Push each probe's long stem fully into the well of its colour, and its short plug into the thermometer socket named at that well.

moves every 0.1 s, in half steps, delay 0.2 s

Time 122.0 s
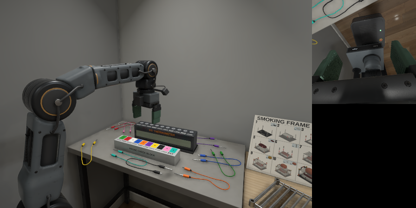C515 R487562420499600501575501434094e431526358

hold
R500496500
R500490500e500490500
R500480500e500476500
R500468500e500464500
R500458500e500458500
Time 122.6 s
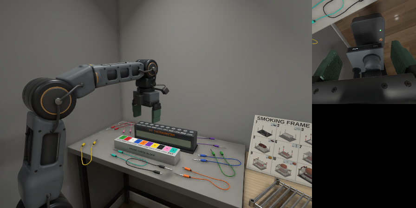C515 R487559420499600500575501434094e431524358

R500450500e500458500
R500446500e501458502
R500452500e501458502
R500458500e500458500
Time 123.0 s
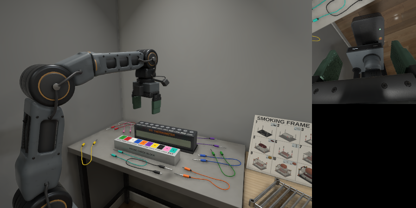C515 R487550420499600500575501434094e431515358

R500458500e500458500
R500460500e500458500
R500460500e500458500
R500458500e500458500
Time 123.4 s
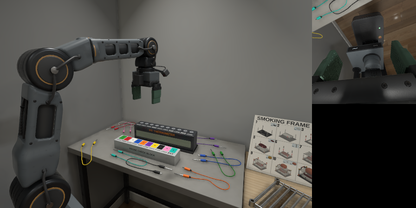C515 R487541420499600500575501434094e432506358

R500458500e500458500
R500458500e500458500
R500458500e500458500
R500458500e500458500
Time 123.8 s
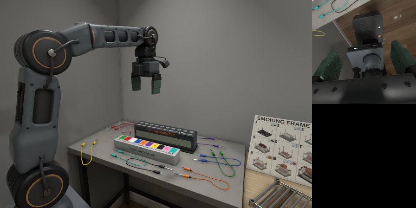C515 R486531420499600500575501434094e431497358

R500460500e500458500
R500458500e500458500
R500456500e500458500
R500460500e500458500
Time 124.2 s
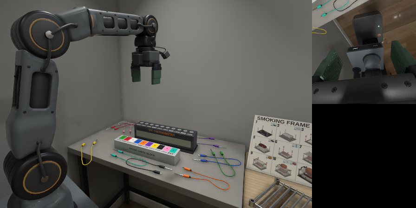C515 R486522420499600500575501434094e431488358

R500460500e500458500
R500460500e500458500
R500464500e499458498
R500474500e499460498
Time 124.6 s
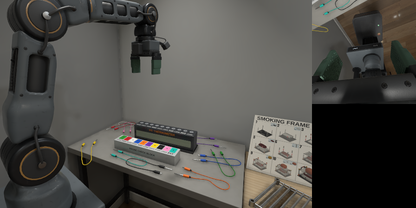C515 R486512420499600500575501434094e431479358

R502486499e499476498
hold
hold
hold
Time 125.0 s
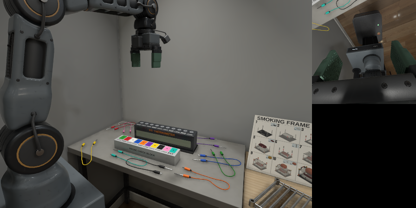C515 R487510420499600501575501434094e431473357

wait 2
B501500503
B506500512
B514500527
R500500504 B521501542
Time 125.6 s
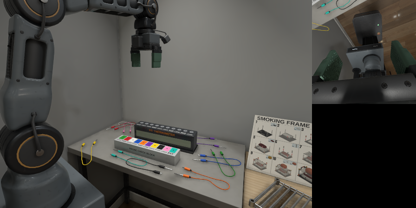C515 R486510421499600501575501434094e432474358

B527501555
B532502564
B535502570
R499500503 B537503574
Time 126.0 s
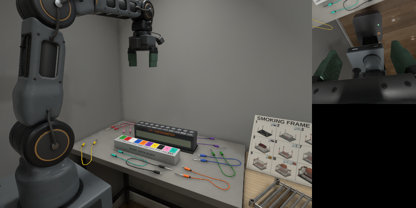C515 R479510440499600501585501447094e435474370

B537503573
B535502569
B532502562
R502500499 B528502554
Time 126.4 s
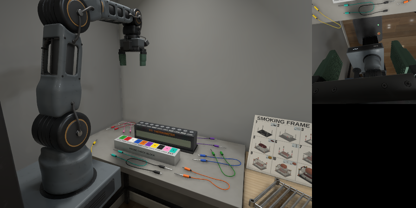C515 R464510466499600500594501467094e436474387

B522501543
B515501528
B508500513
R503498497
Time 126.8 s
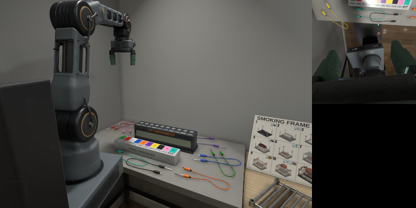C515 R453510478499600500598501479094e435474397

hold
hold
hold
R498504494498508505460
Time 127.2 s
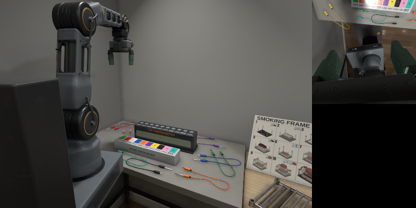C515 R452510479499600500598501480094e435474398

R495510487496518512460
R495534481493526515460
R492560478490530519460
R491572476491530521460
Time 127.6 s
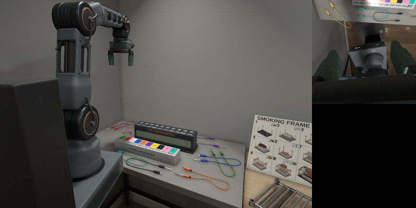C515 R451513477492600498595507469079e435473397

R491572476491532522460
R491572476491532522466
R492574478491532521500
R492574478491532521500
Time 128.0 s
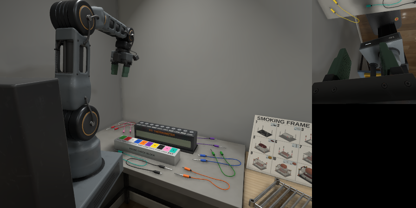C515 R449527472477597495585517449047e436473394

R492572478492530520500
R492572478492530520500
R492570479491532521500
R492570479491532521500
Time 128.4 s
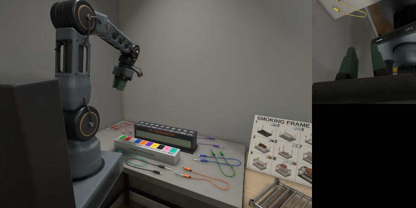C515 R448543468461592495567525430027e437473395

R492570479491530521500
R492572479491532521500
R492572479491532521500
R493572481492530518500
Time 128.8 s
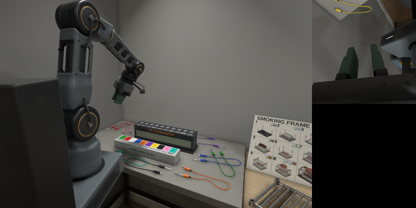C515 R446560462445584501541528413027e440474398

R493572481492530518500
R493570481491532521500
R493570481491532521500
R494572483492532520500
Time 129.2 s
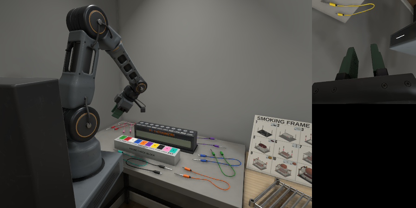C515 R444574459436576508519526405027e446476405

R494572483492530520500
R496572482491530521500
R496572484491532521500
R494570485492532520500
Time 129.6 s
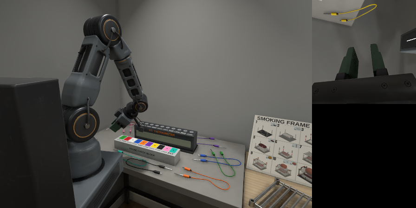C515 R443590455428566519492520402027e457483415

R494572485492532520500
R497572486491532521500
R497570486490530519500
R498562488491526516500
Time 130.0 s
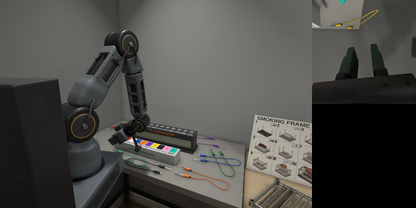C515 R442607451424555535464509407027e471496425

R498548490494522513500
R500528494496514508500
R499510498
hold
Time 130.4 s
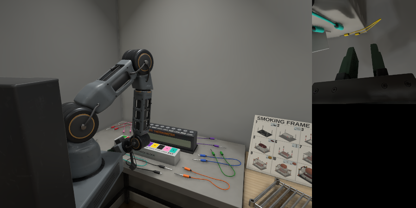C515 R441618449425550544449500414027e481508429

hold
hold
hold
R500502517499498498500
R499506537499498496500
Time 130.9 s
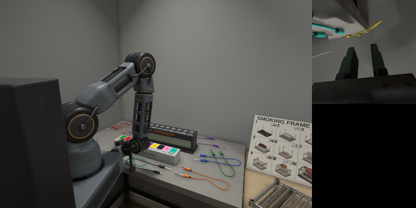C515 R441618449425550544449500414027e481508429

R496510553497498493500
R496514559495500493500
R493522556495500493500
R490532548495500493500
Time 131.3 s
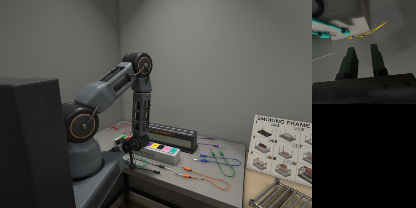C515 R441619457427553542450500413027e475508435

R490540531
R493538515
R497524503
hold
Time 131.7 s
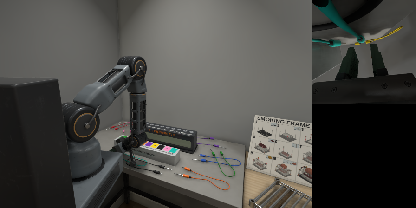C515 R439628466429557541450500413027e472514442

hold
R501508497499500498500
R500514496499502496473
hold
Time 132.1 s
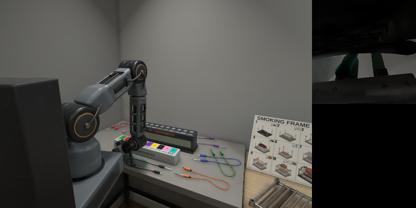C515 R439628466429557541450500413027e472515442

R502516495
hold
hold
hold
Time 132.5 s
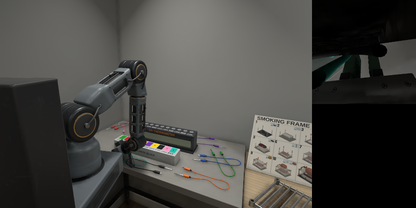C515 R438628465429557541449499414012e473516442

hold
hold
R504488505498500494500
R504458505497500491500
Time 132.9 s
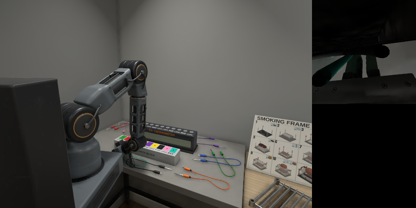C515 R438628465429557541450499414011e473516442

R502430499493498481500
R502418495490496472500
R507420495488494468500
R511422494486494469500
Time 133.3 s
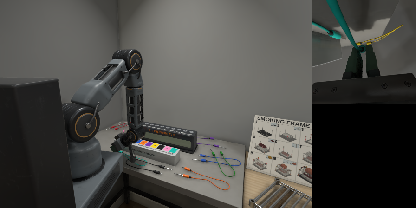C515 R440616465437568537451502413011e463499434

R514422491486494467500
R515422490486494467500
R516422492486496467500
R518422491486496467500
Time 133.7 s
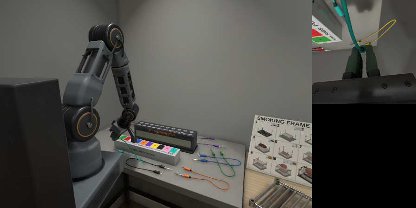C515 R442599464454585527456505411011e448481416

R519422489486496467500
R519422489486496467500
R521422488483496466500
R521422488483496466500
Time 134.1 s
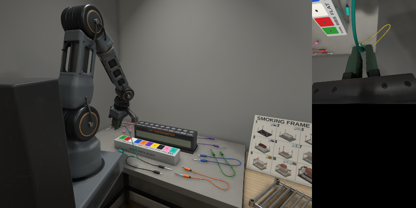C515 R446580461479596516460507408011e437474397

R521420488486496467500
R523418487486496467500
R525418486485496465500
R523420487485496465500
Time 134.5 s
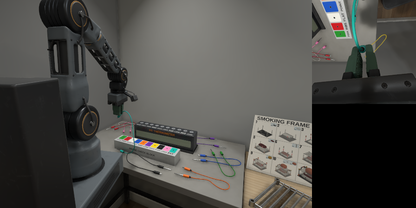C515 R451562458503600506465506406011e432472384

R521420488486496467500
R521418488486496467500
R519418489486496467500
R519416489485496465500
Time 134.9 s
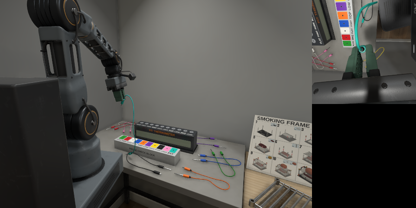C515 R455547456524597497469505405011e431473378

R521416488485494465500
R520420490486494467500
R518428491488496473500
R514444493490498478500
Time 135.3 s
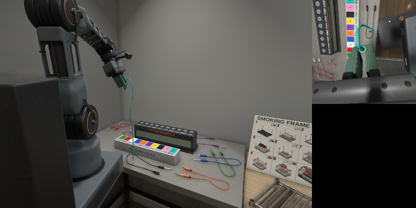C515 R459529454548587489474503403011e432473375

R509468495493500488500
R502490499496500495500
hold
hold
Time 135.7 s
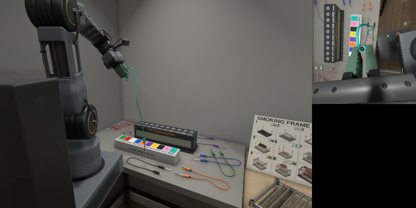C515 R461521453557581485475500403011e432473376

hold
hold
R500502500
R502502499
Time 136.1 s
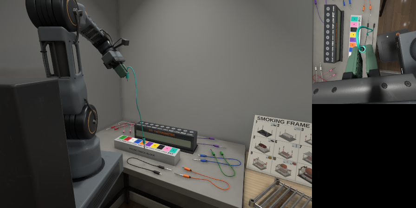C515 R461521453557581485475500403011e432473376

hold
hold
hold
hold
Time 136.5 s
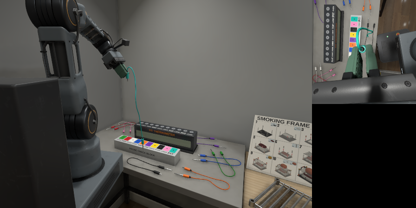C515 R461521453557581485475500403011e432473376

hold
hold
hold
hold
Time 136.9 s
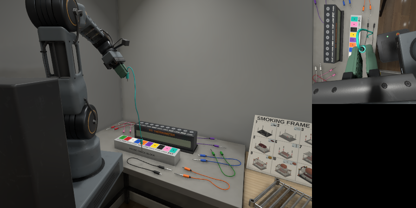C515 R461521453557581485475500403011e432473376

hold
R531520486500490500500
R562540471500482500500
R577546461500478500500
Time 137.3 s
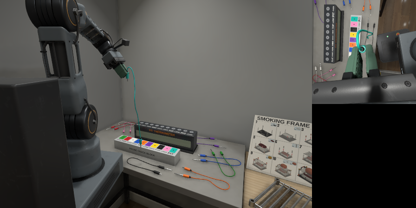C515 R466524451558581488480500402011e432473374

R576542463500478500500
R575526466500478500500
R576508463500478500500
R579500460499476498500
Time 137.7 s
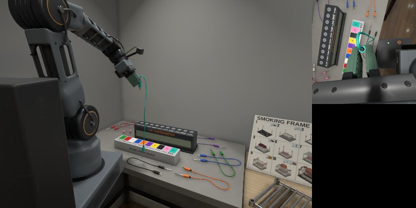C515 R480531444558581496493500400011e427475367

R578500462499478498500
R577498465499478498500
R577500465500478500500
R578500462500478500500
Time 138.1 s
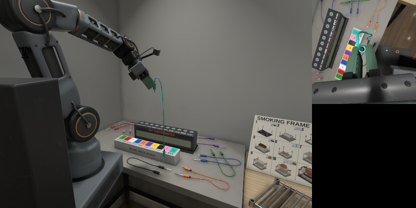C515 R497531437558581506510500401011e419476366

R580498462500478500500
R580498462499478498500
R578500464499478498500
R580500464500478500500
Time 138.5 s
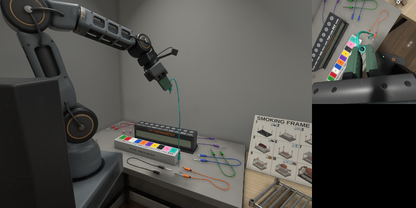C515 R515531428556581517528501404011e417475374

R580500464500478500500
R580500464499478498500
R580500464499478498500
R578500464500478500500
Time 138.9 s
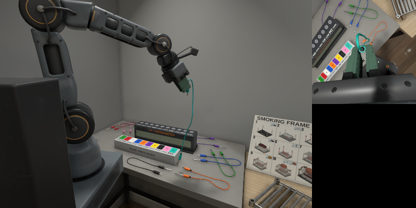C515 R530531421553581525542501409011e426473382

R578500464500478500500
R580500464499478498500
R579500466499478498500
R581500466500478500500
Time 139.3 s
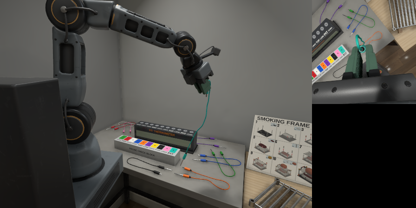C515 R548531414548581533556501417011e441473386

R574504468498480501500
R547522478496494506500
R514546493494510513500
R495570508492520518500
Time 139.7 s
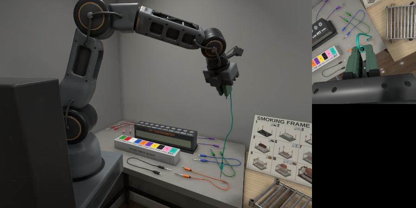C515 R562533407542582538565501424011e458477385

R486586520489524521500
R480588539486522520500
R473580559485518516500
R470572575485514512500
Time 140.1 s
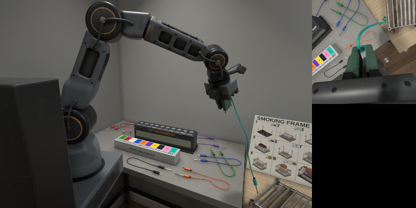C515 R559552413534591523551503414011e463479388

R472564581486512507500
R472558585486510503500
R471554590489508498500
R474550591492508495500
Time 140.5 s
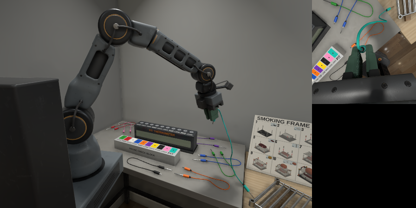C515 R554565429531594511544497410011e466481397

R477550592495506491500
R477548594497506491500
R477548594500506489500
R476546596503504486500
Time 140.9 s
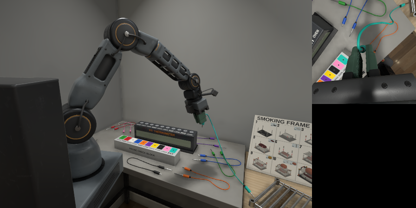C515 R548577451537593504539489409011e469485407

R476546596506502487500
R476544596508502488500
R477546598512502487500
R476542601517502487500
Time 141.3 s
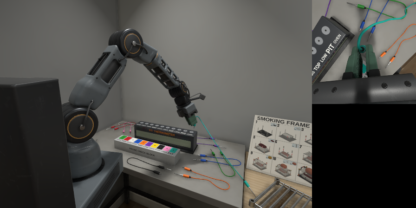C515 R543587472546589508536489407011e470491419

R474538597517502489500
R476532586518502491500
R481524569517500494500
R491512540
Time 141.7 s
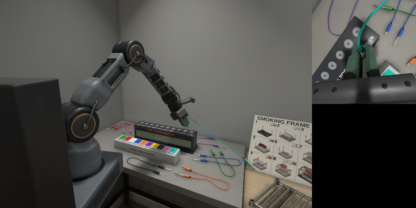C515 R537595491552583517534498406011e470499430

R498502511504500499500
hold
hold
R500500500
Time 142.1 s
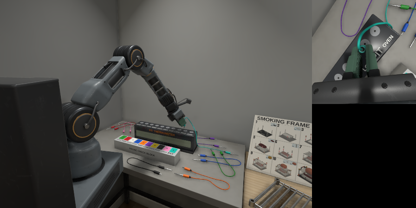C515 R536596494553582520534500406011e470501432

hold
hold
hold
R505510502
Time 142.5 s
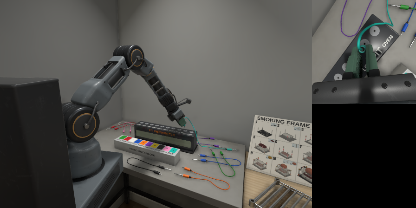C515 R536596494553582520534500406011e470501432

R510520505
R510520505
R508512504
R504508500
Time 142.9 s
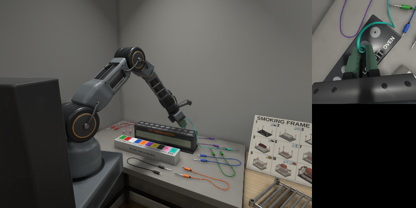C515 R538599495553582520534500406011e471504434

R502508499
R500508500
R498510501
R498512501
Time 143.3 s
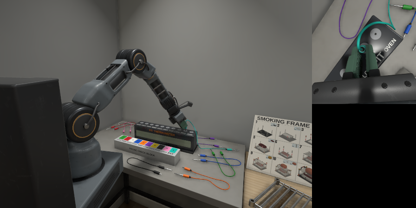C515 R539601495553582520534500406011e472505434

R500512500
R500510500
hold
R500508500
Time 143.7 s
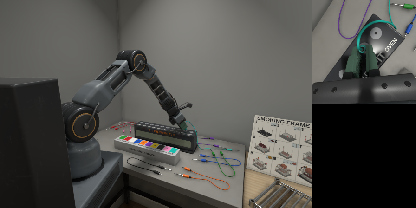C515 R538602495554582520534500406011e472506435

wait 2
R500512500
R500516500
R500518500
R500522500499500503500
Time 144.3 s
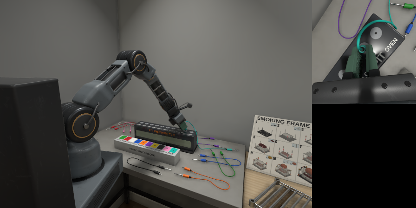C515 R538603495554582520534501406011e472506435

R500526500
R500530500
R500534500
R500534500
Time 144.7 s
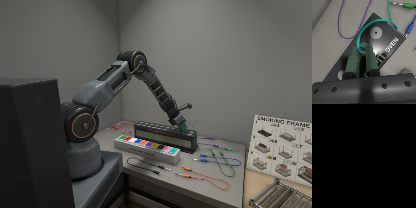C515 R538604495554582520534500406011e473507435

hold
hold
R500518500
R500508500498500507512
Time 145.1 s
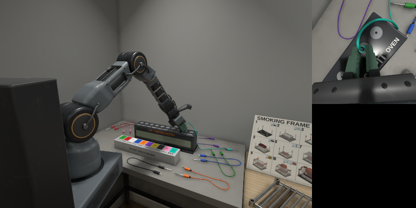C515 R538604495555581520534501406011e473507436

R500506500498500505500
hold
hold
R497500499499500503500
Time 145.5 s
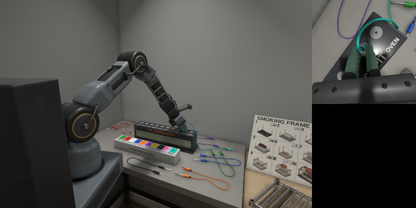C515 R538604495554582520534500406021e473507435

R492478496496500508500
R487452494494500513500
R483436494495498515500
R483440494494498517500
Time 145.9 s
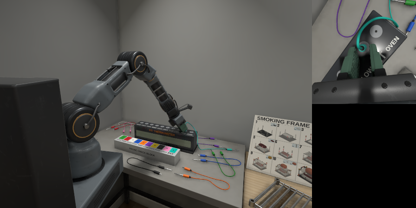C515 R537601495550584518534500406023e472504434

R490464497
R497488499
hold
hold
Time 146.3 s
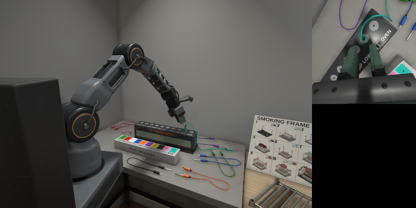C515 R535591494542589516535500406023e470500431

R502470499
R500446500
R500456500
hold
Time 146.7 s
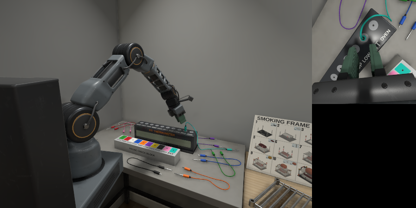C515 R535587494543589516535500406023e468497429

R501500502
hold
hold
hold
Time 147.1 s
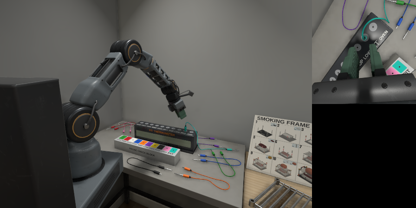C515 R535584494542589516535500406023e468497429

B504500499
B515500499
B531500500
B545500502
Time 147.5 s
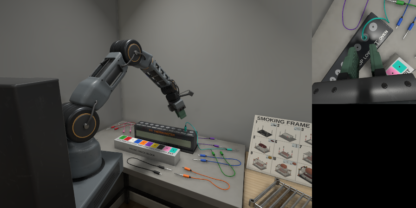C515 R536583495543589516535500406023e469497431

B553500502
B554500502
B549500501
B539500501
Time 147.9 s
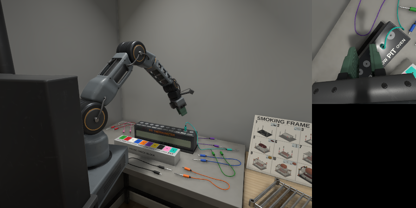C515 R540584517543589516535500406023e473497451

B526500501
hold
hold
hold
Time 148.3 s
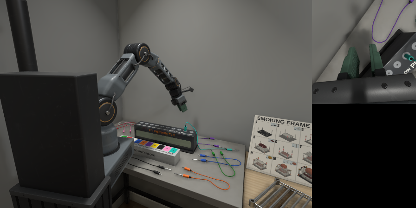C515 R542584529542589516535500406023e475497463

hold
hold
hold
hold
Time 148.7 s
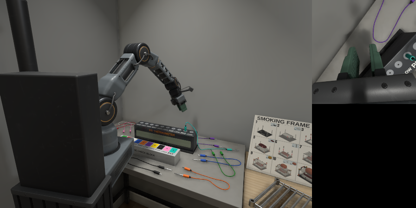C515 R542584528542589516535500406023e475497463

hold
R507504495495492498504
R516510492488482496500
R526514488483476494500
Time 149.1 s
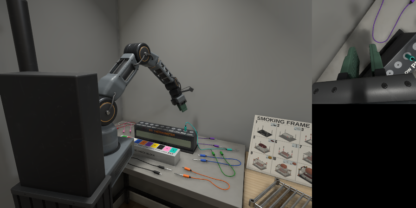C515 R542584528543589516537499407023e475497463

R529516485480472492500
R528516483480470492500
R530516484478468493500
R530518484478468493500
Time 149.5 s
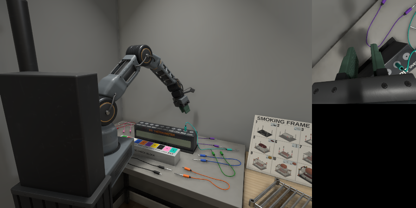C515 R547587525544589512552486416027e479499463

R529516485479470495500
R529516485479470495500
R529516485478470493500
R530518483478470493500
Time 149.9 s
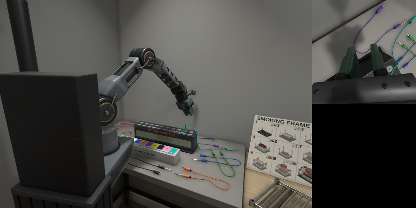C515 R554590522545589509569472433027e482503464

R530516484479470495500
R529514487479470495500
R529516485479470495500
R529516485479470495500
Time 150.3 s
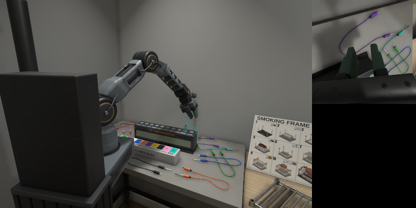C515 R561595518548588505581458459027e486507464

R528518483477470496500
R529516485477470496500
R529516485477470496500
R530514484479470495500
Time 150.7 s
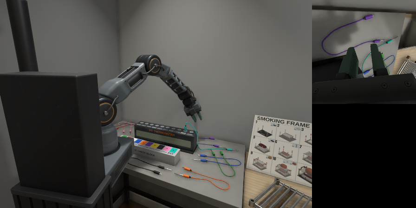C515 R567598515550587502586451486027e489511464

R529516485478470498500
R529516485478470498500
R529518485477470496500
R529516485477470496500
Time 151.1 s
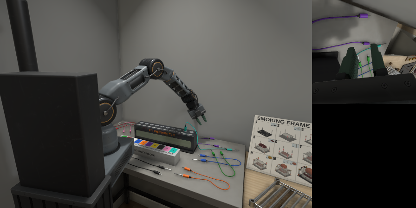C515 R573601512552586500585449510027e493515464

R529516485478470498500
R530516484478470498500
R530516484477470496500
R529516485475472496500
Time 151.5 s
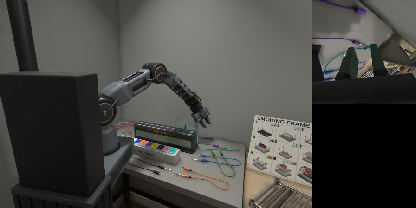C515 R579605509554584498578451538027e496520464

R529516485476472498500
R529516487478472498500
R529514485477470496500
R529516485475470496500
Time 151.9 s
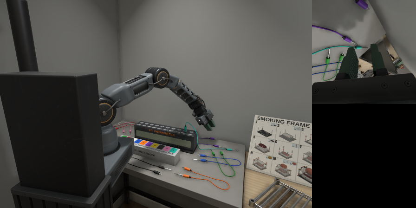C515 R585608506556582495567458562027e499526463

R530516484476472498500
R530516484476472498500
R529516485475472496500
R529516487475472496500
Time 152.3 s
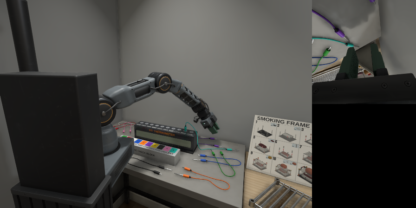C515 R593612502560580493548472583027e502532462

R531516486475472496500
R530516484475472496500
R529514485475474496500
R526512488478478498500
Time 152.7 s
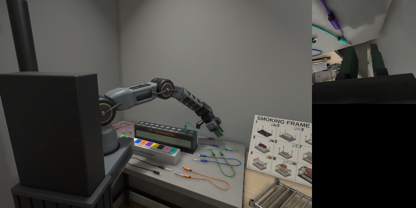C515 R599616499563577491528487595027e504539461

R520510490482482498500
R511506494490490497500
hold
R500500500500500500500
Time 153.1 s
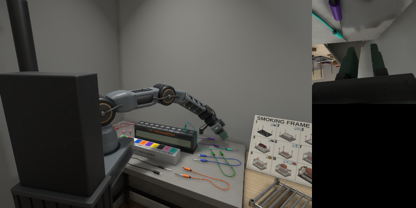C515 R603618497566575490515500599027e506545460

hold
hold
hold
hold
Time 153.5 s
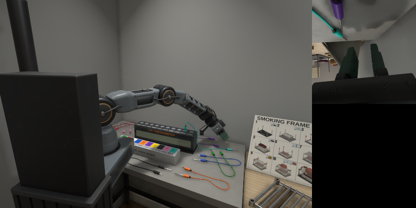C515 R603618497566574490515500599027e506545460

hold
R498498501
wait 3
R499502485
R497504469500498500500
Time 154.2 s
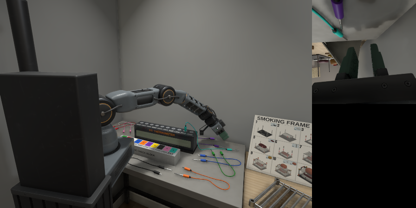C515 R603618497566574490515500599027e506544460

R497506456
R497510452500496500500
R499524458
R503536467500498500500
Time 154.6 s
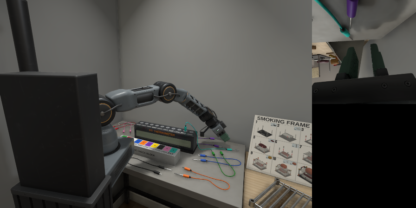C515 R603619490566574491514500599027e507538457

R506540481
R505534492
R502520499
hold
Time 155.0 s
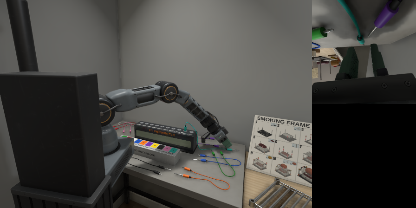C515 R603626484566574492513500599027e509542455

hold
hold
hold
hold
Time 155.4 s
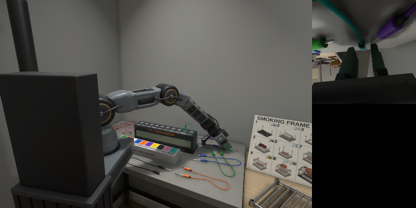C515 R604628484566574492513500599027e509543455

R500502500
R501510497500502500500
R501518497500504500500
R499516498
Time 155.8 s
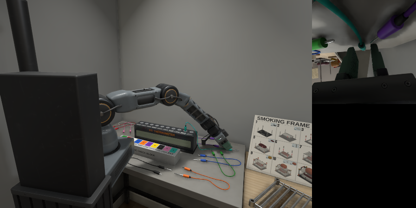C515 R604628484566574492513500599027e509544455

R497514499499502503500
R497514499499502503473
hold
R495514498
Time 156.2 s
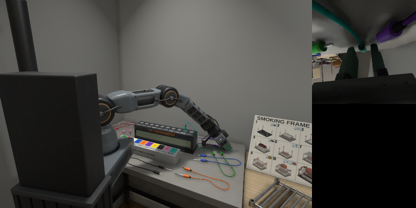C515 R604629484567574491515499599027e509545455

hold
hold
R497514497497500503500
hold
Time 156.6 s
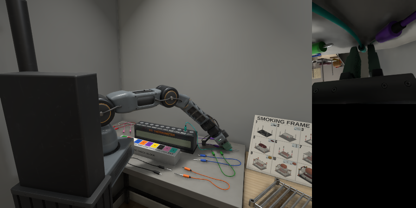C515 R604629484567574491515499599008e509545455

R498514494
hold
hold
hold
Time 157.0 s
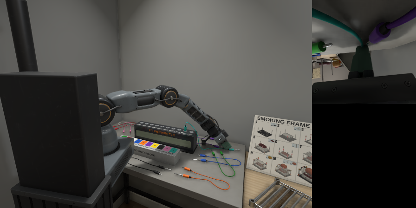C515 R604629484566574491515499599000e509545455

hold
R499514496498500501527
hold
hold
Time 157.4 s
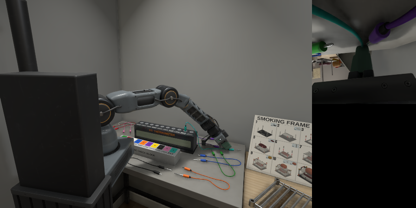C515 R604629484566574491515499599000e509545455

hold
hold
R501508502
hold
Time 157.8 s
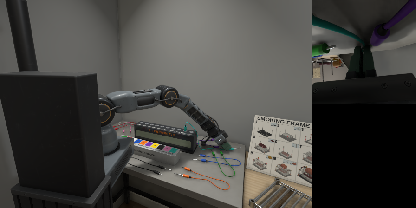C515 R603630483566574490515500599013e509545455

hold
R499506503
R499502503
R499496503
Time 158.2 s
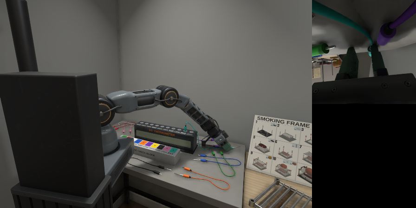C515 R604630483566574490515500599027e509545455

R501496502
hold
R501500497
hold
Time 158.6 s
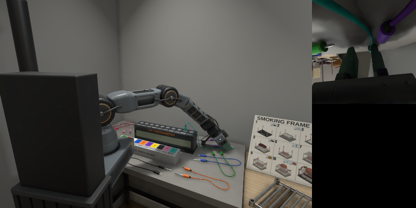C515 R604629484566574490515500599027e509545455

hold
hold
R500462500
R500428500
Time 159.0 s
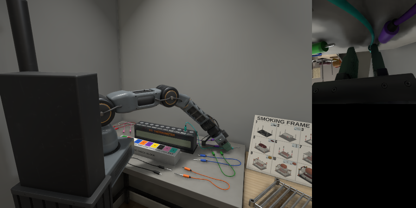C515 R604629484566574490515500599027e509544455

R500442500
R498482501
hold
hold
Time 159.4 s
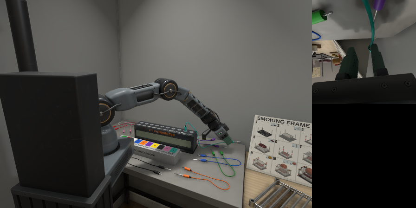C515 R604619484566574490515500599027e508536455

hold
R499476515
R499454537
R495454568500492494500
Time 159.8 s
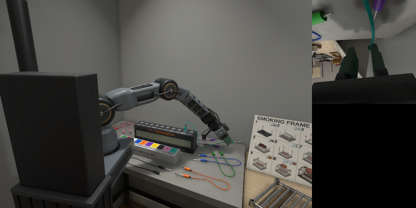C515 R604616486566574490515500599027e507535455

R495480585500484487500
R498518569499482485500
R501542536500486487500
R500536513500492494500
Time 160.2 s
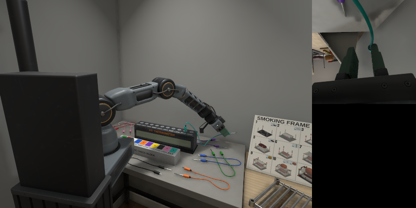C515 R603613500572569496506500600027e505538461

hold
hold
hold
hold
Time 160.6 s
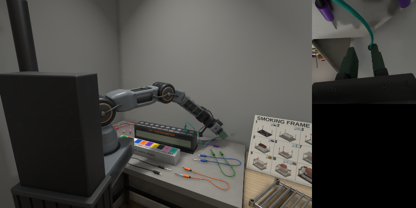C515 R603617501574567498502500600027e505541461

hold
R506498504508498504500
R512498510515494507500
R516502513523492511500
R517508517528490513500
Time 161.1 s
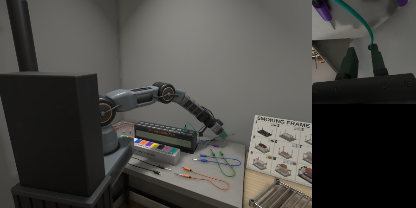C515 R604617502572569503501494600027e505542460

R514518516529490515500
R509526512529490515500
R507530508522492509500
R507528506515494505500
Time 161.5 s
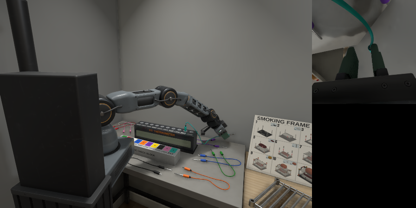C515 R607621506563573525495472596027e508548457

R501520504
hold
hold
hold
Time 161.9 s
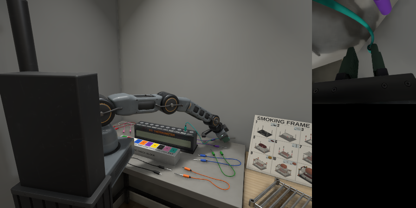C515 R608625506562573529494468594027e509553455

hold
R509502507498498501500
R514504514499494503500
R509508514501494502500
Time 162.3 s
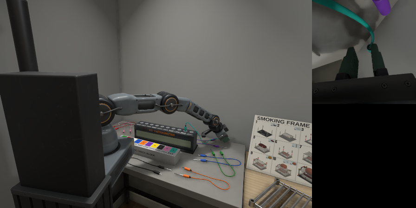C515 R608624507561573529493468595027e509555455

R505502507500496500500e489570493
R501500502500498500500e492546495
hold
hold
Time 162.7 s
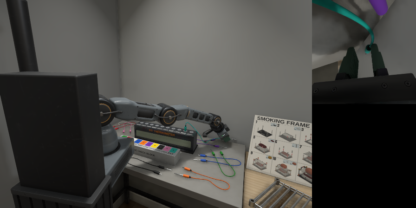C515 R610626509559574531490468594027e507570454

hold
R496500506e504458505
R486502507500500500473
R484500504
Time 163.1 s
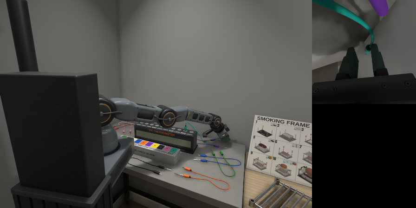C515 R609626509560574531490468594027e508567455

hold
hold
hold
hold
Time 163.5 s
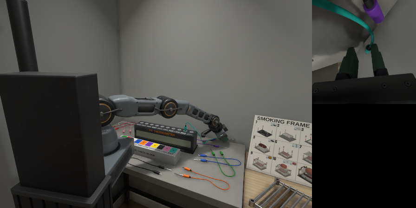C515 R607626509559574531490468594018e508558456

hold
hold
hold
hold
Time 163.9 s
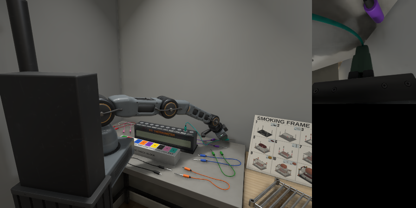C515 R607626509560574531490468594000e508558456

hold
hold
hold
R495498493490508497500
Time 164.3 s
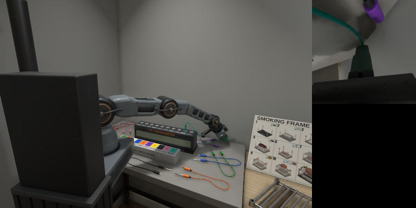C515 R607626509560574531490468594000e508558456

R488498485481518494500
R483494483478520491500
R482496481478520491500
R484500480478522491500
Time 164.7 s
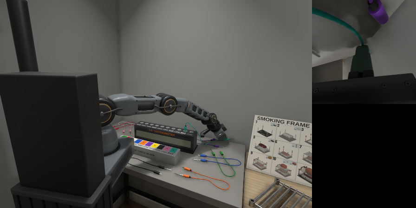C515 R605625507564574517499479598000e507553459

R485504482478522491500
R485506482478522491500
R485506482480520492500
R489508487488514496500
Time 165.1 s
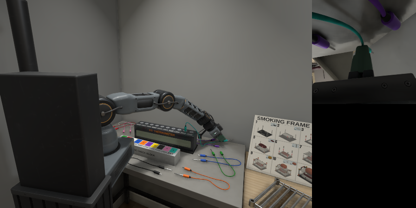C515 R602626503570571495513494599000e505552463

R496508495
R500508500
hold
hold
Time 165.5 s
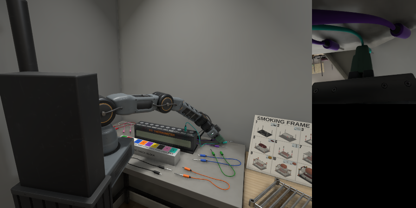C515 R601628501571570487519499598000e504555464

hold
hold
hold
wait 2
R500500500500500500527
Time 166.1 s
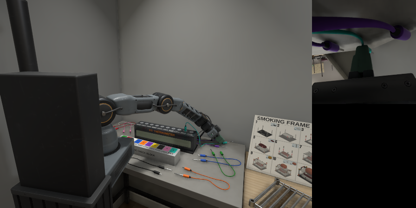C515 R601628501570570487519499598000e504555464

hold
hold
hold
hold
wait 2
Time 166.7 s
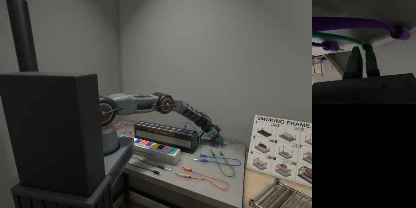C515 R601628501570570487519499598024e504555464

hold
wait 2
R507500502500492500500
R514502503498484501500
R518502504499480503500
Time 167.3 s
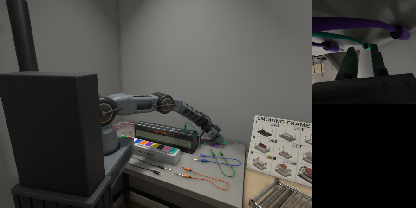C515 R601628502571570487518499598027e504555464

R517502504501480502500
R511506502501488502500
R504512500
hold
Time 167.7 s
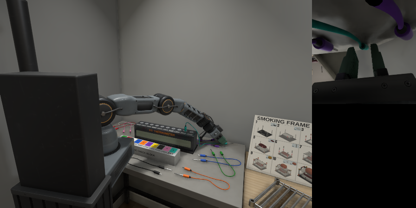C515 R604628502571570497505500600027e505557461

hold
R498502501500500500473
hold
hold
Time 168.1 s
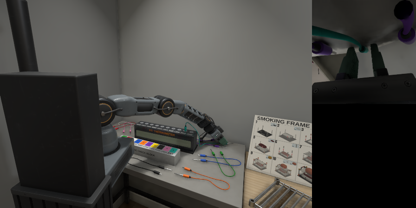C515 R604629502571571497504500600027e505559461

hold
hold
hold
R501502497
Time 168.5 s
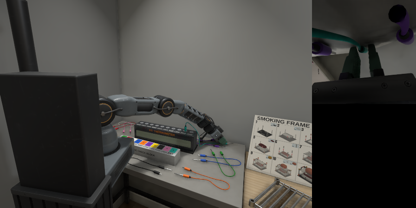C515 R604629503571571497504500600012e505559462

hold
hold
hold
R500474500510504498500
R501444502520508497500
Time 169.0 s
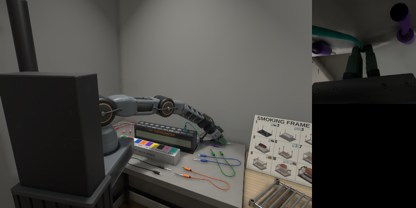C515 R604629503571571497504500600010e505559461

R501416502528508496500
R498410501533510496500
R493406498535510497500
R485410493536510499500
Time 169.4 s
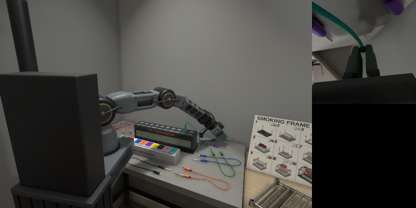C515 R604614503573568506510481598010e505540460

R470420481536510504500
R455432472535512508500
R441448462533512515500
R431464457530512519500
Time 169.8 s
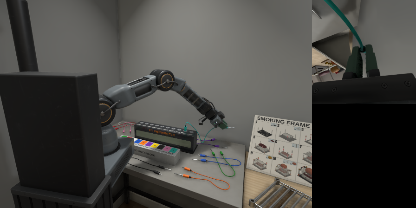C515 R598597500572567518519456588010e501518454

R428480456529512521500
R428490454527512522500
R429498454526514524500
R430502456526516524500
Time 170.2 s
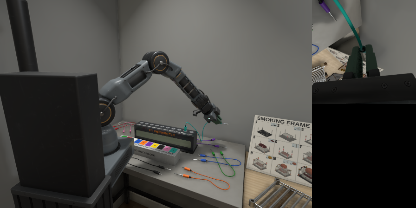C515 R586591492565571526531443576010e494501446

R433506457524516525500
R433506459524514525500
R436506460523516528500
R439506461521516528500
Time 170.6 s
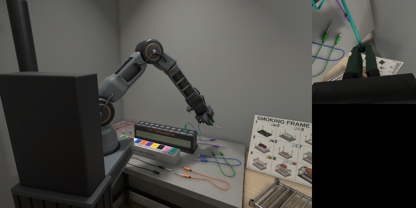C515 R571591482556576534550437560010e487492439

R439508461521518526500
R441508462521518526500
R441508462519518527500
R444508463517520528500
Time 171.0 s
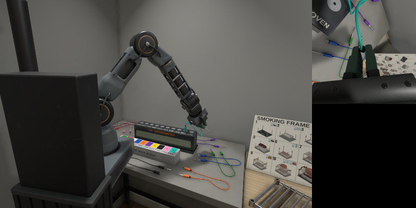C515 R558591474545580540568440542010e482487434

R444508465517520528500
R447508466517520528500
R449508466515520529500
R450510468513518529500
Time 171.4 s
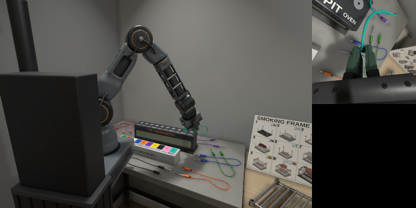C515 R545593466534582545584452524010e478484429

R450512469513520529500
R453512471513520529500
R453512471511520530500
R453512471511520530500
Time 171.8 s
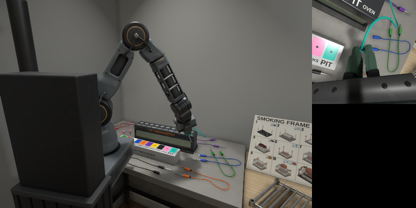C515 R534595459524584549595470506010e477482425

R455514472509520531500
R458514473509520531500
R464512477507518525500
R470508483505514519500
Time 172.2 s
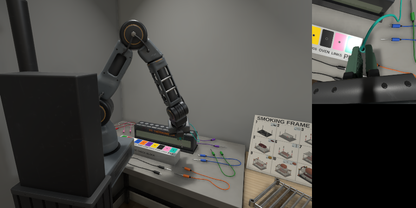C515 R523598452511584554599495487010e477482422

R484504491504508511500
R495502498
R500500500
hold
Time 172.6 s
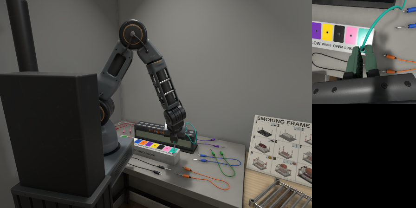C515 R520599450507583556598505481010e477482420

R501500502
R499504513509500501500
R499506526519500499500
R499508532525502497500
R500508530525502497500
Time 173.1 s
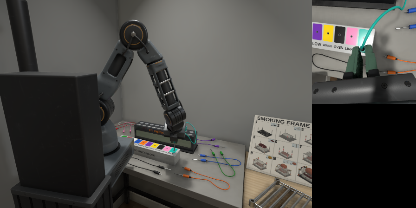C515 R519599452507580559598506481010e480484420

R499508522516500498500
R500508513
R500508506
R499508503
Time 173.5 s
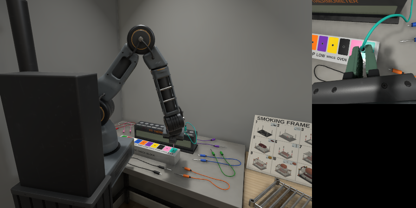C515 R519601457509571570598507481010e485487421

R500508500
R500510500
R500510500
R500510500
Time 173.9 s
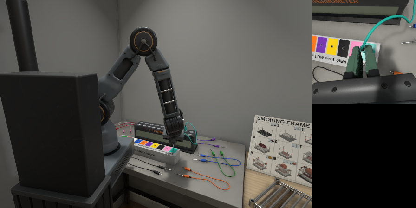C515 R519603458509571570598507481010e486488421

hold
hold
R498502501
R498496501
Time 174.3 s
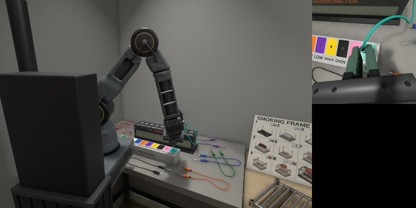C515 R519603457509570571598507481010e487488421

R501492502500498500500
R500492500504498499500
R502498499504498499500
R500502500
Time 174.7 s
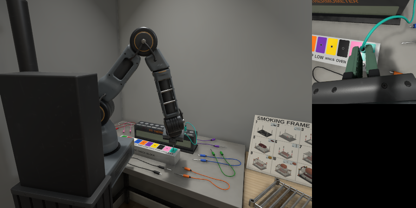C515 R519602458508570571598507482010e486488421

R500506500
R500510500
R500510500
R500510500
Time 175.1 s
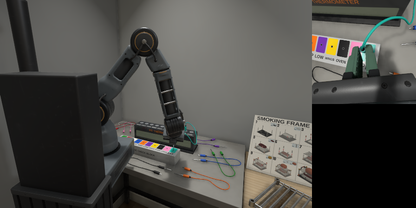C515 R519603458508569572598507483010e487489420

R500510500
hold
hold
R500502500
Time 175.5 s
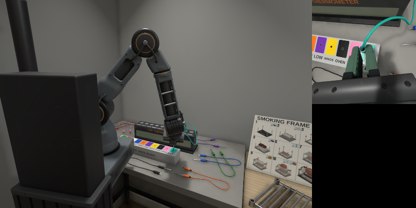C515 R520603457508568573598506483010e488489420

R500494500
R500492504499498498500
R500494504502498495500
R500500504
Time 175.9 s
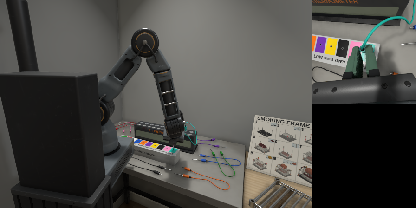C515 R520603458508569572598506483010e486488420

R501502502
R500506500
R500508500
R500510500
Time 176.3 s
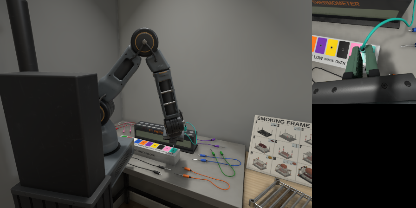C515 R520603458509568572599505483010e487489421

R500510500
hold
hold
R498502501
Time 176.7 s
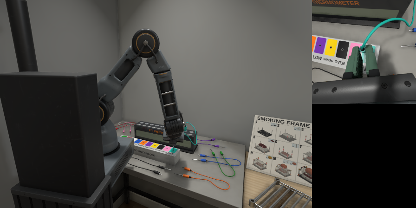C515 R520603458509567573599504483010e488489420

R498494501
R499492496
R498494490
hold
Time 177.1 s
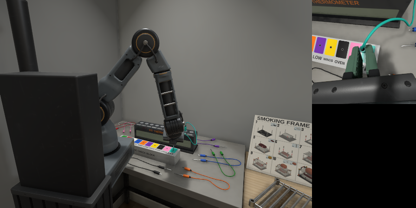C515 R519603458509568572599505483010e487488420

R501502497
R500506500
R500510500
R500510500
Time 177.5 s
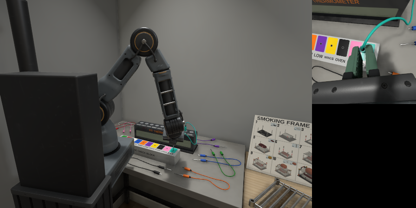C515 R519603457509568572599505483010e487489420

R500508500
hold
R500502500
hold
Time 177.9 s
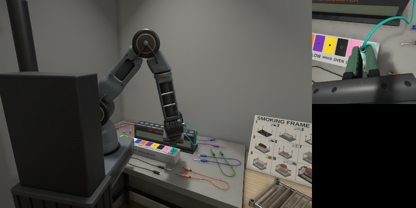C515 R519604457509568572598504483010e488490420

hold
R501500502496498501500
R500500504
R500504504496500501500
R499510503
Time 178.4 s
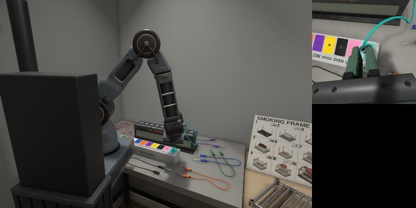C515 R520605457508570571599505484010e488489420

R501514502500500500500
R500514500
R500508500
hold
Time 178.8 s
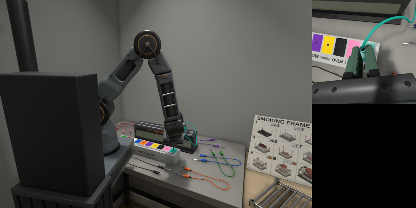C515 R520607457508570571599505484010e490491421

hold
R500510500
R501518502
R501524502
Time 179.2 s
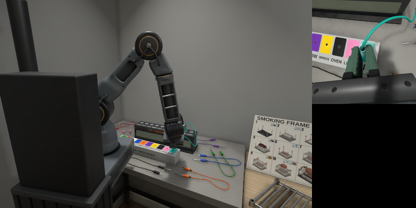C515 R519608457509570571599504484011e491492421

R501524502
R501526502
R501532502
R501530504
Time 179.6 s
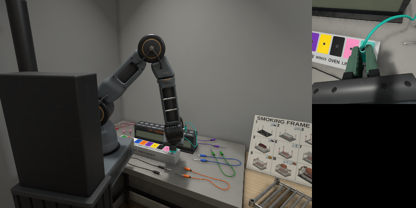C515 R519611457509569572599504484011e494494420

R502526506494500502500
R500524506
R500524506
R500524506494500502500
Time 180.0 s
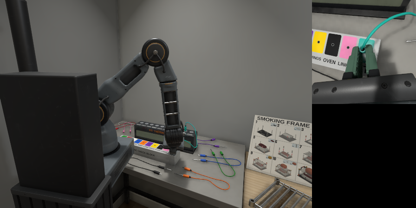C515 R520614457509569572599504484011e496497421

R501524508
hold
hold
R500512504
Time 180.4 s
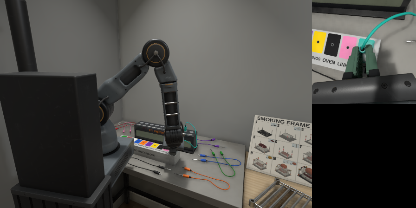C515 R520614457509569572599504484011e497497421

R499504503496500501513
R500502500
hold
hold
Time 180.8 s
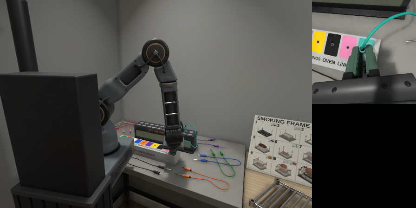C515 R520614457508570571599504484011e496497421

hold
hold
R502498499498500501500
R500480489487498500500
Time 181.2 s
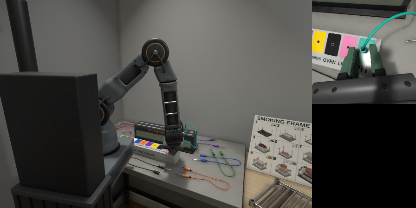C515 R519614457508570571599504484023e496497421

R497456480474496499500
R495444476467494497500
R498446477469494497500
R503468484480498499500
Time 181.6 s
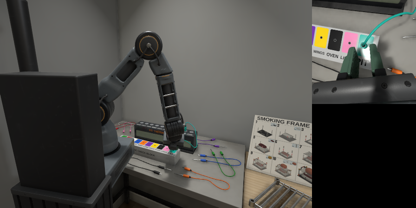C515 R519605453507582557599501487024e485487422

R502490493
hold
hold
R498470501500498500500
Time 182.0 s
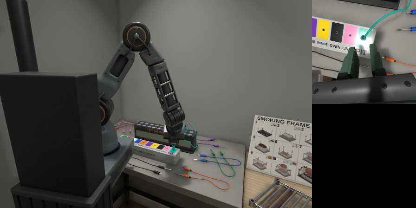C515 R519603451507585552599500487024e479484422

R501442502
R498430501
R500436500
R500460500
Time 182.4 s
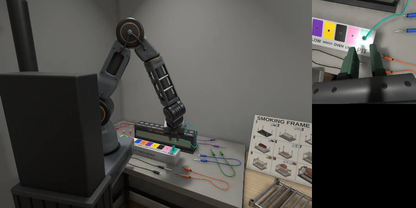C515 R519591452506585552599500488024e470479421

R500486500
hold
hold
B499500500
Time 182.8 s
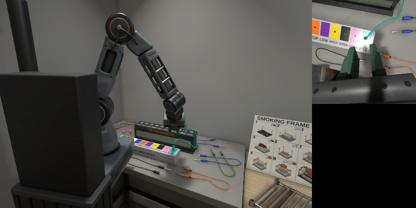C515 R519588452506585552599500488024e465477421

B491500500
B477500500
B461500500
B450500499
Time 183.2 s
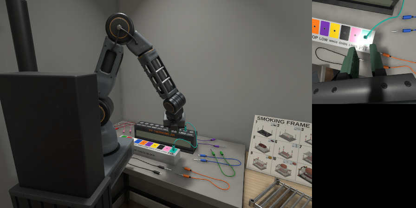C515 R518588446506585552599500488024e465477417

B445500499
B447500499
B455500499
B468500499
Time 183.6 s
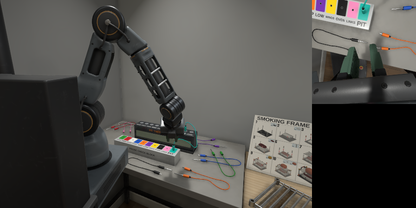C515 R513588425506585552599500488024e460477395

B484500500
hold
hold
hold
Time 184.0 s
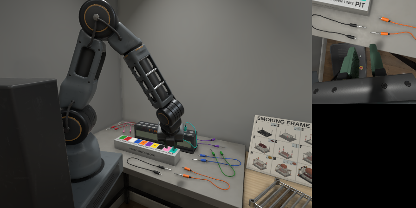C515 R512588417506585552599500488024e458477386

hold
hold
R486518520500492506503
R470538541498484511500
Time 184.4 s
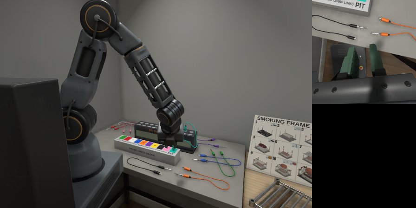C515 R512588417506585552599500488024e458477387

R465550554495480508500
R466548553491478499500
R475538537486480486500
R487524522483484477500
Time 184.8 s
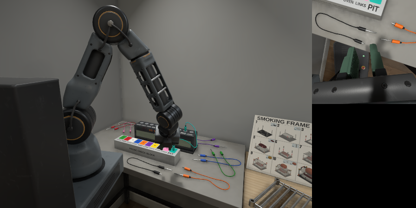C515 R505597427495587549600504502027e466480392

R491518516481484471500
R491518516479484472500
R491518516478482474500
R493516515478482474500
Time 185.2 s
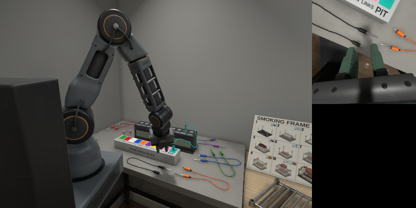C515 R502603432509594534597484517027e463480398

R493516515478480476500
R493516515476480477500
R493516515476480477500
R492514514477480479500
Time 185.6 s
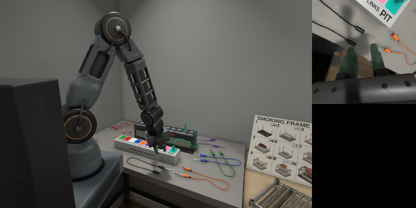C515 R501606434520595522591473532027e462481404

R492514514475480479500
R493514515473480480500
R493514515474480482500
R494514513474480482500
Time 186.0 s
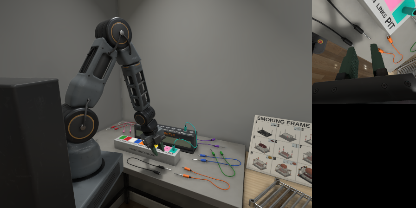C515 R499609437533594508580468551027e461483412

R494512513472482483500
R494512513472482483500
R492512514472482483500
R492512514470482481500
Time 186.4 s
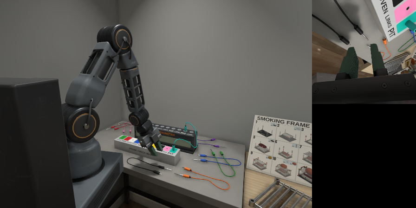C515 R498612440545589495567470568027e459487421

R494512513470482481500
R494512513470484483500
R494510513470486483500
R492510514470486483500
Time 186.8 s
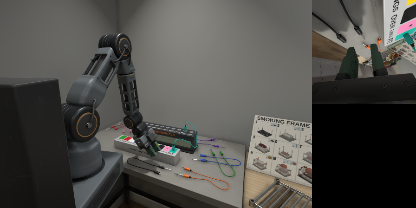C515 R496615443559578481552480583027e457493431

R492510514468486482500
R494510513468488482500
R493510511473492484500
R495508508479494489500
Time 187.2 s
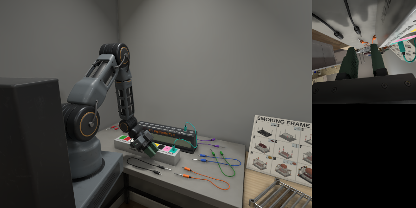C515 R495616445570566472543493590027e454501441

R498504505489496493500
hold
R500500500500500500500
hold
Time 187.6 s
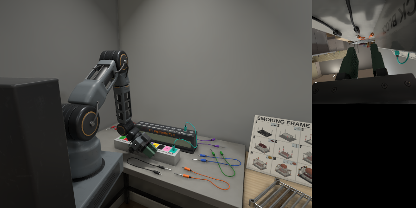C515 R494617447574559468540500592027e452505445

hold
hold
hold
R502500499
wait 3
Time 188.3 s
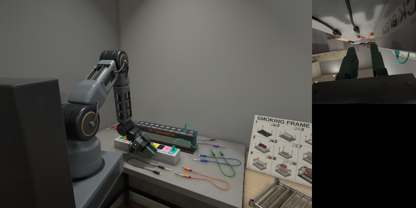C515 R495617447574559468540500592027e452505445

R502502482500504500500
R503504463500508500500
R503506445500510500500
R504510441500512500500
R506522440500512500500
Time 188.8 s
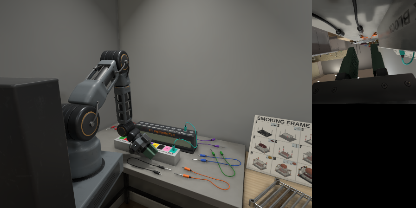C515 R495618441573559465544500590027e454505444

R509532450500512500500
R510536469
R508536486
R505524496
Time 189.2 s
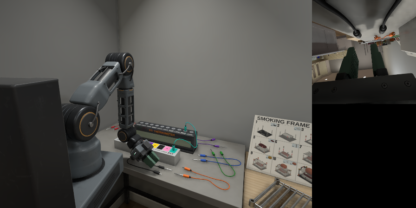C515 R497623430570559459551500586027e460510445

hold
hold
hold
R500508500500502500500
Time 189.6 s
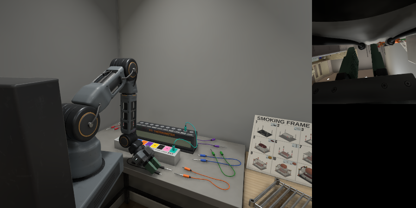C515 R498627429570559459551500586027e462513447

R499514498500502500473
R500512500
hold
hold
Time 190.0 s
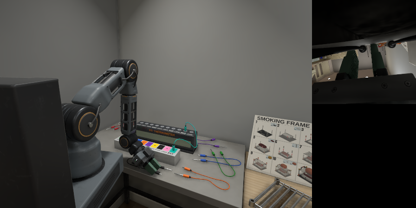C515 R497628429570558458552500585026e462515448

R501506502
hold
hold
hold
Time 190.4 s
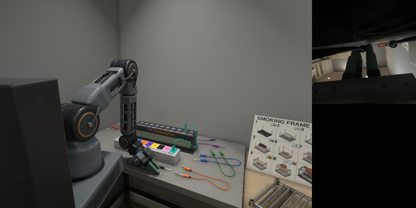C515 R497628428569558458552500585011e462515448

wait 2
R501478504503500503500
R501448504507502506500
R502426499513506512500
R503422497522510519500
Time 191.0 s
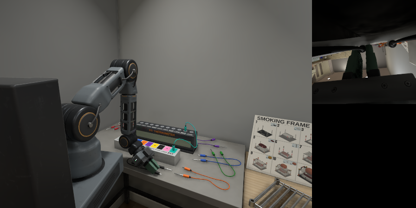C515 R497625429569560458552500585011e461509444

R508422499526510524500
R514424497526510524500
R518428496524512525500
R521428494524512525500
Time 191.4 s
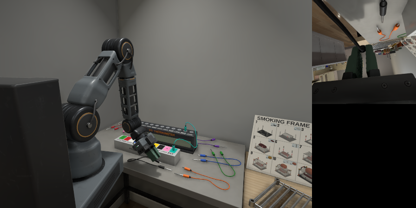C515 R498609429556575466558494581011e458488423

R523430493526512524500
R526430495525512523500
R528430496526512524500
R528430496526510524500
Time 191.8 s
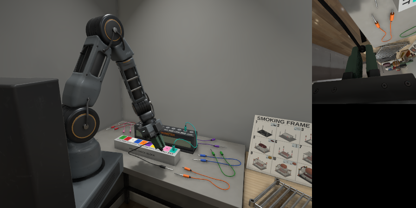C515 R504592428536591479568490573011e451477403

R530430495526510524500
R528432496526510524500
R528430496527510526500
R530430495527510526500
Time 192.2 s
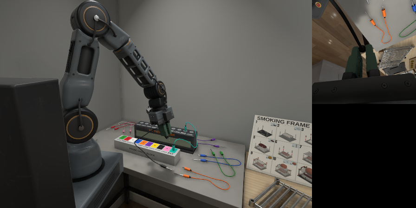C515 R510577427518598496575489565011e446474393

R531430497526510524500
R532428499526510524500
R531428497526512524500
R532430494526512524500
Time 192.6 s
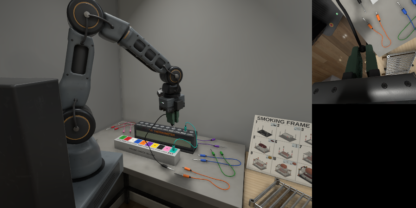C515 R516563426503599513581491558011e446474390

R533430496527512526500
R533428496527512526500
R533428496528510524500
R530430495525510523500
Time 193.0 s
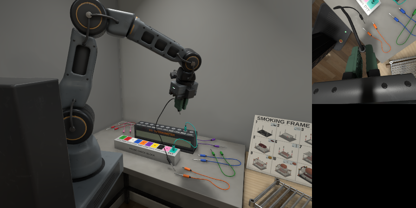C515 R523547425486594532587496549011e453475389

R526440497523510521500
R523452498517508517500
R515472499511506511500
hold
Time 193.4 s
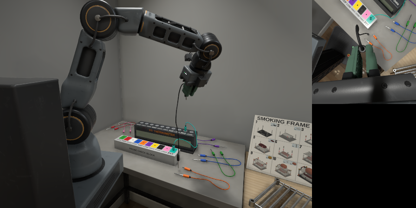C515 R529533425475583550591501543011e460478388

hold
hold
hold
hold
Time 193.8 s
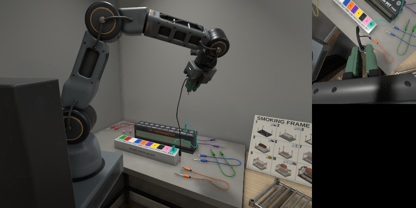C515 R531531425473581553591503541011e461478388

hold
hold
R522500485500510500500
R543500471500518500500
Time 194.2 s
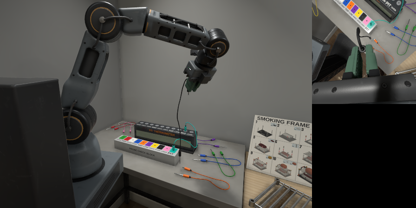C515 R531531425473581553591503541011e461478388

R553500463500522500500
R553500465499524498500
R552500468499524498500
R552500468500524500500
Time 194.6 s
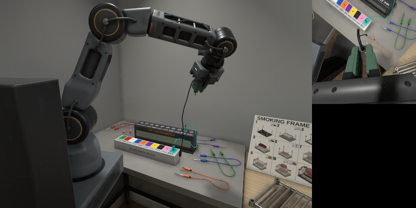C515 R541531418482581556596503527011e466480386

R551502466500524500500
R551502466500524500500
R551500466500524500500
R554500467500524500500
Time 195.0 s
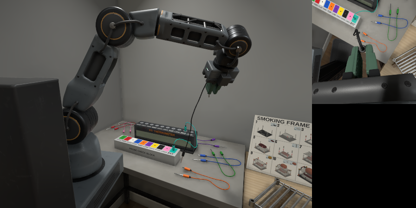C515 R552531411492581558599503509011e472483383

R552500468499524498500
R547504472499522498500
R530528483502514499500
R509556497
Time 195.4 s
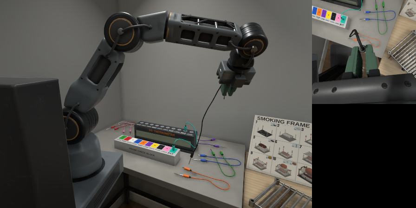C515 R562531404501581558600503494011e478487381

R497576516
R493586533
R489586551
R486576565
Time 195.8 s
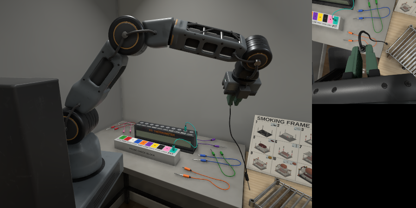C515 R564543405503580559599503490011e479488382

R482564577499502498500
R482558584499508498500
R482554584500512500500
R482552584500514500500
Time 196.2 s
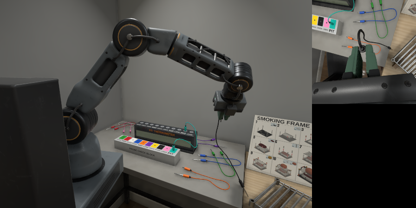C515 R561560420505581559599503489011e480488387

R483552587500516500500
R483550587500516500500
R481548586500516500500
R482548588502516499500
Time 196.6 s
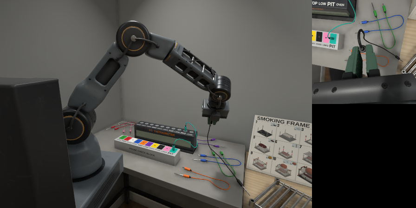C515 R557571438511581558597503478011e480489395

R482550588502516499500
R483548587500514500500
R482548590500514500500
R480546591502516499500
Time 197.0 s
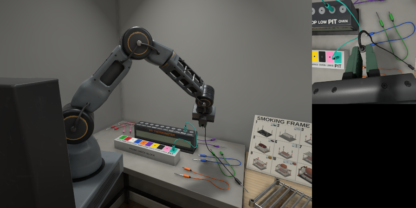C515 R553582457517581556594503466011e481492405

R480542591502516499500
R482538588500516500500
R483532581500514500500
R488522564500510500500
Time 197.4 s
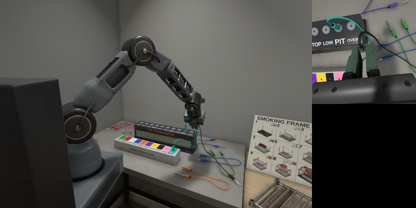C515 R549592476524581554590503456011e481498416

R494512536
R498504511
hold
hold
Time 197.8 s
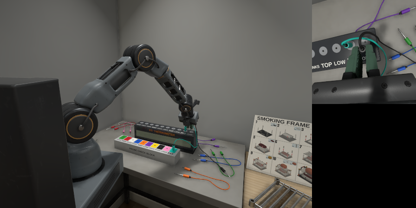C515 R546596487527581552587503450011e481502421

hold
R507506508502498495500
R514512514505496492500
R512514515504496492500
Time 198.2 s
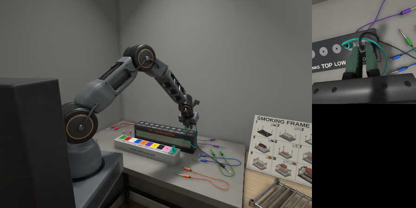C515 R547596487527581552587503450011e481502422

R505512509501498497500
R501508504
R501508502
R500508500
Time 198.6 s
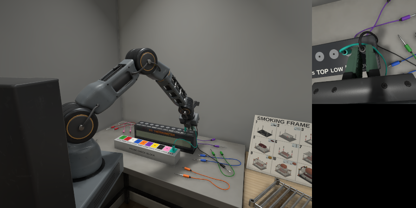C515 R549599490529579554588501452011e483505423

R500510500
R500512500
R500514500
hold
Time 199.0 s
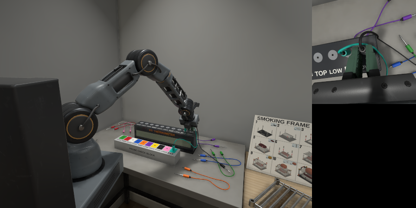C515 R549601490529579555588501452011e484506424

hold
hold
hold
R500510500
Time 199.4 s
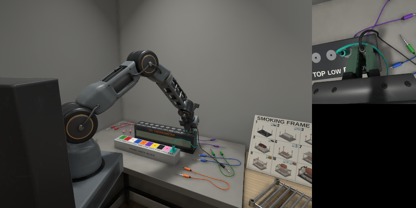C515 R549602490529579555588501452011e484507424

R500514500
R500518500
R500522500
R500524500
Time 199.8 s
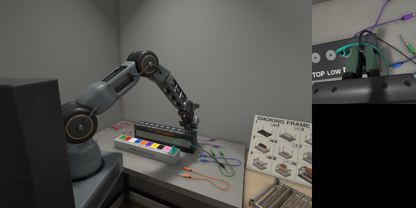C515 R549602490529578555588501452011e484507424

R500528500
R500532500
R500532500
hold
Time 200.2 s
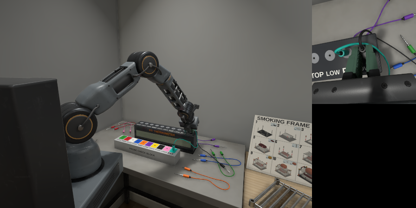C515 R549604490530577556588501453011e485508424

hold
R500518500
R499506498494500502512
R499504498
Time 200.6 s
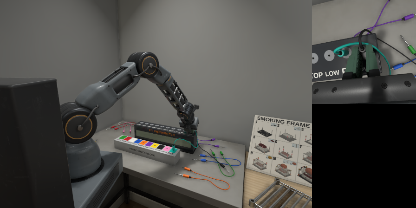C515 R549604490530577556588501453011e485508424

hold
hold
R498498501499500503500
R496482495491500505500
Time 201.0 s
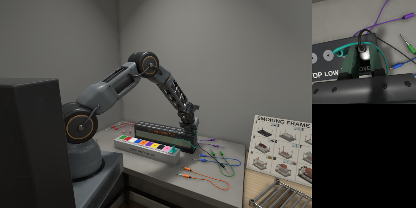C515 R549604490529578555588500453023e485508424

R494462489484500508500
R493448486480498510500
R492444484478498510500
R494456485481500507500
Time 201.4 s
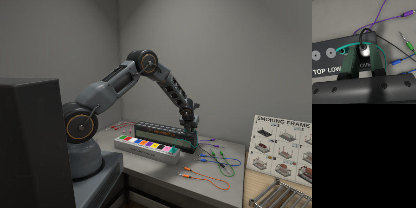C515 R548599488525583549588501453023e482504423

R499480492
R499496498496500501500
hold
hold
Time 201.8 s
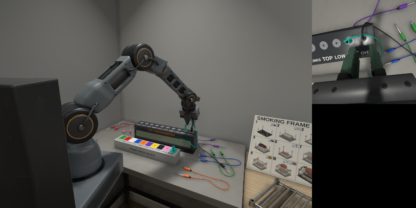C515 R547591486521589540589500454023e480501422

hold
R500472500
R500448500
R500456500
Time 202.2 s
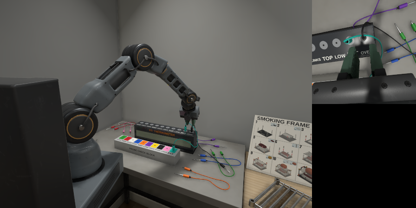C515 R547591486521589540589500454023e479500421

hold
R503500501
hold
B501500500
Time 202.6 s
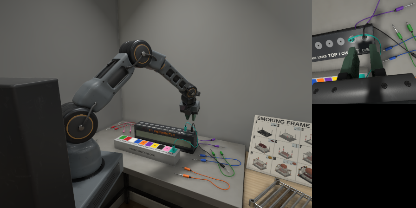C515 R547584486521589540589500454023e478498420

B508500500
B522500500
B538500500
B549500499
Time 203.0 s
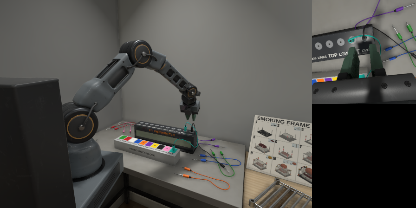C515 R547583489521589540589500454023e479498424

B555500499
B556500499
B552500500
B542500500
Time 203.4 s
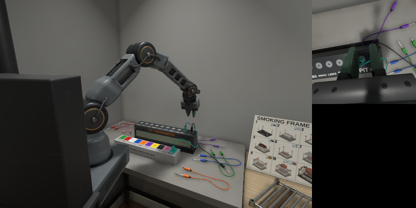C515 R552584509521589540589500454023e484498446

B528500500
B513500500
hold
hold
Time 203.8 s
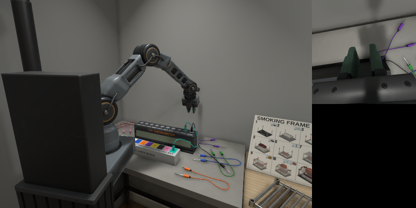C515 R555584525521589540589500454023e486498459

hold
hold
hold
hold
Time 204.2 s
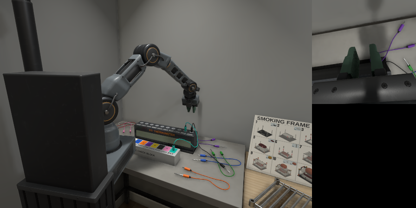C515 R555584524521589540589500454023e486498459

R505486490492496501504
R512474474481490501500
R522474451475486501500
R531488435471486502500
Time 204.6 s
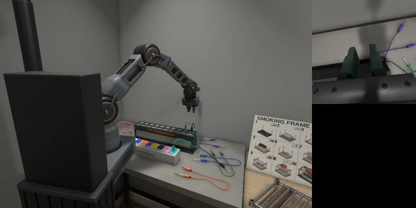C515 R556582523520591537590498456023e486498458

R537496427469486503500
R538500424467484504500
R536500425467484502500
R536500425467484502500
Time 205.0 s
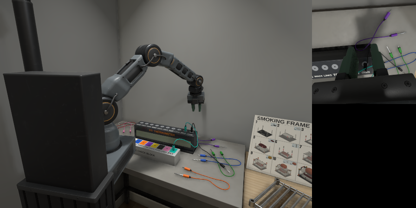C515 R563579509516597519594491467027e490500455

R538502424467484502500
R538508424467484504500
R537514428469484503500
R535520429468484501500
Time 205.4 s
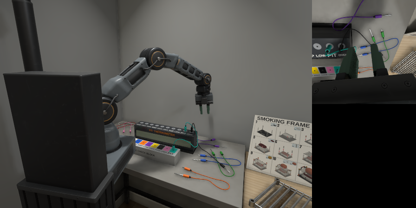C515 R571580493513599496597487482027e495504454

R534528430467484502500
R531536435467484502500
R531544439469484503500
R528550445469484503500
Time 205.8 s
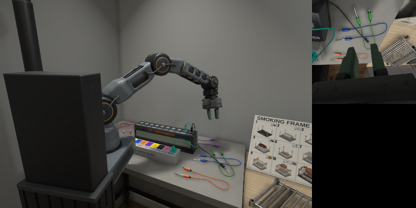C515 R579586476513595472599486499027e501511453

R526556450468484501500
R522560456468482501500
R521562458468482501500
R521564460467484502500
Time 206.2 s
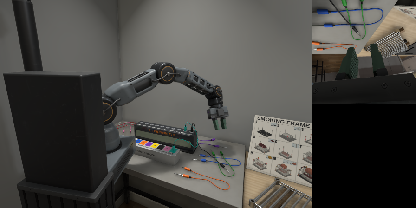C515 R584596466516588455599489512027e506522454

R520564463468484501500
R519564465468484501500
R516554468473486502500
R512544476479488501500
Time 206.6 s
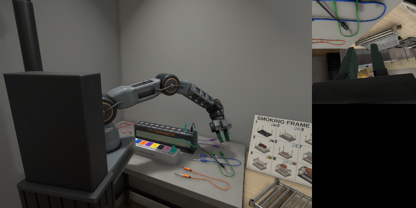C515 R589610457521575438596495527027e510536456

R508524486487494500500
R502508495496498500500
hold
hold
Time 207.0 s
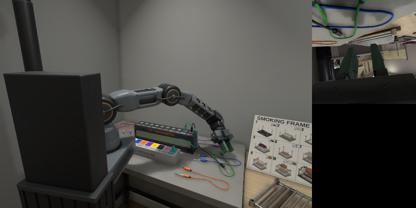C515 R591618453525567430594500534027e511544456

R487500494
R473504484500498500500
R459506477
R453510473500498500500
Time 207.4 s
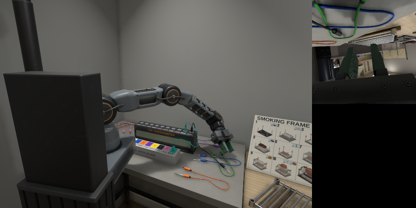C515 R588618451525567430594500534027e511539456

R460522474502498499500
R469534475
R485538482501498502500
R496536489
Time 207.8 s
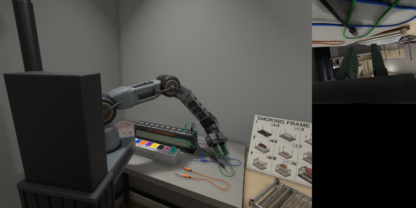C515 R581621446527567431593499536027e510532454

R500522496
hold
hold
R500500500
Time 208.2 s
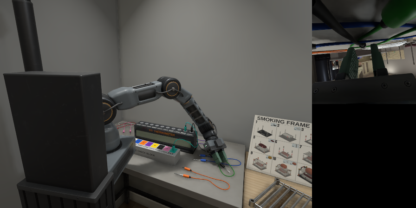C515 R580627444527567431593500536027e511534454

R500500500500502500500
R499502498503508501500
R499504498507512502500
R499504498505510502500
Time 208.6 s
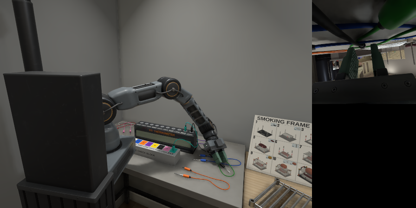C515 R579628444524568431595500533027e511535454

hold
hold
R500498500500500500473
hold
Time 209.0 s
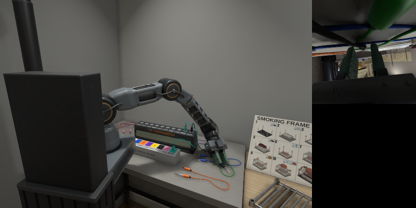C515 R579628444521570431595500530027e511536453

hold
hold
hold
hold
R501502497
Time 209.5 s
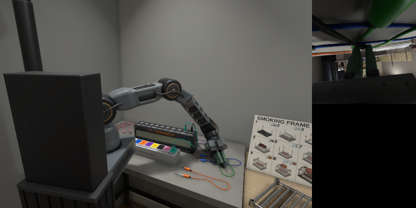C515 R579628444521570431595500530005e511536453

R509502484
R516502473500500500517
R513502478
hold
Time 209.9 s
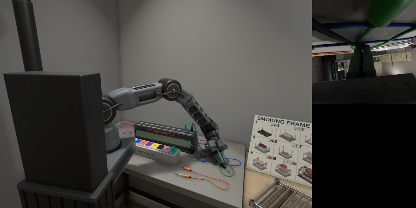C515 R581628441521570431596500530003e512536452

hold
hold
hold
hold
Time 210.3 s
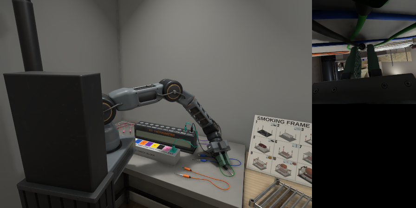C515 R582628440521570431595500530020e513537451

hold
R497504503495504498500
R495508508490508497480
hold
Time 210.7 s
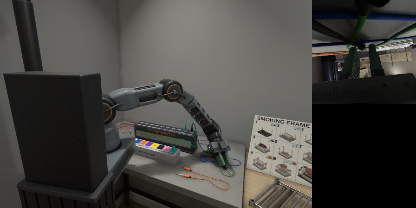C515 R581629440520568429596500528020e513538451

R498504505497502499500
hold
hold
hold
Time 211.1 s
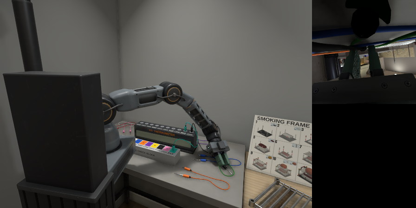C515 R581629441520566427597500526012e513540453

hold
hold
R502482499506494493500
R504460500511488485500
R505440502518484478500
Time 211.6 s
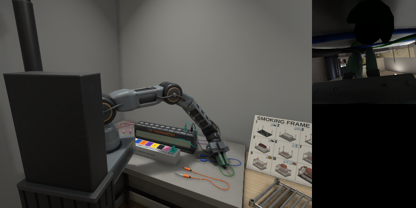C515 R581629441520566428596500527010e512538452

R506434504521482477500
R505432507526484478500
R502436506529486481500
R500434506531486480500
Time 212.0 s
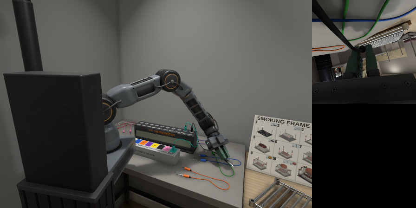C515 R582617442539571441591480536010e507518449

R496436506530486483500
R489436511532486484500
R483438511534486487500
R475442514534486489500
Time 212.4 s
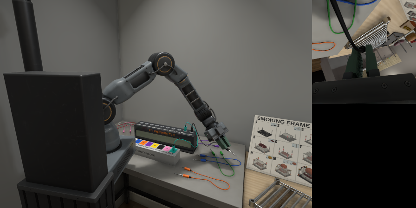C515 R581601444556575466582457538010e498501442

R470444516536488493500
R461446517537486497500
R458448518535486497500
R451452518537486501500
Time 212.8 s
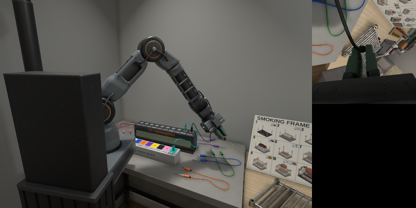C515 R575588447562578492575443532010e487489435

R448456521536486504500
R442460522535486508500
R437464521535486513500
R433468521532486518500
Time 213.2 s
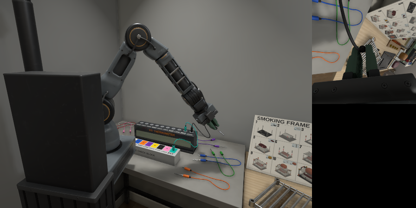C515 R565579451561577516573437525010e474480430

R430474520529486521500
R430482518526486524500
R429490516525486527500
R430498513522488530500
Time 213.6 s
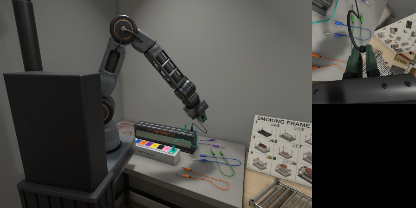C515 R548572456546579542581444518010e463476426

R434506512516488532500
R425520511513490534500
R415534508508492533500
R410548506503494531500
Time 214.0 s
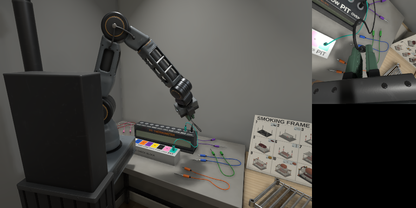C515 R535573458526580554589459518010e460475425

R407560503499494530500
R413574502497494531500
R426582502497496533500
R454580502497498531500
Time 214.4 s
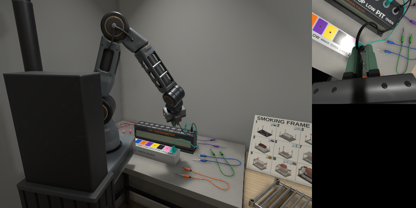C515 R515584459505583556595480522010e463476425

R477572500496498525500
R493542498497500514500
R499514498
R500500500500500500500
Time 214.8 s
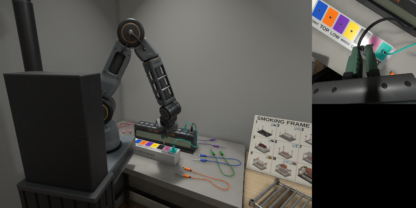C515 R506600459487583554597500524010e477482427

hold
R501500502
R495502510509500501500
R491504521517500504500
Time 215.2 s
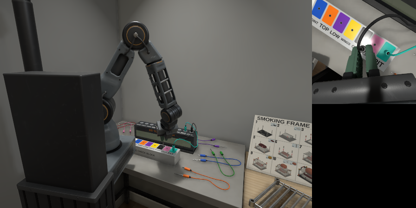C515 R506600459486583554597501524010e478482427

R491506527522502507500
R491506527519502506500
R492508520512500504500
R495508510
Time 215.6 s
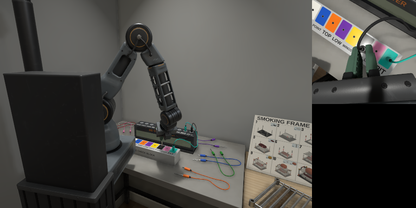C515 R505601463484575564597501523010e483485428

R500508504
R499508503
R498510501
R500510500
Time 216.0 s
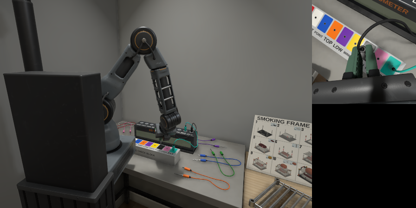C515 R504603466483573566597502523010e485487429

R502508499
R500510500
hold
hold
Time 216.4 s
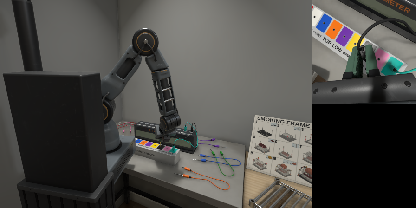C515 R504604466483572567597502523010e487488429

hold
R500502500
R500496500
R502492499492500496500
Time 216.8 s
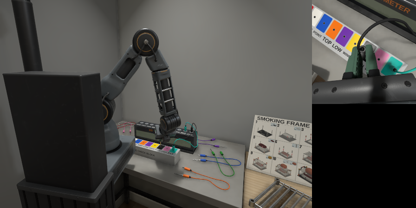C515 R504604465483572567597502523010e486488428

R501492497490498495500
R499498498492498496500
R500502500
R500506500
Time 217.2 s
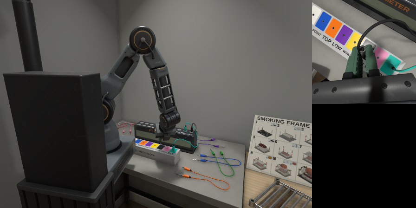C515 R504603465484576563597501524010e483485429

R500508500
R500510500
R500508500
hold
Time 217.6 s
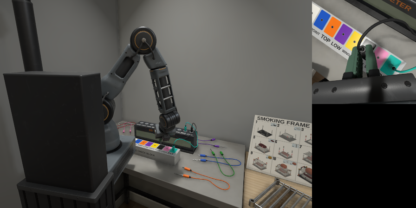C515 R504605465484576563597501524010e485486430

R500502500
hold
hold
hold
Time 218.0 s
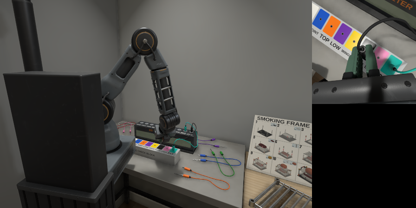C515 R504605465484576563597501524010e485487430

hold
R500504500
R500510500
R500514500
R500514500
hold
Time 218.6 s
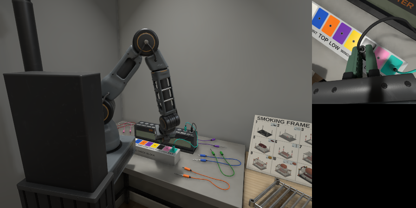C515 R504607465484576563597501524010e487488430

hold
R500502500
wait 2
R500510500
R500518500
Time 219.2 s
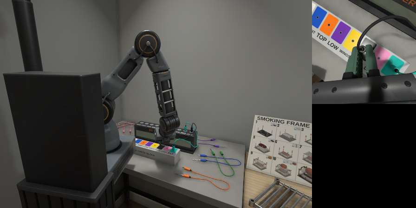C515 R504608465484576563597500524010e488489430

R500522500
R500522500
R500526500
R500528500
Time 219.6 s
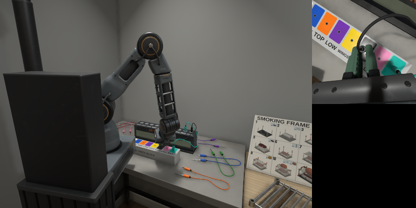C515 R504611465484575564597500524011e491491430

R500524500
R499522503496500500500
R499522503
R499526503496500500500
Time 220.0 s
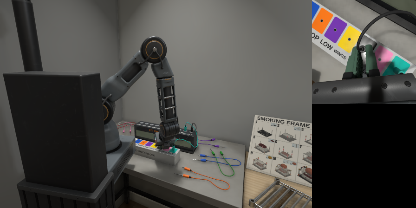C515 R504615465484576563597500524010e494494431

hold
R499528503
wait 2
R501516502496500500500
R500504500498500501513
R500502500
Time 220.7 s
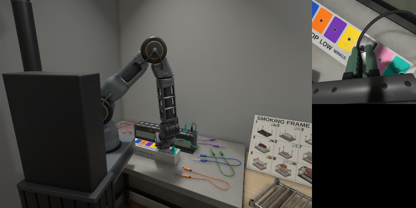C515 R504615465484576563597500524010e494494431

hold
hold
hold
hold
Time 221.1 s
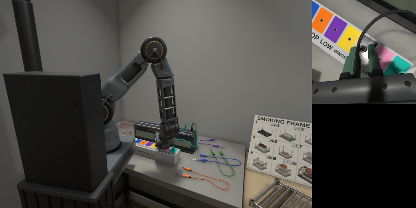C515 R504615465484576563597501524023e494494431

R502498499497500499500
R504478492488500496500
R503452486476500494500
R503440484471498492500
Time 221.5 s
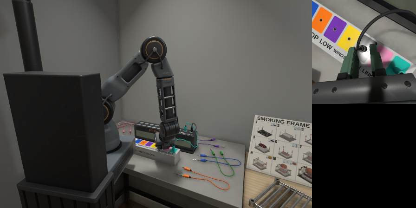C515 R504614465485577561597501524023e491492431

R504442483471498492500
R505464490481500494500
hold
hold
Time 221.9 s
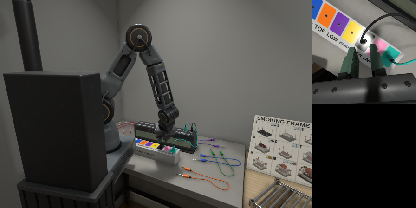C515 R505602461489589545597499525023e475481431

hold
R500500500
hold
R511488502502500495503
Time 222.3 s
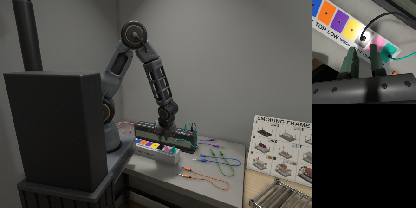C515 R505602461489589544597500524023e475481431

R531466508503500486500
R549440512504500477500
R561420514506500470500
R563408515508500465500
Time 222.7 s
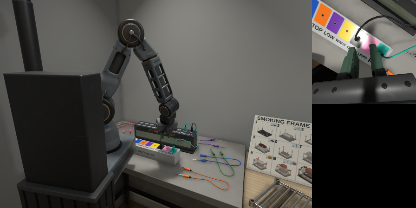C515 R511595463498589546596490524023e469478430

R561404514508502465500
R562416511510510471500
R566440505511522479500
R569460502513532484500
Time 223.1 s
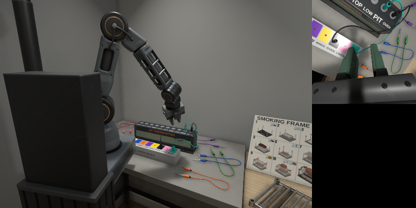C515 R526574466523583551592464518026e456474427

R570468498515536488500
R566470495514536491500
R564472489512536493500
R561472486514536493500
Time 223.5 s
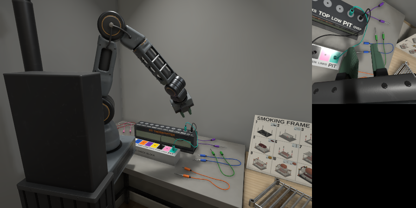C515 R539568465540576551590457494026e456474426

R560474484514536493500
R557476481512536493500
R554478478511536496500
R550480475512536498500
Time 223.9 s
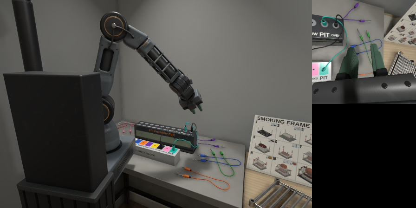C515 R553562461558568544581455463026e459475427

R547482472515538499500
R545488471513538500500
R541490468513536500500
R539494466513536501500
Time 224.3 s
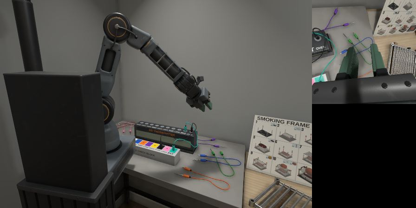C515 R563559455569565533567459438026e462476427

R534498466514536503500
R530500467513536506500
R529504468514536508500
R524508468514536508500
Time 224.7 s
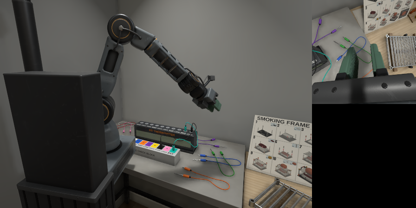C515 R570559449574564521552467421026e465477427

R520512469514534510500
R517516470514534510500
R514520469515534511500
R511522472516532513500
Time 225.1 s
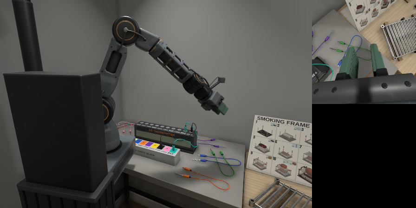C515 R574562442573568509531480407026e470478427

R507526474516532513500
R504528477514532516500
R501532480514532516500
R498534484517530517500
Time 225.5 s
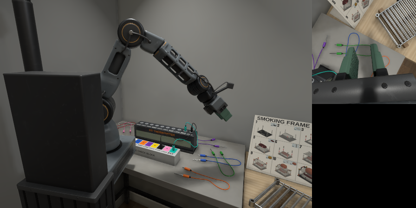C515 R576567437567575500508492401026e475481427

R495536487517530517500
R494538489517530517500
R491542493518530519500
R490540495518528519500
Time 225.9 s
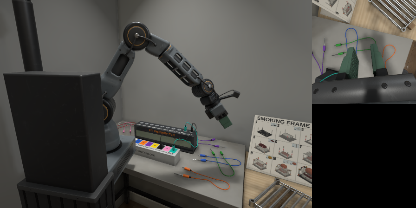C515 R575575434556583496486505401026e480483428

R489542498518526521500
R488540502520526520500
R486542507520526520500
R485542510518526521500
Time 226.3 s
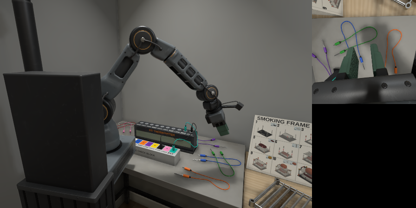C515 R573584433542591498464514408026e485487427

R483542511519524523500
R484540514521524522500
R483540517523524521500
R482538520523524521500
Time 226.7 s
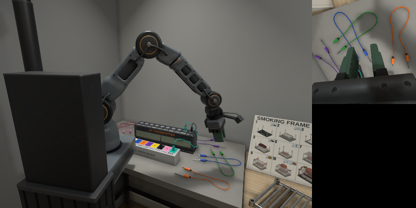C515 R569594436525597507443520420026e491491427

R482536522523522521500
R484534525523522521500
R484534527523522521500
R489526521517516517500
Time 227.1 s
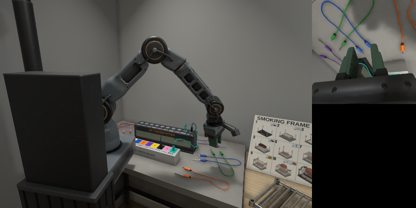C515 R566602441512597520427522435026e496496427

R495512510509508507500
hold
R500498500500500500500
hold
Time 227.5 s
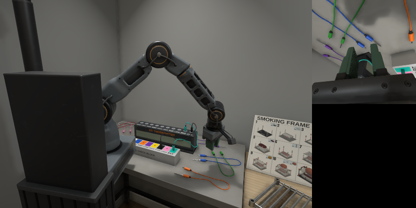C515 R564604443508596525422522441026e499498426

hold
R494512513510510509500
R490524525522518518500
R490530531525520521500
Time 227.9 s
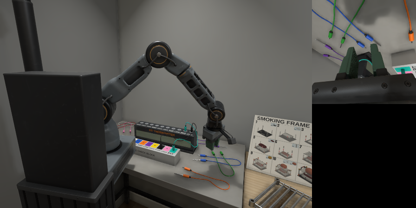C515 R564605444506596528420521444026e499499426

R491526533525520521500
R491522533527522520500
R495522532529522519500
R497520531528520517500
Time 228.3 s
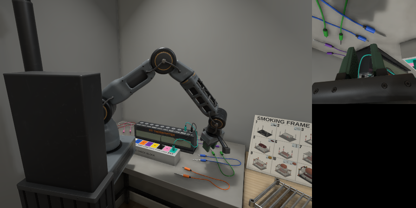C515 R562611451497589545410517461026e504505426

R499518532528520517500
R501514532528522517500
R505514530528522517500
R509512529527520516500
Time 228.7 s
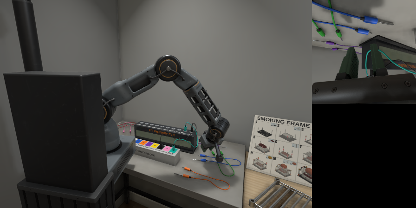C515 R562615459494576565402509481026e509512425

R508510527529520515500
R508508521526518512500
R508506516521516509500
hold
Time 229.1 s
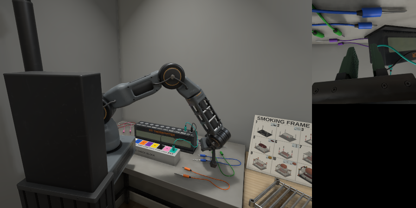C515 R564617464497563578400502494026e512519424

hold
hold
R500500500
R503500501
R515502507
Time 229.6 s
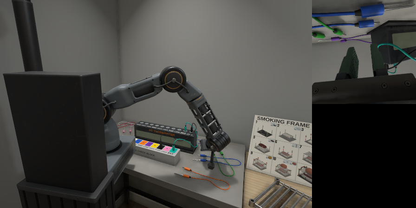C515 R564617465499559581400500498026e513521424

R530504512500502500500
R543508518
R548512520
R544522522
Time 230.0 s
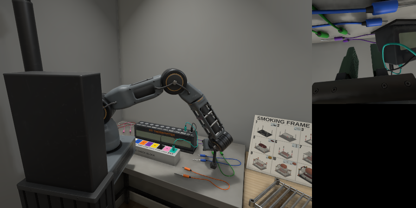C515 R570618467499559581400500499026e515525425

R536532521500502500500
R521538516
R508536510
R502522506
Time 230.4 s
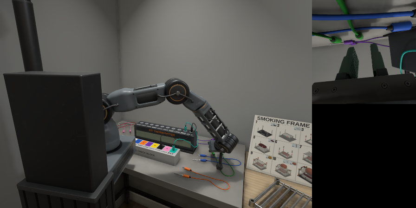C515 R578624472499559581400500499026e517535427

hold
hold
hold
hold
R498508501498500501500
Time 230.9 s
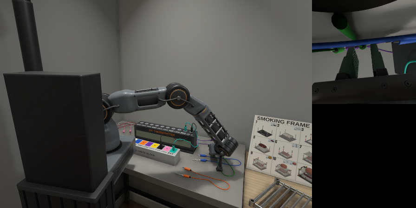C515 R578627472500559581400500500026e518538428

R498516501498500501474
hold
R500506500
hold
hold
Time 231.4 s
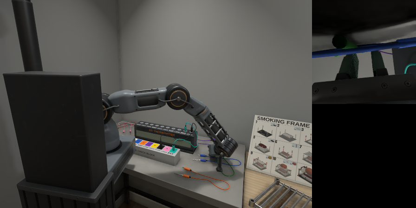C515 R578629472499560580400500500026e518539428

hold
hold
hold
hold
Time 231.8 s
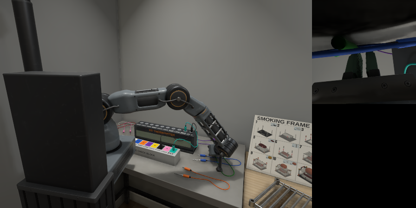C515 R578629472499560580400500500011e518539428

hold
R501476502497500497500
R500448500492498496500
R501426497480492492500
R500428496471488490500
R502426495466488489500
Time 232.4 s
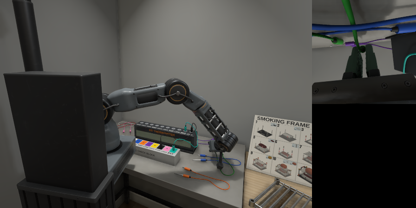C515 R578618472500567574400504496011e516530429

R504426492466488489500
R505426492465486487500
R507428491465488487500
R509428490465488487500
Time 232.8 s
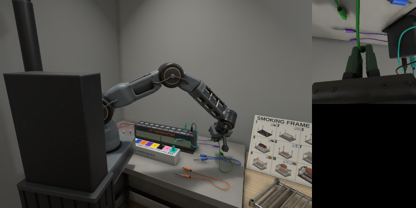C515 R579604470500582558401510486011e510515432

R508426488465488487500
R510426488468486488500
R510426488466486489500
R510428488465488487500
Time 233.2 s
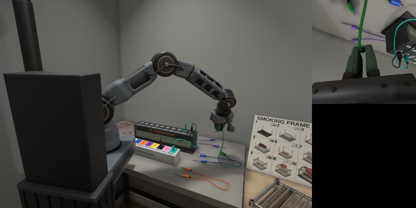C515 R580588468504593536404514474011e503505435

R511424489465488487500
R510426488465488487500
R510426488465488487500
R510424488466488489500
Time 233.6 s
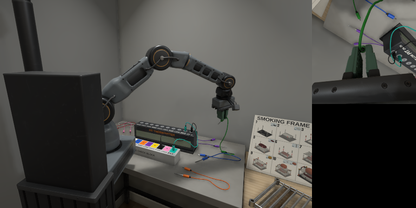C515 R583570465512599509409515460011e498500438

R511422489466488489500
R513424489465488487500
R513424489467488487500
R512422487467486487500
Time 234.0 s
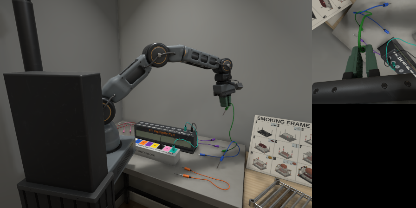C515 R585556463520597489414512450011e496498441

R512422487465486487500
R511424489465488487500
R512424491466490489500
R510434492471490490500
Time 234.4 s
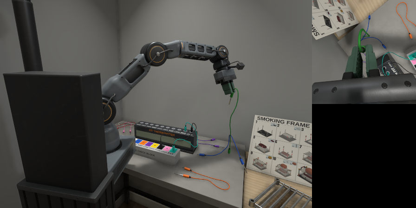C515 R588537460533588465421505439011e494498444

R508448493478492491500
R504470494487496494500
hold
hold
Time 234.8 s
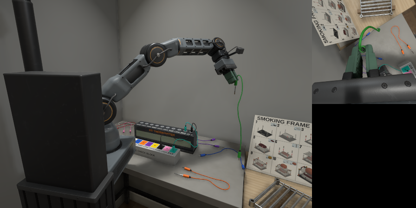C515 R590528459539581455424500435011e494498447

hold
hold
hold
hold
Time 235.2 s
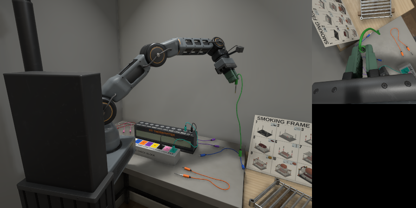C515 R590528459539581455424500435011e494498447

hold
B499500500
B490500500
B476500500
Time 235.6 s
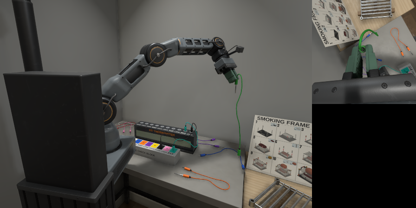C515 R590528459539581455424500435011e494498446

B461500500
B450500500
B444500500
B444500500
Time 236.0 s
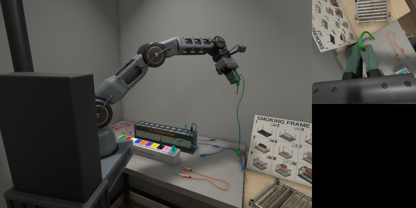C515 R587528444539581455424500435011e491498432

B448500500
B458500500
B473500500
B488500500
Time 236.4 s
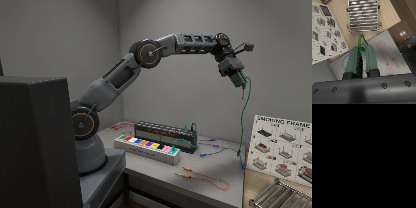C515 R582528422539581456424501435011e486498410

hold
hold
hold
hold
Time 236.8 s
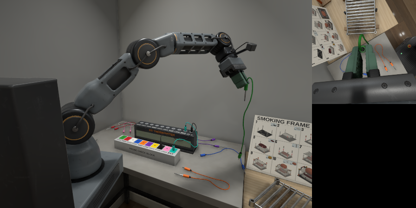C515 R581528420539581455424500435011e485498408

hold
hold
hold
hold
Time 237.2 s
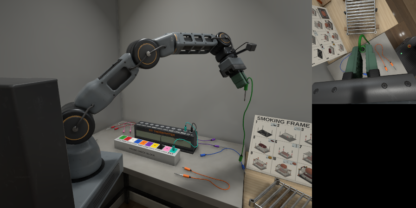C515 R581528420539581455424500435011e485498408

R470480517500492500500
R441458537500482500500
R422446544500478500500
R427450544501480502500
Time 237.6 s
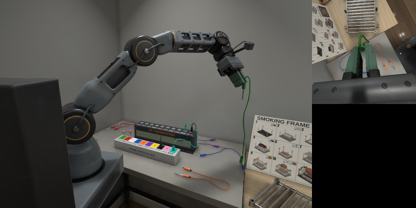C515 R576524424542581458429500430011e479492407

R431454543501480502500
R429452544501480502500
R427450544500480500500
R431452543498480501500
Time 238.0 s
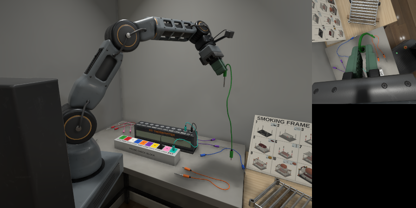C515 R560513433547581465440500420011e465483405

R433452542499480503500
R431450543501480502500
R430452541500482500500
R431452543500480500500
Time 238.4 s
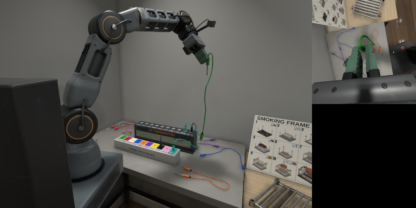C515 R545503442552581472453500412011e455478403

R433452542500480500500
R433454542500480500500
R433472542500480500500
R433490542501480502500
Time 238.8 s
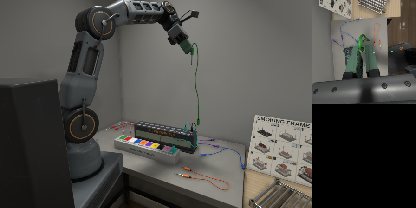C515 R528491452556581481469500405011e447476401

R433500542501480502500
R433500542500480500500
R433500542500480500500
R433500542501480502500
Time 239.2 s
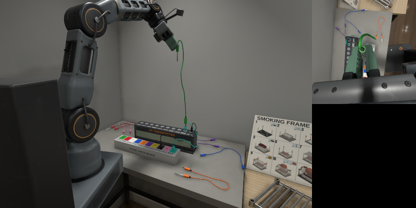C515 R513491461558581490483499401011e441474398

R433500542501480502500
R433500542500480500500
R433500542500480500500
R434500542500480500500
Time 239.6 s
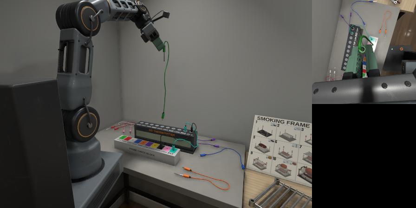C515 R500491469559581497496499400011e438474396

R434502542500480500500
R434500542501480502500
R435500543501480502500
R435500543500478500500
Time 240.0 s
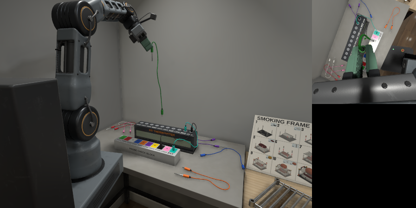C515 R485491478559581506511499401011e436474396

R435500543500478500500
R436500541500480500500
R436500541501480502500
R435500543501480502500
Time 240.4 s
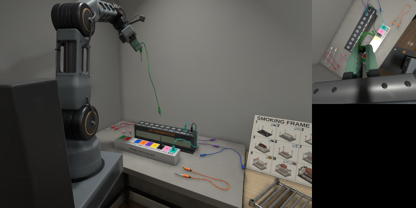C515 R470491488557581516528499404011e434474399

R435500543500480500500
R435500543500480500500
R435500543500480500500
R435504543502478499500
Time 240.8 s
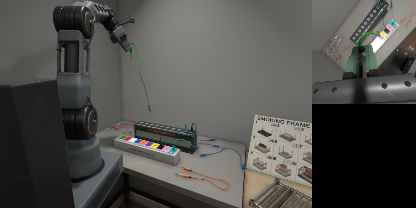C515 R457491496554581523540499408011e432475404

R437522543502478499500
R437538543500480500500
R438548545500480500500
R436550545501478502500
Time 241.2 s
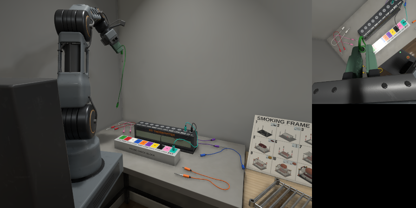C515 R443495505550581531554499416011e429477408

R437548543501478502500
R437548543500480500500
R436550545500480500500
R436550545500480500500
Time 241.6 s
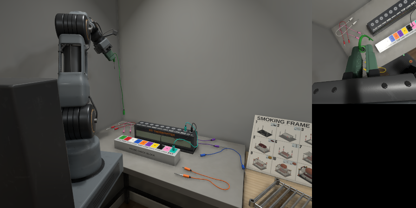C515 R430506515545581539566499425011e426479414

R437548543500480500500
R438548545501478502500
R438548545501478502500
R443546541500480500500
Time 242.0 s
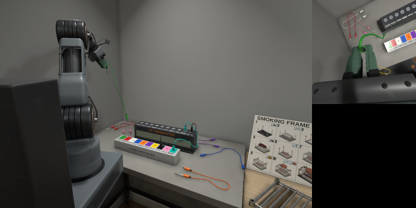C515 R414518525537581545578500437011e421483421

R463528527
R488508509500496500500
R500498500
hold
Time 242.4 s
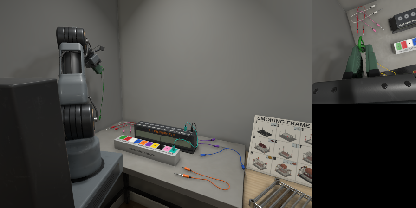C515 R408523530534581548582499443011e418486426

R500500500
R500502500
R502526499
R502558499
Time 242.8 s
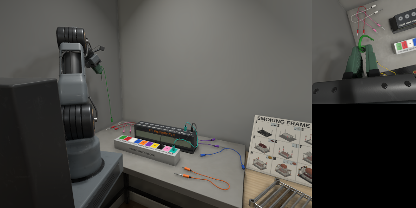C515 R408523530534581548582499443011e418486426

R502588499499500503500
R501604497
R507610491498498501500
R514610480498498501500
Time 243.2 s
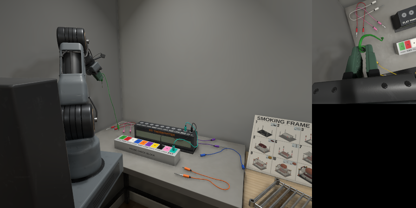C515 R408543529533582547582500443011e418486426

R527600464497500503500
R541588450
R549582441496500501500
R550580439
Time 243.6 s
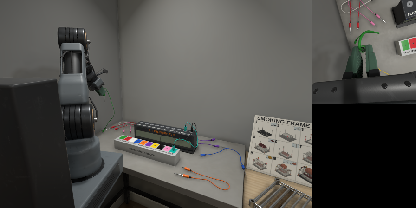C515 R414561523532583546582500443011e420485425

R549584441498500501500
R548584446499500503500
R548586446
R548584446498500501500
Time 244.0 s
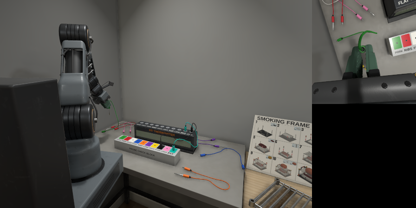C515 R424579510531584545582500443011e424484423

R554578439
R559566435
R553548437
R544530445
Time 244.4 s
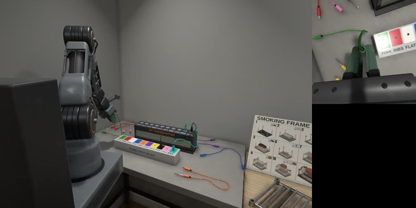C515 R436596497531584545582500443011e427485426

R526514467
R510504488
hold
hold
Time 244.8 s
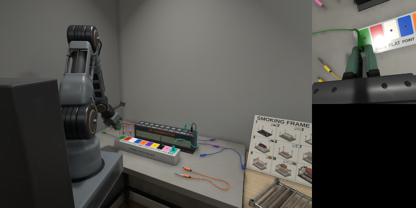C515 R442600489531584544582500443011e430484425

hold
R511506517503500497500
R519514529507500495500
R516514526507500495500
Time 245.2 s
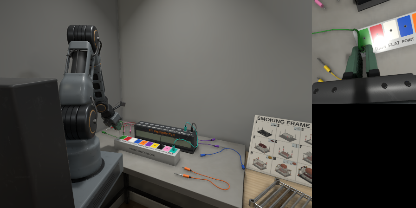C515 R443600491532583545582500443011e430485426

R509510514504500499500
R503508503
R500508500
R500508500
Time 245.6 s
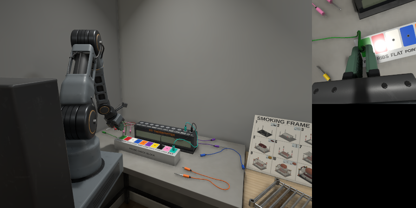C515 R445603494533582547582500443011e431488430

R500510500
R500510500
R500508500
hold
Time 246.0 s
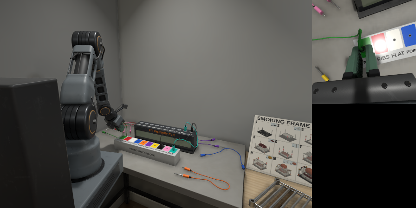C515 R445605494533582547582500443011e431489432

hold
R500500500
hold
R500502500
R500510500
R500518500
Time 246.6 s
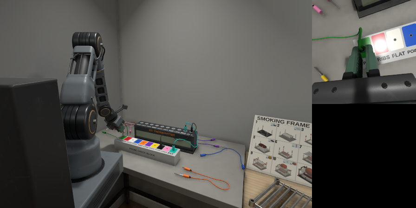C515 R445606494533582547582500443011e431489432

R500520500
R500520500
R500524500
R501528502
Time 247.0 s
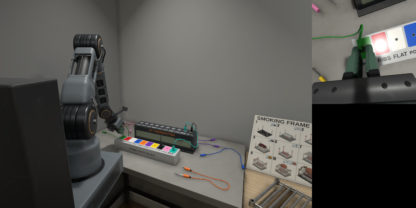C515 R445609494533581548582500443011e430491435

R500528500
R500534500
R503534501
R503528501497500503500
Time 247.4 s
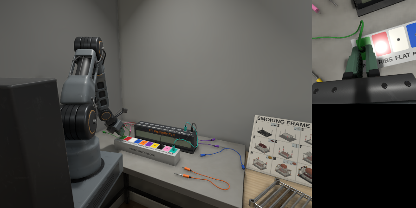C515 R445613494534581548582500443011e430494438

R503528501
R503528501494500502500
R503530501
hold
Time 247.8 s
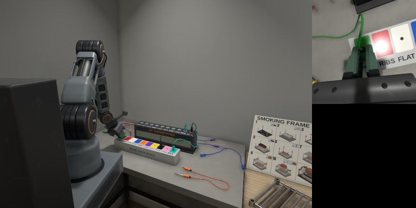C515 R445615494534580549582500443011e430496440

hold
hold
R501514502
R500506500494500502513
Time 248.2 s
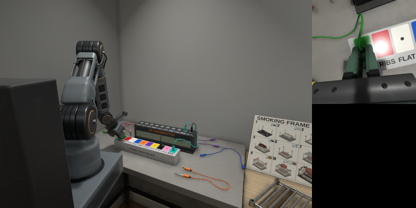C515 R445616494534581549582500443011e430496440

R500504500
hold
R500504500499498503500
hold
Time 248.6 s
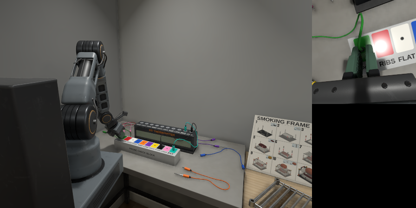C515 R445616494534581548582500443011e430496440

hold
R500498500498500501500
R497478493493502505500
R493452486488502507500
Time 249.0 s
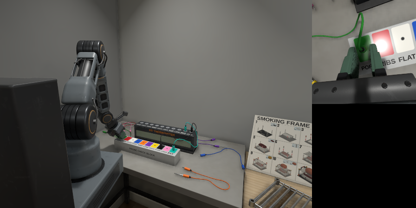C515 R445616494532582547582500443024e430496440

R491442482485500510500
R490446485485500510500
R493464492490500508500
R495484498
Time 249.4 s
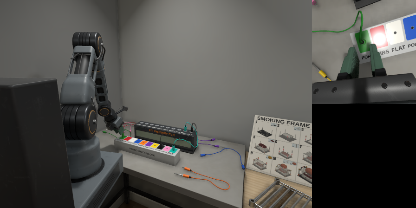C515 R443604491527588538582500443024e431487430

hold
hold
R494478502500500500503
R488456509499502503500
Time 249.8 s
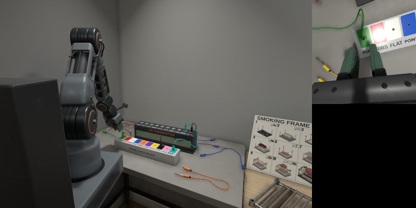C515 R443603491526589538582500443024e431486428

R485462523498510511500
R485484535495518521500
R488496543493522526500
R488498541493522528500
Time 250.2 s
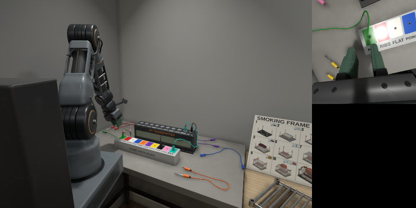C515 R440596496521591534578506437027e431484425

R488498541496524529500
R488500541496524529500
R488500543496524529500
R489500540495522527500
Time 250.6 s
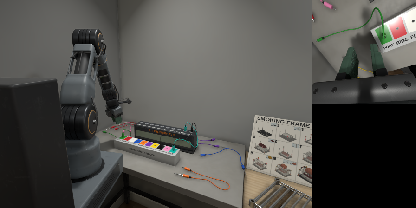C515 R437596505507596528563518424027e433488431

R488500543496522529500
R488502543496522529500
R488502543495524527500
R488504543495524527500
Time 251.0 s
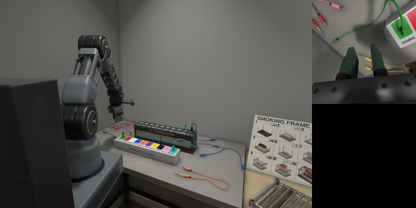C515 R435596514491596525545526415027e436493437

R488506543495524527500
R490508542495522527500
R488508543496522529500
R490510542496524529500
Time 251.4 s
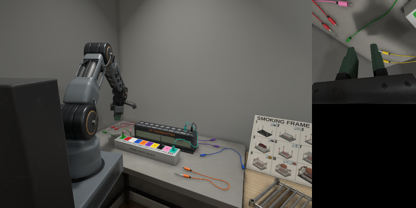C515 R432597524474594524521529407027e438500443

R489512540495524527500
R489516540495522527500
R489520538495522527500
R491522538495524527500
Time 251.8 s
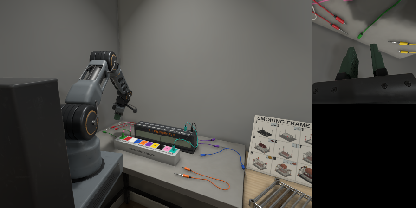C515 R430599532461589526501528404027e441508449

R490524536496524529500
R491526533496524529500
R490528531495522527500
R490528531495522527500
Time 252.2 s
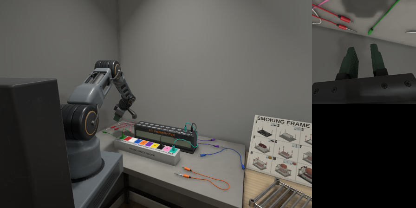C515 R427605541447579531476521405027e443518455

R492530531495524527500
R494532530495524527500
R493532528497524527500
R493532528497522527500
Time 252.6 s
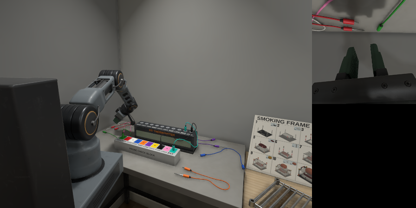C515 R426611547439570537459512410027e445529458

R494526524496520525500
R494522519497516520500
R496510512
R500504504
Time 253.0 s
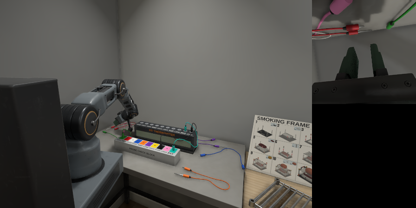C515 R424617552433559545444500417027e446539460

R500498500500502500500
hold
hold
R480502492500498500500
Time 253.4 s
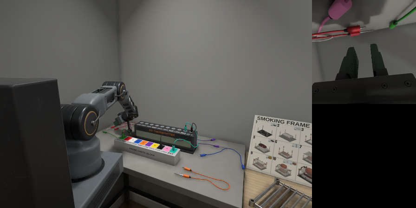C515 R424617552433559546444500417027e446540461

R460504483
R443506474500498500500
R436508471
R431518470500498500500
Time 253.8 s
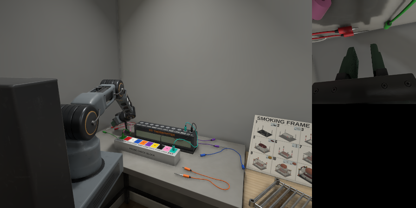C515 R415618548433559545445500417027e443536460

R436528477
R457538488500498500500
R478542498
R492528501
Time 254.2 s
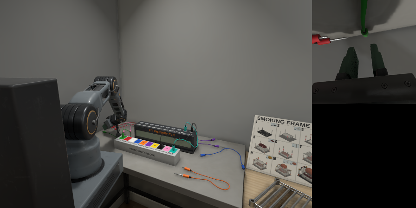C515 R404624544432559544445500416027e436536461

hold
hold
hold
R503508501
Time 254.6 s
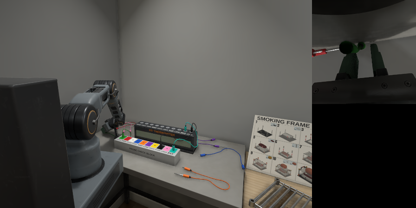C515 R403627544432559544446500416027e435539462

R504514500500500500474
R504512499
hold
hold
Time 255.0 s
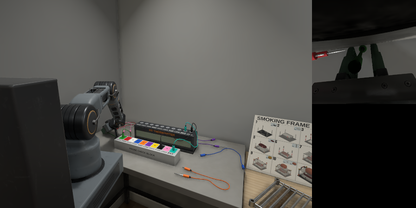C515 R403629544432559544446500416022e436540462

hold
hold
hold
hold
R502480499498496490500
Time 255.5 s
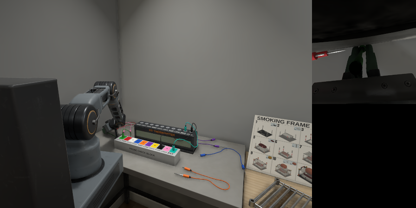C515 R404629544432559544446500416011e436540462

R502454499496492478500
R502426499498488471500
R503416497496486467500
R505410496496484465500
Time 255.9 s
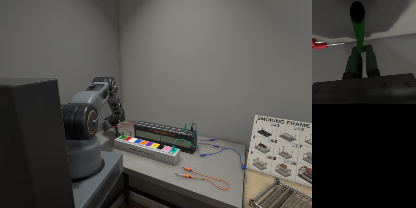C515 R404620544438568540450506413011e434531460

R507408497495484463500
R513410495495484463500
R519412495496486465500
R533414490496486465500
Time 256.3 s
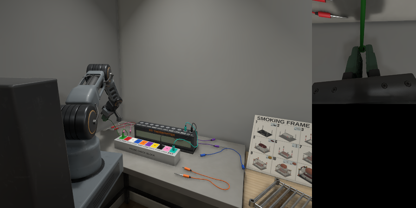C515 R406598543456584530465515407011e431517455

R546422485494484466500
R563434481495484463500
R576450476495486463500
R588466472496484465500
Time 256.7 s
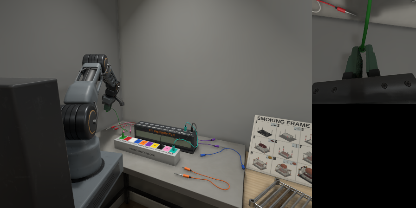C515 R417583540476594524480520404011e431507449

R594482471494484466500
R596494471493484464500
R596500471495486463500
R598506470496484465500
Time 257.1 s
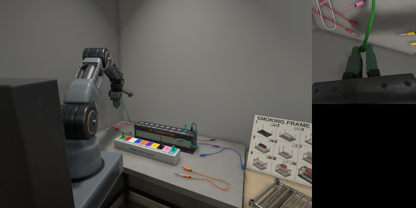C515 R434579535495598519495519402011e434502445

R598510470496484465500
R596514471495484463500
R594520471495484463500
R592528472496484465500
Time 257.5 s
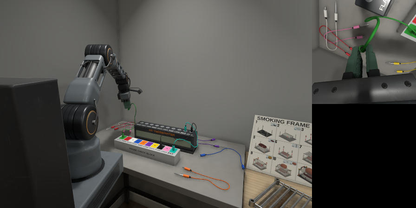C515 R455581528519597518511516402011e438499442

R586536474496486465500
R583544476496486465500
R579550477496484465500
R568548481497486469500
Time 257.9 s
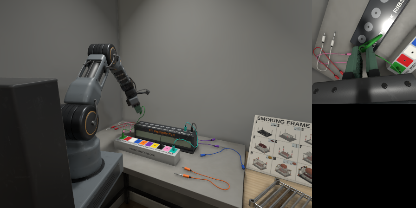C515 R476589522543588518526507404011e442499442

R552538485497490475500
R529522491497494486500
hold
R501502497
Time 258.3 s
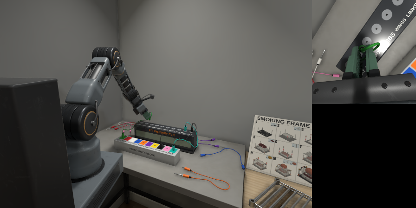C515 R485596520554582520533501406011e445503445

hold
hold
R504508500497496499500
R511514502496492500500
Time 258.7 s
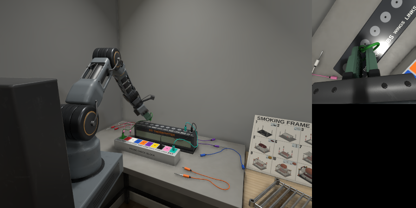C515 R485596520554582520533501406011e445503445

R511516502
R509512501498498501500
R504508500
R503506501
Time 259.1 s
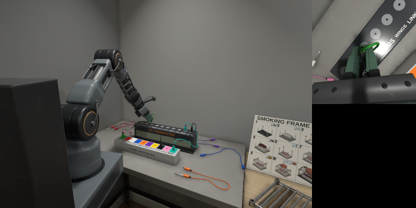C515 R487599520554582520537499407011e446505446

R500508500
R500510500
R500512500
R500512500
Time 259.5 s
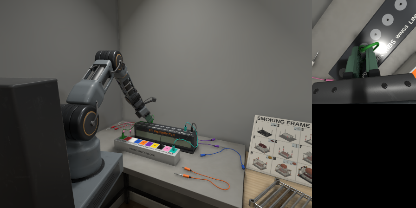C515 R487601520554582520537498407011e447506446

R500510500
hold
hold
hold
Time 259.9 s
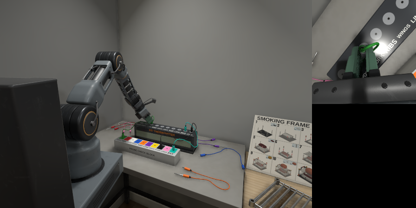C515 R487602520554582520537498407011e447506447

R500510500
R500514500
R500518500
R500522500
R502524499
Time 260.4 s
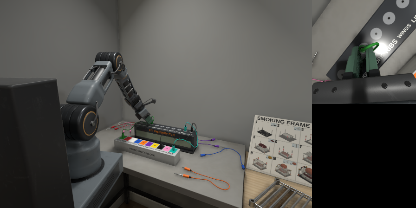C515 R487603520554581520537499407011e447507447

R502528499
R502528499
R500532500
hold
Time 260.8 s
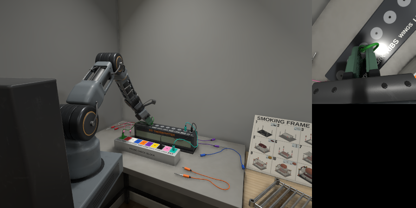C515 R487604520555581521537499407011e447508448

hold
R502518499
R500508500495500504512
R500506500
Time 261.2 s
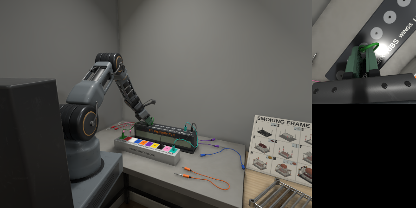C515 R487604520555581521537499407011e447508448

hold
hold
R500504500
hold
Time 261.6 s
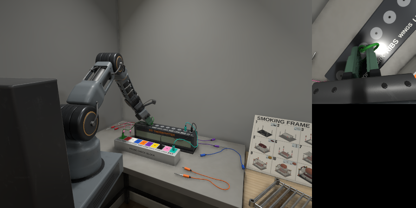C515 R487604520554582520537498407022e447508448

R499496498501500502500
R492476496499502509500
R485454495497504514500
R483440494496504517500
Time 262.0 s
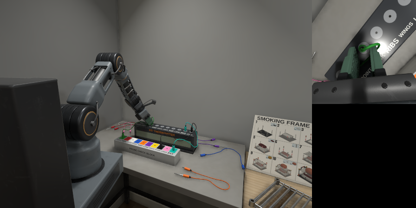C515 R486601520551584518536499407023e447506447

R485444493496502517500
R490466497498500511500
R497490499
hold
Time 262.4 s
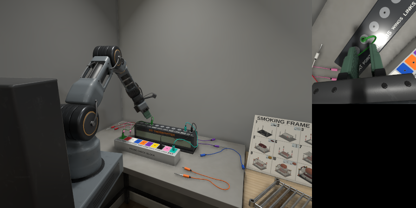C515 R483591519543589516535500406023e446500442

hold
R490472495502498499504
R478446493506494498500
R465440492504486494500
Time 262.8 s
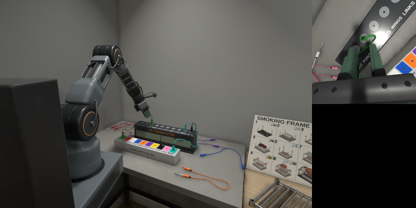C515 R483590519543589517536501407023e446499441

R460454489497478491500
R460470491491472486500
R465480492488468485500
R467490493487466483500
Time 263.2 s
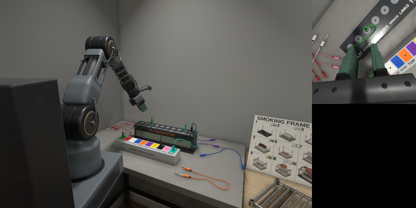C515 R475579517546586523549497413027e441491434

R467494493487468483500
R467494493486468484500
R467496493486468484500
R467496493487468483500
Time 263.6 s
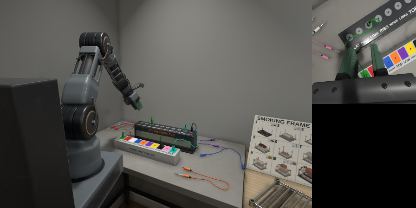C515 R468577515550583526568482428027e437489432

R467498493488468485500
R467498493486468484500
R468498495486468484500
R467498493486468484500
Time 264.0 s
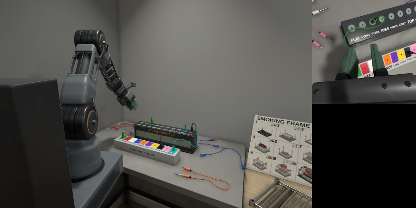C515 R461577513553579531579467449027e433487429

R467498493487468483500
R467500493487468483500
R466500495487468483500
R466500494487468483500
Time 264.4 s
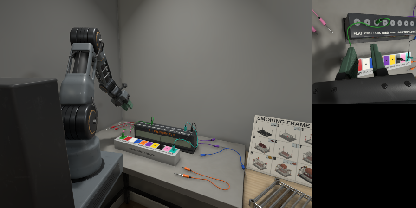C515 R454576512554576536584453473027e430486427

R467502493487470483500
R467502493487470483500
R468502495487468483500
R466502494487468483500
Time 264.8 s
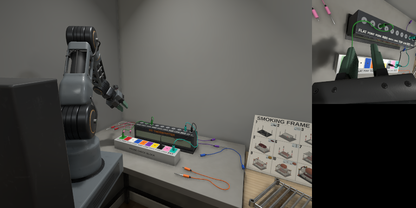C515 R446577510554572543580440501027e427485426

R466502494489468481500
R466502495489468481500
R466504494487468483500
R467506493487470483500
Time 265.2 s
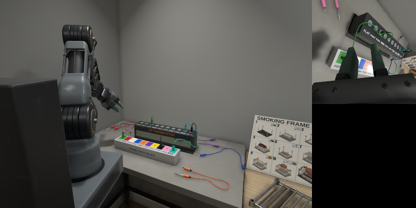C515 R439577509553569549569431522027e425484424

R467506493489470481500
R468508495489468481500
R466508495489468481500
R466510494489468481500
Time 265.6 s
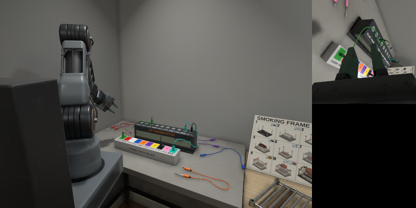C515 R431579507550566556549425545027e422484423

R466510494490470480500
R467510493490470480500
R468512495489470481500
R468512495489468481500
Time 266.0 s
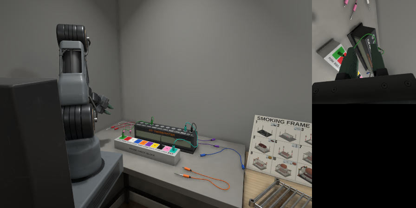C515 R424581506546564562526424559027e419484423

R468514495489468481500
R467516493490468480500
R467518493490470480500
R470518494490470478500
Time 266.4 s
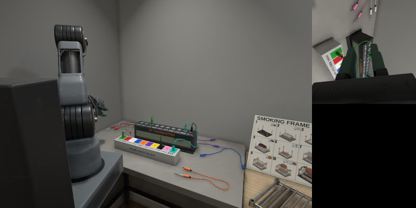C515 R417584505540562567499427568027e417485423

R470520494490470478500
R470522494490470480500
R470522494490470480500
R473524495490470478500
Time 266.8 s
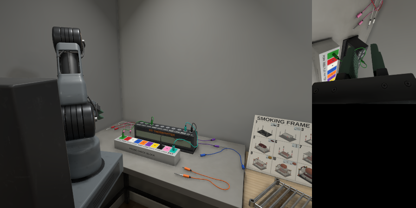C515 R411588503534562571473434570027e414487425

R473524495490468478500
R473526495490468480500
R474526493490470480500
R474528495492470478500
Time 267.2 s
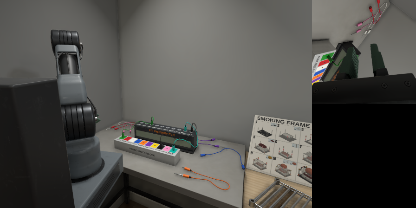C515 R406593502528562573450444566027e411489427

R476528494492472479500
R484516497496482489500
R495506498
hold
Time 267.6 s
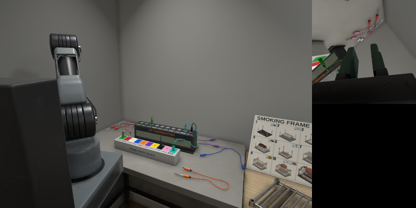C515 R401598501523562575431456558027e408492429

hold
R491512499497488491500
R480524497493476481500
R474530495492470478500
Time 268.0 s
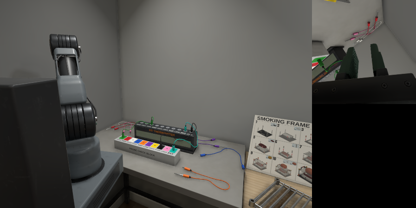C515 R400600501521563575426460554027e408492430

R474532493492468478500
R474532495492468479500
R474532495493468481500
R474532495495468481500
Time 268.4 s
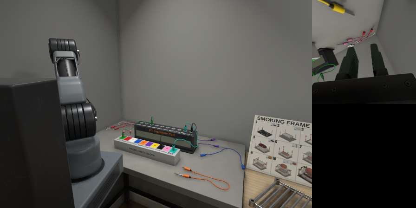C515 R394607500513564576410476536027e405496433

R474532495494468479500
R474532493494468479500
R476532492495468481500
R478528493496472482500
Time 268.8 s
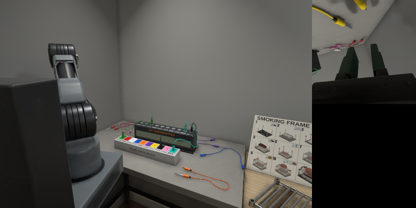C515 R389613498506566575402490517027e402501436

R483524496497478486500
R490512497500488494500
R497504499
hold
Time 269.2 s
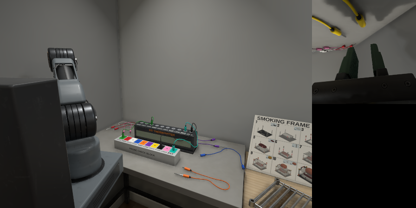C515 R386618497501567575400500501027e400504438

hold
R516502503502500499500
R534504505504500500500
R547506506509500501500
R551510506511500500500
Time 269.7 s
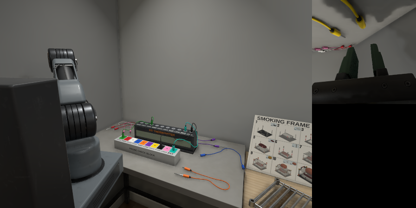C515 R389618498501566576400500501027e401504439

R548522508508500499500
R540532511508500499500
R522536513
R508534510
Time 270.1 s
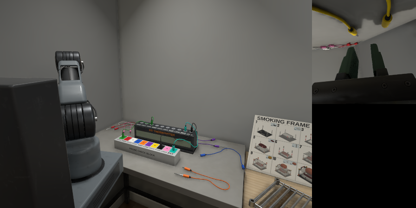C515 R399623500501560580400500501027e406509445

R501522504
hold
R500500500
hold
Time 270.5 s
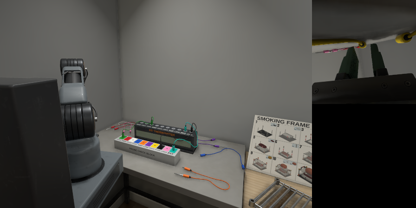C515 R400627501501560580400500501027e405514448

R500502500
R500508500
R500512500
R501508502
hold
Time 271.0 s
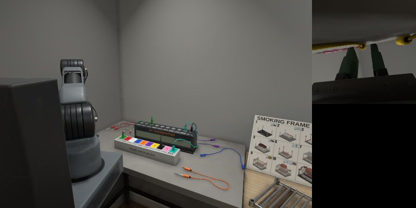C515 R400628501501560580400500501027e405515449

hold
R500504500500500500473
hold
hold
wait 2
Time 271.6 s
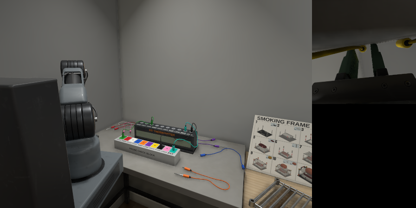C515 R400629501501559581400500501023e405516449

hold
hold
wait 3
R501476502501502504500
R501448502501504508500
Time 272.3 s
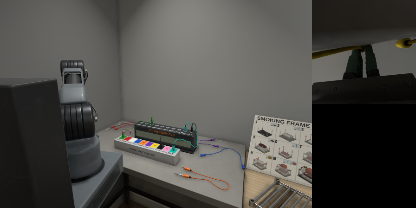C515 R400629501501559581400500501010e405516449

R500436500494510517500
R501440497486516525500
R500444500483518528500
R500446500483520528500
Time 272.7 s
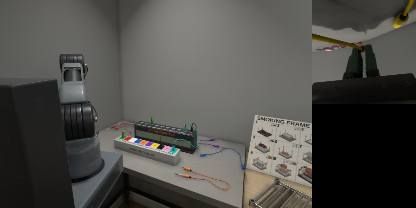C515 R400617501499563578401488508010e409504442

R502446499483520528500
R502448499483520528500
R502448499483520528500
R500446500483520528500
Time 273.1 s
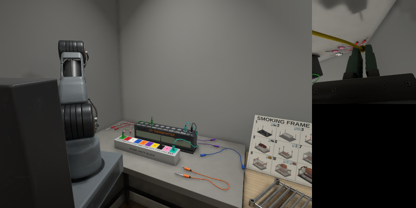C515 R400607501496571571407472523010e414493433

R502444499485520529500
R503444501485520529500
R503446501483520528500
R503444501480520527500
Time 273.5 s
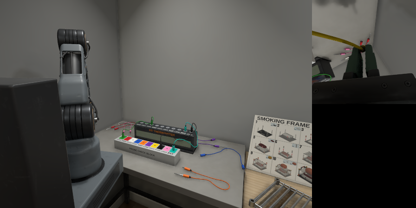C515 R400594501490578562421456543010e420485424

R501444502483520528500
R501444502483520528500
R500442500480520527500
R502440499480518527500
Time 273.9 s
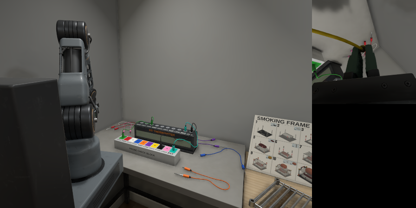C515 R400582501482583553439448560010e424480417

R503440501480518527500
R501440502478518527500
R501438502476518526500
R500436500475516524500
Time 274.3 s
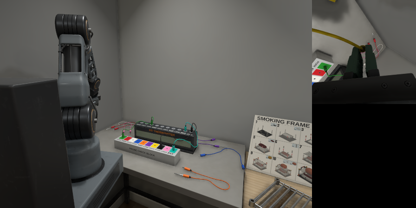C515 R400569501471586543459449575010e427478411

R502434499475516524500
R502434499475516524500
R502432499472514523500
R501432502470512522500
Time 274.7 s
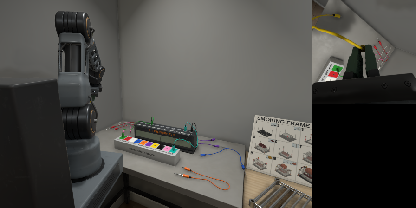C515 R401556501462586532475457587010e430477409

R501428502469510520500
R502426499468510518500
R501422497466508519500
R502424499466506517500
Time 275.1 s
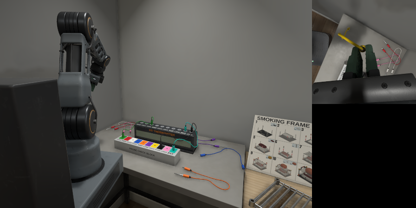C515 R401541501451585517489474596010e431477411

R502428499468504512500
R502442499475502507500
R500466500487500505500
R500490500
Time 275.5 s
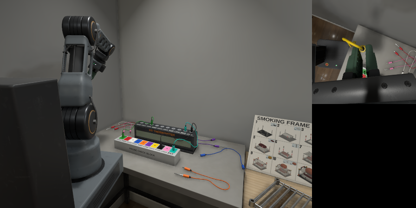C515 R401525501443582500495497600010e432480417

hold
hold
hold
hold
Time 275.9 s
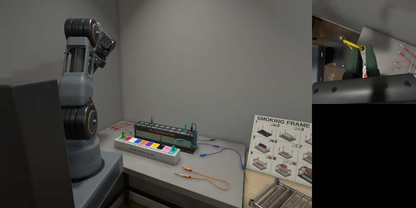C515 R401522501441581496495500600010e432480418

hold
R529480487498510501500
R560458473498520501500
R574448464500524500500
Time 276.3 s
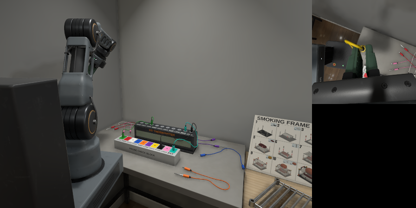C515 R402522501441581497495501600010e433480416

R571450467500524500500
R568452470500524500500
R571452467500522500500
R570452465499522498500
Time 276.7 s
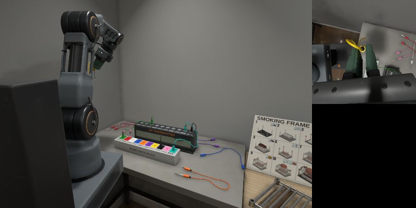C515 R417512494441581507513501599010e436476405

R569452468499524498500
R570452470500524500500
R569452468500522500500
R569450468500524500500
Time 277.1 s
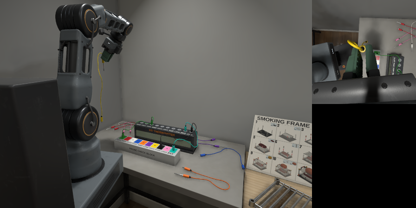C515 R432501487444581517530501595010e437474397

R567454469500524500500
R568472470500524500500
R568490470500522500500
R567500469498522501500
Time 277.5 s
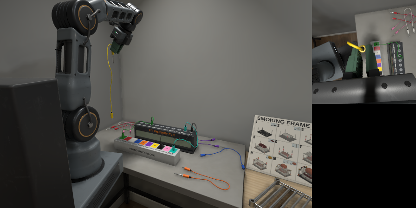C515 R447491480447581527546500589010e437473393

R567500469499522498500
R568500470499524498500
R568502470500524500500
R566502471500524500500
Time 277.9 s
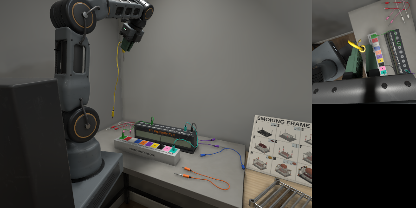C515 R463491473454581536562501578010e437473390

R565500469500524500500
R565498469499522498500
R566500471499522498500
R566500471500524500500
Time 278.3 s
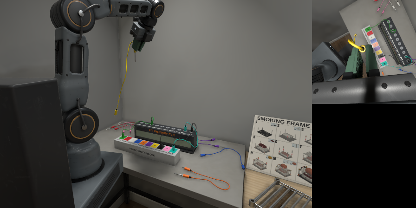C515 R478491466461581544575501566010e438473389

R566500471500524500500
R566500471500522500500
R564502472500522500500
R564500472500524500500
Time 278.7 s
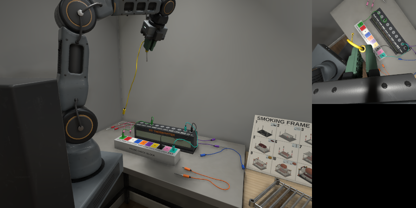C515 R490491461468581549584501554010e440473389

R564500472500524500500
R564500472499524498500
R565500474499524498500
R565500474500524500500
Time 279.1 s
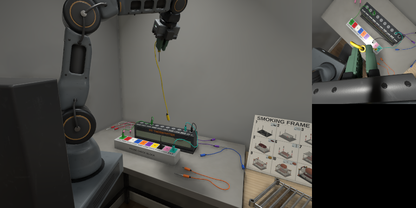C515 R504491455476581554592501539010e444474390

R565500474500524500500
R567500473500524500500
R564500472500522500500
R564500472500524500500
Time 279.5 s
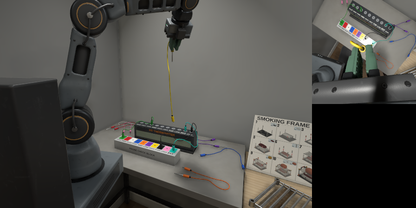C515 R518491449487581557598501522010e451475391

R563500474500524500500
R564500476500524500500
R566500476499522498500
R566500476499522498500
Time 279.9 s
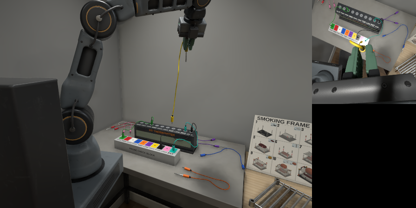C515 R534491443498581559600501502010e458477391

R563500474500524500500
R563500474500524500500
R564504476500524500500
R566520477502524499500
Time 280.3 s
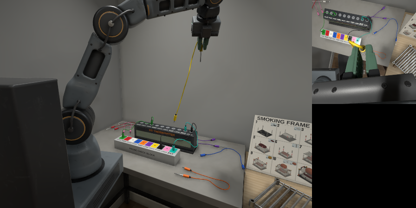C515 R548491438508581558599501485010e467481392

R566538477502524499500
R564548476499524498500
R564550476499524498500
R564548476500522500500
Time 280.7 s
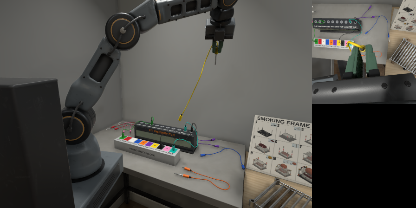C515 R560496433517581557595501470010e474485391

R561546480500522500500
R540528487
R513510495
hold
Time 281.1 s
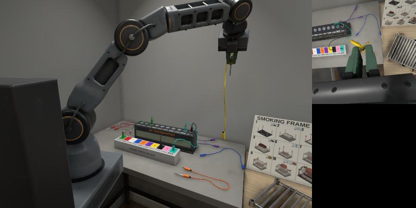C515 R574507429526581553589501455010e480489391

R498498501500502500500
hold
R498500501500500500500
hold
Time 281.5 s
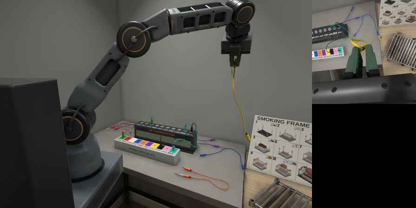C515 R574507428526581552589501454010e480489391

hold
hold
R500528500500504500500
R500560500500508500500
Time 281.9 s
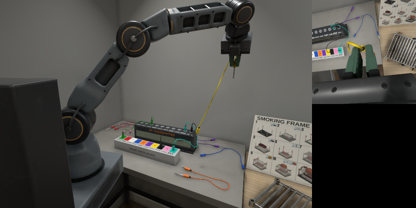C515 R574507428526581552589501454010e480489391

R500586500500512500500
R502598499498514501500
R502606499498514501500
R498608501500514500500
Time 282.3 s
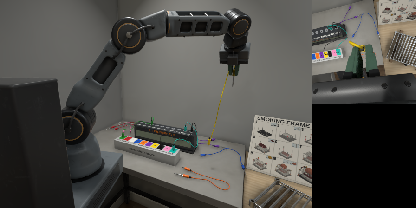C515 R574521429530581551586501448010e475486390

R492606501500516500500
R487604505498516501500
R476600511498514501500
R461596517499514503500
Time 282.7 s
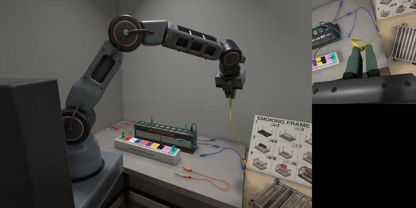C515 R573544429535581547579501439010e474485391

R442580522501516502500
R428566529500516500500
R418558531498514501500
R413550530498514501500
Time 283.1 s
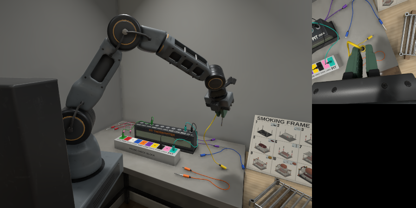C515 R564563432539582542572501430010e470483394

R409546532501516502500
R407544532501514502500
R407544530501514502500
R411540529501514502500
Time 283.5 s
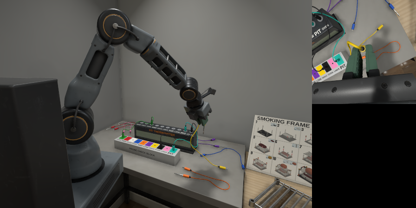C515 R545574439543582537563501423010e461479396

R430530524500512500500
R449522517500508500500
R467514510501504502500
R481508507
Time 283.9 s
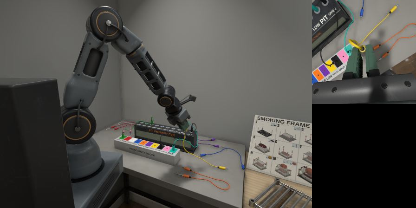C515 R528581444547582532556501417010e456477399

hold
hold
R500500500
hold
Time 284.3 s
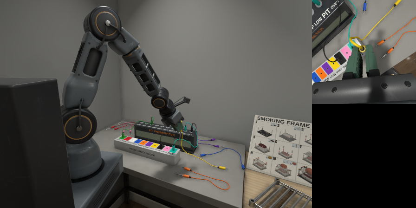C515 R524583446546583532555502416010e455477399

hold
R489508504496492501500
R476514511493482505500
R468520516492472507500
R461524521492466507500
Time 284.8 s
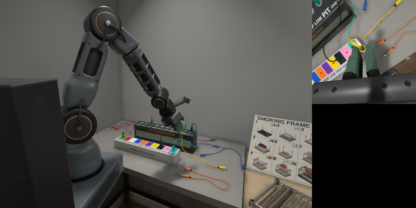C515 R522584446544584532558501419010e455478400

R458526524494462507500
R458526524498462505500
R457524522500462504500
R457524522500462504500
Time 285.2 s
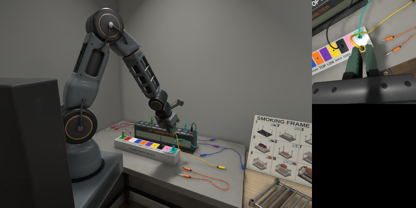C515 R514589451531587537576500435010e457479402

R455526523501462502500
R457526522504462500500
R457524522506462498500
R458524524507464497500
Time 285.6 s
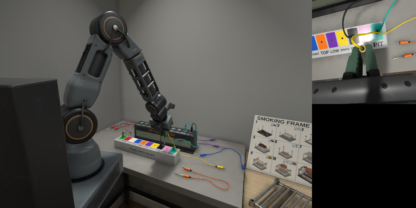C515 R504595456516587546592503462010e459480405

R462522523507468495500
R470518516507474495500
R484510508503484497500
R494502502
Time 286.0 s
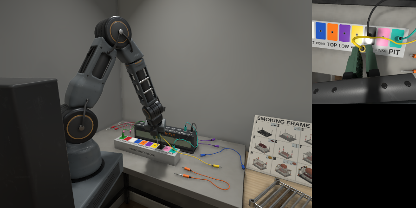C515 R496599460508585552598501482010e462483409

hold
hold
R500500500
hold
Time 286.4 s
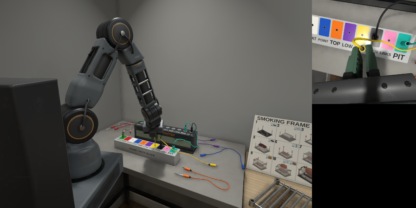C515 R495600461507584553599500487010e462483409

R499502503502500499500
R499504513506500500500
R499504526509500501500
R500504534511500500500
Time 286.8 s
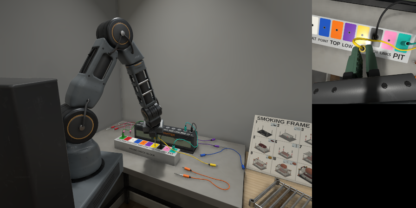C515 R495600461507584554599500487010e462483410

R499506532511502500500
R500508523
R500508513502500499500
R500508504
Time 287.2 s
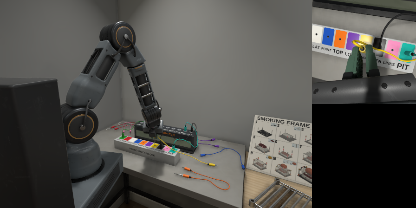C515 R495602468507580560599502486010e464486413

R500508500
R500508500
R500510500
R500510500
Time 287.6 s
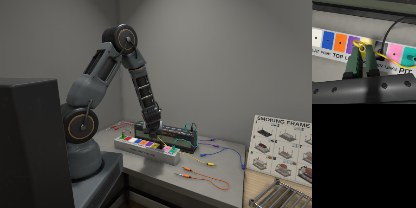C515 R495603469507579560599501486010e465487415

R500508500
hold
R500502500
hold
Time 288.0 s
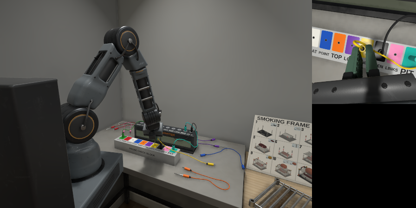C515 R495605469508579560599501486010e466488416

hold
R500508500
R500518500
R500522500
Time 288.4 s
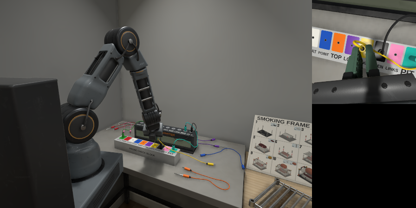C515 R495605469508579560599501486010e467488416

R500522500
R499524498500500500500
R500526500
R499528498
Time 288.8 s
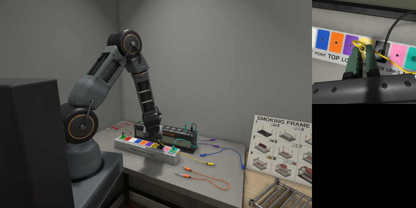C515 R495610469508579561599501486011e470491418

R499534498
R500530500
R499524503496500501500
R499524503494500502500
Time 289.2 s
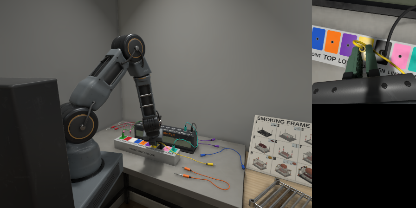C515 R495614469508578562599501486010e472494421

R499528503
R499530503
hold
R499526503490500502500
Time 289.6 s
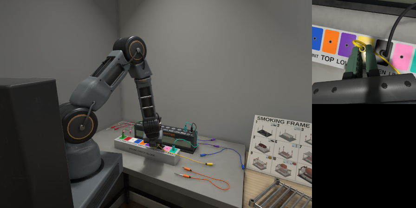C515 R495615469508578563599501486011e473495421

hold
hold
R500514500494500502500
R499506498496500501513
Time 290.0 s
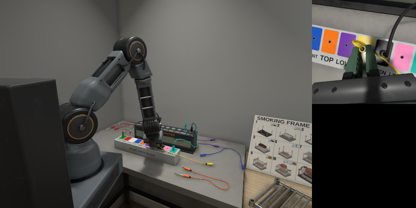C515 R495615469508578562599501486010e473495421

R499504498
hold
hold
hold
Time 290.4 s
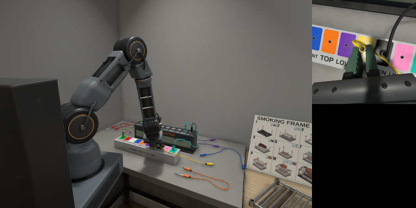C515 R495615469508578562599501487018e473495421

hold
R500500500496500501500
R500478494488500502500
R500454487481498501500
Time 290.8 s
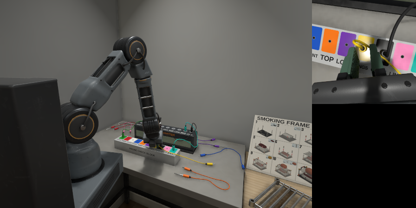C515 R495615469508579561599501487023e472495421

R498444484479498501500
R496450484479498501500
R500462489483500500500
hold
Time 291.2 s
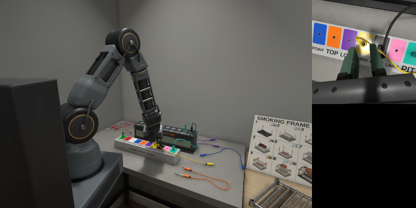C515 R494605466505587548599501488023e464486414

hold
R500500500
hold
hold
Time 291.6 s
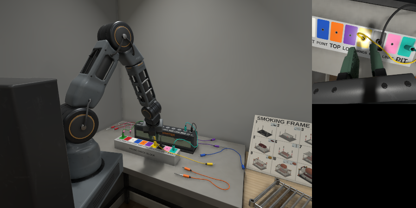C515 R494603465506589545599500488023e462484413

R502474493503502497503
R501444487507502491500
R500430489508496482500
R502432499506488476500
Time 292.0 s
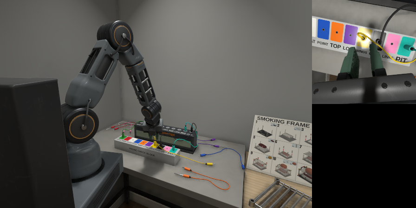C515 R495599464508588546599498487024e458481409

R510442505502482471500
R521452499497480469500
R537462486493482469500
R553472476490486467500
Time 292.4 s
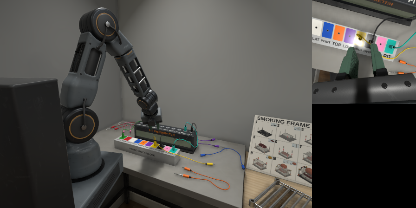C515 R496585464519584551598480496026e449476401

R562482471486488469500
R563486468483488470500
R564490465481488471500
R565494463479488472500
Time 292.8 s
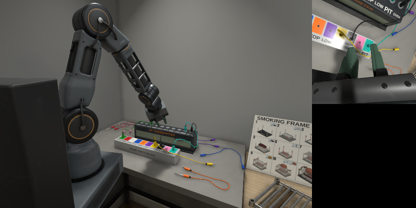C515 R507580458533582547591459509026e448475398

R563496462477488472500
R563498462475488473500
R563500462476490475500
R563502462474490476500
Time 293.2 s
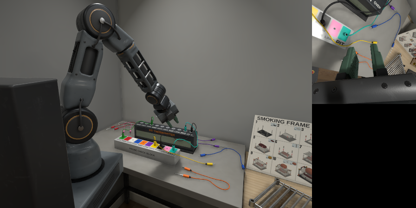C515 R521578450546581537579444526026e452476398

R561504462473488478500
R561506462471488479500
R561510462470488481500
R558516466468488484500
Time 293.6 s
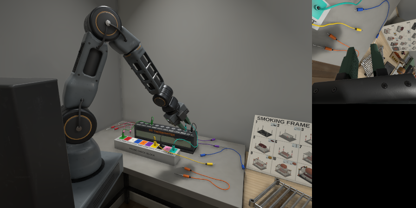C515 R536579441558578525563438546026e458478399

R556522466468488484500
R550530468469486486500
R543540471469484490500
R533546479468482495500
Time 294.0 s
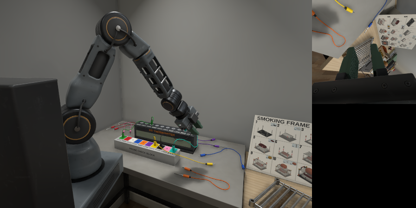C515 R547583435564575515552443563026e466483402

R522552485466482495500
R514554491469480497500
R508556493470478499500
R506554493470478499500
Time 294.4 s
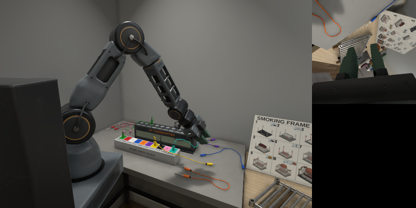C515 R553594431566575505540459582026e476489405

R503556497470478499500
R500556500470478500500
R500554500472478500500
R499554498472476500500
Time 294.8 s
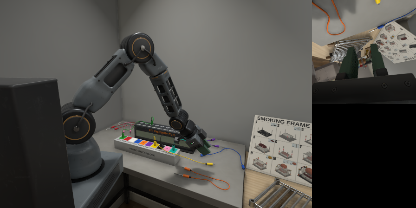C515 R554606430566575500525478594026e483497410

R500546500477480500500
R500538500481484501500
R498522501489490500500
hold
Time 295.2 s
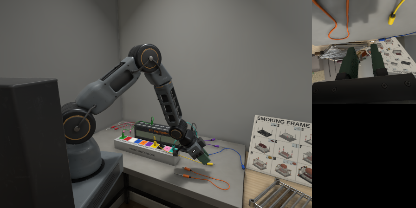C515 R554616429566575496510497599026e488504413

R500500500
hold
R503500503
R508500516
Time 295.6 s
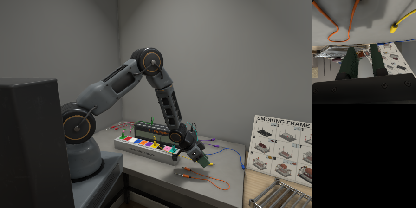C515 R554618429567574496507500600026e488505414

R515502535
R521506552
R527510560
R529520560
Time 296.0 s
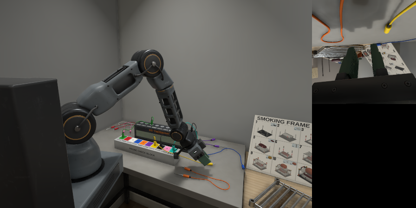C515 R558619438567574496507500600026e489507417

R527528550500498500500
R521536528
R513540512
R507526502
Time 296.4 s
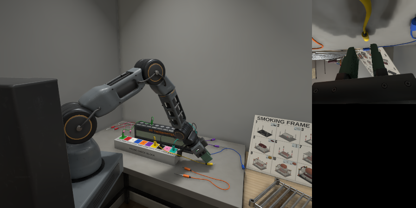C515 R563625446567574496506500600026e491516423

R502508499
hold
hold
R500508500
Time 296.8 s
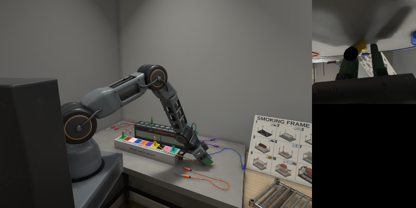C515 R564628446567574496506500600026e493519423

R500514500500500500474
hold
hold
hold
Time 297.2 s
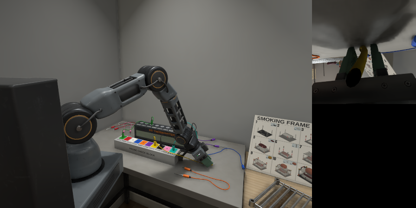C515 R564629447567574496506500600020e493520423

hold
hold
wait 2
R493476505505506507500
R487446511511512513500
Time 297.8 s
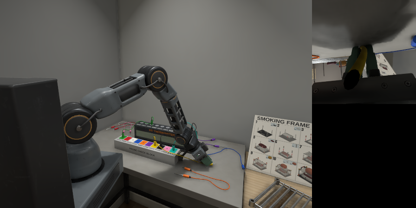C515 R564629447567574496506500600011e493520424

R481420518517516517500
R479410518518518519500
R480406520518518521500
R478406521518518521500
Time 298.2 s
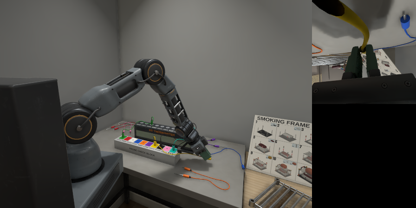C515 R561617449559581498515492598012e487508421

R477404524518518521500
R474398527519520523500
R472396528522520524500
R470396528522520524500
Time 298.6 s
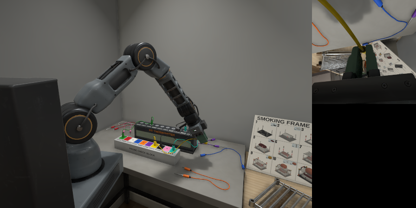C515 R556597454547588502530482594011e479496416

R469398531521520522500
R466400536519522523500
R462404542519522523500
R456408548522522524500
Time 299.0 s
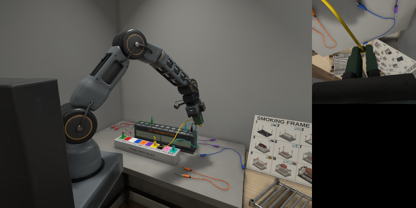C515 R550575460533594510547474584011e471489411

R448418556522520524500
R443428564521520522500
R435444571521520522500
R429462578521522522500
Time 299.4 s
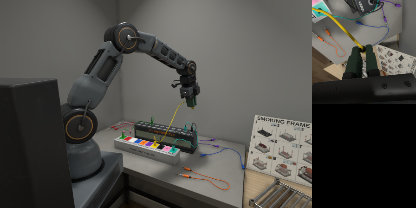C515 R540557471519596521564472572011e465485410

R426482583521522522500
R426498583521520522500
R428516582522520524500
R429534580522520524500
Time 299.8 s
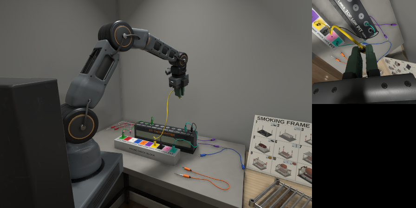C515 R522550490507593535580474554011e461484414

R439558570521520522500
R454580554521520522500
R468596535521520522500
R482604522521520522500
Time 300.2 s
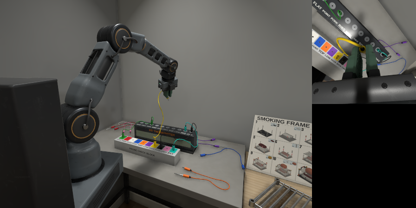C515 R510558504499588547590480540011e461487419

R493608511521520522500
R500610504521520522500
R500602500520520520500
R500584500516516515500
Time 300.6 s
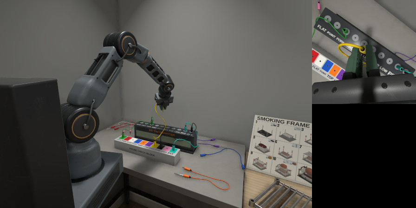C515 R507580508492579560597491523011e467494425

R500554500510510509500
R502524499504506505500
R501506497501502502500
hold
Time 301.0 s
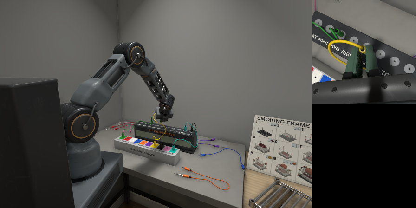C515 R507595509492572569599500513011e472500429

R500500500
hold
R501500502
R501508508507500502500
R501512515511500502500
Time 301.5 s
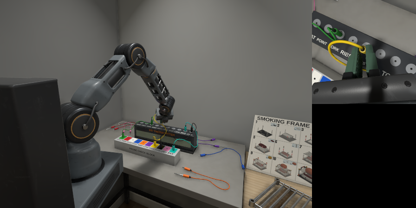C515 R507595508491572569599500513011e472500429

R503512514
R501510508
R500508504
R501508502
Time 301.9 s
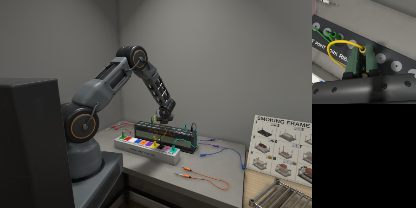C515 R507598511491568572599500513011e473503430

R500510500
R500510500
R500512500
R500512500
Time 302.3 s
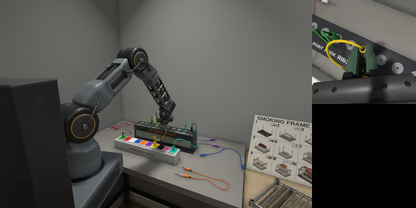C515 R507600511491568572599500513011e474504431

R500510500
R500508500500500500500
hold
hold
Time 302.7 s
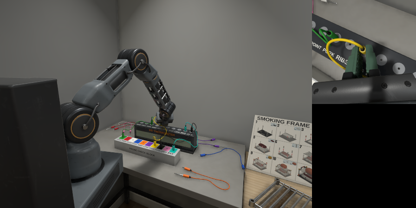C515 R507601511491568573599500513011e474505432

R500510500
R500514500
R500518500
R500524500
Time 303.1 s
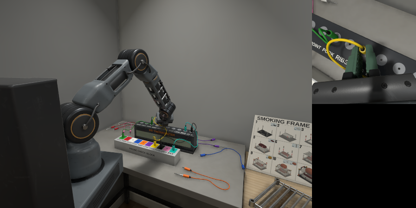C515 R507601511491568573599500513011e474505432

R500530500
R500532500
hold
hold
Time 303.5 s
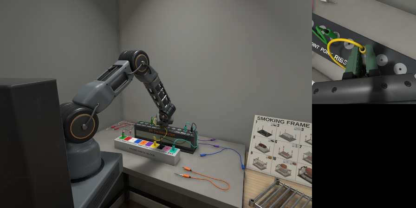C515 R507603511491566574599500513011e475506432

R500516500
R500506500494500500512
R500504500
hold
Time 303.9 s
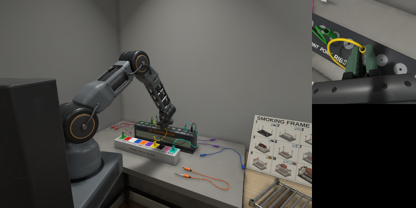C515 R507603511490567574599500513011e475506432

hold
R499496498496500500500
R500478487487500499500
R502458478475500496500
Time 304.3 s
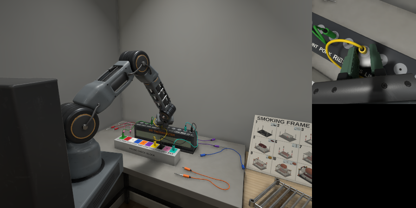C515 R507603511490568573599500513023e475506432

R504448471468502495500
R505450473469502497500
R502468482480500499500
R502488493491500499500
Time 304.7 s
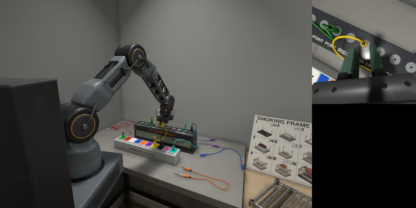C515 R508595506493580560599500512023e470498428

hold
hold
R500472500
R500448500
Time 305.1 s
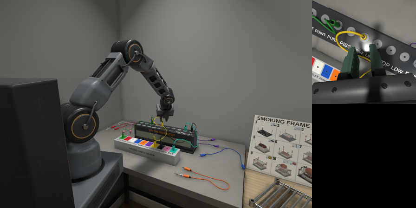C515 R508592505493584554599500513023e469497427

R500456500
R500486500
hold
hold
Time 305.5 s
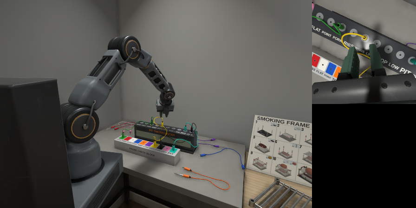C515 R508584505493584554599500513023e467494425

B501500500
B508500500
B521500500
B537500500
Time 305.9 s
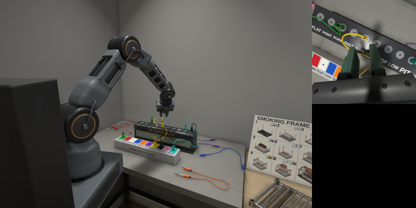C515 R508584505493584554599500513023e467494426

B549500500
B556500500
B558500500
B557500500
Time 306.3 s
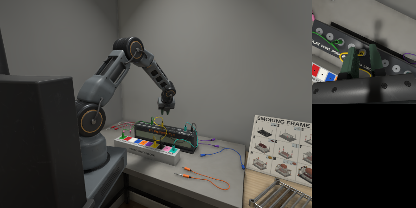C515 R511584522493584554599500513023e471494445

B550500500
B540500500
B527500500
hold
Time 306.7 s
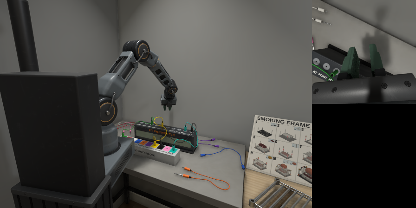C515 R516585545493584554599500513023e476494466

hold
hold
hold
hold
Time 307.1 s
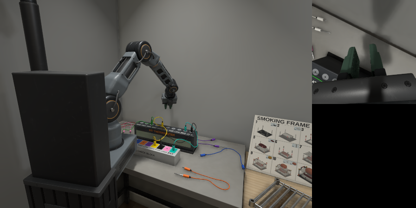C515 R517584548493584554599500513023e476494468

hold
hold
hold
R509484484495508504504
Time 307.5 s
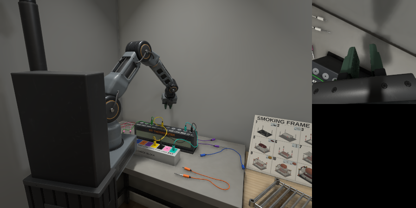C515 R517584549493584554599500513023e476494469

R519470465488516509500
R535472440483522511500
R545488421480526514500
R552496410478528515500
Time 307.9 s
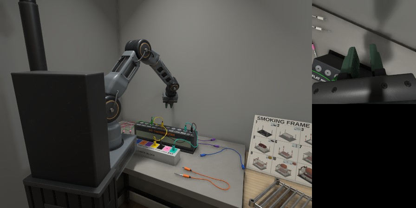C515 R520581544493586550600505505023e476491465

R551498408478528515500
R552498406478528515500
R552500406478528515500
R552500406478530515500
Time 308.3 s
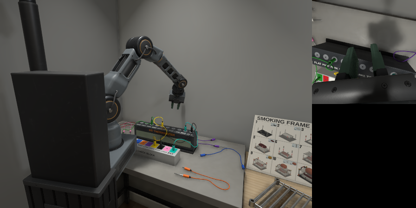C515 R531579525493592537597515483027e480490458

R551502408478528515500
R551502408478528515500
R551502408478528515500
R549504409478528515500
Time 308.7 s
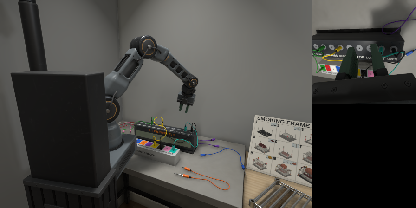C515 R543579502488597523588521457027e485491453

R549506409478528515500
R549510409478528515500
R549514409478528515500
R548520412478528515500
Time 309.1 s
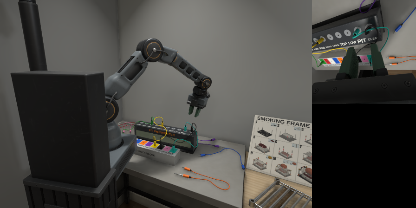C515 R553580485482598512576522439027e493496448

R548526412478528515500
R545540419478528515500
R537556428478528515500
R527574447477528513500
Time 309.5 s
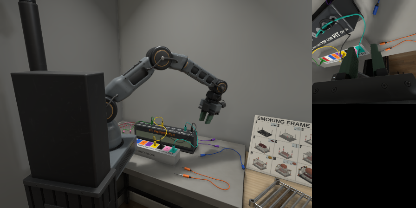C515 R564585466472596501559518422027e504506444

R518588463477528513500
R508598482480528514500
R502598493480526514500
R497588497481524511500
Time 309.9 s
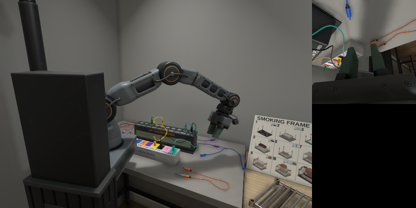C515 R569601456461592492540509409027e514524443

R496568500486518507500
R498536501493510505500
R500512500
R500500500
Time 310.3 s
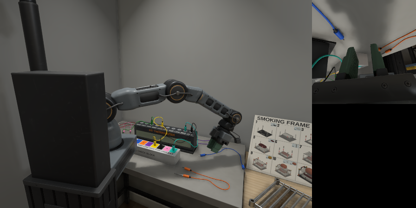C515 R568619455451587488524500403027e518540444

hold
R499500503
R496500517499498503500
R490502531498496505500
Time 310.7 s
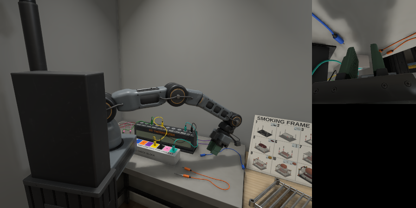C515 R568619455451587488524500403027e518540444

R484504544496496508500
R480508550497494510500
R481520547497494510500
R482532537498494507500
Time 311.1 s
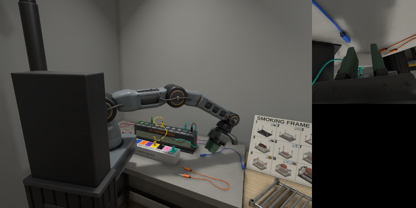C515 R566619462448584485526500404027e517545449

R485538518500498504500
R491536505
R496524500
hold
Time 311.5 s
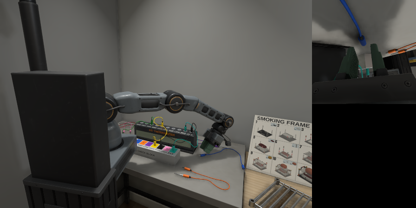C515 R562626468445581483529500404027e516553452

hold
hold
R502508499501498502500
R502516499499498503473
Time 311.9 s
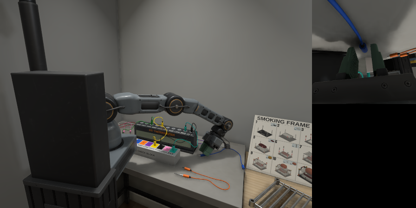C515 R562628468445582483529500404027e516553452

hold
hold
hold
hold
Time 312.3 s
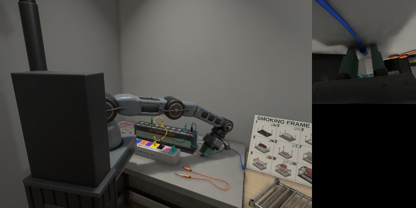C515 R562630469444581482530500405019e516558452

hold
hold
hold
R499474498
R499440498503498501500
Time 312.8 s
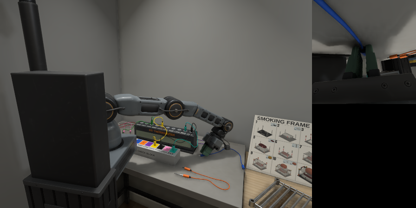C515 R562630469444581482530500405011e516558452

R503408497513496500500
R504396492523494498500
R508392482530494495500
R512394474531496491500
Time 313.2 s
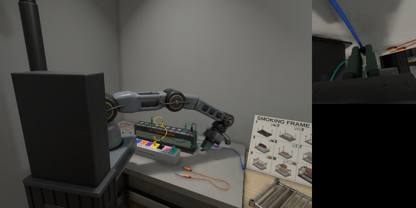C515 R563613468445583488533508406011e516539450

R516396468531498486500
R518398463530498483500
R521400458528498479500
R521402458527498475500
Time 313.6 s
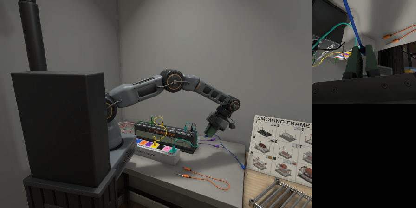C515 R566591461454588507537526411011e511518442

R523402457526496473500
R523404457523496470500
R524404457520498469500
R523406457518498468500
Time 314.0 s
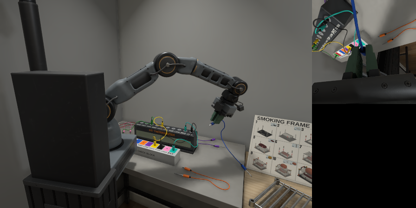C515 R571570452472593523545534418011e503503433

R523410457517496466500
R523412457515496465500
R523410457512496464500
R523410457509496462500
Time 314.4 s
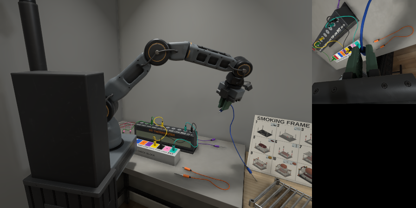C515 R576552444492594534554533423011e495493426

R523412457508496463500
R523414457505496462500
R523414457503494463500
R523414457501496463500
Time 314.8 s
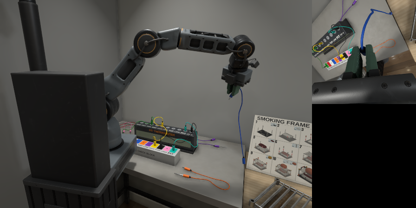C515 R580533435516590540564522426011e487487422

R520426463500496466500
R515442471500498472500
R507466485501498485500
hold
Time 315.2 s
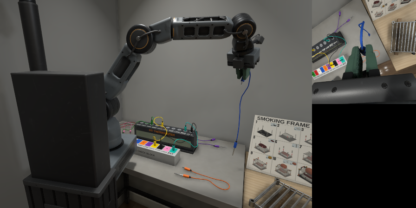C515 R585516426537583542570505429011e483485420

R503500501500500500500
hold
hold
hold
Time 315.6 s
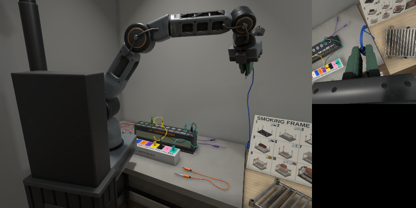C515 R586513425541581542570502429011e483485419

R494498502
R470480516500498500500
R441460531500496500500
R425450539500494500500
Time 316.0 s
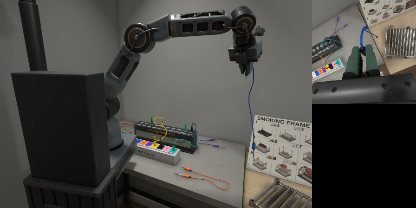C515 R584512426540581543571502429011e481483420

R427452538500492500500
R429452537500492500500
R429450537500494500500
R427450538501494502500
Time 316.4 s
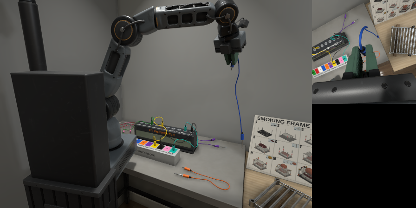C515 R568501434539581545574502433011e466476424

R429452537501492502500
R429452537500492500500
R427450538500494500500
R427450538500494500500
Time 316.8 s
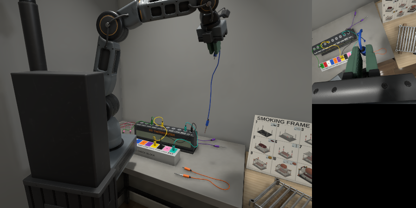C515 R552491442537581546577502436011e453473427

R429454537501492502500
R429472537501492502500
R427490538500494500500
R428500535500494500500
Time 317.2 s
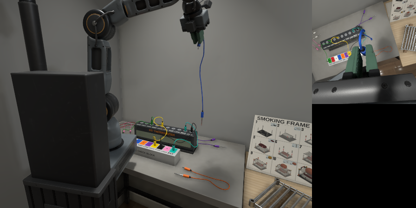C515 R538482449534581548580502440011e440473428

R429500537500492500500
R429500537500492500500
R429498537500494500500
R429498537501494502500
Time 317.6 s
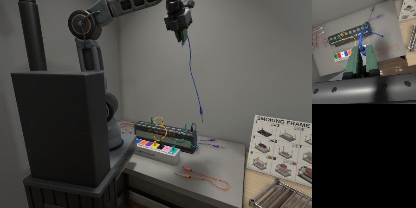C515 R523482457532581550583501444011e427474426

R429500537501492502500
R429500537500492500500
R427498538500494500500
R433498533500494500500
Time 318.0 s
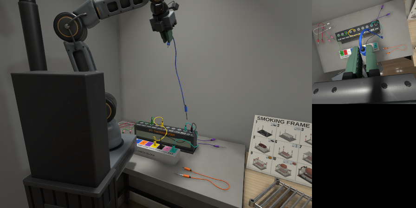C515 R505482466530581551586501448011e416477421

R461500521
hold
hold
hold
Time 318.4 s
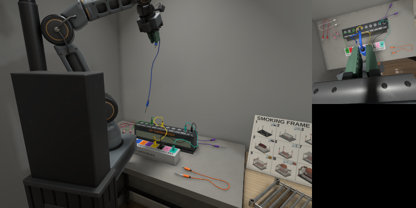C515 R496482471528581552587501451011e412479415

hold
hold
R497496497500490500500
R492496495501478502500
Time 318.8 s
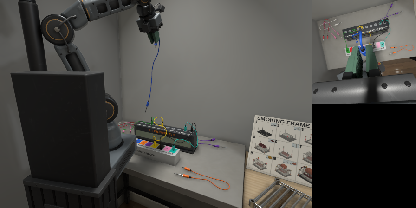C515 R496482471528581552587502451011e412479416

R489498493501470502500
R489500493498464501500
R487500494498462501500
R486500492500462500500
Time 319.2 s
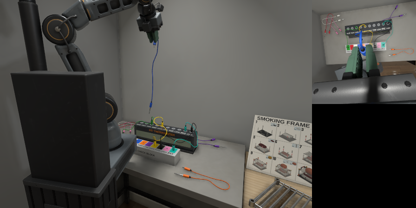C515 R494481469518581556594502466011e413478419

R486502490501462502500
R488502490501462502500
R488500492500462500500
R488500492500462500500
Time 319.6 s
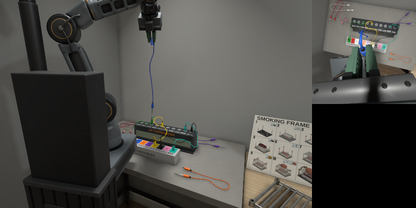C515 R491482468502581559600502494011e416477423

R488500492500466500500
R491502493499474503500
R494502496498484501500
R498500501500494500500
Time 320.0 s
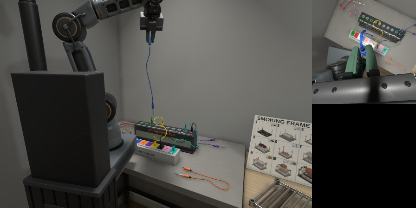C515 R489482465485581557598502522011e420476424

hold
hold
R502500499
hold
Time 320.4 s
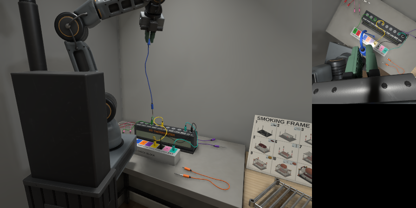C515 R489482466484581556597502525011e420476424

R500500500
R483500511500504500500
R455500528500508500500
R434500540500510500500
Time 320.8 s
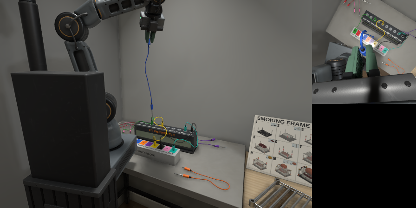C515 R489482466484581557597502524011e419476424

R440500535502508499500
R470500517502504499500
hold
hold
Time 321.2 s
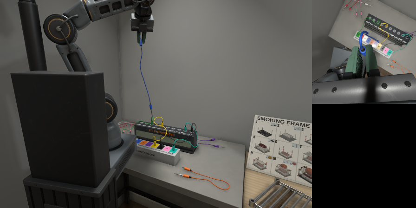C515 R477482473488581558598502518011e412479416

R500498500
hold
hold
hold
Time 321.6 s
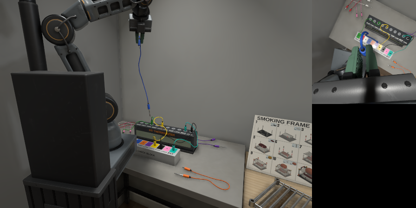C515 R477482473488581558598502518011e412479416

hold
hold
R501500504 B499500500
R502500506 B497500500
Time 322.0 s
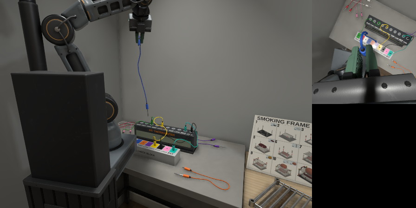C515 R477482473488581558598502518011e412479416

R501500508 B496500500
R502500510 B494500500
R504500516 B493500500
R505500519 B491500500
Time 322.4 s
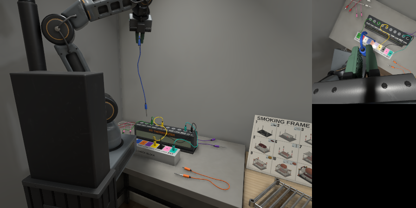C515 R477482473488581558598502518011e413479414

R505500519 B489500500
R507500523 B488500500
R507498523 B487500500
R507500530 B486500500
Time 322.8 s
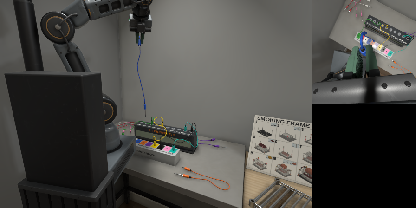C515 R477482473487581558598502518011e415478409

R507500530 B485500500
R507498530 B485500500
R507498531 B484500500
R506500534 B483500500
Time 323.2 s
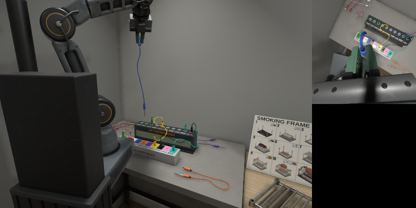C515 R477482473487581558598502518011e419476402

R507500531 B483500500
R507500531 B484500500
R508500533 B484500500
R508500533 B484500500
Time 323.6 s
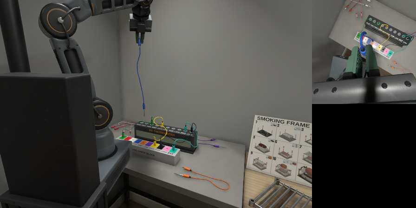C515 R477482473487581558598502518011e422475397

R507498530 B484500500
R505500530 B485500500
R506500528 B486500500
R505500526 B487500499
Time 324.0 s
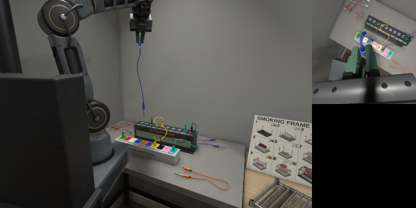C515 R477482473487581557598502518011e425474392

R507500523 B488500499
R506500521 B489500500
R504500518 B491500500
R503500514 B493500500
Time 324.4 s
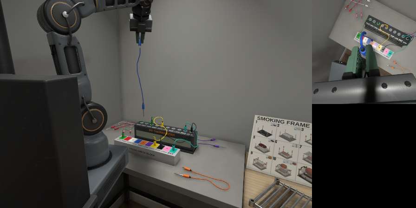C515 R477482473488581558598502518011e427473389

R502500512 B494500500
R502500510 B495500500
hold
hold
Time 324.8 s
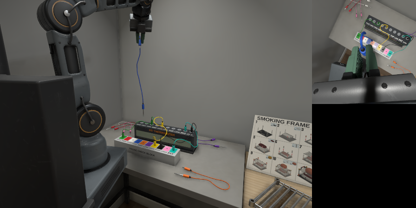C515 R477482473488581558598502518011e428473388

R501500502
hold
hold
hold
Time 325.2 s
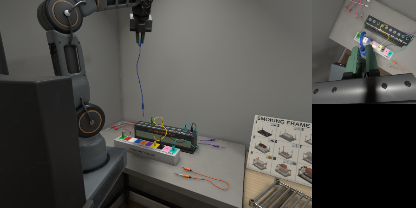C515 R477482473488581558598502518011e429473388

hold
R500500500500498500500
R499498498500490500500
R499496498500482500500
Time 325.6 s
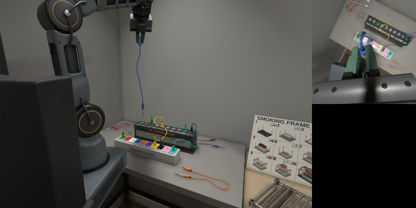C515 R477482473487581558598502518011e429473388

R499498496500474500500
R496500495500468500500
R498500494500466500500
R498500494500464500500
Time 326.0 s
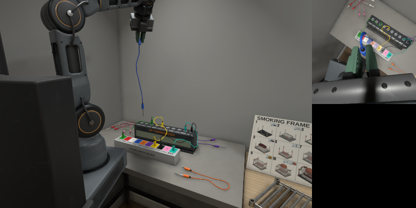C515 R477481473479581555594502533011e431473391

R497502493500464500500
R497502493500466500500
R497502493500466500500
R498502494498466501500
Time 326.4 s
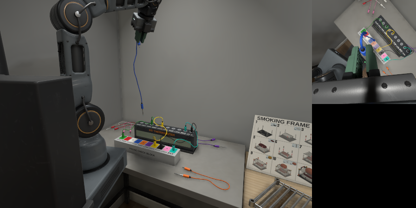C515 R476482471466581548583502556011e435473395

R498502494498470501500
R498500494500476500500
R499500496500486500500
hold
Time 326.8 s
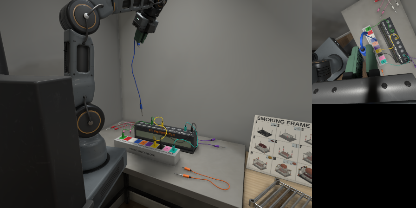C515 R475482470455581538567502574011e439473398

hold
hold
hold
hold
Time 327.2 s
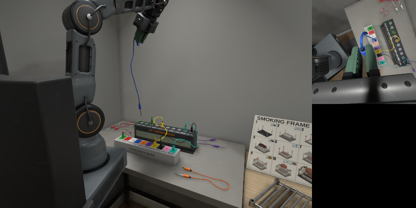C515 R475482470454581536564502577011e440473399

R474500512500506500500
R449498523500510500500
R436498528502512499500
R438500529502514499500
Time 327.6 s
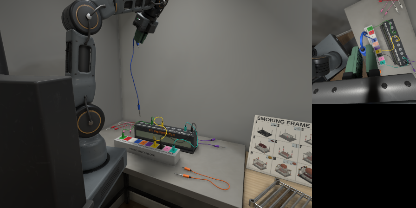C515 R472482471455581537566502575011e437473397

R440500529501514502500
R438498529501514502500
R438498529500514500500
R440498529500512500500
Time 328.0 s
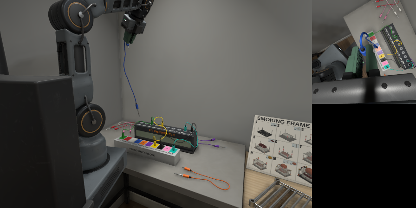C515 R458482477459581542573502568011e433473392

R440498529502512499500
R438500529502514499500
R438500527501514502500
R438502529501512502500
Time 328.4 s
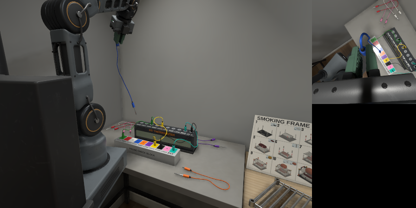C515 R443482484464581546580502559011e432473388

R441520531500512500500
R439538531500514500500
R438546529503514501500
R438548529503512501500
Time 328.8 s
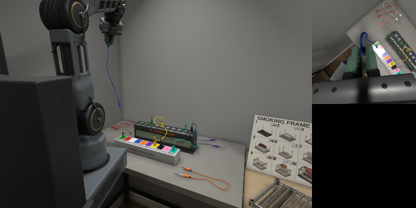C515 R430486491469581549586502551011e433473387

R438548529500512500500
R438550529500514500500
R438550529500514500500
R438548529500512500500
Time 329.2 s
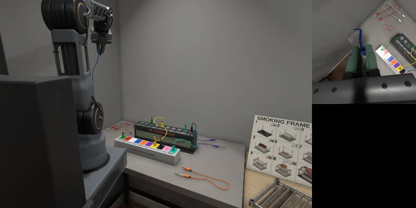C515 R416497497474581553591502542011e435473388

R439548531500512500500
R439548531501512502500
R438548529501512502500
R442548528502512499500
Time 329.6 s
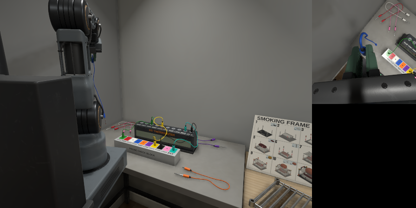C515 R403507503479581555594502533011e434473394

R465558520503508497500
R488568507504504492500
R504584500505500490500
R506598500507498489500
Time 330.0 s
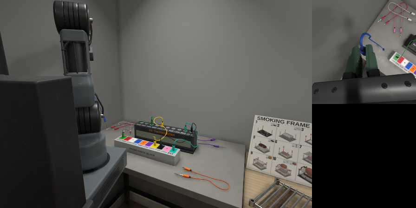C515 R395518507484581557596500528011e432473400

R513608501505498490500
R524604502505500490500
R544594503506502493500
R562584505507506495500
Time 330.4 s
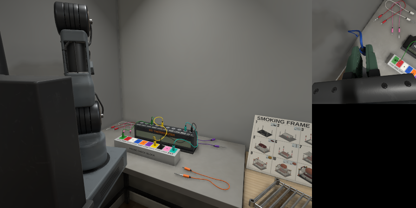C515 R398542508491579560596490528011e431473403

R580572509508508499500
R590558511509510501500
R597546515510512505500
R601540518511514507500
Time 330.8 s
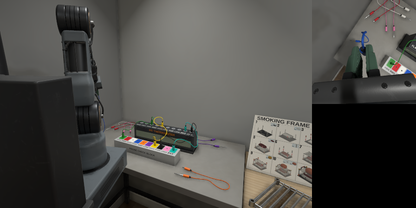C515 R411556509494576565596488523011e432474407

R601536520514514508500
R602532522512512508500
R605530523511512511500
R605530523511512513500
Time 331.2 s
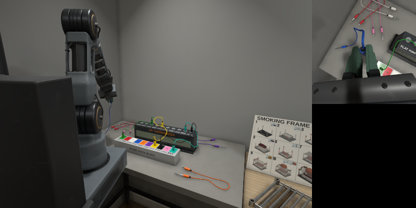C515 R432565513497570572599491513011e435475414

R605532523508514510500
R604534521502516506500
R601542520497518503500
R599550519494520502500
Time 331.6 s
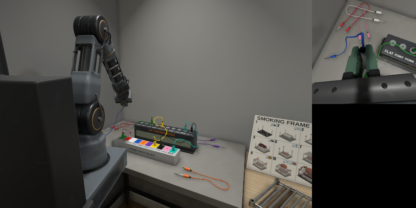C515 R454572518498565576600499504011e443479424

R590562518493518503500
R580572513491516503500
R559570510491512503500
R543560505492510501500
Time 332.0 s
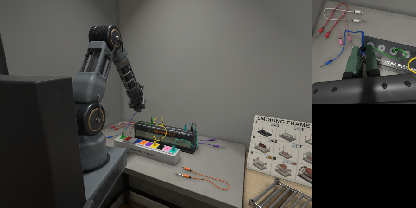C515 R473584522505569573600502491011e452487436

R520534503
R507512502
R500500500500500500500
hold
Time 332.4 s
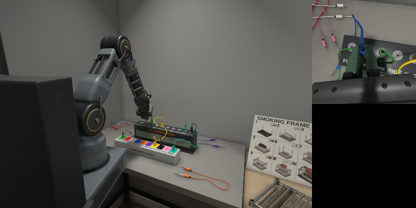C515 R481595523508572569599502486011e456492441

hold
R499504503512498498500
R498506505525498497500
R500508504528498496500
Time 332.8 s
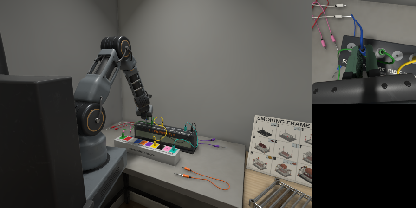C515 R481595523508571570599502486011e456492441

R500508504526498495500
R500508504518500496500
R502510506
R500508504
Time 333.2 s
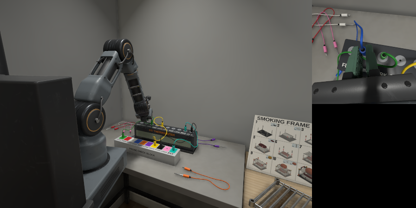C515 R481597524510556582599501487011e458496444

R501508502
R500510500
R500510500
R500512500
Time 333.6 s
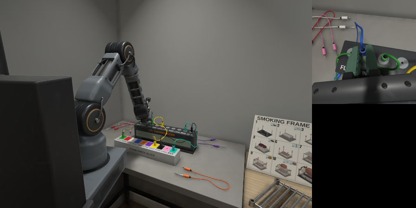C515 R481598525510555583599501487011e459497446

R500516500
hold
hold
R500506500
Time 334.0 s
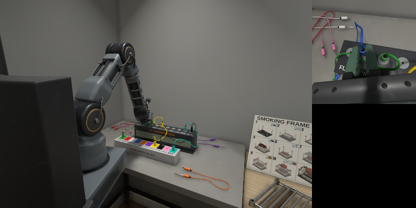C515 R481599525510553584599501487011e459498446

R500496500493500503500
R499488498484500504500
R498482494477500502500
R498480494471500502500
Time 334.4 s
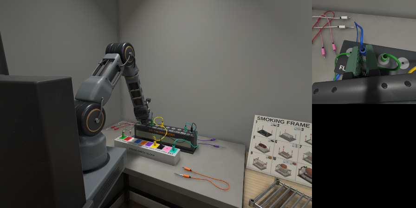C515 R481599525509557582599502487011e458496445

R500482494473500502500
R502488495484500502500
R502496499494500500500
hold
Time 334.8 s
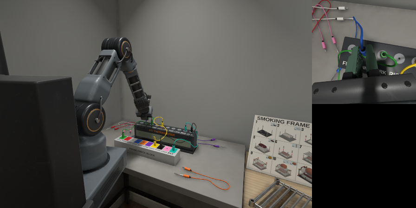C515 R481595523508571570599501487011e456492441

R500500500
R499500498503500501500
R498504501511500500500
R499508503521500499500
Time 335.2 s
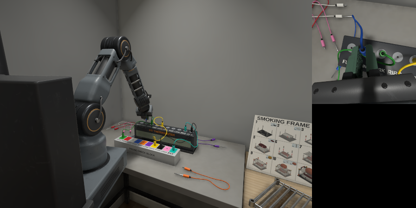C515 R481595523508572569599501487011e456492441

R501508502525500497500
R503508501525500497500
R501508504516500498500
R500510506
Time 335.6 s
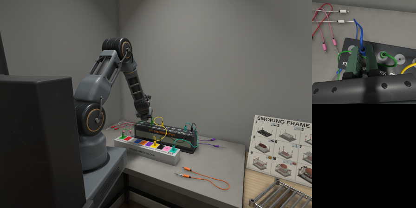C515 R481596524509561579599502487011e458494443

R500508504
R500510500
R500510500
R500510500
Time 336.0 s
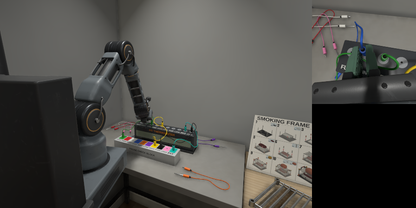C515 R481598524509557581599502487011e458496445

R500510500
R500512500
R500510500
hold
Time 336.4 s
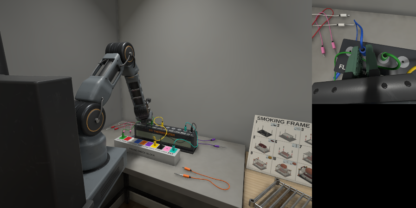C515 R481600524510557582599502487011e459498446

hold
hold
R500508500
R500514500
R500518500
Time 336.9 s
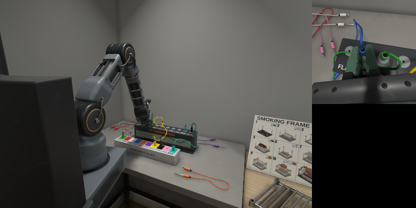C515 R481601524510557582599502487011e459498447

R500522500
R500526500
R500524500
R500524500
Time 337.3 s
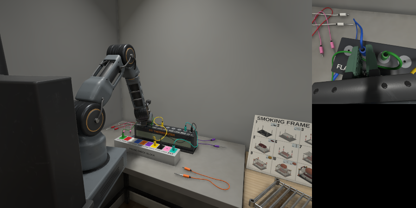C515 R481602524510555583599502487011e460500448

hold
hold
R500514500
R500506500493502503512
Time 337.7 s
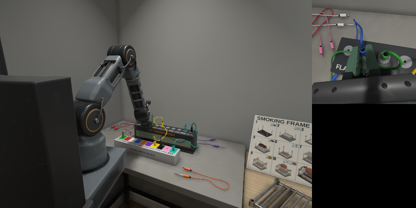C515 R481602524510554583599502488011e460500448

R500504500
hold
hold
R499498496496500500500
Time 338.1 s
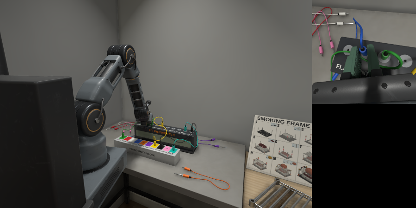C515 R481603524510557582599502487023e460499448

R497482482485498501500
R495464470475498501500
R496452461468498501500
R494456462470498500500
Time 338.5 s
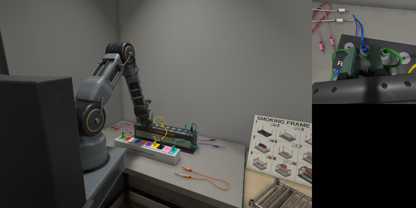C515 R481599521509565576599501487023e458494443

R500474477481500501500
R501492491
hold
hold
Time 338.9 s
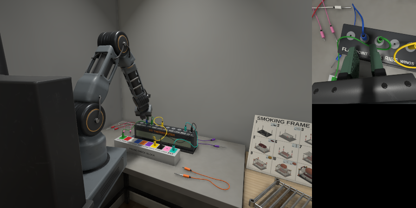C515 R480593516508575566599501488023e455488436

R493474492503500497504
R484448487507498495500
R475448496504488488500
R471464515498480477500
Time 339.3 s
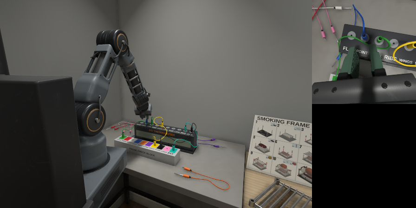C515 R478588514509573568599499488026e452485432

R471476526494476472500
R472480523494476472500
R474484521492474473500
R474490521490476474500
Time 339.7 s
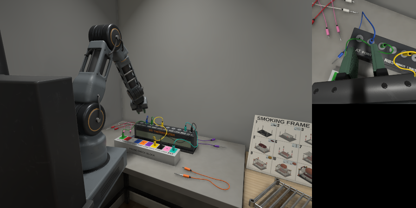C515 R472581518511573567598481505027e448483430

R472492521490476472500
R469492520490474472500
R467492521490474474500
R469496520490474474500
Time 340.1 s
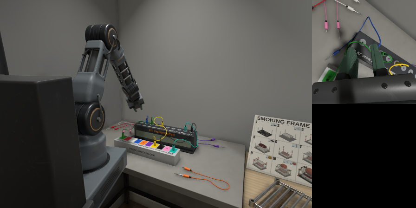C515 R466579522514576564589462525027e444483431

R467496521488474474500
R466496519488474474500
R466498519486474475500
R466500519486474475500
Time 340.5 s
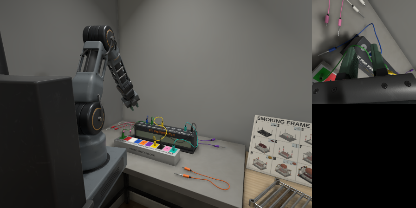C515 R459578526517577561574449544027e441483433

R466500517487474477500
R466502517485472478500
R466504517485472478500
R466510517485472476500
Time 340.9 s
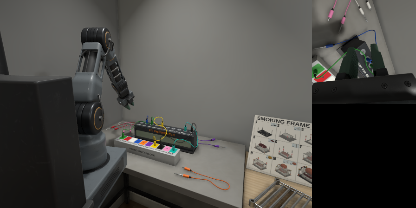C515 R452578530519580557553443563027e438485436

R470516516483474477500
R473520514482476479500
R475526514482476479500
R478530510480474480500
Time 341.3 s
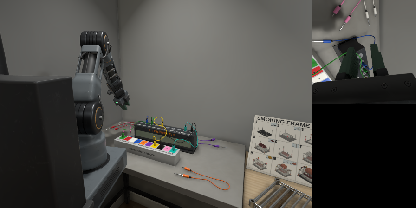C515 R445582534523584550530445578027e434488441

R481534507478476481500
R487536505478476482500
R491540503477476483500
R494540500474476482500
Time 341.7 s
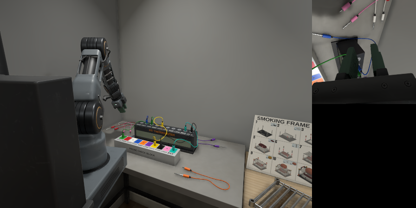C515 R441589535527587541506456589027e432494448

R496542500475478484500
R496542500475478486500
R497542499475476486500
R499540498474476486500
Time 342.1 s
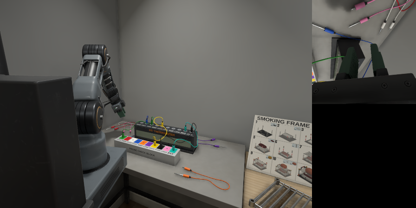C515 R440599535532591528483476596027e430501454

R499542498472478487500
R501542497472478489500
R501542497473476491500
R500544496471476492500
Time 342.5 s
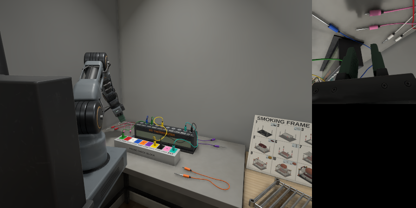C515 R440608535536592515465498594027e428509460

R501544497471476492500
R501544497472476493500
R500542496471476496500
R500542496471476498500
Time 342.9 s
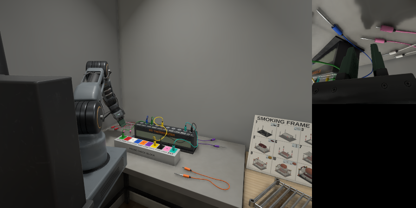C515 R440616534540592504451518585027e427519465

R499540498476480498500
R501532497480484499500
R499516498489490500500
R500504500
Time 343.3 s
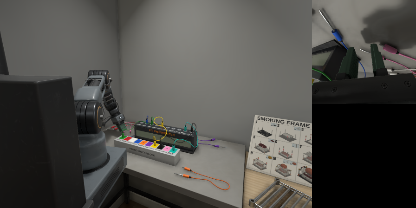C515 R440625533541591492438534571027e427529469

hold
hold
R510496486
R521490471
R530486459500502500500
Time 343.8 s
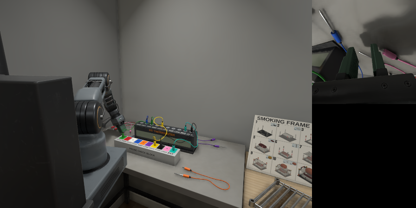C515 R440625532541591492438534571027e427528469

R534490453
R534504453498504501500
R530518459
R521532475
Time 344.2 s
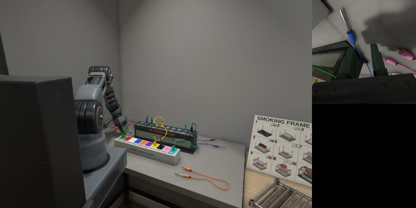C515 R446623524541591492439534571027e431520466

R510534492
R502524499
hold
hold
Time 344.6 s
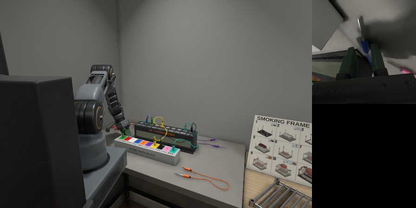C515 R450629520541591491440534572027e432522467

R499510498500500500500
R499514498500500500473
R501516497
hold
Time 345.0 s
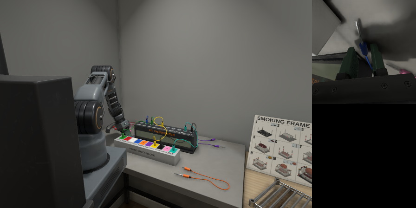C515 R450630520541591492440533572026e432522467

R502514495
hold
hold
hold
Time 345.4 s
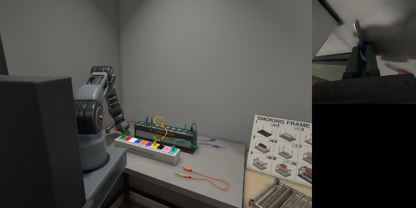C515 R449630520540591492439533572011e432522467

hold
R502480495
R502446495
R500410500
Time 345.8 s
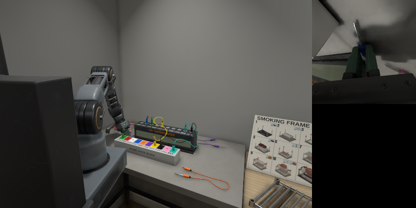C515 R450629520541591491440534572011e432521467

R497396499
R494390502500502500500
R493388503
R492390501500502500500
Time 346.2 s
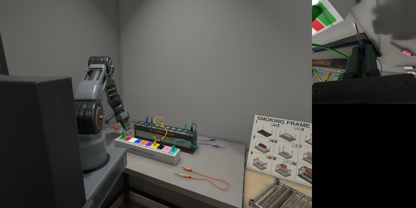C515 R449608520541591492440534572011e432508459

R490392502503506501500
R484392504505512502500
R476394505510518503500
R453410505512522504500
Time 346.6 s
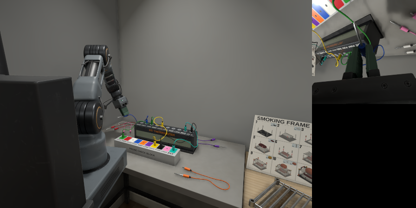C515 R446582520539592492444531577011e432497451

R429434505510522505500
R412478505510522505500
R405524503510522505500
R411562501512522504500
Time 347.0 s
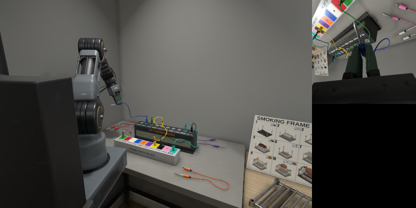C515 R433571521535593493455523586011e427493447

R425582500512522504500
R442596500513522506500
R456604502511520507500
R470606500510520505500
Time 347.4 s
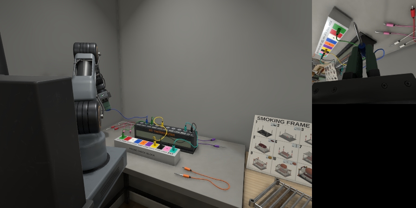C515 R417587521532595496470514594011e420499451

R477610500512520504500
R481610501513520506500
R485606499513520506500
R491592499510518505500
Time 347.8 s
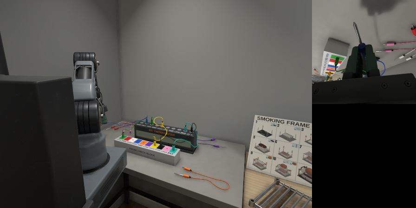C515 R411610521528596499484506599011e416510458

R496576500508514504500
R498556501505508502500
R500538500
R500520500
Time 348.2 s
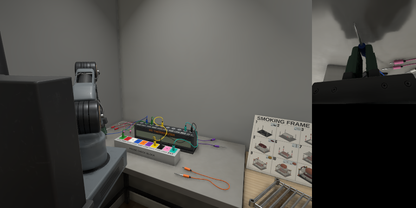C515 R410627521526597502495500600011e414519463

hold
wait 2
R500500500500500500516
hold
hold
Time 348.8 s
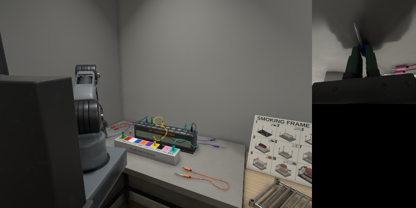C515 R410630521526597502495499600011e414521464

hold
hold
hold
R500484500
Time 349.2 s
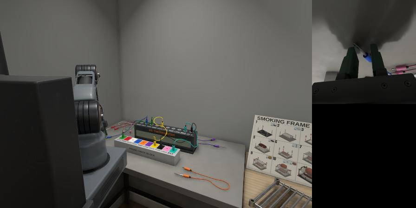C515 R410630521526597502495499600027e414521464

R500456500
R502450499
R502474499
R500496500
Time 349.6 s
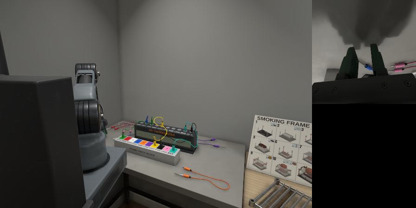C515 R410624521526597502495499600027e415516462

hold
hold
R500492500501510502500
R500484500502520506500
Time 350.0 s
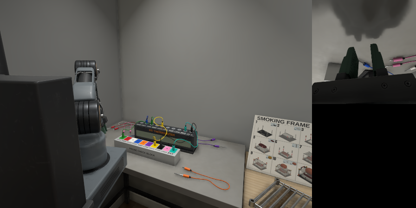C515 R410622521526597502495499600027e415516461

R500478500503530509500
R499476498504534511500
R497474499504536511500
R497474499504536511500
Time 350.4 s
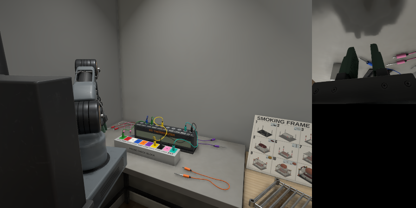C515 R409619521521598500512498599027e417513460

R497474499502536512500
R497474499502538512500
R498474501502538512500
R498474501502536510500
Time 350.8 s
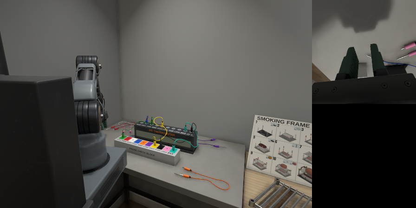C515 R409613521512599498538497592027e419509459

R497474499500536511500
R497474499500536513500
R497474499500536513500
R498472501499536513500
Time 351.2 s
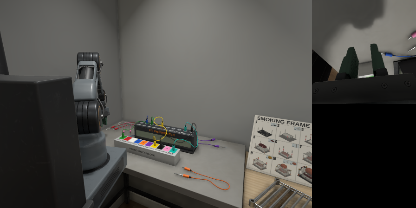C515 R408608521503600496562501578027e422505457

R498472501499536513500
R498472501498536511500
R499474498496536512500
R497474499496536512500
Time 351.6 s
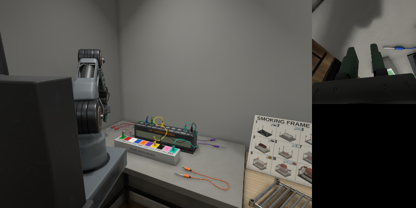C515 R408602521493600496580508559027e424502455

R497474499497536514500
R497472499497536514500
R499470498494536513500
R497472499494534513500
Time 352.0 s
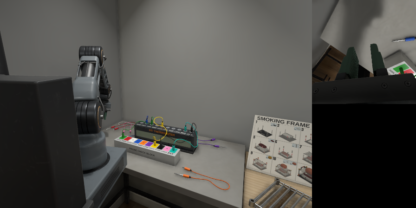C515 R407596521482598497592518535027e427499452

R497472499492534514500
R499474498492536514500
R501474497493536515500
R501472497493534515500
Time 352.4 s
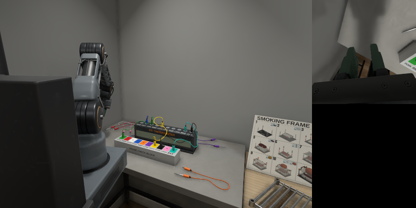C515 R407590521472596498596528509027e429496450

R501472497490534514500
R502474495490534514500
R503476490489534515500
R507476489489532515500
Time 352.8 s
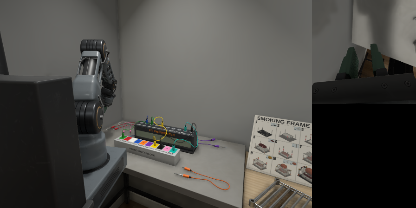C515 R407584520462592501591538482027e432493447

R508482488486532514500
R510488486486532514500
R511496483483532513500
R513504482481530513500
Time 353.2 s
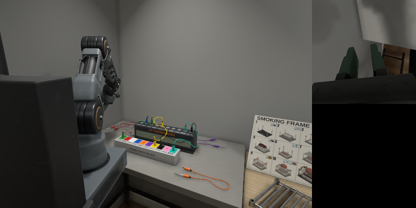C515 R409579517452587503577544454027e434490444

R510510486480530514500
R508516488480530514500
R507518489480530514500
R505518492480528514500
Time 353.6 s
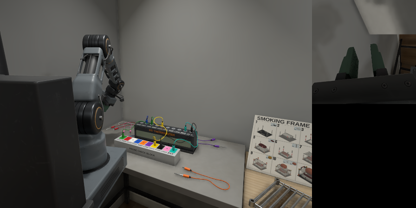C515 R411580514445583503562543434027e437490444

R504520492479528512500
R504520492477528513500
R502520495478528515500
R502522495478528515500
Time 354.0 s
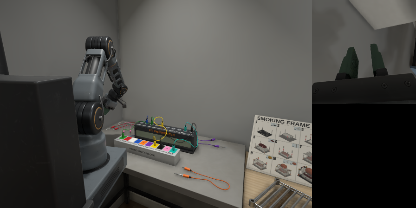C515 R412585512437577503539535415027e439492446

R500522496477528513500
R503524497477526513500
R504542494476522511500
R505564492476518509500
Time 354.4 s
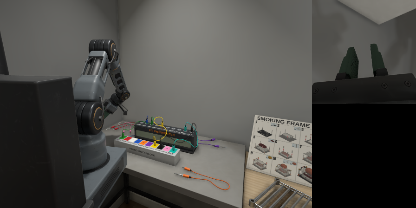C515 R412589511430572504519524405027e441495449

R507588489477512507500
R508596488480506503500
R507564491
R502522495
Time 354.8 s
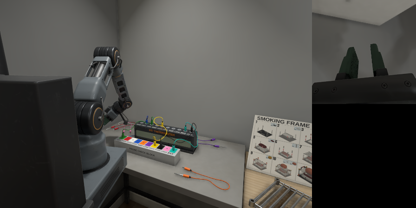C515 R414607509426568499507506400027e444507458

R499500498500500500500
hold
hold
hold
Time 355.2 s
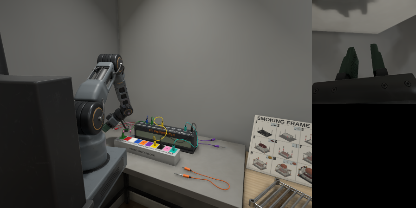C515 R414610509426567498507504400027e444508459

hold
R503530497496500500500
R504554494492500501500
R504544494
R501514497498500501500
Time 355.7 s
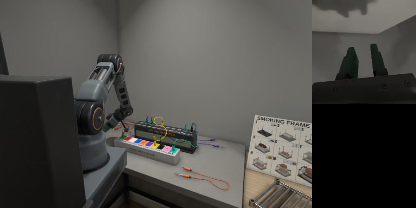C515 R414614508426567496507502400027e445513462

hold
hold
R501462502
R500428500
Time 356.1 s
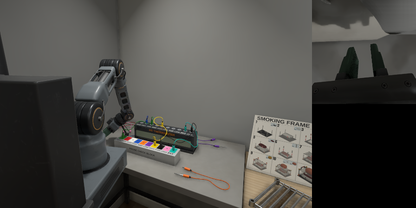C515 R415618508426567495507500400027e445514463

R502442499
R499482498
hold
R500500500
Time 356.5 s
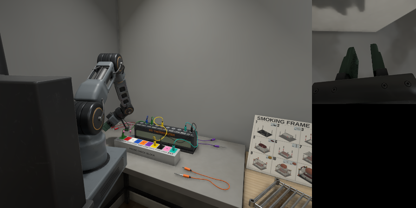C515 R415607508426567495507501400027e444507458

hold
R499500498 B501500500
R497500493 B504500500
R496500484 B507500500
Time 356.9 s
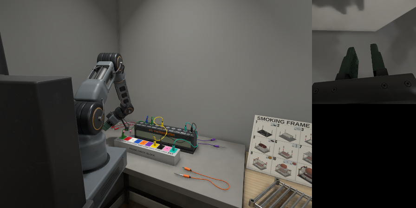C515 R415607508426567495507500400027e444507459

R497500480 B510500500
R495500476 B512500500
R495500474 B514500500
R494500472 B515500500
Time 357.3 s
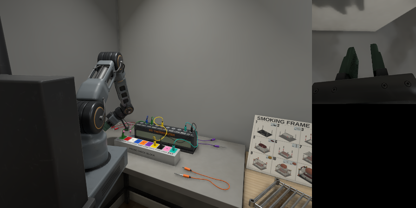C515 R415607507426567495507500400027e445505461

R494500472 B515500500
R494500472 B514500500
R495500474 B513500500
R495500476 B512500500
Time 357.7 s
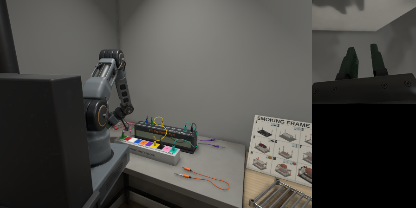C515 R415608508426567495507500400027e446502465

R496500482 B510500500
R497500486 B507500500
B504500500
hold
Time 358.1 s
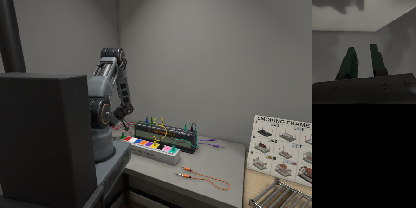C515 R415608508426567495507500400027e446501468

R500500500
hold
hold
hold
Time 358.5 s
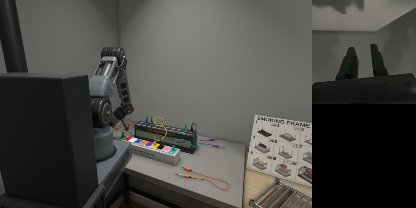C515 R415608508426567495507500400027e446501468

R504480505500494494500
R511462513499488485500
R524464536499484479500
R539480558499482475500
R546494571498482473500
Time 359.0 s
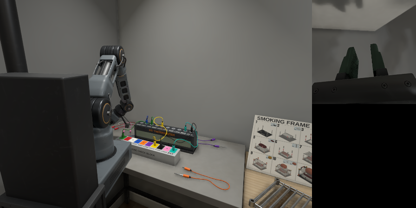C515 R416603510431572491513499401027e445498466

R544500573498480473500
R544506573498480473500
R546514571497480474500
R543532563498480473500
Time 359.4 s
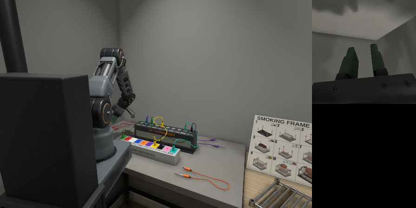C515 R426601525448584481526494404027e445505472

R535550553499480475500
R523568534499480475500
R514580516499482475500
R508576504500484477500
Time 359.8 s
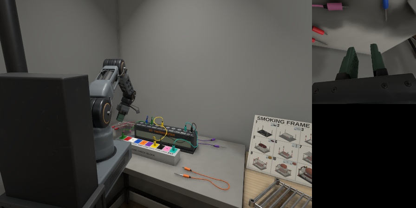C515 R434609538469591473538487409027e444520481

R504560500499486481500
R502534499
hold
R500500500
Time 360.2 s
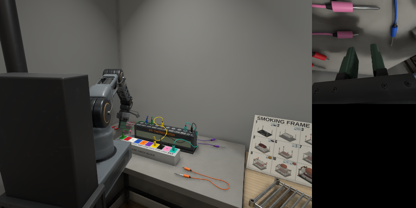C515 R435623539486594470546479414027e440529484

R500500500500498500500
hold
R500500500500500500500
R500498496
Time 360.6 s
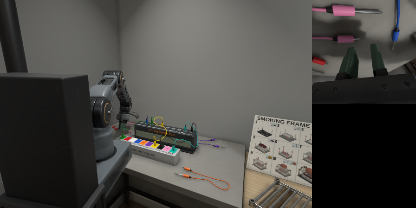C515 R436624539487594470547479414027e440529484

R506496481
R512494464
R518492446502500499500
R521494437
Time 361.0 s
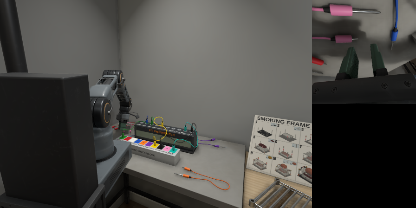C515 R437623535487594470546479414027e441524483

R520504435499500498500
R518518444499500498500
R510534464
R503540484
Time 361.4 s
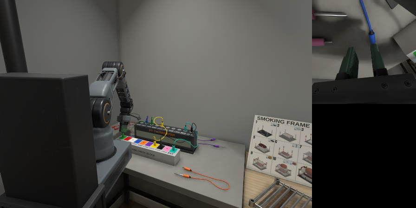C515 R441624523488595471546479414027e443515478

R500528496
hold
hold
hold
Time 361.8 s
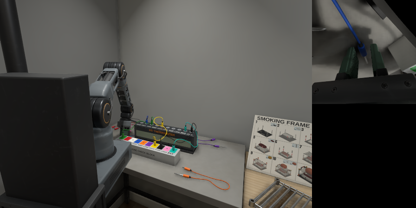C515 R442630520488595471546479414027e444518480

R498506501499500503500
R500510500499502503473
R499510498
R500510500498502501500
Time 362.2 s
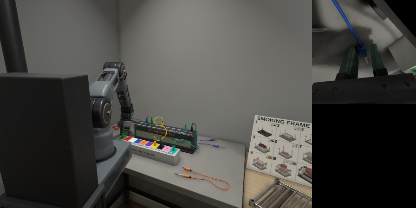C515 R442630520487595471546480414026e444518480

hold
R501510497
hold
hold
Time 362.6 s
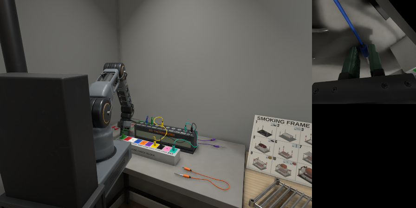C515 R441630521486595471545480413012e444519480

hold
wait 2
R500500496
R499494496500498500500
R489492500506490504500
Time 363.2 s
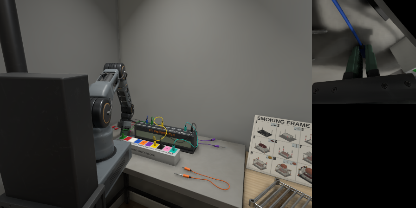C515 R441630520486595470545480413010e444519480

R475496503512480508500
R470498505515474511500
R470500505517474511500
R472500504517474511500
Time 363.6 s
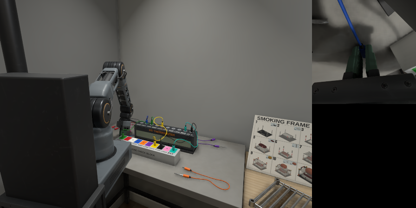C515 R437630520485596475557488418010e442516479

R472502504514476510500
R482506503509486507500
R494510500503496503510
hold
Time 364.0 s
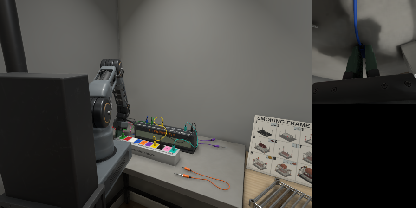C515 R432630521482597482569499428010e440515478

hold
hold
R503500501498500501500
R509496507494500507500
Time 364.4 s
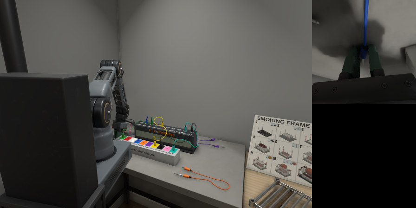C515 R432631521481597482569500428020e440515479

R513492512488500513500
R510494509485500516500
R503496501485500516500
R499498498484500514500
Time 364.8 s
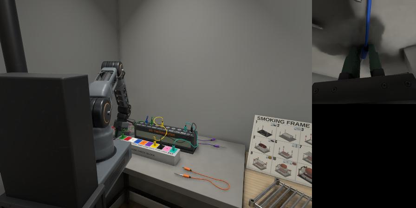C515 R434630523475594477569500428020e443519480

R499496498484500514500
R497496499485500516500
R497498499487500516500
R499498498487500516500
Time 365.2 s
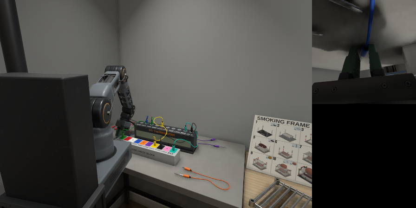C515 R434629523465587466569500428020e446524482

R499498496486500514500
R499498496484500514500
R497498499485500516500
R499498498485500516500
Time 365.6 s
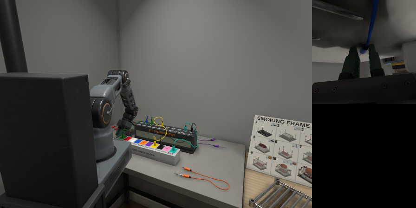C515 R433629522456579457570500428020e448531484

R499498498486500514500
hold
R500500500497500503500
hold
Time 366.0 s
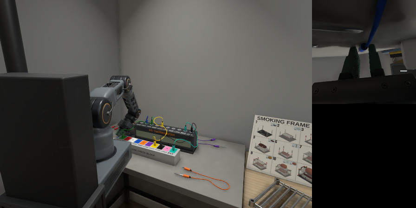C515 R433628522448569449569500428020e450537485

R500500500
hold
hold
hold
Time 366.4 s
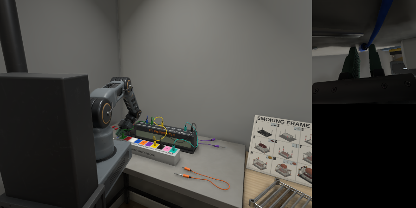C515 R433628522447568449570500428020e450537485

hold
R503506503
R507510506500500500480
R506508504
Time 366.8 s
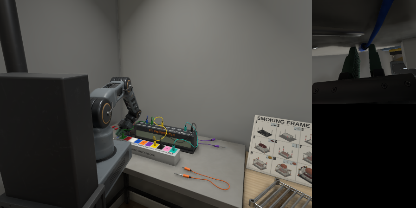C515 R433629522447568449570500428020e450538485

hold
hold
hold
hold
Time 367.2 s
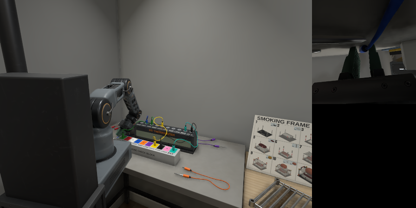C515 R433629523447568449570500428013e450539485

hold
hold
R500464500
R500420500
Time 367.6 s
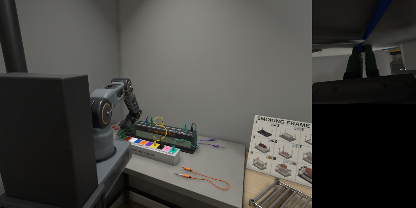C515 R434629523447568449570500428009e450539485

R500394500
R499396498500500500500
R500398500
R500396500
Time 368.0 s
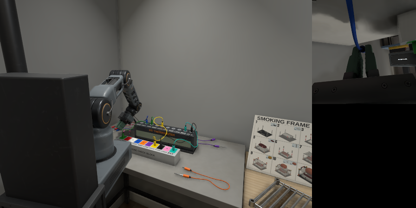C515 R434610523447568449569500428009e450524482

R500398500
R500398500
R500398500
R500404500
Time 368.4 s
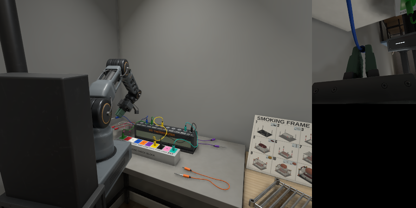C515 R434588523447568449569500428009e449511475

R500440500
hold
R500500500
hold
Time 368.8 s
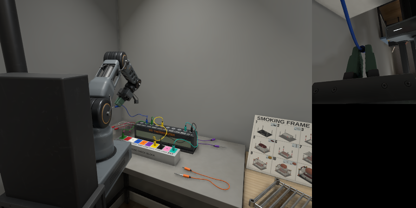C515 R434574523447568449570500428009e448505472

hold
B498500500
B489500500
B474500500
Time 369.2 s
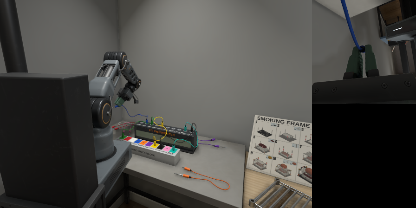C515 R433575522447568449570500428009e448505472

B459500500
B452500500
B455500499
R501502502 B465500499
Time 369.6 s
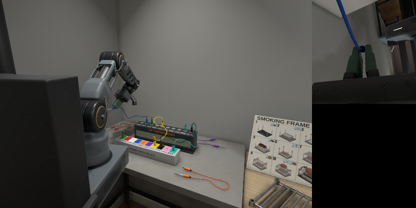C515 R430574507447568449570500428009e445505457

B481500499
hold
hold
hold
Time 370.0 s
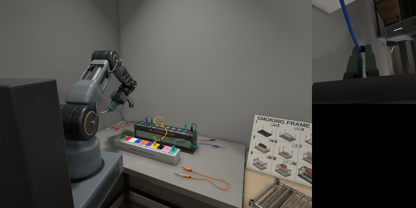C515 R428574498447568450569500428009e443505447

hold
hold
hold
hold
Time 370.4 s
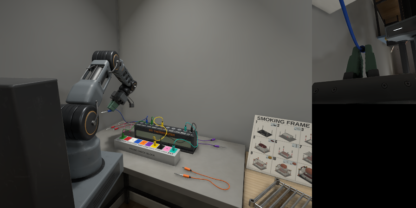C515 R429575498447568449569500428009e443505448

R505496496508506504500
R511494494517512506500
R517490489526516507500
R520488486530520506500
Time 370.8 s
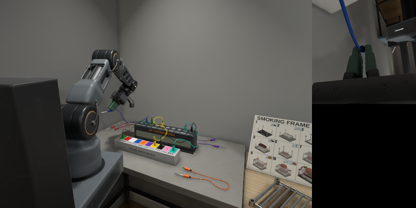C515 R430574498444570456566506425009e444502445

R520490486532522505500
R523492487531522503500
R525494486532522499500
R527496486531524497500
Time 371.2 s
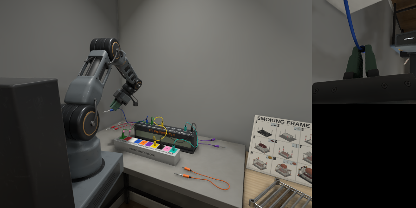C515 R435572495435575485552529419009e447492434

R527500486530524493500
R529504485528522490500
R530506483529522487500
R530506483529522485500
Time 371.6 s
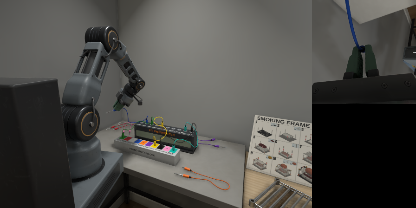C515 R440572492439578510541542419009e447484422

R532508484525522482500
R534510483522522479500
R534512481521522475500
R534512481519520471500
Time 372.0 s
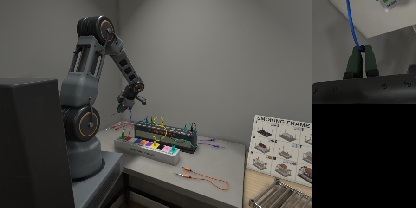C515 R447574488453581535534553422009e445479412

R534514481516518468500
R535518480512518468500
R533524479509516467500
R531528480504512464500
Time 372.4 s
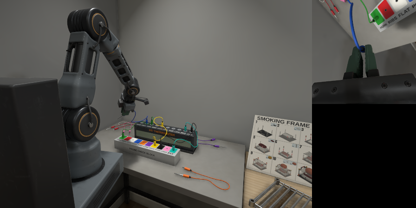C515 R455577484478584550535555424009e441476404

R528534483499510462500
R523538487494506462500
R518542491490502463500
R513540495489500464500
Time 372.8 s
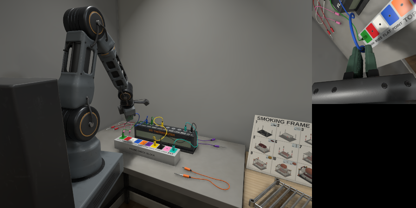C515 R461584480505586551543544421009e440476405

R509540497487500464500
R505538496483498466500
R505536496480496465500
R506534498481496466500
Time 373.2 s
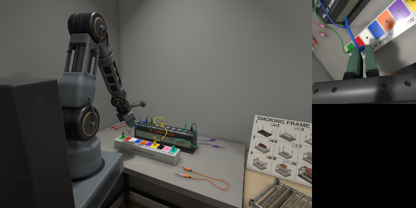C515 R463593479527587542553523418009e439478413

R504528499483496472500
R503522497487496477500
R501512497493498488500
R500504500
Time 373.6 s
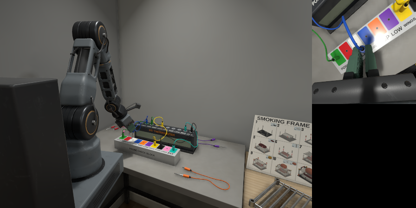C515 R464599478545583532558500419009e437483423

hold
hold
R511504507505500492500
R520506514509502484500
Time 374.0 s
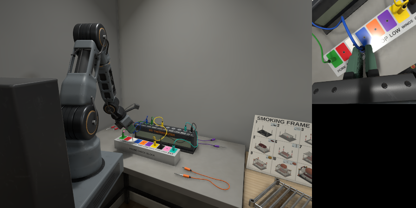C515 R464600478546583532558499419009e437483423

R523508517512502481500
R523506517513500482500
R517506511
R509508507503500497500
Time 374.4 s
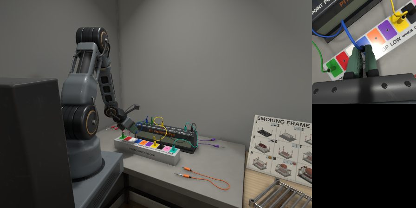C515 R469601482557573538558498418009e437487429

R503508503
R500508500
R500510500
R500510500
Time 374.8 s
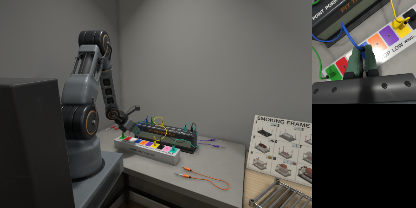C515 R470603482557572538557498418009e438488431

R500510500
R500508500
hold
R500502500
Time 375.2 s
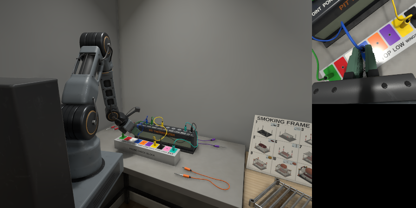C515 R470605482557573538557498418009e438490433

hold
hold
R500508500
R500518500
R500522500
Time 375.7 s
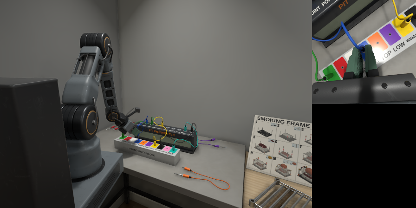C515 R470606482557573539557498418009e438490434

R500522500
R500524500498500501500
R502528499
R500530500
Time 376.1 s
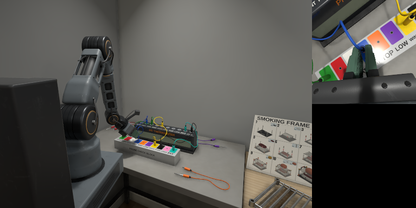C515 R470610482558572539557498418009e438493437

R502536499
R503534501
R503528501495500504500
R505526502
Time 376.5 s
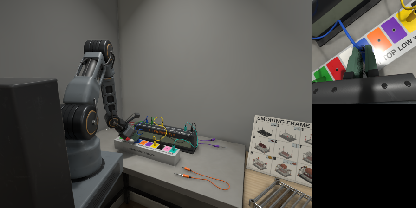C515 R470614482558572539557498418010e439496440

R505526502495500504500
hold
hold
hold
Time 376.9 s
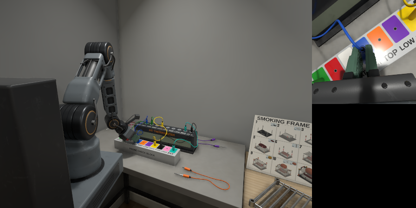C515 R470615482558571539557499418010e439497442

R503516501
R500506500494498502513
R500504500496498501500
hold
hold
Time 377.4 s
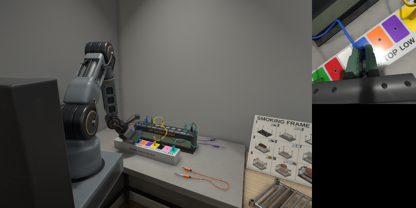C515 R470615482558572539557498418010e439497441

hold
hold
R498500501499500503500
R493480494492502512500
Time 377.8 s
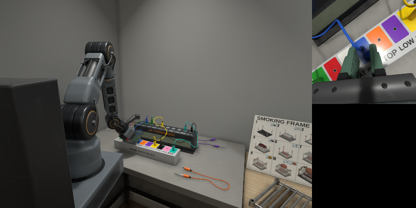C515 R470615482557572539558498418023e439497441

R487456488487504522500
R482442485484502527500
R482446485484502527500
R487466494492500518500
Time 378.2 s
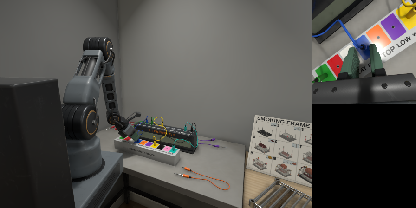C515 R467607480547582531557499418023e439488431

R496488500
R500500500498500501500
hold
hold
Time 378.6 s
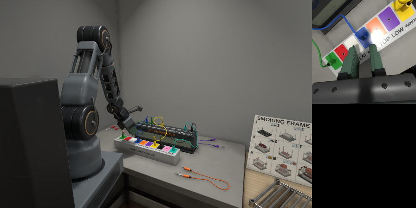C515 R465603479541587528557500418023e439485426

R500456500
R502412499
R501394497
R500402500
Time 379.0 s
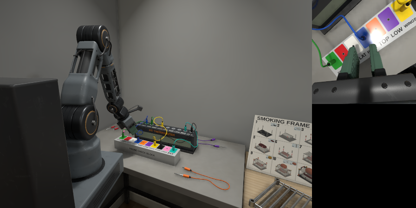C515 R466594479541587528556500417023e438480418

R501438502
hold
hold
hold
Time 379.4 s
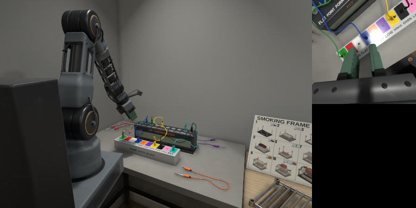C515 R465580479540587528556500417023e436476407

R500500500 B501500500
B508500500
B522500500
B538500500
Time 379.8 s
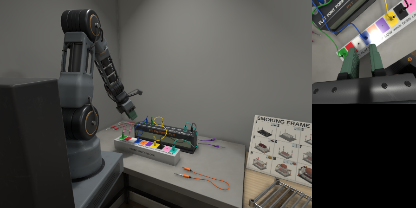C515 R466580479540587528556500417023e436476408

B549500500
B556500500
B556500500
B552500500
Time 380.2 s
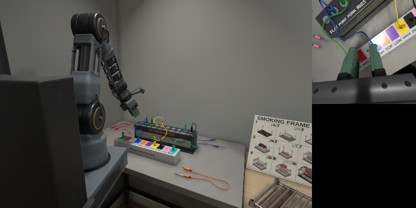C515 R470580499540587528556500417023e440476427

B543500500
B530500501
B513500501
hold
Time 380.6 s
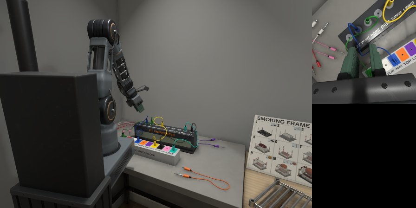C515 R474581517540587527556500417023e444476445

R499498496502500499500
R500500500
hold
hold
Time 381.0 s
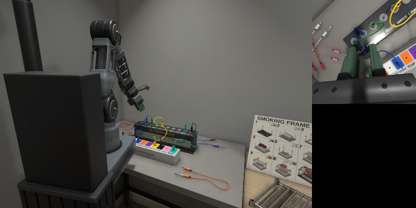C515 R474580518541587528557500418023e444476446

hold
hold
R497490503509494501504
R493478509518488502500
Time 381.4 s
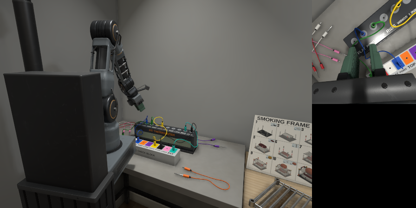C515 R474580518541587528557500418023e444476446

R482478520522482507500
R471484530522476509500
R465492537521472511500
R459496539518470515500
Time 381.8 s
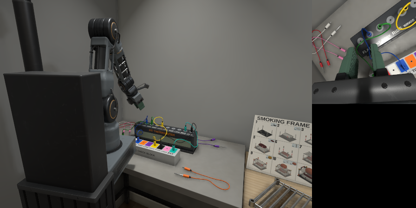C515 R471577521534584543564512424027e444475441

R457502539515470518500
R457502539514470520500
R456502538508470522500
R458504535504470522500
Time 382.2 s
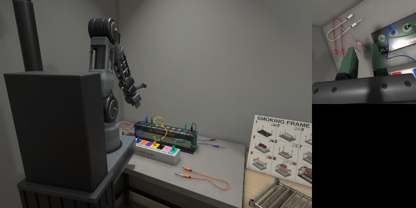C515 R462576529514580559576529442027e445475443

R459508532499470522500
R461510532497470520500
R460514530492470520500
R461518527491468521500
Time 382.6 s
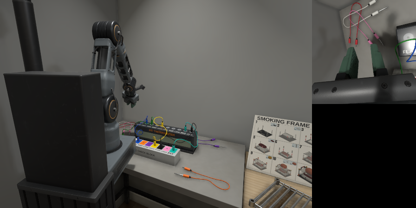C515 R452578538485578560582544463027e447478450

R464522524486468520500
R468524523483470517500
R471526519481472513500
R472530517481470511500
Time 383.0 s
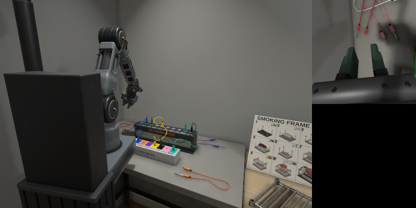C515 R445582543463580548582552475027e450483461

R475532514478470508500
R479536512475472507500
R481536511475474503500
R482536509474474499500
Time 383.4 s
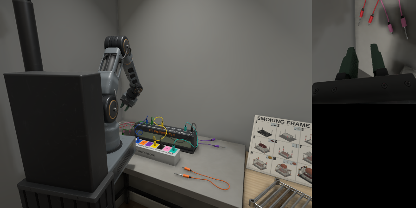C515 R439588546449582526582555485027e452492473

R486536507473474497500
R489536506474474493500
R491536505475476490500
R491536505474476488500
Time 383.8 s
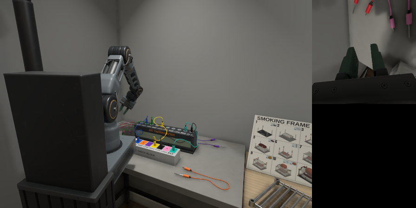C515 R436596548447585499585552490027e451503484

R491536505475476484500
R493536505476480481500
R493534505477482479500
R496534506478482476500
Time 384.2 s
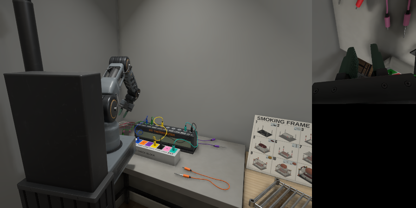C515 R433605549461587471591540498027e447515493

R496534506479482474500
R496532506481484471500
R496532506483486470500
R496532506484488470500
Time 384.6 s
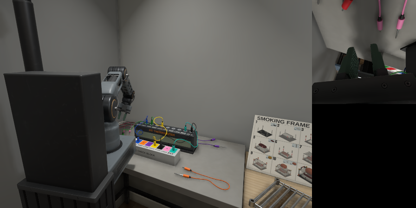C515 R433612550483587453597522505027e441530499

R496528506489490470500
R498522505493492475500
R499514503497496486500
R501506502499498496500
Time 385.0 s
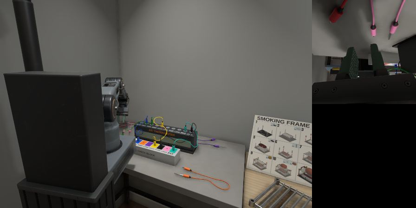C515 R432618552505583445599502512027e435544501

hold
R500498500500500500500
R502500499
R516500498498502501500
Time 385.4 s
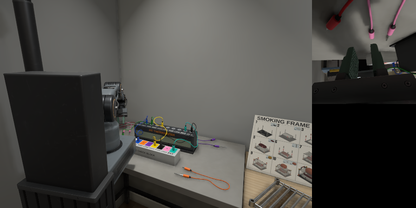C515 R432619552507583444599500513027e435546501

R533502498496506500500
R550504496496508500500
R557508494494510500500
R557518492493510498500
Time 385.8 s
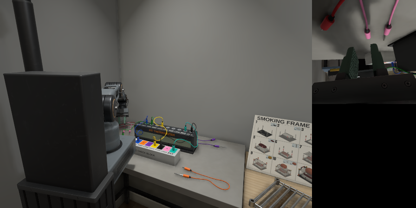C515 R436619552506582443600500510027e438547502

R548530491493510498500
R529538491496506500500
R510540492
R502528495
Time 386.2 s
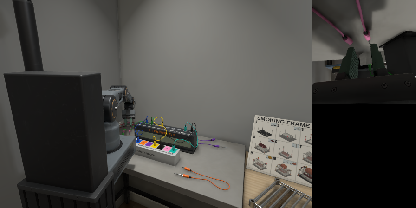C515 R448624550502579439600500502027e444555502

hold
hold
hold
hold
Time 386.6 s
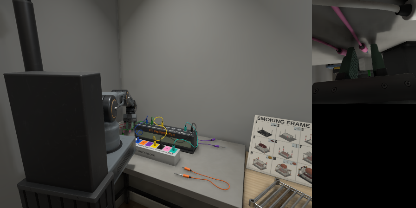C515 R448628549502579438600500502027e444557501

hold
R500508500500494500500
R498514501500488500473
R498512501
R500504500
hold
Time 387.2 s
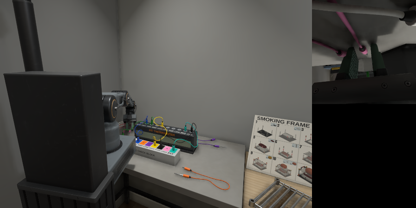C515 R448630549505579439600500508027e444559501

hold
hold
hold
hold
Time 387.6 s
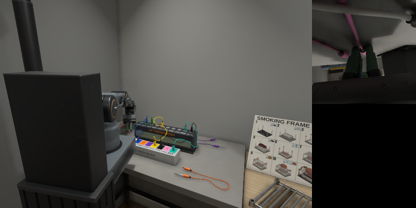C515 R448630549505579439600500508010e443559501

hold
hold
R502474499
R500444500
R499412503504500505500
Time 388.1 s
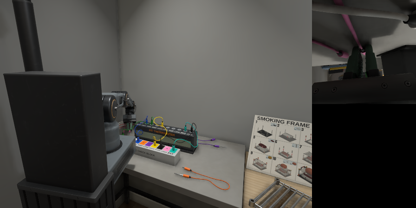C515 R448626549505579439600500508010e444557501

R498402505510500509500
R499394513516502509500
R498394518522502509500
R498396522526500507500
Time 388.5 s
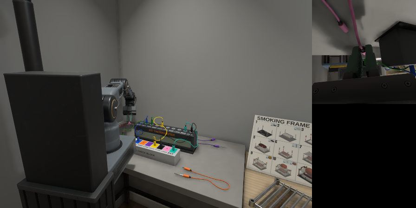C515 R448608551501583444600504507010e444535500

R496398525528500507500
R498398529531500508500
R498398529533500507500
R499396530534500506500
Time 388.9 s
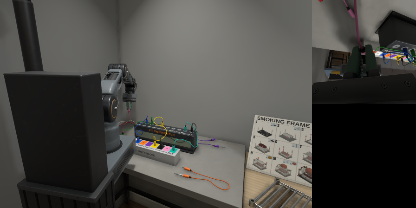C515 R447586556496593463599508509010e445516493

R497398531534498506500
R497400533536498504500
R497398533536500504500
R497398531536500506500
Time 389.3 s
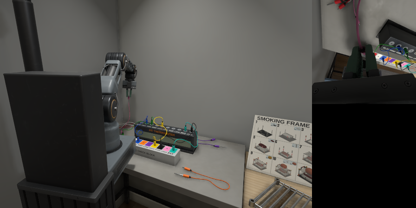C515 R446561564492599491599509512010e445503485

R499400530537498503500
R499400530537498503500
R497398533537498503500
R497398533537498503500
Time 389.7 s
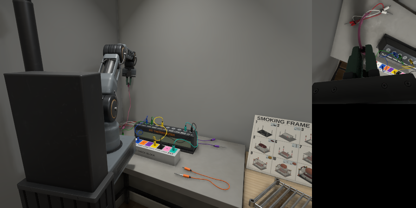C515 R446542570489598515598509515010e445495478

R497398533537498503500
R497398531537498501500
R497402531537498501500
R497414527532498501500
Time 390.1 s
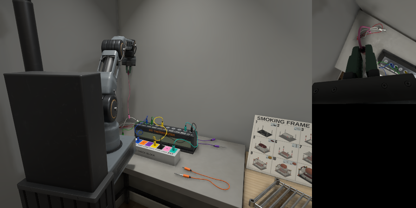C515 R445520577487590541598506519010e445491473

R499432522526500501500
R500460513515500501500
hold
hold
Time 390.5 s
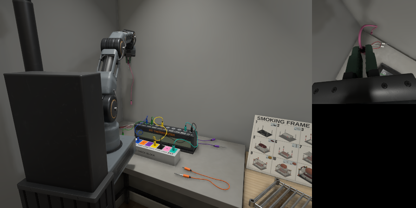C515 R445505581486581557598503520010e445490472

hold
hold
hold
hold
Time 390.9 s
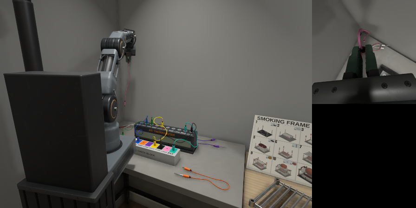C515 R445505581486581557598503520010e445490472

hold
B499500500
B492500500
B478500500
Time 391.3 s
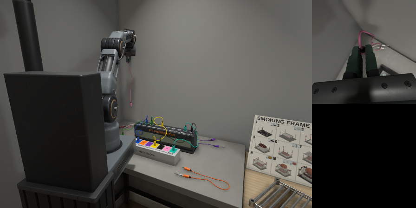C515 R445506581486581557598503520010e445490472

B462500500
B450500500
B444500500
B443500500
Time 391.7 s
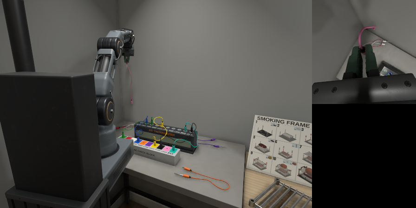C515 R441506564486581557598503520010e442490458

B448500499
B458500499
B471500500
B487500500
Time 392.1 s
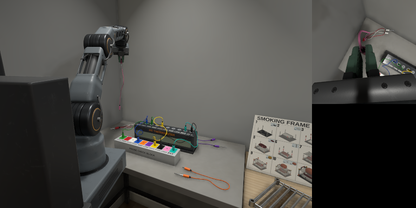C515 R437505544486581557598503520010e438490437

hold
hold
hold
hold
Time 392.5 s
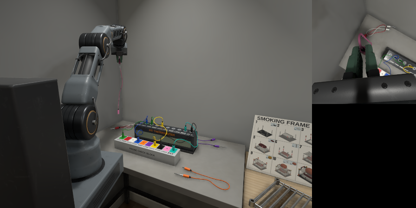C515 R437506543486581557598503520010e437490433

hold
hold
hold
hold
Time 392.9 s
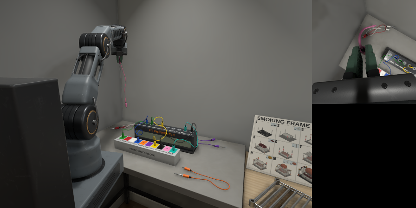C515 R437506543486581557598503520010e437490433

R520480480500504500500
R540460459500508500500
R551448447500512500500
R549450450500512500500
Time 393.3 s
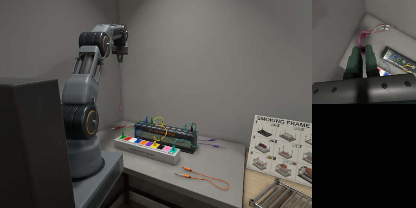C515 R441501539487581557598503517010e438487430

R550452456500510500500
R551454453500510500500
R551472453500512500500
R549492454500512500500
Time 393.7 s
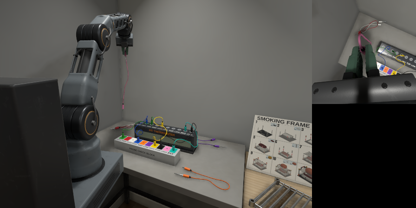C515 R452491528492581559600503509010e440483422

R548500457500510500500
R550500456500510500500
R551500453498512501500
R550498451498512501500
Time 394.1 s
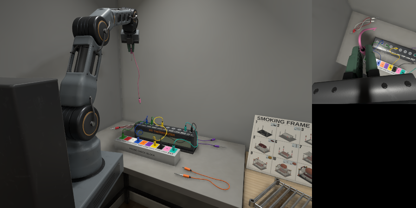C515 R464490517497581559600504500010e441478413

R549498454499510498500
R550500456499510498500
R550500456500510500500
R551500453500512500500
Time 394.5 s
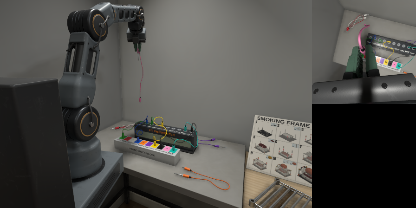C515 R473490509501581559600503493010e441476405

R551500453500512500500
R549500454500510500500
R550500456500510500500
R550500456498512501500
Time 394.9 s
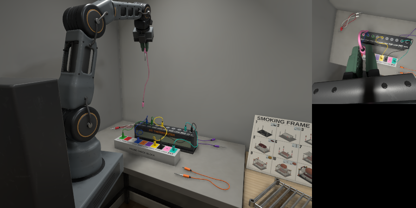C515 R486490498506581559599504484010e441474399

R550500456497512499500
R550500456499510498500
R549500454500510500500
R551500453500512500500
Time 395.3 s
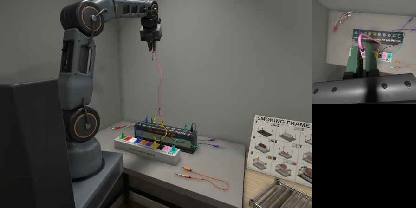C515 R496490488511581558597503476010e441474396

R550500456500512500500
R550500456500510500500
R550500456500510500500
R550500456500512500500
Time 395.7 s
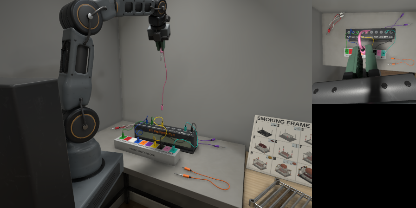C515 R506490480515581557595504470010e441474393

R550500456499512498500
R550500456499512498500
R550500456500510500500
R552500455500510500500
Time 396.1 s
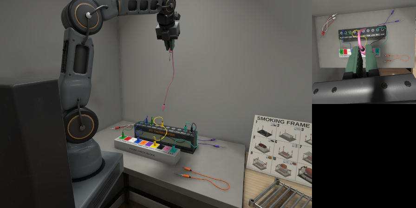C515 R517490470520581556592503462010e443474392

R552500455500512500500
R550500456500512500500
R548500457500510500500
R550504456498510501500
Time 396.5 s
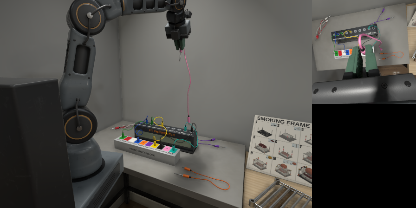C515 R528490461524581554589504454010e446474392

R550520456498512501500
R550538458499512498500
R550548458499510498500
R550548456500510500500
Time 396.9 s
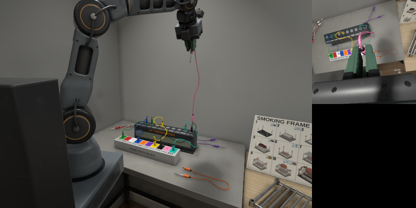C515 R539494451528581551585504447010e449475392

R550548456500512500500
R552550455500512500500
R550548458500510500500
R550548458500510500500
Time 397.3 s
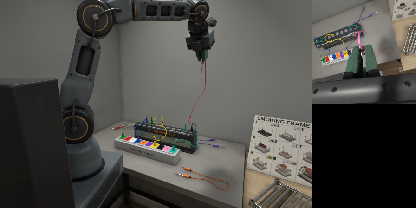C515 R550505442532581549580504441010e454476391

R550548456499512498500
R550548456500512500500
R550548456500510500500
R547546461500510500500
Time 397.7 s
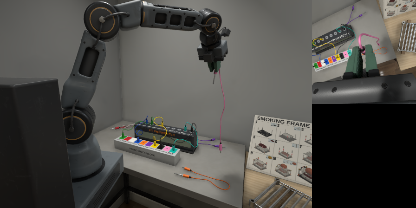C515 R560515432536581546575504434010e460478391

R529528474
hold
hold
R498500501
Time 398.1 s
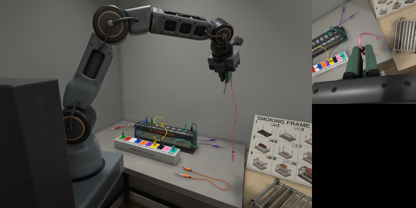C515 R567521427538581545572504431010e464480390

hold
R500504500497502499500
R500520500491506499500
R501544497484512497500
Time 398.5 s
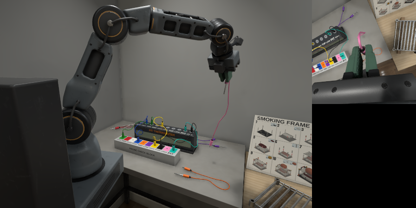C515 R567522427539581544572503431010e464479390

R502570495474516495500
R500586496469516492500
R497598497468514488500
R489604500469508486500
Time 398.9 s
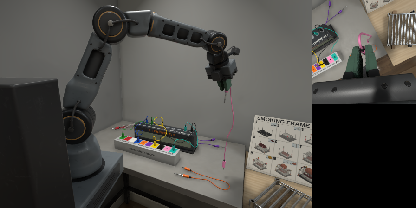C515 R567535426545586525565488424010e464479392

R473600508472500483500
R458594518477490483500
R440582529484480485500
R429574533491474486500
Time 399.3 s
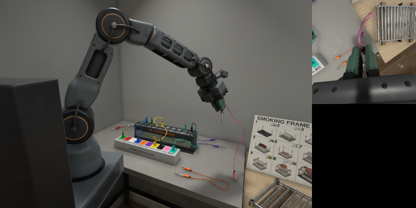C515 R560559428556582508562464431010e463479396

R426566536498470490500
R429562537504468494500
R436556535509472501500
R444550532510476505500
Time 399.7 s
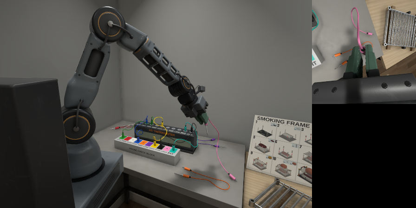C515 R547572435559578518572459444010e459478397

R448546528509476507500
R443550530511474511500
R436554535513472519500
R433556533514470525500
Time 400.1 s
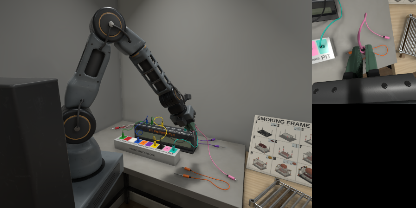C515 R535582441551579534583466455010e460479398

R437554530514472525500
R440550527512474527500
R441546526509476529500
R451538523506478528500
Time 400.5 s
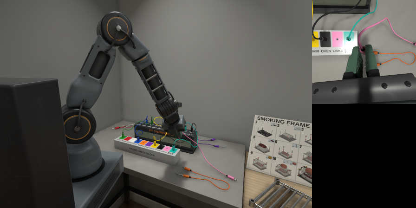C515 R521593448527582550595486471010e465482401

R462530518504482522500
R476520509503490514500
hold
hold
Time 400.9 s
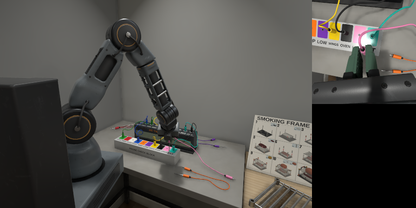C515 R512600452507583555599503483010e470485404

hold
hold
hold
R499500513512498498500
R496502525523498498500
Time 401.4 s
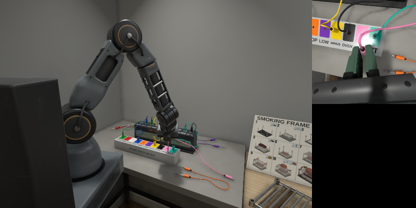C515 R512600452507583556599503483010e471485404

R498504529526500497500
R498502529528500496500
R497502527528498496500
R496502525526498497500
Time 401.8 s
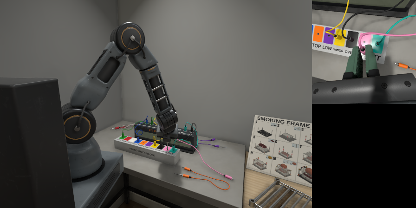C515 R511600457508573568599504484010e475488406

R499504520518500497500
R500506513
R500508506
R501508502
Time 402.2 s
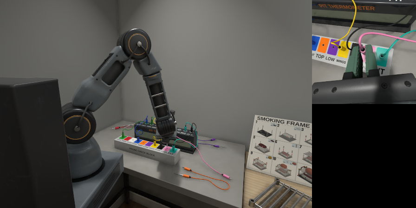C515 R511601461509562578599504485010e479492408

R500510500
R500510500
R500510500
R500508500
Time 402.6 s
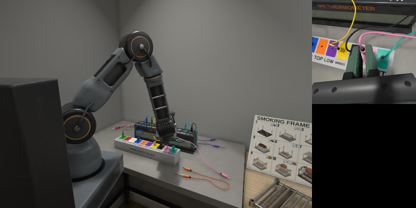C515 R511603462509561578599504485010e480493409

hold
hold
hold
hold
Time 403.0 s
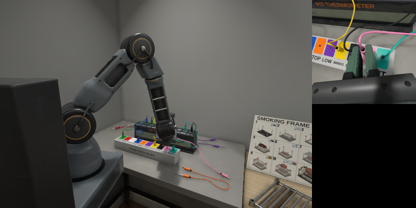C515 R511604462509562578599504485010e481494409

R500510500
R500520500
R500522500
R498522501
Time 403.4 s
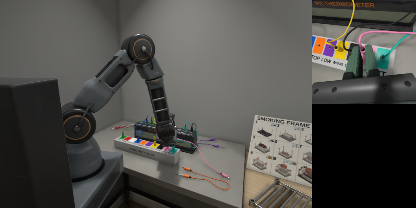C515 R511607462510561579599504485010e482496410

R499526503
R499528503
R499530503
R499536503
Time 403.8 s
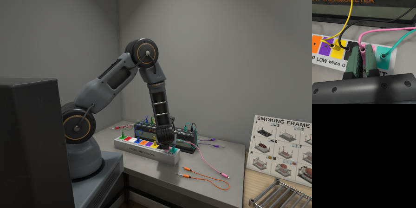C515 R511609462510560580599503485010e485498411

R500540504
R500528504494500502500
R500526506494500502500
R501526508493500503500
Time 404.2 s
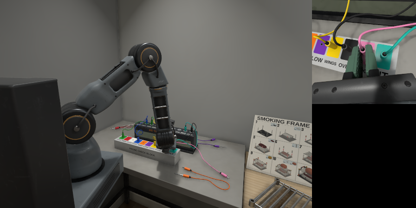C515 R511614461510560579599503485010e487502412

hold
hold
R500514504494500502500
R501506502496500501513
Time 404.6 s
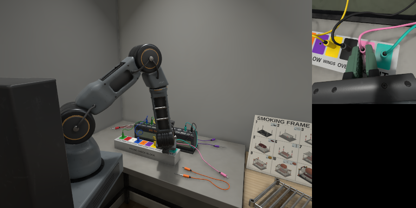C515 R511614462510560579599503485010e487502412

R500504500
hold
hold
hold
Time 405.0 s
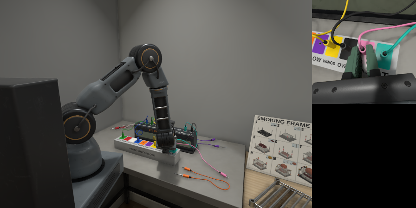C515 R511614462509561579599503485021e487502412

hold
R499498498498500501500
R497480486485498501500
R496462472474496499500
R496450465468496499500
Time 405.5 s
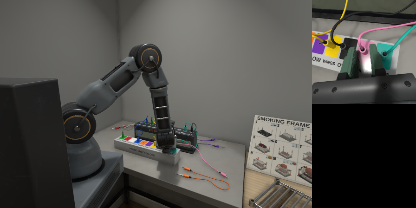C515 R511613460509565576599503486023e485499411

R496454467468496499500
R499470479480498499500
hold
R502500499498500501500
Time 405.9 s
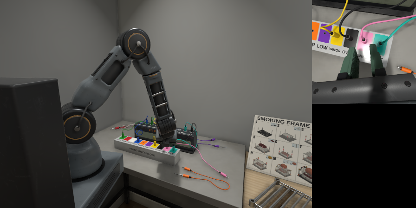C515 R510604454508578562599500488023e474488406

hold
hold
R498474490502502495504
R499448481503504490500
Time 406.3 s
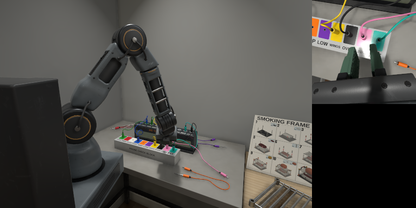C515 R510604454507579561599500488023e474488406

R499434485501500480500
R503434497497494474500
R507442506491490469500
R511452507486490469500
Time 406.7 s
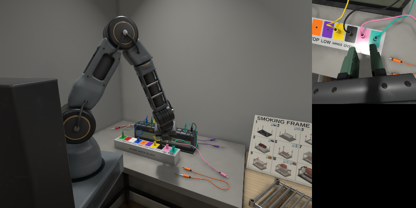C515 R511591451517577561598487489027e463480400

R523460504484492468500
R537464503484492468500
R551472498480494469500
R558480495477498472500
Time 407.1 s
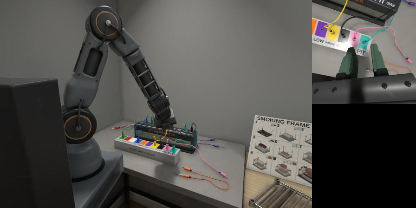C515 R514583452530578555594466497027e454477398

R562486494475500473500
R565490491473500474500
R566494488470500477500
R569496489468500478500
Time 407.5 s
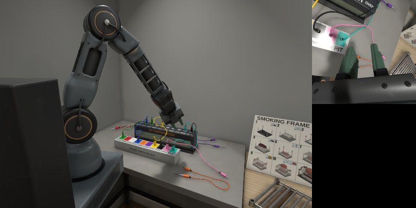C515 R528579451547578541584446508027e456478400

R567498490467500480500
R566500488467502485500
R567504486465502487500
R565510486464502490500
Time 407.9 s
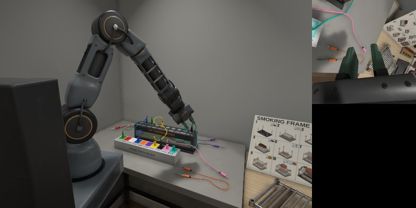C515 R542579449558579521575438522027e462481404

R565516486463502492500
R562522488464502494500
R559528487463502497500
R553536489462504501500
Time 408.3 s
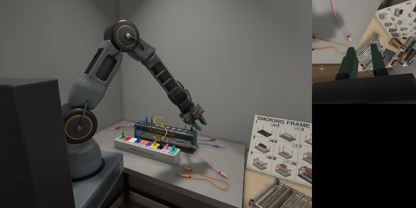C515 R556582446563578500572442538027e472488410

R547542489463504503500
R543546490463502505500
R541548489465502509500
R537552490466502511500
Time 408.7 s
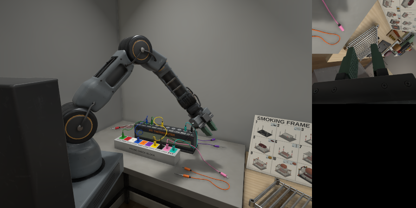C515 R567591443561576477574456551027e482500418

R533556490466502511500
R533560490464504513500
R533564492465506515500
R533566492470506516500
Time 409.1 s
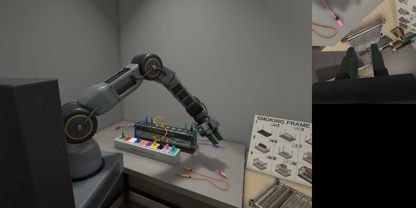C515 R574603441553573456578478558027e491517424

R531564493475506514500
R527556492481506511500
R516532496489504506500
R506510498496502501500
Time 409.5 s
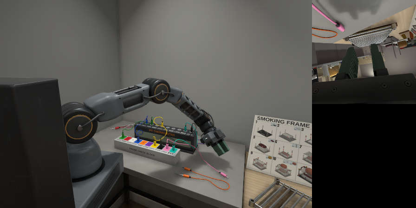C515 R580615440544568441582497557027e498542428

hold
hold
R492502490
R482504475
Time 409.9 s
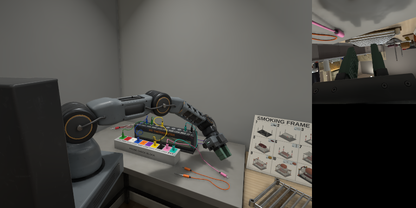C515 R581618439542567439583500556027e498546428

R473504461500498500500
R469510456
R472522459
R480534465
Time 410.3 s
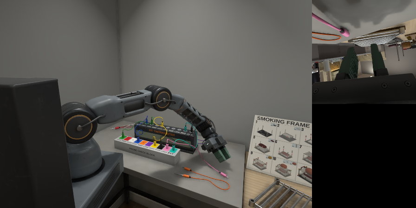C515 R577619433542567439582500557027e498536426

R491538476500500500500
R500534487
R503522497
R502508499
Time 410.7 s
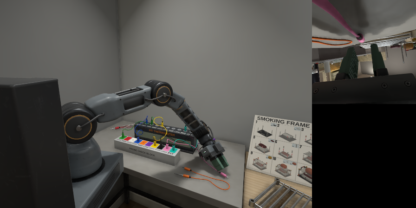C515 R574627426542567439582500557027e499537424

hold
hold
R498508501
R498514501500500500473
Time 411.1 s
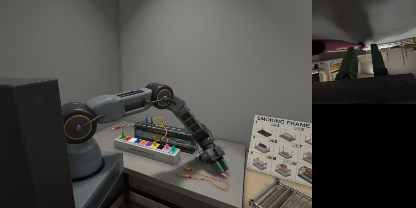C515 R574628426542567439582500557027e499538424

hold
R500504500
hold
hold
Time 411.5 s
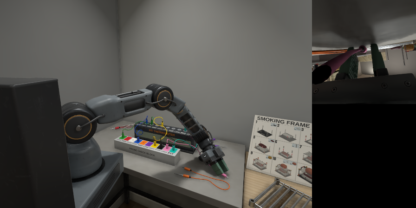C515 R574629426542567439582500557020e499539424

hold
hold
hold
R491476510508504505500
R482448520516506509500
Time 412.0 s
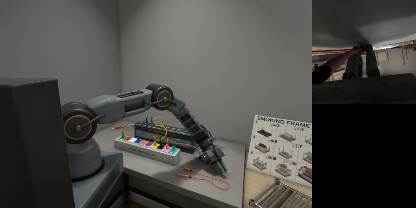C515 R574629426542567439582500557011e499539424

R475418531526508512500
R470408535530510512500
R469402537535510513500
R467402538536508512500
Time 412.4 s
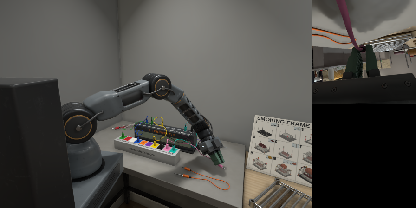C515 R569615432534579449585497552011e495523422

R470400539538506509500
R470402541537506508500
R471404543539504507500
R472408545538502505500
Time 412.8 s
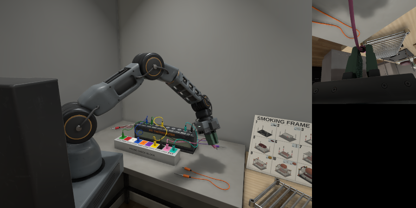C515 R562591442526593474588488545011e487505417

R471408547539500502500
R470410552539498502500
R470412558539496501500
R471418566539494501500
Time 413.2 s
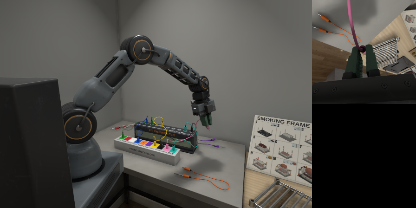C515 R556574451524597498589479541011e477493411

R471430577539492502500
R471444588537490503500
R469470599536488506500
R466494609533486509500
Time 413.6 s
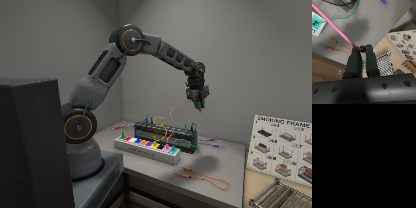C515 R550559467522594526587469539011e471487409

R457520603531488514500
R446538595529488519500
R435554578524492523500
R431566562518494525500
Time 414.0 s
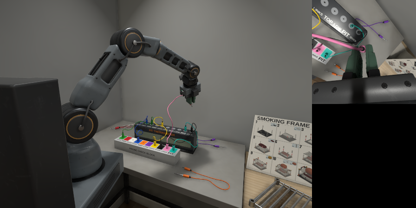C515 R539563490508586550587469539011e472490415

R426576549516498526500
R427580540514500527500
R429586533512502527500
R440588529510506526500
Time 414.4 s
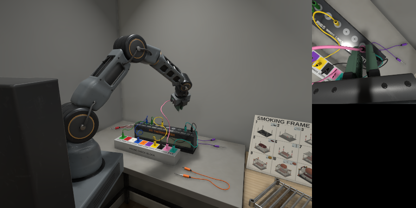C515 R525576499493581559591480537011e473495421

R462584518508510522500
R482570509506510517500
R494542502503506509500
hold
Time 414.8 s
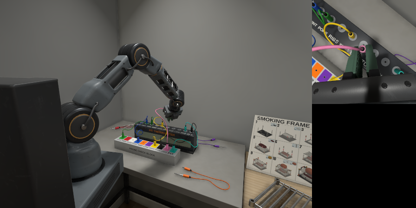C515 R516595504484575564595494531011e477502427

hold
hold
R500500500
hold
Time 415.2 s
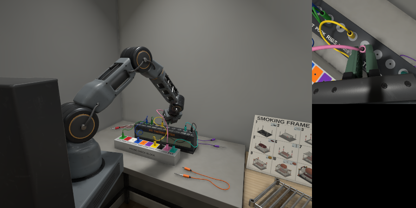C515 R516595504484575565595494530011e478503427

hold
R500504506497504503500
R499512515495512510500
R496516518497512510500
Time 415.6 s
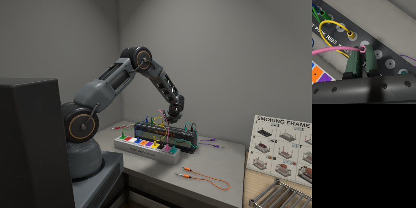C515 R516596504484575564596496529011e478503427

R497512514
R498508505
R500508500
R500508500
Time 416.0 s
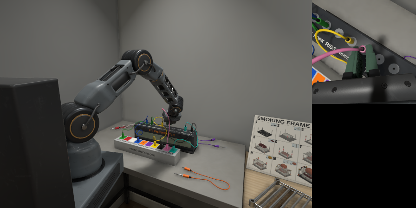C515 R516598507484575564597500524011e478506429

R500510500
R500510500
R500512500
R500512500
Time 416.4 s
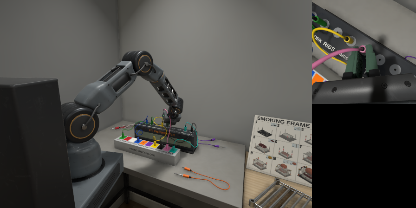C515 R516600507484575564597500524011e479507430

hold
hold
hold
R500510500
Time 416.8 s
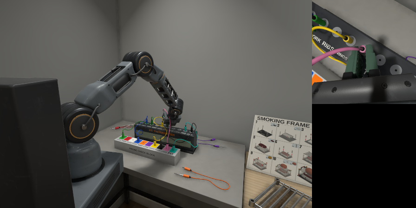C515 R516601507484575564597500524011e479507430

R501516502
R501522502
R500526500
R500532500
R500536500
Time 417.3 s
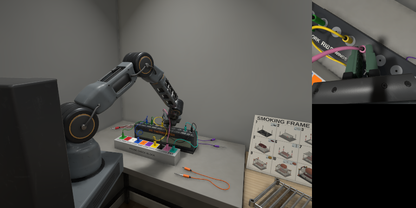C515 R516602507484574565597500524011e480508431

R498532501
hold
hold
R500516500
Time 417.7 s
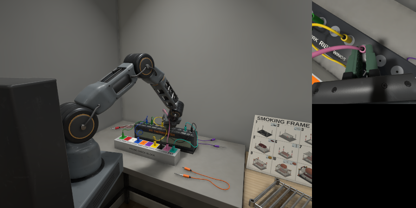C515 R516603507484573566597499524011e480509431

R500506500492500501512
R500504500
hold
hold
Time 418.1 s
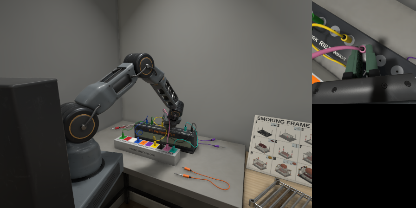C515 R516603507483574565597500524011e480509431

hold
hold
R499496498497500499500
R504476492488500496500
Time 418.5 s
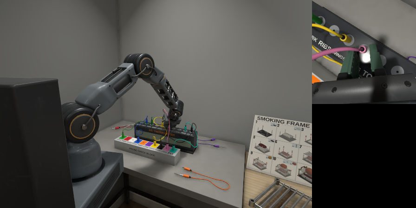C515 R516604507484575564597501524023e480509431

R503454486476500492500
R504444482469500492500
R504446482469500492500
R506466487481500494500
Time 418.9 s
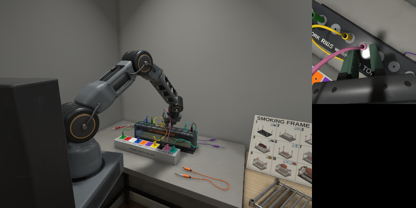C515 R516597505486583555597500524023e476503429

R502484495493500498500
hold
hold
R499456498
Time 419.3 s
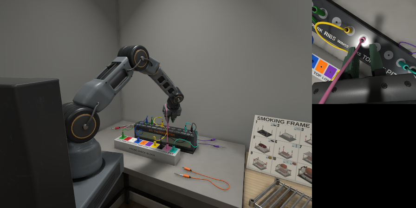C515 R517593503489588546597499525023e474501429

R499432496
R499438496
R498456494
hold
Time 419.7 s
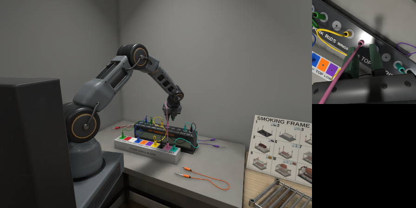C515 R517587504490588547597498525023e472498426

hold
hold
hold
hold
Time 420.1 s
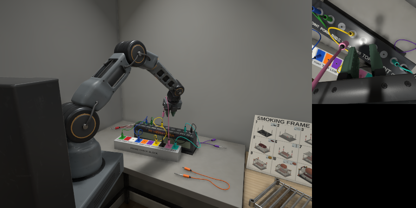C515 R517584503489589545597500525023e472498426

R497504499
hold
hold
hold
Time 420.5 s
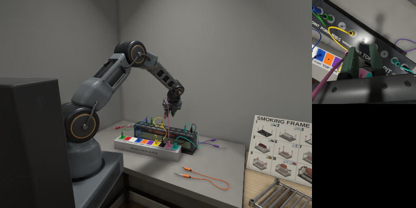C515 R517584503489589545597500525023e472498426

hold
B504500500
B515500500
B530500500
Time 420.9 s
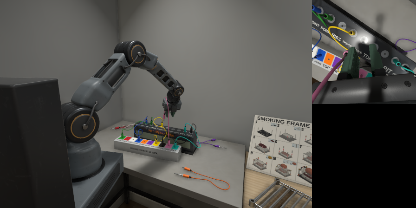C515 R517584503489589545597500525023e472498427

B544500500
B553500500
B556500501
B556500501
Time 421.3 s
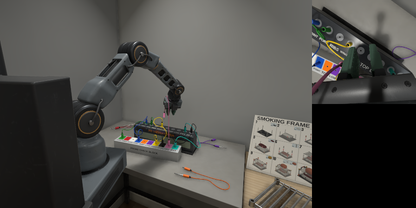C515 R520584517489589545597500525023e476498443

B549500501
B537500500
B522500500
hold
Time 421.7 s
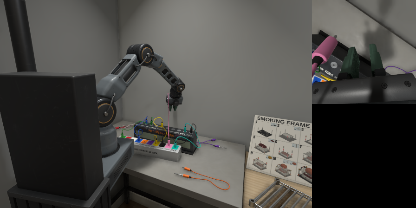C515 R524584539488589544597500525023e480498464

hold
hold
hold
hold
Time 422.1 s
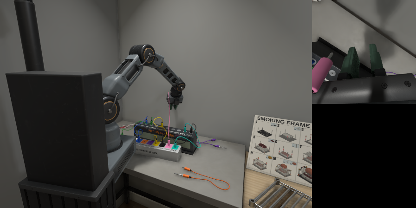C515 R525584542489589545597500525023e481498466

hold
R484486502493506503504
R465474503485514506500
R436474507480520510500
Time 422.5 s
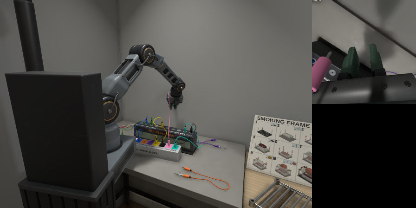C515 R524583542488590543597501523023e480497466

R414486511476524511500
R404494512474526512500
R402498513474526512500
R404496512474526512500
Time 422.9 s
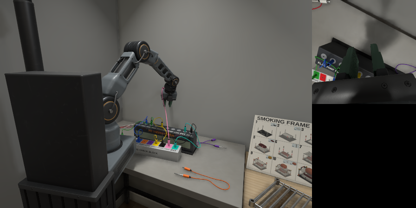C515 R507580544488595530599511506027e471493467

R402500511473526512500
R404500510473526512500
R402500511474526512500
R402500511474526512500
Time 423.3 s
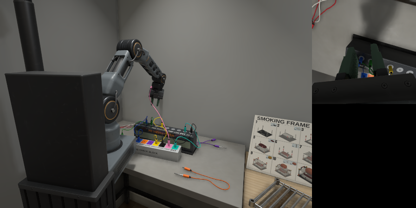C515 R489579546484598516598518487027e463492471

R402500513474524512500
R402502513475526514500
R402506513475526514500
R402510511474526512500
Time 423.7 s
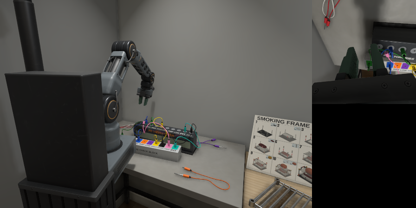C515 R468580548478598500592521465027e456494476

R402514513474526512500
R404520512474524512500
R408528511475524514500
R414542511475526514500
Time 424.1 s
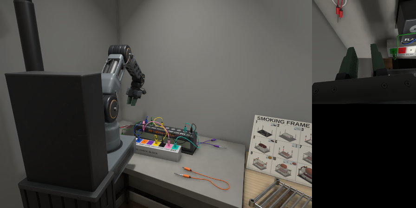C515 R444583551467593485580519443027e450500482

R424558509475526514500
R445574508474526512500
R463586505474526512500
R483592500475526514500
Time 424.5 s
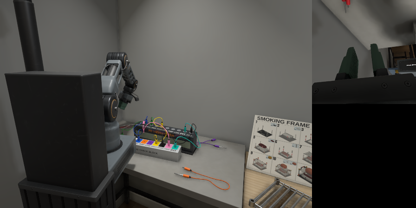C515 R429592553457587476568514428027e446511491

R493590498477524513500
R497580499480522510500
R498564501484518508500
R499536498491510505500
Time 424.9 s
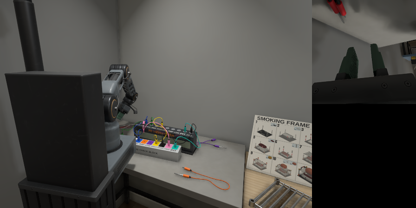C515 R425611553445578470552504415027e448527498

hold
hold
hold
hold
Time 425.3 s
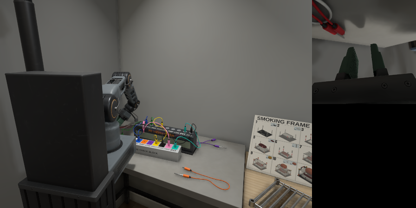C515 R425618553441574469547500411027e449531499

hold
R501498502
R501498504
hold
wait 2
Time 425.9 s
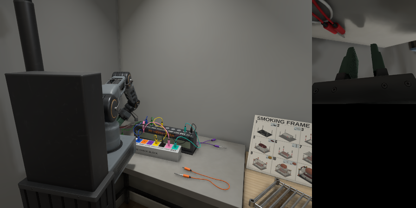C515 R425618553441574469547500412027e449532500

R502456499
R502412499
R500392500
R499402498
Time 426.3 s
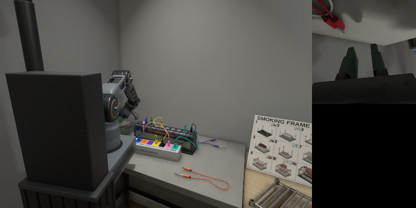C515 R426608553441574469547501412027e449525498

R500438500
R500476500
hold
hold
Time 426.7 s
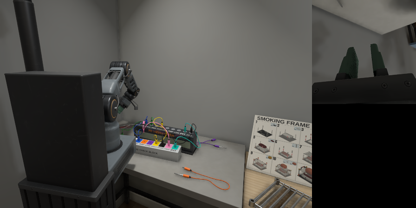C515 R425595553441574469547501412027e448517494

hold
hold
B496500500
B484500500
B468500501
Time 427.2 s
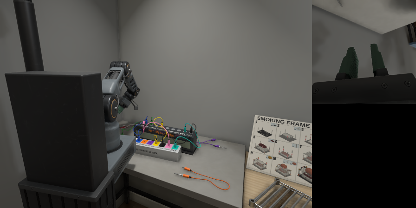C515 R425595553441574469547500412027e448517494

B455500501
B449500501
B449500501
B458500501
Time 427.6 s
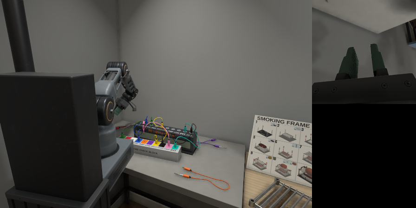C515 R422595539441574469547500412027e444517477

B471500500
B487500500
hold
R501502502
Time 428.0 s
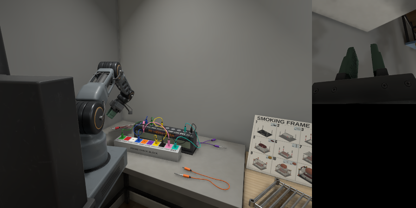C515 R418595523441574469547501412027e441517464

hold
hold
hold
hold
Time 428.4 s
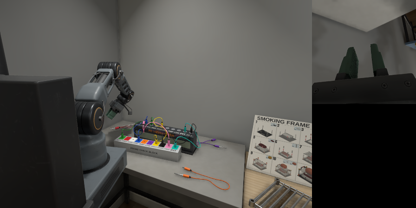C515 R418595523441574469547501412027e441517464

R504480499500510500495
R510460498501522502500
R514442497501530504500
R516432498503536503500
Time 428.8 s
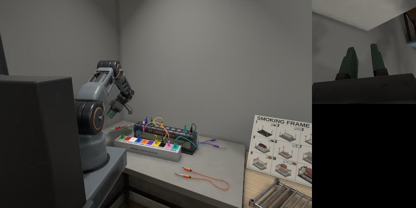C515 R420590523437574476537501407027e442513462

R516428498503538501500
R518428496501538502500
R518430497501538504500
R520430497501538504500
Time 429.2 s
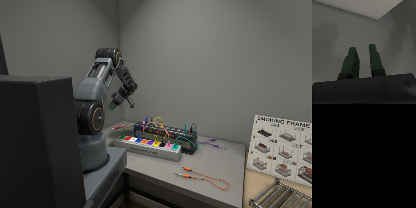C515 R423576522432573493513503401022e445499452

R524430495501538504500
R528432494501538504500
R531436493501538504500
R537440490501538502500
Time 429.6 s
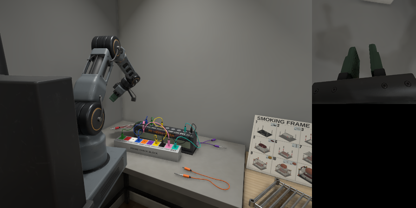C515 R429559521431571516481504402022e446489440

R546448487503538501500
R556458483503538503500
R563472481501538504500
R567488479501538504500
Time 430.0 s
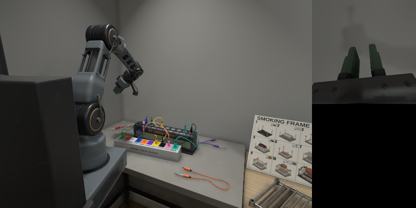C515 R438550519437569534457505410022e446481428

R567506479501538502500
R565522480501540502500
R554540484503540501500
R543554488503538503500
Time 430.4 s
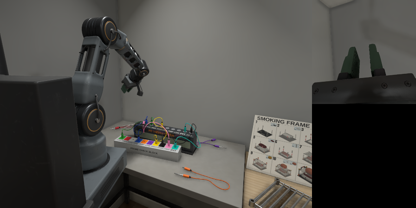C515 R452550514448568551433504426022e447478420

R530564495501538504500
R521568499501538504500
R513570500503538501500
R509572501503538501500
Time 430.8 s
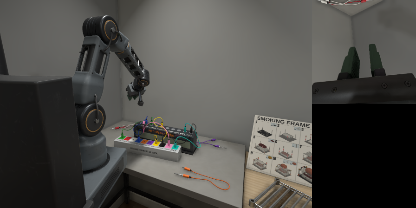C515 R460565513465565567413503451022e448478420

R507574502501538504500
R508574504501540504500
R508572504503540503500
R505568502503538503500
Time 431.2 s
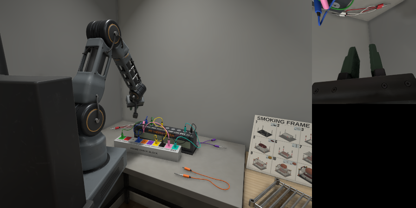C515 R461579513482565574403501475022e449481427

R504562500501534502500
R504550500501528502500
R504528500502516499500
R504508500502506499500
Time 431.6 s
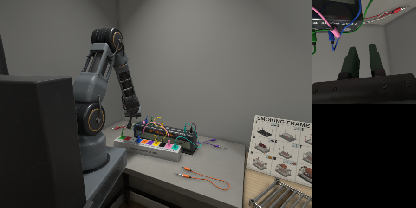C515 R462593513499564577400500499022e450486436

hold
R500498500
R503498501
R515498505
R531498508
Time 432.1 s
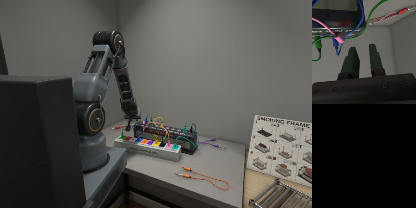C515 R463594513501563577400500501022e450487437

R545500511
R552502513502500499500
R549514516
R539526518503500501500
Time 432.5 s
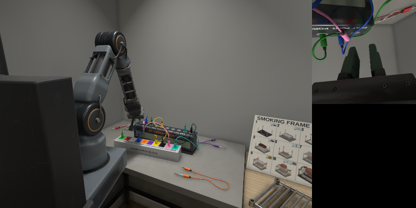C515 R470594515501563578400500501022e454489438

R523534515
R510532509
R500520504
R499508503
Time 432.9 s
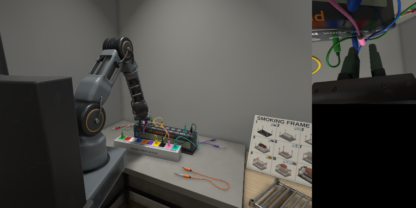C515 R477599518501562578400500501022e459495443

hold
hold
R501510502
R501518502502500499478
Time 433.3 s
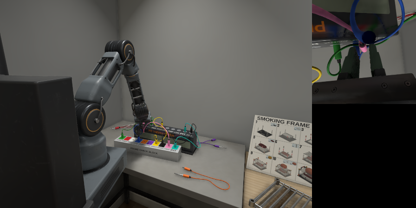C515 R477601519501562578400500501022e459495443

R499514503
hold
R500504500
hold
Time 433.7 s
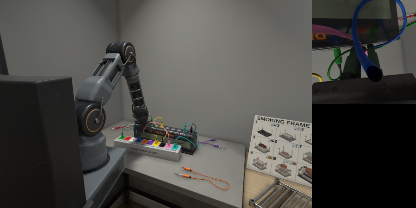C515 R477603519501561579400500501012e460497445

hold
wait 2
R510474492501502497500
R519444487507506495500
R526414479512508493500
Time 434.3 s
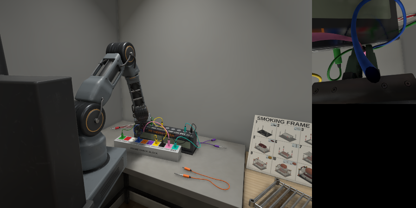C515 R477602519502561579400501502011e460496444

R531400475514508493500
R534396477515504488500
R530404478511500483500
R522430485502492478500
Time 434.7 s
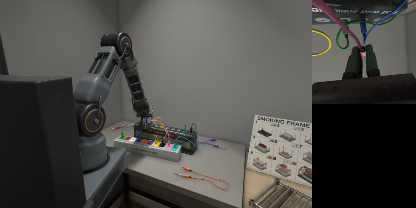C515 R483584515508554584400505507011e456485431

R515456490494484472500
R512466493491480469500
R511468494491480469500
R512468491491482469500
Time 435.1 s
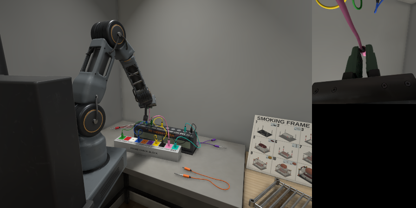C515 R488570511511552585403525497011e452480422

R512470493490482467500
R513470495490482467500
R513470495490482467500
R515472494490484467500
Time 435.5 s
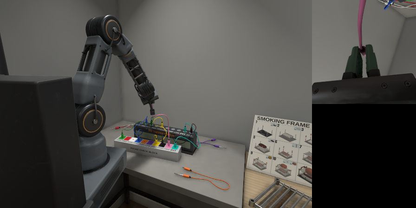C515 R490563510512555583413546481011e450478417

R518474496490484467500
R521474499489484466500
R523476500489486466500
R525488504487486466500
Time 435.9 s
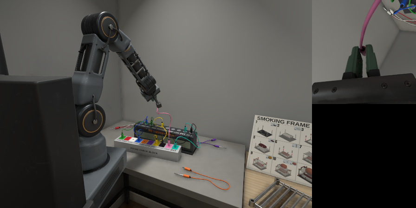C515 R494557509516558580431564467011e448476414

R528498507484486468500
R528514507483486470500
R525522504481486471500
R521526499481486471500
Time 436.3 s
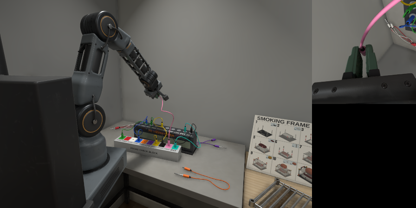C515 R500557510522562575452574453011e449477415

R518528496479484472500
R518530496479484472500
R517532494479484474500
R514532493479482474500
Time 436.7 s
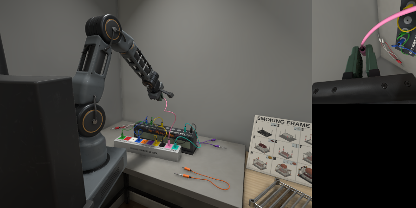C515 R503562510526567569471574439011e452479419

R512532493479482474500
R512532493479482474500
R512532491479482474500
R512532491479482474500
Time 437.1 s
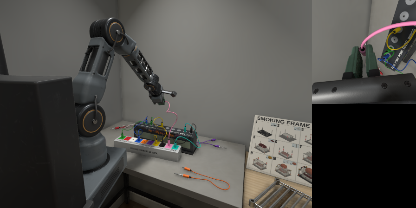C515 R506569508532571562495567426011e454481422

R510530492479480474500
R510532492480480475500
R510532492480480475500
R510532492480478475500
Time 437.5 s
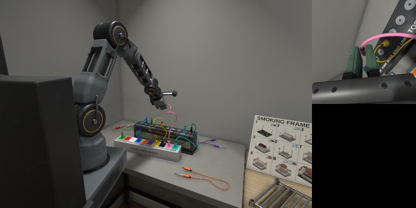C515 R509576506538574556521551417011e456483426

R511532494482478475500
R510534492483476477500
R509534495483476477500
R507532495483476477500
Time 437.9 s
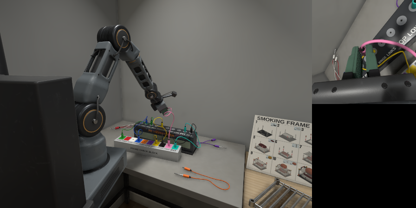C515 R511582505542574552541536416011e458485430

R505532496483474477500
R503534497483474478500
R504534499485474478500
R502530499487476481500
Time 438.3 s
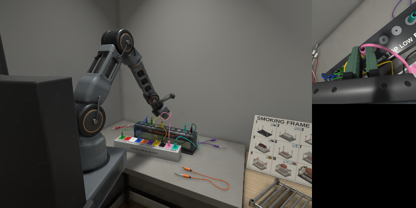C515 R513590504545573551563514423011e461488433

R500522500490482485500
R500512500495490491500
hold
hold
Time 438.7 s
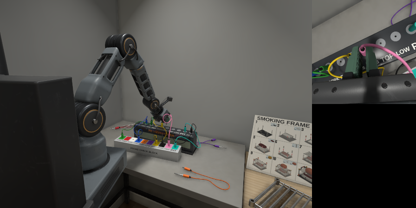C515 R513595504547572552573501432011e462491436

hold
R503506501503500497500
R503512503508500493500
R504514505506500493500
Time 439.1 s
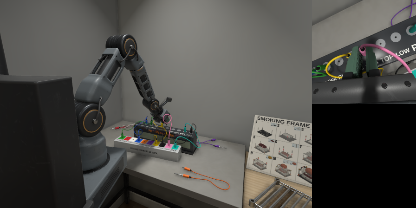C515 R513596504547571552574501432011e463491436

R504510505
R503508503
R501508502
R500510500
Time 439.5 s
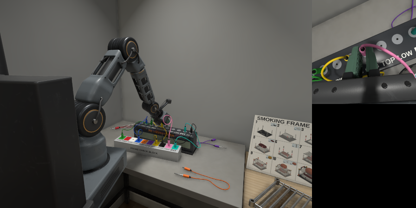C515 R514598505549568554574501432011e464494438

R500510500
R500512500
R499516498
hold
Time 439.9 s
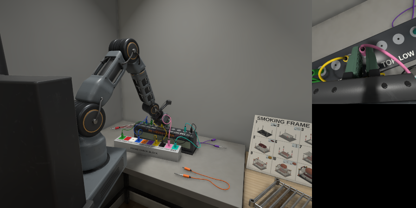C515 R514599505550567555574501432011e464495439

hold
R499506498
R500496500496500501500
R500494500505498496500
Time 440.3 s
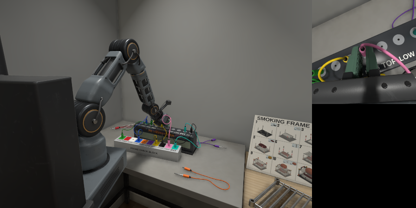C515 R514599505550567555574501432011e464495440

R500494500513498489500
hold
R500502500503500497500
R500506500
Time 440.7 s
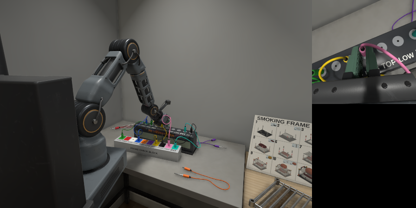C515 R514599506552562559574501433011e465495440

R499510498
R500512500
R500516500
hold
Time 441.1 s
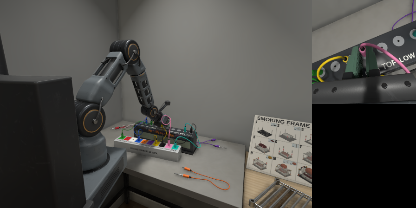C515 R514599505553561559574501433011e465496440

hold
hold
R499506498
R497496499
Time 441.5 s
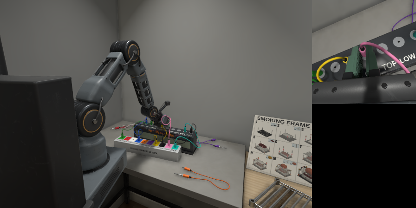C515 R514599506553560560574501433011e465496441

R496488495492500507500
R495480493489500511500
R495480493486500514500
R495482493485500512500
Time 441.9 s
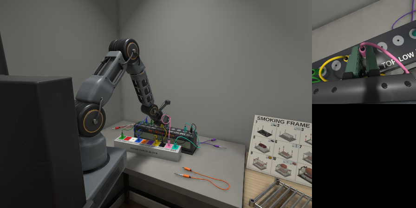C515 R513597505549567556574501433011e464493438

R496490495490500508500
hold
R500500500
hold
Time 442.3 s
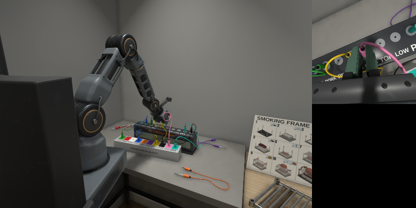C515 R513595504546572552574501433011e462491436

R500500500502500499500
R503504501508500493500
R503508503515502488500
R502510506517502487500
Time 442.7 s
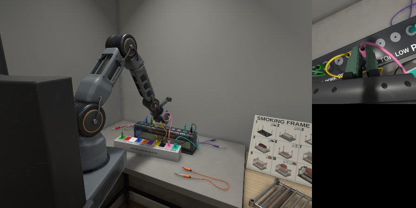C515 R513595504547570553574501433011e463491436

R502508506517502487500
R504508505510500492500
R504510505
R503510503
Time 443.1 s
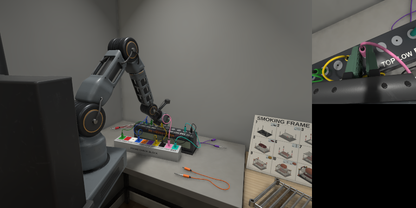C515 R514597505553560560574502432011e464494439

R502508499
R502508499
R500510500
R500512500
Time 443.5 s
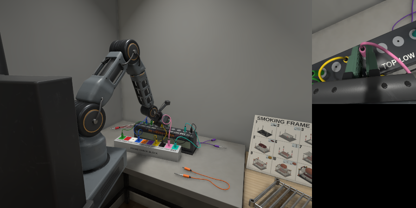C515 R514599505553560560574502432011e465495440

R498514501500500500500
hold
hold
R497514499
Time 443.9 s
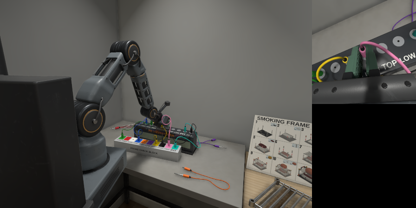C515 R514600506554558560573502432011e465496441

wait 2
R499504498
R500496500
R500492500
R501492502
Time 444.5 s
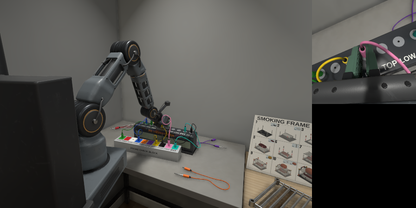C515 R514599506553560560574502432011e465496440

hold
R501502502
R500506500
R500510500
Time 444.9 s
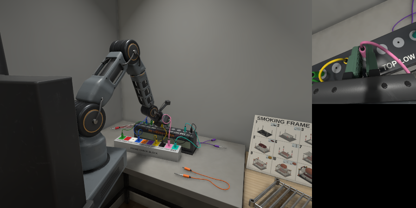C515 R514599506553560560574502432011e465495440

R500512500
R500514500
hold
hold
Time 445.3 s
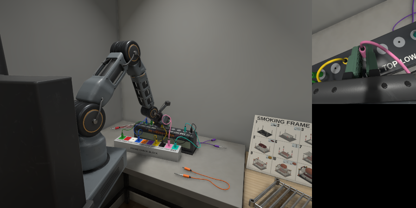C515 R515600506554559560573502432011e465497441

hold
R499518498
R499520498
R497522497
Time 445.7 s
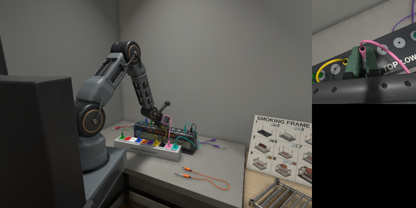C515 R515600506554558561573502432011e466497441

hold
R496520495
hold
R496518495
R497508497
R499496498
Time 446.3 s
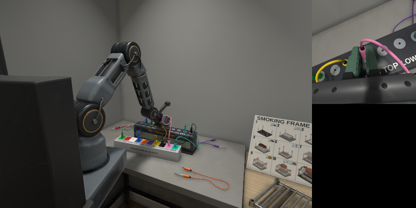C515 R515600507555558561573502432011e466497442

R493492494
R491490488
R492496490
R499500498
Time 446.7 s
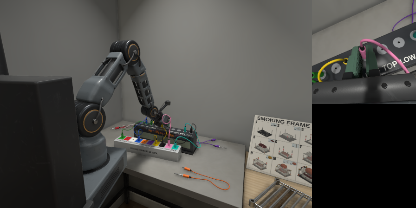C515 R514599505553560560574502432011e465495440

R500506500
R500510500
R500512500
R500512500
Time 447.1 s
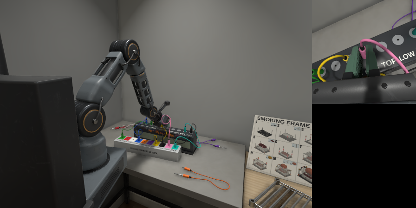C515 R514600505554560560573502432011e465496440

R500512500
hold
hold
hold
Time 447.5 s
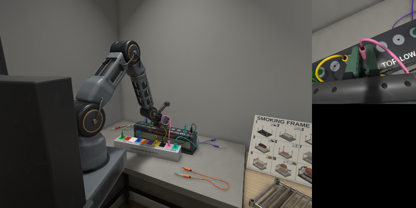C515 R514600505554559560573502432011e465496441

R497514499
R497518499
hold
R497518497
hold
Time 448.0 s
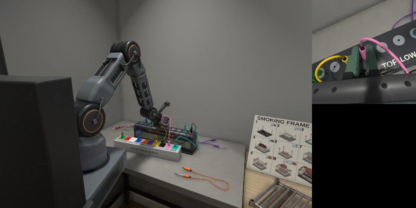C515 R514600505555558561573502432011e465497441

hold
R499506496
R500496500
R503490503
R507486508
R507494506
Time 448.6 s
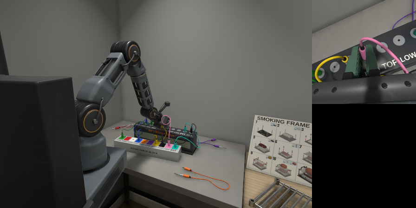C515 R514600505554560560574502432011e465496440

R503502503
R500508500
R500510500
R500512500
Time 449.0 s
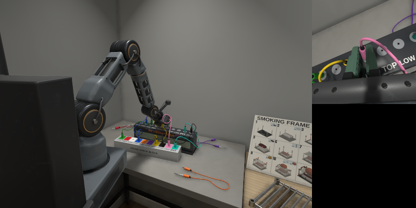C515 R515599506553560560574502432011e465496441

R500512500
hold
hold
R500514500
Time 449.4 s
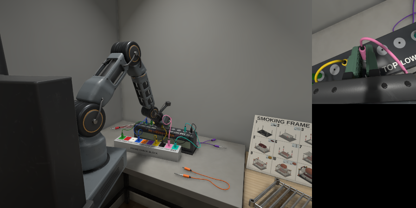C515 R515600506554559560573502432011e466497441

R500520500
R499524498
R497530497
R496534495
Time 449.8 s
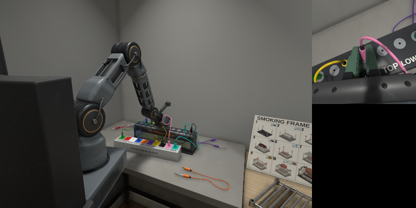C515 R516601507554558561573502432011e466498442

R495538493
R493538492
hold
hold
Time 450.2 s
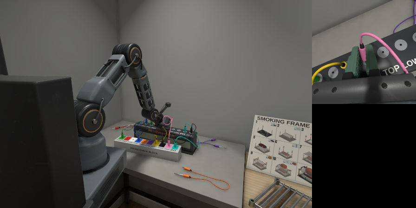C515 R516602507555556562574502432011e467499443

hold
R495516493
R499506498494500507510
R499504498495500504508
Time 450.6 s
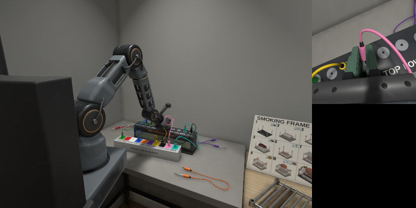C515 R516603508555557561574502432011e467500443

R499502498
hold
hold
hold
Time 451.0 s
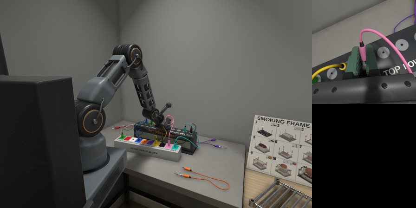C515 R516603508554559560574502432019e467499443

R501500502
R507488508
R512478515
R511482511
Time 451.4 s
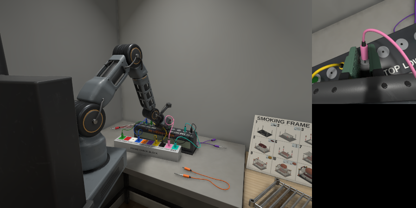C515 R517602508554560560574502432019e467499443

hold
hold
R500500500500500500491
R500500500500500500481
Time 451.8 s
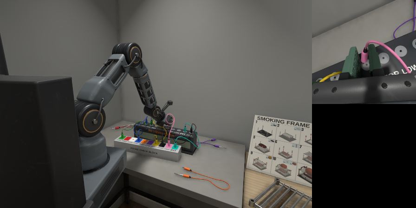C515 R518600510554560560573502432019e467498442

hold
hold
hold
hold
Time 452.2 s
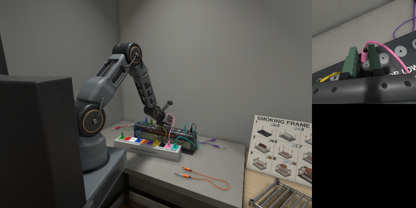C515 R518600510554560560573502432012e467498442

hold
hold
hold
hold
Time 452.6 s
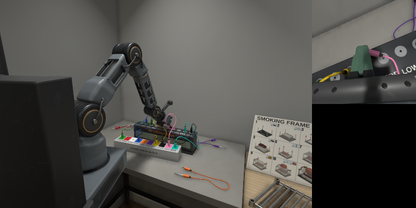C515 R518600510554560560573502432000e467498442

R500502500
R500506500
R500510500
R500514500
R500516500
R500514500
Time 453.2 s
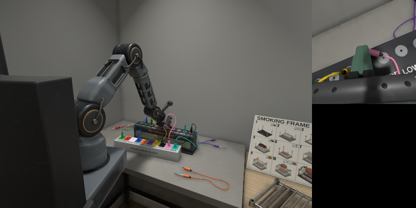C515 R518601510554560560573502432000e467499443

R500508500
R499506498
hold
hold
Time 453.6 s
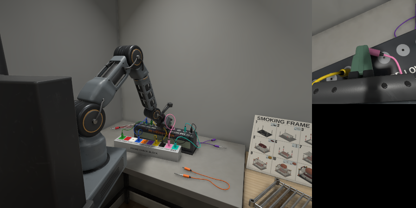C515 R518603510554559560574502432000e468500444

R500504500
R500502500498500501523
hold
hold
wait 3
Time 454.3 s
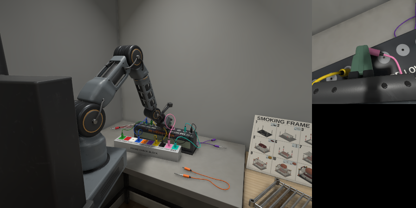C515 R518603510554560560574502432000e468500444

hold
hold
hold
hold
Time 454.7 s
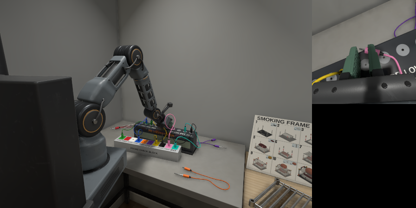C515 R518603510554560560574502432023e468500444

R497500497499500503500
R482482479491500510500
R464462462480498516500
R456450450475498518500
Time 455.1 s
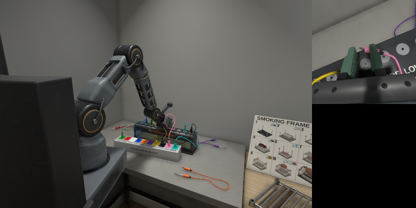C515 R516601507551565557573502432023e467498442

R457454454475498518500
R472470472485498512500
R488490492496498506500
hold
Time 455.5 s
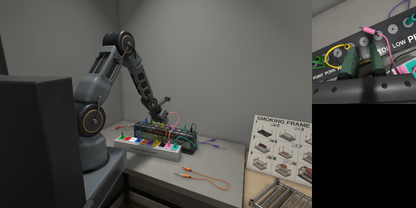C515 R508593499543577548574500433023e459487432

hold
hold
R485478510504498500504
R471460519507496502500
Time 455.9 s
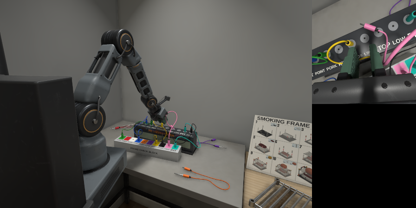C515 R508593499542577548575500433023e459487432

R469462520511504511500
R477472519512512526500
R489478523512518532500
R495480526511520530500
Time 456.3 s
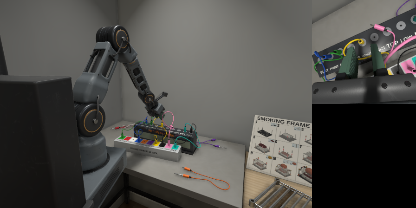C515 R503586503537577552572512432027e456484429

R500486528509520529500
R507490530507522530500
R513492529505524530500
R515496529502524529500
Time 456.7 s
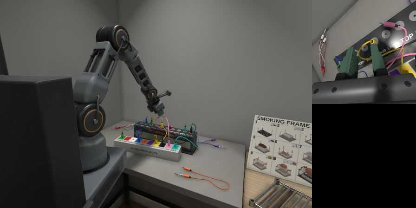C515 R503583509527580553556531423027e457485429

R515498529502526527500
R517498528500526528500
R519500527499528526500
R522502524499528526500
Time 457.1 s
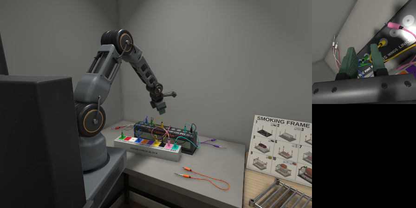C515 R506582516518585549530542414027e460488433

R524504523498528524500
R525506521496530523500
R525506516495530521500
R528508511495530521500
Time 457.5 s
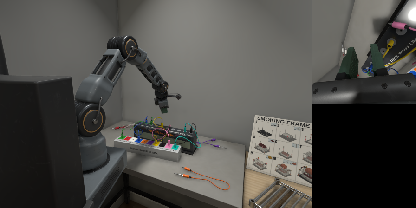C515 R511583521513589543502543410027e464494438

R528510507492532520500
R529510502492532518500
R527510498491532516500
R528512494491532516500
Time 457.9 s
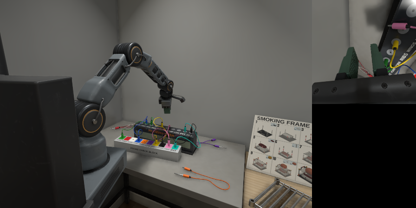C515 R517585522509593536479537410027e469499442

R527514492489534515500
R526514490489534515500
R525512486488534513500
R525512486487534511500
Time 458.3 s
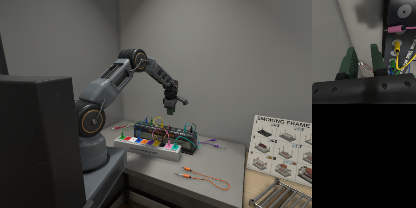C515 R522587520506596527453526416027e473505445

R523512487488532509500
R522514485488534509500
R522512485488534509500
R522512485488534507500
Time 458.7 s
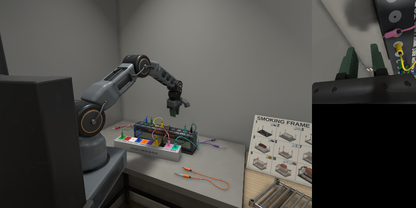C515 R528590517503599515429513431027e477511447

R522512485487534505500
R522512485487536505500
R522512485486536503500
R520512486486534503500
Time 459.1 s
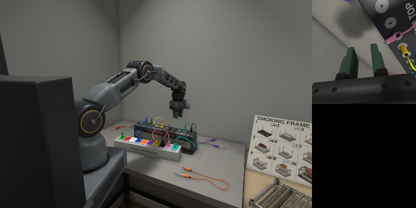C515 R532593514502600506415505448027e480518448

R519510487489530500500
R515508490491524499500
R509504495496514500500
hold
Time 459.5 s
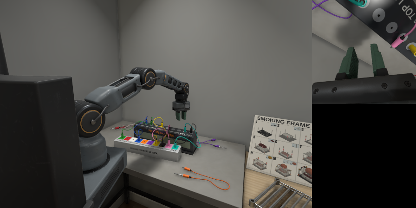C515 R536595512501600497405500468027e483525450

hold
hold
R483500496500492500500
R467500491500486500500
R453500488501482502500
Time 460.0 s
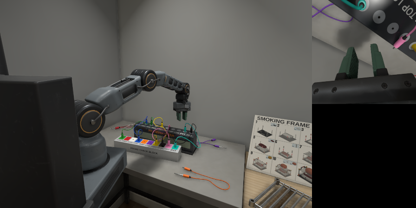C515 R536595511501600497405500470027e482524450

R448506485501478502500
R453520488501476502500
R462532491502480499500
R479540495500488500500
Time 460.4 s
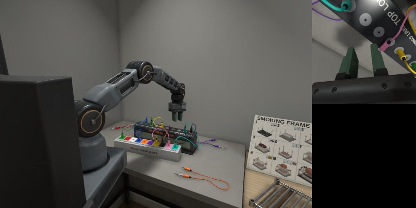C515 R526596508501600497410500456027e477513448

R493538498
R500522500
R500508500
hold
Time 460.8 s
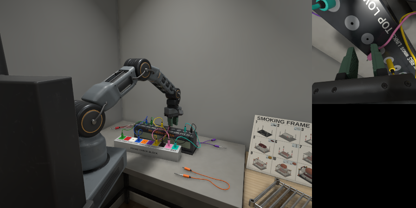C515 R523604507501600498414500449027e477514449

hold
hold
hold
R499516503503504501500
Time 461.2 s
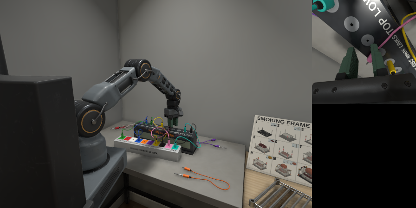C515 R523604507501600498414500449027e477514449

R497526503505508502473
R497528503
hold
hold
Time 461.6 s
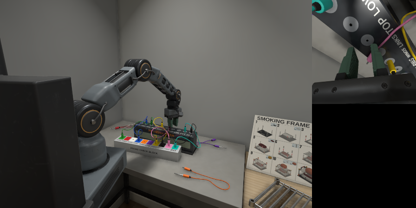C515 R522604507500600501412500452024e477514448

R501528502
hold
hold
hold
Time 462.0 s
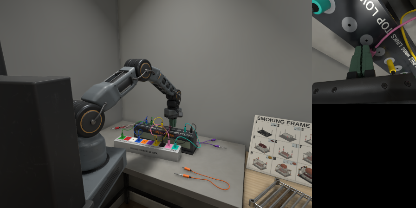C515 R522604507499600501412500452000e477514448

hold
hold
hold
hold
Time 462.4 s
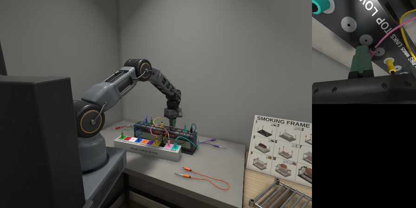C515 R522604507499600501412500452000e477514448

R501508504
R501488504
R501470504499502498500
R500452500499502498527
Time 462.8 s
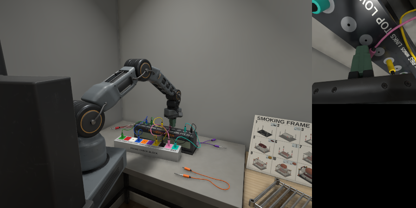C515 R522604508499600500412499452000e477514448

R499442498500502500500
R500438500504502500500
R498442501513510501500
R494452502523518504500
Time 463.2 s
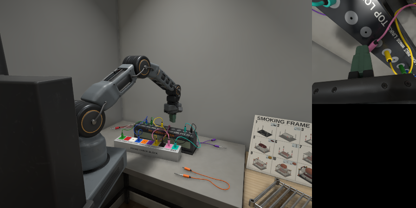C515 R522593508500600500412500453000e475508446

R490460502530520506500
R484464497531520508500
R474472495530520506500
R467480493530520506500
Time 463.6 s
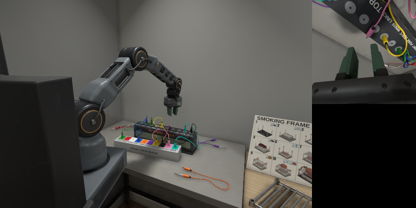C515 R520583508498598518407504465027e472498438

R462488491530520506500
R464494488530520506500
R464498488531520508500
R464502488531520508500
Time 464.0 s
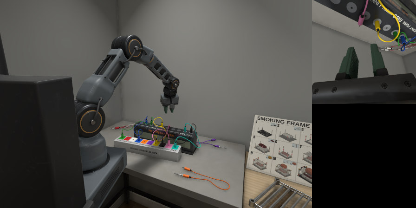C515 R513579506498591542402506482027e466489430

R467510491530520506500
R469520492530520506500
R480528497530520506500
R491534499528518507500
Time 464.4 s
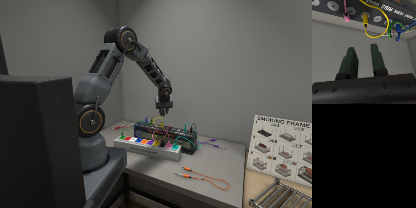C515 R506581504502581559400504497027e463485426

R498546501518512504500
R500554500509506501500
R500540500
hold
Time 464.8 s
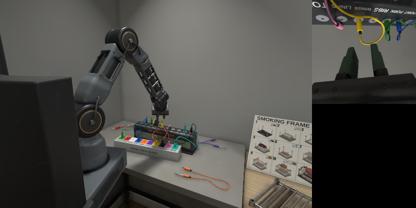C515 R504589503506570571400500508027e467489429

R500500500
hold
R503502501
R514502503500502500500
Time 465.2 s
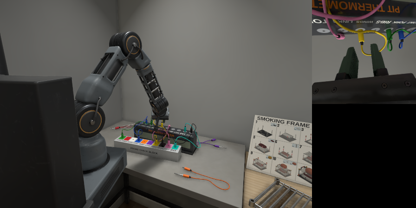C515 R504593503506570571400500509027e467490430

R528502507
R542504510498502501500
R552510513498504501500
R547522512498504501500
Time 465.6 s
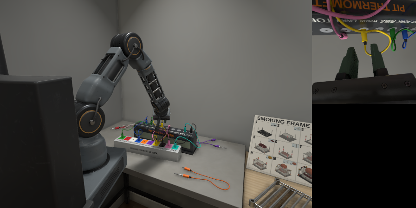C515 R508593504507570571400500510027e470492431

R535532513498504501500
R521536511
R510534509
R502522506
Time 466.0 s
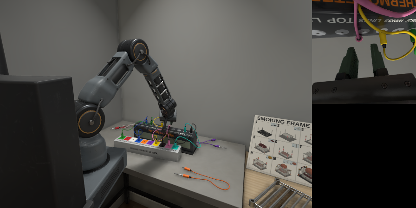C515 R517599507508571570401500512027e476498434

R499508503
hold
hold
R498504501485502501500
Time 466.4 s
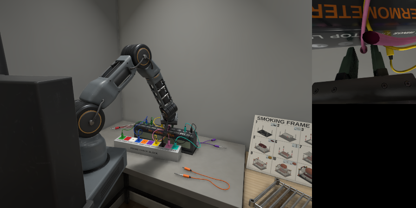C515 R518602508509571570401500512027e477500436

R498508501472504504500
R498508501468506506500
R501508497470508505500
R501506497479506501500
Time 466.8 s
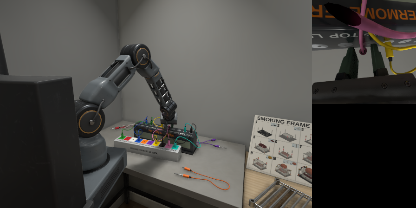C515 R517603508508580560401500514027e475500437

hold
hold
R500500500500500500473
hold
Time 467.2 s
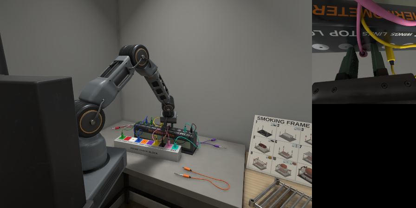C515 R517604508509586550402500517027e474500439

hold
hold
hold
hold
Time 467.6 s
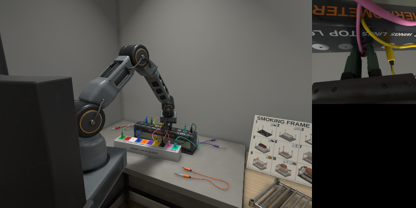C515 R517604508509586550401500517010e474500439

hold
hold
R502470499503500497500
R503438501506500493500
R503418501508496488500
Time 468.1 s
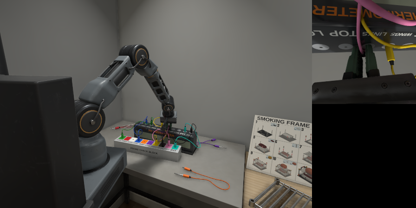C515 R517602508510586550401501517010e473499438

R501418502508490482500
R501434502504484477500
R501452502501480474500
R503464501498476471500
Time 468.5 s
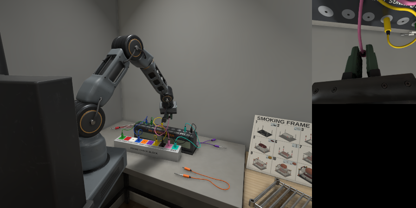C515 R518586508517581556401513511012e467490431

R503464501497476469500
R500464500498476471500
R502464499496478472500
R503464501495478470500
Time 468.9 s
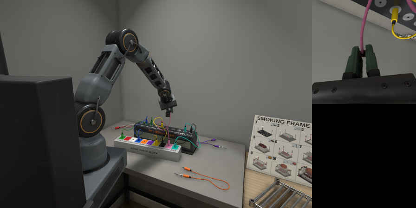C515 R518578508524578558406534493011e463487428

R503462501495478470500
R500462500495478470500
R502464499495478470500
R503464501495478470500
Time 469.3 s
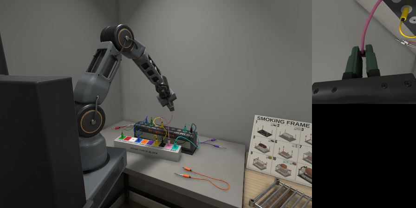C515 R519570508531574560418553477011e460483425

R501462502493480470500
R500464500493480469500
R500462500493480469500
R500462500493482469500
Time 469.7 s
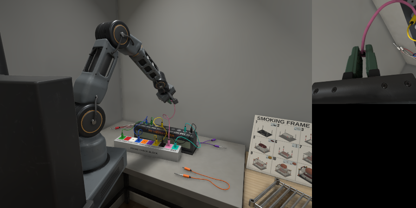C515 R519561508539568562440570461010e456481422

R500462500493482469500
R497464499491482469500
R497464499491480469500
R495464498490482467500
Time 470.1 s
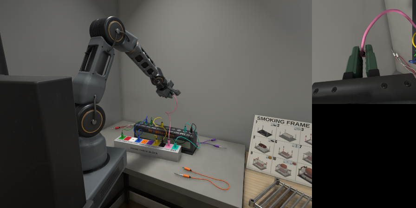C515 R519554508545563564460578451010e453479418

R490468495488482468500
R487488494485482471500
R487512494482482475500
R488528496478482476500
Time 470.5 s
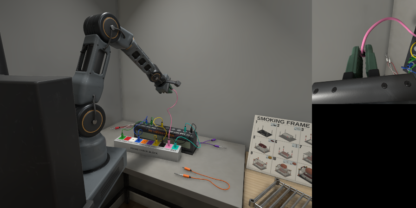C515 R517548507549557565487579440010e450477415

R490534495476482477500
R494536496475482477500
R497540497475482477500
R497540497475482477500
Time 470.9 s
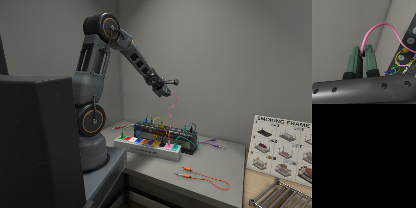C515 R515555506551559563509569428010e450478417

R497536497477482479500
R497536499477480479500
R497538499476480477500
R497538499475482477500
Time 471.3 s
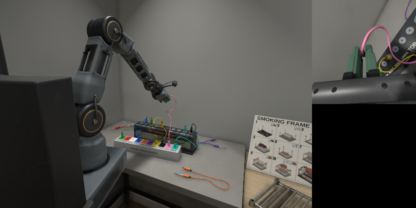C515 R514563506552562559530552420010e452479421

R499536498475482479500
R499536498475480479500
R499538498475480479500
R497538497475480479500
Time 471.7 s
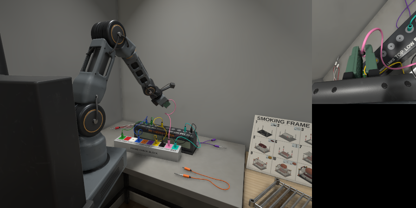C515 R514571505554563555548530418010e454482425

R497540499478480481500
R497558497479484489500
R497578497478490498500
R497582497482494503500
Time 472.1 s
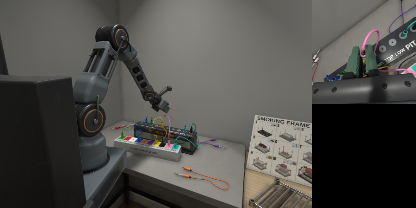C515 R513583505555567551563507422010e457485430

R495574498487498505500
R497542497
R499514498498500501500
hold
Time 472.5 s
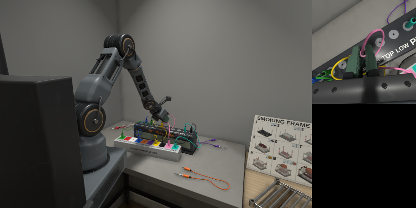C515 R512595504552572546564503423010e461491438

hold
R506506504500498496500
R510512509502496493500
R510514509502498495500
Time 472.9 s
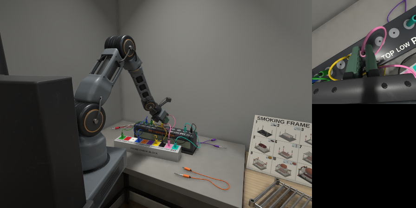C515 R513596504553571546565502424010e461492438

R508510505
R503508503
R501508502
R500510500
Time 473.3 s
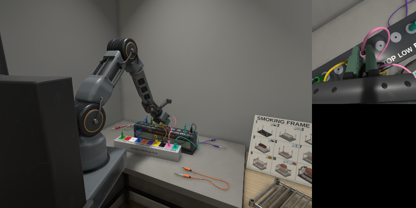C515 R514599506554569547565501424010e463494440

R500510500
R500512500
R500512500
R499510498
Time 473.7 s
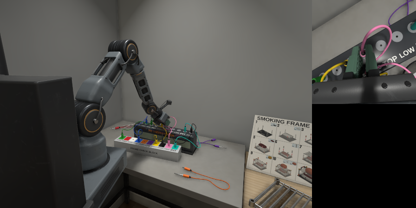C515 R515600506555569548565501424010e463496441

hold
hold
hold
R500512500
R500516500
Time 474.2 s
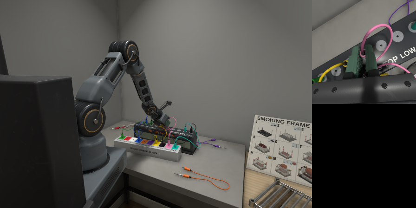C515 R515601506555569548565501424010e463496442

R500520500
R500524500
R500530500
R500532500
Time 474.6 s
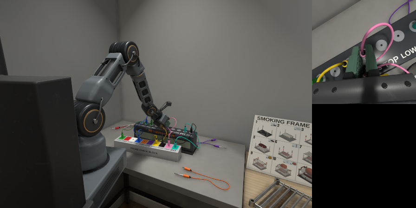C515 R515602506555568548565501424010e464497443

R500528500
hold
hold
R500516500
R500506500495500504513
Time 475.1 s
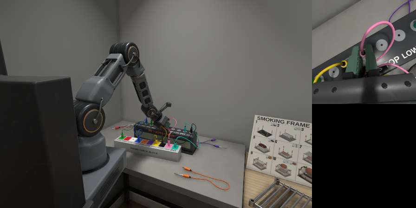C515 R515603506556567549565501424010e464498443

R500504500
hold
hold
hold
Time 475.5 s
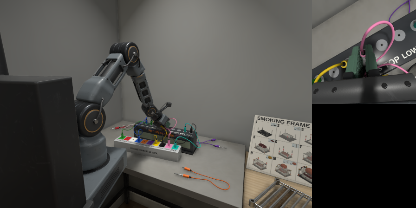C515 R515603506555569547565500424016e464498443

hold
R499498498499500503500
R492484490492500507500
R486466484486500514500
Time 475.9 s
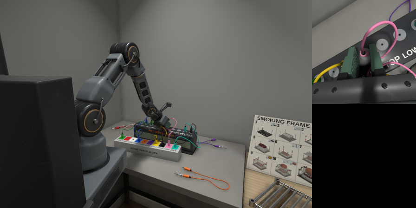C515 R514603506554570547565501424023e464497443

R481460484487498516500
R484468487490498514500
R489478489491500510500
R490478491491500510500
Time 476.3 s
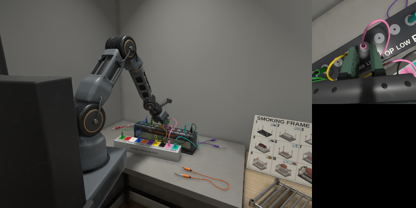C515 R511596503546579541566500425023e461491437

R488478492491500510500
R491482493492498507500
hold
hold
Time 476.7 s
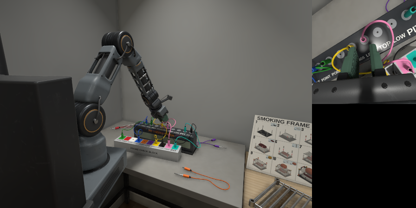C515 R509592501541584536566500425023e459488434

hold
R500500500
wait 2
R491476493503498497503
R483452483504496492500
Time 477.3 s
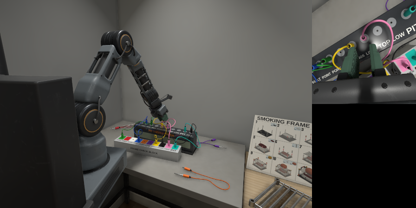C515 R509592501541584535566500425023e459488433

R484444468503490484500
R491452459500486477500
R501468451498484477500
R511488443497486482500
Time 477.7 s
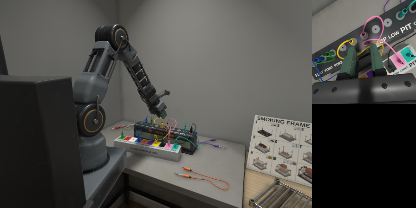C515 R506582496546580539570495429026e453481424

R517502436498488484500
R517508436498488488500
R517514438499488492500
R519520437499488496500
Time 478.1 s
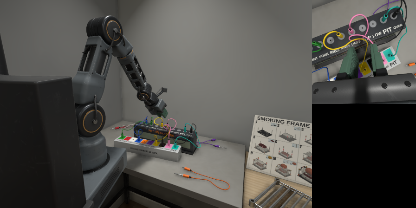C515 R509580482552573544576484437026e451478417

R518526444499488503500
R514538452497486510500
R510550458497486514500
R507556467496484517500
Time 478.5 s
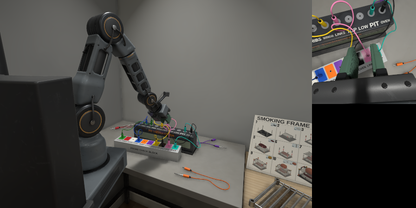C515 R512584471548573548581484443026e455478414

R501562480493480522500
R497564493489476523500
R495558498488478519500
R495542498490484514500
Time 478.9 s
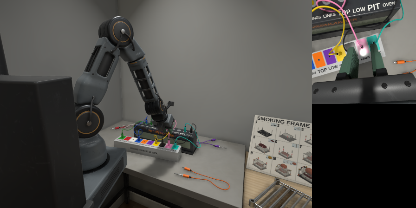C515 R513597465531581550589494455026e467483417

R497520499
R498506501499498503500
R498500501
hold
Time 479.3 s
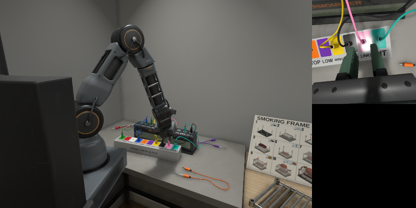C515 R513604465519586548593500464026e471486419

hold
R502514512514498497500
R507528525527498492500
R512536527530500489500
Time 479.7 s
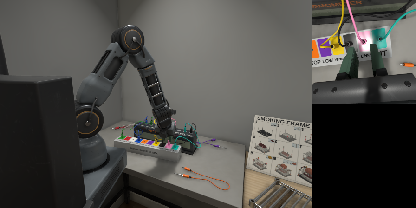C515 R512604466518585549593500464026e473487420

R511532524527500488500
R507518514518500491500
hold
R500500500
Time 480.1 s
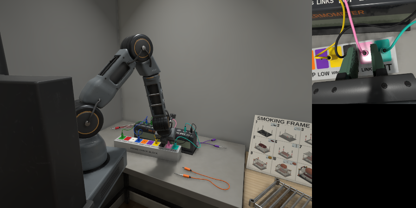C515 R514611471524572565594500465026e481495424

R497500499500500500474
hold
hold
hold
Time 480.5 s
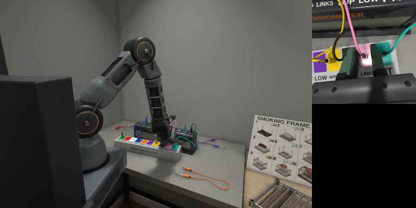C515 R515612471525571566594500465024e481495424

hold
hold
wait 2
R500508500
R500514500
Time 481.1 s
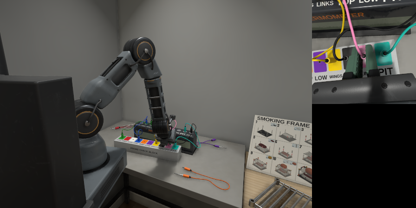C515 R515612471525571566594500465010e481495424

R501520502
R501526502
R501528504
R501526504496500501500
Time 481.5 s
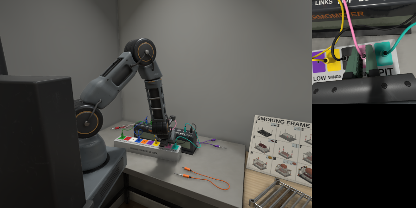C515 R515613471525570566594500465010e482497425

R501526504
hold
hold
hold
R501514502496500501500
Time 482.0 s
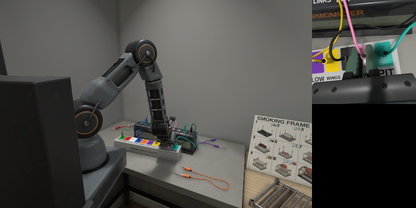C515 R515614471525570567594500465010e483497425

R500506500496500501513
R500504500
hold
hold
hold
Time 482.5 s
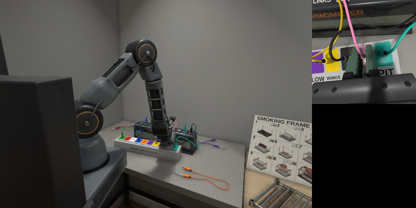C515 R515614471525570567594500465012e483497425

hold
R499496496498500501500
R494478485487500505500
R488458473476500511500
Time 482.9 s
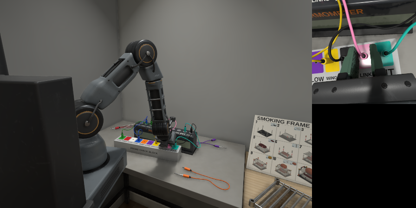C515 R515614471525571566594500465023e482497425

R485450465472500510500
R487452466472500510500
R493470477481502507500
R499488492492502501500
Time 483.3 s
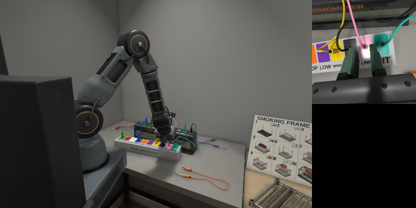C515 R512606465519582553594500465023e472486418

R500500500
hold
hold
hold
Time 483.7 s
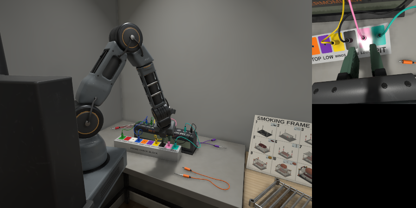C515 R512603463518586548593500464023e470485417

R498474488503502497503
R495450474504506492500
R499452464493516488500
R507472461482524487500
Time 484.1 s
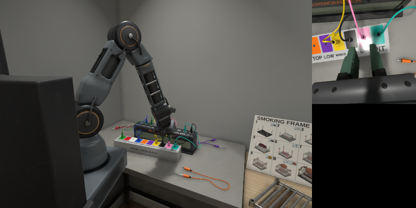C515 R511598461522584549593498463023e465482413

R513488461478526491500
R516498456477528496500
R520506456476530498500
R521512458475530503500
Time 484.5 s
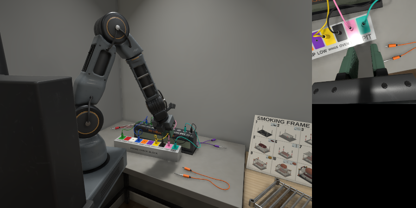C515 R513594452535588531584485447026e459478410

R520516461476528505500
R518516461477528507500
R516516464478528508500
R515516465478528510500
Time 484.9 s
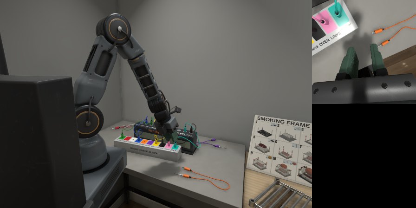C515 R518597442536593504570476432026e461480413

R515516465479528512500
R515516465480530514500
R513516467482530515500
R513516467483528517500
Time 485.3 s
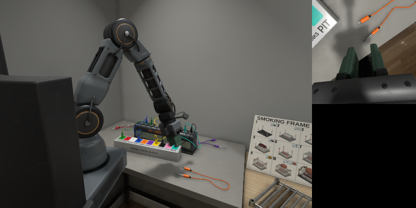C515 R521601436527595486559472424026e467483416

R512516468485528518500
R510516471487530518500
R509516473490530519500
R509514473491530521500
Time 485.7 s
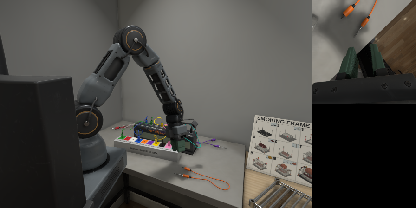C515 R523604428507595470543470415026e475488418

R509514473493528522500
R509516473495528521500
R508516476496530523500
R509514478498530522500
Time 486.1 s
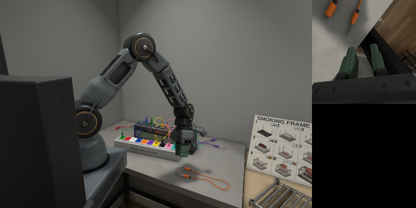C515 R525607423488593466531471409026e484494417

R509514478500528523500
R507512478502528523500
R508514480505528524500
R508514480505528524500
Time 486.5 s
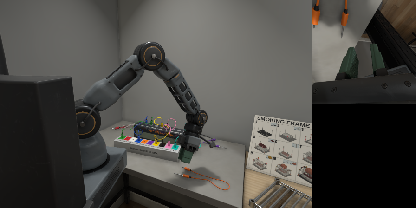C515 R527610419465589471515475404026e492502414

R508512480507528523500
R508512482508526522500
R508512482513526523500
R511512483513526523500
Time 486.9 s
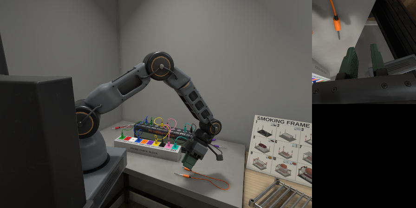C515 R529613415445582485499481402026e500510409

R511512483515524522500
R509512484517524522500
R508512482518524521500
R509510484518522521500
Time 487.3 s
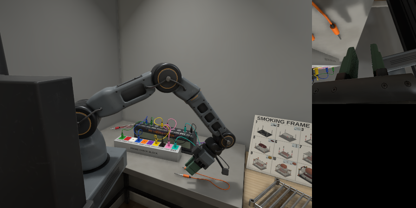C515 R531615411431572505483490402026e506520401

R510510486518520519500
R508508488514516514500
R504504494509508507500
hold
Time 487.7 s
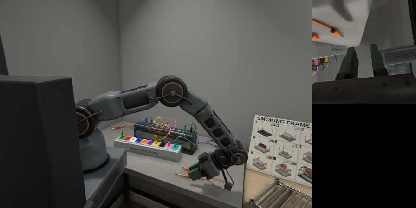C515 R533617408424560524469499405026e510529395

hold
hold
R500502517498502501500
R500504534499502503500
R500506551501502502500
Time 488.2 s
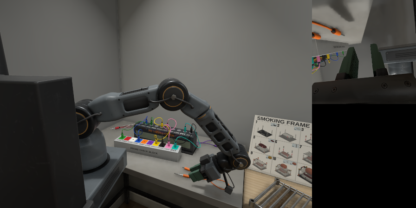C515 R533617408423559526468501405026e510530395

R499508556501502502500
R496520553501504504500
R493532545
R493536526
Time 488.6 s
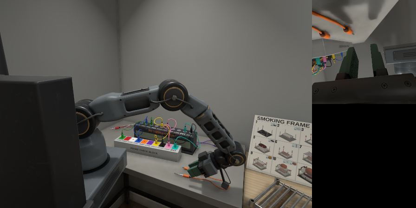C515 R533619419423557527467500406026e511533400

R492534512
R494522502
R498508501
hold
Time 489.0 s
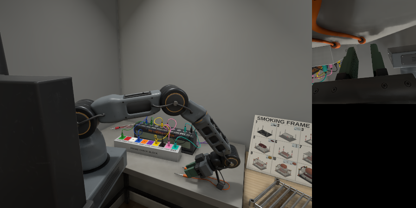C515 R531626424422556528466500406026e511538402

hold
R500508500500502500500
R500516500500502500474
R499514498
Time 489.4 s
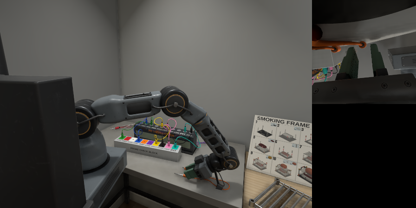C515 R531627424423556529465500406026e512538402

hold
hold
hold
hold
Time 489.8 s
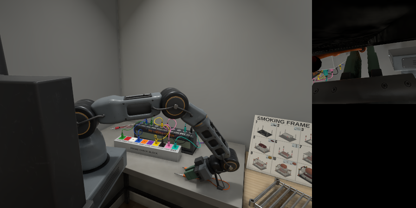C515 R532628423423556529465500406011e512540402

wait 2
R499478503501500497500
R501450502501496491500
R502436499503490480500
R502438499504486471500
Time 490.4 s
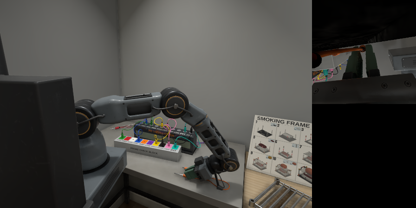C515 R532624424424558529466502406011e511534402

R502442499505484468500
R503440501505482466500
R503440501505482466500
R503440503505482466500
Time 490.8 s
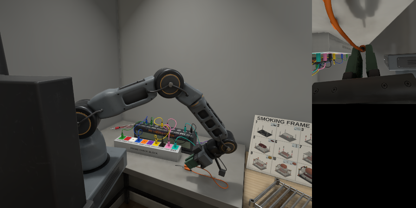C515 R532611424436574523478512403011e504515403

R501440504505482466500
R501440504505484466500
R500440506505484466500
R500440506505482466500
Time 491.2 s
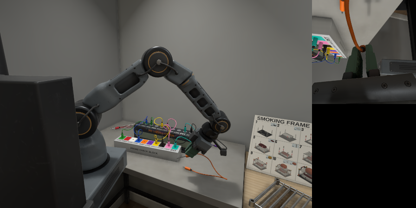C515 R532600424452586519493518402011e492499404

R500440506505482466500
R500440506505484468500
R501440508505484468500
R502438510506482466500
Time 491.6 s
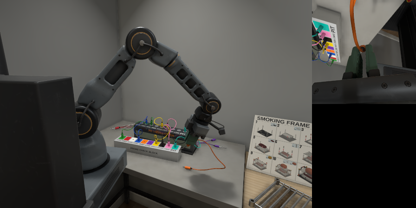C515 R532587425473595518510521403011e479487403

R501438508506482466500
R501438508505484466500
R501438508505484466500
R502438510505484466500
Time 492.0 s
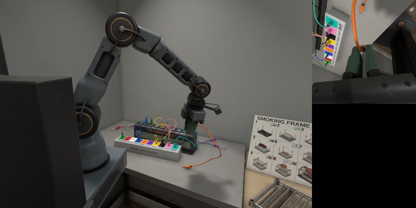C515 R533574427495598520528521406011e464478401

R502436510506484466500
R499436509505484466500
R499438509505482466500
R499438509505482468500
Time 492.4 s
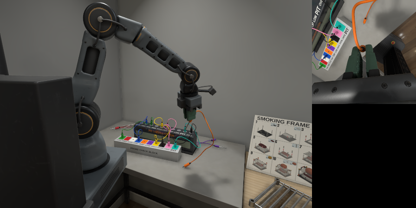C515 R533560429517595524543515411011e449474398

R500436511505484468500
R500436511505484466500
R499444509506486470500
R500456506504488477500
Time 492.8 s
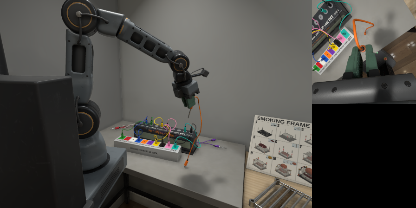C515 R533546431537588531557505418011e436473394

R501476504501494487500
R501492502500498496500
hold
hold
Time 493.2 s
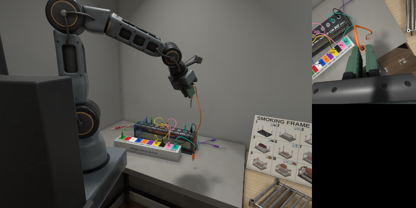C515 R533539432547581536563498422011e431473393

hold
hold
hold
R505500496500496500500
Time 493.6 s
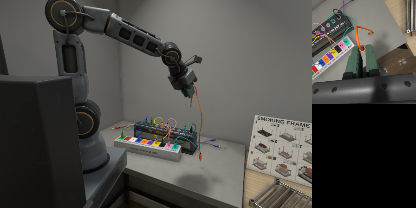C515 R533539432546581536563499422011e431473393

R512500491500492500500
R514500491500490500500
R514500491500490500500
R514500491500492500500
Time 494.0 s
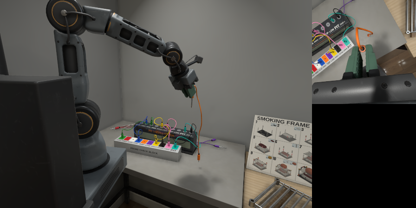C515 R534539431545581538566499424011e434473394

R514500491500492500500
R514500491500492500500
R514500491500492500500
R514500491500492500500
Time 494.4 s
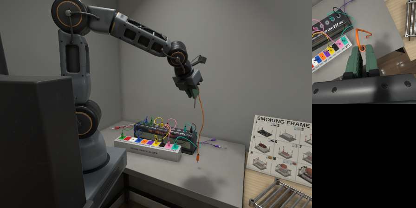C515 R537539429542581541571499430011e437473394

R514500491500490500500
R514500491500490500500
R512504491500492500500
R507530495
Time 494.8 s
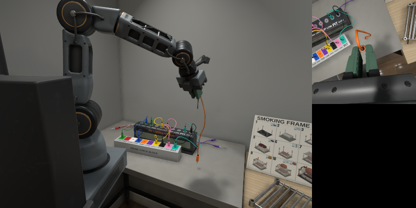C515 R540539427540581543575499434011e441473395

R501558502500498500500
R485582512500494500500
R472590521499488498500
R454584530497476499500
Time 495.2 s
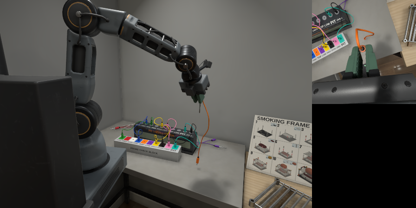C515 R540550427537581545578499437011e445473395

R440574539498466501500
R433564544499462503500
R430558547496462501500
R428556548496460501500
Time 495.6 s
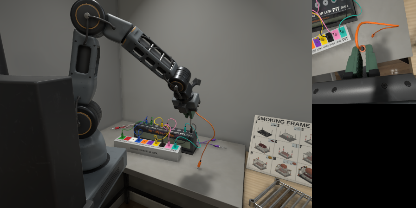C515 R530565434529582550588498453011e449474397

R428556546496460501500
R428556546498460501500
R428552546498462501500
R426552549496462501500
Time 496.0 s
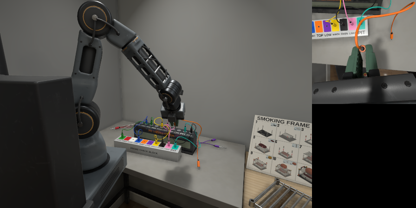C515 R515577444513583554598497480011e452475400

R429550550496462501500
R430550552499462503500
R433548555499464503500
R436546564498472501500
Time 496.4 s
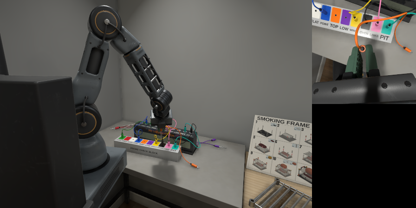C515 R499588454497585553600498508011e458477406

R442542573500482500500
R453534573
R468522563500498500500
R484510538
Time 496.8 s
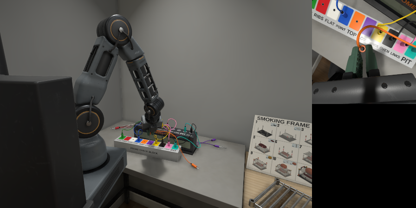C515 R485599470487585551596499526011e461481418

hold
hold
hold
hold
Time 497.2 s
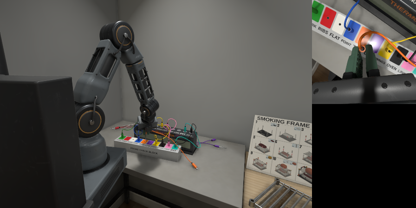C515 R483600475487585550596499527011e461482421

R492506520510502505500
R486512537520504508500
R489514534
R496510517
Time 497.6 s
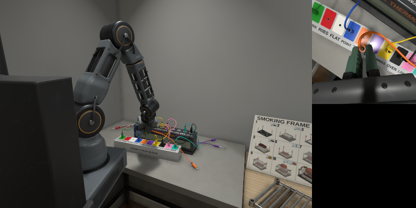C515 R482601477486583555597500525011e463484424

R500506504502500499500
R501508502
R500508500
R500508500
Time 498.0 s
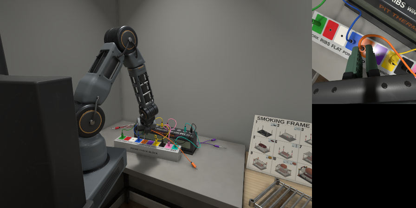C515 R481603481486580558597499525011e465486426

R500510500
R500510500
hold
hold
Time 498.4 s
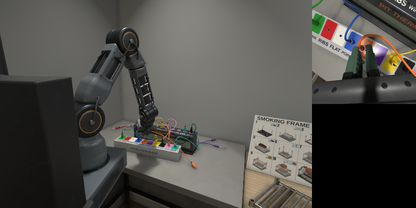C515 R481605481486580558597499525011e466487427

hold
R500510500
R500518500
R500522500
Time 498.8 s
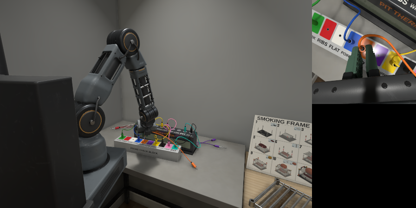C515 R481606481486580558597499525011e466488428

R500522500
R500524500
R500528500
R500528500
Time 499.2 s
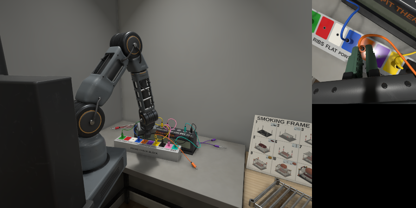C515 R481610481486579559597499525011e469491430

R500534500
R499532503
R500526504496500500500
R500526504
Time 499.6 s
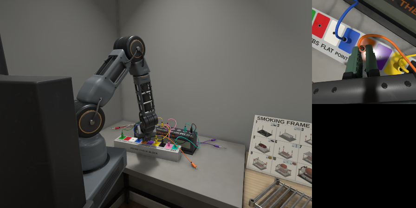C515 R481615481486579559597499525011e471494433

R500528504493500498500
hold
R500526504
hold
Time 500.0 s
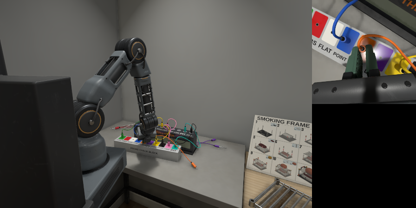C515 R481615481485579559597499525011e472495434

hold
R501514502496502500500
R500506500496502500513
R500504500
R500504500497500499500
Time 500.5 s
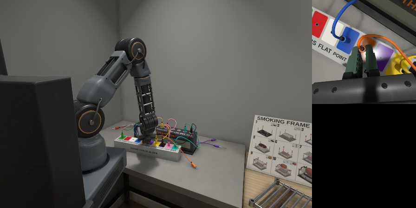C515 R481615481485579559597500525011e472494433

hold
hold
hold
R497500499
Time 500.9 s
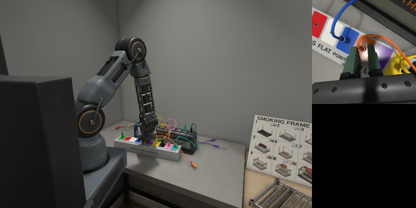C515 R481615481486580559597499525023e472494433

R501478491491500499500
R503452486482500496500
R504438482477500496500
R503442484477500496500
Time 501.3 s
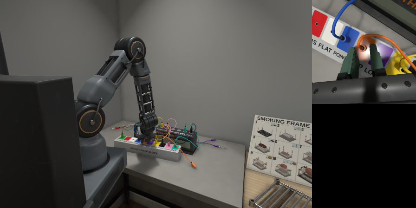C515 R481612479486582555597500525024e468490430

R505466490486502497500
hold
R500502500498500501500
hold
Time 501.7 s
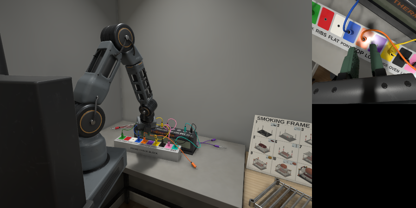C515 R482602477489589545597500524024e461484424

hold
hold
R500500500
R500484496500500500503
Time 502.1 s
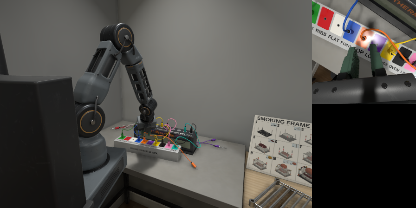C515 R482603477489589544597500524024e461484424

R503458486
R503436486496498500500
R504424492487492499500
R509426497477488496500
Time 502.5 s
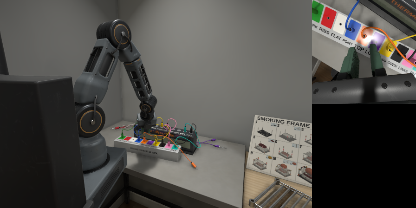C515 R482595475489590543597500525024e456480418

R535438480470486494500
R562456460466486495500
R579474447464486496500
R583488443464484494500
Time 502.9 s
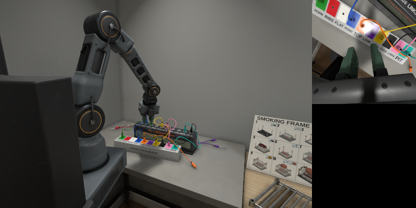C515 R489581471488596524594503534027e452477412

R583496443466482494500
R585500441466482494500
R585506441466484495500
R583512441464484496500
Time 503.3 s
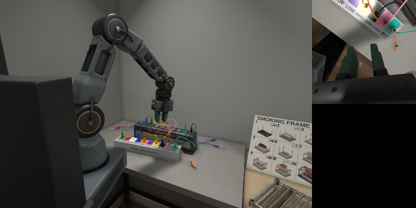C515 R509579457492599495589510545027e459480415

R581524442464484494500
R576536446466482494500
R560558456466482495500
R542576469466482495500
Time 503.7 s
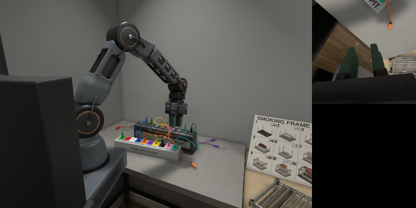C515 R526585445497595469584519551027e470486420

R523590483464482494500
R511594489466484495500
R505582496473486495500
R500564496478488498500
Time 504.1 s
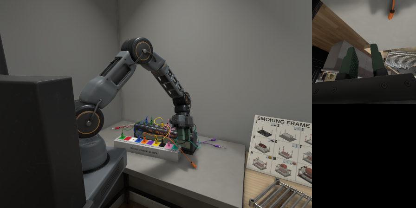C515 R530601442504586449579529555027e481499430

R497536499489492498500
hold
R500500500500500500500
R500500500
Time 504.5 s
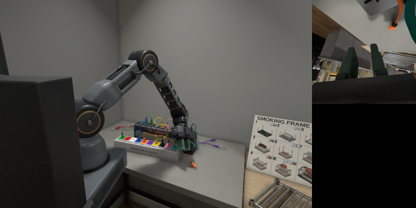C515 R530609441509580441576533556027e484505435

hold
hold
R500502500502500499500
R510510503507504497500
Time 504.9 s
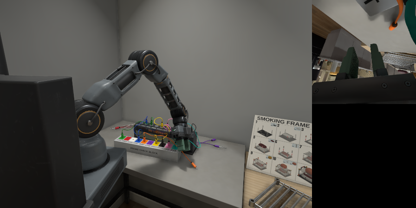C515 R530609441509580441576533556027e484506435

R519518506514506493500
R529526508522510490500
R535530508526510488500
R535534508527512488500
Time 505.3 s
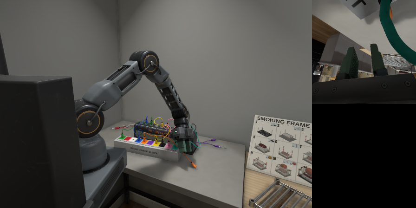C515 R534613442510585448580524555027e486507434

R533538507530512489500
R526542507528510490500
R521546505524510489500
R511546502514506493500
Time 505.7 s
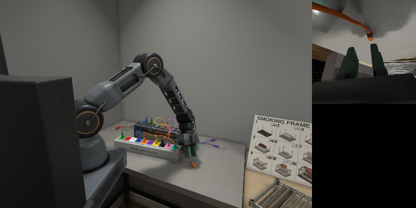C515 R541621444514593466586506551027e490509431

R506540500
R502524499502500499500
hold
hold
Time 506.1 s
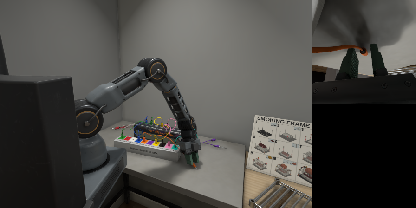C515 R543629444516594471587500548027e493514431

R500500500
R500502500
R500510500505500502500
R499516503508502504500
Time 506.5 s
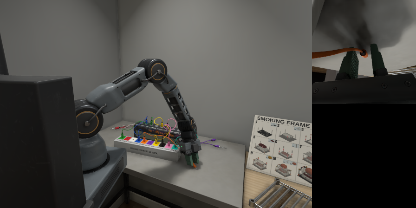C515 R543629444516595471587500548027e493514431

hold
hold
R500504500500500500473
hold
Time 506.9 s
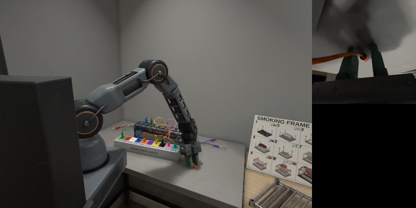C515 R543631444514596475588500548027e494515430

hold
hold
hold
hold
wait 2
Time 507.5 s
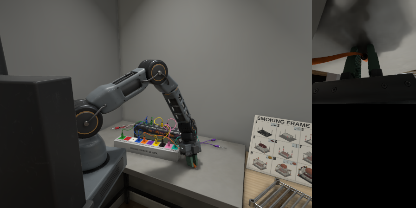C515 R542631444514596475588500548012e494515430

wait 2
R503496501
R500490500500498500500
R495488491500486500500
R490494485499474498500
R489498481497468497500
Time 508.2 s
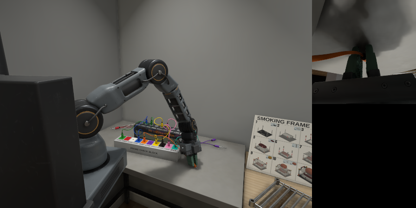C515 R542630444515596475586500551011e493513430

R489500481497466497500
R487500481497466499500
R489498481497466499500
R489498481497466497500
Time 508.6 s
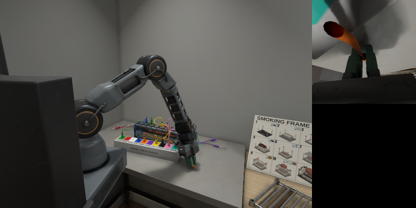C515 R540629440523595478571499571011e492509428

R489500481499466496500
R489500481499466496500
R489500481497468497500
R487498481497466499500
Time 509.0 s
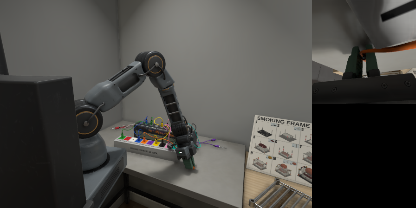C515 R538629436529594483553499585011e491506425

R487500483497468499500
R492506490499480498500
R499510496499492498510
R500508500500500500509
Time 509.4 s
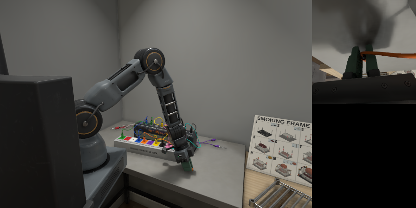C515 R535629432533594489532500595011e490504423

hold
R500500500500500500500
R500500500499500498500
R499496498494500485500
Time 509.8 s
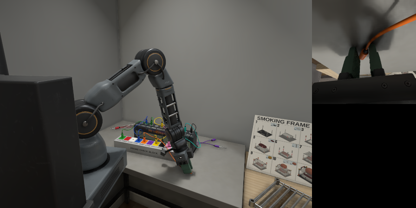C515 R535631432534593489531500595020e491505423

R502490499490500472500
R505490502489500466500
R505494502489500466500
R504496500489500466500
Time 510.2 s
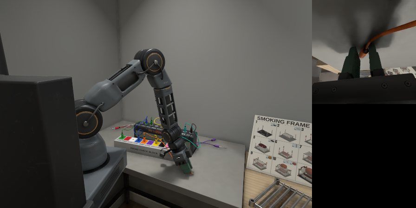C515 R535629432546587485531500595020e489505427

R504494500489500466500
R503494501489500464500
R502496499490500467500
R500498500494500479500
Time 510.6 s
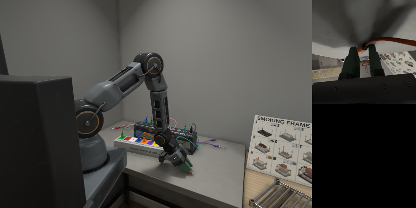C515 R536628432566571478531500595020e489510433

hold
hold
hold
R500498500500500500512
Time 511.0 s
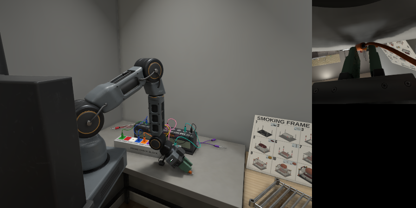C515 R536628432575561476531500595020e489513436

R499496498501502502500
R499500498504508511500
R497506499508516521500
R498508501512520526500
R496508501512520526500
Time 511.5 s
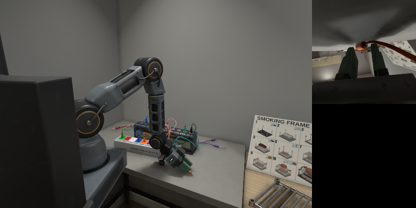C515 R536628432571566474535499594032e488511435

R494508502512520526500
R494508502511520524500
R498504501507512514500
R498502501502504506500
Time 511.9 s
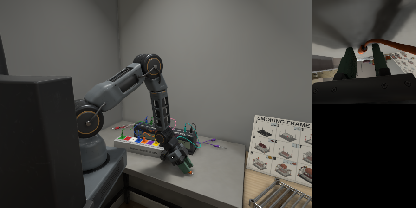C515 R535630432551581471550500586032e489509432

hold
R500500500500500500468
hold
hold
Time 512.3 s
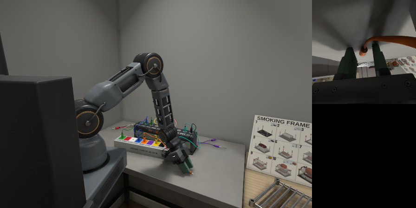C515 R535630432548583471552500585032e489508431

hold
hold
hold
hold
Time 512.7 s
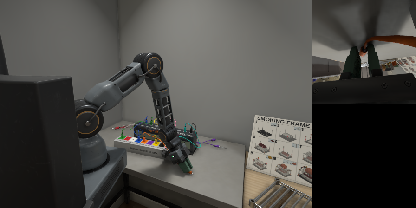C515 R535630432548583471552500585011e489508431

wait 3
R501502502500488500500
R501502502501474502500
R498502501501468502500
R500500500500472500510
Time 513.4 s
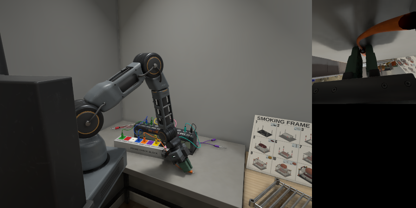C515 R535630433550583475544500590011e489508430

R500500500500482500504
hold
hold
hold
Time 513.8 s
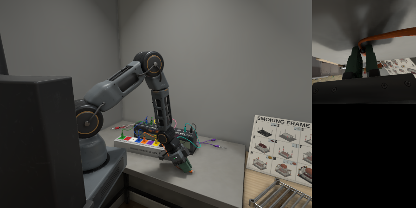C515 R535630433553583483531500595019e489507429

hold
R500500500499500498500
R502496499494500485500
R504492499491500471500
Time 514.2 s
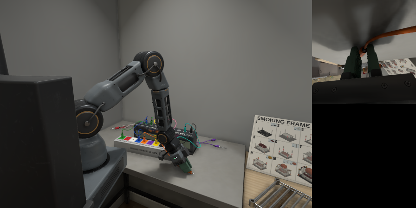C515 R535630432554583482531500595015e489507429

R503492501489500466500
R503494501489500466500
R500498500494500479500
R500500500497500493500
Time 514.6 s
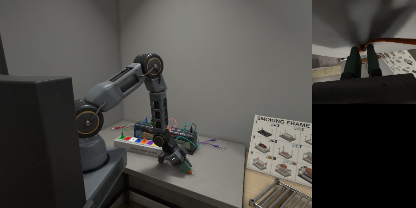C515 R536628432568569477531500595015e489511435

hold
hold
hold
R501500497503514503510
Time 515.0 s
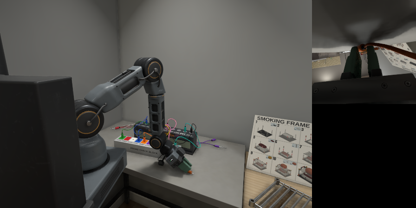C515 R536628432573564476531500595015e489513436

R501500497505528509500
R499500498506534511500
R497498497506534511500
R497500497506534511500
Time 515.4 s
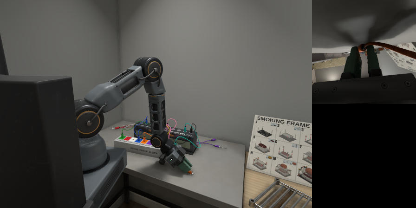C515 R536628432565568467546499589025e488512436

R497500499506532511500
R498500501503520507500
hold
hold
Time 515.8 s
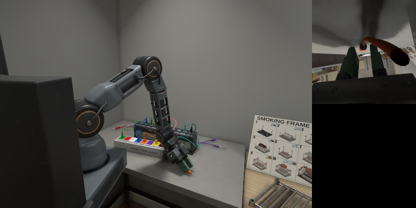C515 R535628432552574457564500577025e488511436

hold
R498506501
R498512501500500500475
hold
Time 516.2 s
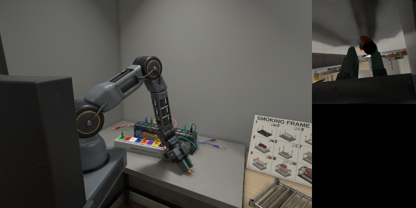C515 R535629432552574457564500577025e488512436

R501504502
hold
hold
hold
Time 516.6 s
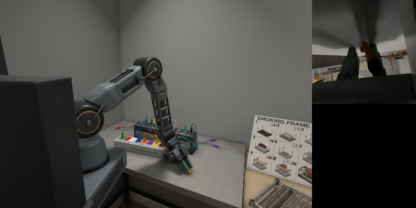C515 R535629432552574456564500577012e488512436

hold
hold
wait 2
R493478511508502505500
R484450521517506511500
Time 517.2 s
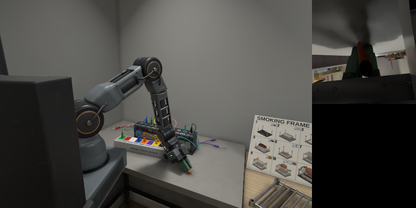C515 R535629432552574456564500577011e488512436

R475422531525508514500
R471406536528510517500
R470400539530510519500
R470400541531510520500
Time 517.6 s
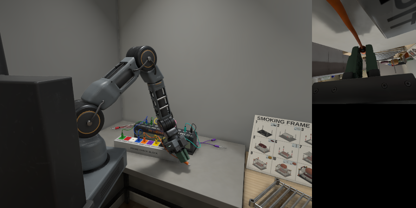C515 R530615438542585467569494573011e479497430

R470400541531510520500
R470400541531510520500
R471398543531510520500
R472398545531510520500
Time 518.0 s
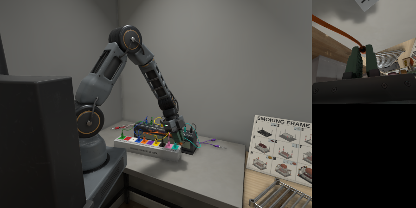C515 R524593447528595485575489565011e465483418

R473398548531510520500
R474402550531510520500
R477402558534510522500
R485410568534510522500
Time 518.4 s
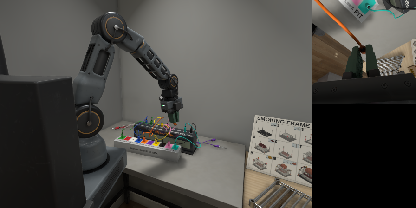C515 R518572457514599506581486557011e455477410

R503442582531508520500
R519482596531508520500
R525530595531510520500
R524562587533510520500
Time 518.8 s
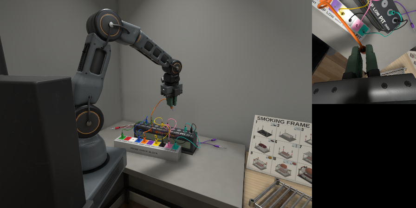C515 R518559474500596528587486548011e457478411

R522582575533510520500
R520592565533510520500
R517596558533510520500
R514598548532512518500
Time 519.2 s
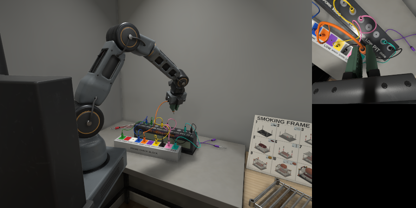C515 R522575490489586549592490538011e471487421

R507588531527510516500
R504574516522508513500
R501544504514504508500
hold
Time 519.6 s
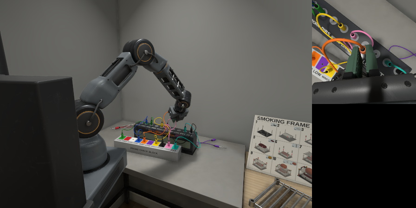C515 R524593498484573566595494530011e482499428

hold
hold
R497508510505500502500
R498514518510500503500
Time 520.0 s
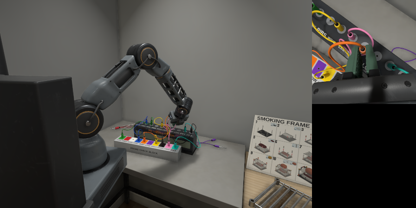C515 R524595498483572568595494530011e483500428

R498516518509500501500
R500512511
R500508504
R500508500
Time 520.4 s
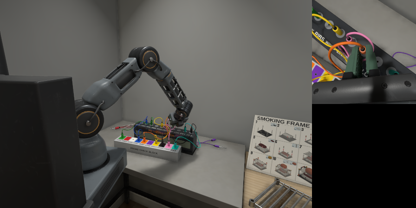C515 R524598501483568571595494529011e485503430

R500510500
R500510500
R500512500
R500514500
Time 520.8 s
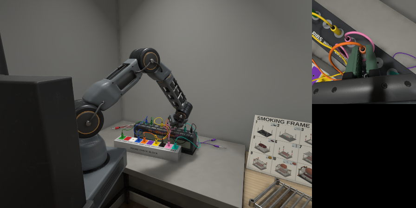C515 R524600501483568571595494529011e486504431

hold
hold
R500506500
hold
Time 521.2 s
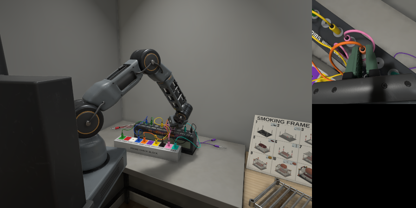C515 R524601501483567572595494529011e486505431

hold
R500510500
R500514500
R500520500
R500524500
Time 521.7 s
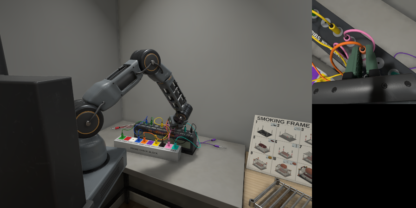C515 R524601501483567572595493529011e486505431

R500530500
R500532500
R500530500
hold
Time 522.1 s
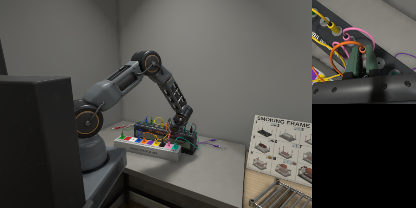C515 R524603501482566573595493529011e487507431

hold
R500518500
R500508500493500498512
R498506501
hold
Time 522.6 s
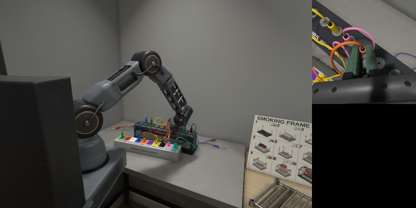C515 R524603501482567572595494529011e487506431

hold
R497506499
hold
R497500497498500501500
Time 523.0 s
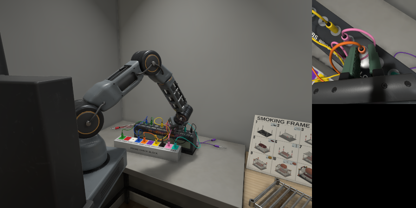C515 R524603501483568571595494529023e487506431

R500482489485504501500
R502460478472506500500
R505446473467508497500
R507450472468508499500
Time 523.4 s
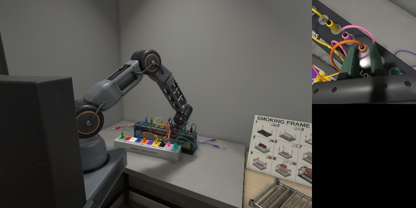C515 R524600499484573567596496528023e484502430

R504470483480506499500
R502490495
R500500500498500501500
hold
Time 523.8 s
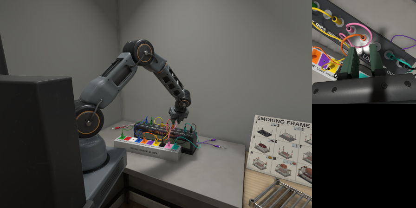C515 R525592495488584554597499524023e479496428

hold
hold
hold
R500504504498500501503
R497504510496500500500
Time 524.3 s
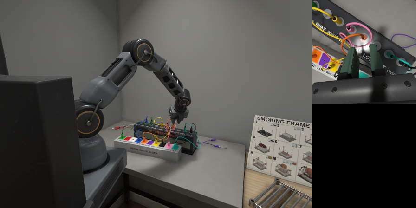C515 R525592495487584553597500524023e479496428

R497506514495500498500
R496504512
R498502507497498499500
R499502503
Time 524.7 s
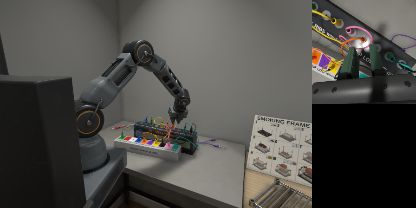C515 R524593497488585551597500524026e479497430

hold
R500500500
hold
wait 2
R496518512512500504500
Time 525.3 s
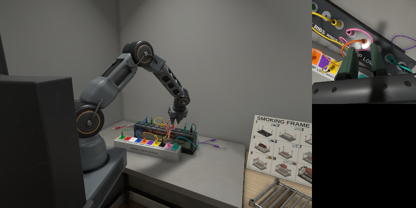C515 R524593497488586550597500525026e479498430

R492534524526500507500
R493542528531500510500
R495538526531500508500
R497524516520500503497
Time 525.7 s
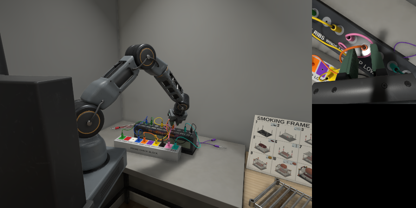C515 R523600502483575564597501525026e483502432

R498508505507500502496
R498500501500500500509
R500500500500500500490
R500500500500500500490
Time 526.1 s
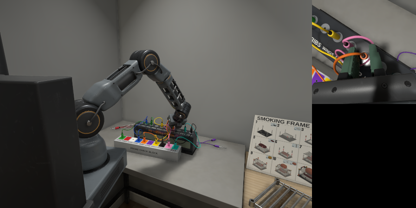C515 R523602503483571568597500525022e485505433

R500500500500500500490
hold
R500500500500500500490
R500500500500500500493
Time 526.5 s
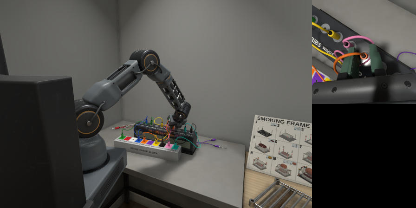C515 R523602503483571568597500525012e485505433

R500500500500500500494
R500500500500500500494
R500500500500500500487
hold
hold
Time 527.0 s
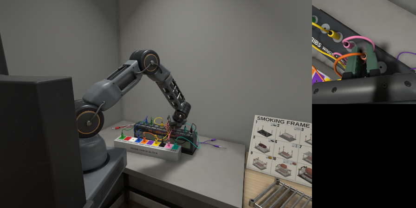C515 R523602503483571569597500525011e485505433

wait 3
R500506500
R500514500
R500522500
R500528500
hold
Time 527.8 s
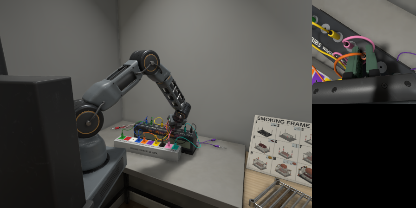C515 R523602503482570570597500525011e486506433

hold
R500516500
R500508500496502500512
R500504500
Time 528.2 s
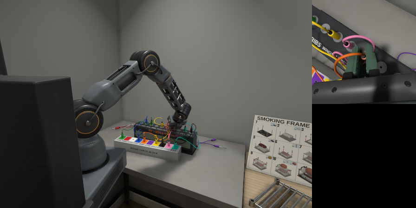C515 R523602503482569570597500525011e486506433

hold
hold
hold
hold
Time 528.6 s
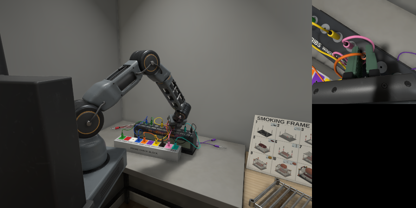C515 R523602503483570569597500524017e485506433

R499496498497500499500
R505480485486500497500
R508460469474500495500
R509448462469500492500
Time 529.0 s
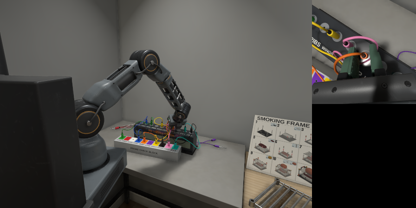C515 R523601502483573566597500524023e484504432

R510450464469500492500
R507470478479500495500
hold
R500500500
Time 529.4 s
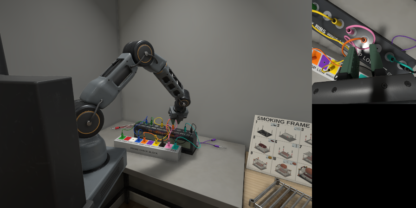C515 R525592495487586550597500524023e479497429

R500500500
R501496497500500500503
R504474488500504500500
R510450475500510500500
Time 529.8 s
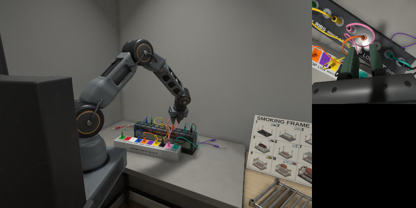C515 R525591495487586550597500524023e479496428

R534446466500518500500
R559462463500526500500
R581504470500532500500
R584542479500532500500
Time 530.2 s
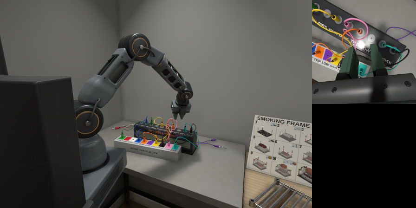C515 R532582489494586551599500512026e477492423

R570560482500526500500
R551554481500520500500
R527532486499512498500
R509512497499506498500
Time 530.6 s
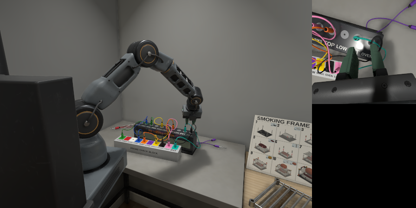C515 R547592484503586551600501492026e486499423

hold
R498500501
R501500502502500499500
R499512509510500498500
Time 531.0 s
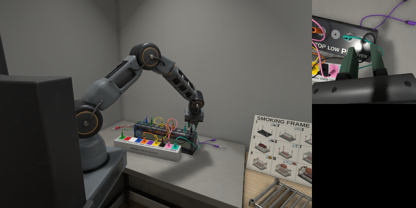C515 R548593484505586551599500489026e486500424

R500524517519500499500
R501528521521500499500
R501528521523498498500
R499528522522498496500
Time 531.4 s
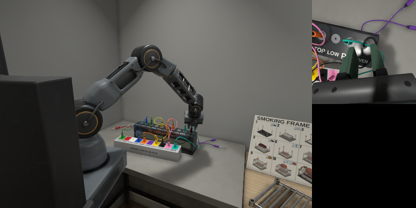C515 R548597487506580560599500489026e489503424

R501526519520500497500
R500516511513500500500
hold
hold
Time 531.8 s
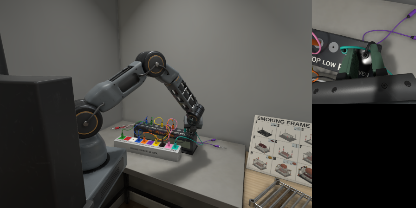C515 R548602490507571570599500490026e492507425

R501502502500500500474
hold
hold
hold
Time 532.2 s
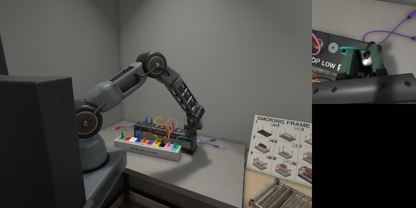C515 R548602490507571570599500490026e492508425

hold
R500500500
hold
hold
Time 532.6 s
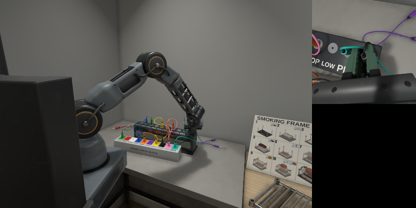C515 R549602490507571570599500490011e492508425

hold
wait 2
R500506500
R500514500
R500520500
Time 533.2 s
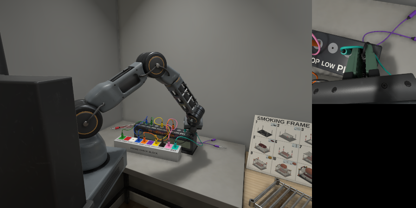C515 R549602490507571570599500490010e492508425

R500526500
R498528501
R498528501
hold
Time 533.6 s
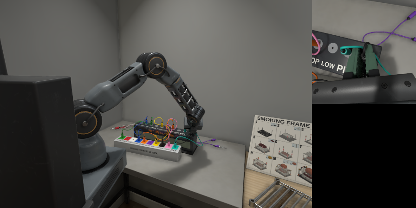C515 R549602490507569572599500490010e492508425

hold
R498516501
R498506501496500501513
R498504501
hold
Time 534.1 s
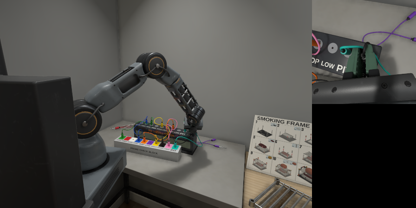C515 R549602490507570571599500490010e492508425

R500502500
hold
hold
R499498498496500500500
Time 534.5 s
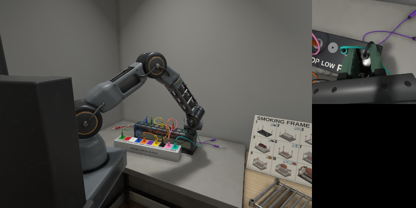C515 R548602490507570571599500490023e492508425

R499480485485502501500
R498462471474502503500
R494450462469500503500
R495452463469500503500
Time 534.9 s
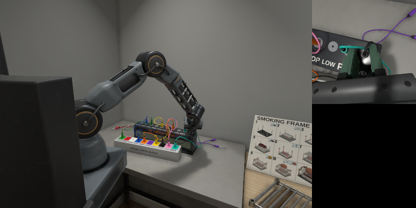C515 R548600488507575566599500489023e489504424

R498470477480500503500
hold
hold
hold
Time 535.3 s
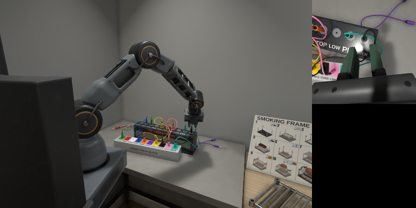C515 R548592482505585552599500489023e486499422

R497472486
R497444474
R496430465
R496438467
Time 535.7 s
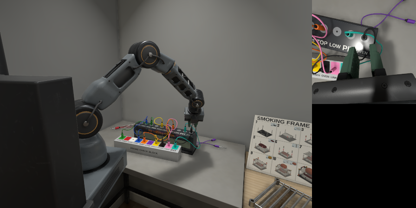C515 R547588480505585552599500490023e483495420

R499462481
R500486494
hold
hold
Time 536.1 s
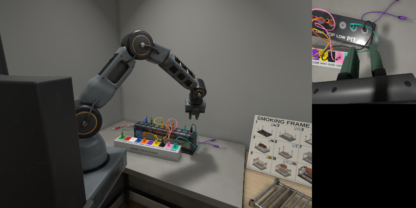C515 R547577475505585552599500490023e479491416

hold
hold
B504500500
B516500500
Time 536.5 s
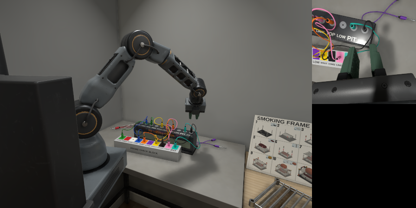C515 R547577475505585552599500490023e479491416

B532500500
B545500500
B548500500
B544500500
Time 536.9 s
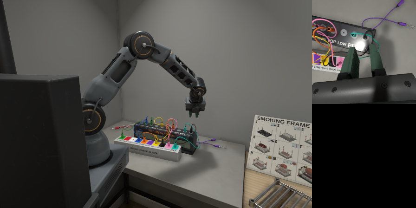C515 R549577487505585552599500490023e482491428

B531500500
B515500500
hold
hold
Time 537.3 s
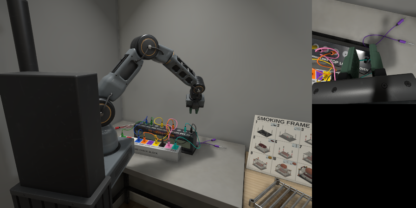C515 R552577501505586551599500490023e485491441

hold
hold
hold
hold
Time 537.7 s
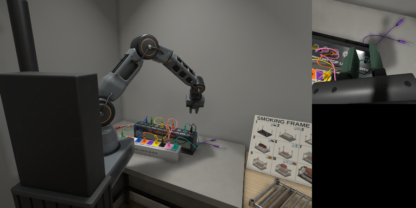C515 R552577500505585552599500490023e485491441

hold
R506508500492494496504
R511518502484490491500
R518526504478486487500
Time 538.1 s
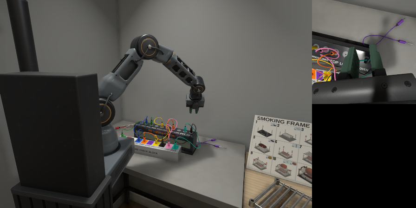C515 R553578500505586550600499491023e485491442

R520528503474482486500
R522530501474482486500
R522530502473482484500
R522530502471480485500
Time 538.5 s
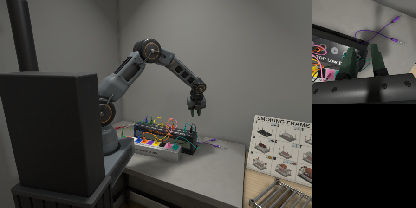C515 R557584500509593535599489505027e488496446

R522530502471480485500
R522530502473482484500
R522528502473482484500
R522528502473482484500
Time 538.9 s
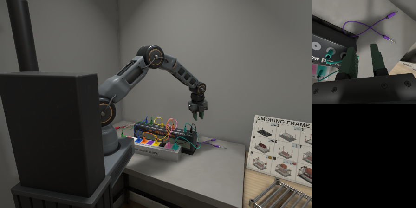C515 R561590501516597517596481522027e491502452

R522528502473482484500
R522528502471482485500
R523528504471480485500
R525526504473480484500
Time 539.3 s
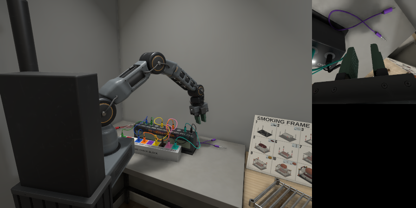C515 R567597501526596497588477542027e493509457

R522526502473482484500
R522528502473482484500
R523528504473482484500
R523526504471482485500
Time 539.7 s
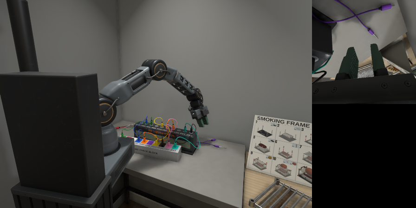C515 R571602502537592484579478556027e495517463

R523526504471480485500
R523526504473480484500
R523524504473482484500
R523524504473482484500
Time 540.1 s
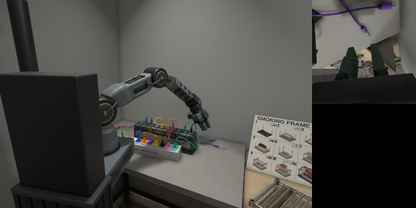C515 R576608503550582472568483571027e496526468

R524526506473480484500
R524526506473480484500
R524524506473482484500
R521520505475484486500
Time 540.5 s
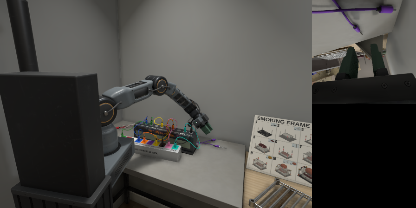C515 R581614504563569465555492583027e496537471

R516518503481486490500
R508510504489492493500
hold
hold
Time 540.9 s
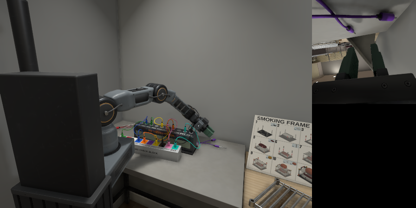C515 R585617505572558462547500588027e497545473

hold
R506504481501500504500
R511510462505498507500
R516520451506496511500
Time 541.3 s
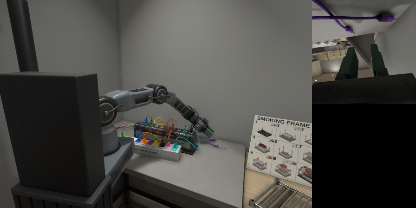C515 R585618504571559462547500588027e497545472

R517534453507496512500
R514542469503498509500
R510542486
R505526496
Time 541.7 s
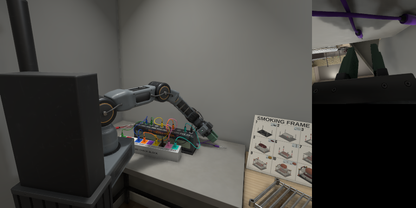C515 R589624495567566466545500589027e501543467

hold
R500500500
hold
R500502500
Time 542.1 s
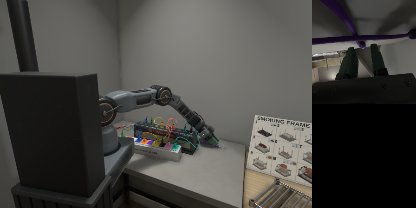C515 R589627494567566466545500589027e501546467

R500508500501504502500
R502514499503508503473
R502512499
hold
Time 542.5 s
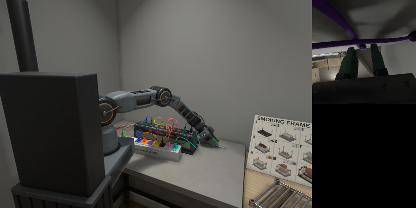C515 R589629494565567465547500588027e501549467

hold
hold
hold
hold
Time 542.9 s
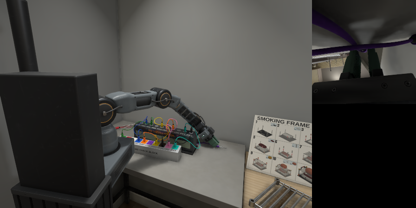C515 R589629494565567465548500588011e501549467

hold
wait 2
R498474501503502501500
R498448501506506504500
R498434501516512509500
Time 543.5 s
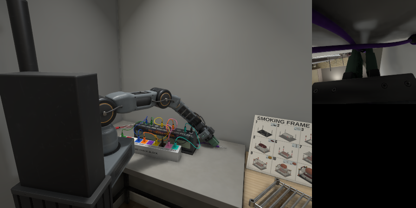C515 R589628494565568465548499588010e501548467

R497440499523516515500
R497440499527518516500
R497440497527518516500
R495440498527518516500
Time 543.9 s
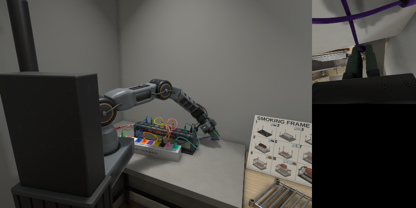C515 R589614494555578470558491581010e502535464

R497440497527520516500
R496438495528520517500
R496440495528518517500
R496440495529518515500
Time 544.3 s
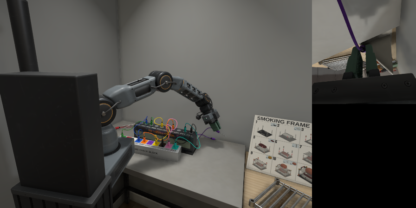C515 R588601494541589480570483569010e502526460

R496440495529520515500
R497440493527520516500
R497440493527518516500
R497438493528518517500
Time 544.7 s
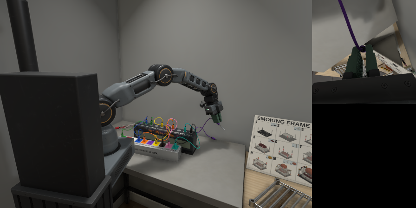C515 R587588492529596494581479554010e502519454

R496438495528520517500
R498438494527520516500
R498440494527518516500
R497438493529518515500
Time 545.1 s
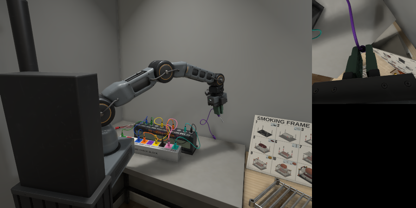C515 R587573491517598513591480536010e502515449

R497438493529518515500
R496436495527518516500
R498436494527520516500
R498438494528520517500
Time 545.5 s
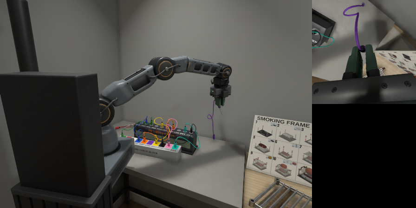C515 R586560490509595531597485519010e503511444

R497436493530518517500
R498438494527518516500
R500436494526518514500
R500444494524516512500
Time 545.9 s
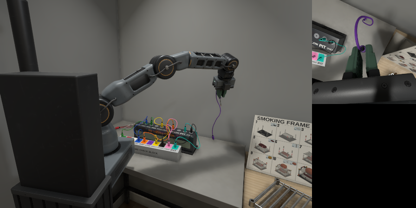C515 R586548489504588547600493505010e503510439

R498458494519512512500
R499476498511508507500
hold
hold
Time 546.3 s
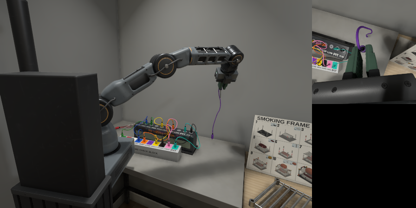C515 R586538487502581559600501494010e504509436

hold
hold
hold
hold
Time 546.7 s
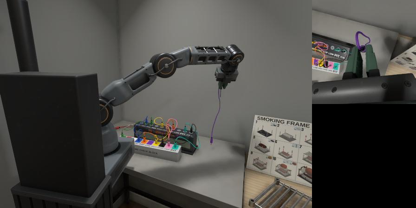C515 R586538487502581559600501494010e503508436

B492500500
B478500500
B463500500
B452500500
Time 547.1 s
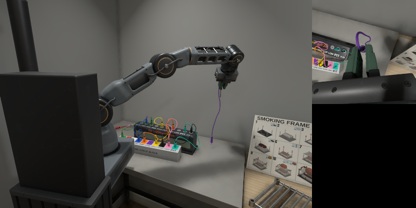C515 R584538482502581558600501495010e503509432

B446500500
B448500500
B453500500
B466500500
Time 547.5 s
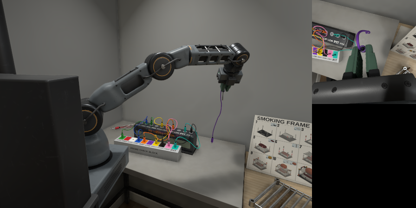C515 R580538460502581559600501494010e498508411

B481500500
hold
hold
hold
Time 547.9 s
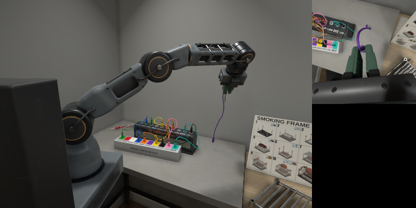C515 R578538453502581559600501494010e496508401

hold
hold
hold
hold
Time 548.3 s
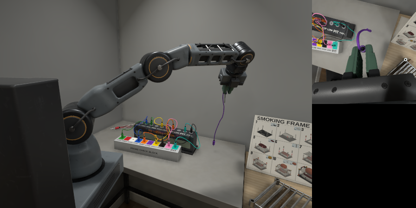C515 R578538453502581559600501495010e496508402

hold
R483498477500508500500
R465498451500514500500
R450496435500518500500
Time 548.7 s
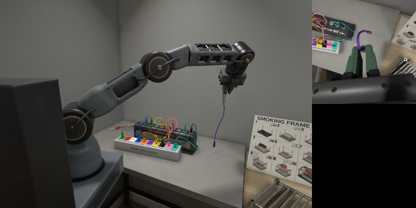C515 R578539452503581559600501492010e494505400

R449500432500522500500
R446502428500524500500
R442500425498522501500
R445500427499522503500
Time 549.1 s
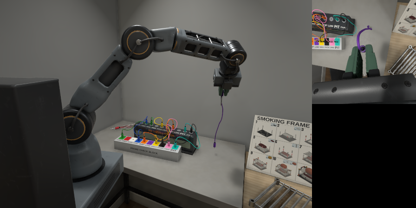C515 R567538437513580558597501477010e477487393

R448502430499522503500
R446502428498524501500
R443500427500524500500
R446500428500522500500
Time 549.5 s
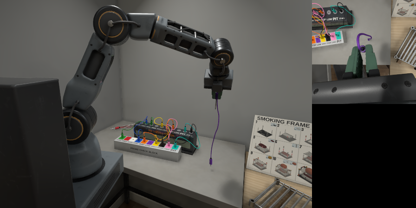C515 R555538421523581554592501460010e462478387

R448502430499522503500
R460512444495520504500
R479532472488516507500
R494556496480514510500
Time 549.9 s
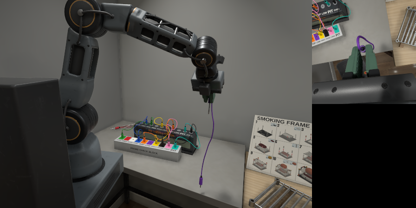C515 R544539407531581549584501446010e448474384

R496578506474516510500
R481582513470514507500
R464582528467508504500
R453576545469502497500
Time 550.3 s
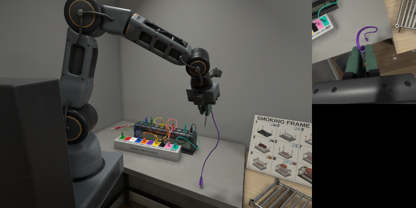C515 R541556408530591528577494437010e450474386

R446568556473494491500
R444560561481488488500
R446554567486486486500
R446552572493482486500
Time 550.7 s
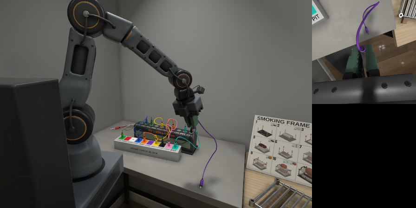C515 R529570420535593512579477443010e448474390

R443550575499478485500
R443550575507476489500
R443548577510474492500
R452540565511478496500
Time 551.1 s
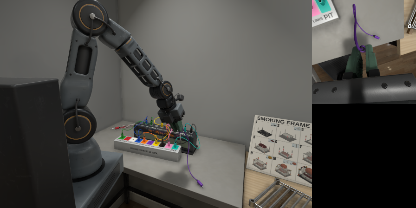C515 R519580434542589517584470455010e448475394

R469526542509486501500
R481518524507492502500
R486514520505494502500
R486512520504496500500
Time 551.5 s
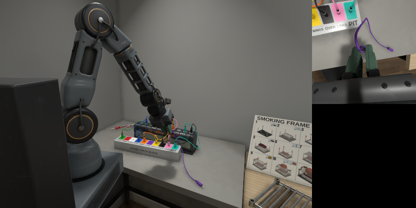C515 R511586444540587528589471464010e450476398

R486512520504494500500
R484512521505494502500
R484512519505494502500
R475518531508490505500
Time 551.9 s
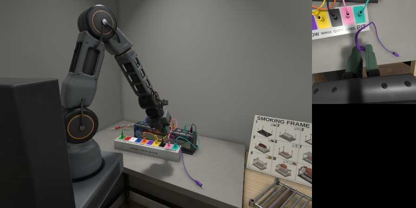C515 R507589449537587533590474467010e451477400

R458530552516482513500
R445538570520478520500
R434542576520476525500
R440534567517478523500
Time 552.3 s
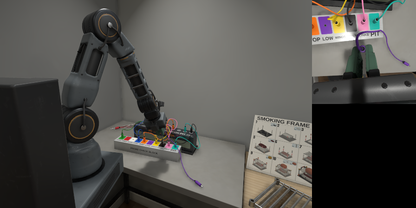C515 R500594458527586544595483474010e455479406

R454522554514482520500
R468514535510488515500
R484506519
hold
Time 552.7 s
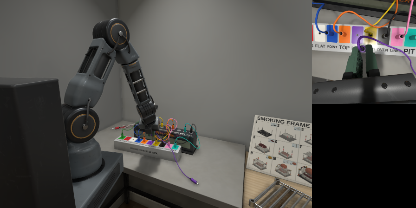C515 R489600470508583555599500486010e459483413

hold
hold
R502500499
hold
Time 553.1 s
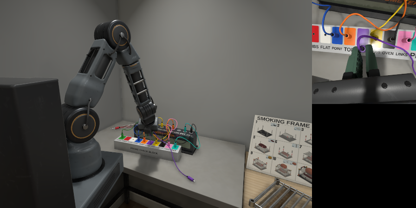C515 R489600471507583555599501486010e459483414

hold
R502500499
hold
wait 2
R496504512508500499500
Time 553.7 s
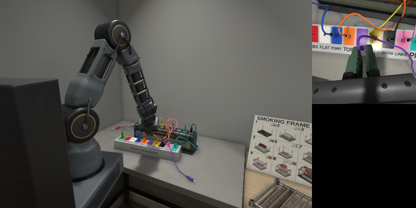C515 R489600471507583555599501486010e459483414

R495506526516498498500
R497508531519498499500
R498506529518498497500
R499506520512500498500
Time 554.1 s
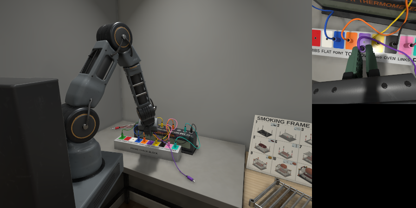C515 R488601475507578563599501487010e461485416

R500508511
R500508506
R501508502
R500510500
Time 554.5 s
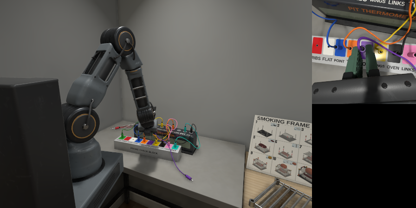C515 R488603478508574567599501487010e463488419

R499510498
R500510500
R500508500
hold
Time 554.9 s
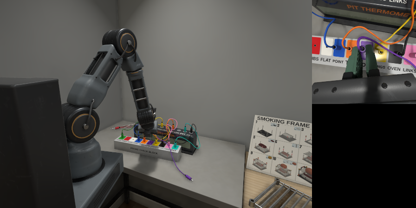C515 R488605478508574567599501487010e464489421

hold
R500500500
hold
hold
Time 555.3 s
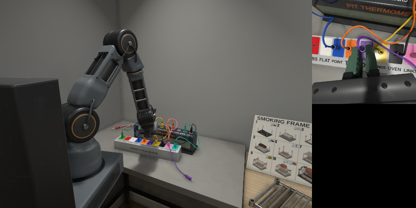C515 R488605478508574567599501487010e464489421

hold
R500510500
R500518500
R500522500
R500522500
R500524500
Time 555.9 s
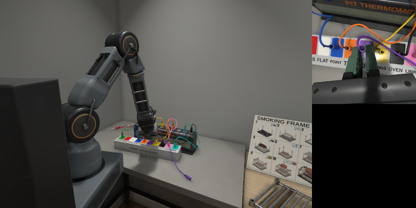C515 R488608478508574567599501487010e466491423

R500526500
R500530500
R500536500
R501532502494500502500
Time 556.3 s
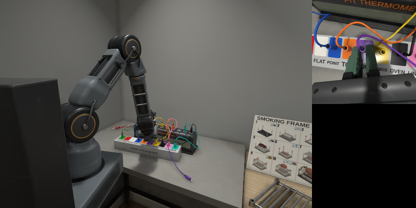C515 R488611478508573568599500487011e468494425

R501526502
R501526504494500500500
R501528504
hold
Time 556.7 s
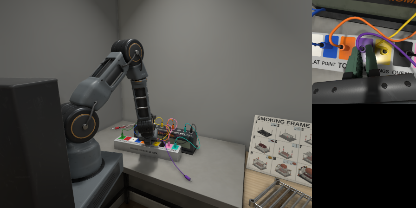C515 R488615478508573568599501488011e470497427

hold
hold
R501516502
R500506500494500502513
R500504500496500501500
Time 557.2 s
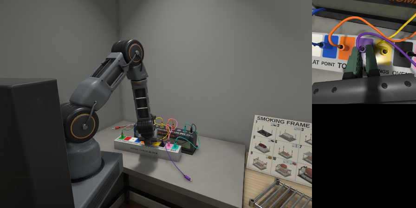C515 R488615478508573568599500488011e470497427

hold
hold
hold
R502504499
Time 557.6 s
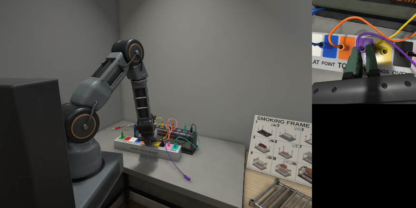C515 R488615478508574567599501488019e470496427

R501500497496500501500
R499480492486500503500
R496456484475500503500
R496450482473500502500
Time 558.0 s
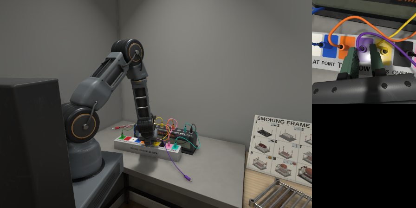C515 R488615477507576565599501488024e468494425

R498456484477500500500
R501464487479500501500
R501476491487500500500
hold
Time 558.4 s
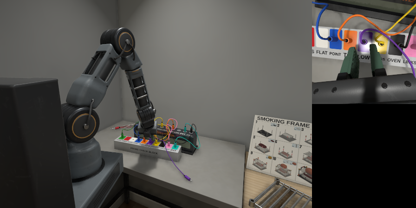C515 R488604473506587549599500488024e460486418

R500500500498500501500
hold
hold
R503484484500502496503
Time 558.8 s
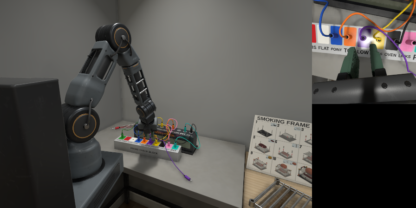C515 R488603473506588547599500488024e459485417

R507470467499502492500
R512478457491498482500
R518500457480494475500
R521514458473492474500
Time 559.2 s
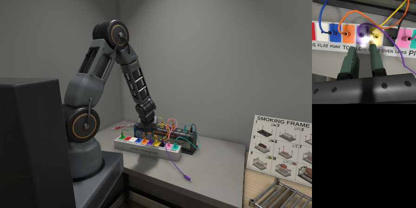C515 R489599469510588546599495487026e456481412

R521516458472490476500
R521518458470490477500
R521518460469490480500
R519518459468490482500
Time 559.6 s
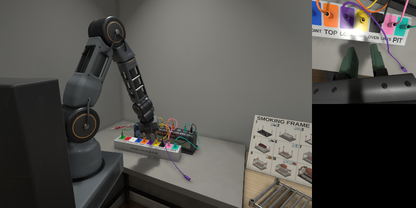C515 R494602458526592528596473498027e455481412

R517518460466490483500
R518518461465490485500
R518518461465490487500
R520518461464488488500
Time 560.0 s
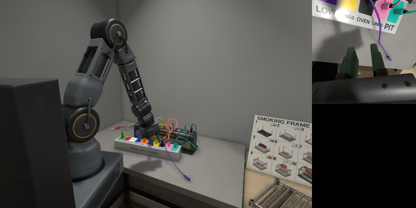C515 R498606450536593508592463514027e457483416

R518516461464488490500
R516516464465490492500
R516516462463492492500
R516516462462492495500
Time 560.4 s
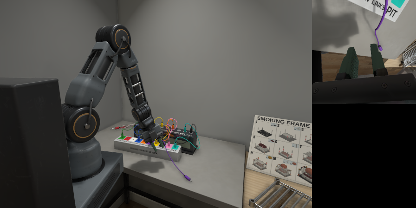C515 R501609442543590489587462530027e460487421

R516516464463492497500
R516514464463494499500
R515514465463494499500
R514514463461494499500
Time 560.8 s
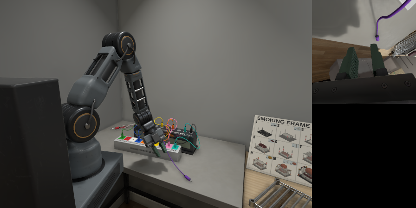C515 R505613433547581466584471546027e464493426

R515514465462496501500
R515514465461498504500
R513512465463498505500
R510510471468498506500
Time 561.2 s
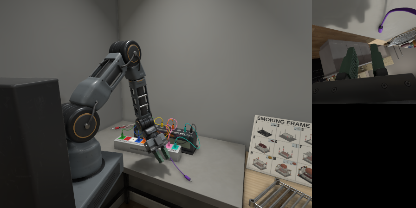C515 R508615426548571448582484555027e469500432

R508508476474500503500
R506506487485500501500
hold
R500500500500500500500
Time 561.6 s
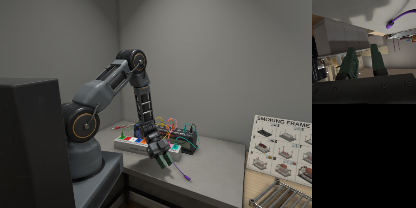C515 R510617421546559434582500557027e473506435

R500500500
R504500500
R521500499503500501500
R540500500503498503500
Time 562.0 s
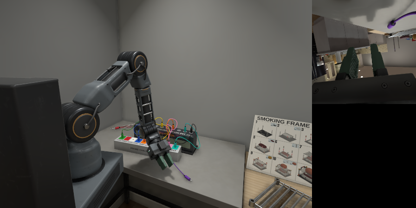C515 R510617421546559434582500557027e473507435

R558502502506498504500
R566506501506498504500
R570516499506498504500
R563526496506498504500
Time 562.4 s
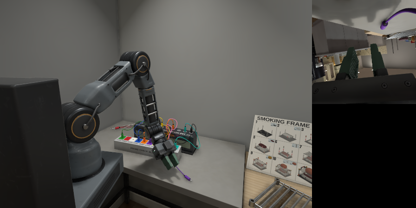C515 R520618421545562436582500558027e478508431

R541536495
R519538493
R505526496
hold
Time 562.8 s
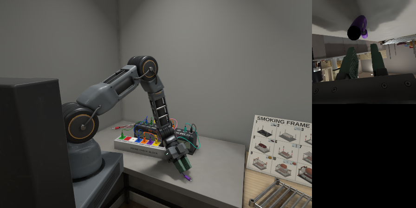C515 R531625420544565438581500559027e485514429

R500500500
hold
R500502500
R501512502500502500500
R501522504500504500500
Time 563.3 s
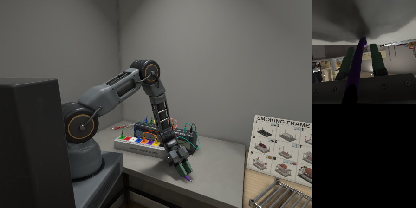C515 R531626419545565438581500559027e486515430

R501518504
hold
hold
R501504502502500499473
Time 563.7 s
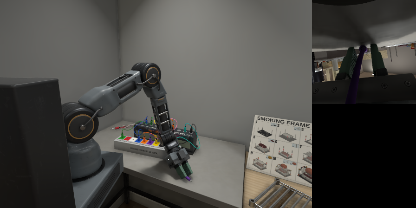C515 R531629420544565437582500557027e487518431

hold
hold
R501504502501500502500
R501504502
hold
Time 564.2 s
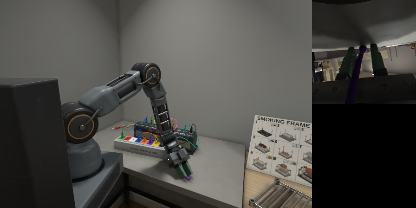C515 R531629420543565437582500557018e486518431

hold
hold
R495480510510504503500
R489452521520508503500
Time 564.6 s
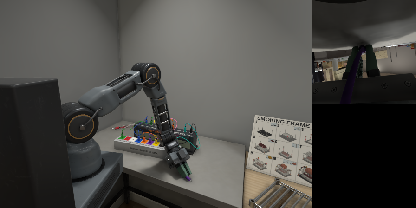C515 R531629420543565438582500557011e486518431

R486424531527512505500
R484412536532514505500
R483408540534514506500
R481406541534514506500
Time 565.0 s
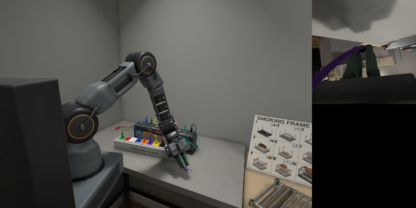C515 R529615426537577448586493550011e479503425

R482404543533516509500
R484406542533516509500
R484406542534514506500
R484406544534514506500
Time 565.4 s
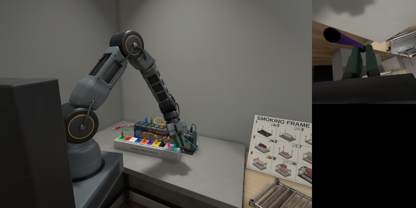C515 R525595436528590466592486537011e468488415

R485408546534514506500
R488408549535516508500
R492408552535516508500
R496412559534514506500
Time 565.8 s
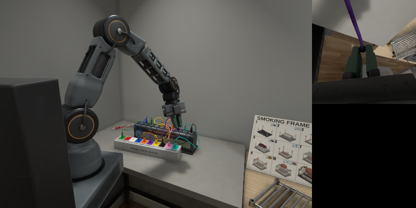C515 R522575446521597487596482523011e458480406

R508426572534514506500
R517446581533514507500
R530486587534514506500
R534522590534514506500
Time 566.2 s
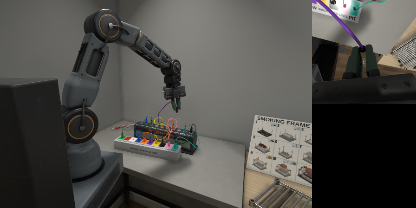C515 R523559460516598510598483508011e455479404

R530554585534514506500
R521572580536514506500
R513582570536514504500
R509586563536514506500
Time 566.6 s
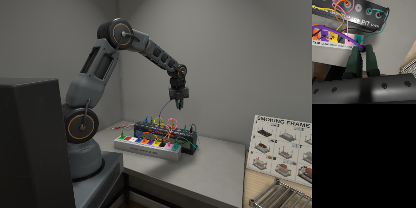C515 R529567479513594533599488494011e464485412

R506590555534514506500
R505592547534514506500
R503584531529512504500
R502572512525510504500
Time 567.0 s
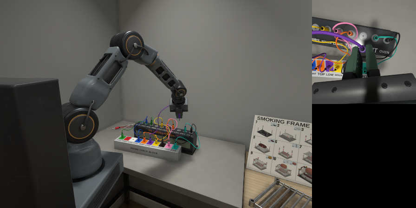C515 R530586492513583554598496482011e473493419

R503542501513506501500
R501516497
hold
hold
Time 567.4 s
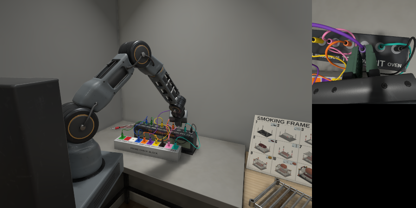C515 R531595493515577562597500476011e477498422

hold
hold
R498500501
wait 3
R500508506500502500500
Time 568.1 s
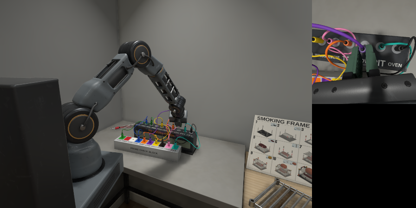C515 R531595493515577562597500477011e477498422

R500516513
R503516514
R503512509
R501508504
R501506502
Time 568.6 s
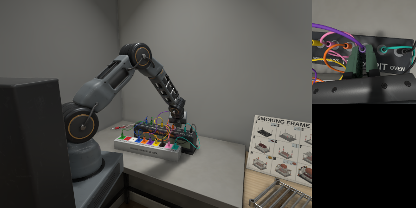C515 R531598495516577562597500476011e478501424

R500508500
R500510500
R500512500
R500512500
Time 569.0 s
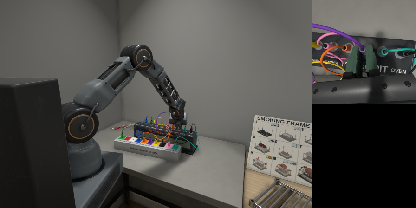C515 R531600496516577562597500476011e479502425

hold
R500510500
hold
hold
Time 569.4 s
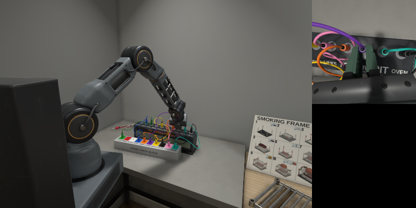C515 R531601496516577562597500476011e479502425

R498514501
R498518501
R500520500
R500522500
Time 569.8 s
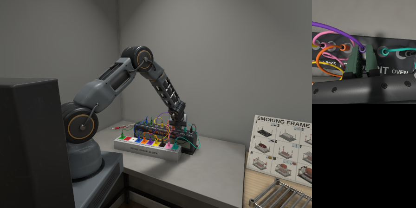C515 R531602496516576562597499476011e479503425

R500526500
R498530501
R497534499
R497538499
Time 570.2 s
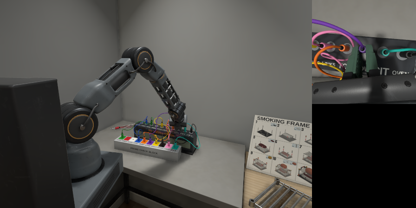C515 R531602496516575564597499476011e480504426

hold
hold
hold
R497538497499500503500
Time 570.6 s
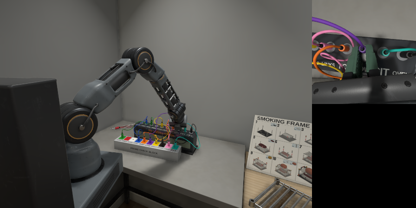C515 R531602496517574565597499476011e480504426

R497538497504500500500
R497530499503500501500
R497528499500500500500
hold
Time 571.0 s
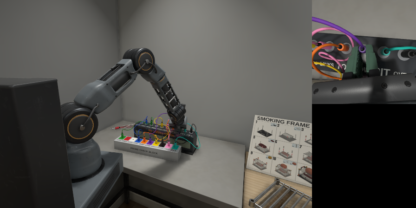C515 R531604496517572567597500476011e481504426

hold
R497516499
R498506501498500501512
hold
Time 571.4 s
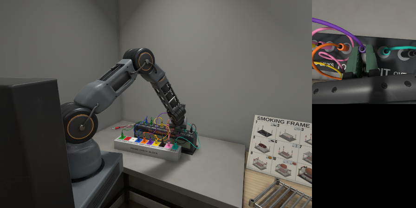C515 R531604496517572567597500476011e480504425

R498504501
hold
hold
hold
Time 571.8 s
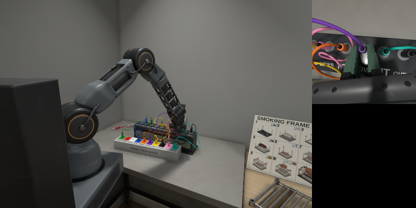C515 R531604496517572567597500476023e480504425

R497502499496500501500
R496486495487500505500
R496468489479500506500
R497454486474500505500
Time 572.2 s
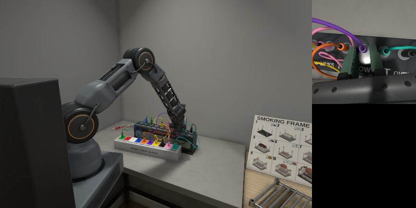C515 R531603495515575564597501476023e479503425

R498454484470500507500
R498454484469500507500
R500470487478500504500
hold
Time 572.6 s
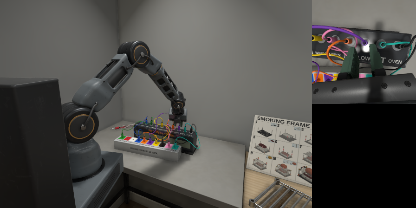C515 R530593492511587548597500476023e475497423

hold
hold
R495474487500500500504
R485448478498502501500
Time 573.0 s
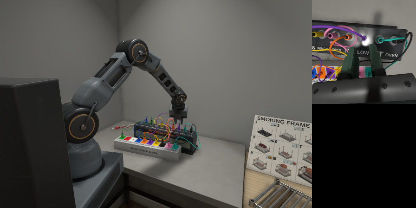C515 R530591492511589544597500476023e474497423

R453440483495504504500
R420452498490506508500
R402470511485512512500
R394484520480516516500
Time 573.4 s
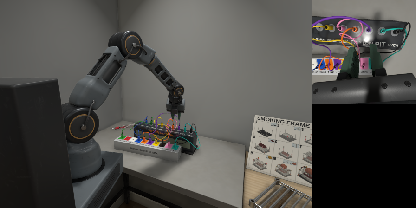C515 R521580489510591541596501474027e466489418

R391494523477518519500
R390498526475518520500
R389500529475518520500
R391502528475518520500
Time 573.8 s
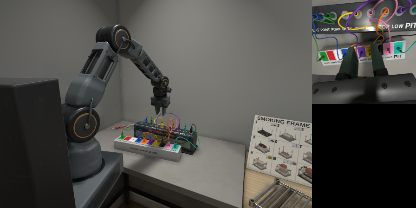C515 R498578493502597525592508461027e457486420

R391502528475518520500
R392502530477518519500
R390504530477518519500
R392506530477518519500
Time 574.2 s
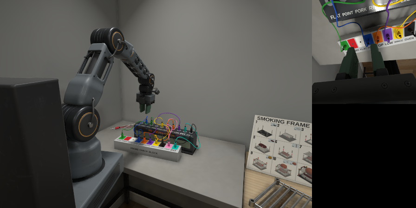C515 R474578499491599508584512447027e450487427

R392508530477518519500
R392510530478518521500
R392514530478518521500
R393518529477518519500
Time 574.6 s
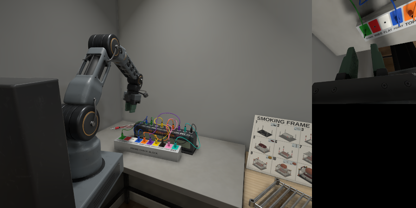C515 R451580505477597493574513434027e445493435

R393526529477518519500
R398536530478518521500
R413554524478518521500
R429574520477518519500
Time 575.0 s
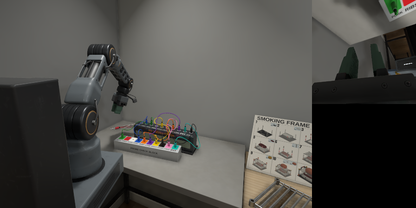C515 R428585511463591480563510423027e439502445

R454590513477518519500
R476600505477518519500
R494594500481516518500
R499574498486514514500
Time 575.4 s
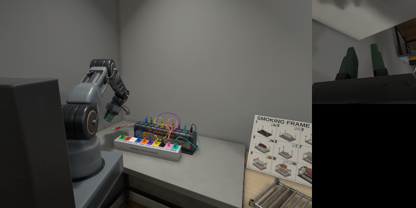C515 R417603514448580471552503415027e438519456

R500542500492508507500
hold
hold
hold
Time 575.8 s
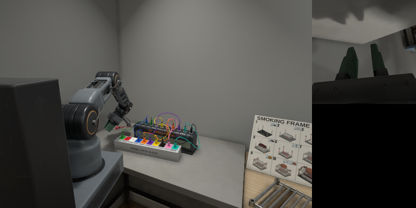C515 R417613514441574469547499411027e440529459

hold
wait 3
B504500500
B515500500
B530500500
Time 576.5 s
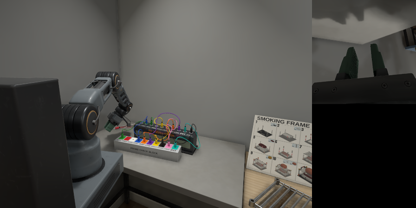C515 R417613514441575469547500411027e440528460

B543500500
B552500500
B556500500
B555500500
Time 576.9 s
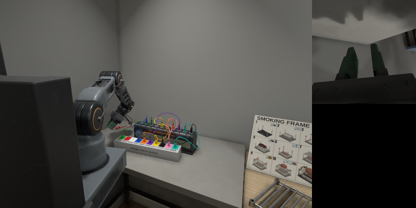C515 R420613528441575469546500411027e444528476

B549500500
B537500500
B523500500
hold
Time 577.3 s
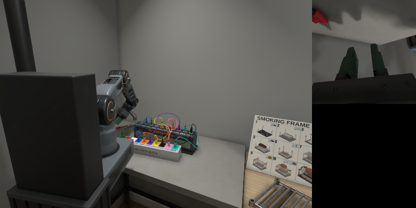C515 R424613550441575469547500411027e448528496

hold
hold
hold
hold
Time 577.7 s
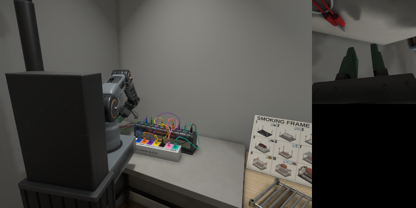C515 R425613553441575469547500411027e448528499

hold
R483506506500498500495
R467514514500496500500
R452522520500494500500
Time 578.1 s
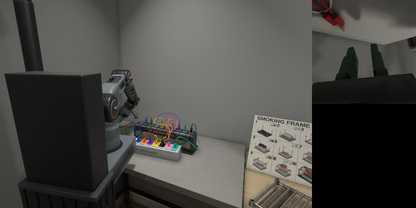C515 R424613553441575469547500412027e448529499

R446526522500494500500
R448536520501494502500
R454544513501494502500
R468548506
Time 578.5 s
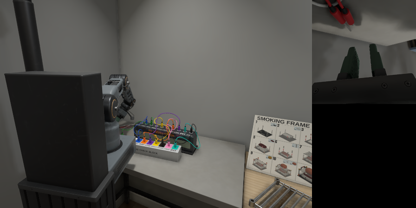C515 R415618557443575466550499414022e442540501

R485544499
R496532500
R500518500
R500508500
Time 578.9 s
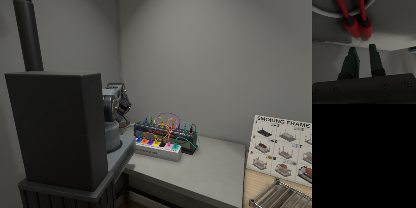C515 R409628558443574465552500415022e439549502

hold
hold
R500500500500500500478
hold
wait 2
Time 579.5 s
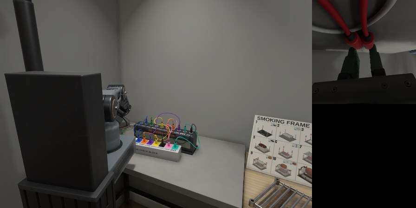C515 R409629558443574465552500415022e439550502

hold
hold
hold
hold
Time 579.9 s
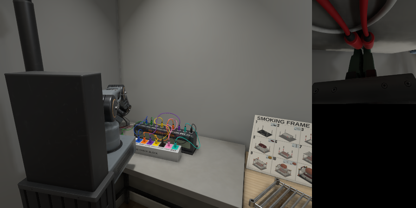C515 R409629558443574465552500415002e439550502

hold
hold
R493484488500498500500
R485472471500496500500
R479474450500488500500
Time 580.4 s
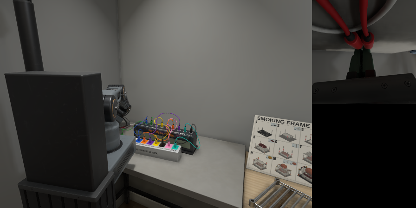C515 R408628557443574465553500415002e439548502

R478486429500480500500
R479492420500478500500
R481494420500478500500
R481498420500478500500
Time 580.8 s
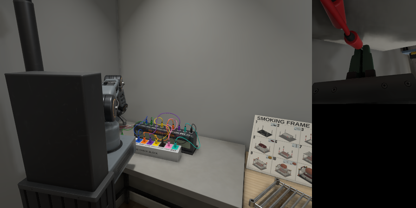C515 R404624544447574459562500422002e435532500

R481500422500478500500
R479500420498478501500
R481500420497478499500
R481504422499480498500
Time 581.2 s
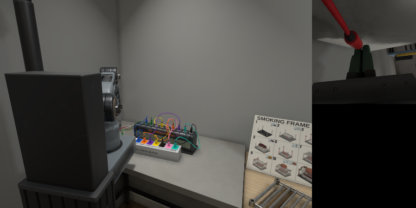C515 R399624524456574450575500434002e431523496

R481508426500484500500
R485518444500490500500
R491526465
R496520482
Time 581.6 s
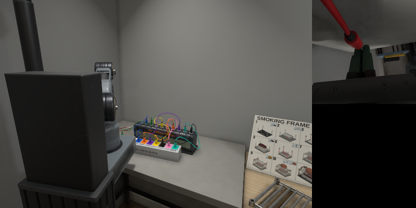C515 R396626511461575446581500442002e426518493

hold
hold
hold
R501500502500500500525
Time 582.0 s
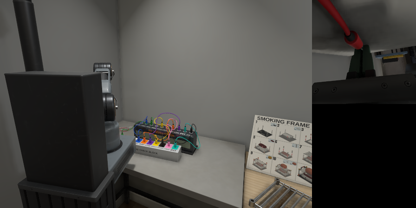C515 R395629509462575446582500442002e425519494

hold
R500500500
hold
hold
hold
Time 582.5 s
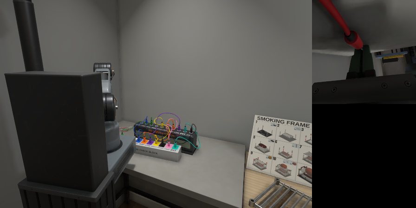C515 R395629509462575446582500442013e425519494

hold
hold
hold
hold
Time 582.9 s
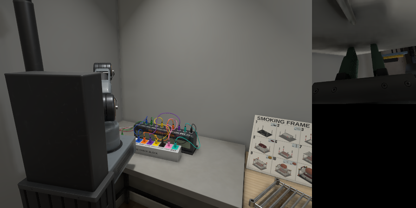C515 R395629509462575446582500442027e425519494

R501496502
R507484506
R513474517499500503500
R522480530492500507500
R531492542485500510500
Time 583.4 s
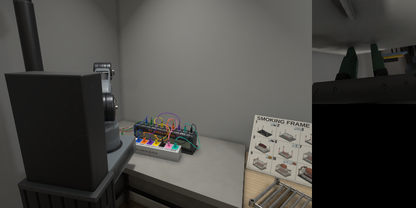C515 R397626510461574445582500442027e426517493

R536500546481500511500
R534500545481500513500
R521498526488500509500
R508500510
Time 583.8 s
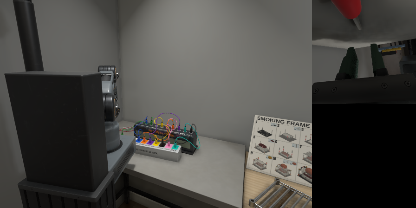C515 R403625519456565438581500442027e432528498

R500500500
hold
hold
hold
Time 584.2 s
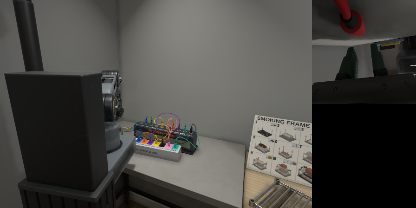C515 R404625521454562436581500442027e433529499

R498500501
hold
hold
hold
R518502519500502500500
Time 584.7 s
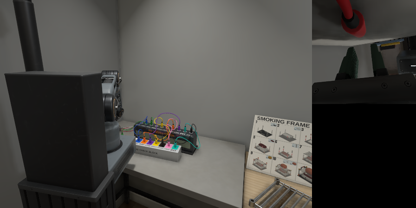C515 R404625521454562436582500442027e433529499

R536504540498504501500
R544504550498506501500
R543504548498506501500
R541502547499506503500
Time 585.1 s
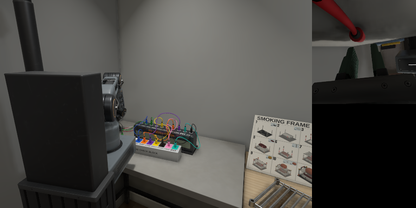C515 R410625528453561437580500440027e437535500

R540504545501506502500
R525502527500504500500
R510500509
R500500500
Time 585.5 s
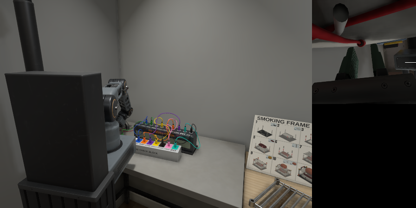C515 R418626537450560438578500437027e442543502

hold
R498502501
R497514499503496497500
R496524500505494496500
R496518500
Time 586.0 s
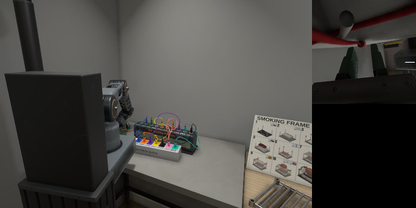C515 R417628537452562438579500438027e442543502

R500506500
R500506500502500499473
hold
hold
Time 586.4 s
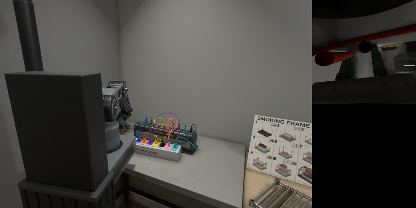C515 R417629537452563438579500439027e441544502

hold
hold
hold
hold
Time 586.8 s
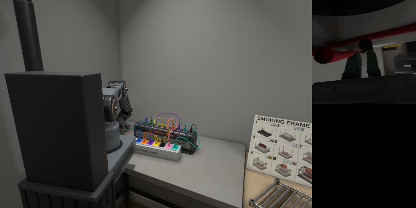C515 R417629537453563438579500439010e441544502

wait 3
R499502498500500500514
R500498500
hold
hold
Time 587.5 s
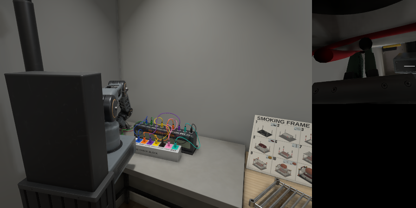C515 R417629537453563438579500439008e441544502

R500504500505498496500
R500506500508498493478
R500506500507498495500
hold
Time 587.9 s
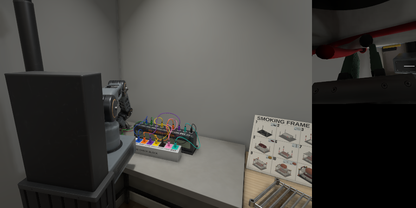C515 R417629537455566440580500440022e441542502

hold
hold
hold
hold
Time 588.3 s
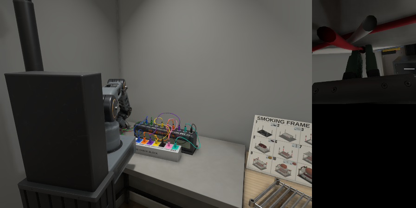C515 R417629537455567440580500440010e441542502

hold
R498478501504500499500
R498448501507500495500
R501426502515500488500
R501420504523500483500
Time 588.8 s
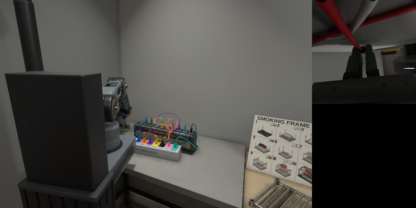C515 R417624537456569442580500440010e440536501

R500418506529498481500
R498420505528498479500
R496420506528498479500
R495420508530498478500
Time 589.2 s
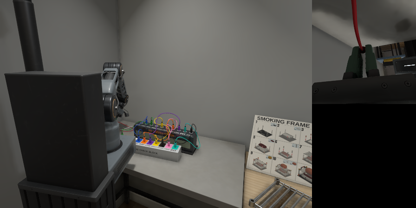C515 R417607538467584457581501441010e437513493

R493420509530498478500
R493418509528498479500
R493420509529498481500
R493420509529498481500
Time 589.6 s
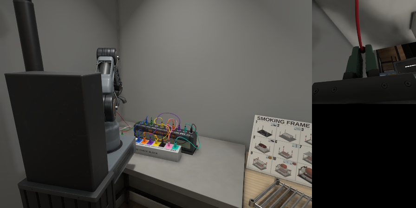C515 R416590540482596476582501442010e434497480

R490418508530498478500
R491418510530498478500
R491418510528498479500
R491418510528498479500
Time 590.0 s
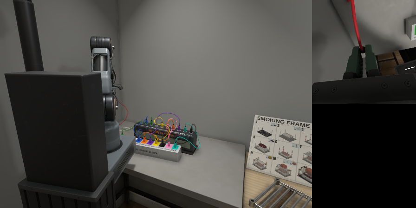C515 R414572542498600499583501444010e432486467

R491416510530498478500
R492416507531500480500
R493416509531500480500
R491414510528498479500
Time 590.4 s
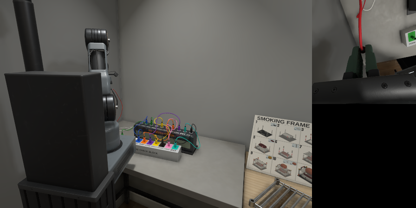C515 R412554544513597521583501445010e430480456

R489414511528498479500
R490418508528498479500
R492426507527500481500
R494440507520500486500
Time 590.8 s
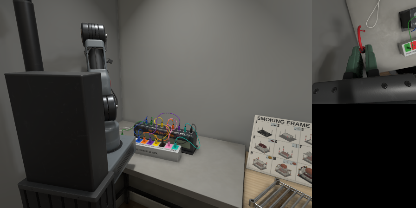C515 R410536545527587541584500446010e430477449

R497468503512500491500
hold
R500500500
hold
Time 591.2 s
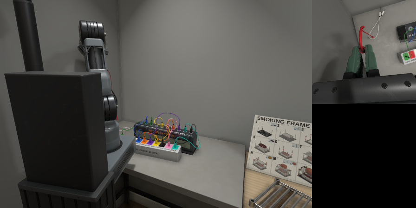C515 R409528546533581549584499446010e430477446

hold
hold
hold
hold
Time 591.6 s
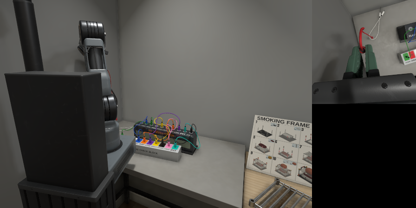C515 R409528546532581549584499446010e430477446

hold
R502500499
hold
hold
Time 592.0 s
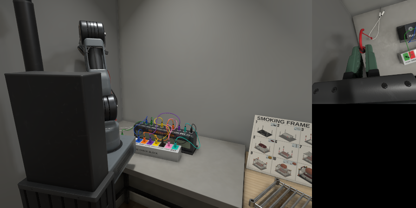C515 R409528546532581549584499446010e430477446

B499500500
B490500500
R500500500 B476500500
B461500500
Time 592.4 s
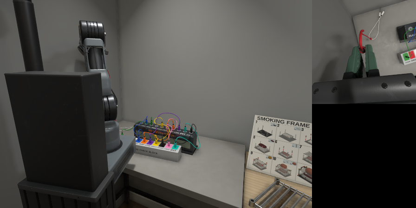C515 R409529544532581549584499446010e430477445

B450500500
B444500500
B443500500
B448500500
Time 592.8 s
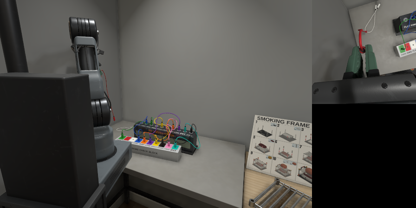C515 R405528526532581549584499446010e426477426

B458500500
B472500500
B486500500
hold
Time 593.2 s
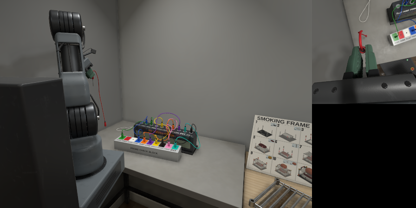C515 R401528507532581549584499446010e422477408

hold
hold
hold
hold
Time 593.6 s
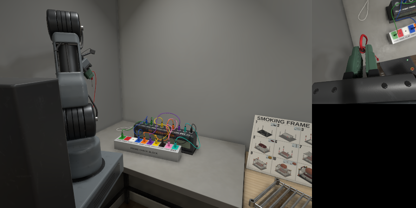C515 R401528507532581549584499446010e422477407

hold
hold
hold
R490520495500492500500
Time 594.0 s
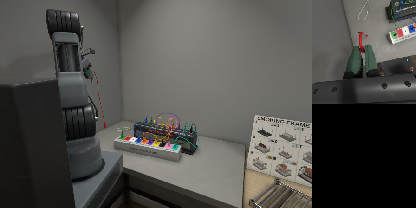C515 R401528507532581549584499446010e422477407

R481540488500482500500
R475546486500480500500
R477540485500480500500
R477526485500480500500
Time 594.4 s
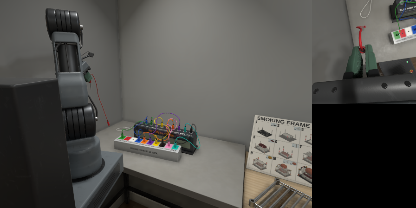C515 R397535505528581552589499454010e422476405

R475508484500480500500
R475500484498480501500
R477500485498480501500
R477500485500480500500
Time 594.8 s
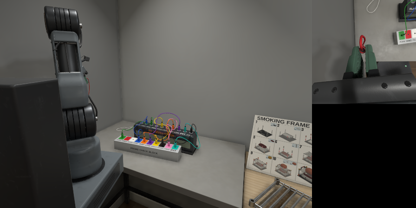C515 R392538502520581555595499468010e422475403

R477500483500480500500
R475500486500480500500
R478504487498482501500
R488528492495488498500
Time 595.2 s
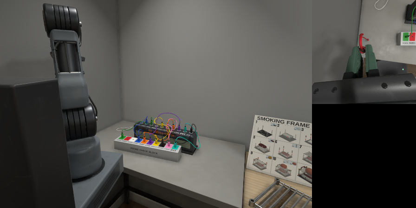C515 R387538498511581558598499483010e424475400

R500556494489496493500
R515580494483502489500
R533590490479506489500
R553586482479510489500
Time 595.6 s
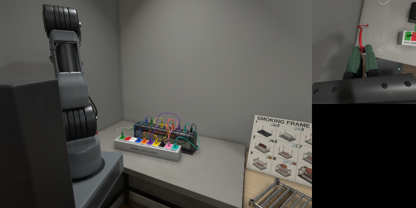C515 R388551496513585550599492487010e421476403

R569574479481510490500
R576568476490498491500
R579562477499484492500
R579556477502474493500
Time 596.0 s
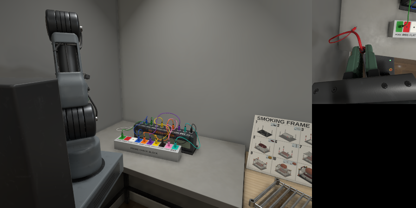C515 R400566493521589541598484485010e422477407

R581556476502472495500
R580556474502474499500
R580554474501476502500
R580552474500480504500
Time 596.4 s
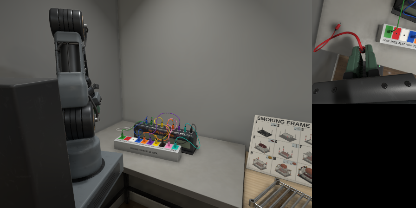C515 R420580487513588546598482506010e427476406

R583554476500482506500
R584552479502486510500
R584550484501488515500
R587548493504490516500
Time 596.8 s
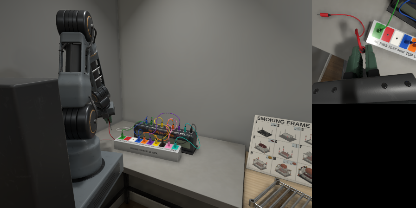C515 R435590483504588547598487517010e433477410

R587542504508492516500
R575530513512492515500
R562520517511494511500
R535510513507496506500
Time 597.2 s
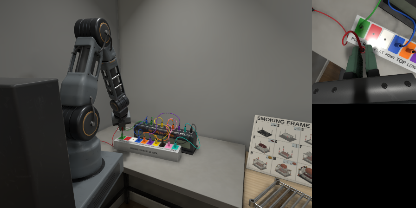C515 R453599483489585552597498524010e445482419

R510502505
R500498500
hold
R499500503
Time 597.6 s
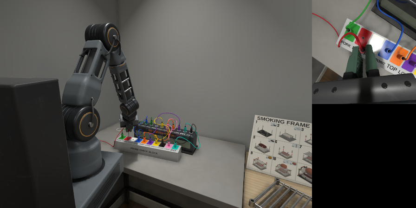C515 R457600484486583554597500525010e449484421

R493502511507500502500
R491506521512500504500
R490508525515500505500
R490506525517500504500
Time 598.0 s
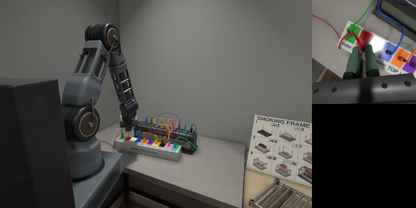C515 R456601488485579559597500525010e449485423

R494506517
R497508510
R500508504
R499508503
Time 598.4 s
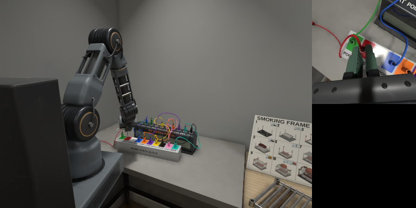C515 R455602491484576563597500525010e450487426

R500508500
R500510500
R500510500
R500510500
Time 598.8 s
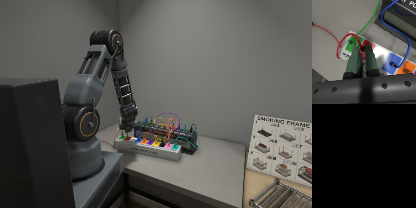C515 R454604491484575564597500525010e450488428

R500512500
hold
hold
R500504500
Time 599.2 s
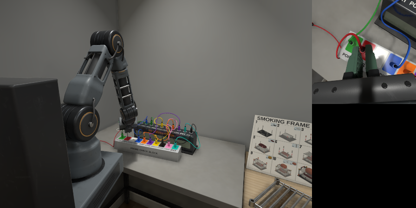C515 R454604491483574565597500525010e451489428

R500496500
R503494501496502500500
R503492501496504500500
R500498500496502500500
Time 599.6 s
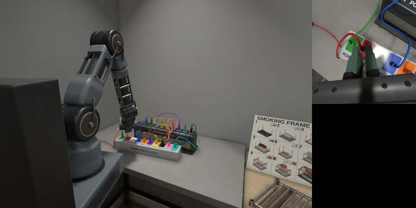C515 R455603491484576563597500525010e450488427

R500502500
R500506500
R500508500
R500510500
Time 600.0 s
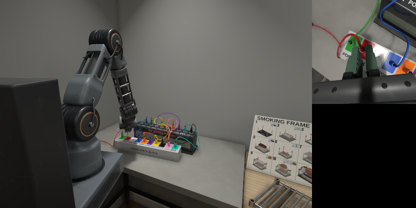C515 R455603491485577562597500524010e450488427

R500508500
R500506500
hold
hold
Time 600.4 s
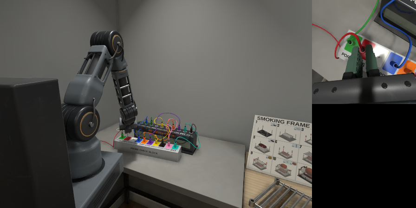C515 R455605491485577562597500524010e450489429

hold
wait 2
R500504500
R500510500
R501514502
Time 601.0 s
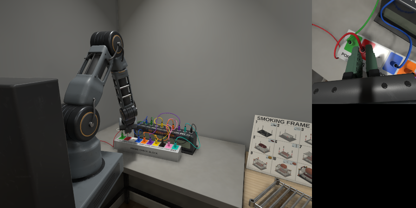C515 R455605491485577562597500524010e450489429

R500514500
R500508500
hold
hold
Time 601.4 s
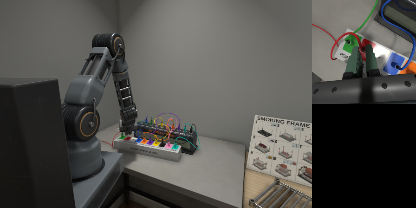C515 R455608491485577562597500524010e451491431

R500510500
R500520500
R500524500498500501500
R500522500
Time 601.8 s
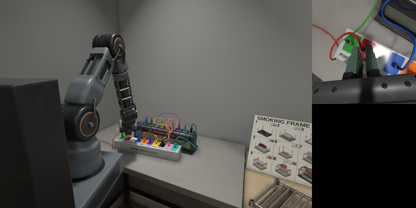C515 R455609491485577562597500524010e452492432

R500528500
R501532502
R501526502
R501524502
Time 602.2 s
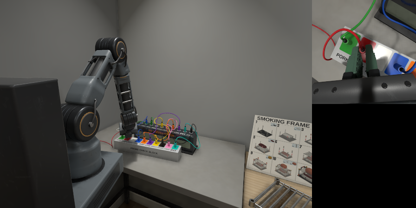C515 R455613491484577562597500524011e453495435

R500524504496500500500
R500526504
R500528504493500498500
hold
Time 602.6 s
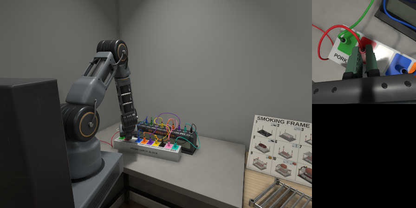C515 R455615491484576563597500524011e454496436

hold
hold
R501514502494502500500
R500506500496502500513
R500504500
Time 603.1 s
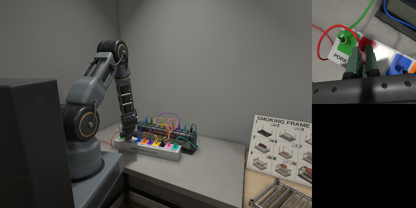C515 R455615491484576563597500524010e454496436

hold
hold
hold
hold
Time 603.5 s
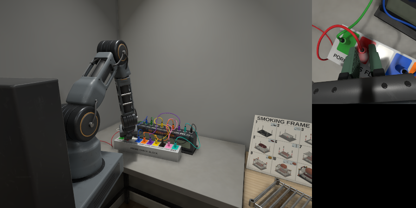C515 R455615491485577562597500524023e453496436

R499498498497500499500
R501478491489498498500
R503454486479498495500
R504450483476500494500
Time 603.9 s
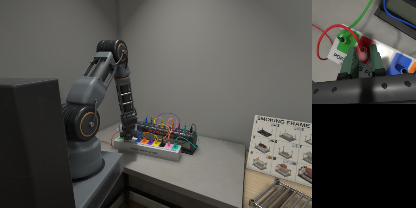C515 R455613490485579559597501524023e452494434

R503456486480502492500
R505464490483500494500
R504476492488500496500
R503490497
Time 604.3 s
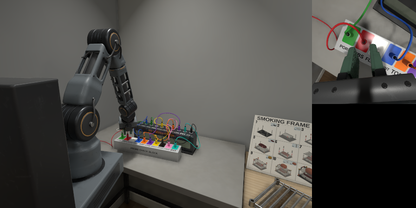C515 R455604487488588546597500524023e447486425

hold
hold
R490478495504498499504
R478458491507500497500
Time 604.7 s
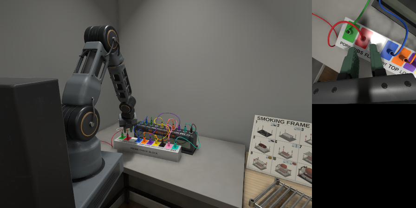C515 R456602487489589544597500524023e447485424

R464460496506514500500
R455480506503530503500
R450494514500536506500
R447498513498536507500
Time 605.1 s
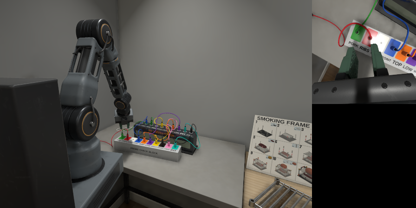C515 R447595487496587549599499510027e441481418

R449498513496536508500
R450498510495536508500
R452500509493534511500
R455500510490534514500
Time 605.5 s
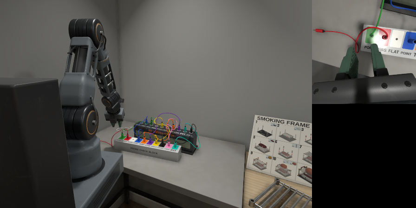C515 R437595489503589546598505483027e434480418

R457502510489532517500
R454502509488532519500
R456502508488532519500
R458504507489530521500
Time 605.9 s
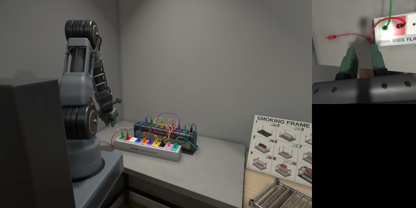C515 R427595491503592538591514460027e430481420

R460504508487528522500
R462504508487528522500
R464506507488528524500
R464506507488528524500
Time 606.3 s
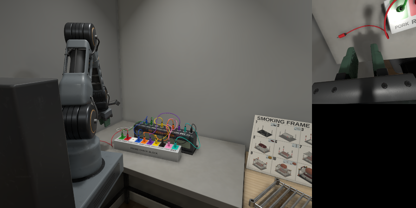C515 R419596493495596529577522440027e428483424

R466508506486526525500
R466508506486524526500
R468510506486524526500
R470510505486524526500
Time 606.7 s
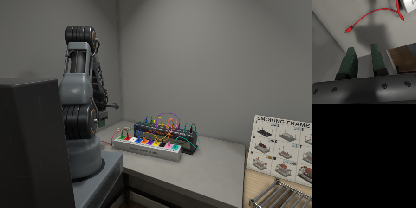C515 R412597494484596522562527426027e427486427

R472514504486524526500
R474516505486524526500
R478520504486524525500
R480520503486524525500
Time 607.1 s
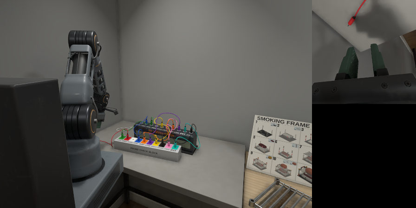C515 R406600495469594516541529413027e428489432

R484520502486524525500
R488522502486524526500
R490522502486524526500
R492524501486526525500
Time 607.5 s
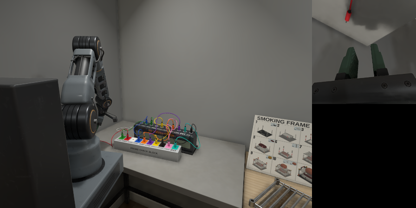C515 R402606496453587513517524404027e429493438

R494524500486526525500
R496524501488526524500
R498522501489526523500
R498522501489528523500
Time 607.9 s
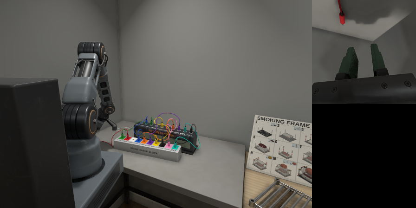C515 R401611496441579515494515401027e431499443

R498524501489528523500
R497524503489528523500
R499520503491524521500
R498516501493520515500
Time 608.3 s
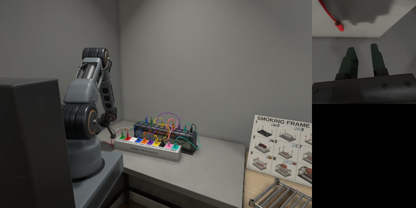C515 R400615496433571521475505403027e434504447

R500510500497512510500
hold
R500500500500500500500
hold
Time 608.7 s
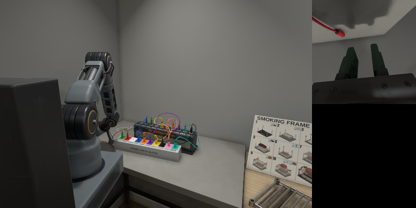C515 R400617496430567526465500406027e435507449

R499500503
R501502515
R500504530
R499508543
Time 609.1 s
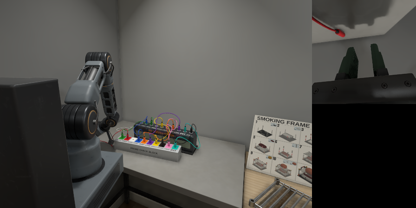C515 R400618498430567526466500406027e435507449

R498512552
R495522549500498500500
R494532541
R493538526
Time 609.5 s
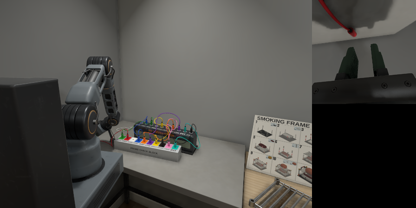C515 R400620508430567525466500406027e434513453

R493536511
R494522502
R498508501
hold
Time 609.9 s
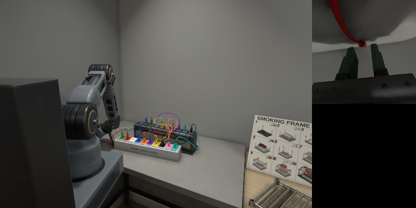C515 R398627511430567525467500406027e433520457

hold
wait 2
R500508500499500498500
R500514500499500498473
R500512500
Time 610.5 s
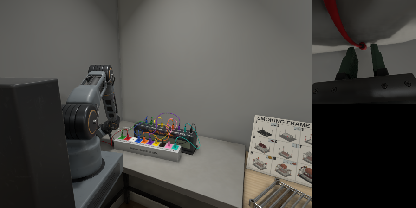C515 R398629511430567525467500406027e433521457

hold
hold
hold
hold
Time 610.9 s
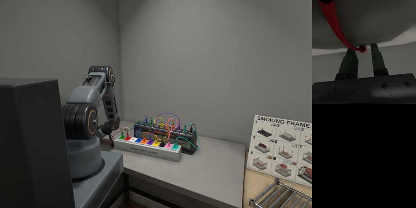C515 R398629511430567524467499406014e433522457

hold
hold
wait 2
R502476495
R508444486
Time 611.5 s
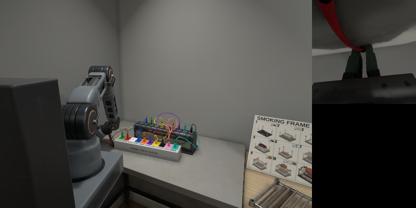C515 R398629511430567525467500406011e433522457

R512412481
R512400476499496498500
R511404479497486491500
R511418479494476483500
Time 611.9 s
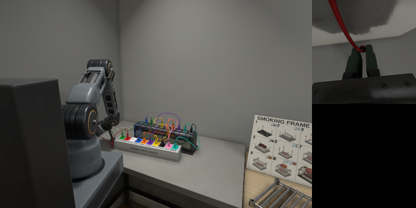C515 R400616508431568525466500406011e434507450

R513426478494472479500
R515432477493470477500
R517432477495468476500
R519432478497468475500
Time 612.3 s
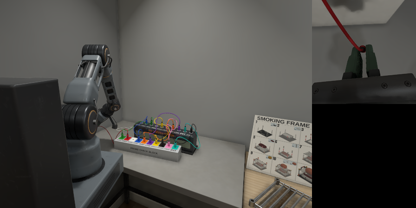C515 R403598503436576512483501402011e434496440

R521432477500468477500
R525432476500468477500
R529434474502468476500
R533436473502468476500
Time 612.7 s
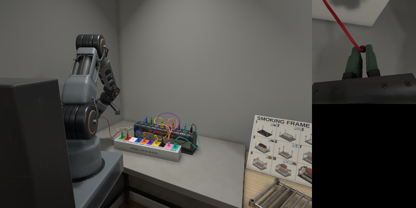C515 R407584498449586498506501400011e433488431

R536440470504468477500
R540442470504468477500
R544448469507468478500
R548452467509468478500
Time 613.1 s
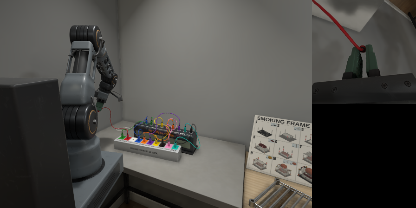C515 R414570492466594490529501404011e432482422

R553456465509468479500
R557460464509468479500
R560466465511468479500
R560468467512470481500
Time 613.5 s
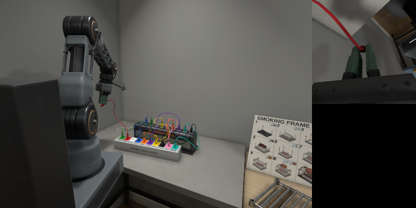C515 R426559484486599492554501416011e433477410

R563470468515470482500
R564474472515468484500
R566476476515468484500
R569480479515470484500
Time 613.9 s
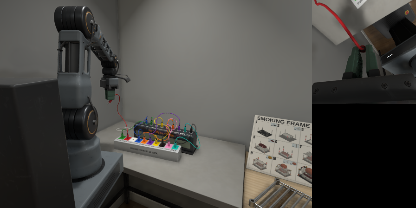C515 R438554478498600500569501428011e434474398

R572484482518470485500
R573486484519468487500
R572490488519468489500
R573496494519470489500
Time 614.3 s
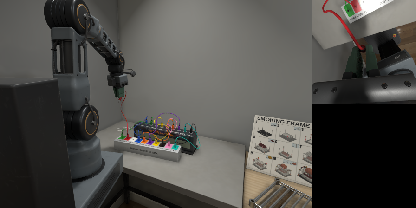C515 R455549473509598515586500449011e433473388

R575500500522470490500
R574504504522468492500
R571508514521468494500
R569516525521468494500
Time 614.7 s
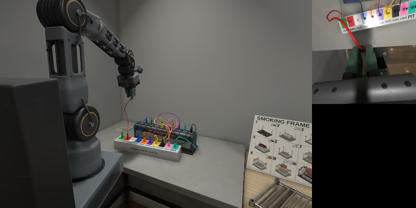C515 R471549473510594533595501470011e433473385

R567522543526474495500
R565528559530480495500
R556536577534488494500
R549544591534496494500
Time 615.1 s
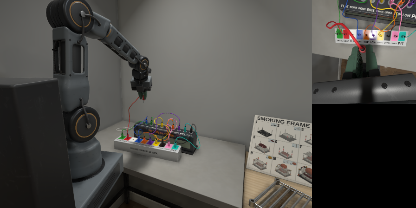C515 R484553480505587548599501487011e439473394

R539552594525500497500
R530560591513500500500
R521574580506500500500
R516586565
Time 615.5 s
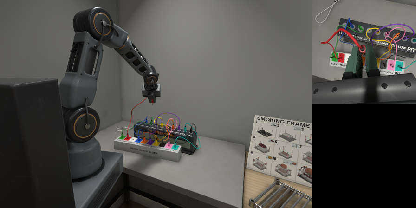C515 R494563498506576564600500490011e451480411

R509598541
R502604523
R498596511501498497500
R498576505500498496500
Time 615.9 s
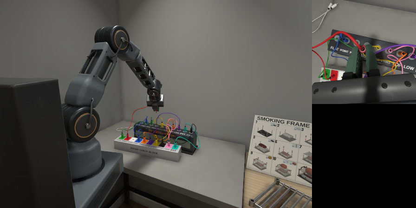C515 R498582510507575565599500490011e460490425

R496544501
R497514499499500498500
hold
hold
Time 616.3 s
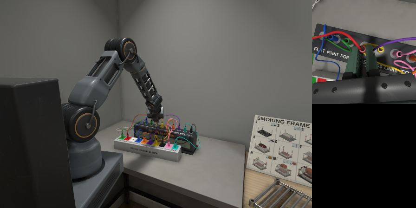C515 R497596510508575565599498490011e463495430

hold
hold
R499498503
hold
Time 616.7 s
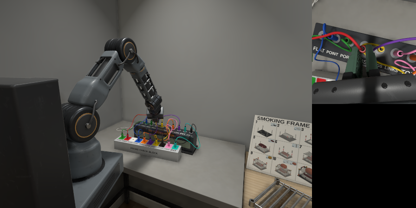C515 R497595510508575565599498490011e463495430

hold
hold
R500508506501498497500
R503516514500496496500
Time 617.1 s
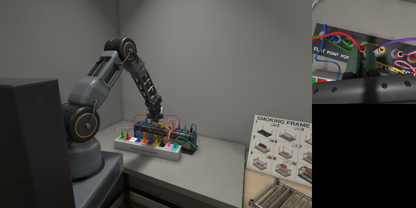C515 R497595511508575565600498490011e462495430

R503516514
R502510510
R501508504
R501508502
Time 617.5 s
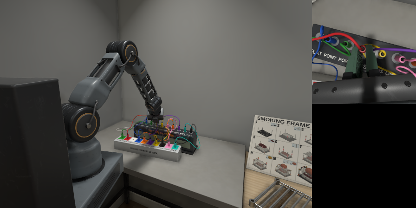C515 R498598513508575566600496492011e463497432

R501510502
R500510500
R500512500
R500512500
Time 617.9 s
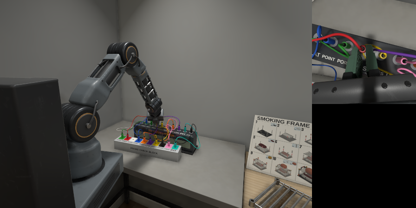C515 R498600513508575566600496492011e464499433

R500510500
hold
hold
hold
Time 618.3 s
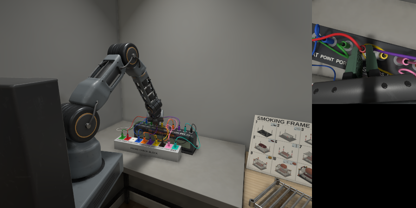C515 R498601513508575566600496492011e464499434

R500510500
R500516500
R500522500
R500526500
R500530500
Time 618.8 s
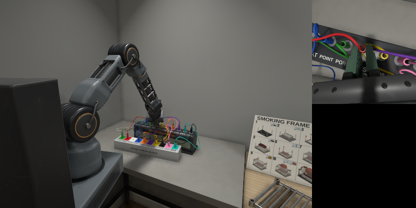C515 R498602513509574567600496492011e465500434

R499534498
R500536500494500500500
hold
hold
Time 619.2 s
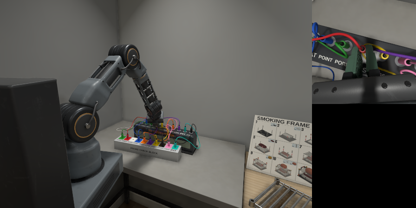C515 R498603513508573568600496492011e465501435

R499536498
R499540498492498501500
R499540498492488501500
R499540498492482501500
R500540500490496502500
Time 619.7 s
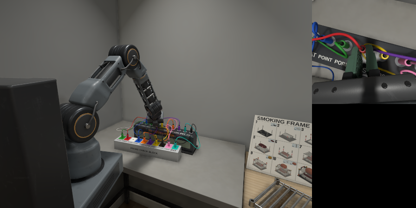C515 R498603513507572569600495494011e466501435

R497538499490516502500
R497536499489516500500
hold
hold
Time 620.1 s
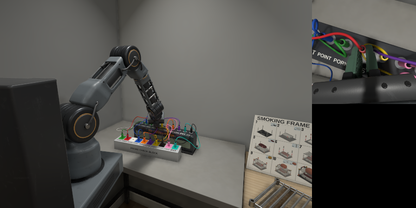C515 R498603513508572569600496493011e466501435

hold
R499520498
R499506498492502501510
R499504498494500500508
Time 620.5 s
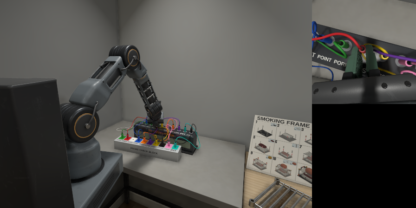C515 R498603513508573568600496493011e465501435

R499502498496500500500
R500502500
R501498504
R501492515
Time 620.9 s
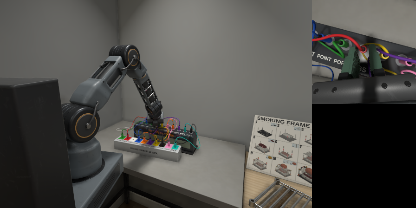C515 R498604513508575566600496493019e465501435

R503484525
R503488520
hold
hold
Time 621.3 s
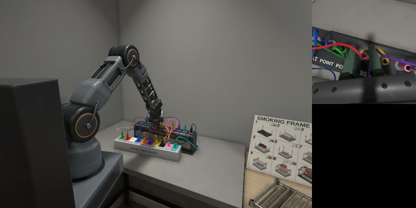C515 R498601516508575566600496492019e464501435

R501498502500500500481
hold
hold
R501500502
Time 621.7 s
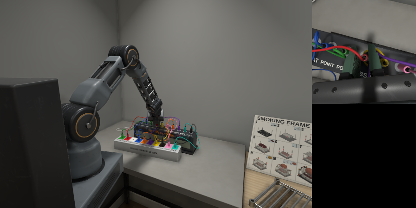C515 R498601517508575565600496492019e464501435

hold
hold
hold
hold
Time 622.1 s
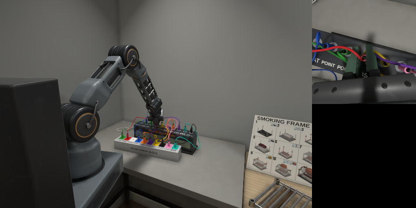C515 R498601517507575565600497493011e464501435

R503502501
R503508501
R503514501
R500520500
R500526500
R500534500
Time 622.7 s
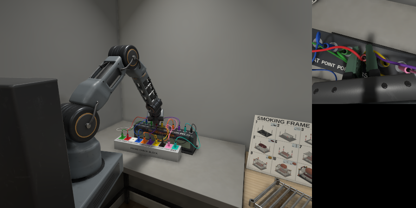C515 R498601517508574566600496492011e465501436

R500538500
R500538500
hold
R500536500
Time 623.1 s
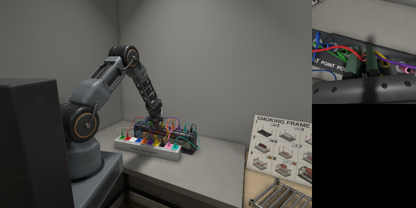C515 R498602517508573568600496492011e465502436

hold
R500532500
R499518498
R499506498
R499504498
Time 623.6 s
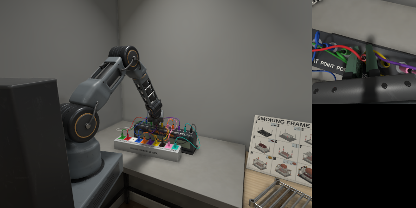C515 R498602517508574567600496492011e465501436

hold
R499502498
hold
hold
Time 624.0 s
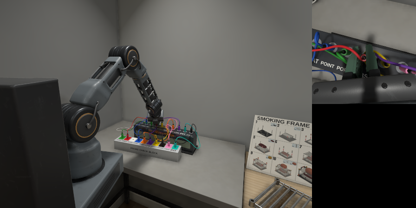C515 R498602517508575566600496492011e465501436

R499494498
R499484498
R499474498
R500470500
R500470500
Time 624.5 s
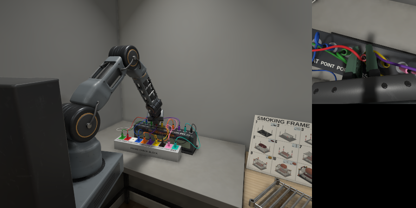C515 R498601517508576565600497492011e464500435

hold
hold
hold
hold
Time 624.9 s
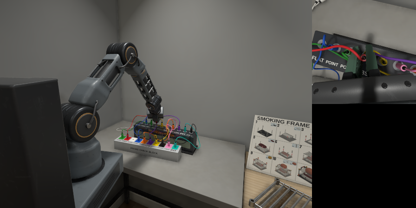C515 R498597517508575566600496492011e463499434

hold
R501502502
hold
R500502500
hold
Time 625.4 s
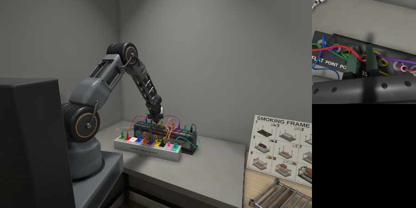C515 R498598517508575566600496492011e463499434

hold
hold
R500482500
R500466500
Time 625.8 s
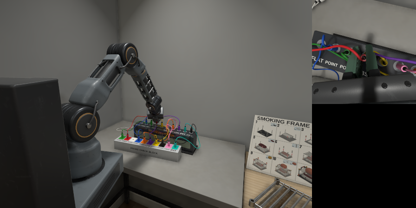C515 R498598517508575565600496492011e463499434

R500458500
R500458500500502500500
R504448505500510500500
R505444509500518500500
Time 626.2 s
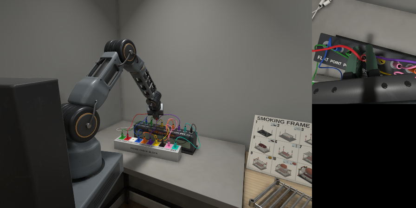C515 R498590517508575566600496492011e461495431

R509464518500522500500
R513490523500522500500
R514502527500522500500
R514504527500522500500
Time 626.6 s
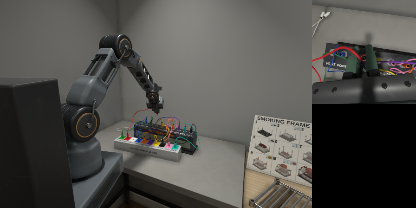C515 R499582520518575564597496478011e458493430

R511514524500518500500
R509528518500516500500
R509534514500514500500
R506534511500512500500
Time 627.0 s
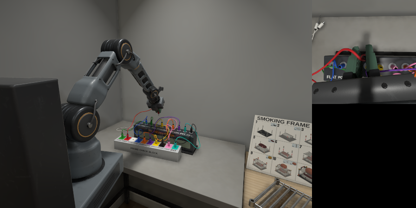C515 R502585525526575561594496465011e458497435

R501534504
R499534498
R498534494
R495530491
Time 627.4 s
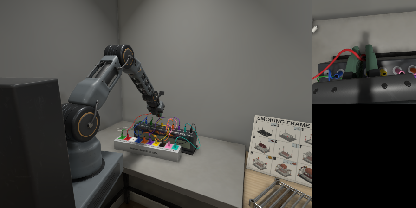C515 R502594526529575559592496460011e459501438

R491524482
R487512471
R482504458
R483502461
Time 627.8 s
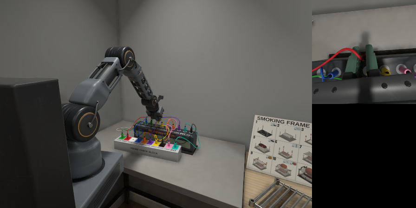C515 R501598523529575559592496460011e459501438

R492500479
hold
hold
hold
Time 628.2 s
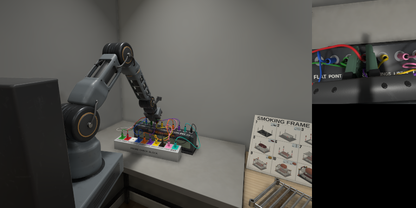C515 R499598518529575559592496460011e459498436

hold
R499502496501504504500
R497504493505508507500
R498506494505508507500
R499510498
R502514499
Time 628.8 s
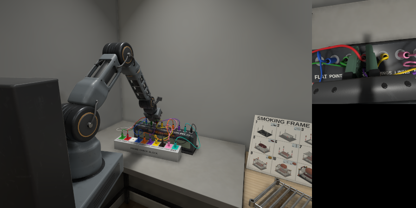C515 R498599517529575560590500456011e459498436

R500512500
R500510500
hold
hold
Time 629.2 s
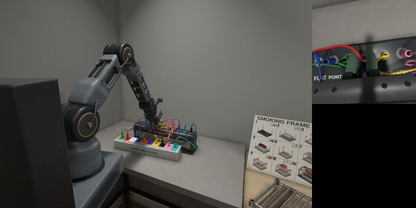C515 R498600517529574560590500456011e459499437

hold
R500510500
R500516500
R500520500
R500526500
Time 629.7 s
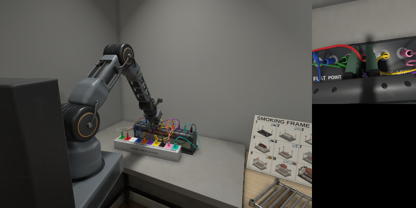C515 R498601517529574560590500456011e459500437

R500532500
R500534500
hold
R500530500
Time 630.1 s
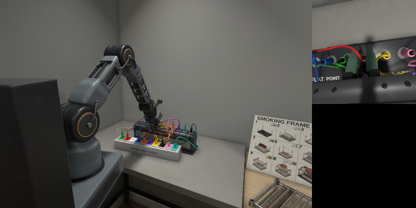C515 R498602517530573561590500456011e460501438

hold
hold
R500518500
R499506498494500502512
R499504498
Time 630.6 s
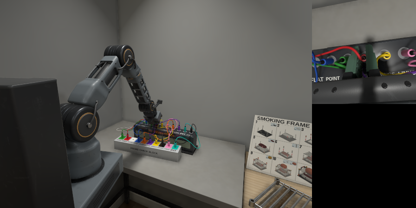C515 R498602517529574561590500456011e460501438

hold
hold
hold
hold
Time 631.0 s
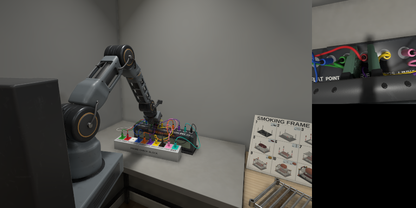C515 R498603516529575560590500456023e460500438

R499498498
R498492494494500502500
R494484489491500503500
R493480488491500505500
R497484491491500503500
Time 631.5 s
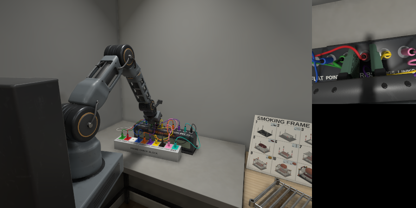C515 R498602516528577558590500456023e459499437

R500492496
hold
hold
R499496498
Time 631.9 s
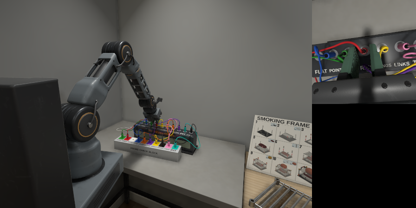C515 R497599514527580554590499456023e458497435

R495480487495500504500
R489460476489500506500
R487450471486500507500
R488454473486500507500
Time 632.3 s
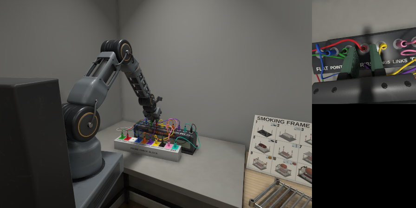C515 R496595511525582551590500456023e457494432

R491472482491500505500
hold
R500500500
hold
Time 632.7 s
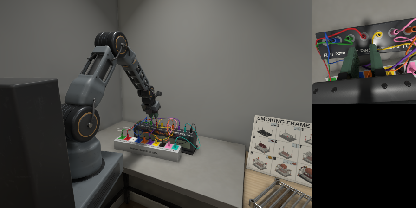C515 R494588507522586545590500456023e455489428

R500494500500500500504
R499470498
R497444497499498498500
R491434499495492493500
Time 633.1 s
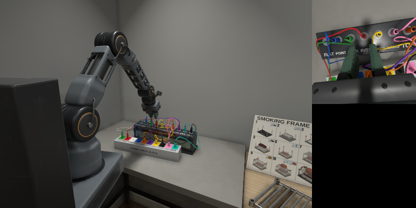C515 R494584507522586545590500456027e454488426

R484440508491484488500
R477458517487476483500
R470474524487472481500
R468486529487472481500
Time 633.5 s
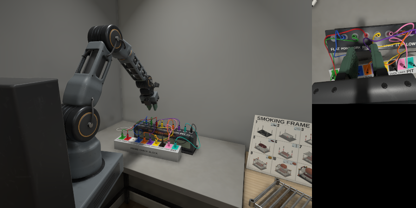C515 R491574509524587543594491467027e450485422

R467494532486472480500
R468498529486472480500
R468500529486470480500
R467502532486470480500
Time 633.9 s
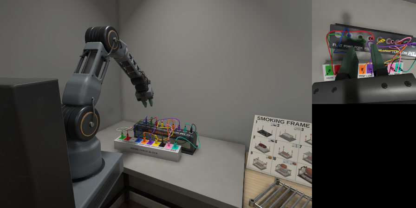C515 R484572515528587540596474489027e447486426

R467504532486470480500
R467504532487472481500
R469504531485472482500
R467506532486472480500
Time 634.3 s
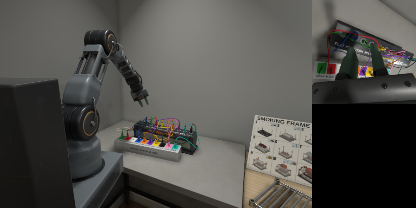C515 R476572523533587537590459516027e444488430

R467508532486472480500
R469506531487470481500
R469508531487470481500
R469508531486470480500
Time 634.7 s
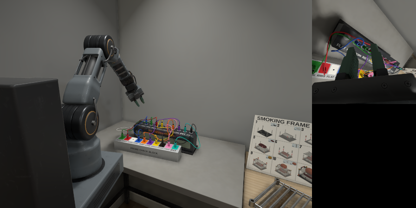C515 R470574528537586535579451537027e440492436

R467508532486472480500
R468510533486472480500
R470510533486472480500
R469510531487472481500
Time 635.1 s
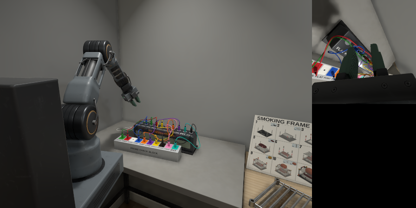C515 R462576536543583535558445560027e437497441

R469512531487470481500
R471514530486470480500
R469516531486470480500
R471516530487472481500
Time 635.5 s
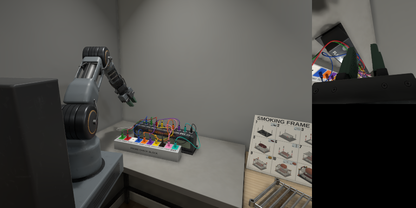C515 R456578542547581536537445574027e433503446

R470520528486472480500
R472522528486472480500
R472524528486470480500
R476528526487470481500
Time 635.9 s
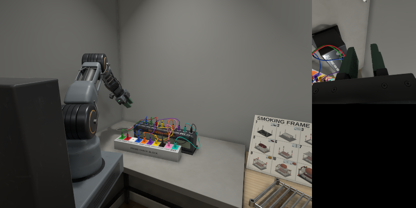C515 R449582548551577538512449585027e429510451

R479532523487472481500
R480536520486472480500
R483540517486470480500
R488542513487470481500
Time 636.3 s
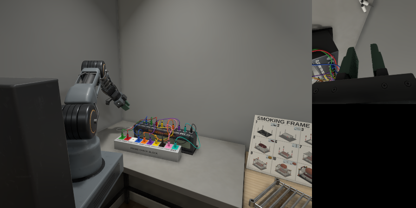C515 R444590554553573542483460590027e426518455

R493542509487472481500
R494544507486472480500
R495546504486470480500
R499546503487470481500
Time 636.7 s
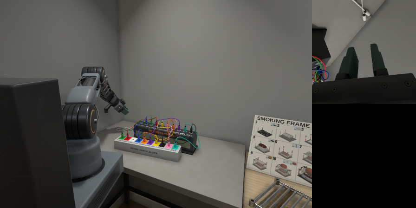C515 R443599555554570546462472588027e424524458

R501546502487470481500
R501544502486472480500
R500544500486472480500
R498538501489474483500
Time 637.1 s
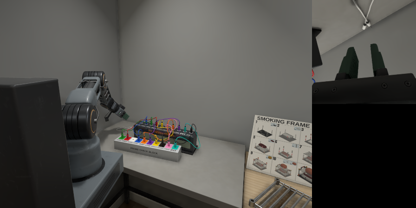C515 R442608556554568550440488579027e424529459

R500532500491480486500
R500518500
hold
R500498500500500500500
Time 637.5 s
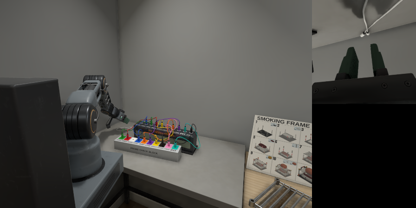C515 R442615556553566554429500570027e424533460

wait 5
R502498499
hold
hold
hold
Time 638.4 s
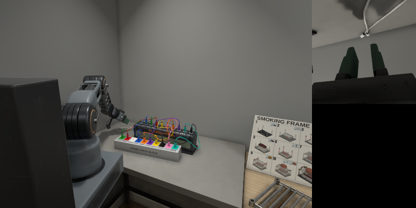C515 R442615556553566554429500570027e424533460

B504500500
B516500500
B532500500
B545500500
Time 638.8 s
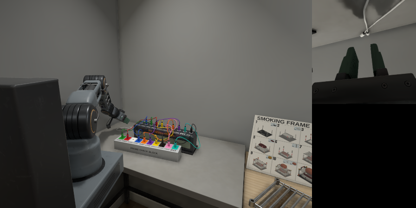C515 R443614559553566554429500570027e425533463

B552500501
B550500501
B542500501
B527500500
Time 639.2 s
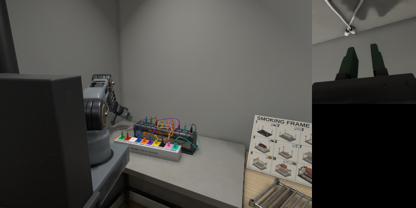C515 R447615579553566554429500570027e429533483

hold
hold
hold
hold
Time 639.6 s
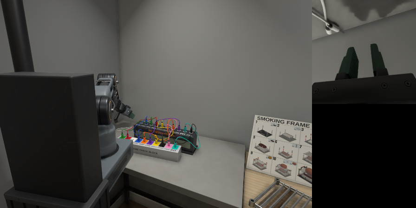C515 R448615585553566554429500570027e430533490

hold
hold
hold
hold
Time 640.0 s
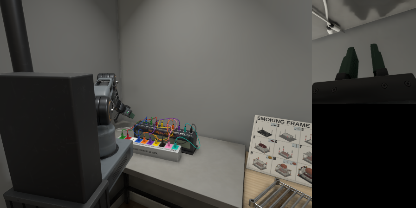C515 R448615585553566554429500570027e430533490

R519504499502500499488
R542510497501500497500
R561514497503500497500
R568518498505500496500
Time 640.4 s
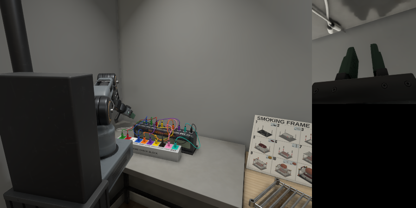C515 R452616585553565554429500570020e432533490

R566526501505500496500
R561536503503500497500
R540542504
R519542506
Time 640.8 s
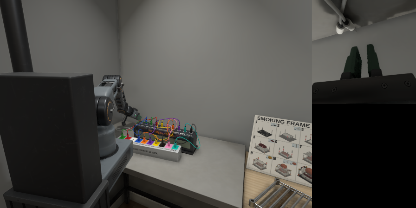C515 R466621585555562556429500570015e439537491

R506532504
R501520502
R500508500
hold
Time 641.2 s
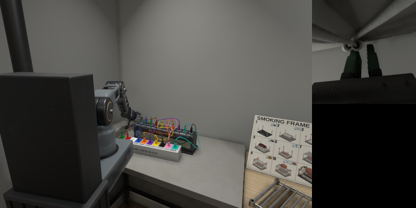C515 R469628586555562556429500570015e440544492

hold
R500500500500500500485
hold
hold
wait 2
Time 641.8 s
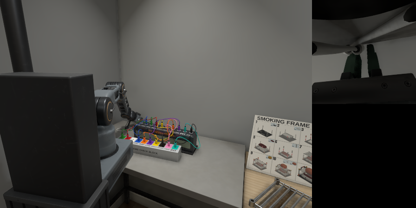C515 R469629586555562556429500570010e440544492

hold
hold
hold
R499488498
R498476494500502500500
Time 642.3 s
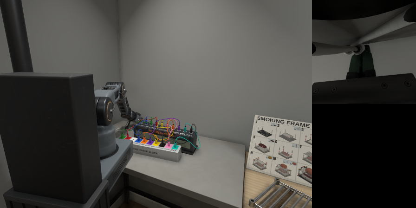C515 R469629586555562556429500570002e440544492

R504470482500512500500
R511476466500522500500
R519484459500530500500
R522492456500532500500
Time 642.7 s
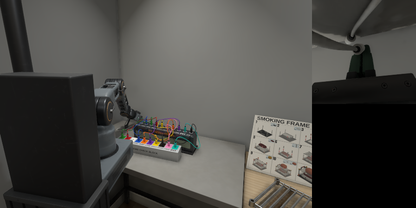C515 R470623581561562550437500577002e440538491

R524500455500532500500
R523504453500532500500
R522510456500532500500
R518518463500528500500
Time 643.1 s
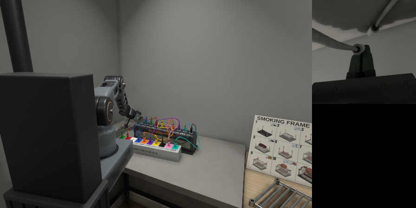C515 R475623571571562534457499590002e440536491

R511524479500516500500
R505526490
R501516497500502500500
R500506500
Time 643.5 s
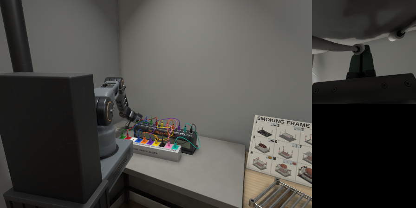C515 R477627567574562527466499594002e440539491

hold
R500500500
R500500500500500500525
hold
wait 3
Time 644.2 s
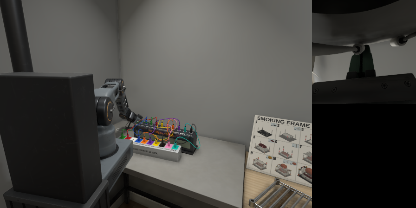C515 R477628567574562526467499594002e440540491

hold
hold
hold
hold
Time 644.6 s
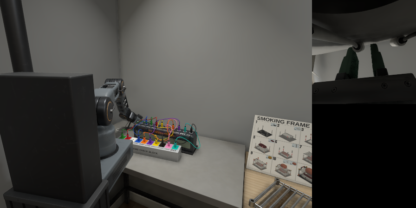C515 R477628567574562526467499594027e440540491

hold
R498498501
R490488497
R480478492498500501500
R460484485496500508500
R446498482496500512500
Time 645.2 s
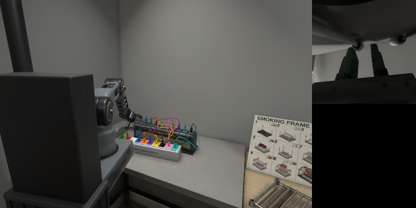C515 R476627566574562526467500594027e439537491

R459504488497500510500
R485502495
hold
hold
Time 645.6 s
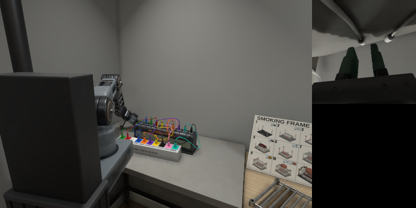C515 R467626564570567525467500594027e435534490

R502514499498502501500
R504526500499502503473
R503522501499502503500
hold
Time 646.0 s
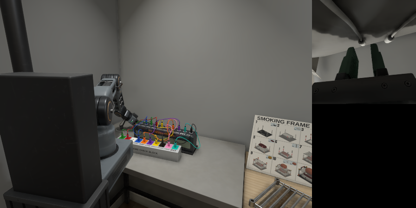C515 R468628563570567524468500595027e436536491

hold
hold
hold
hold
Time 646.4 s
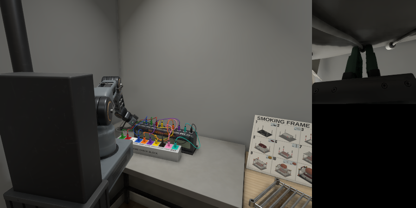C515 R468629564570568523468500595010e436537491

hold
R502474499501502502500
R499448498502504506500
R497434499506512515500
R497438497509518524500
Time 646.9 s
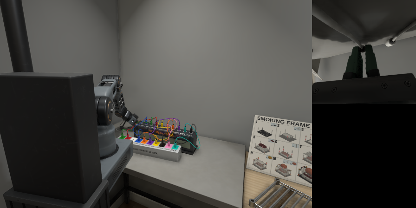C515 R468622563568570523470498595010e436532490

R495440498510520528500
R492442495510520528500
R487444494510522528500
R487444494509522529500
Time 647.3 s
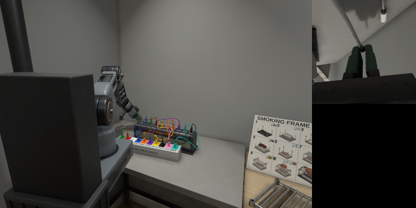C515 R466611563557580520484487598010e438520486

R486444492509520529500
R484444491510520528500
R479444491510520528500
R479444491509520529500
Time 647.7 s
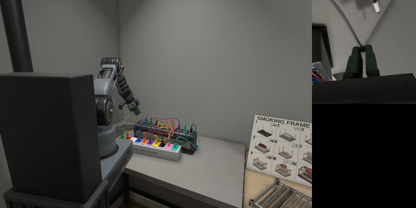C515 R463597561540590518506478597010e441510480

R479444491509520529500
R479444489510522528500
R477444489510522528500
R478444491510520528500
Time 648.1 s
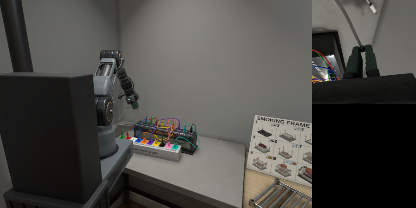C515 R458587559526595520524474594010e442501474

R478444491510520528500
R477444489509520529500
R477444489509520529500
R478444491510520528500
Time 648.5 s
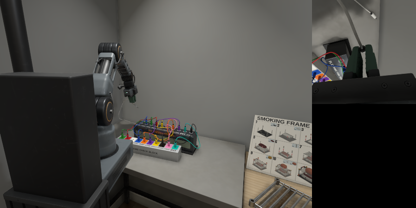C515 R453575557509597524543474587010e443494467

R478444491510520528500
R477444489510520528500
R475442490510520528500
R475442490510520528500
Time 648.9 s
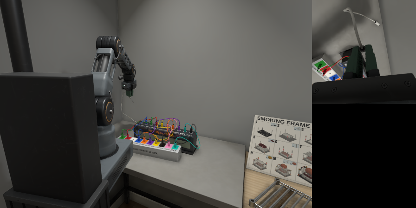C515 R448562555493595531560479577010e444488460

R478442491510520528500
R478444491510520528500
R478442491509520529500
R478444491509520529500
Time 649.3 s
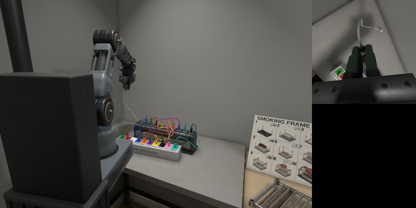C515 R443550553479589541575488565010e444483452

R481450494509518524500
R485460495507514519500
R492478496
R497492499501502504500
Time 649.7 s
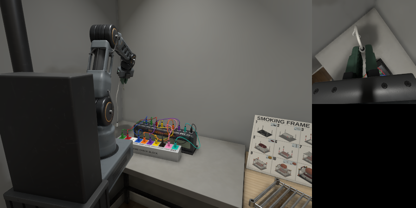C515 R439539552470582549584499554010e443479445

hold
hold
hold
B499500500
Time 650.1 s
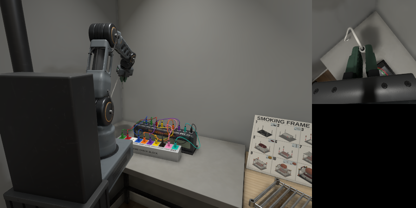C515 R439538551469581550585500553010e443479444

B491500500
B476500500
B461500500
B451500500
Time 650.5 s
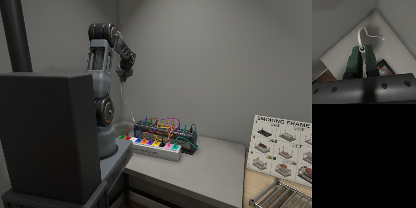C515 R438539548469581550585500553010e442479440

B448500500
B453500500
B464500500
B481500500
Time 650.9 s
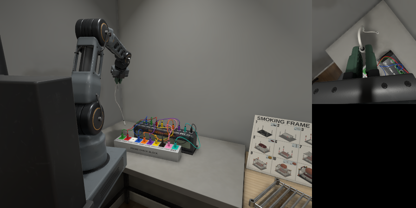C515 R434538526469581550585499553010e438479420

hold
hold
hold
hold
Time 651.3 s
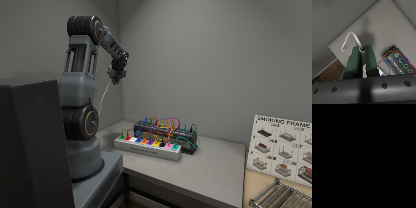C515 R433538522469581550585500553010e437479415

hold
hold
hold
hold
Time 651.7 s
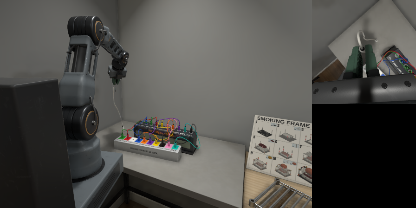C515 R433538522469581550585500553010e437479415

hold
hold
R472500483500510500500
R442500466500520500500
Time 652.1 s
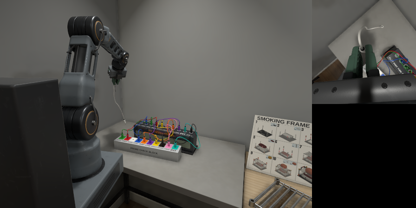C515 R433538522469581550585500553010e437479415

R428496456502524499500
R430498460500522500500
R432500461500522500500
R430500462500524500500
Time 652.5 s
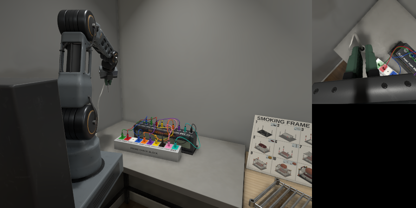C515 R419538514478581554592499539010e432475405

R430498460500524500500
R430500462500524500500
R430500462501524502500
R430500462501524502500
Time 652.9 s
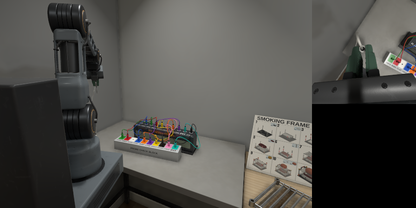C515 R404538505488581558597499523010e429474398

R432498461501524502500
R438504465498522501500
R459528477492514496500
R490558491487506494500
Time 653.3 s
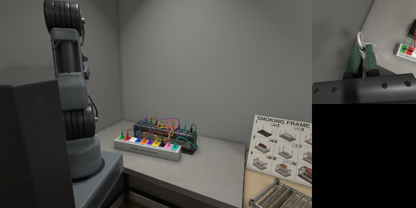C515 R389539496498581558600499505010e427474395

R517584494482504492500
R536594489478506491500
R557588481477510489500
R573578477481512490500
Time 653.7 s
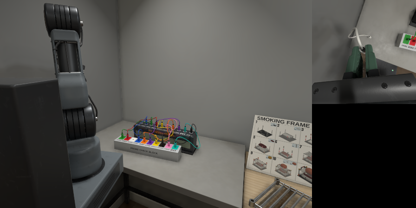C515 R392554495505587548600494502010e424475402

R582566474492504490500
R584560473501494491500
R584556473504486492500
R586554472504484494500
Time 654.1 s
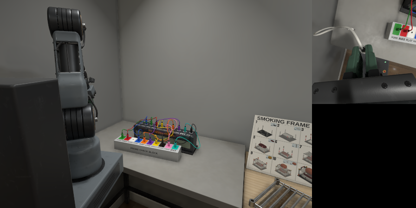C515 R408570490512590542599487500010e426475404

R588552472506486498500
R585552470504490500500
R587552470503492503500
R588550472502494506500
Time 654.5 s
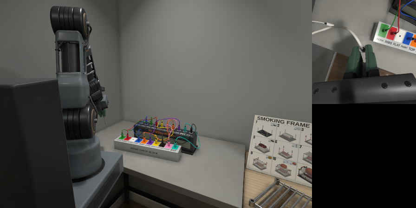C515 R427581484509588546598485510010e430475404

R589550475503496507500
R591548481503498509500
R593544491507500512500
R592540500507500514500
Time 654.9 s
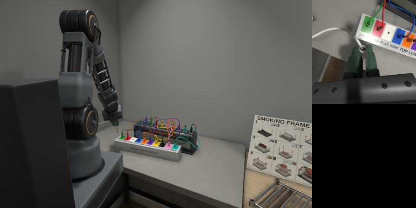C515 R446592479502587548599490513010e437477410

R583532510509500514500
R566522516512500510500
R538510509
R514502503
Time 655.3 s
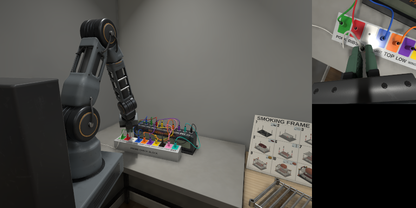C515 R463599480493584555599499513010e449482418

hold
hold
R496502512507500502500
R493506526515500505500
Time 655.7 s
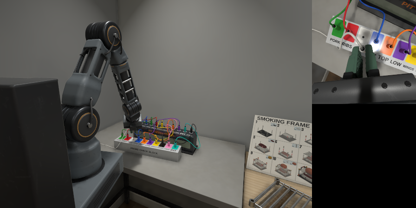C515 R465600481494583556599499513010e450483418

R492508531519502506500
R493506528518502504500
R495506521511502502500
R498508511
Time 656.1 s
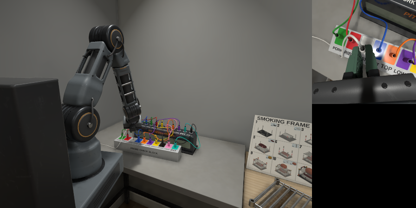C515 R463601486492575565599501512010e452486423

R500510504
R501508502
R500508500
R498510501
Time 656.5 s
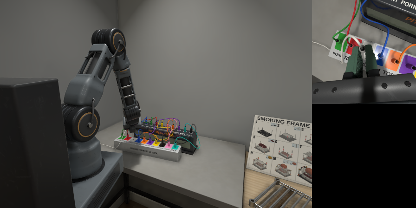C515 R463603488492574567599501511010e453488425

R500510500
R500508500
hold
hold
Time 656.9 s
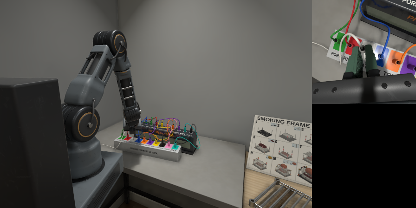C515 R463605488492574566599501511010e454489427

hold
R500510500
R500518500
R500522500
R499524498
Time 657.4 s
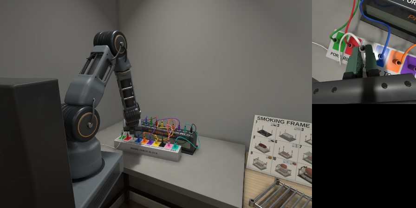C515 R463606488492574567599501511010e454490428

R498526501
R498528501
R498528501
R498534501
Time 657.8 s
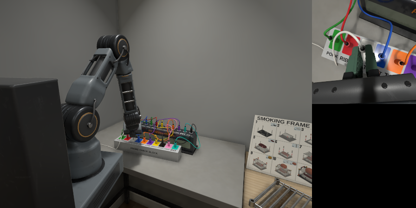C515 R463610488492573568599501511010e456493431

R499528503
R500524504
R498524505496498500500
R498526505494500500500
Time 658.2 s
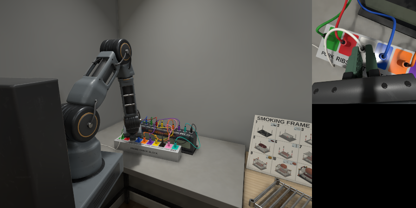C515 R463614488492574567599501511011e458496434

hold
R498526505
hold
hold
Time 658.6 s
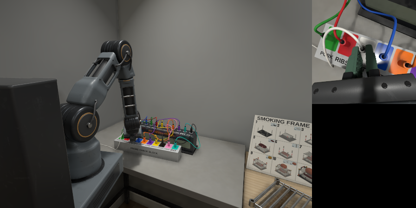C515 R463615488492573568599501511010e458497435

R499514503494500500500
R499506498496500500513
R499504498
hold
hold
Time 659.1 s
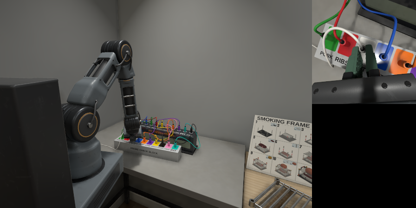C515 R463615488492573568599501511010e458496434

hold
R498502501
R499498498496498501500
R499478492485498499500
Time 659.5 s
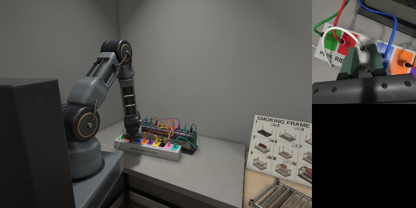C515 R463615487492574567599501511024e458496434

R501456485475498496500
R500450483474500495500
R503456484477500496500
R504464488480500497500
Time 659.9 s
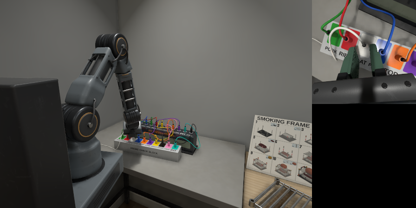C515 R463608485493583556599501512024e453488427

R504476492488500496500
R501490497495500498500
hold
hold
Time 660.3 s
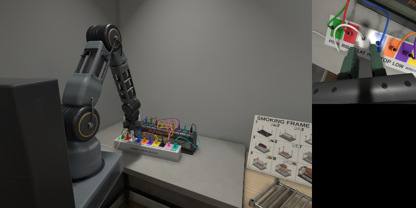C515 R463602483494588547599500512024e449484422

hold
hold
R489484493502500499503
R476470488504504499500
R462480491500516500500
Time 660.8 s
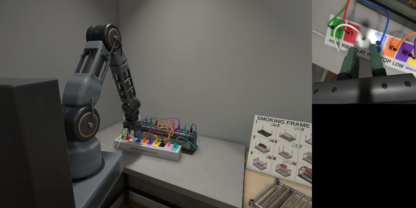C515 R462600482495588548599499512024e449483421

R457502499494530502500
R453516505489536506500
R452518503488536507500
R456518503488536507500
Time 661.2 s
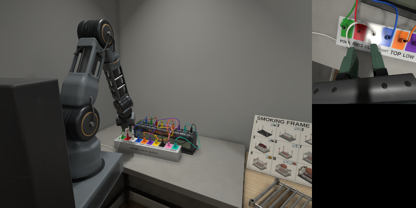C515 R452600482503590544600502491027e442481419

R456518503488536509500
R458518503487534511500
R458516503486534514500
R460516502485532516500
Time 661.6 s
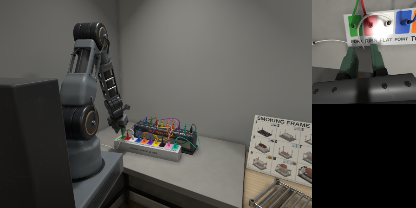C515 R444604482507593535594505467027e437483423

R461516504485532516500
R463516503485532516500
R463514503485532518500
R467514502486532520500
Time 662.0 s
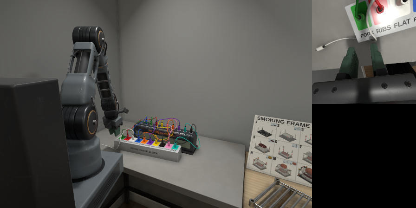C515 R436607483503597523583510445027e434486428

R467512502486530520500
R467512504489530521500
R467512504489530521500
R469512503488530524500
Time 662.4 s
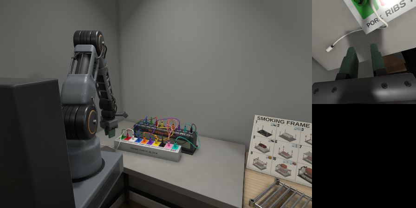C515 R429610483493599513566514427027e433489432

R468510501488528524500
R469510503488528524500
R469510503488528526500
R470508505488528526500
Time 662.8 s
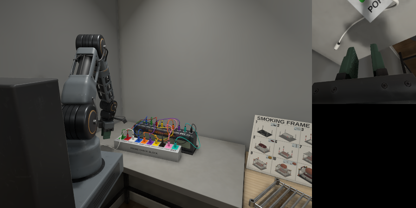C515 R421613484477597506543516411027e433492435

R470508505488526526500
R470508505490526525500
R472508504490528525500
R472508504490528525500
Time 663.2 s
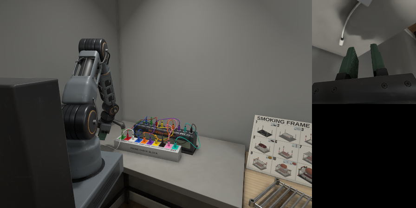C515 R415614485460591505521515403027e434495439

R470508505491526527500
R470508505491526527500
R470508505491528527500
R470508507491528527500
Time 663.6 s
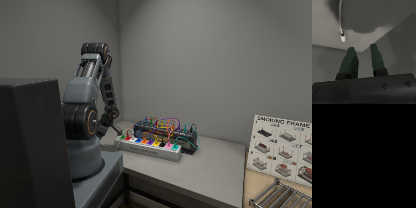C515 R409616486446584508502510401027e435499443

R472508506493526526500
R477506507493524522500
R480504503494520517500
R488502502
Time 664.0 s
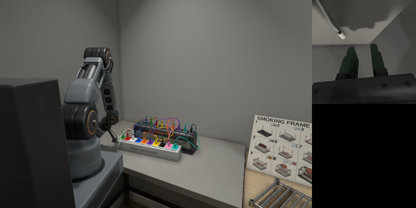C515 R403618487434574515481502402027e435503446

hold
R500500500501500502500
hold
hold
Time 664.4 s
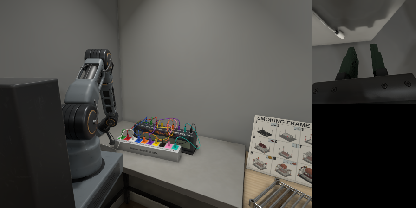C515 R401618488431571517476500403027e435504447

R499500515
R499502532500502500500
R498506546
R497512550
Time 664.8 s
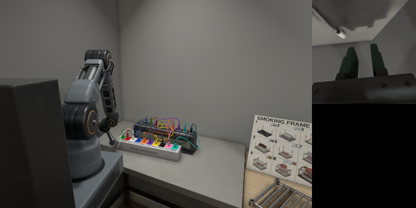C515 R401618492431570518475500403027e435505448

R496522546499502498500
R494534536
R493538522500502500500
R493536509
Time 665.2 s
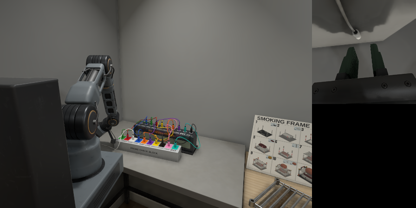C515 R400623500432571518475500403027e434512452

R494522502
hold
hold
hold
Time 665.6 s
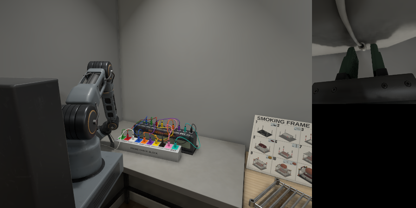C515 R399628501432571518474500403027e433516455

R502506499
R502514499502502499474
hold
R500504500500500500500
hold
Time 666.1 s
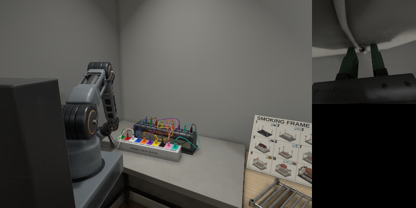C515 R399629501432571519473500404023e433517455

hold
hold
hold
hold
R510478503501496491500
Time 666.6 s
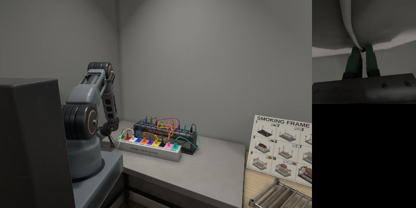C515 R399629501432571519474500404011e434517455

R520450503501492480500
R527420505502488471500
R533406503503486467500
R536400506504486464500
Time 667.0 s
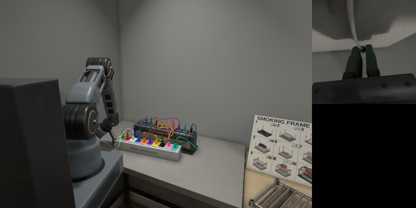C515 R403620502440578516479504402011e433508450

R538402505504486464500
R539402507502486465500
R539400507502484465500
R540400509504484464500
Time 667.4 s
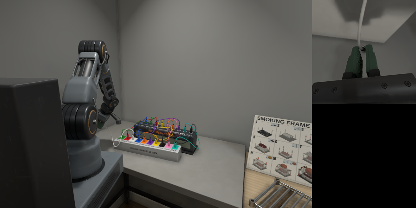C515 R412596503462592513493512401011e432493437

R542398510503486463500
R543402512501486463500
R547400517501486463500
R551406524504486464500
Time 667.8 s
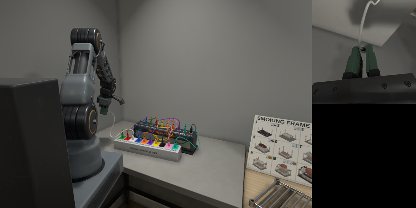C515 R419577505483598513506514401011e431485426

R557414532504486464500
R565436548502486465500
R574462562504486464500
R581500564504486464500
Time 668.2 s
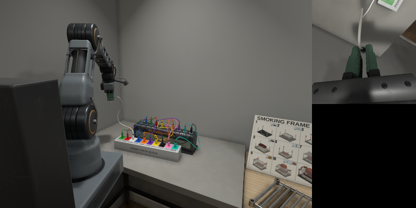C515 R433558514510598515522513403011e431484425

R584528554504486464500
R583554539504486464500
R577570524504484464500
R574580511504484464500
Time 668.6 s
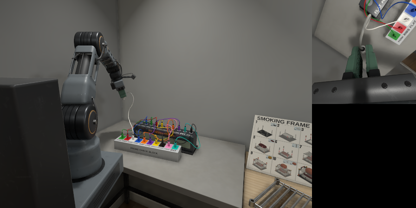C515 R451565525533592520534508406011e433490434

R570586504504486464500
R562590500504486464500
R553592499505484466500
R534584500502486471500
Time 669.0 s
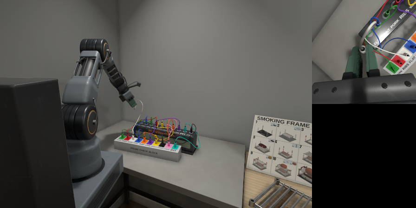C515 R464581526551582526544501410011e435496440

R515570499502490478500
R502544499501494487500
R499518498
hold
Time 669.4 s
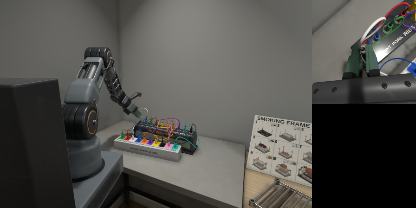C515 R469595526562572532550495414011e435503446

hold
hold
hold
R501502497493500511500
R503506497487500522500
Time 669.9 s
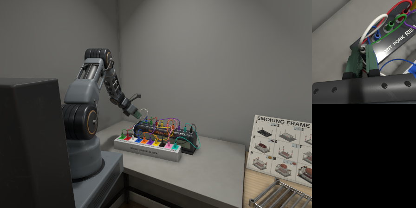C515 R469595526562572532550495414011e435503446

R506506498484498527500
R506508498484498527500
R503506497485498529500
R505508496486500526500
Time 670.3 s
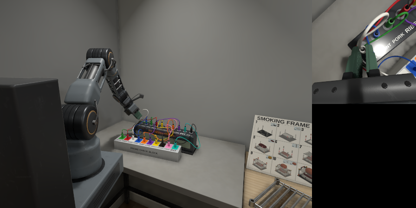C515 R469596525548585524552495415011e439503446

R504512499491500516500
R504516500496500506500
R507510506
R510504509
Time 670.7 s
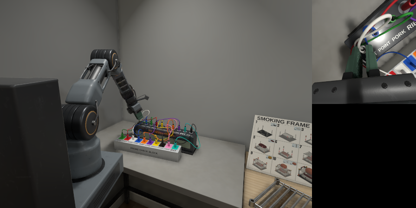C515 R470599525537591518553496415011e442505447

R513500512
R514500514
R510500509
hold
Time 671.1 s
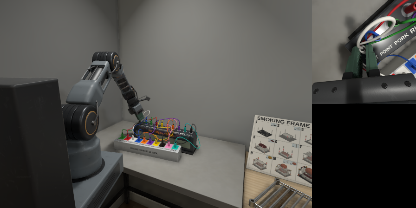C515 R472599527536591518553496415011e443507448

hold
R501498502
R501498504502500499500
R501502502504500494500
R497504499506500487500
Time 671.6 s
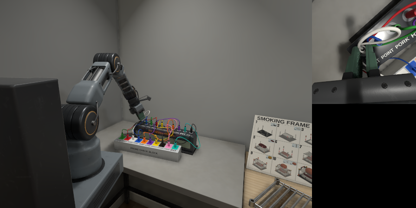C515 R473599528536591518553496415011e444508449

R495506498509500479500
R492508496511500477500
R492508496508500486500
hold
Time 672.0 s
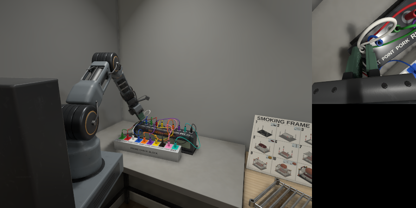C515 R473599528547585524552495415011e441507449

hold
R497508499498500501500
hold
hold
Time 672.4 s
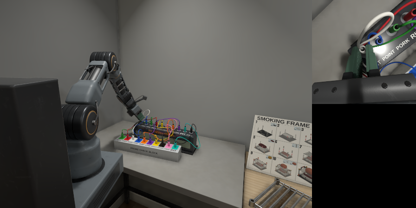C515 R472599528551582526552495415011e440507448

R499502498
R500498500500500500500
R502496506505500490500
R505496513511500479500
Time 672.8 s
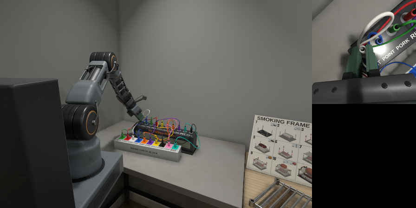C515 R472599528551582526552495415011e440506448

R505500519512500476500
R507500523510500481500
R505498524
R501500521
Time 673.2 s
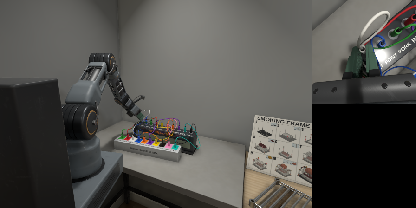C515 R473599531561573531551493414011e438509450

R493500515
R485500510
R482500492
R488500474
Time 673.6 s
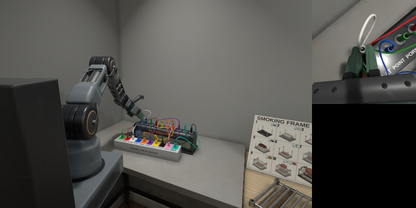C515 R472599535563571532551493414011e437512452

R495500463
R499500462500500500500
R501500474
hold
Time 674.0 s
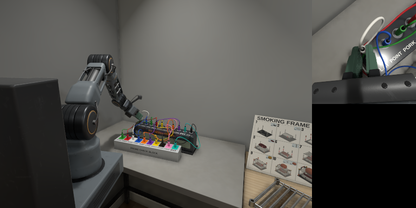C515 R470599529563571532551493414011e436507449

hold
hold
R492500490
R484500480
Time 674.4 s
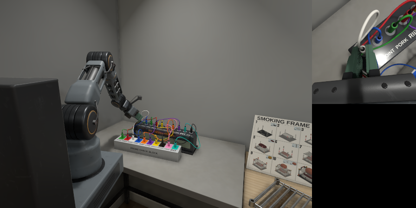C515 R471599527563571532551493414011e436506449

R479500474
R479502474
R480500475
R481500477
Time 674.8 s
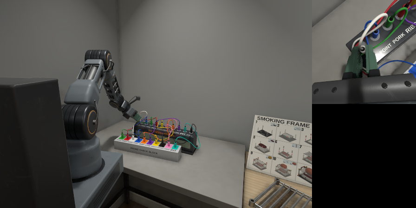C515 R467599523563571532551493414011e434503447

R487500483
hold
R510500509
R519500523
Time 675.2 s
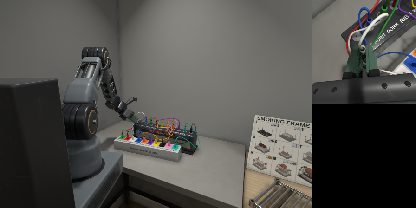C515 R464599519563571532551493414011e433502445

R524500530
R524500530
R525500527
R524500525
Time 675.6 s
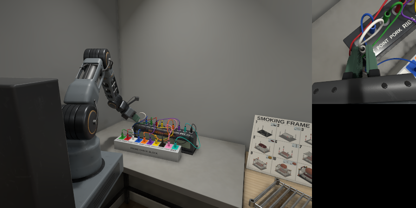C515 R468599523563571532551493414011e435505447

R514500516
hold
hold
hold
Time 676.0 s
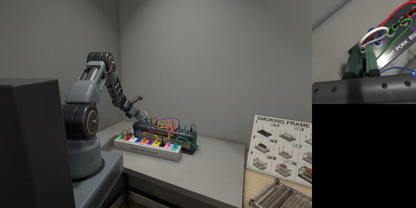C515 R472599528563571532551493414011e437507449

R495500498
R492500495
R492504496
R497508499
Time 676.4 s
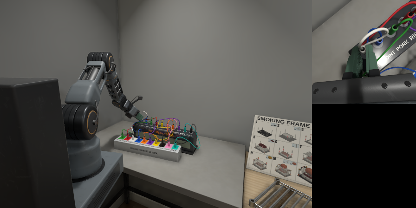C515 R471599527563571532551493414011e436507449

R500512500
R500512500
R500510500
hold
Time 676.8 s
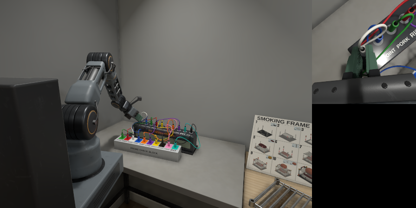C515 R470601527563571532551493414011e436507449

hold
R500504500500500500500
hold
hold
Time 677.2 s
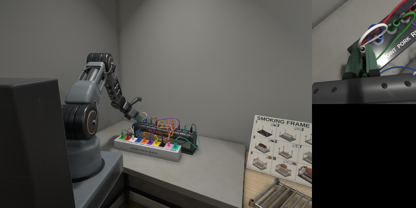C515 R470601527564570532551493414011e436508450

R500510500
R500514500
R500518500
R500524500
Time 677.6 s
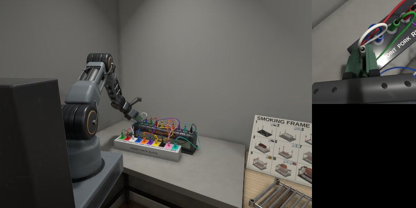C515 R470602527564570533551493414011e436508450

R500528500
R500532500
R500530500
hold
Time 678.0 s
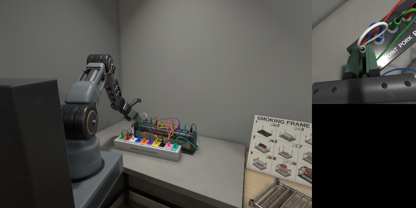C515 R470603527565569533550494414011e436509451

hold
R500516500
R499506498495498504512
R499504498
hold
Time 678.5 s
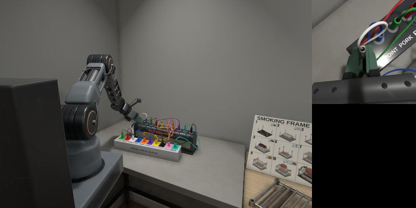C515 R470603527564569533551494414011e436509450

hold
hold
R501502497
R500498496497502503500
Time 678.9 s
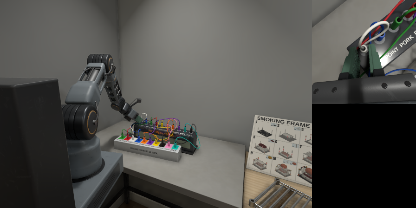C515 R470603527564570533551494414023e436509450

R491480493495504515500
R482458492495508526500
R477446489493510533500
R479450489492508531500
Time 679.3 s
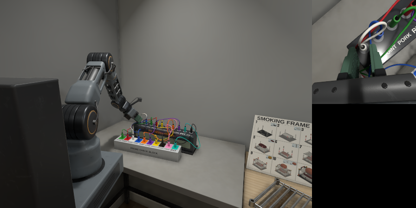C515 R468599526557577529549496413023e436505448

R487468494494506519500
R495490498498502507500
hold
hold
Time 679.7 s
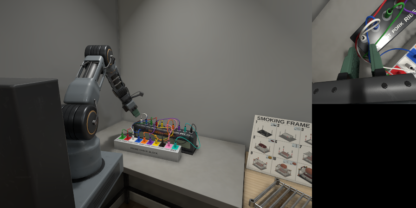C515 R465592525546585524546500411023e437500444

hold
hold
R502502499
hold
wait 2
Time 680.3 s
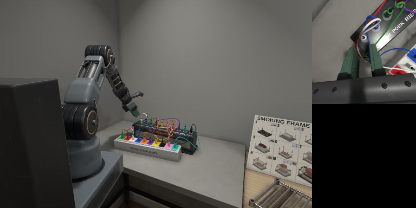C515 R465592524546585524546500411023e437500444

R497472499500500500540
R495440493500498500540
R498420477500490500540
R505422457498480501540
R520448433498472501540
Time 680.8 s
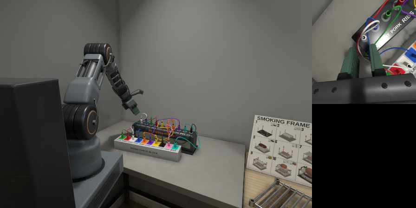C515 R465582522546585526549500413023e437494438

R532482413500470500540
R538506402500470500540
R541518404498470501540
R540524406498470501534
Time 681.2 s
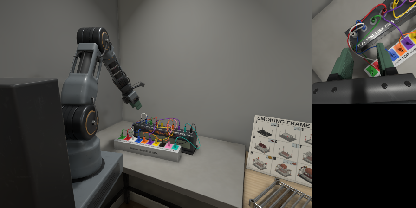C515 R469575508540585534564500423055e439482421

R538528407498472501500
R537534405498472501500
R537540409500470500500
R533554422500470500500
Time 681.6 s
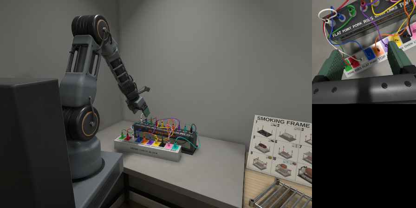C515 R478580488531586541579500439092e443477410

R527566435498472501500
R516572462498476501500
R505566485500480500500
R499542498
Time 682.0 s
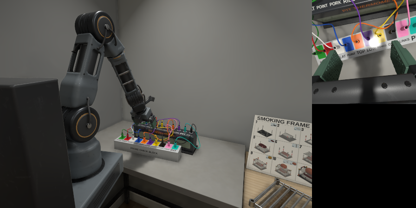C515 R484593472521586547591501458094e450479411

hold
hold
hold
hold
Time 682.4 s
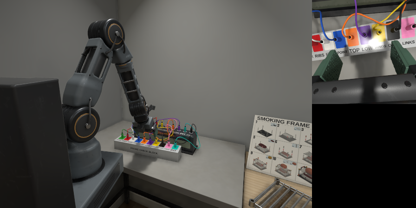C515 R485600471518585549593500464094e454482415

R500500500
hold
hold
hold
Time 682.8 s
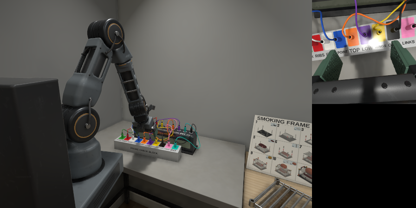C515 R485600471519585548593500464094e453482415

hold
hold
hold
hold
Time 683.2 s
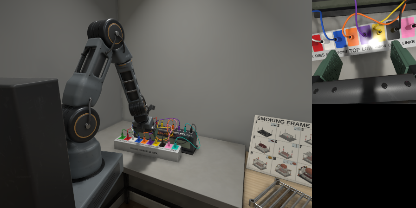C515 R485600471519586548593500464094e453482415

done
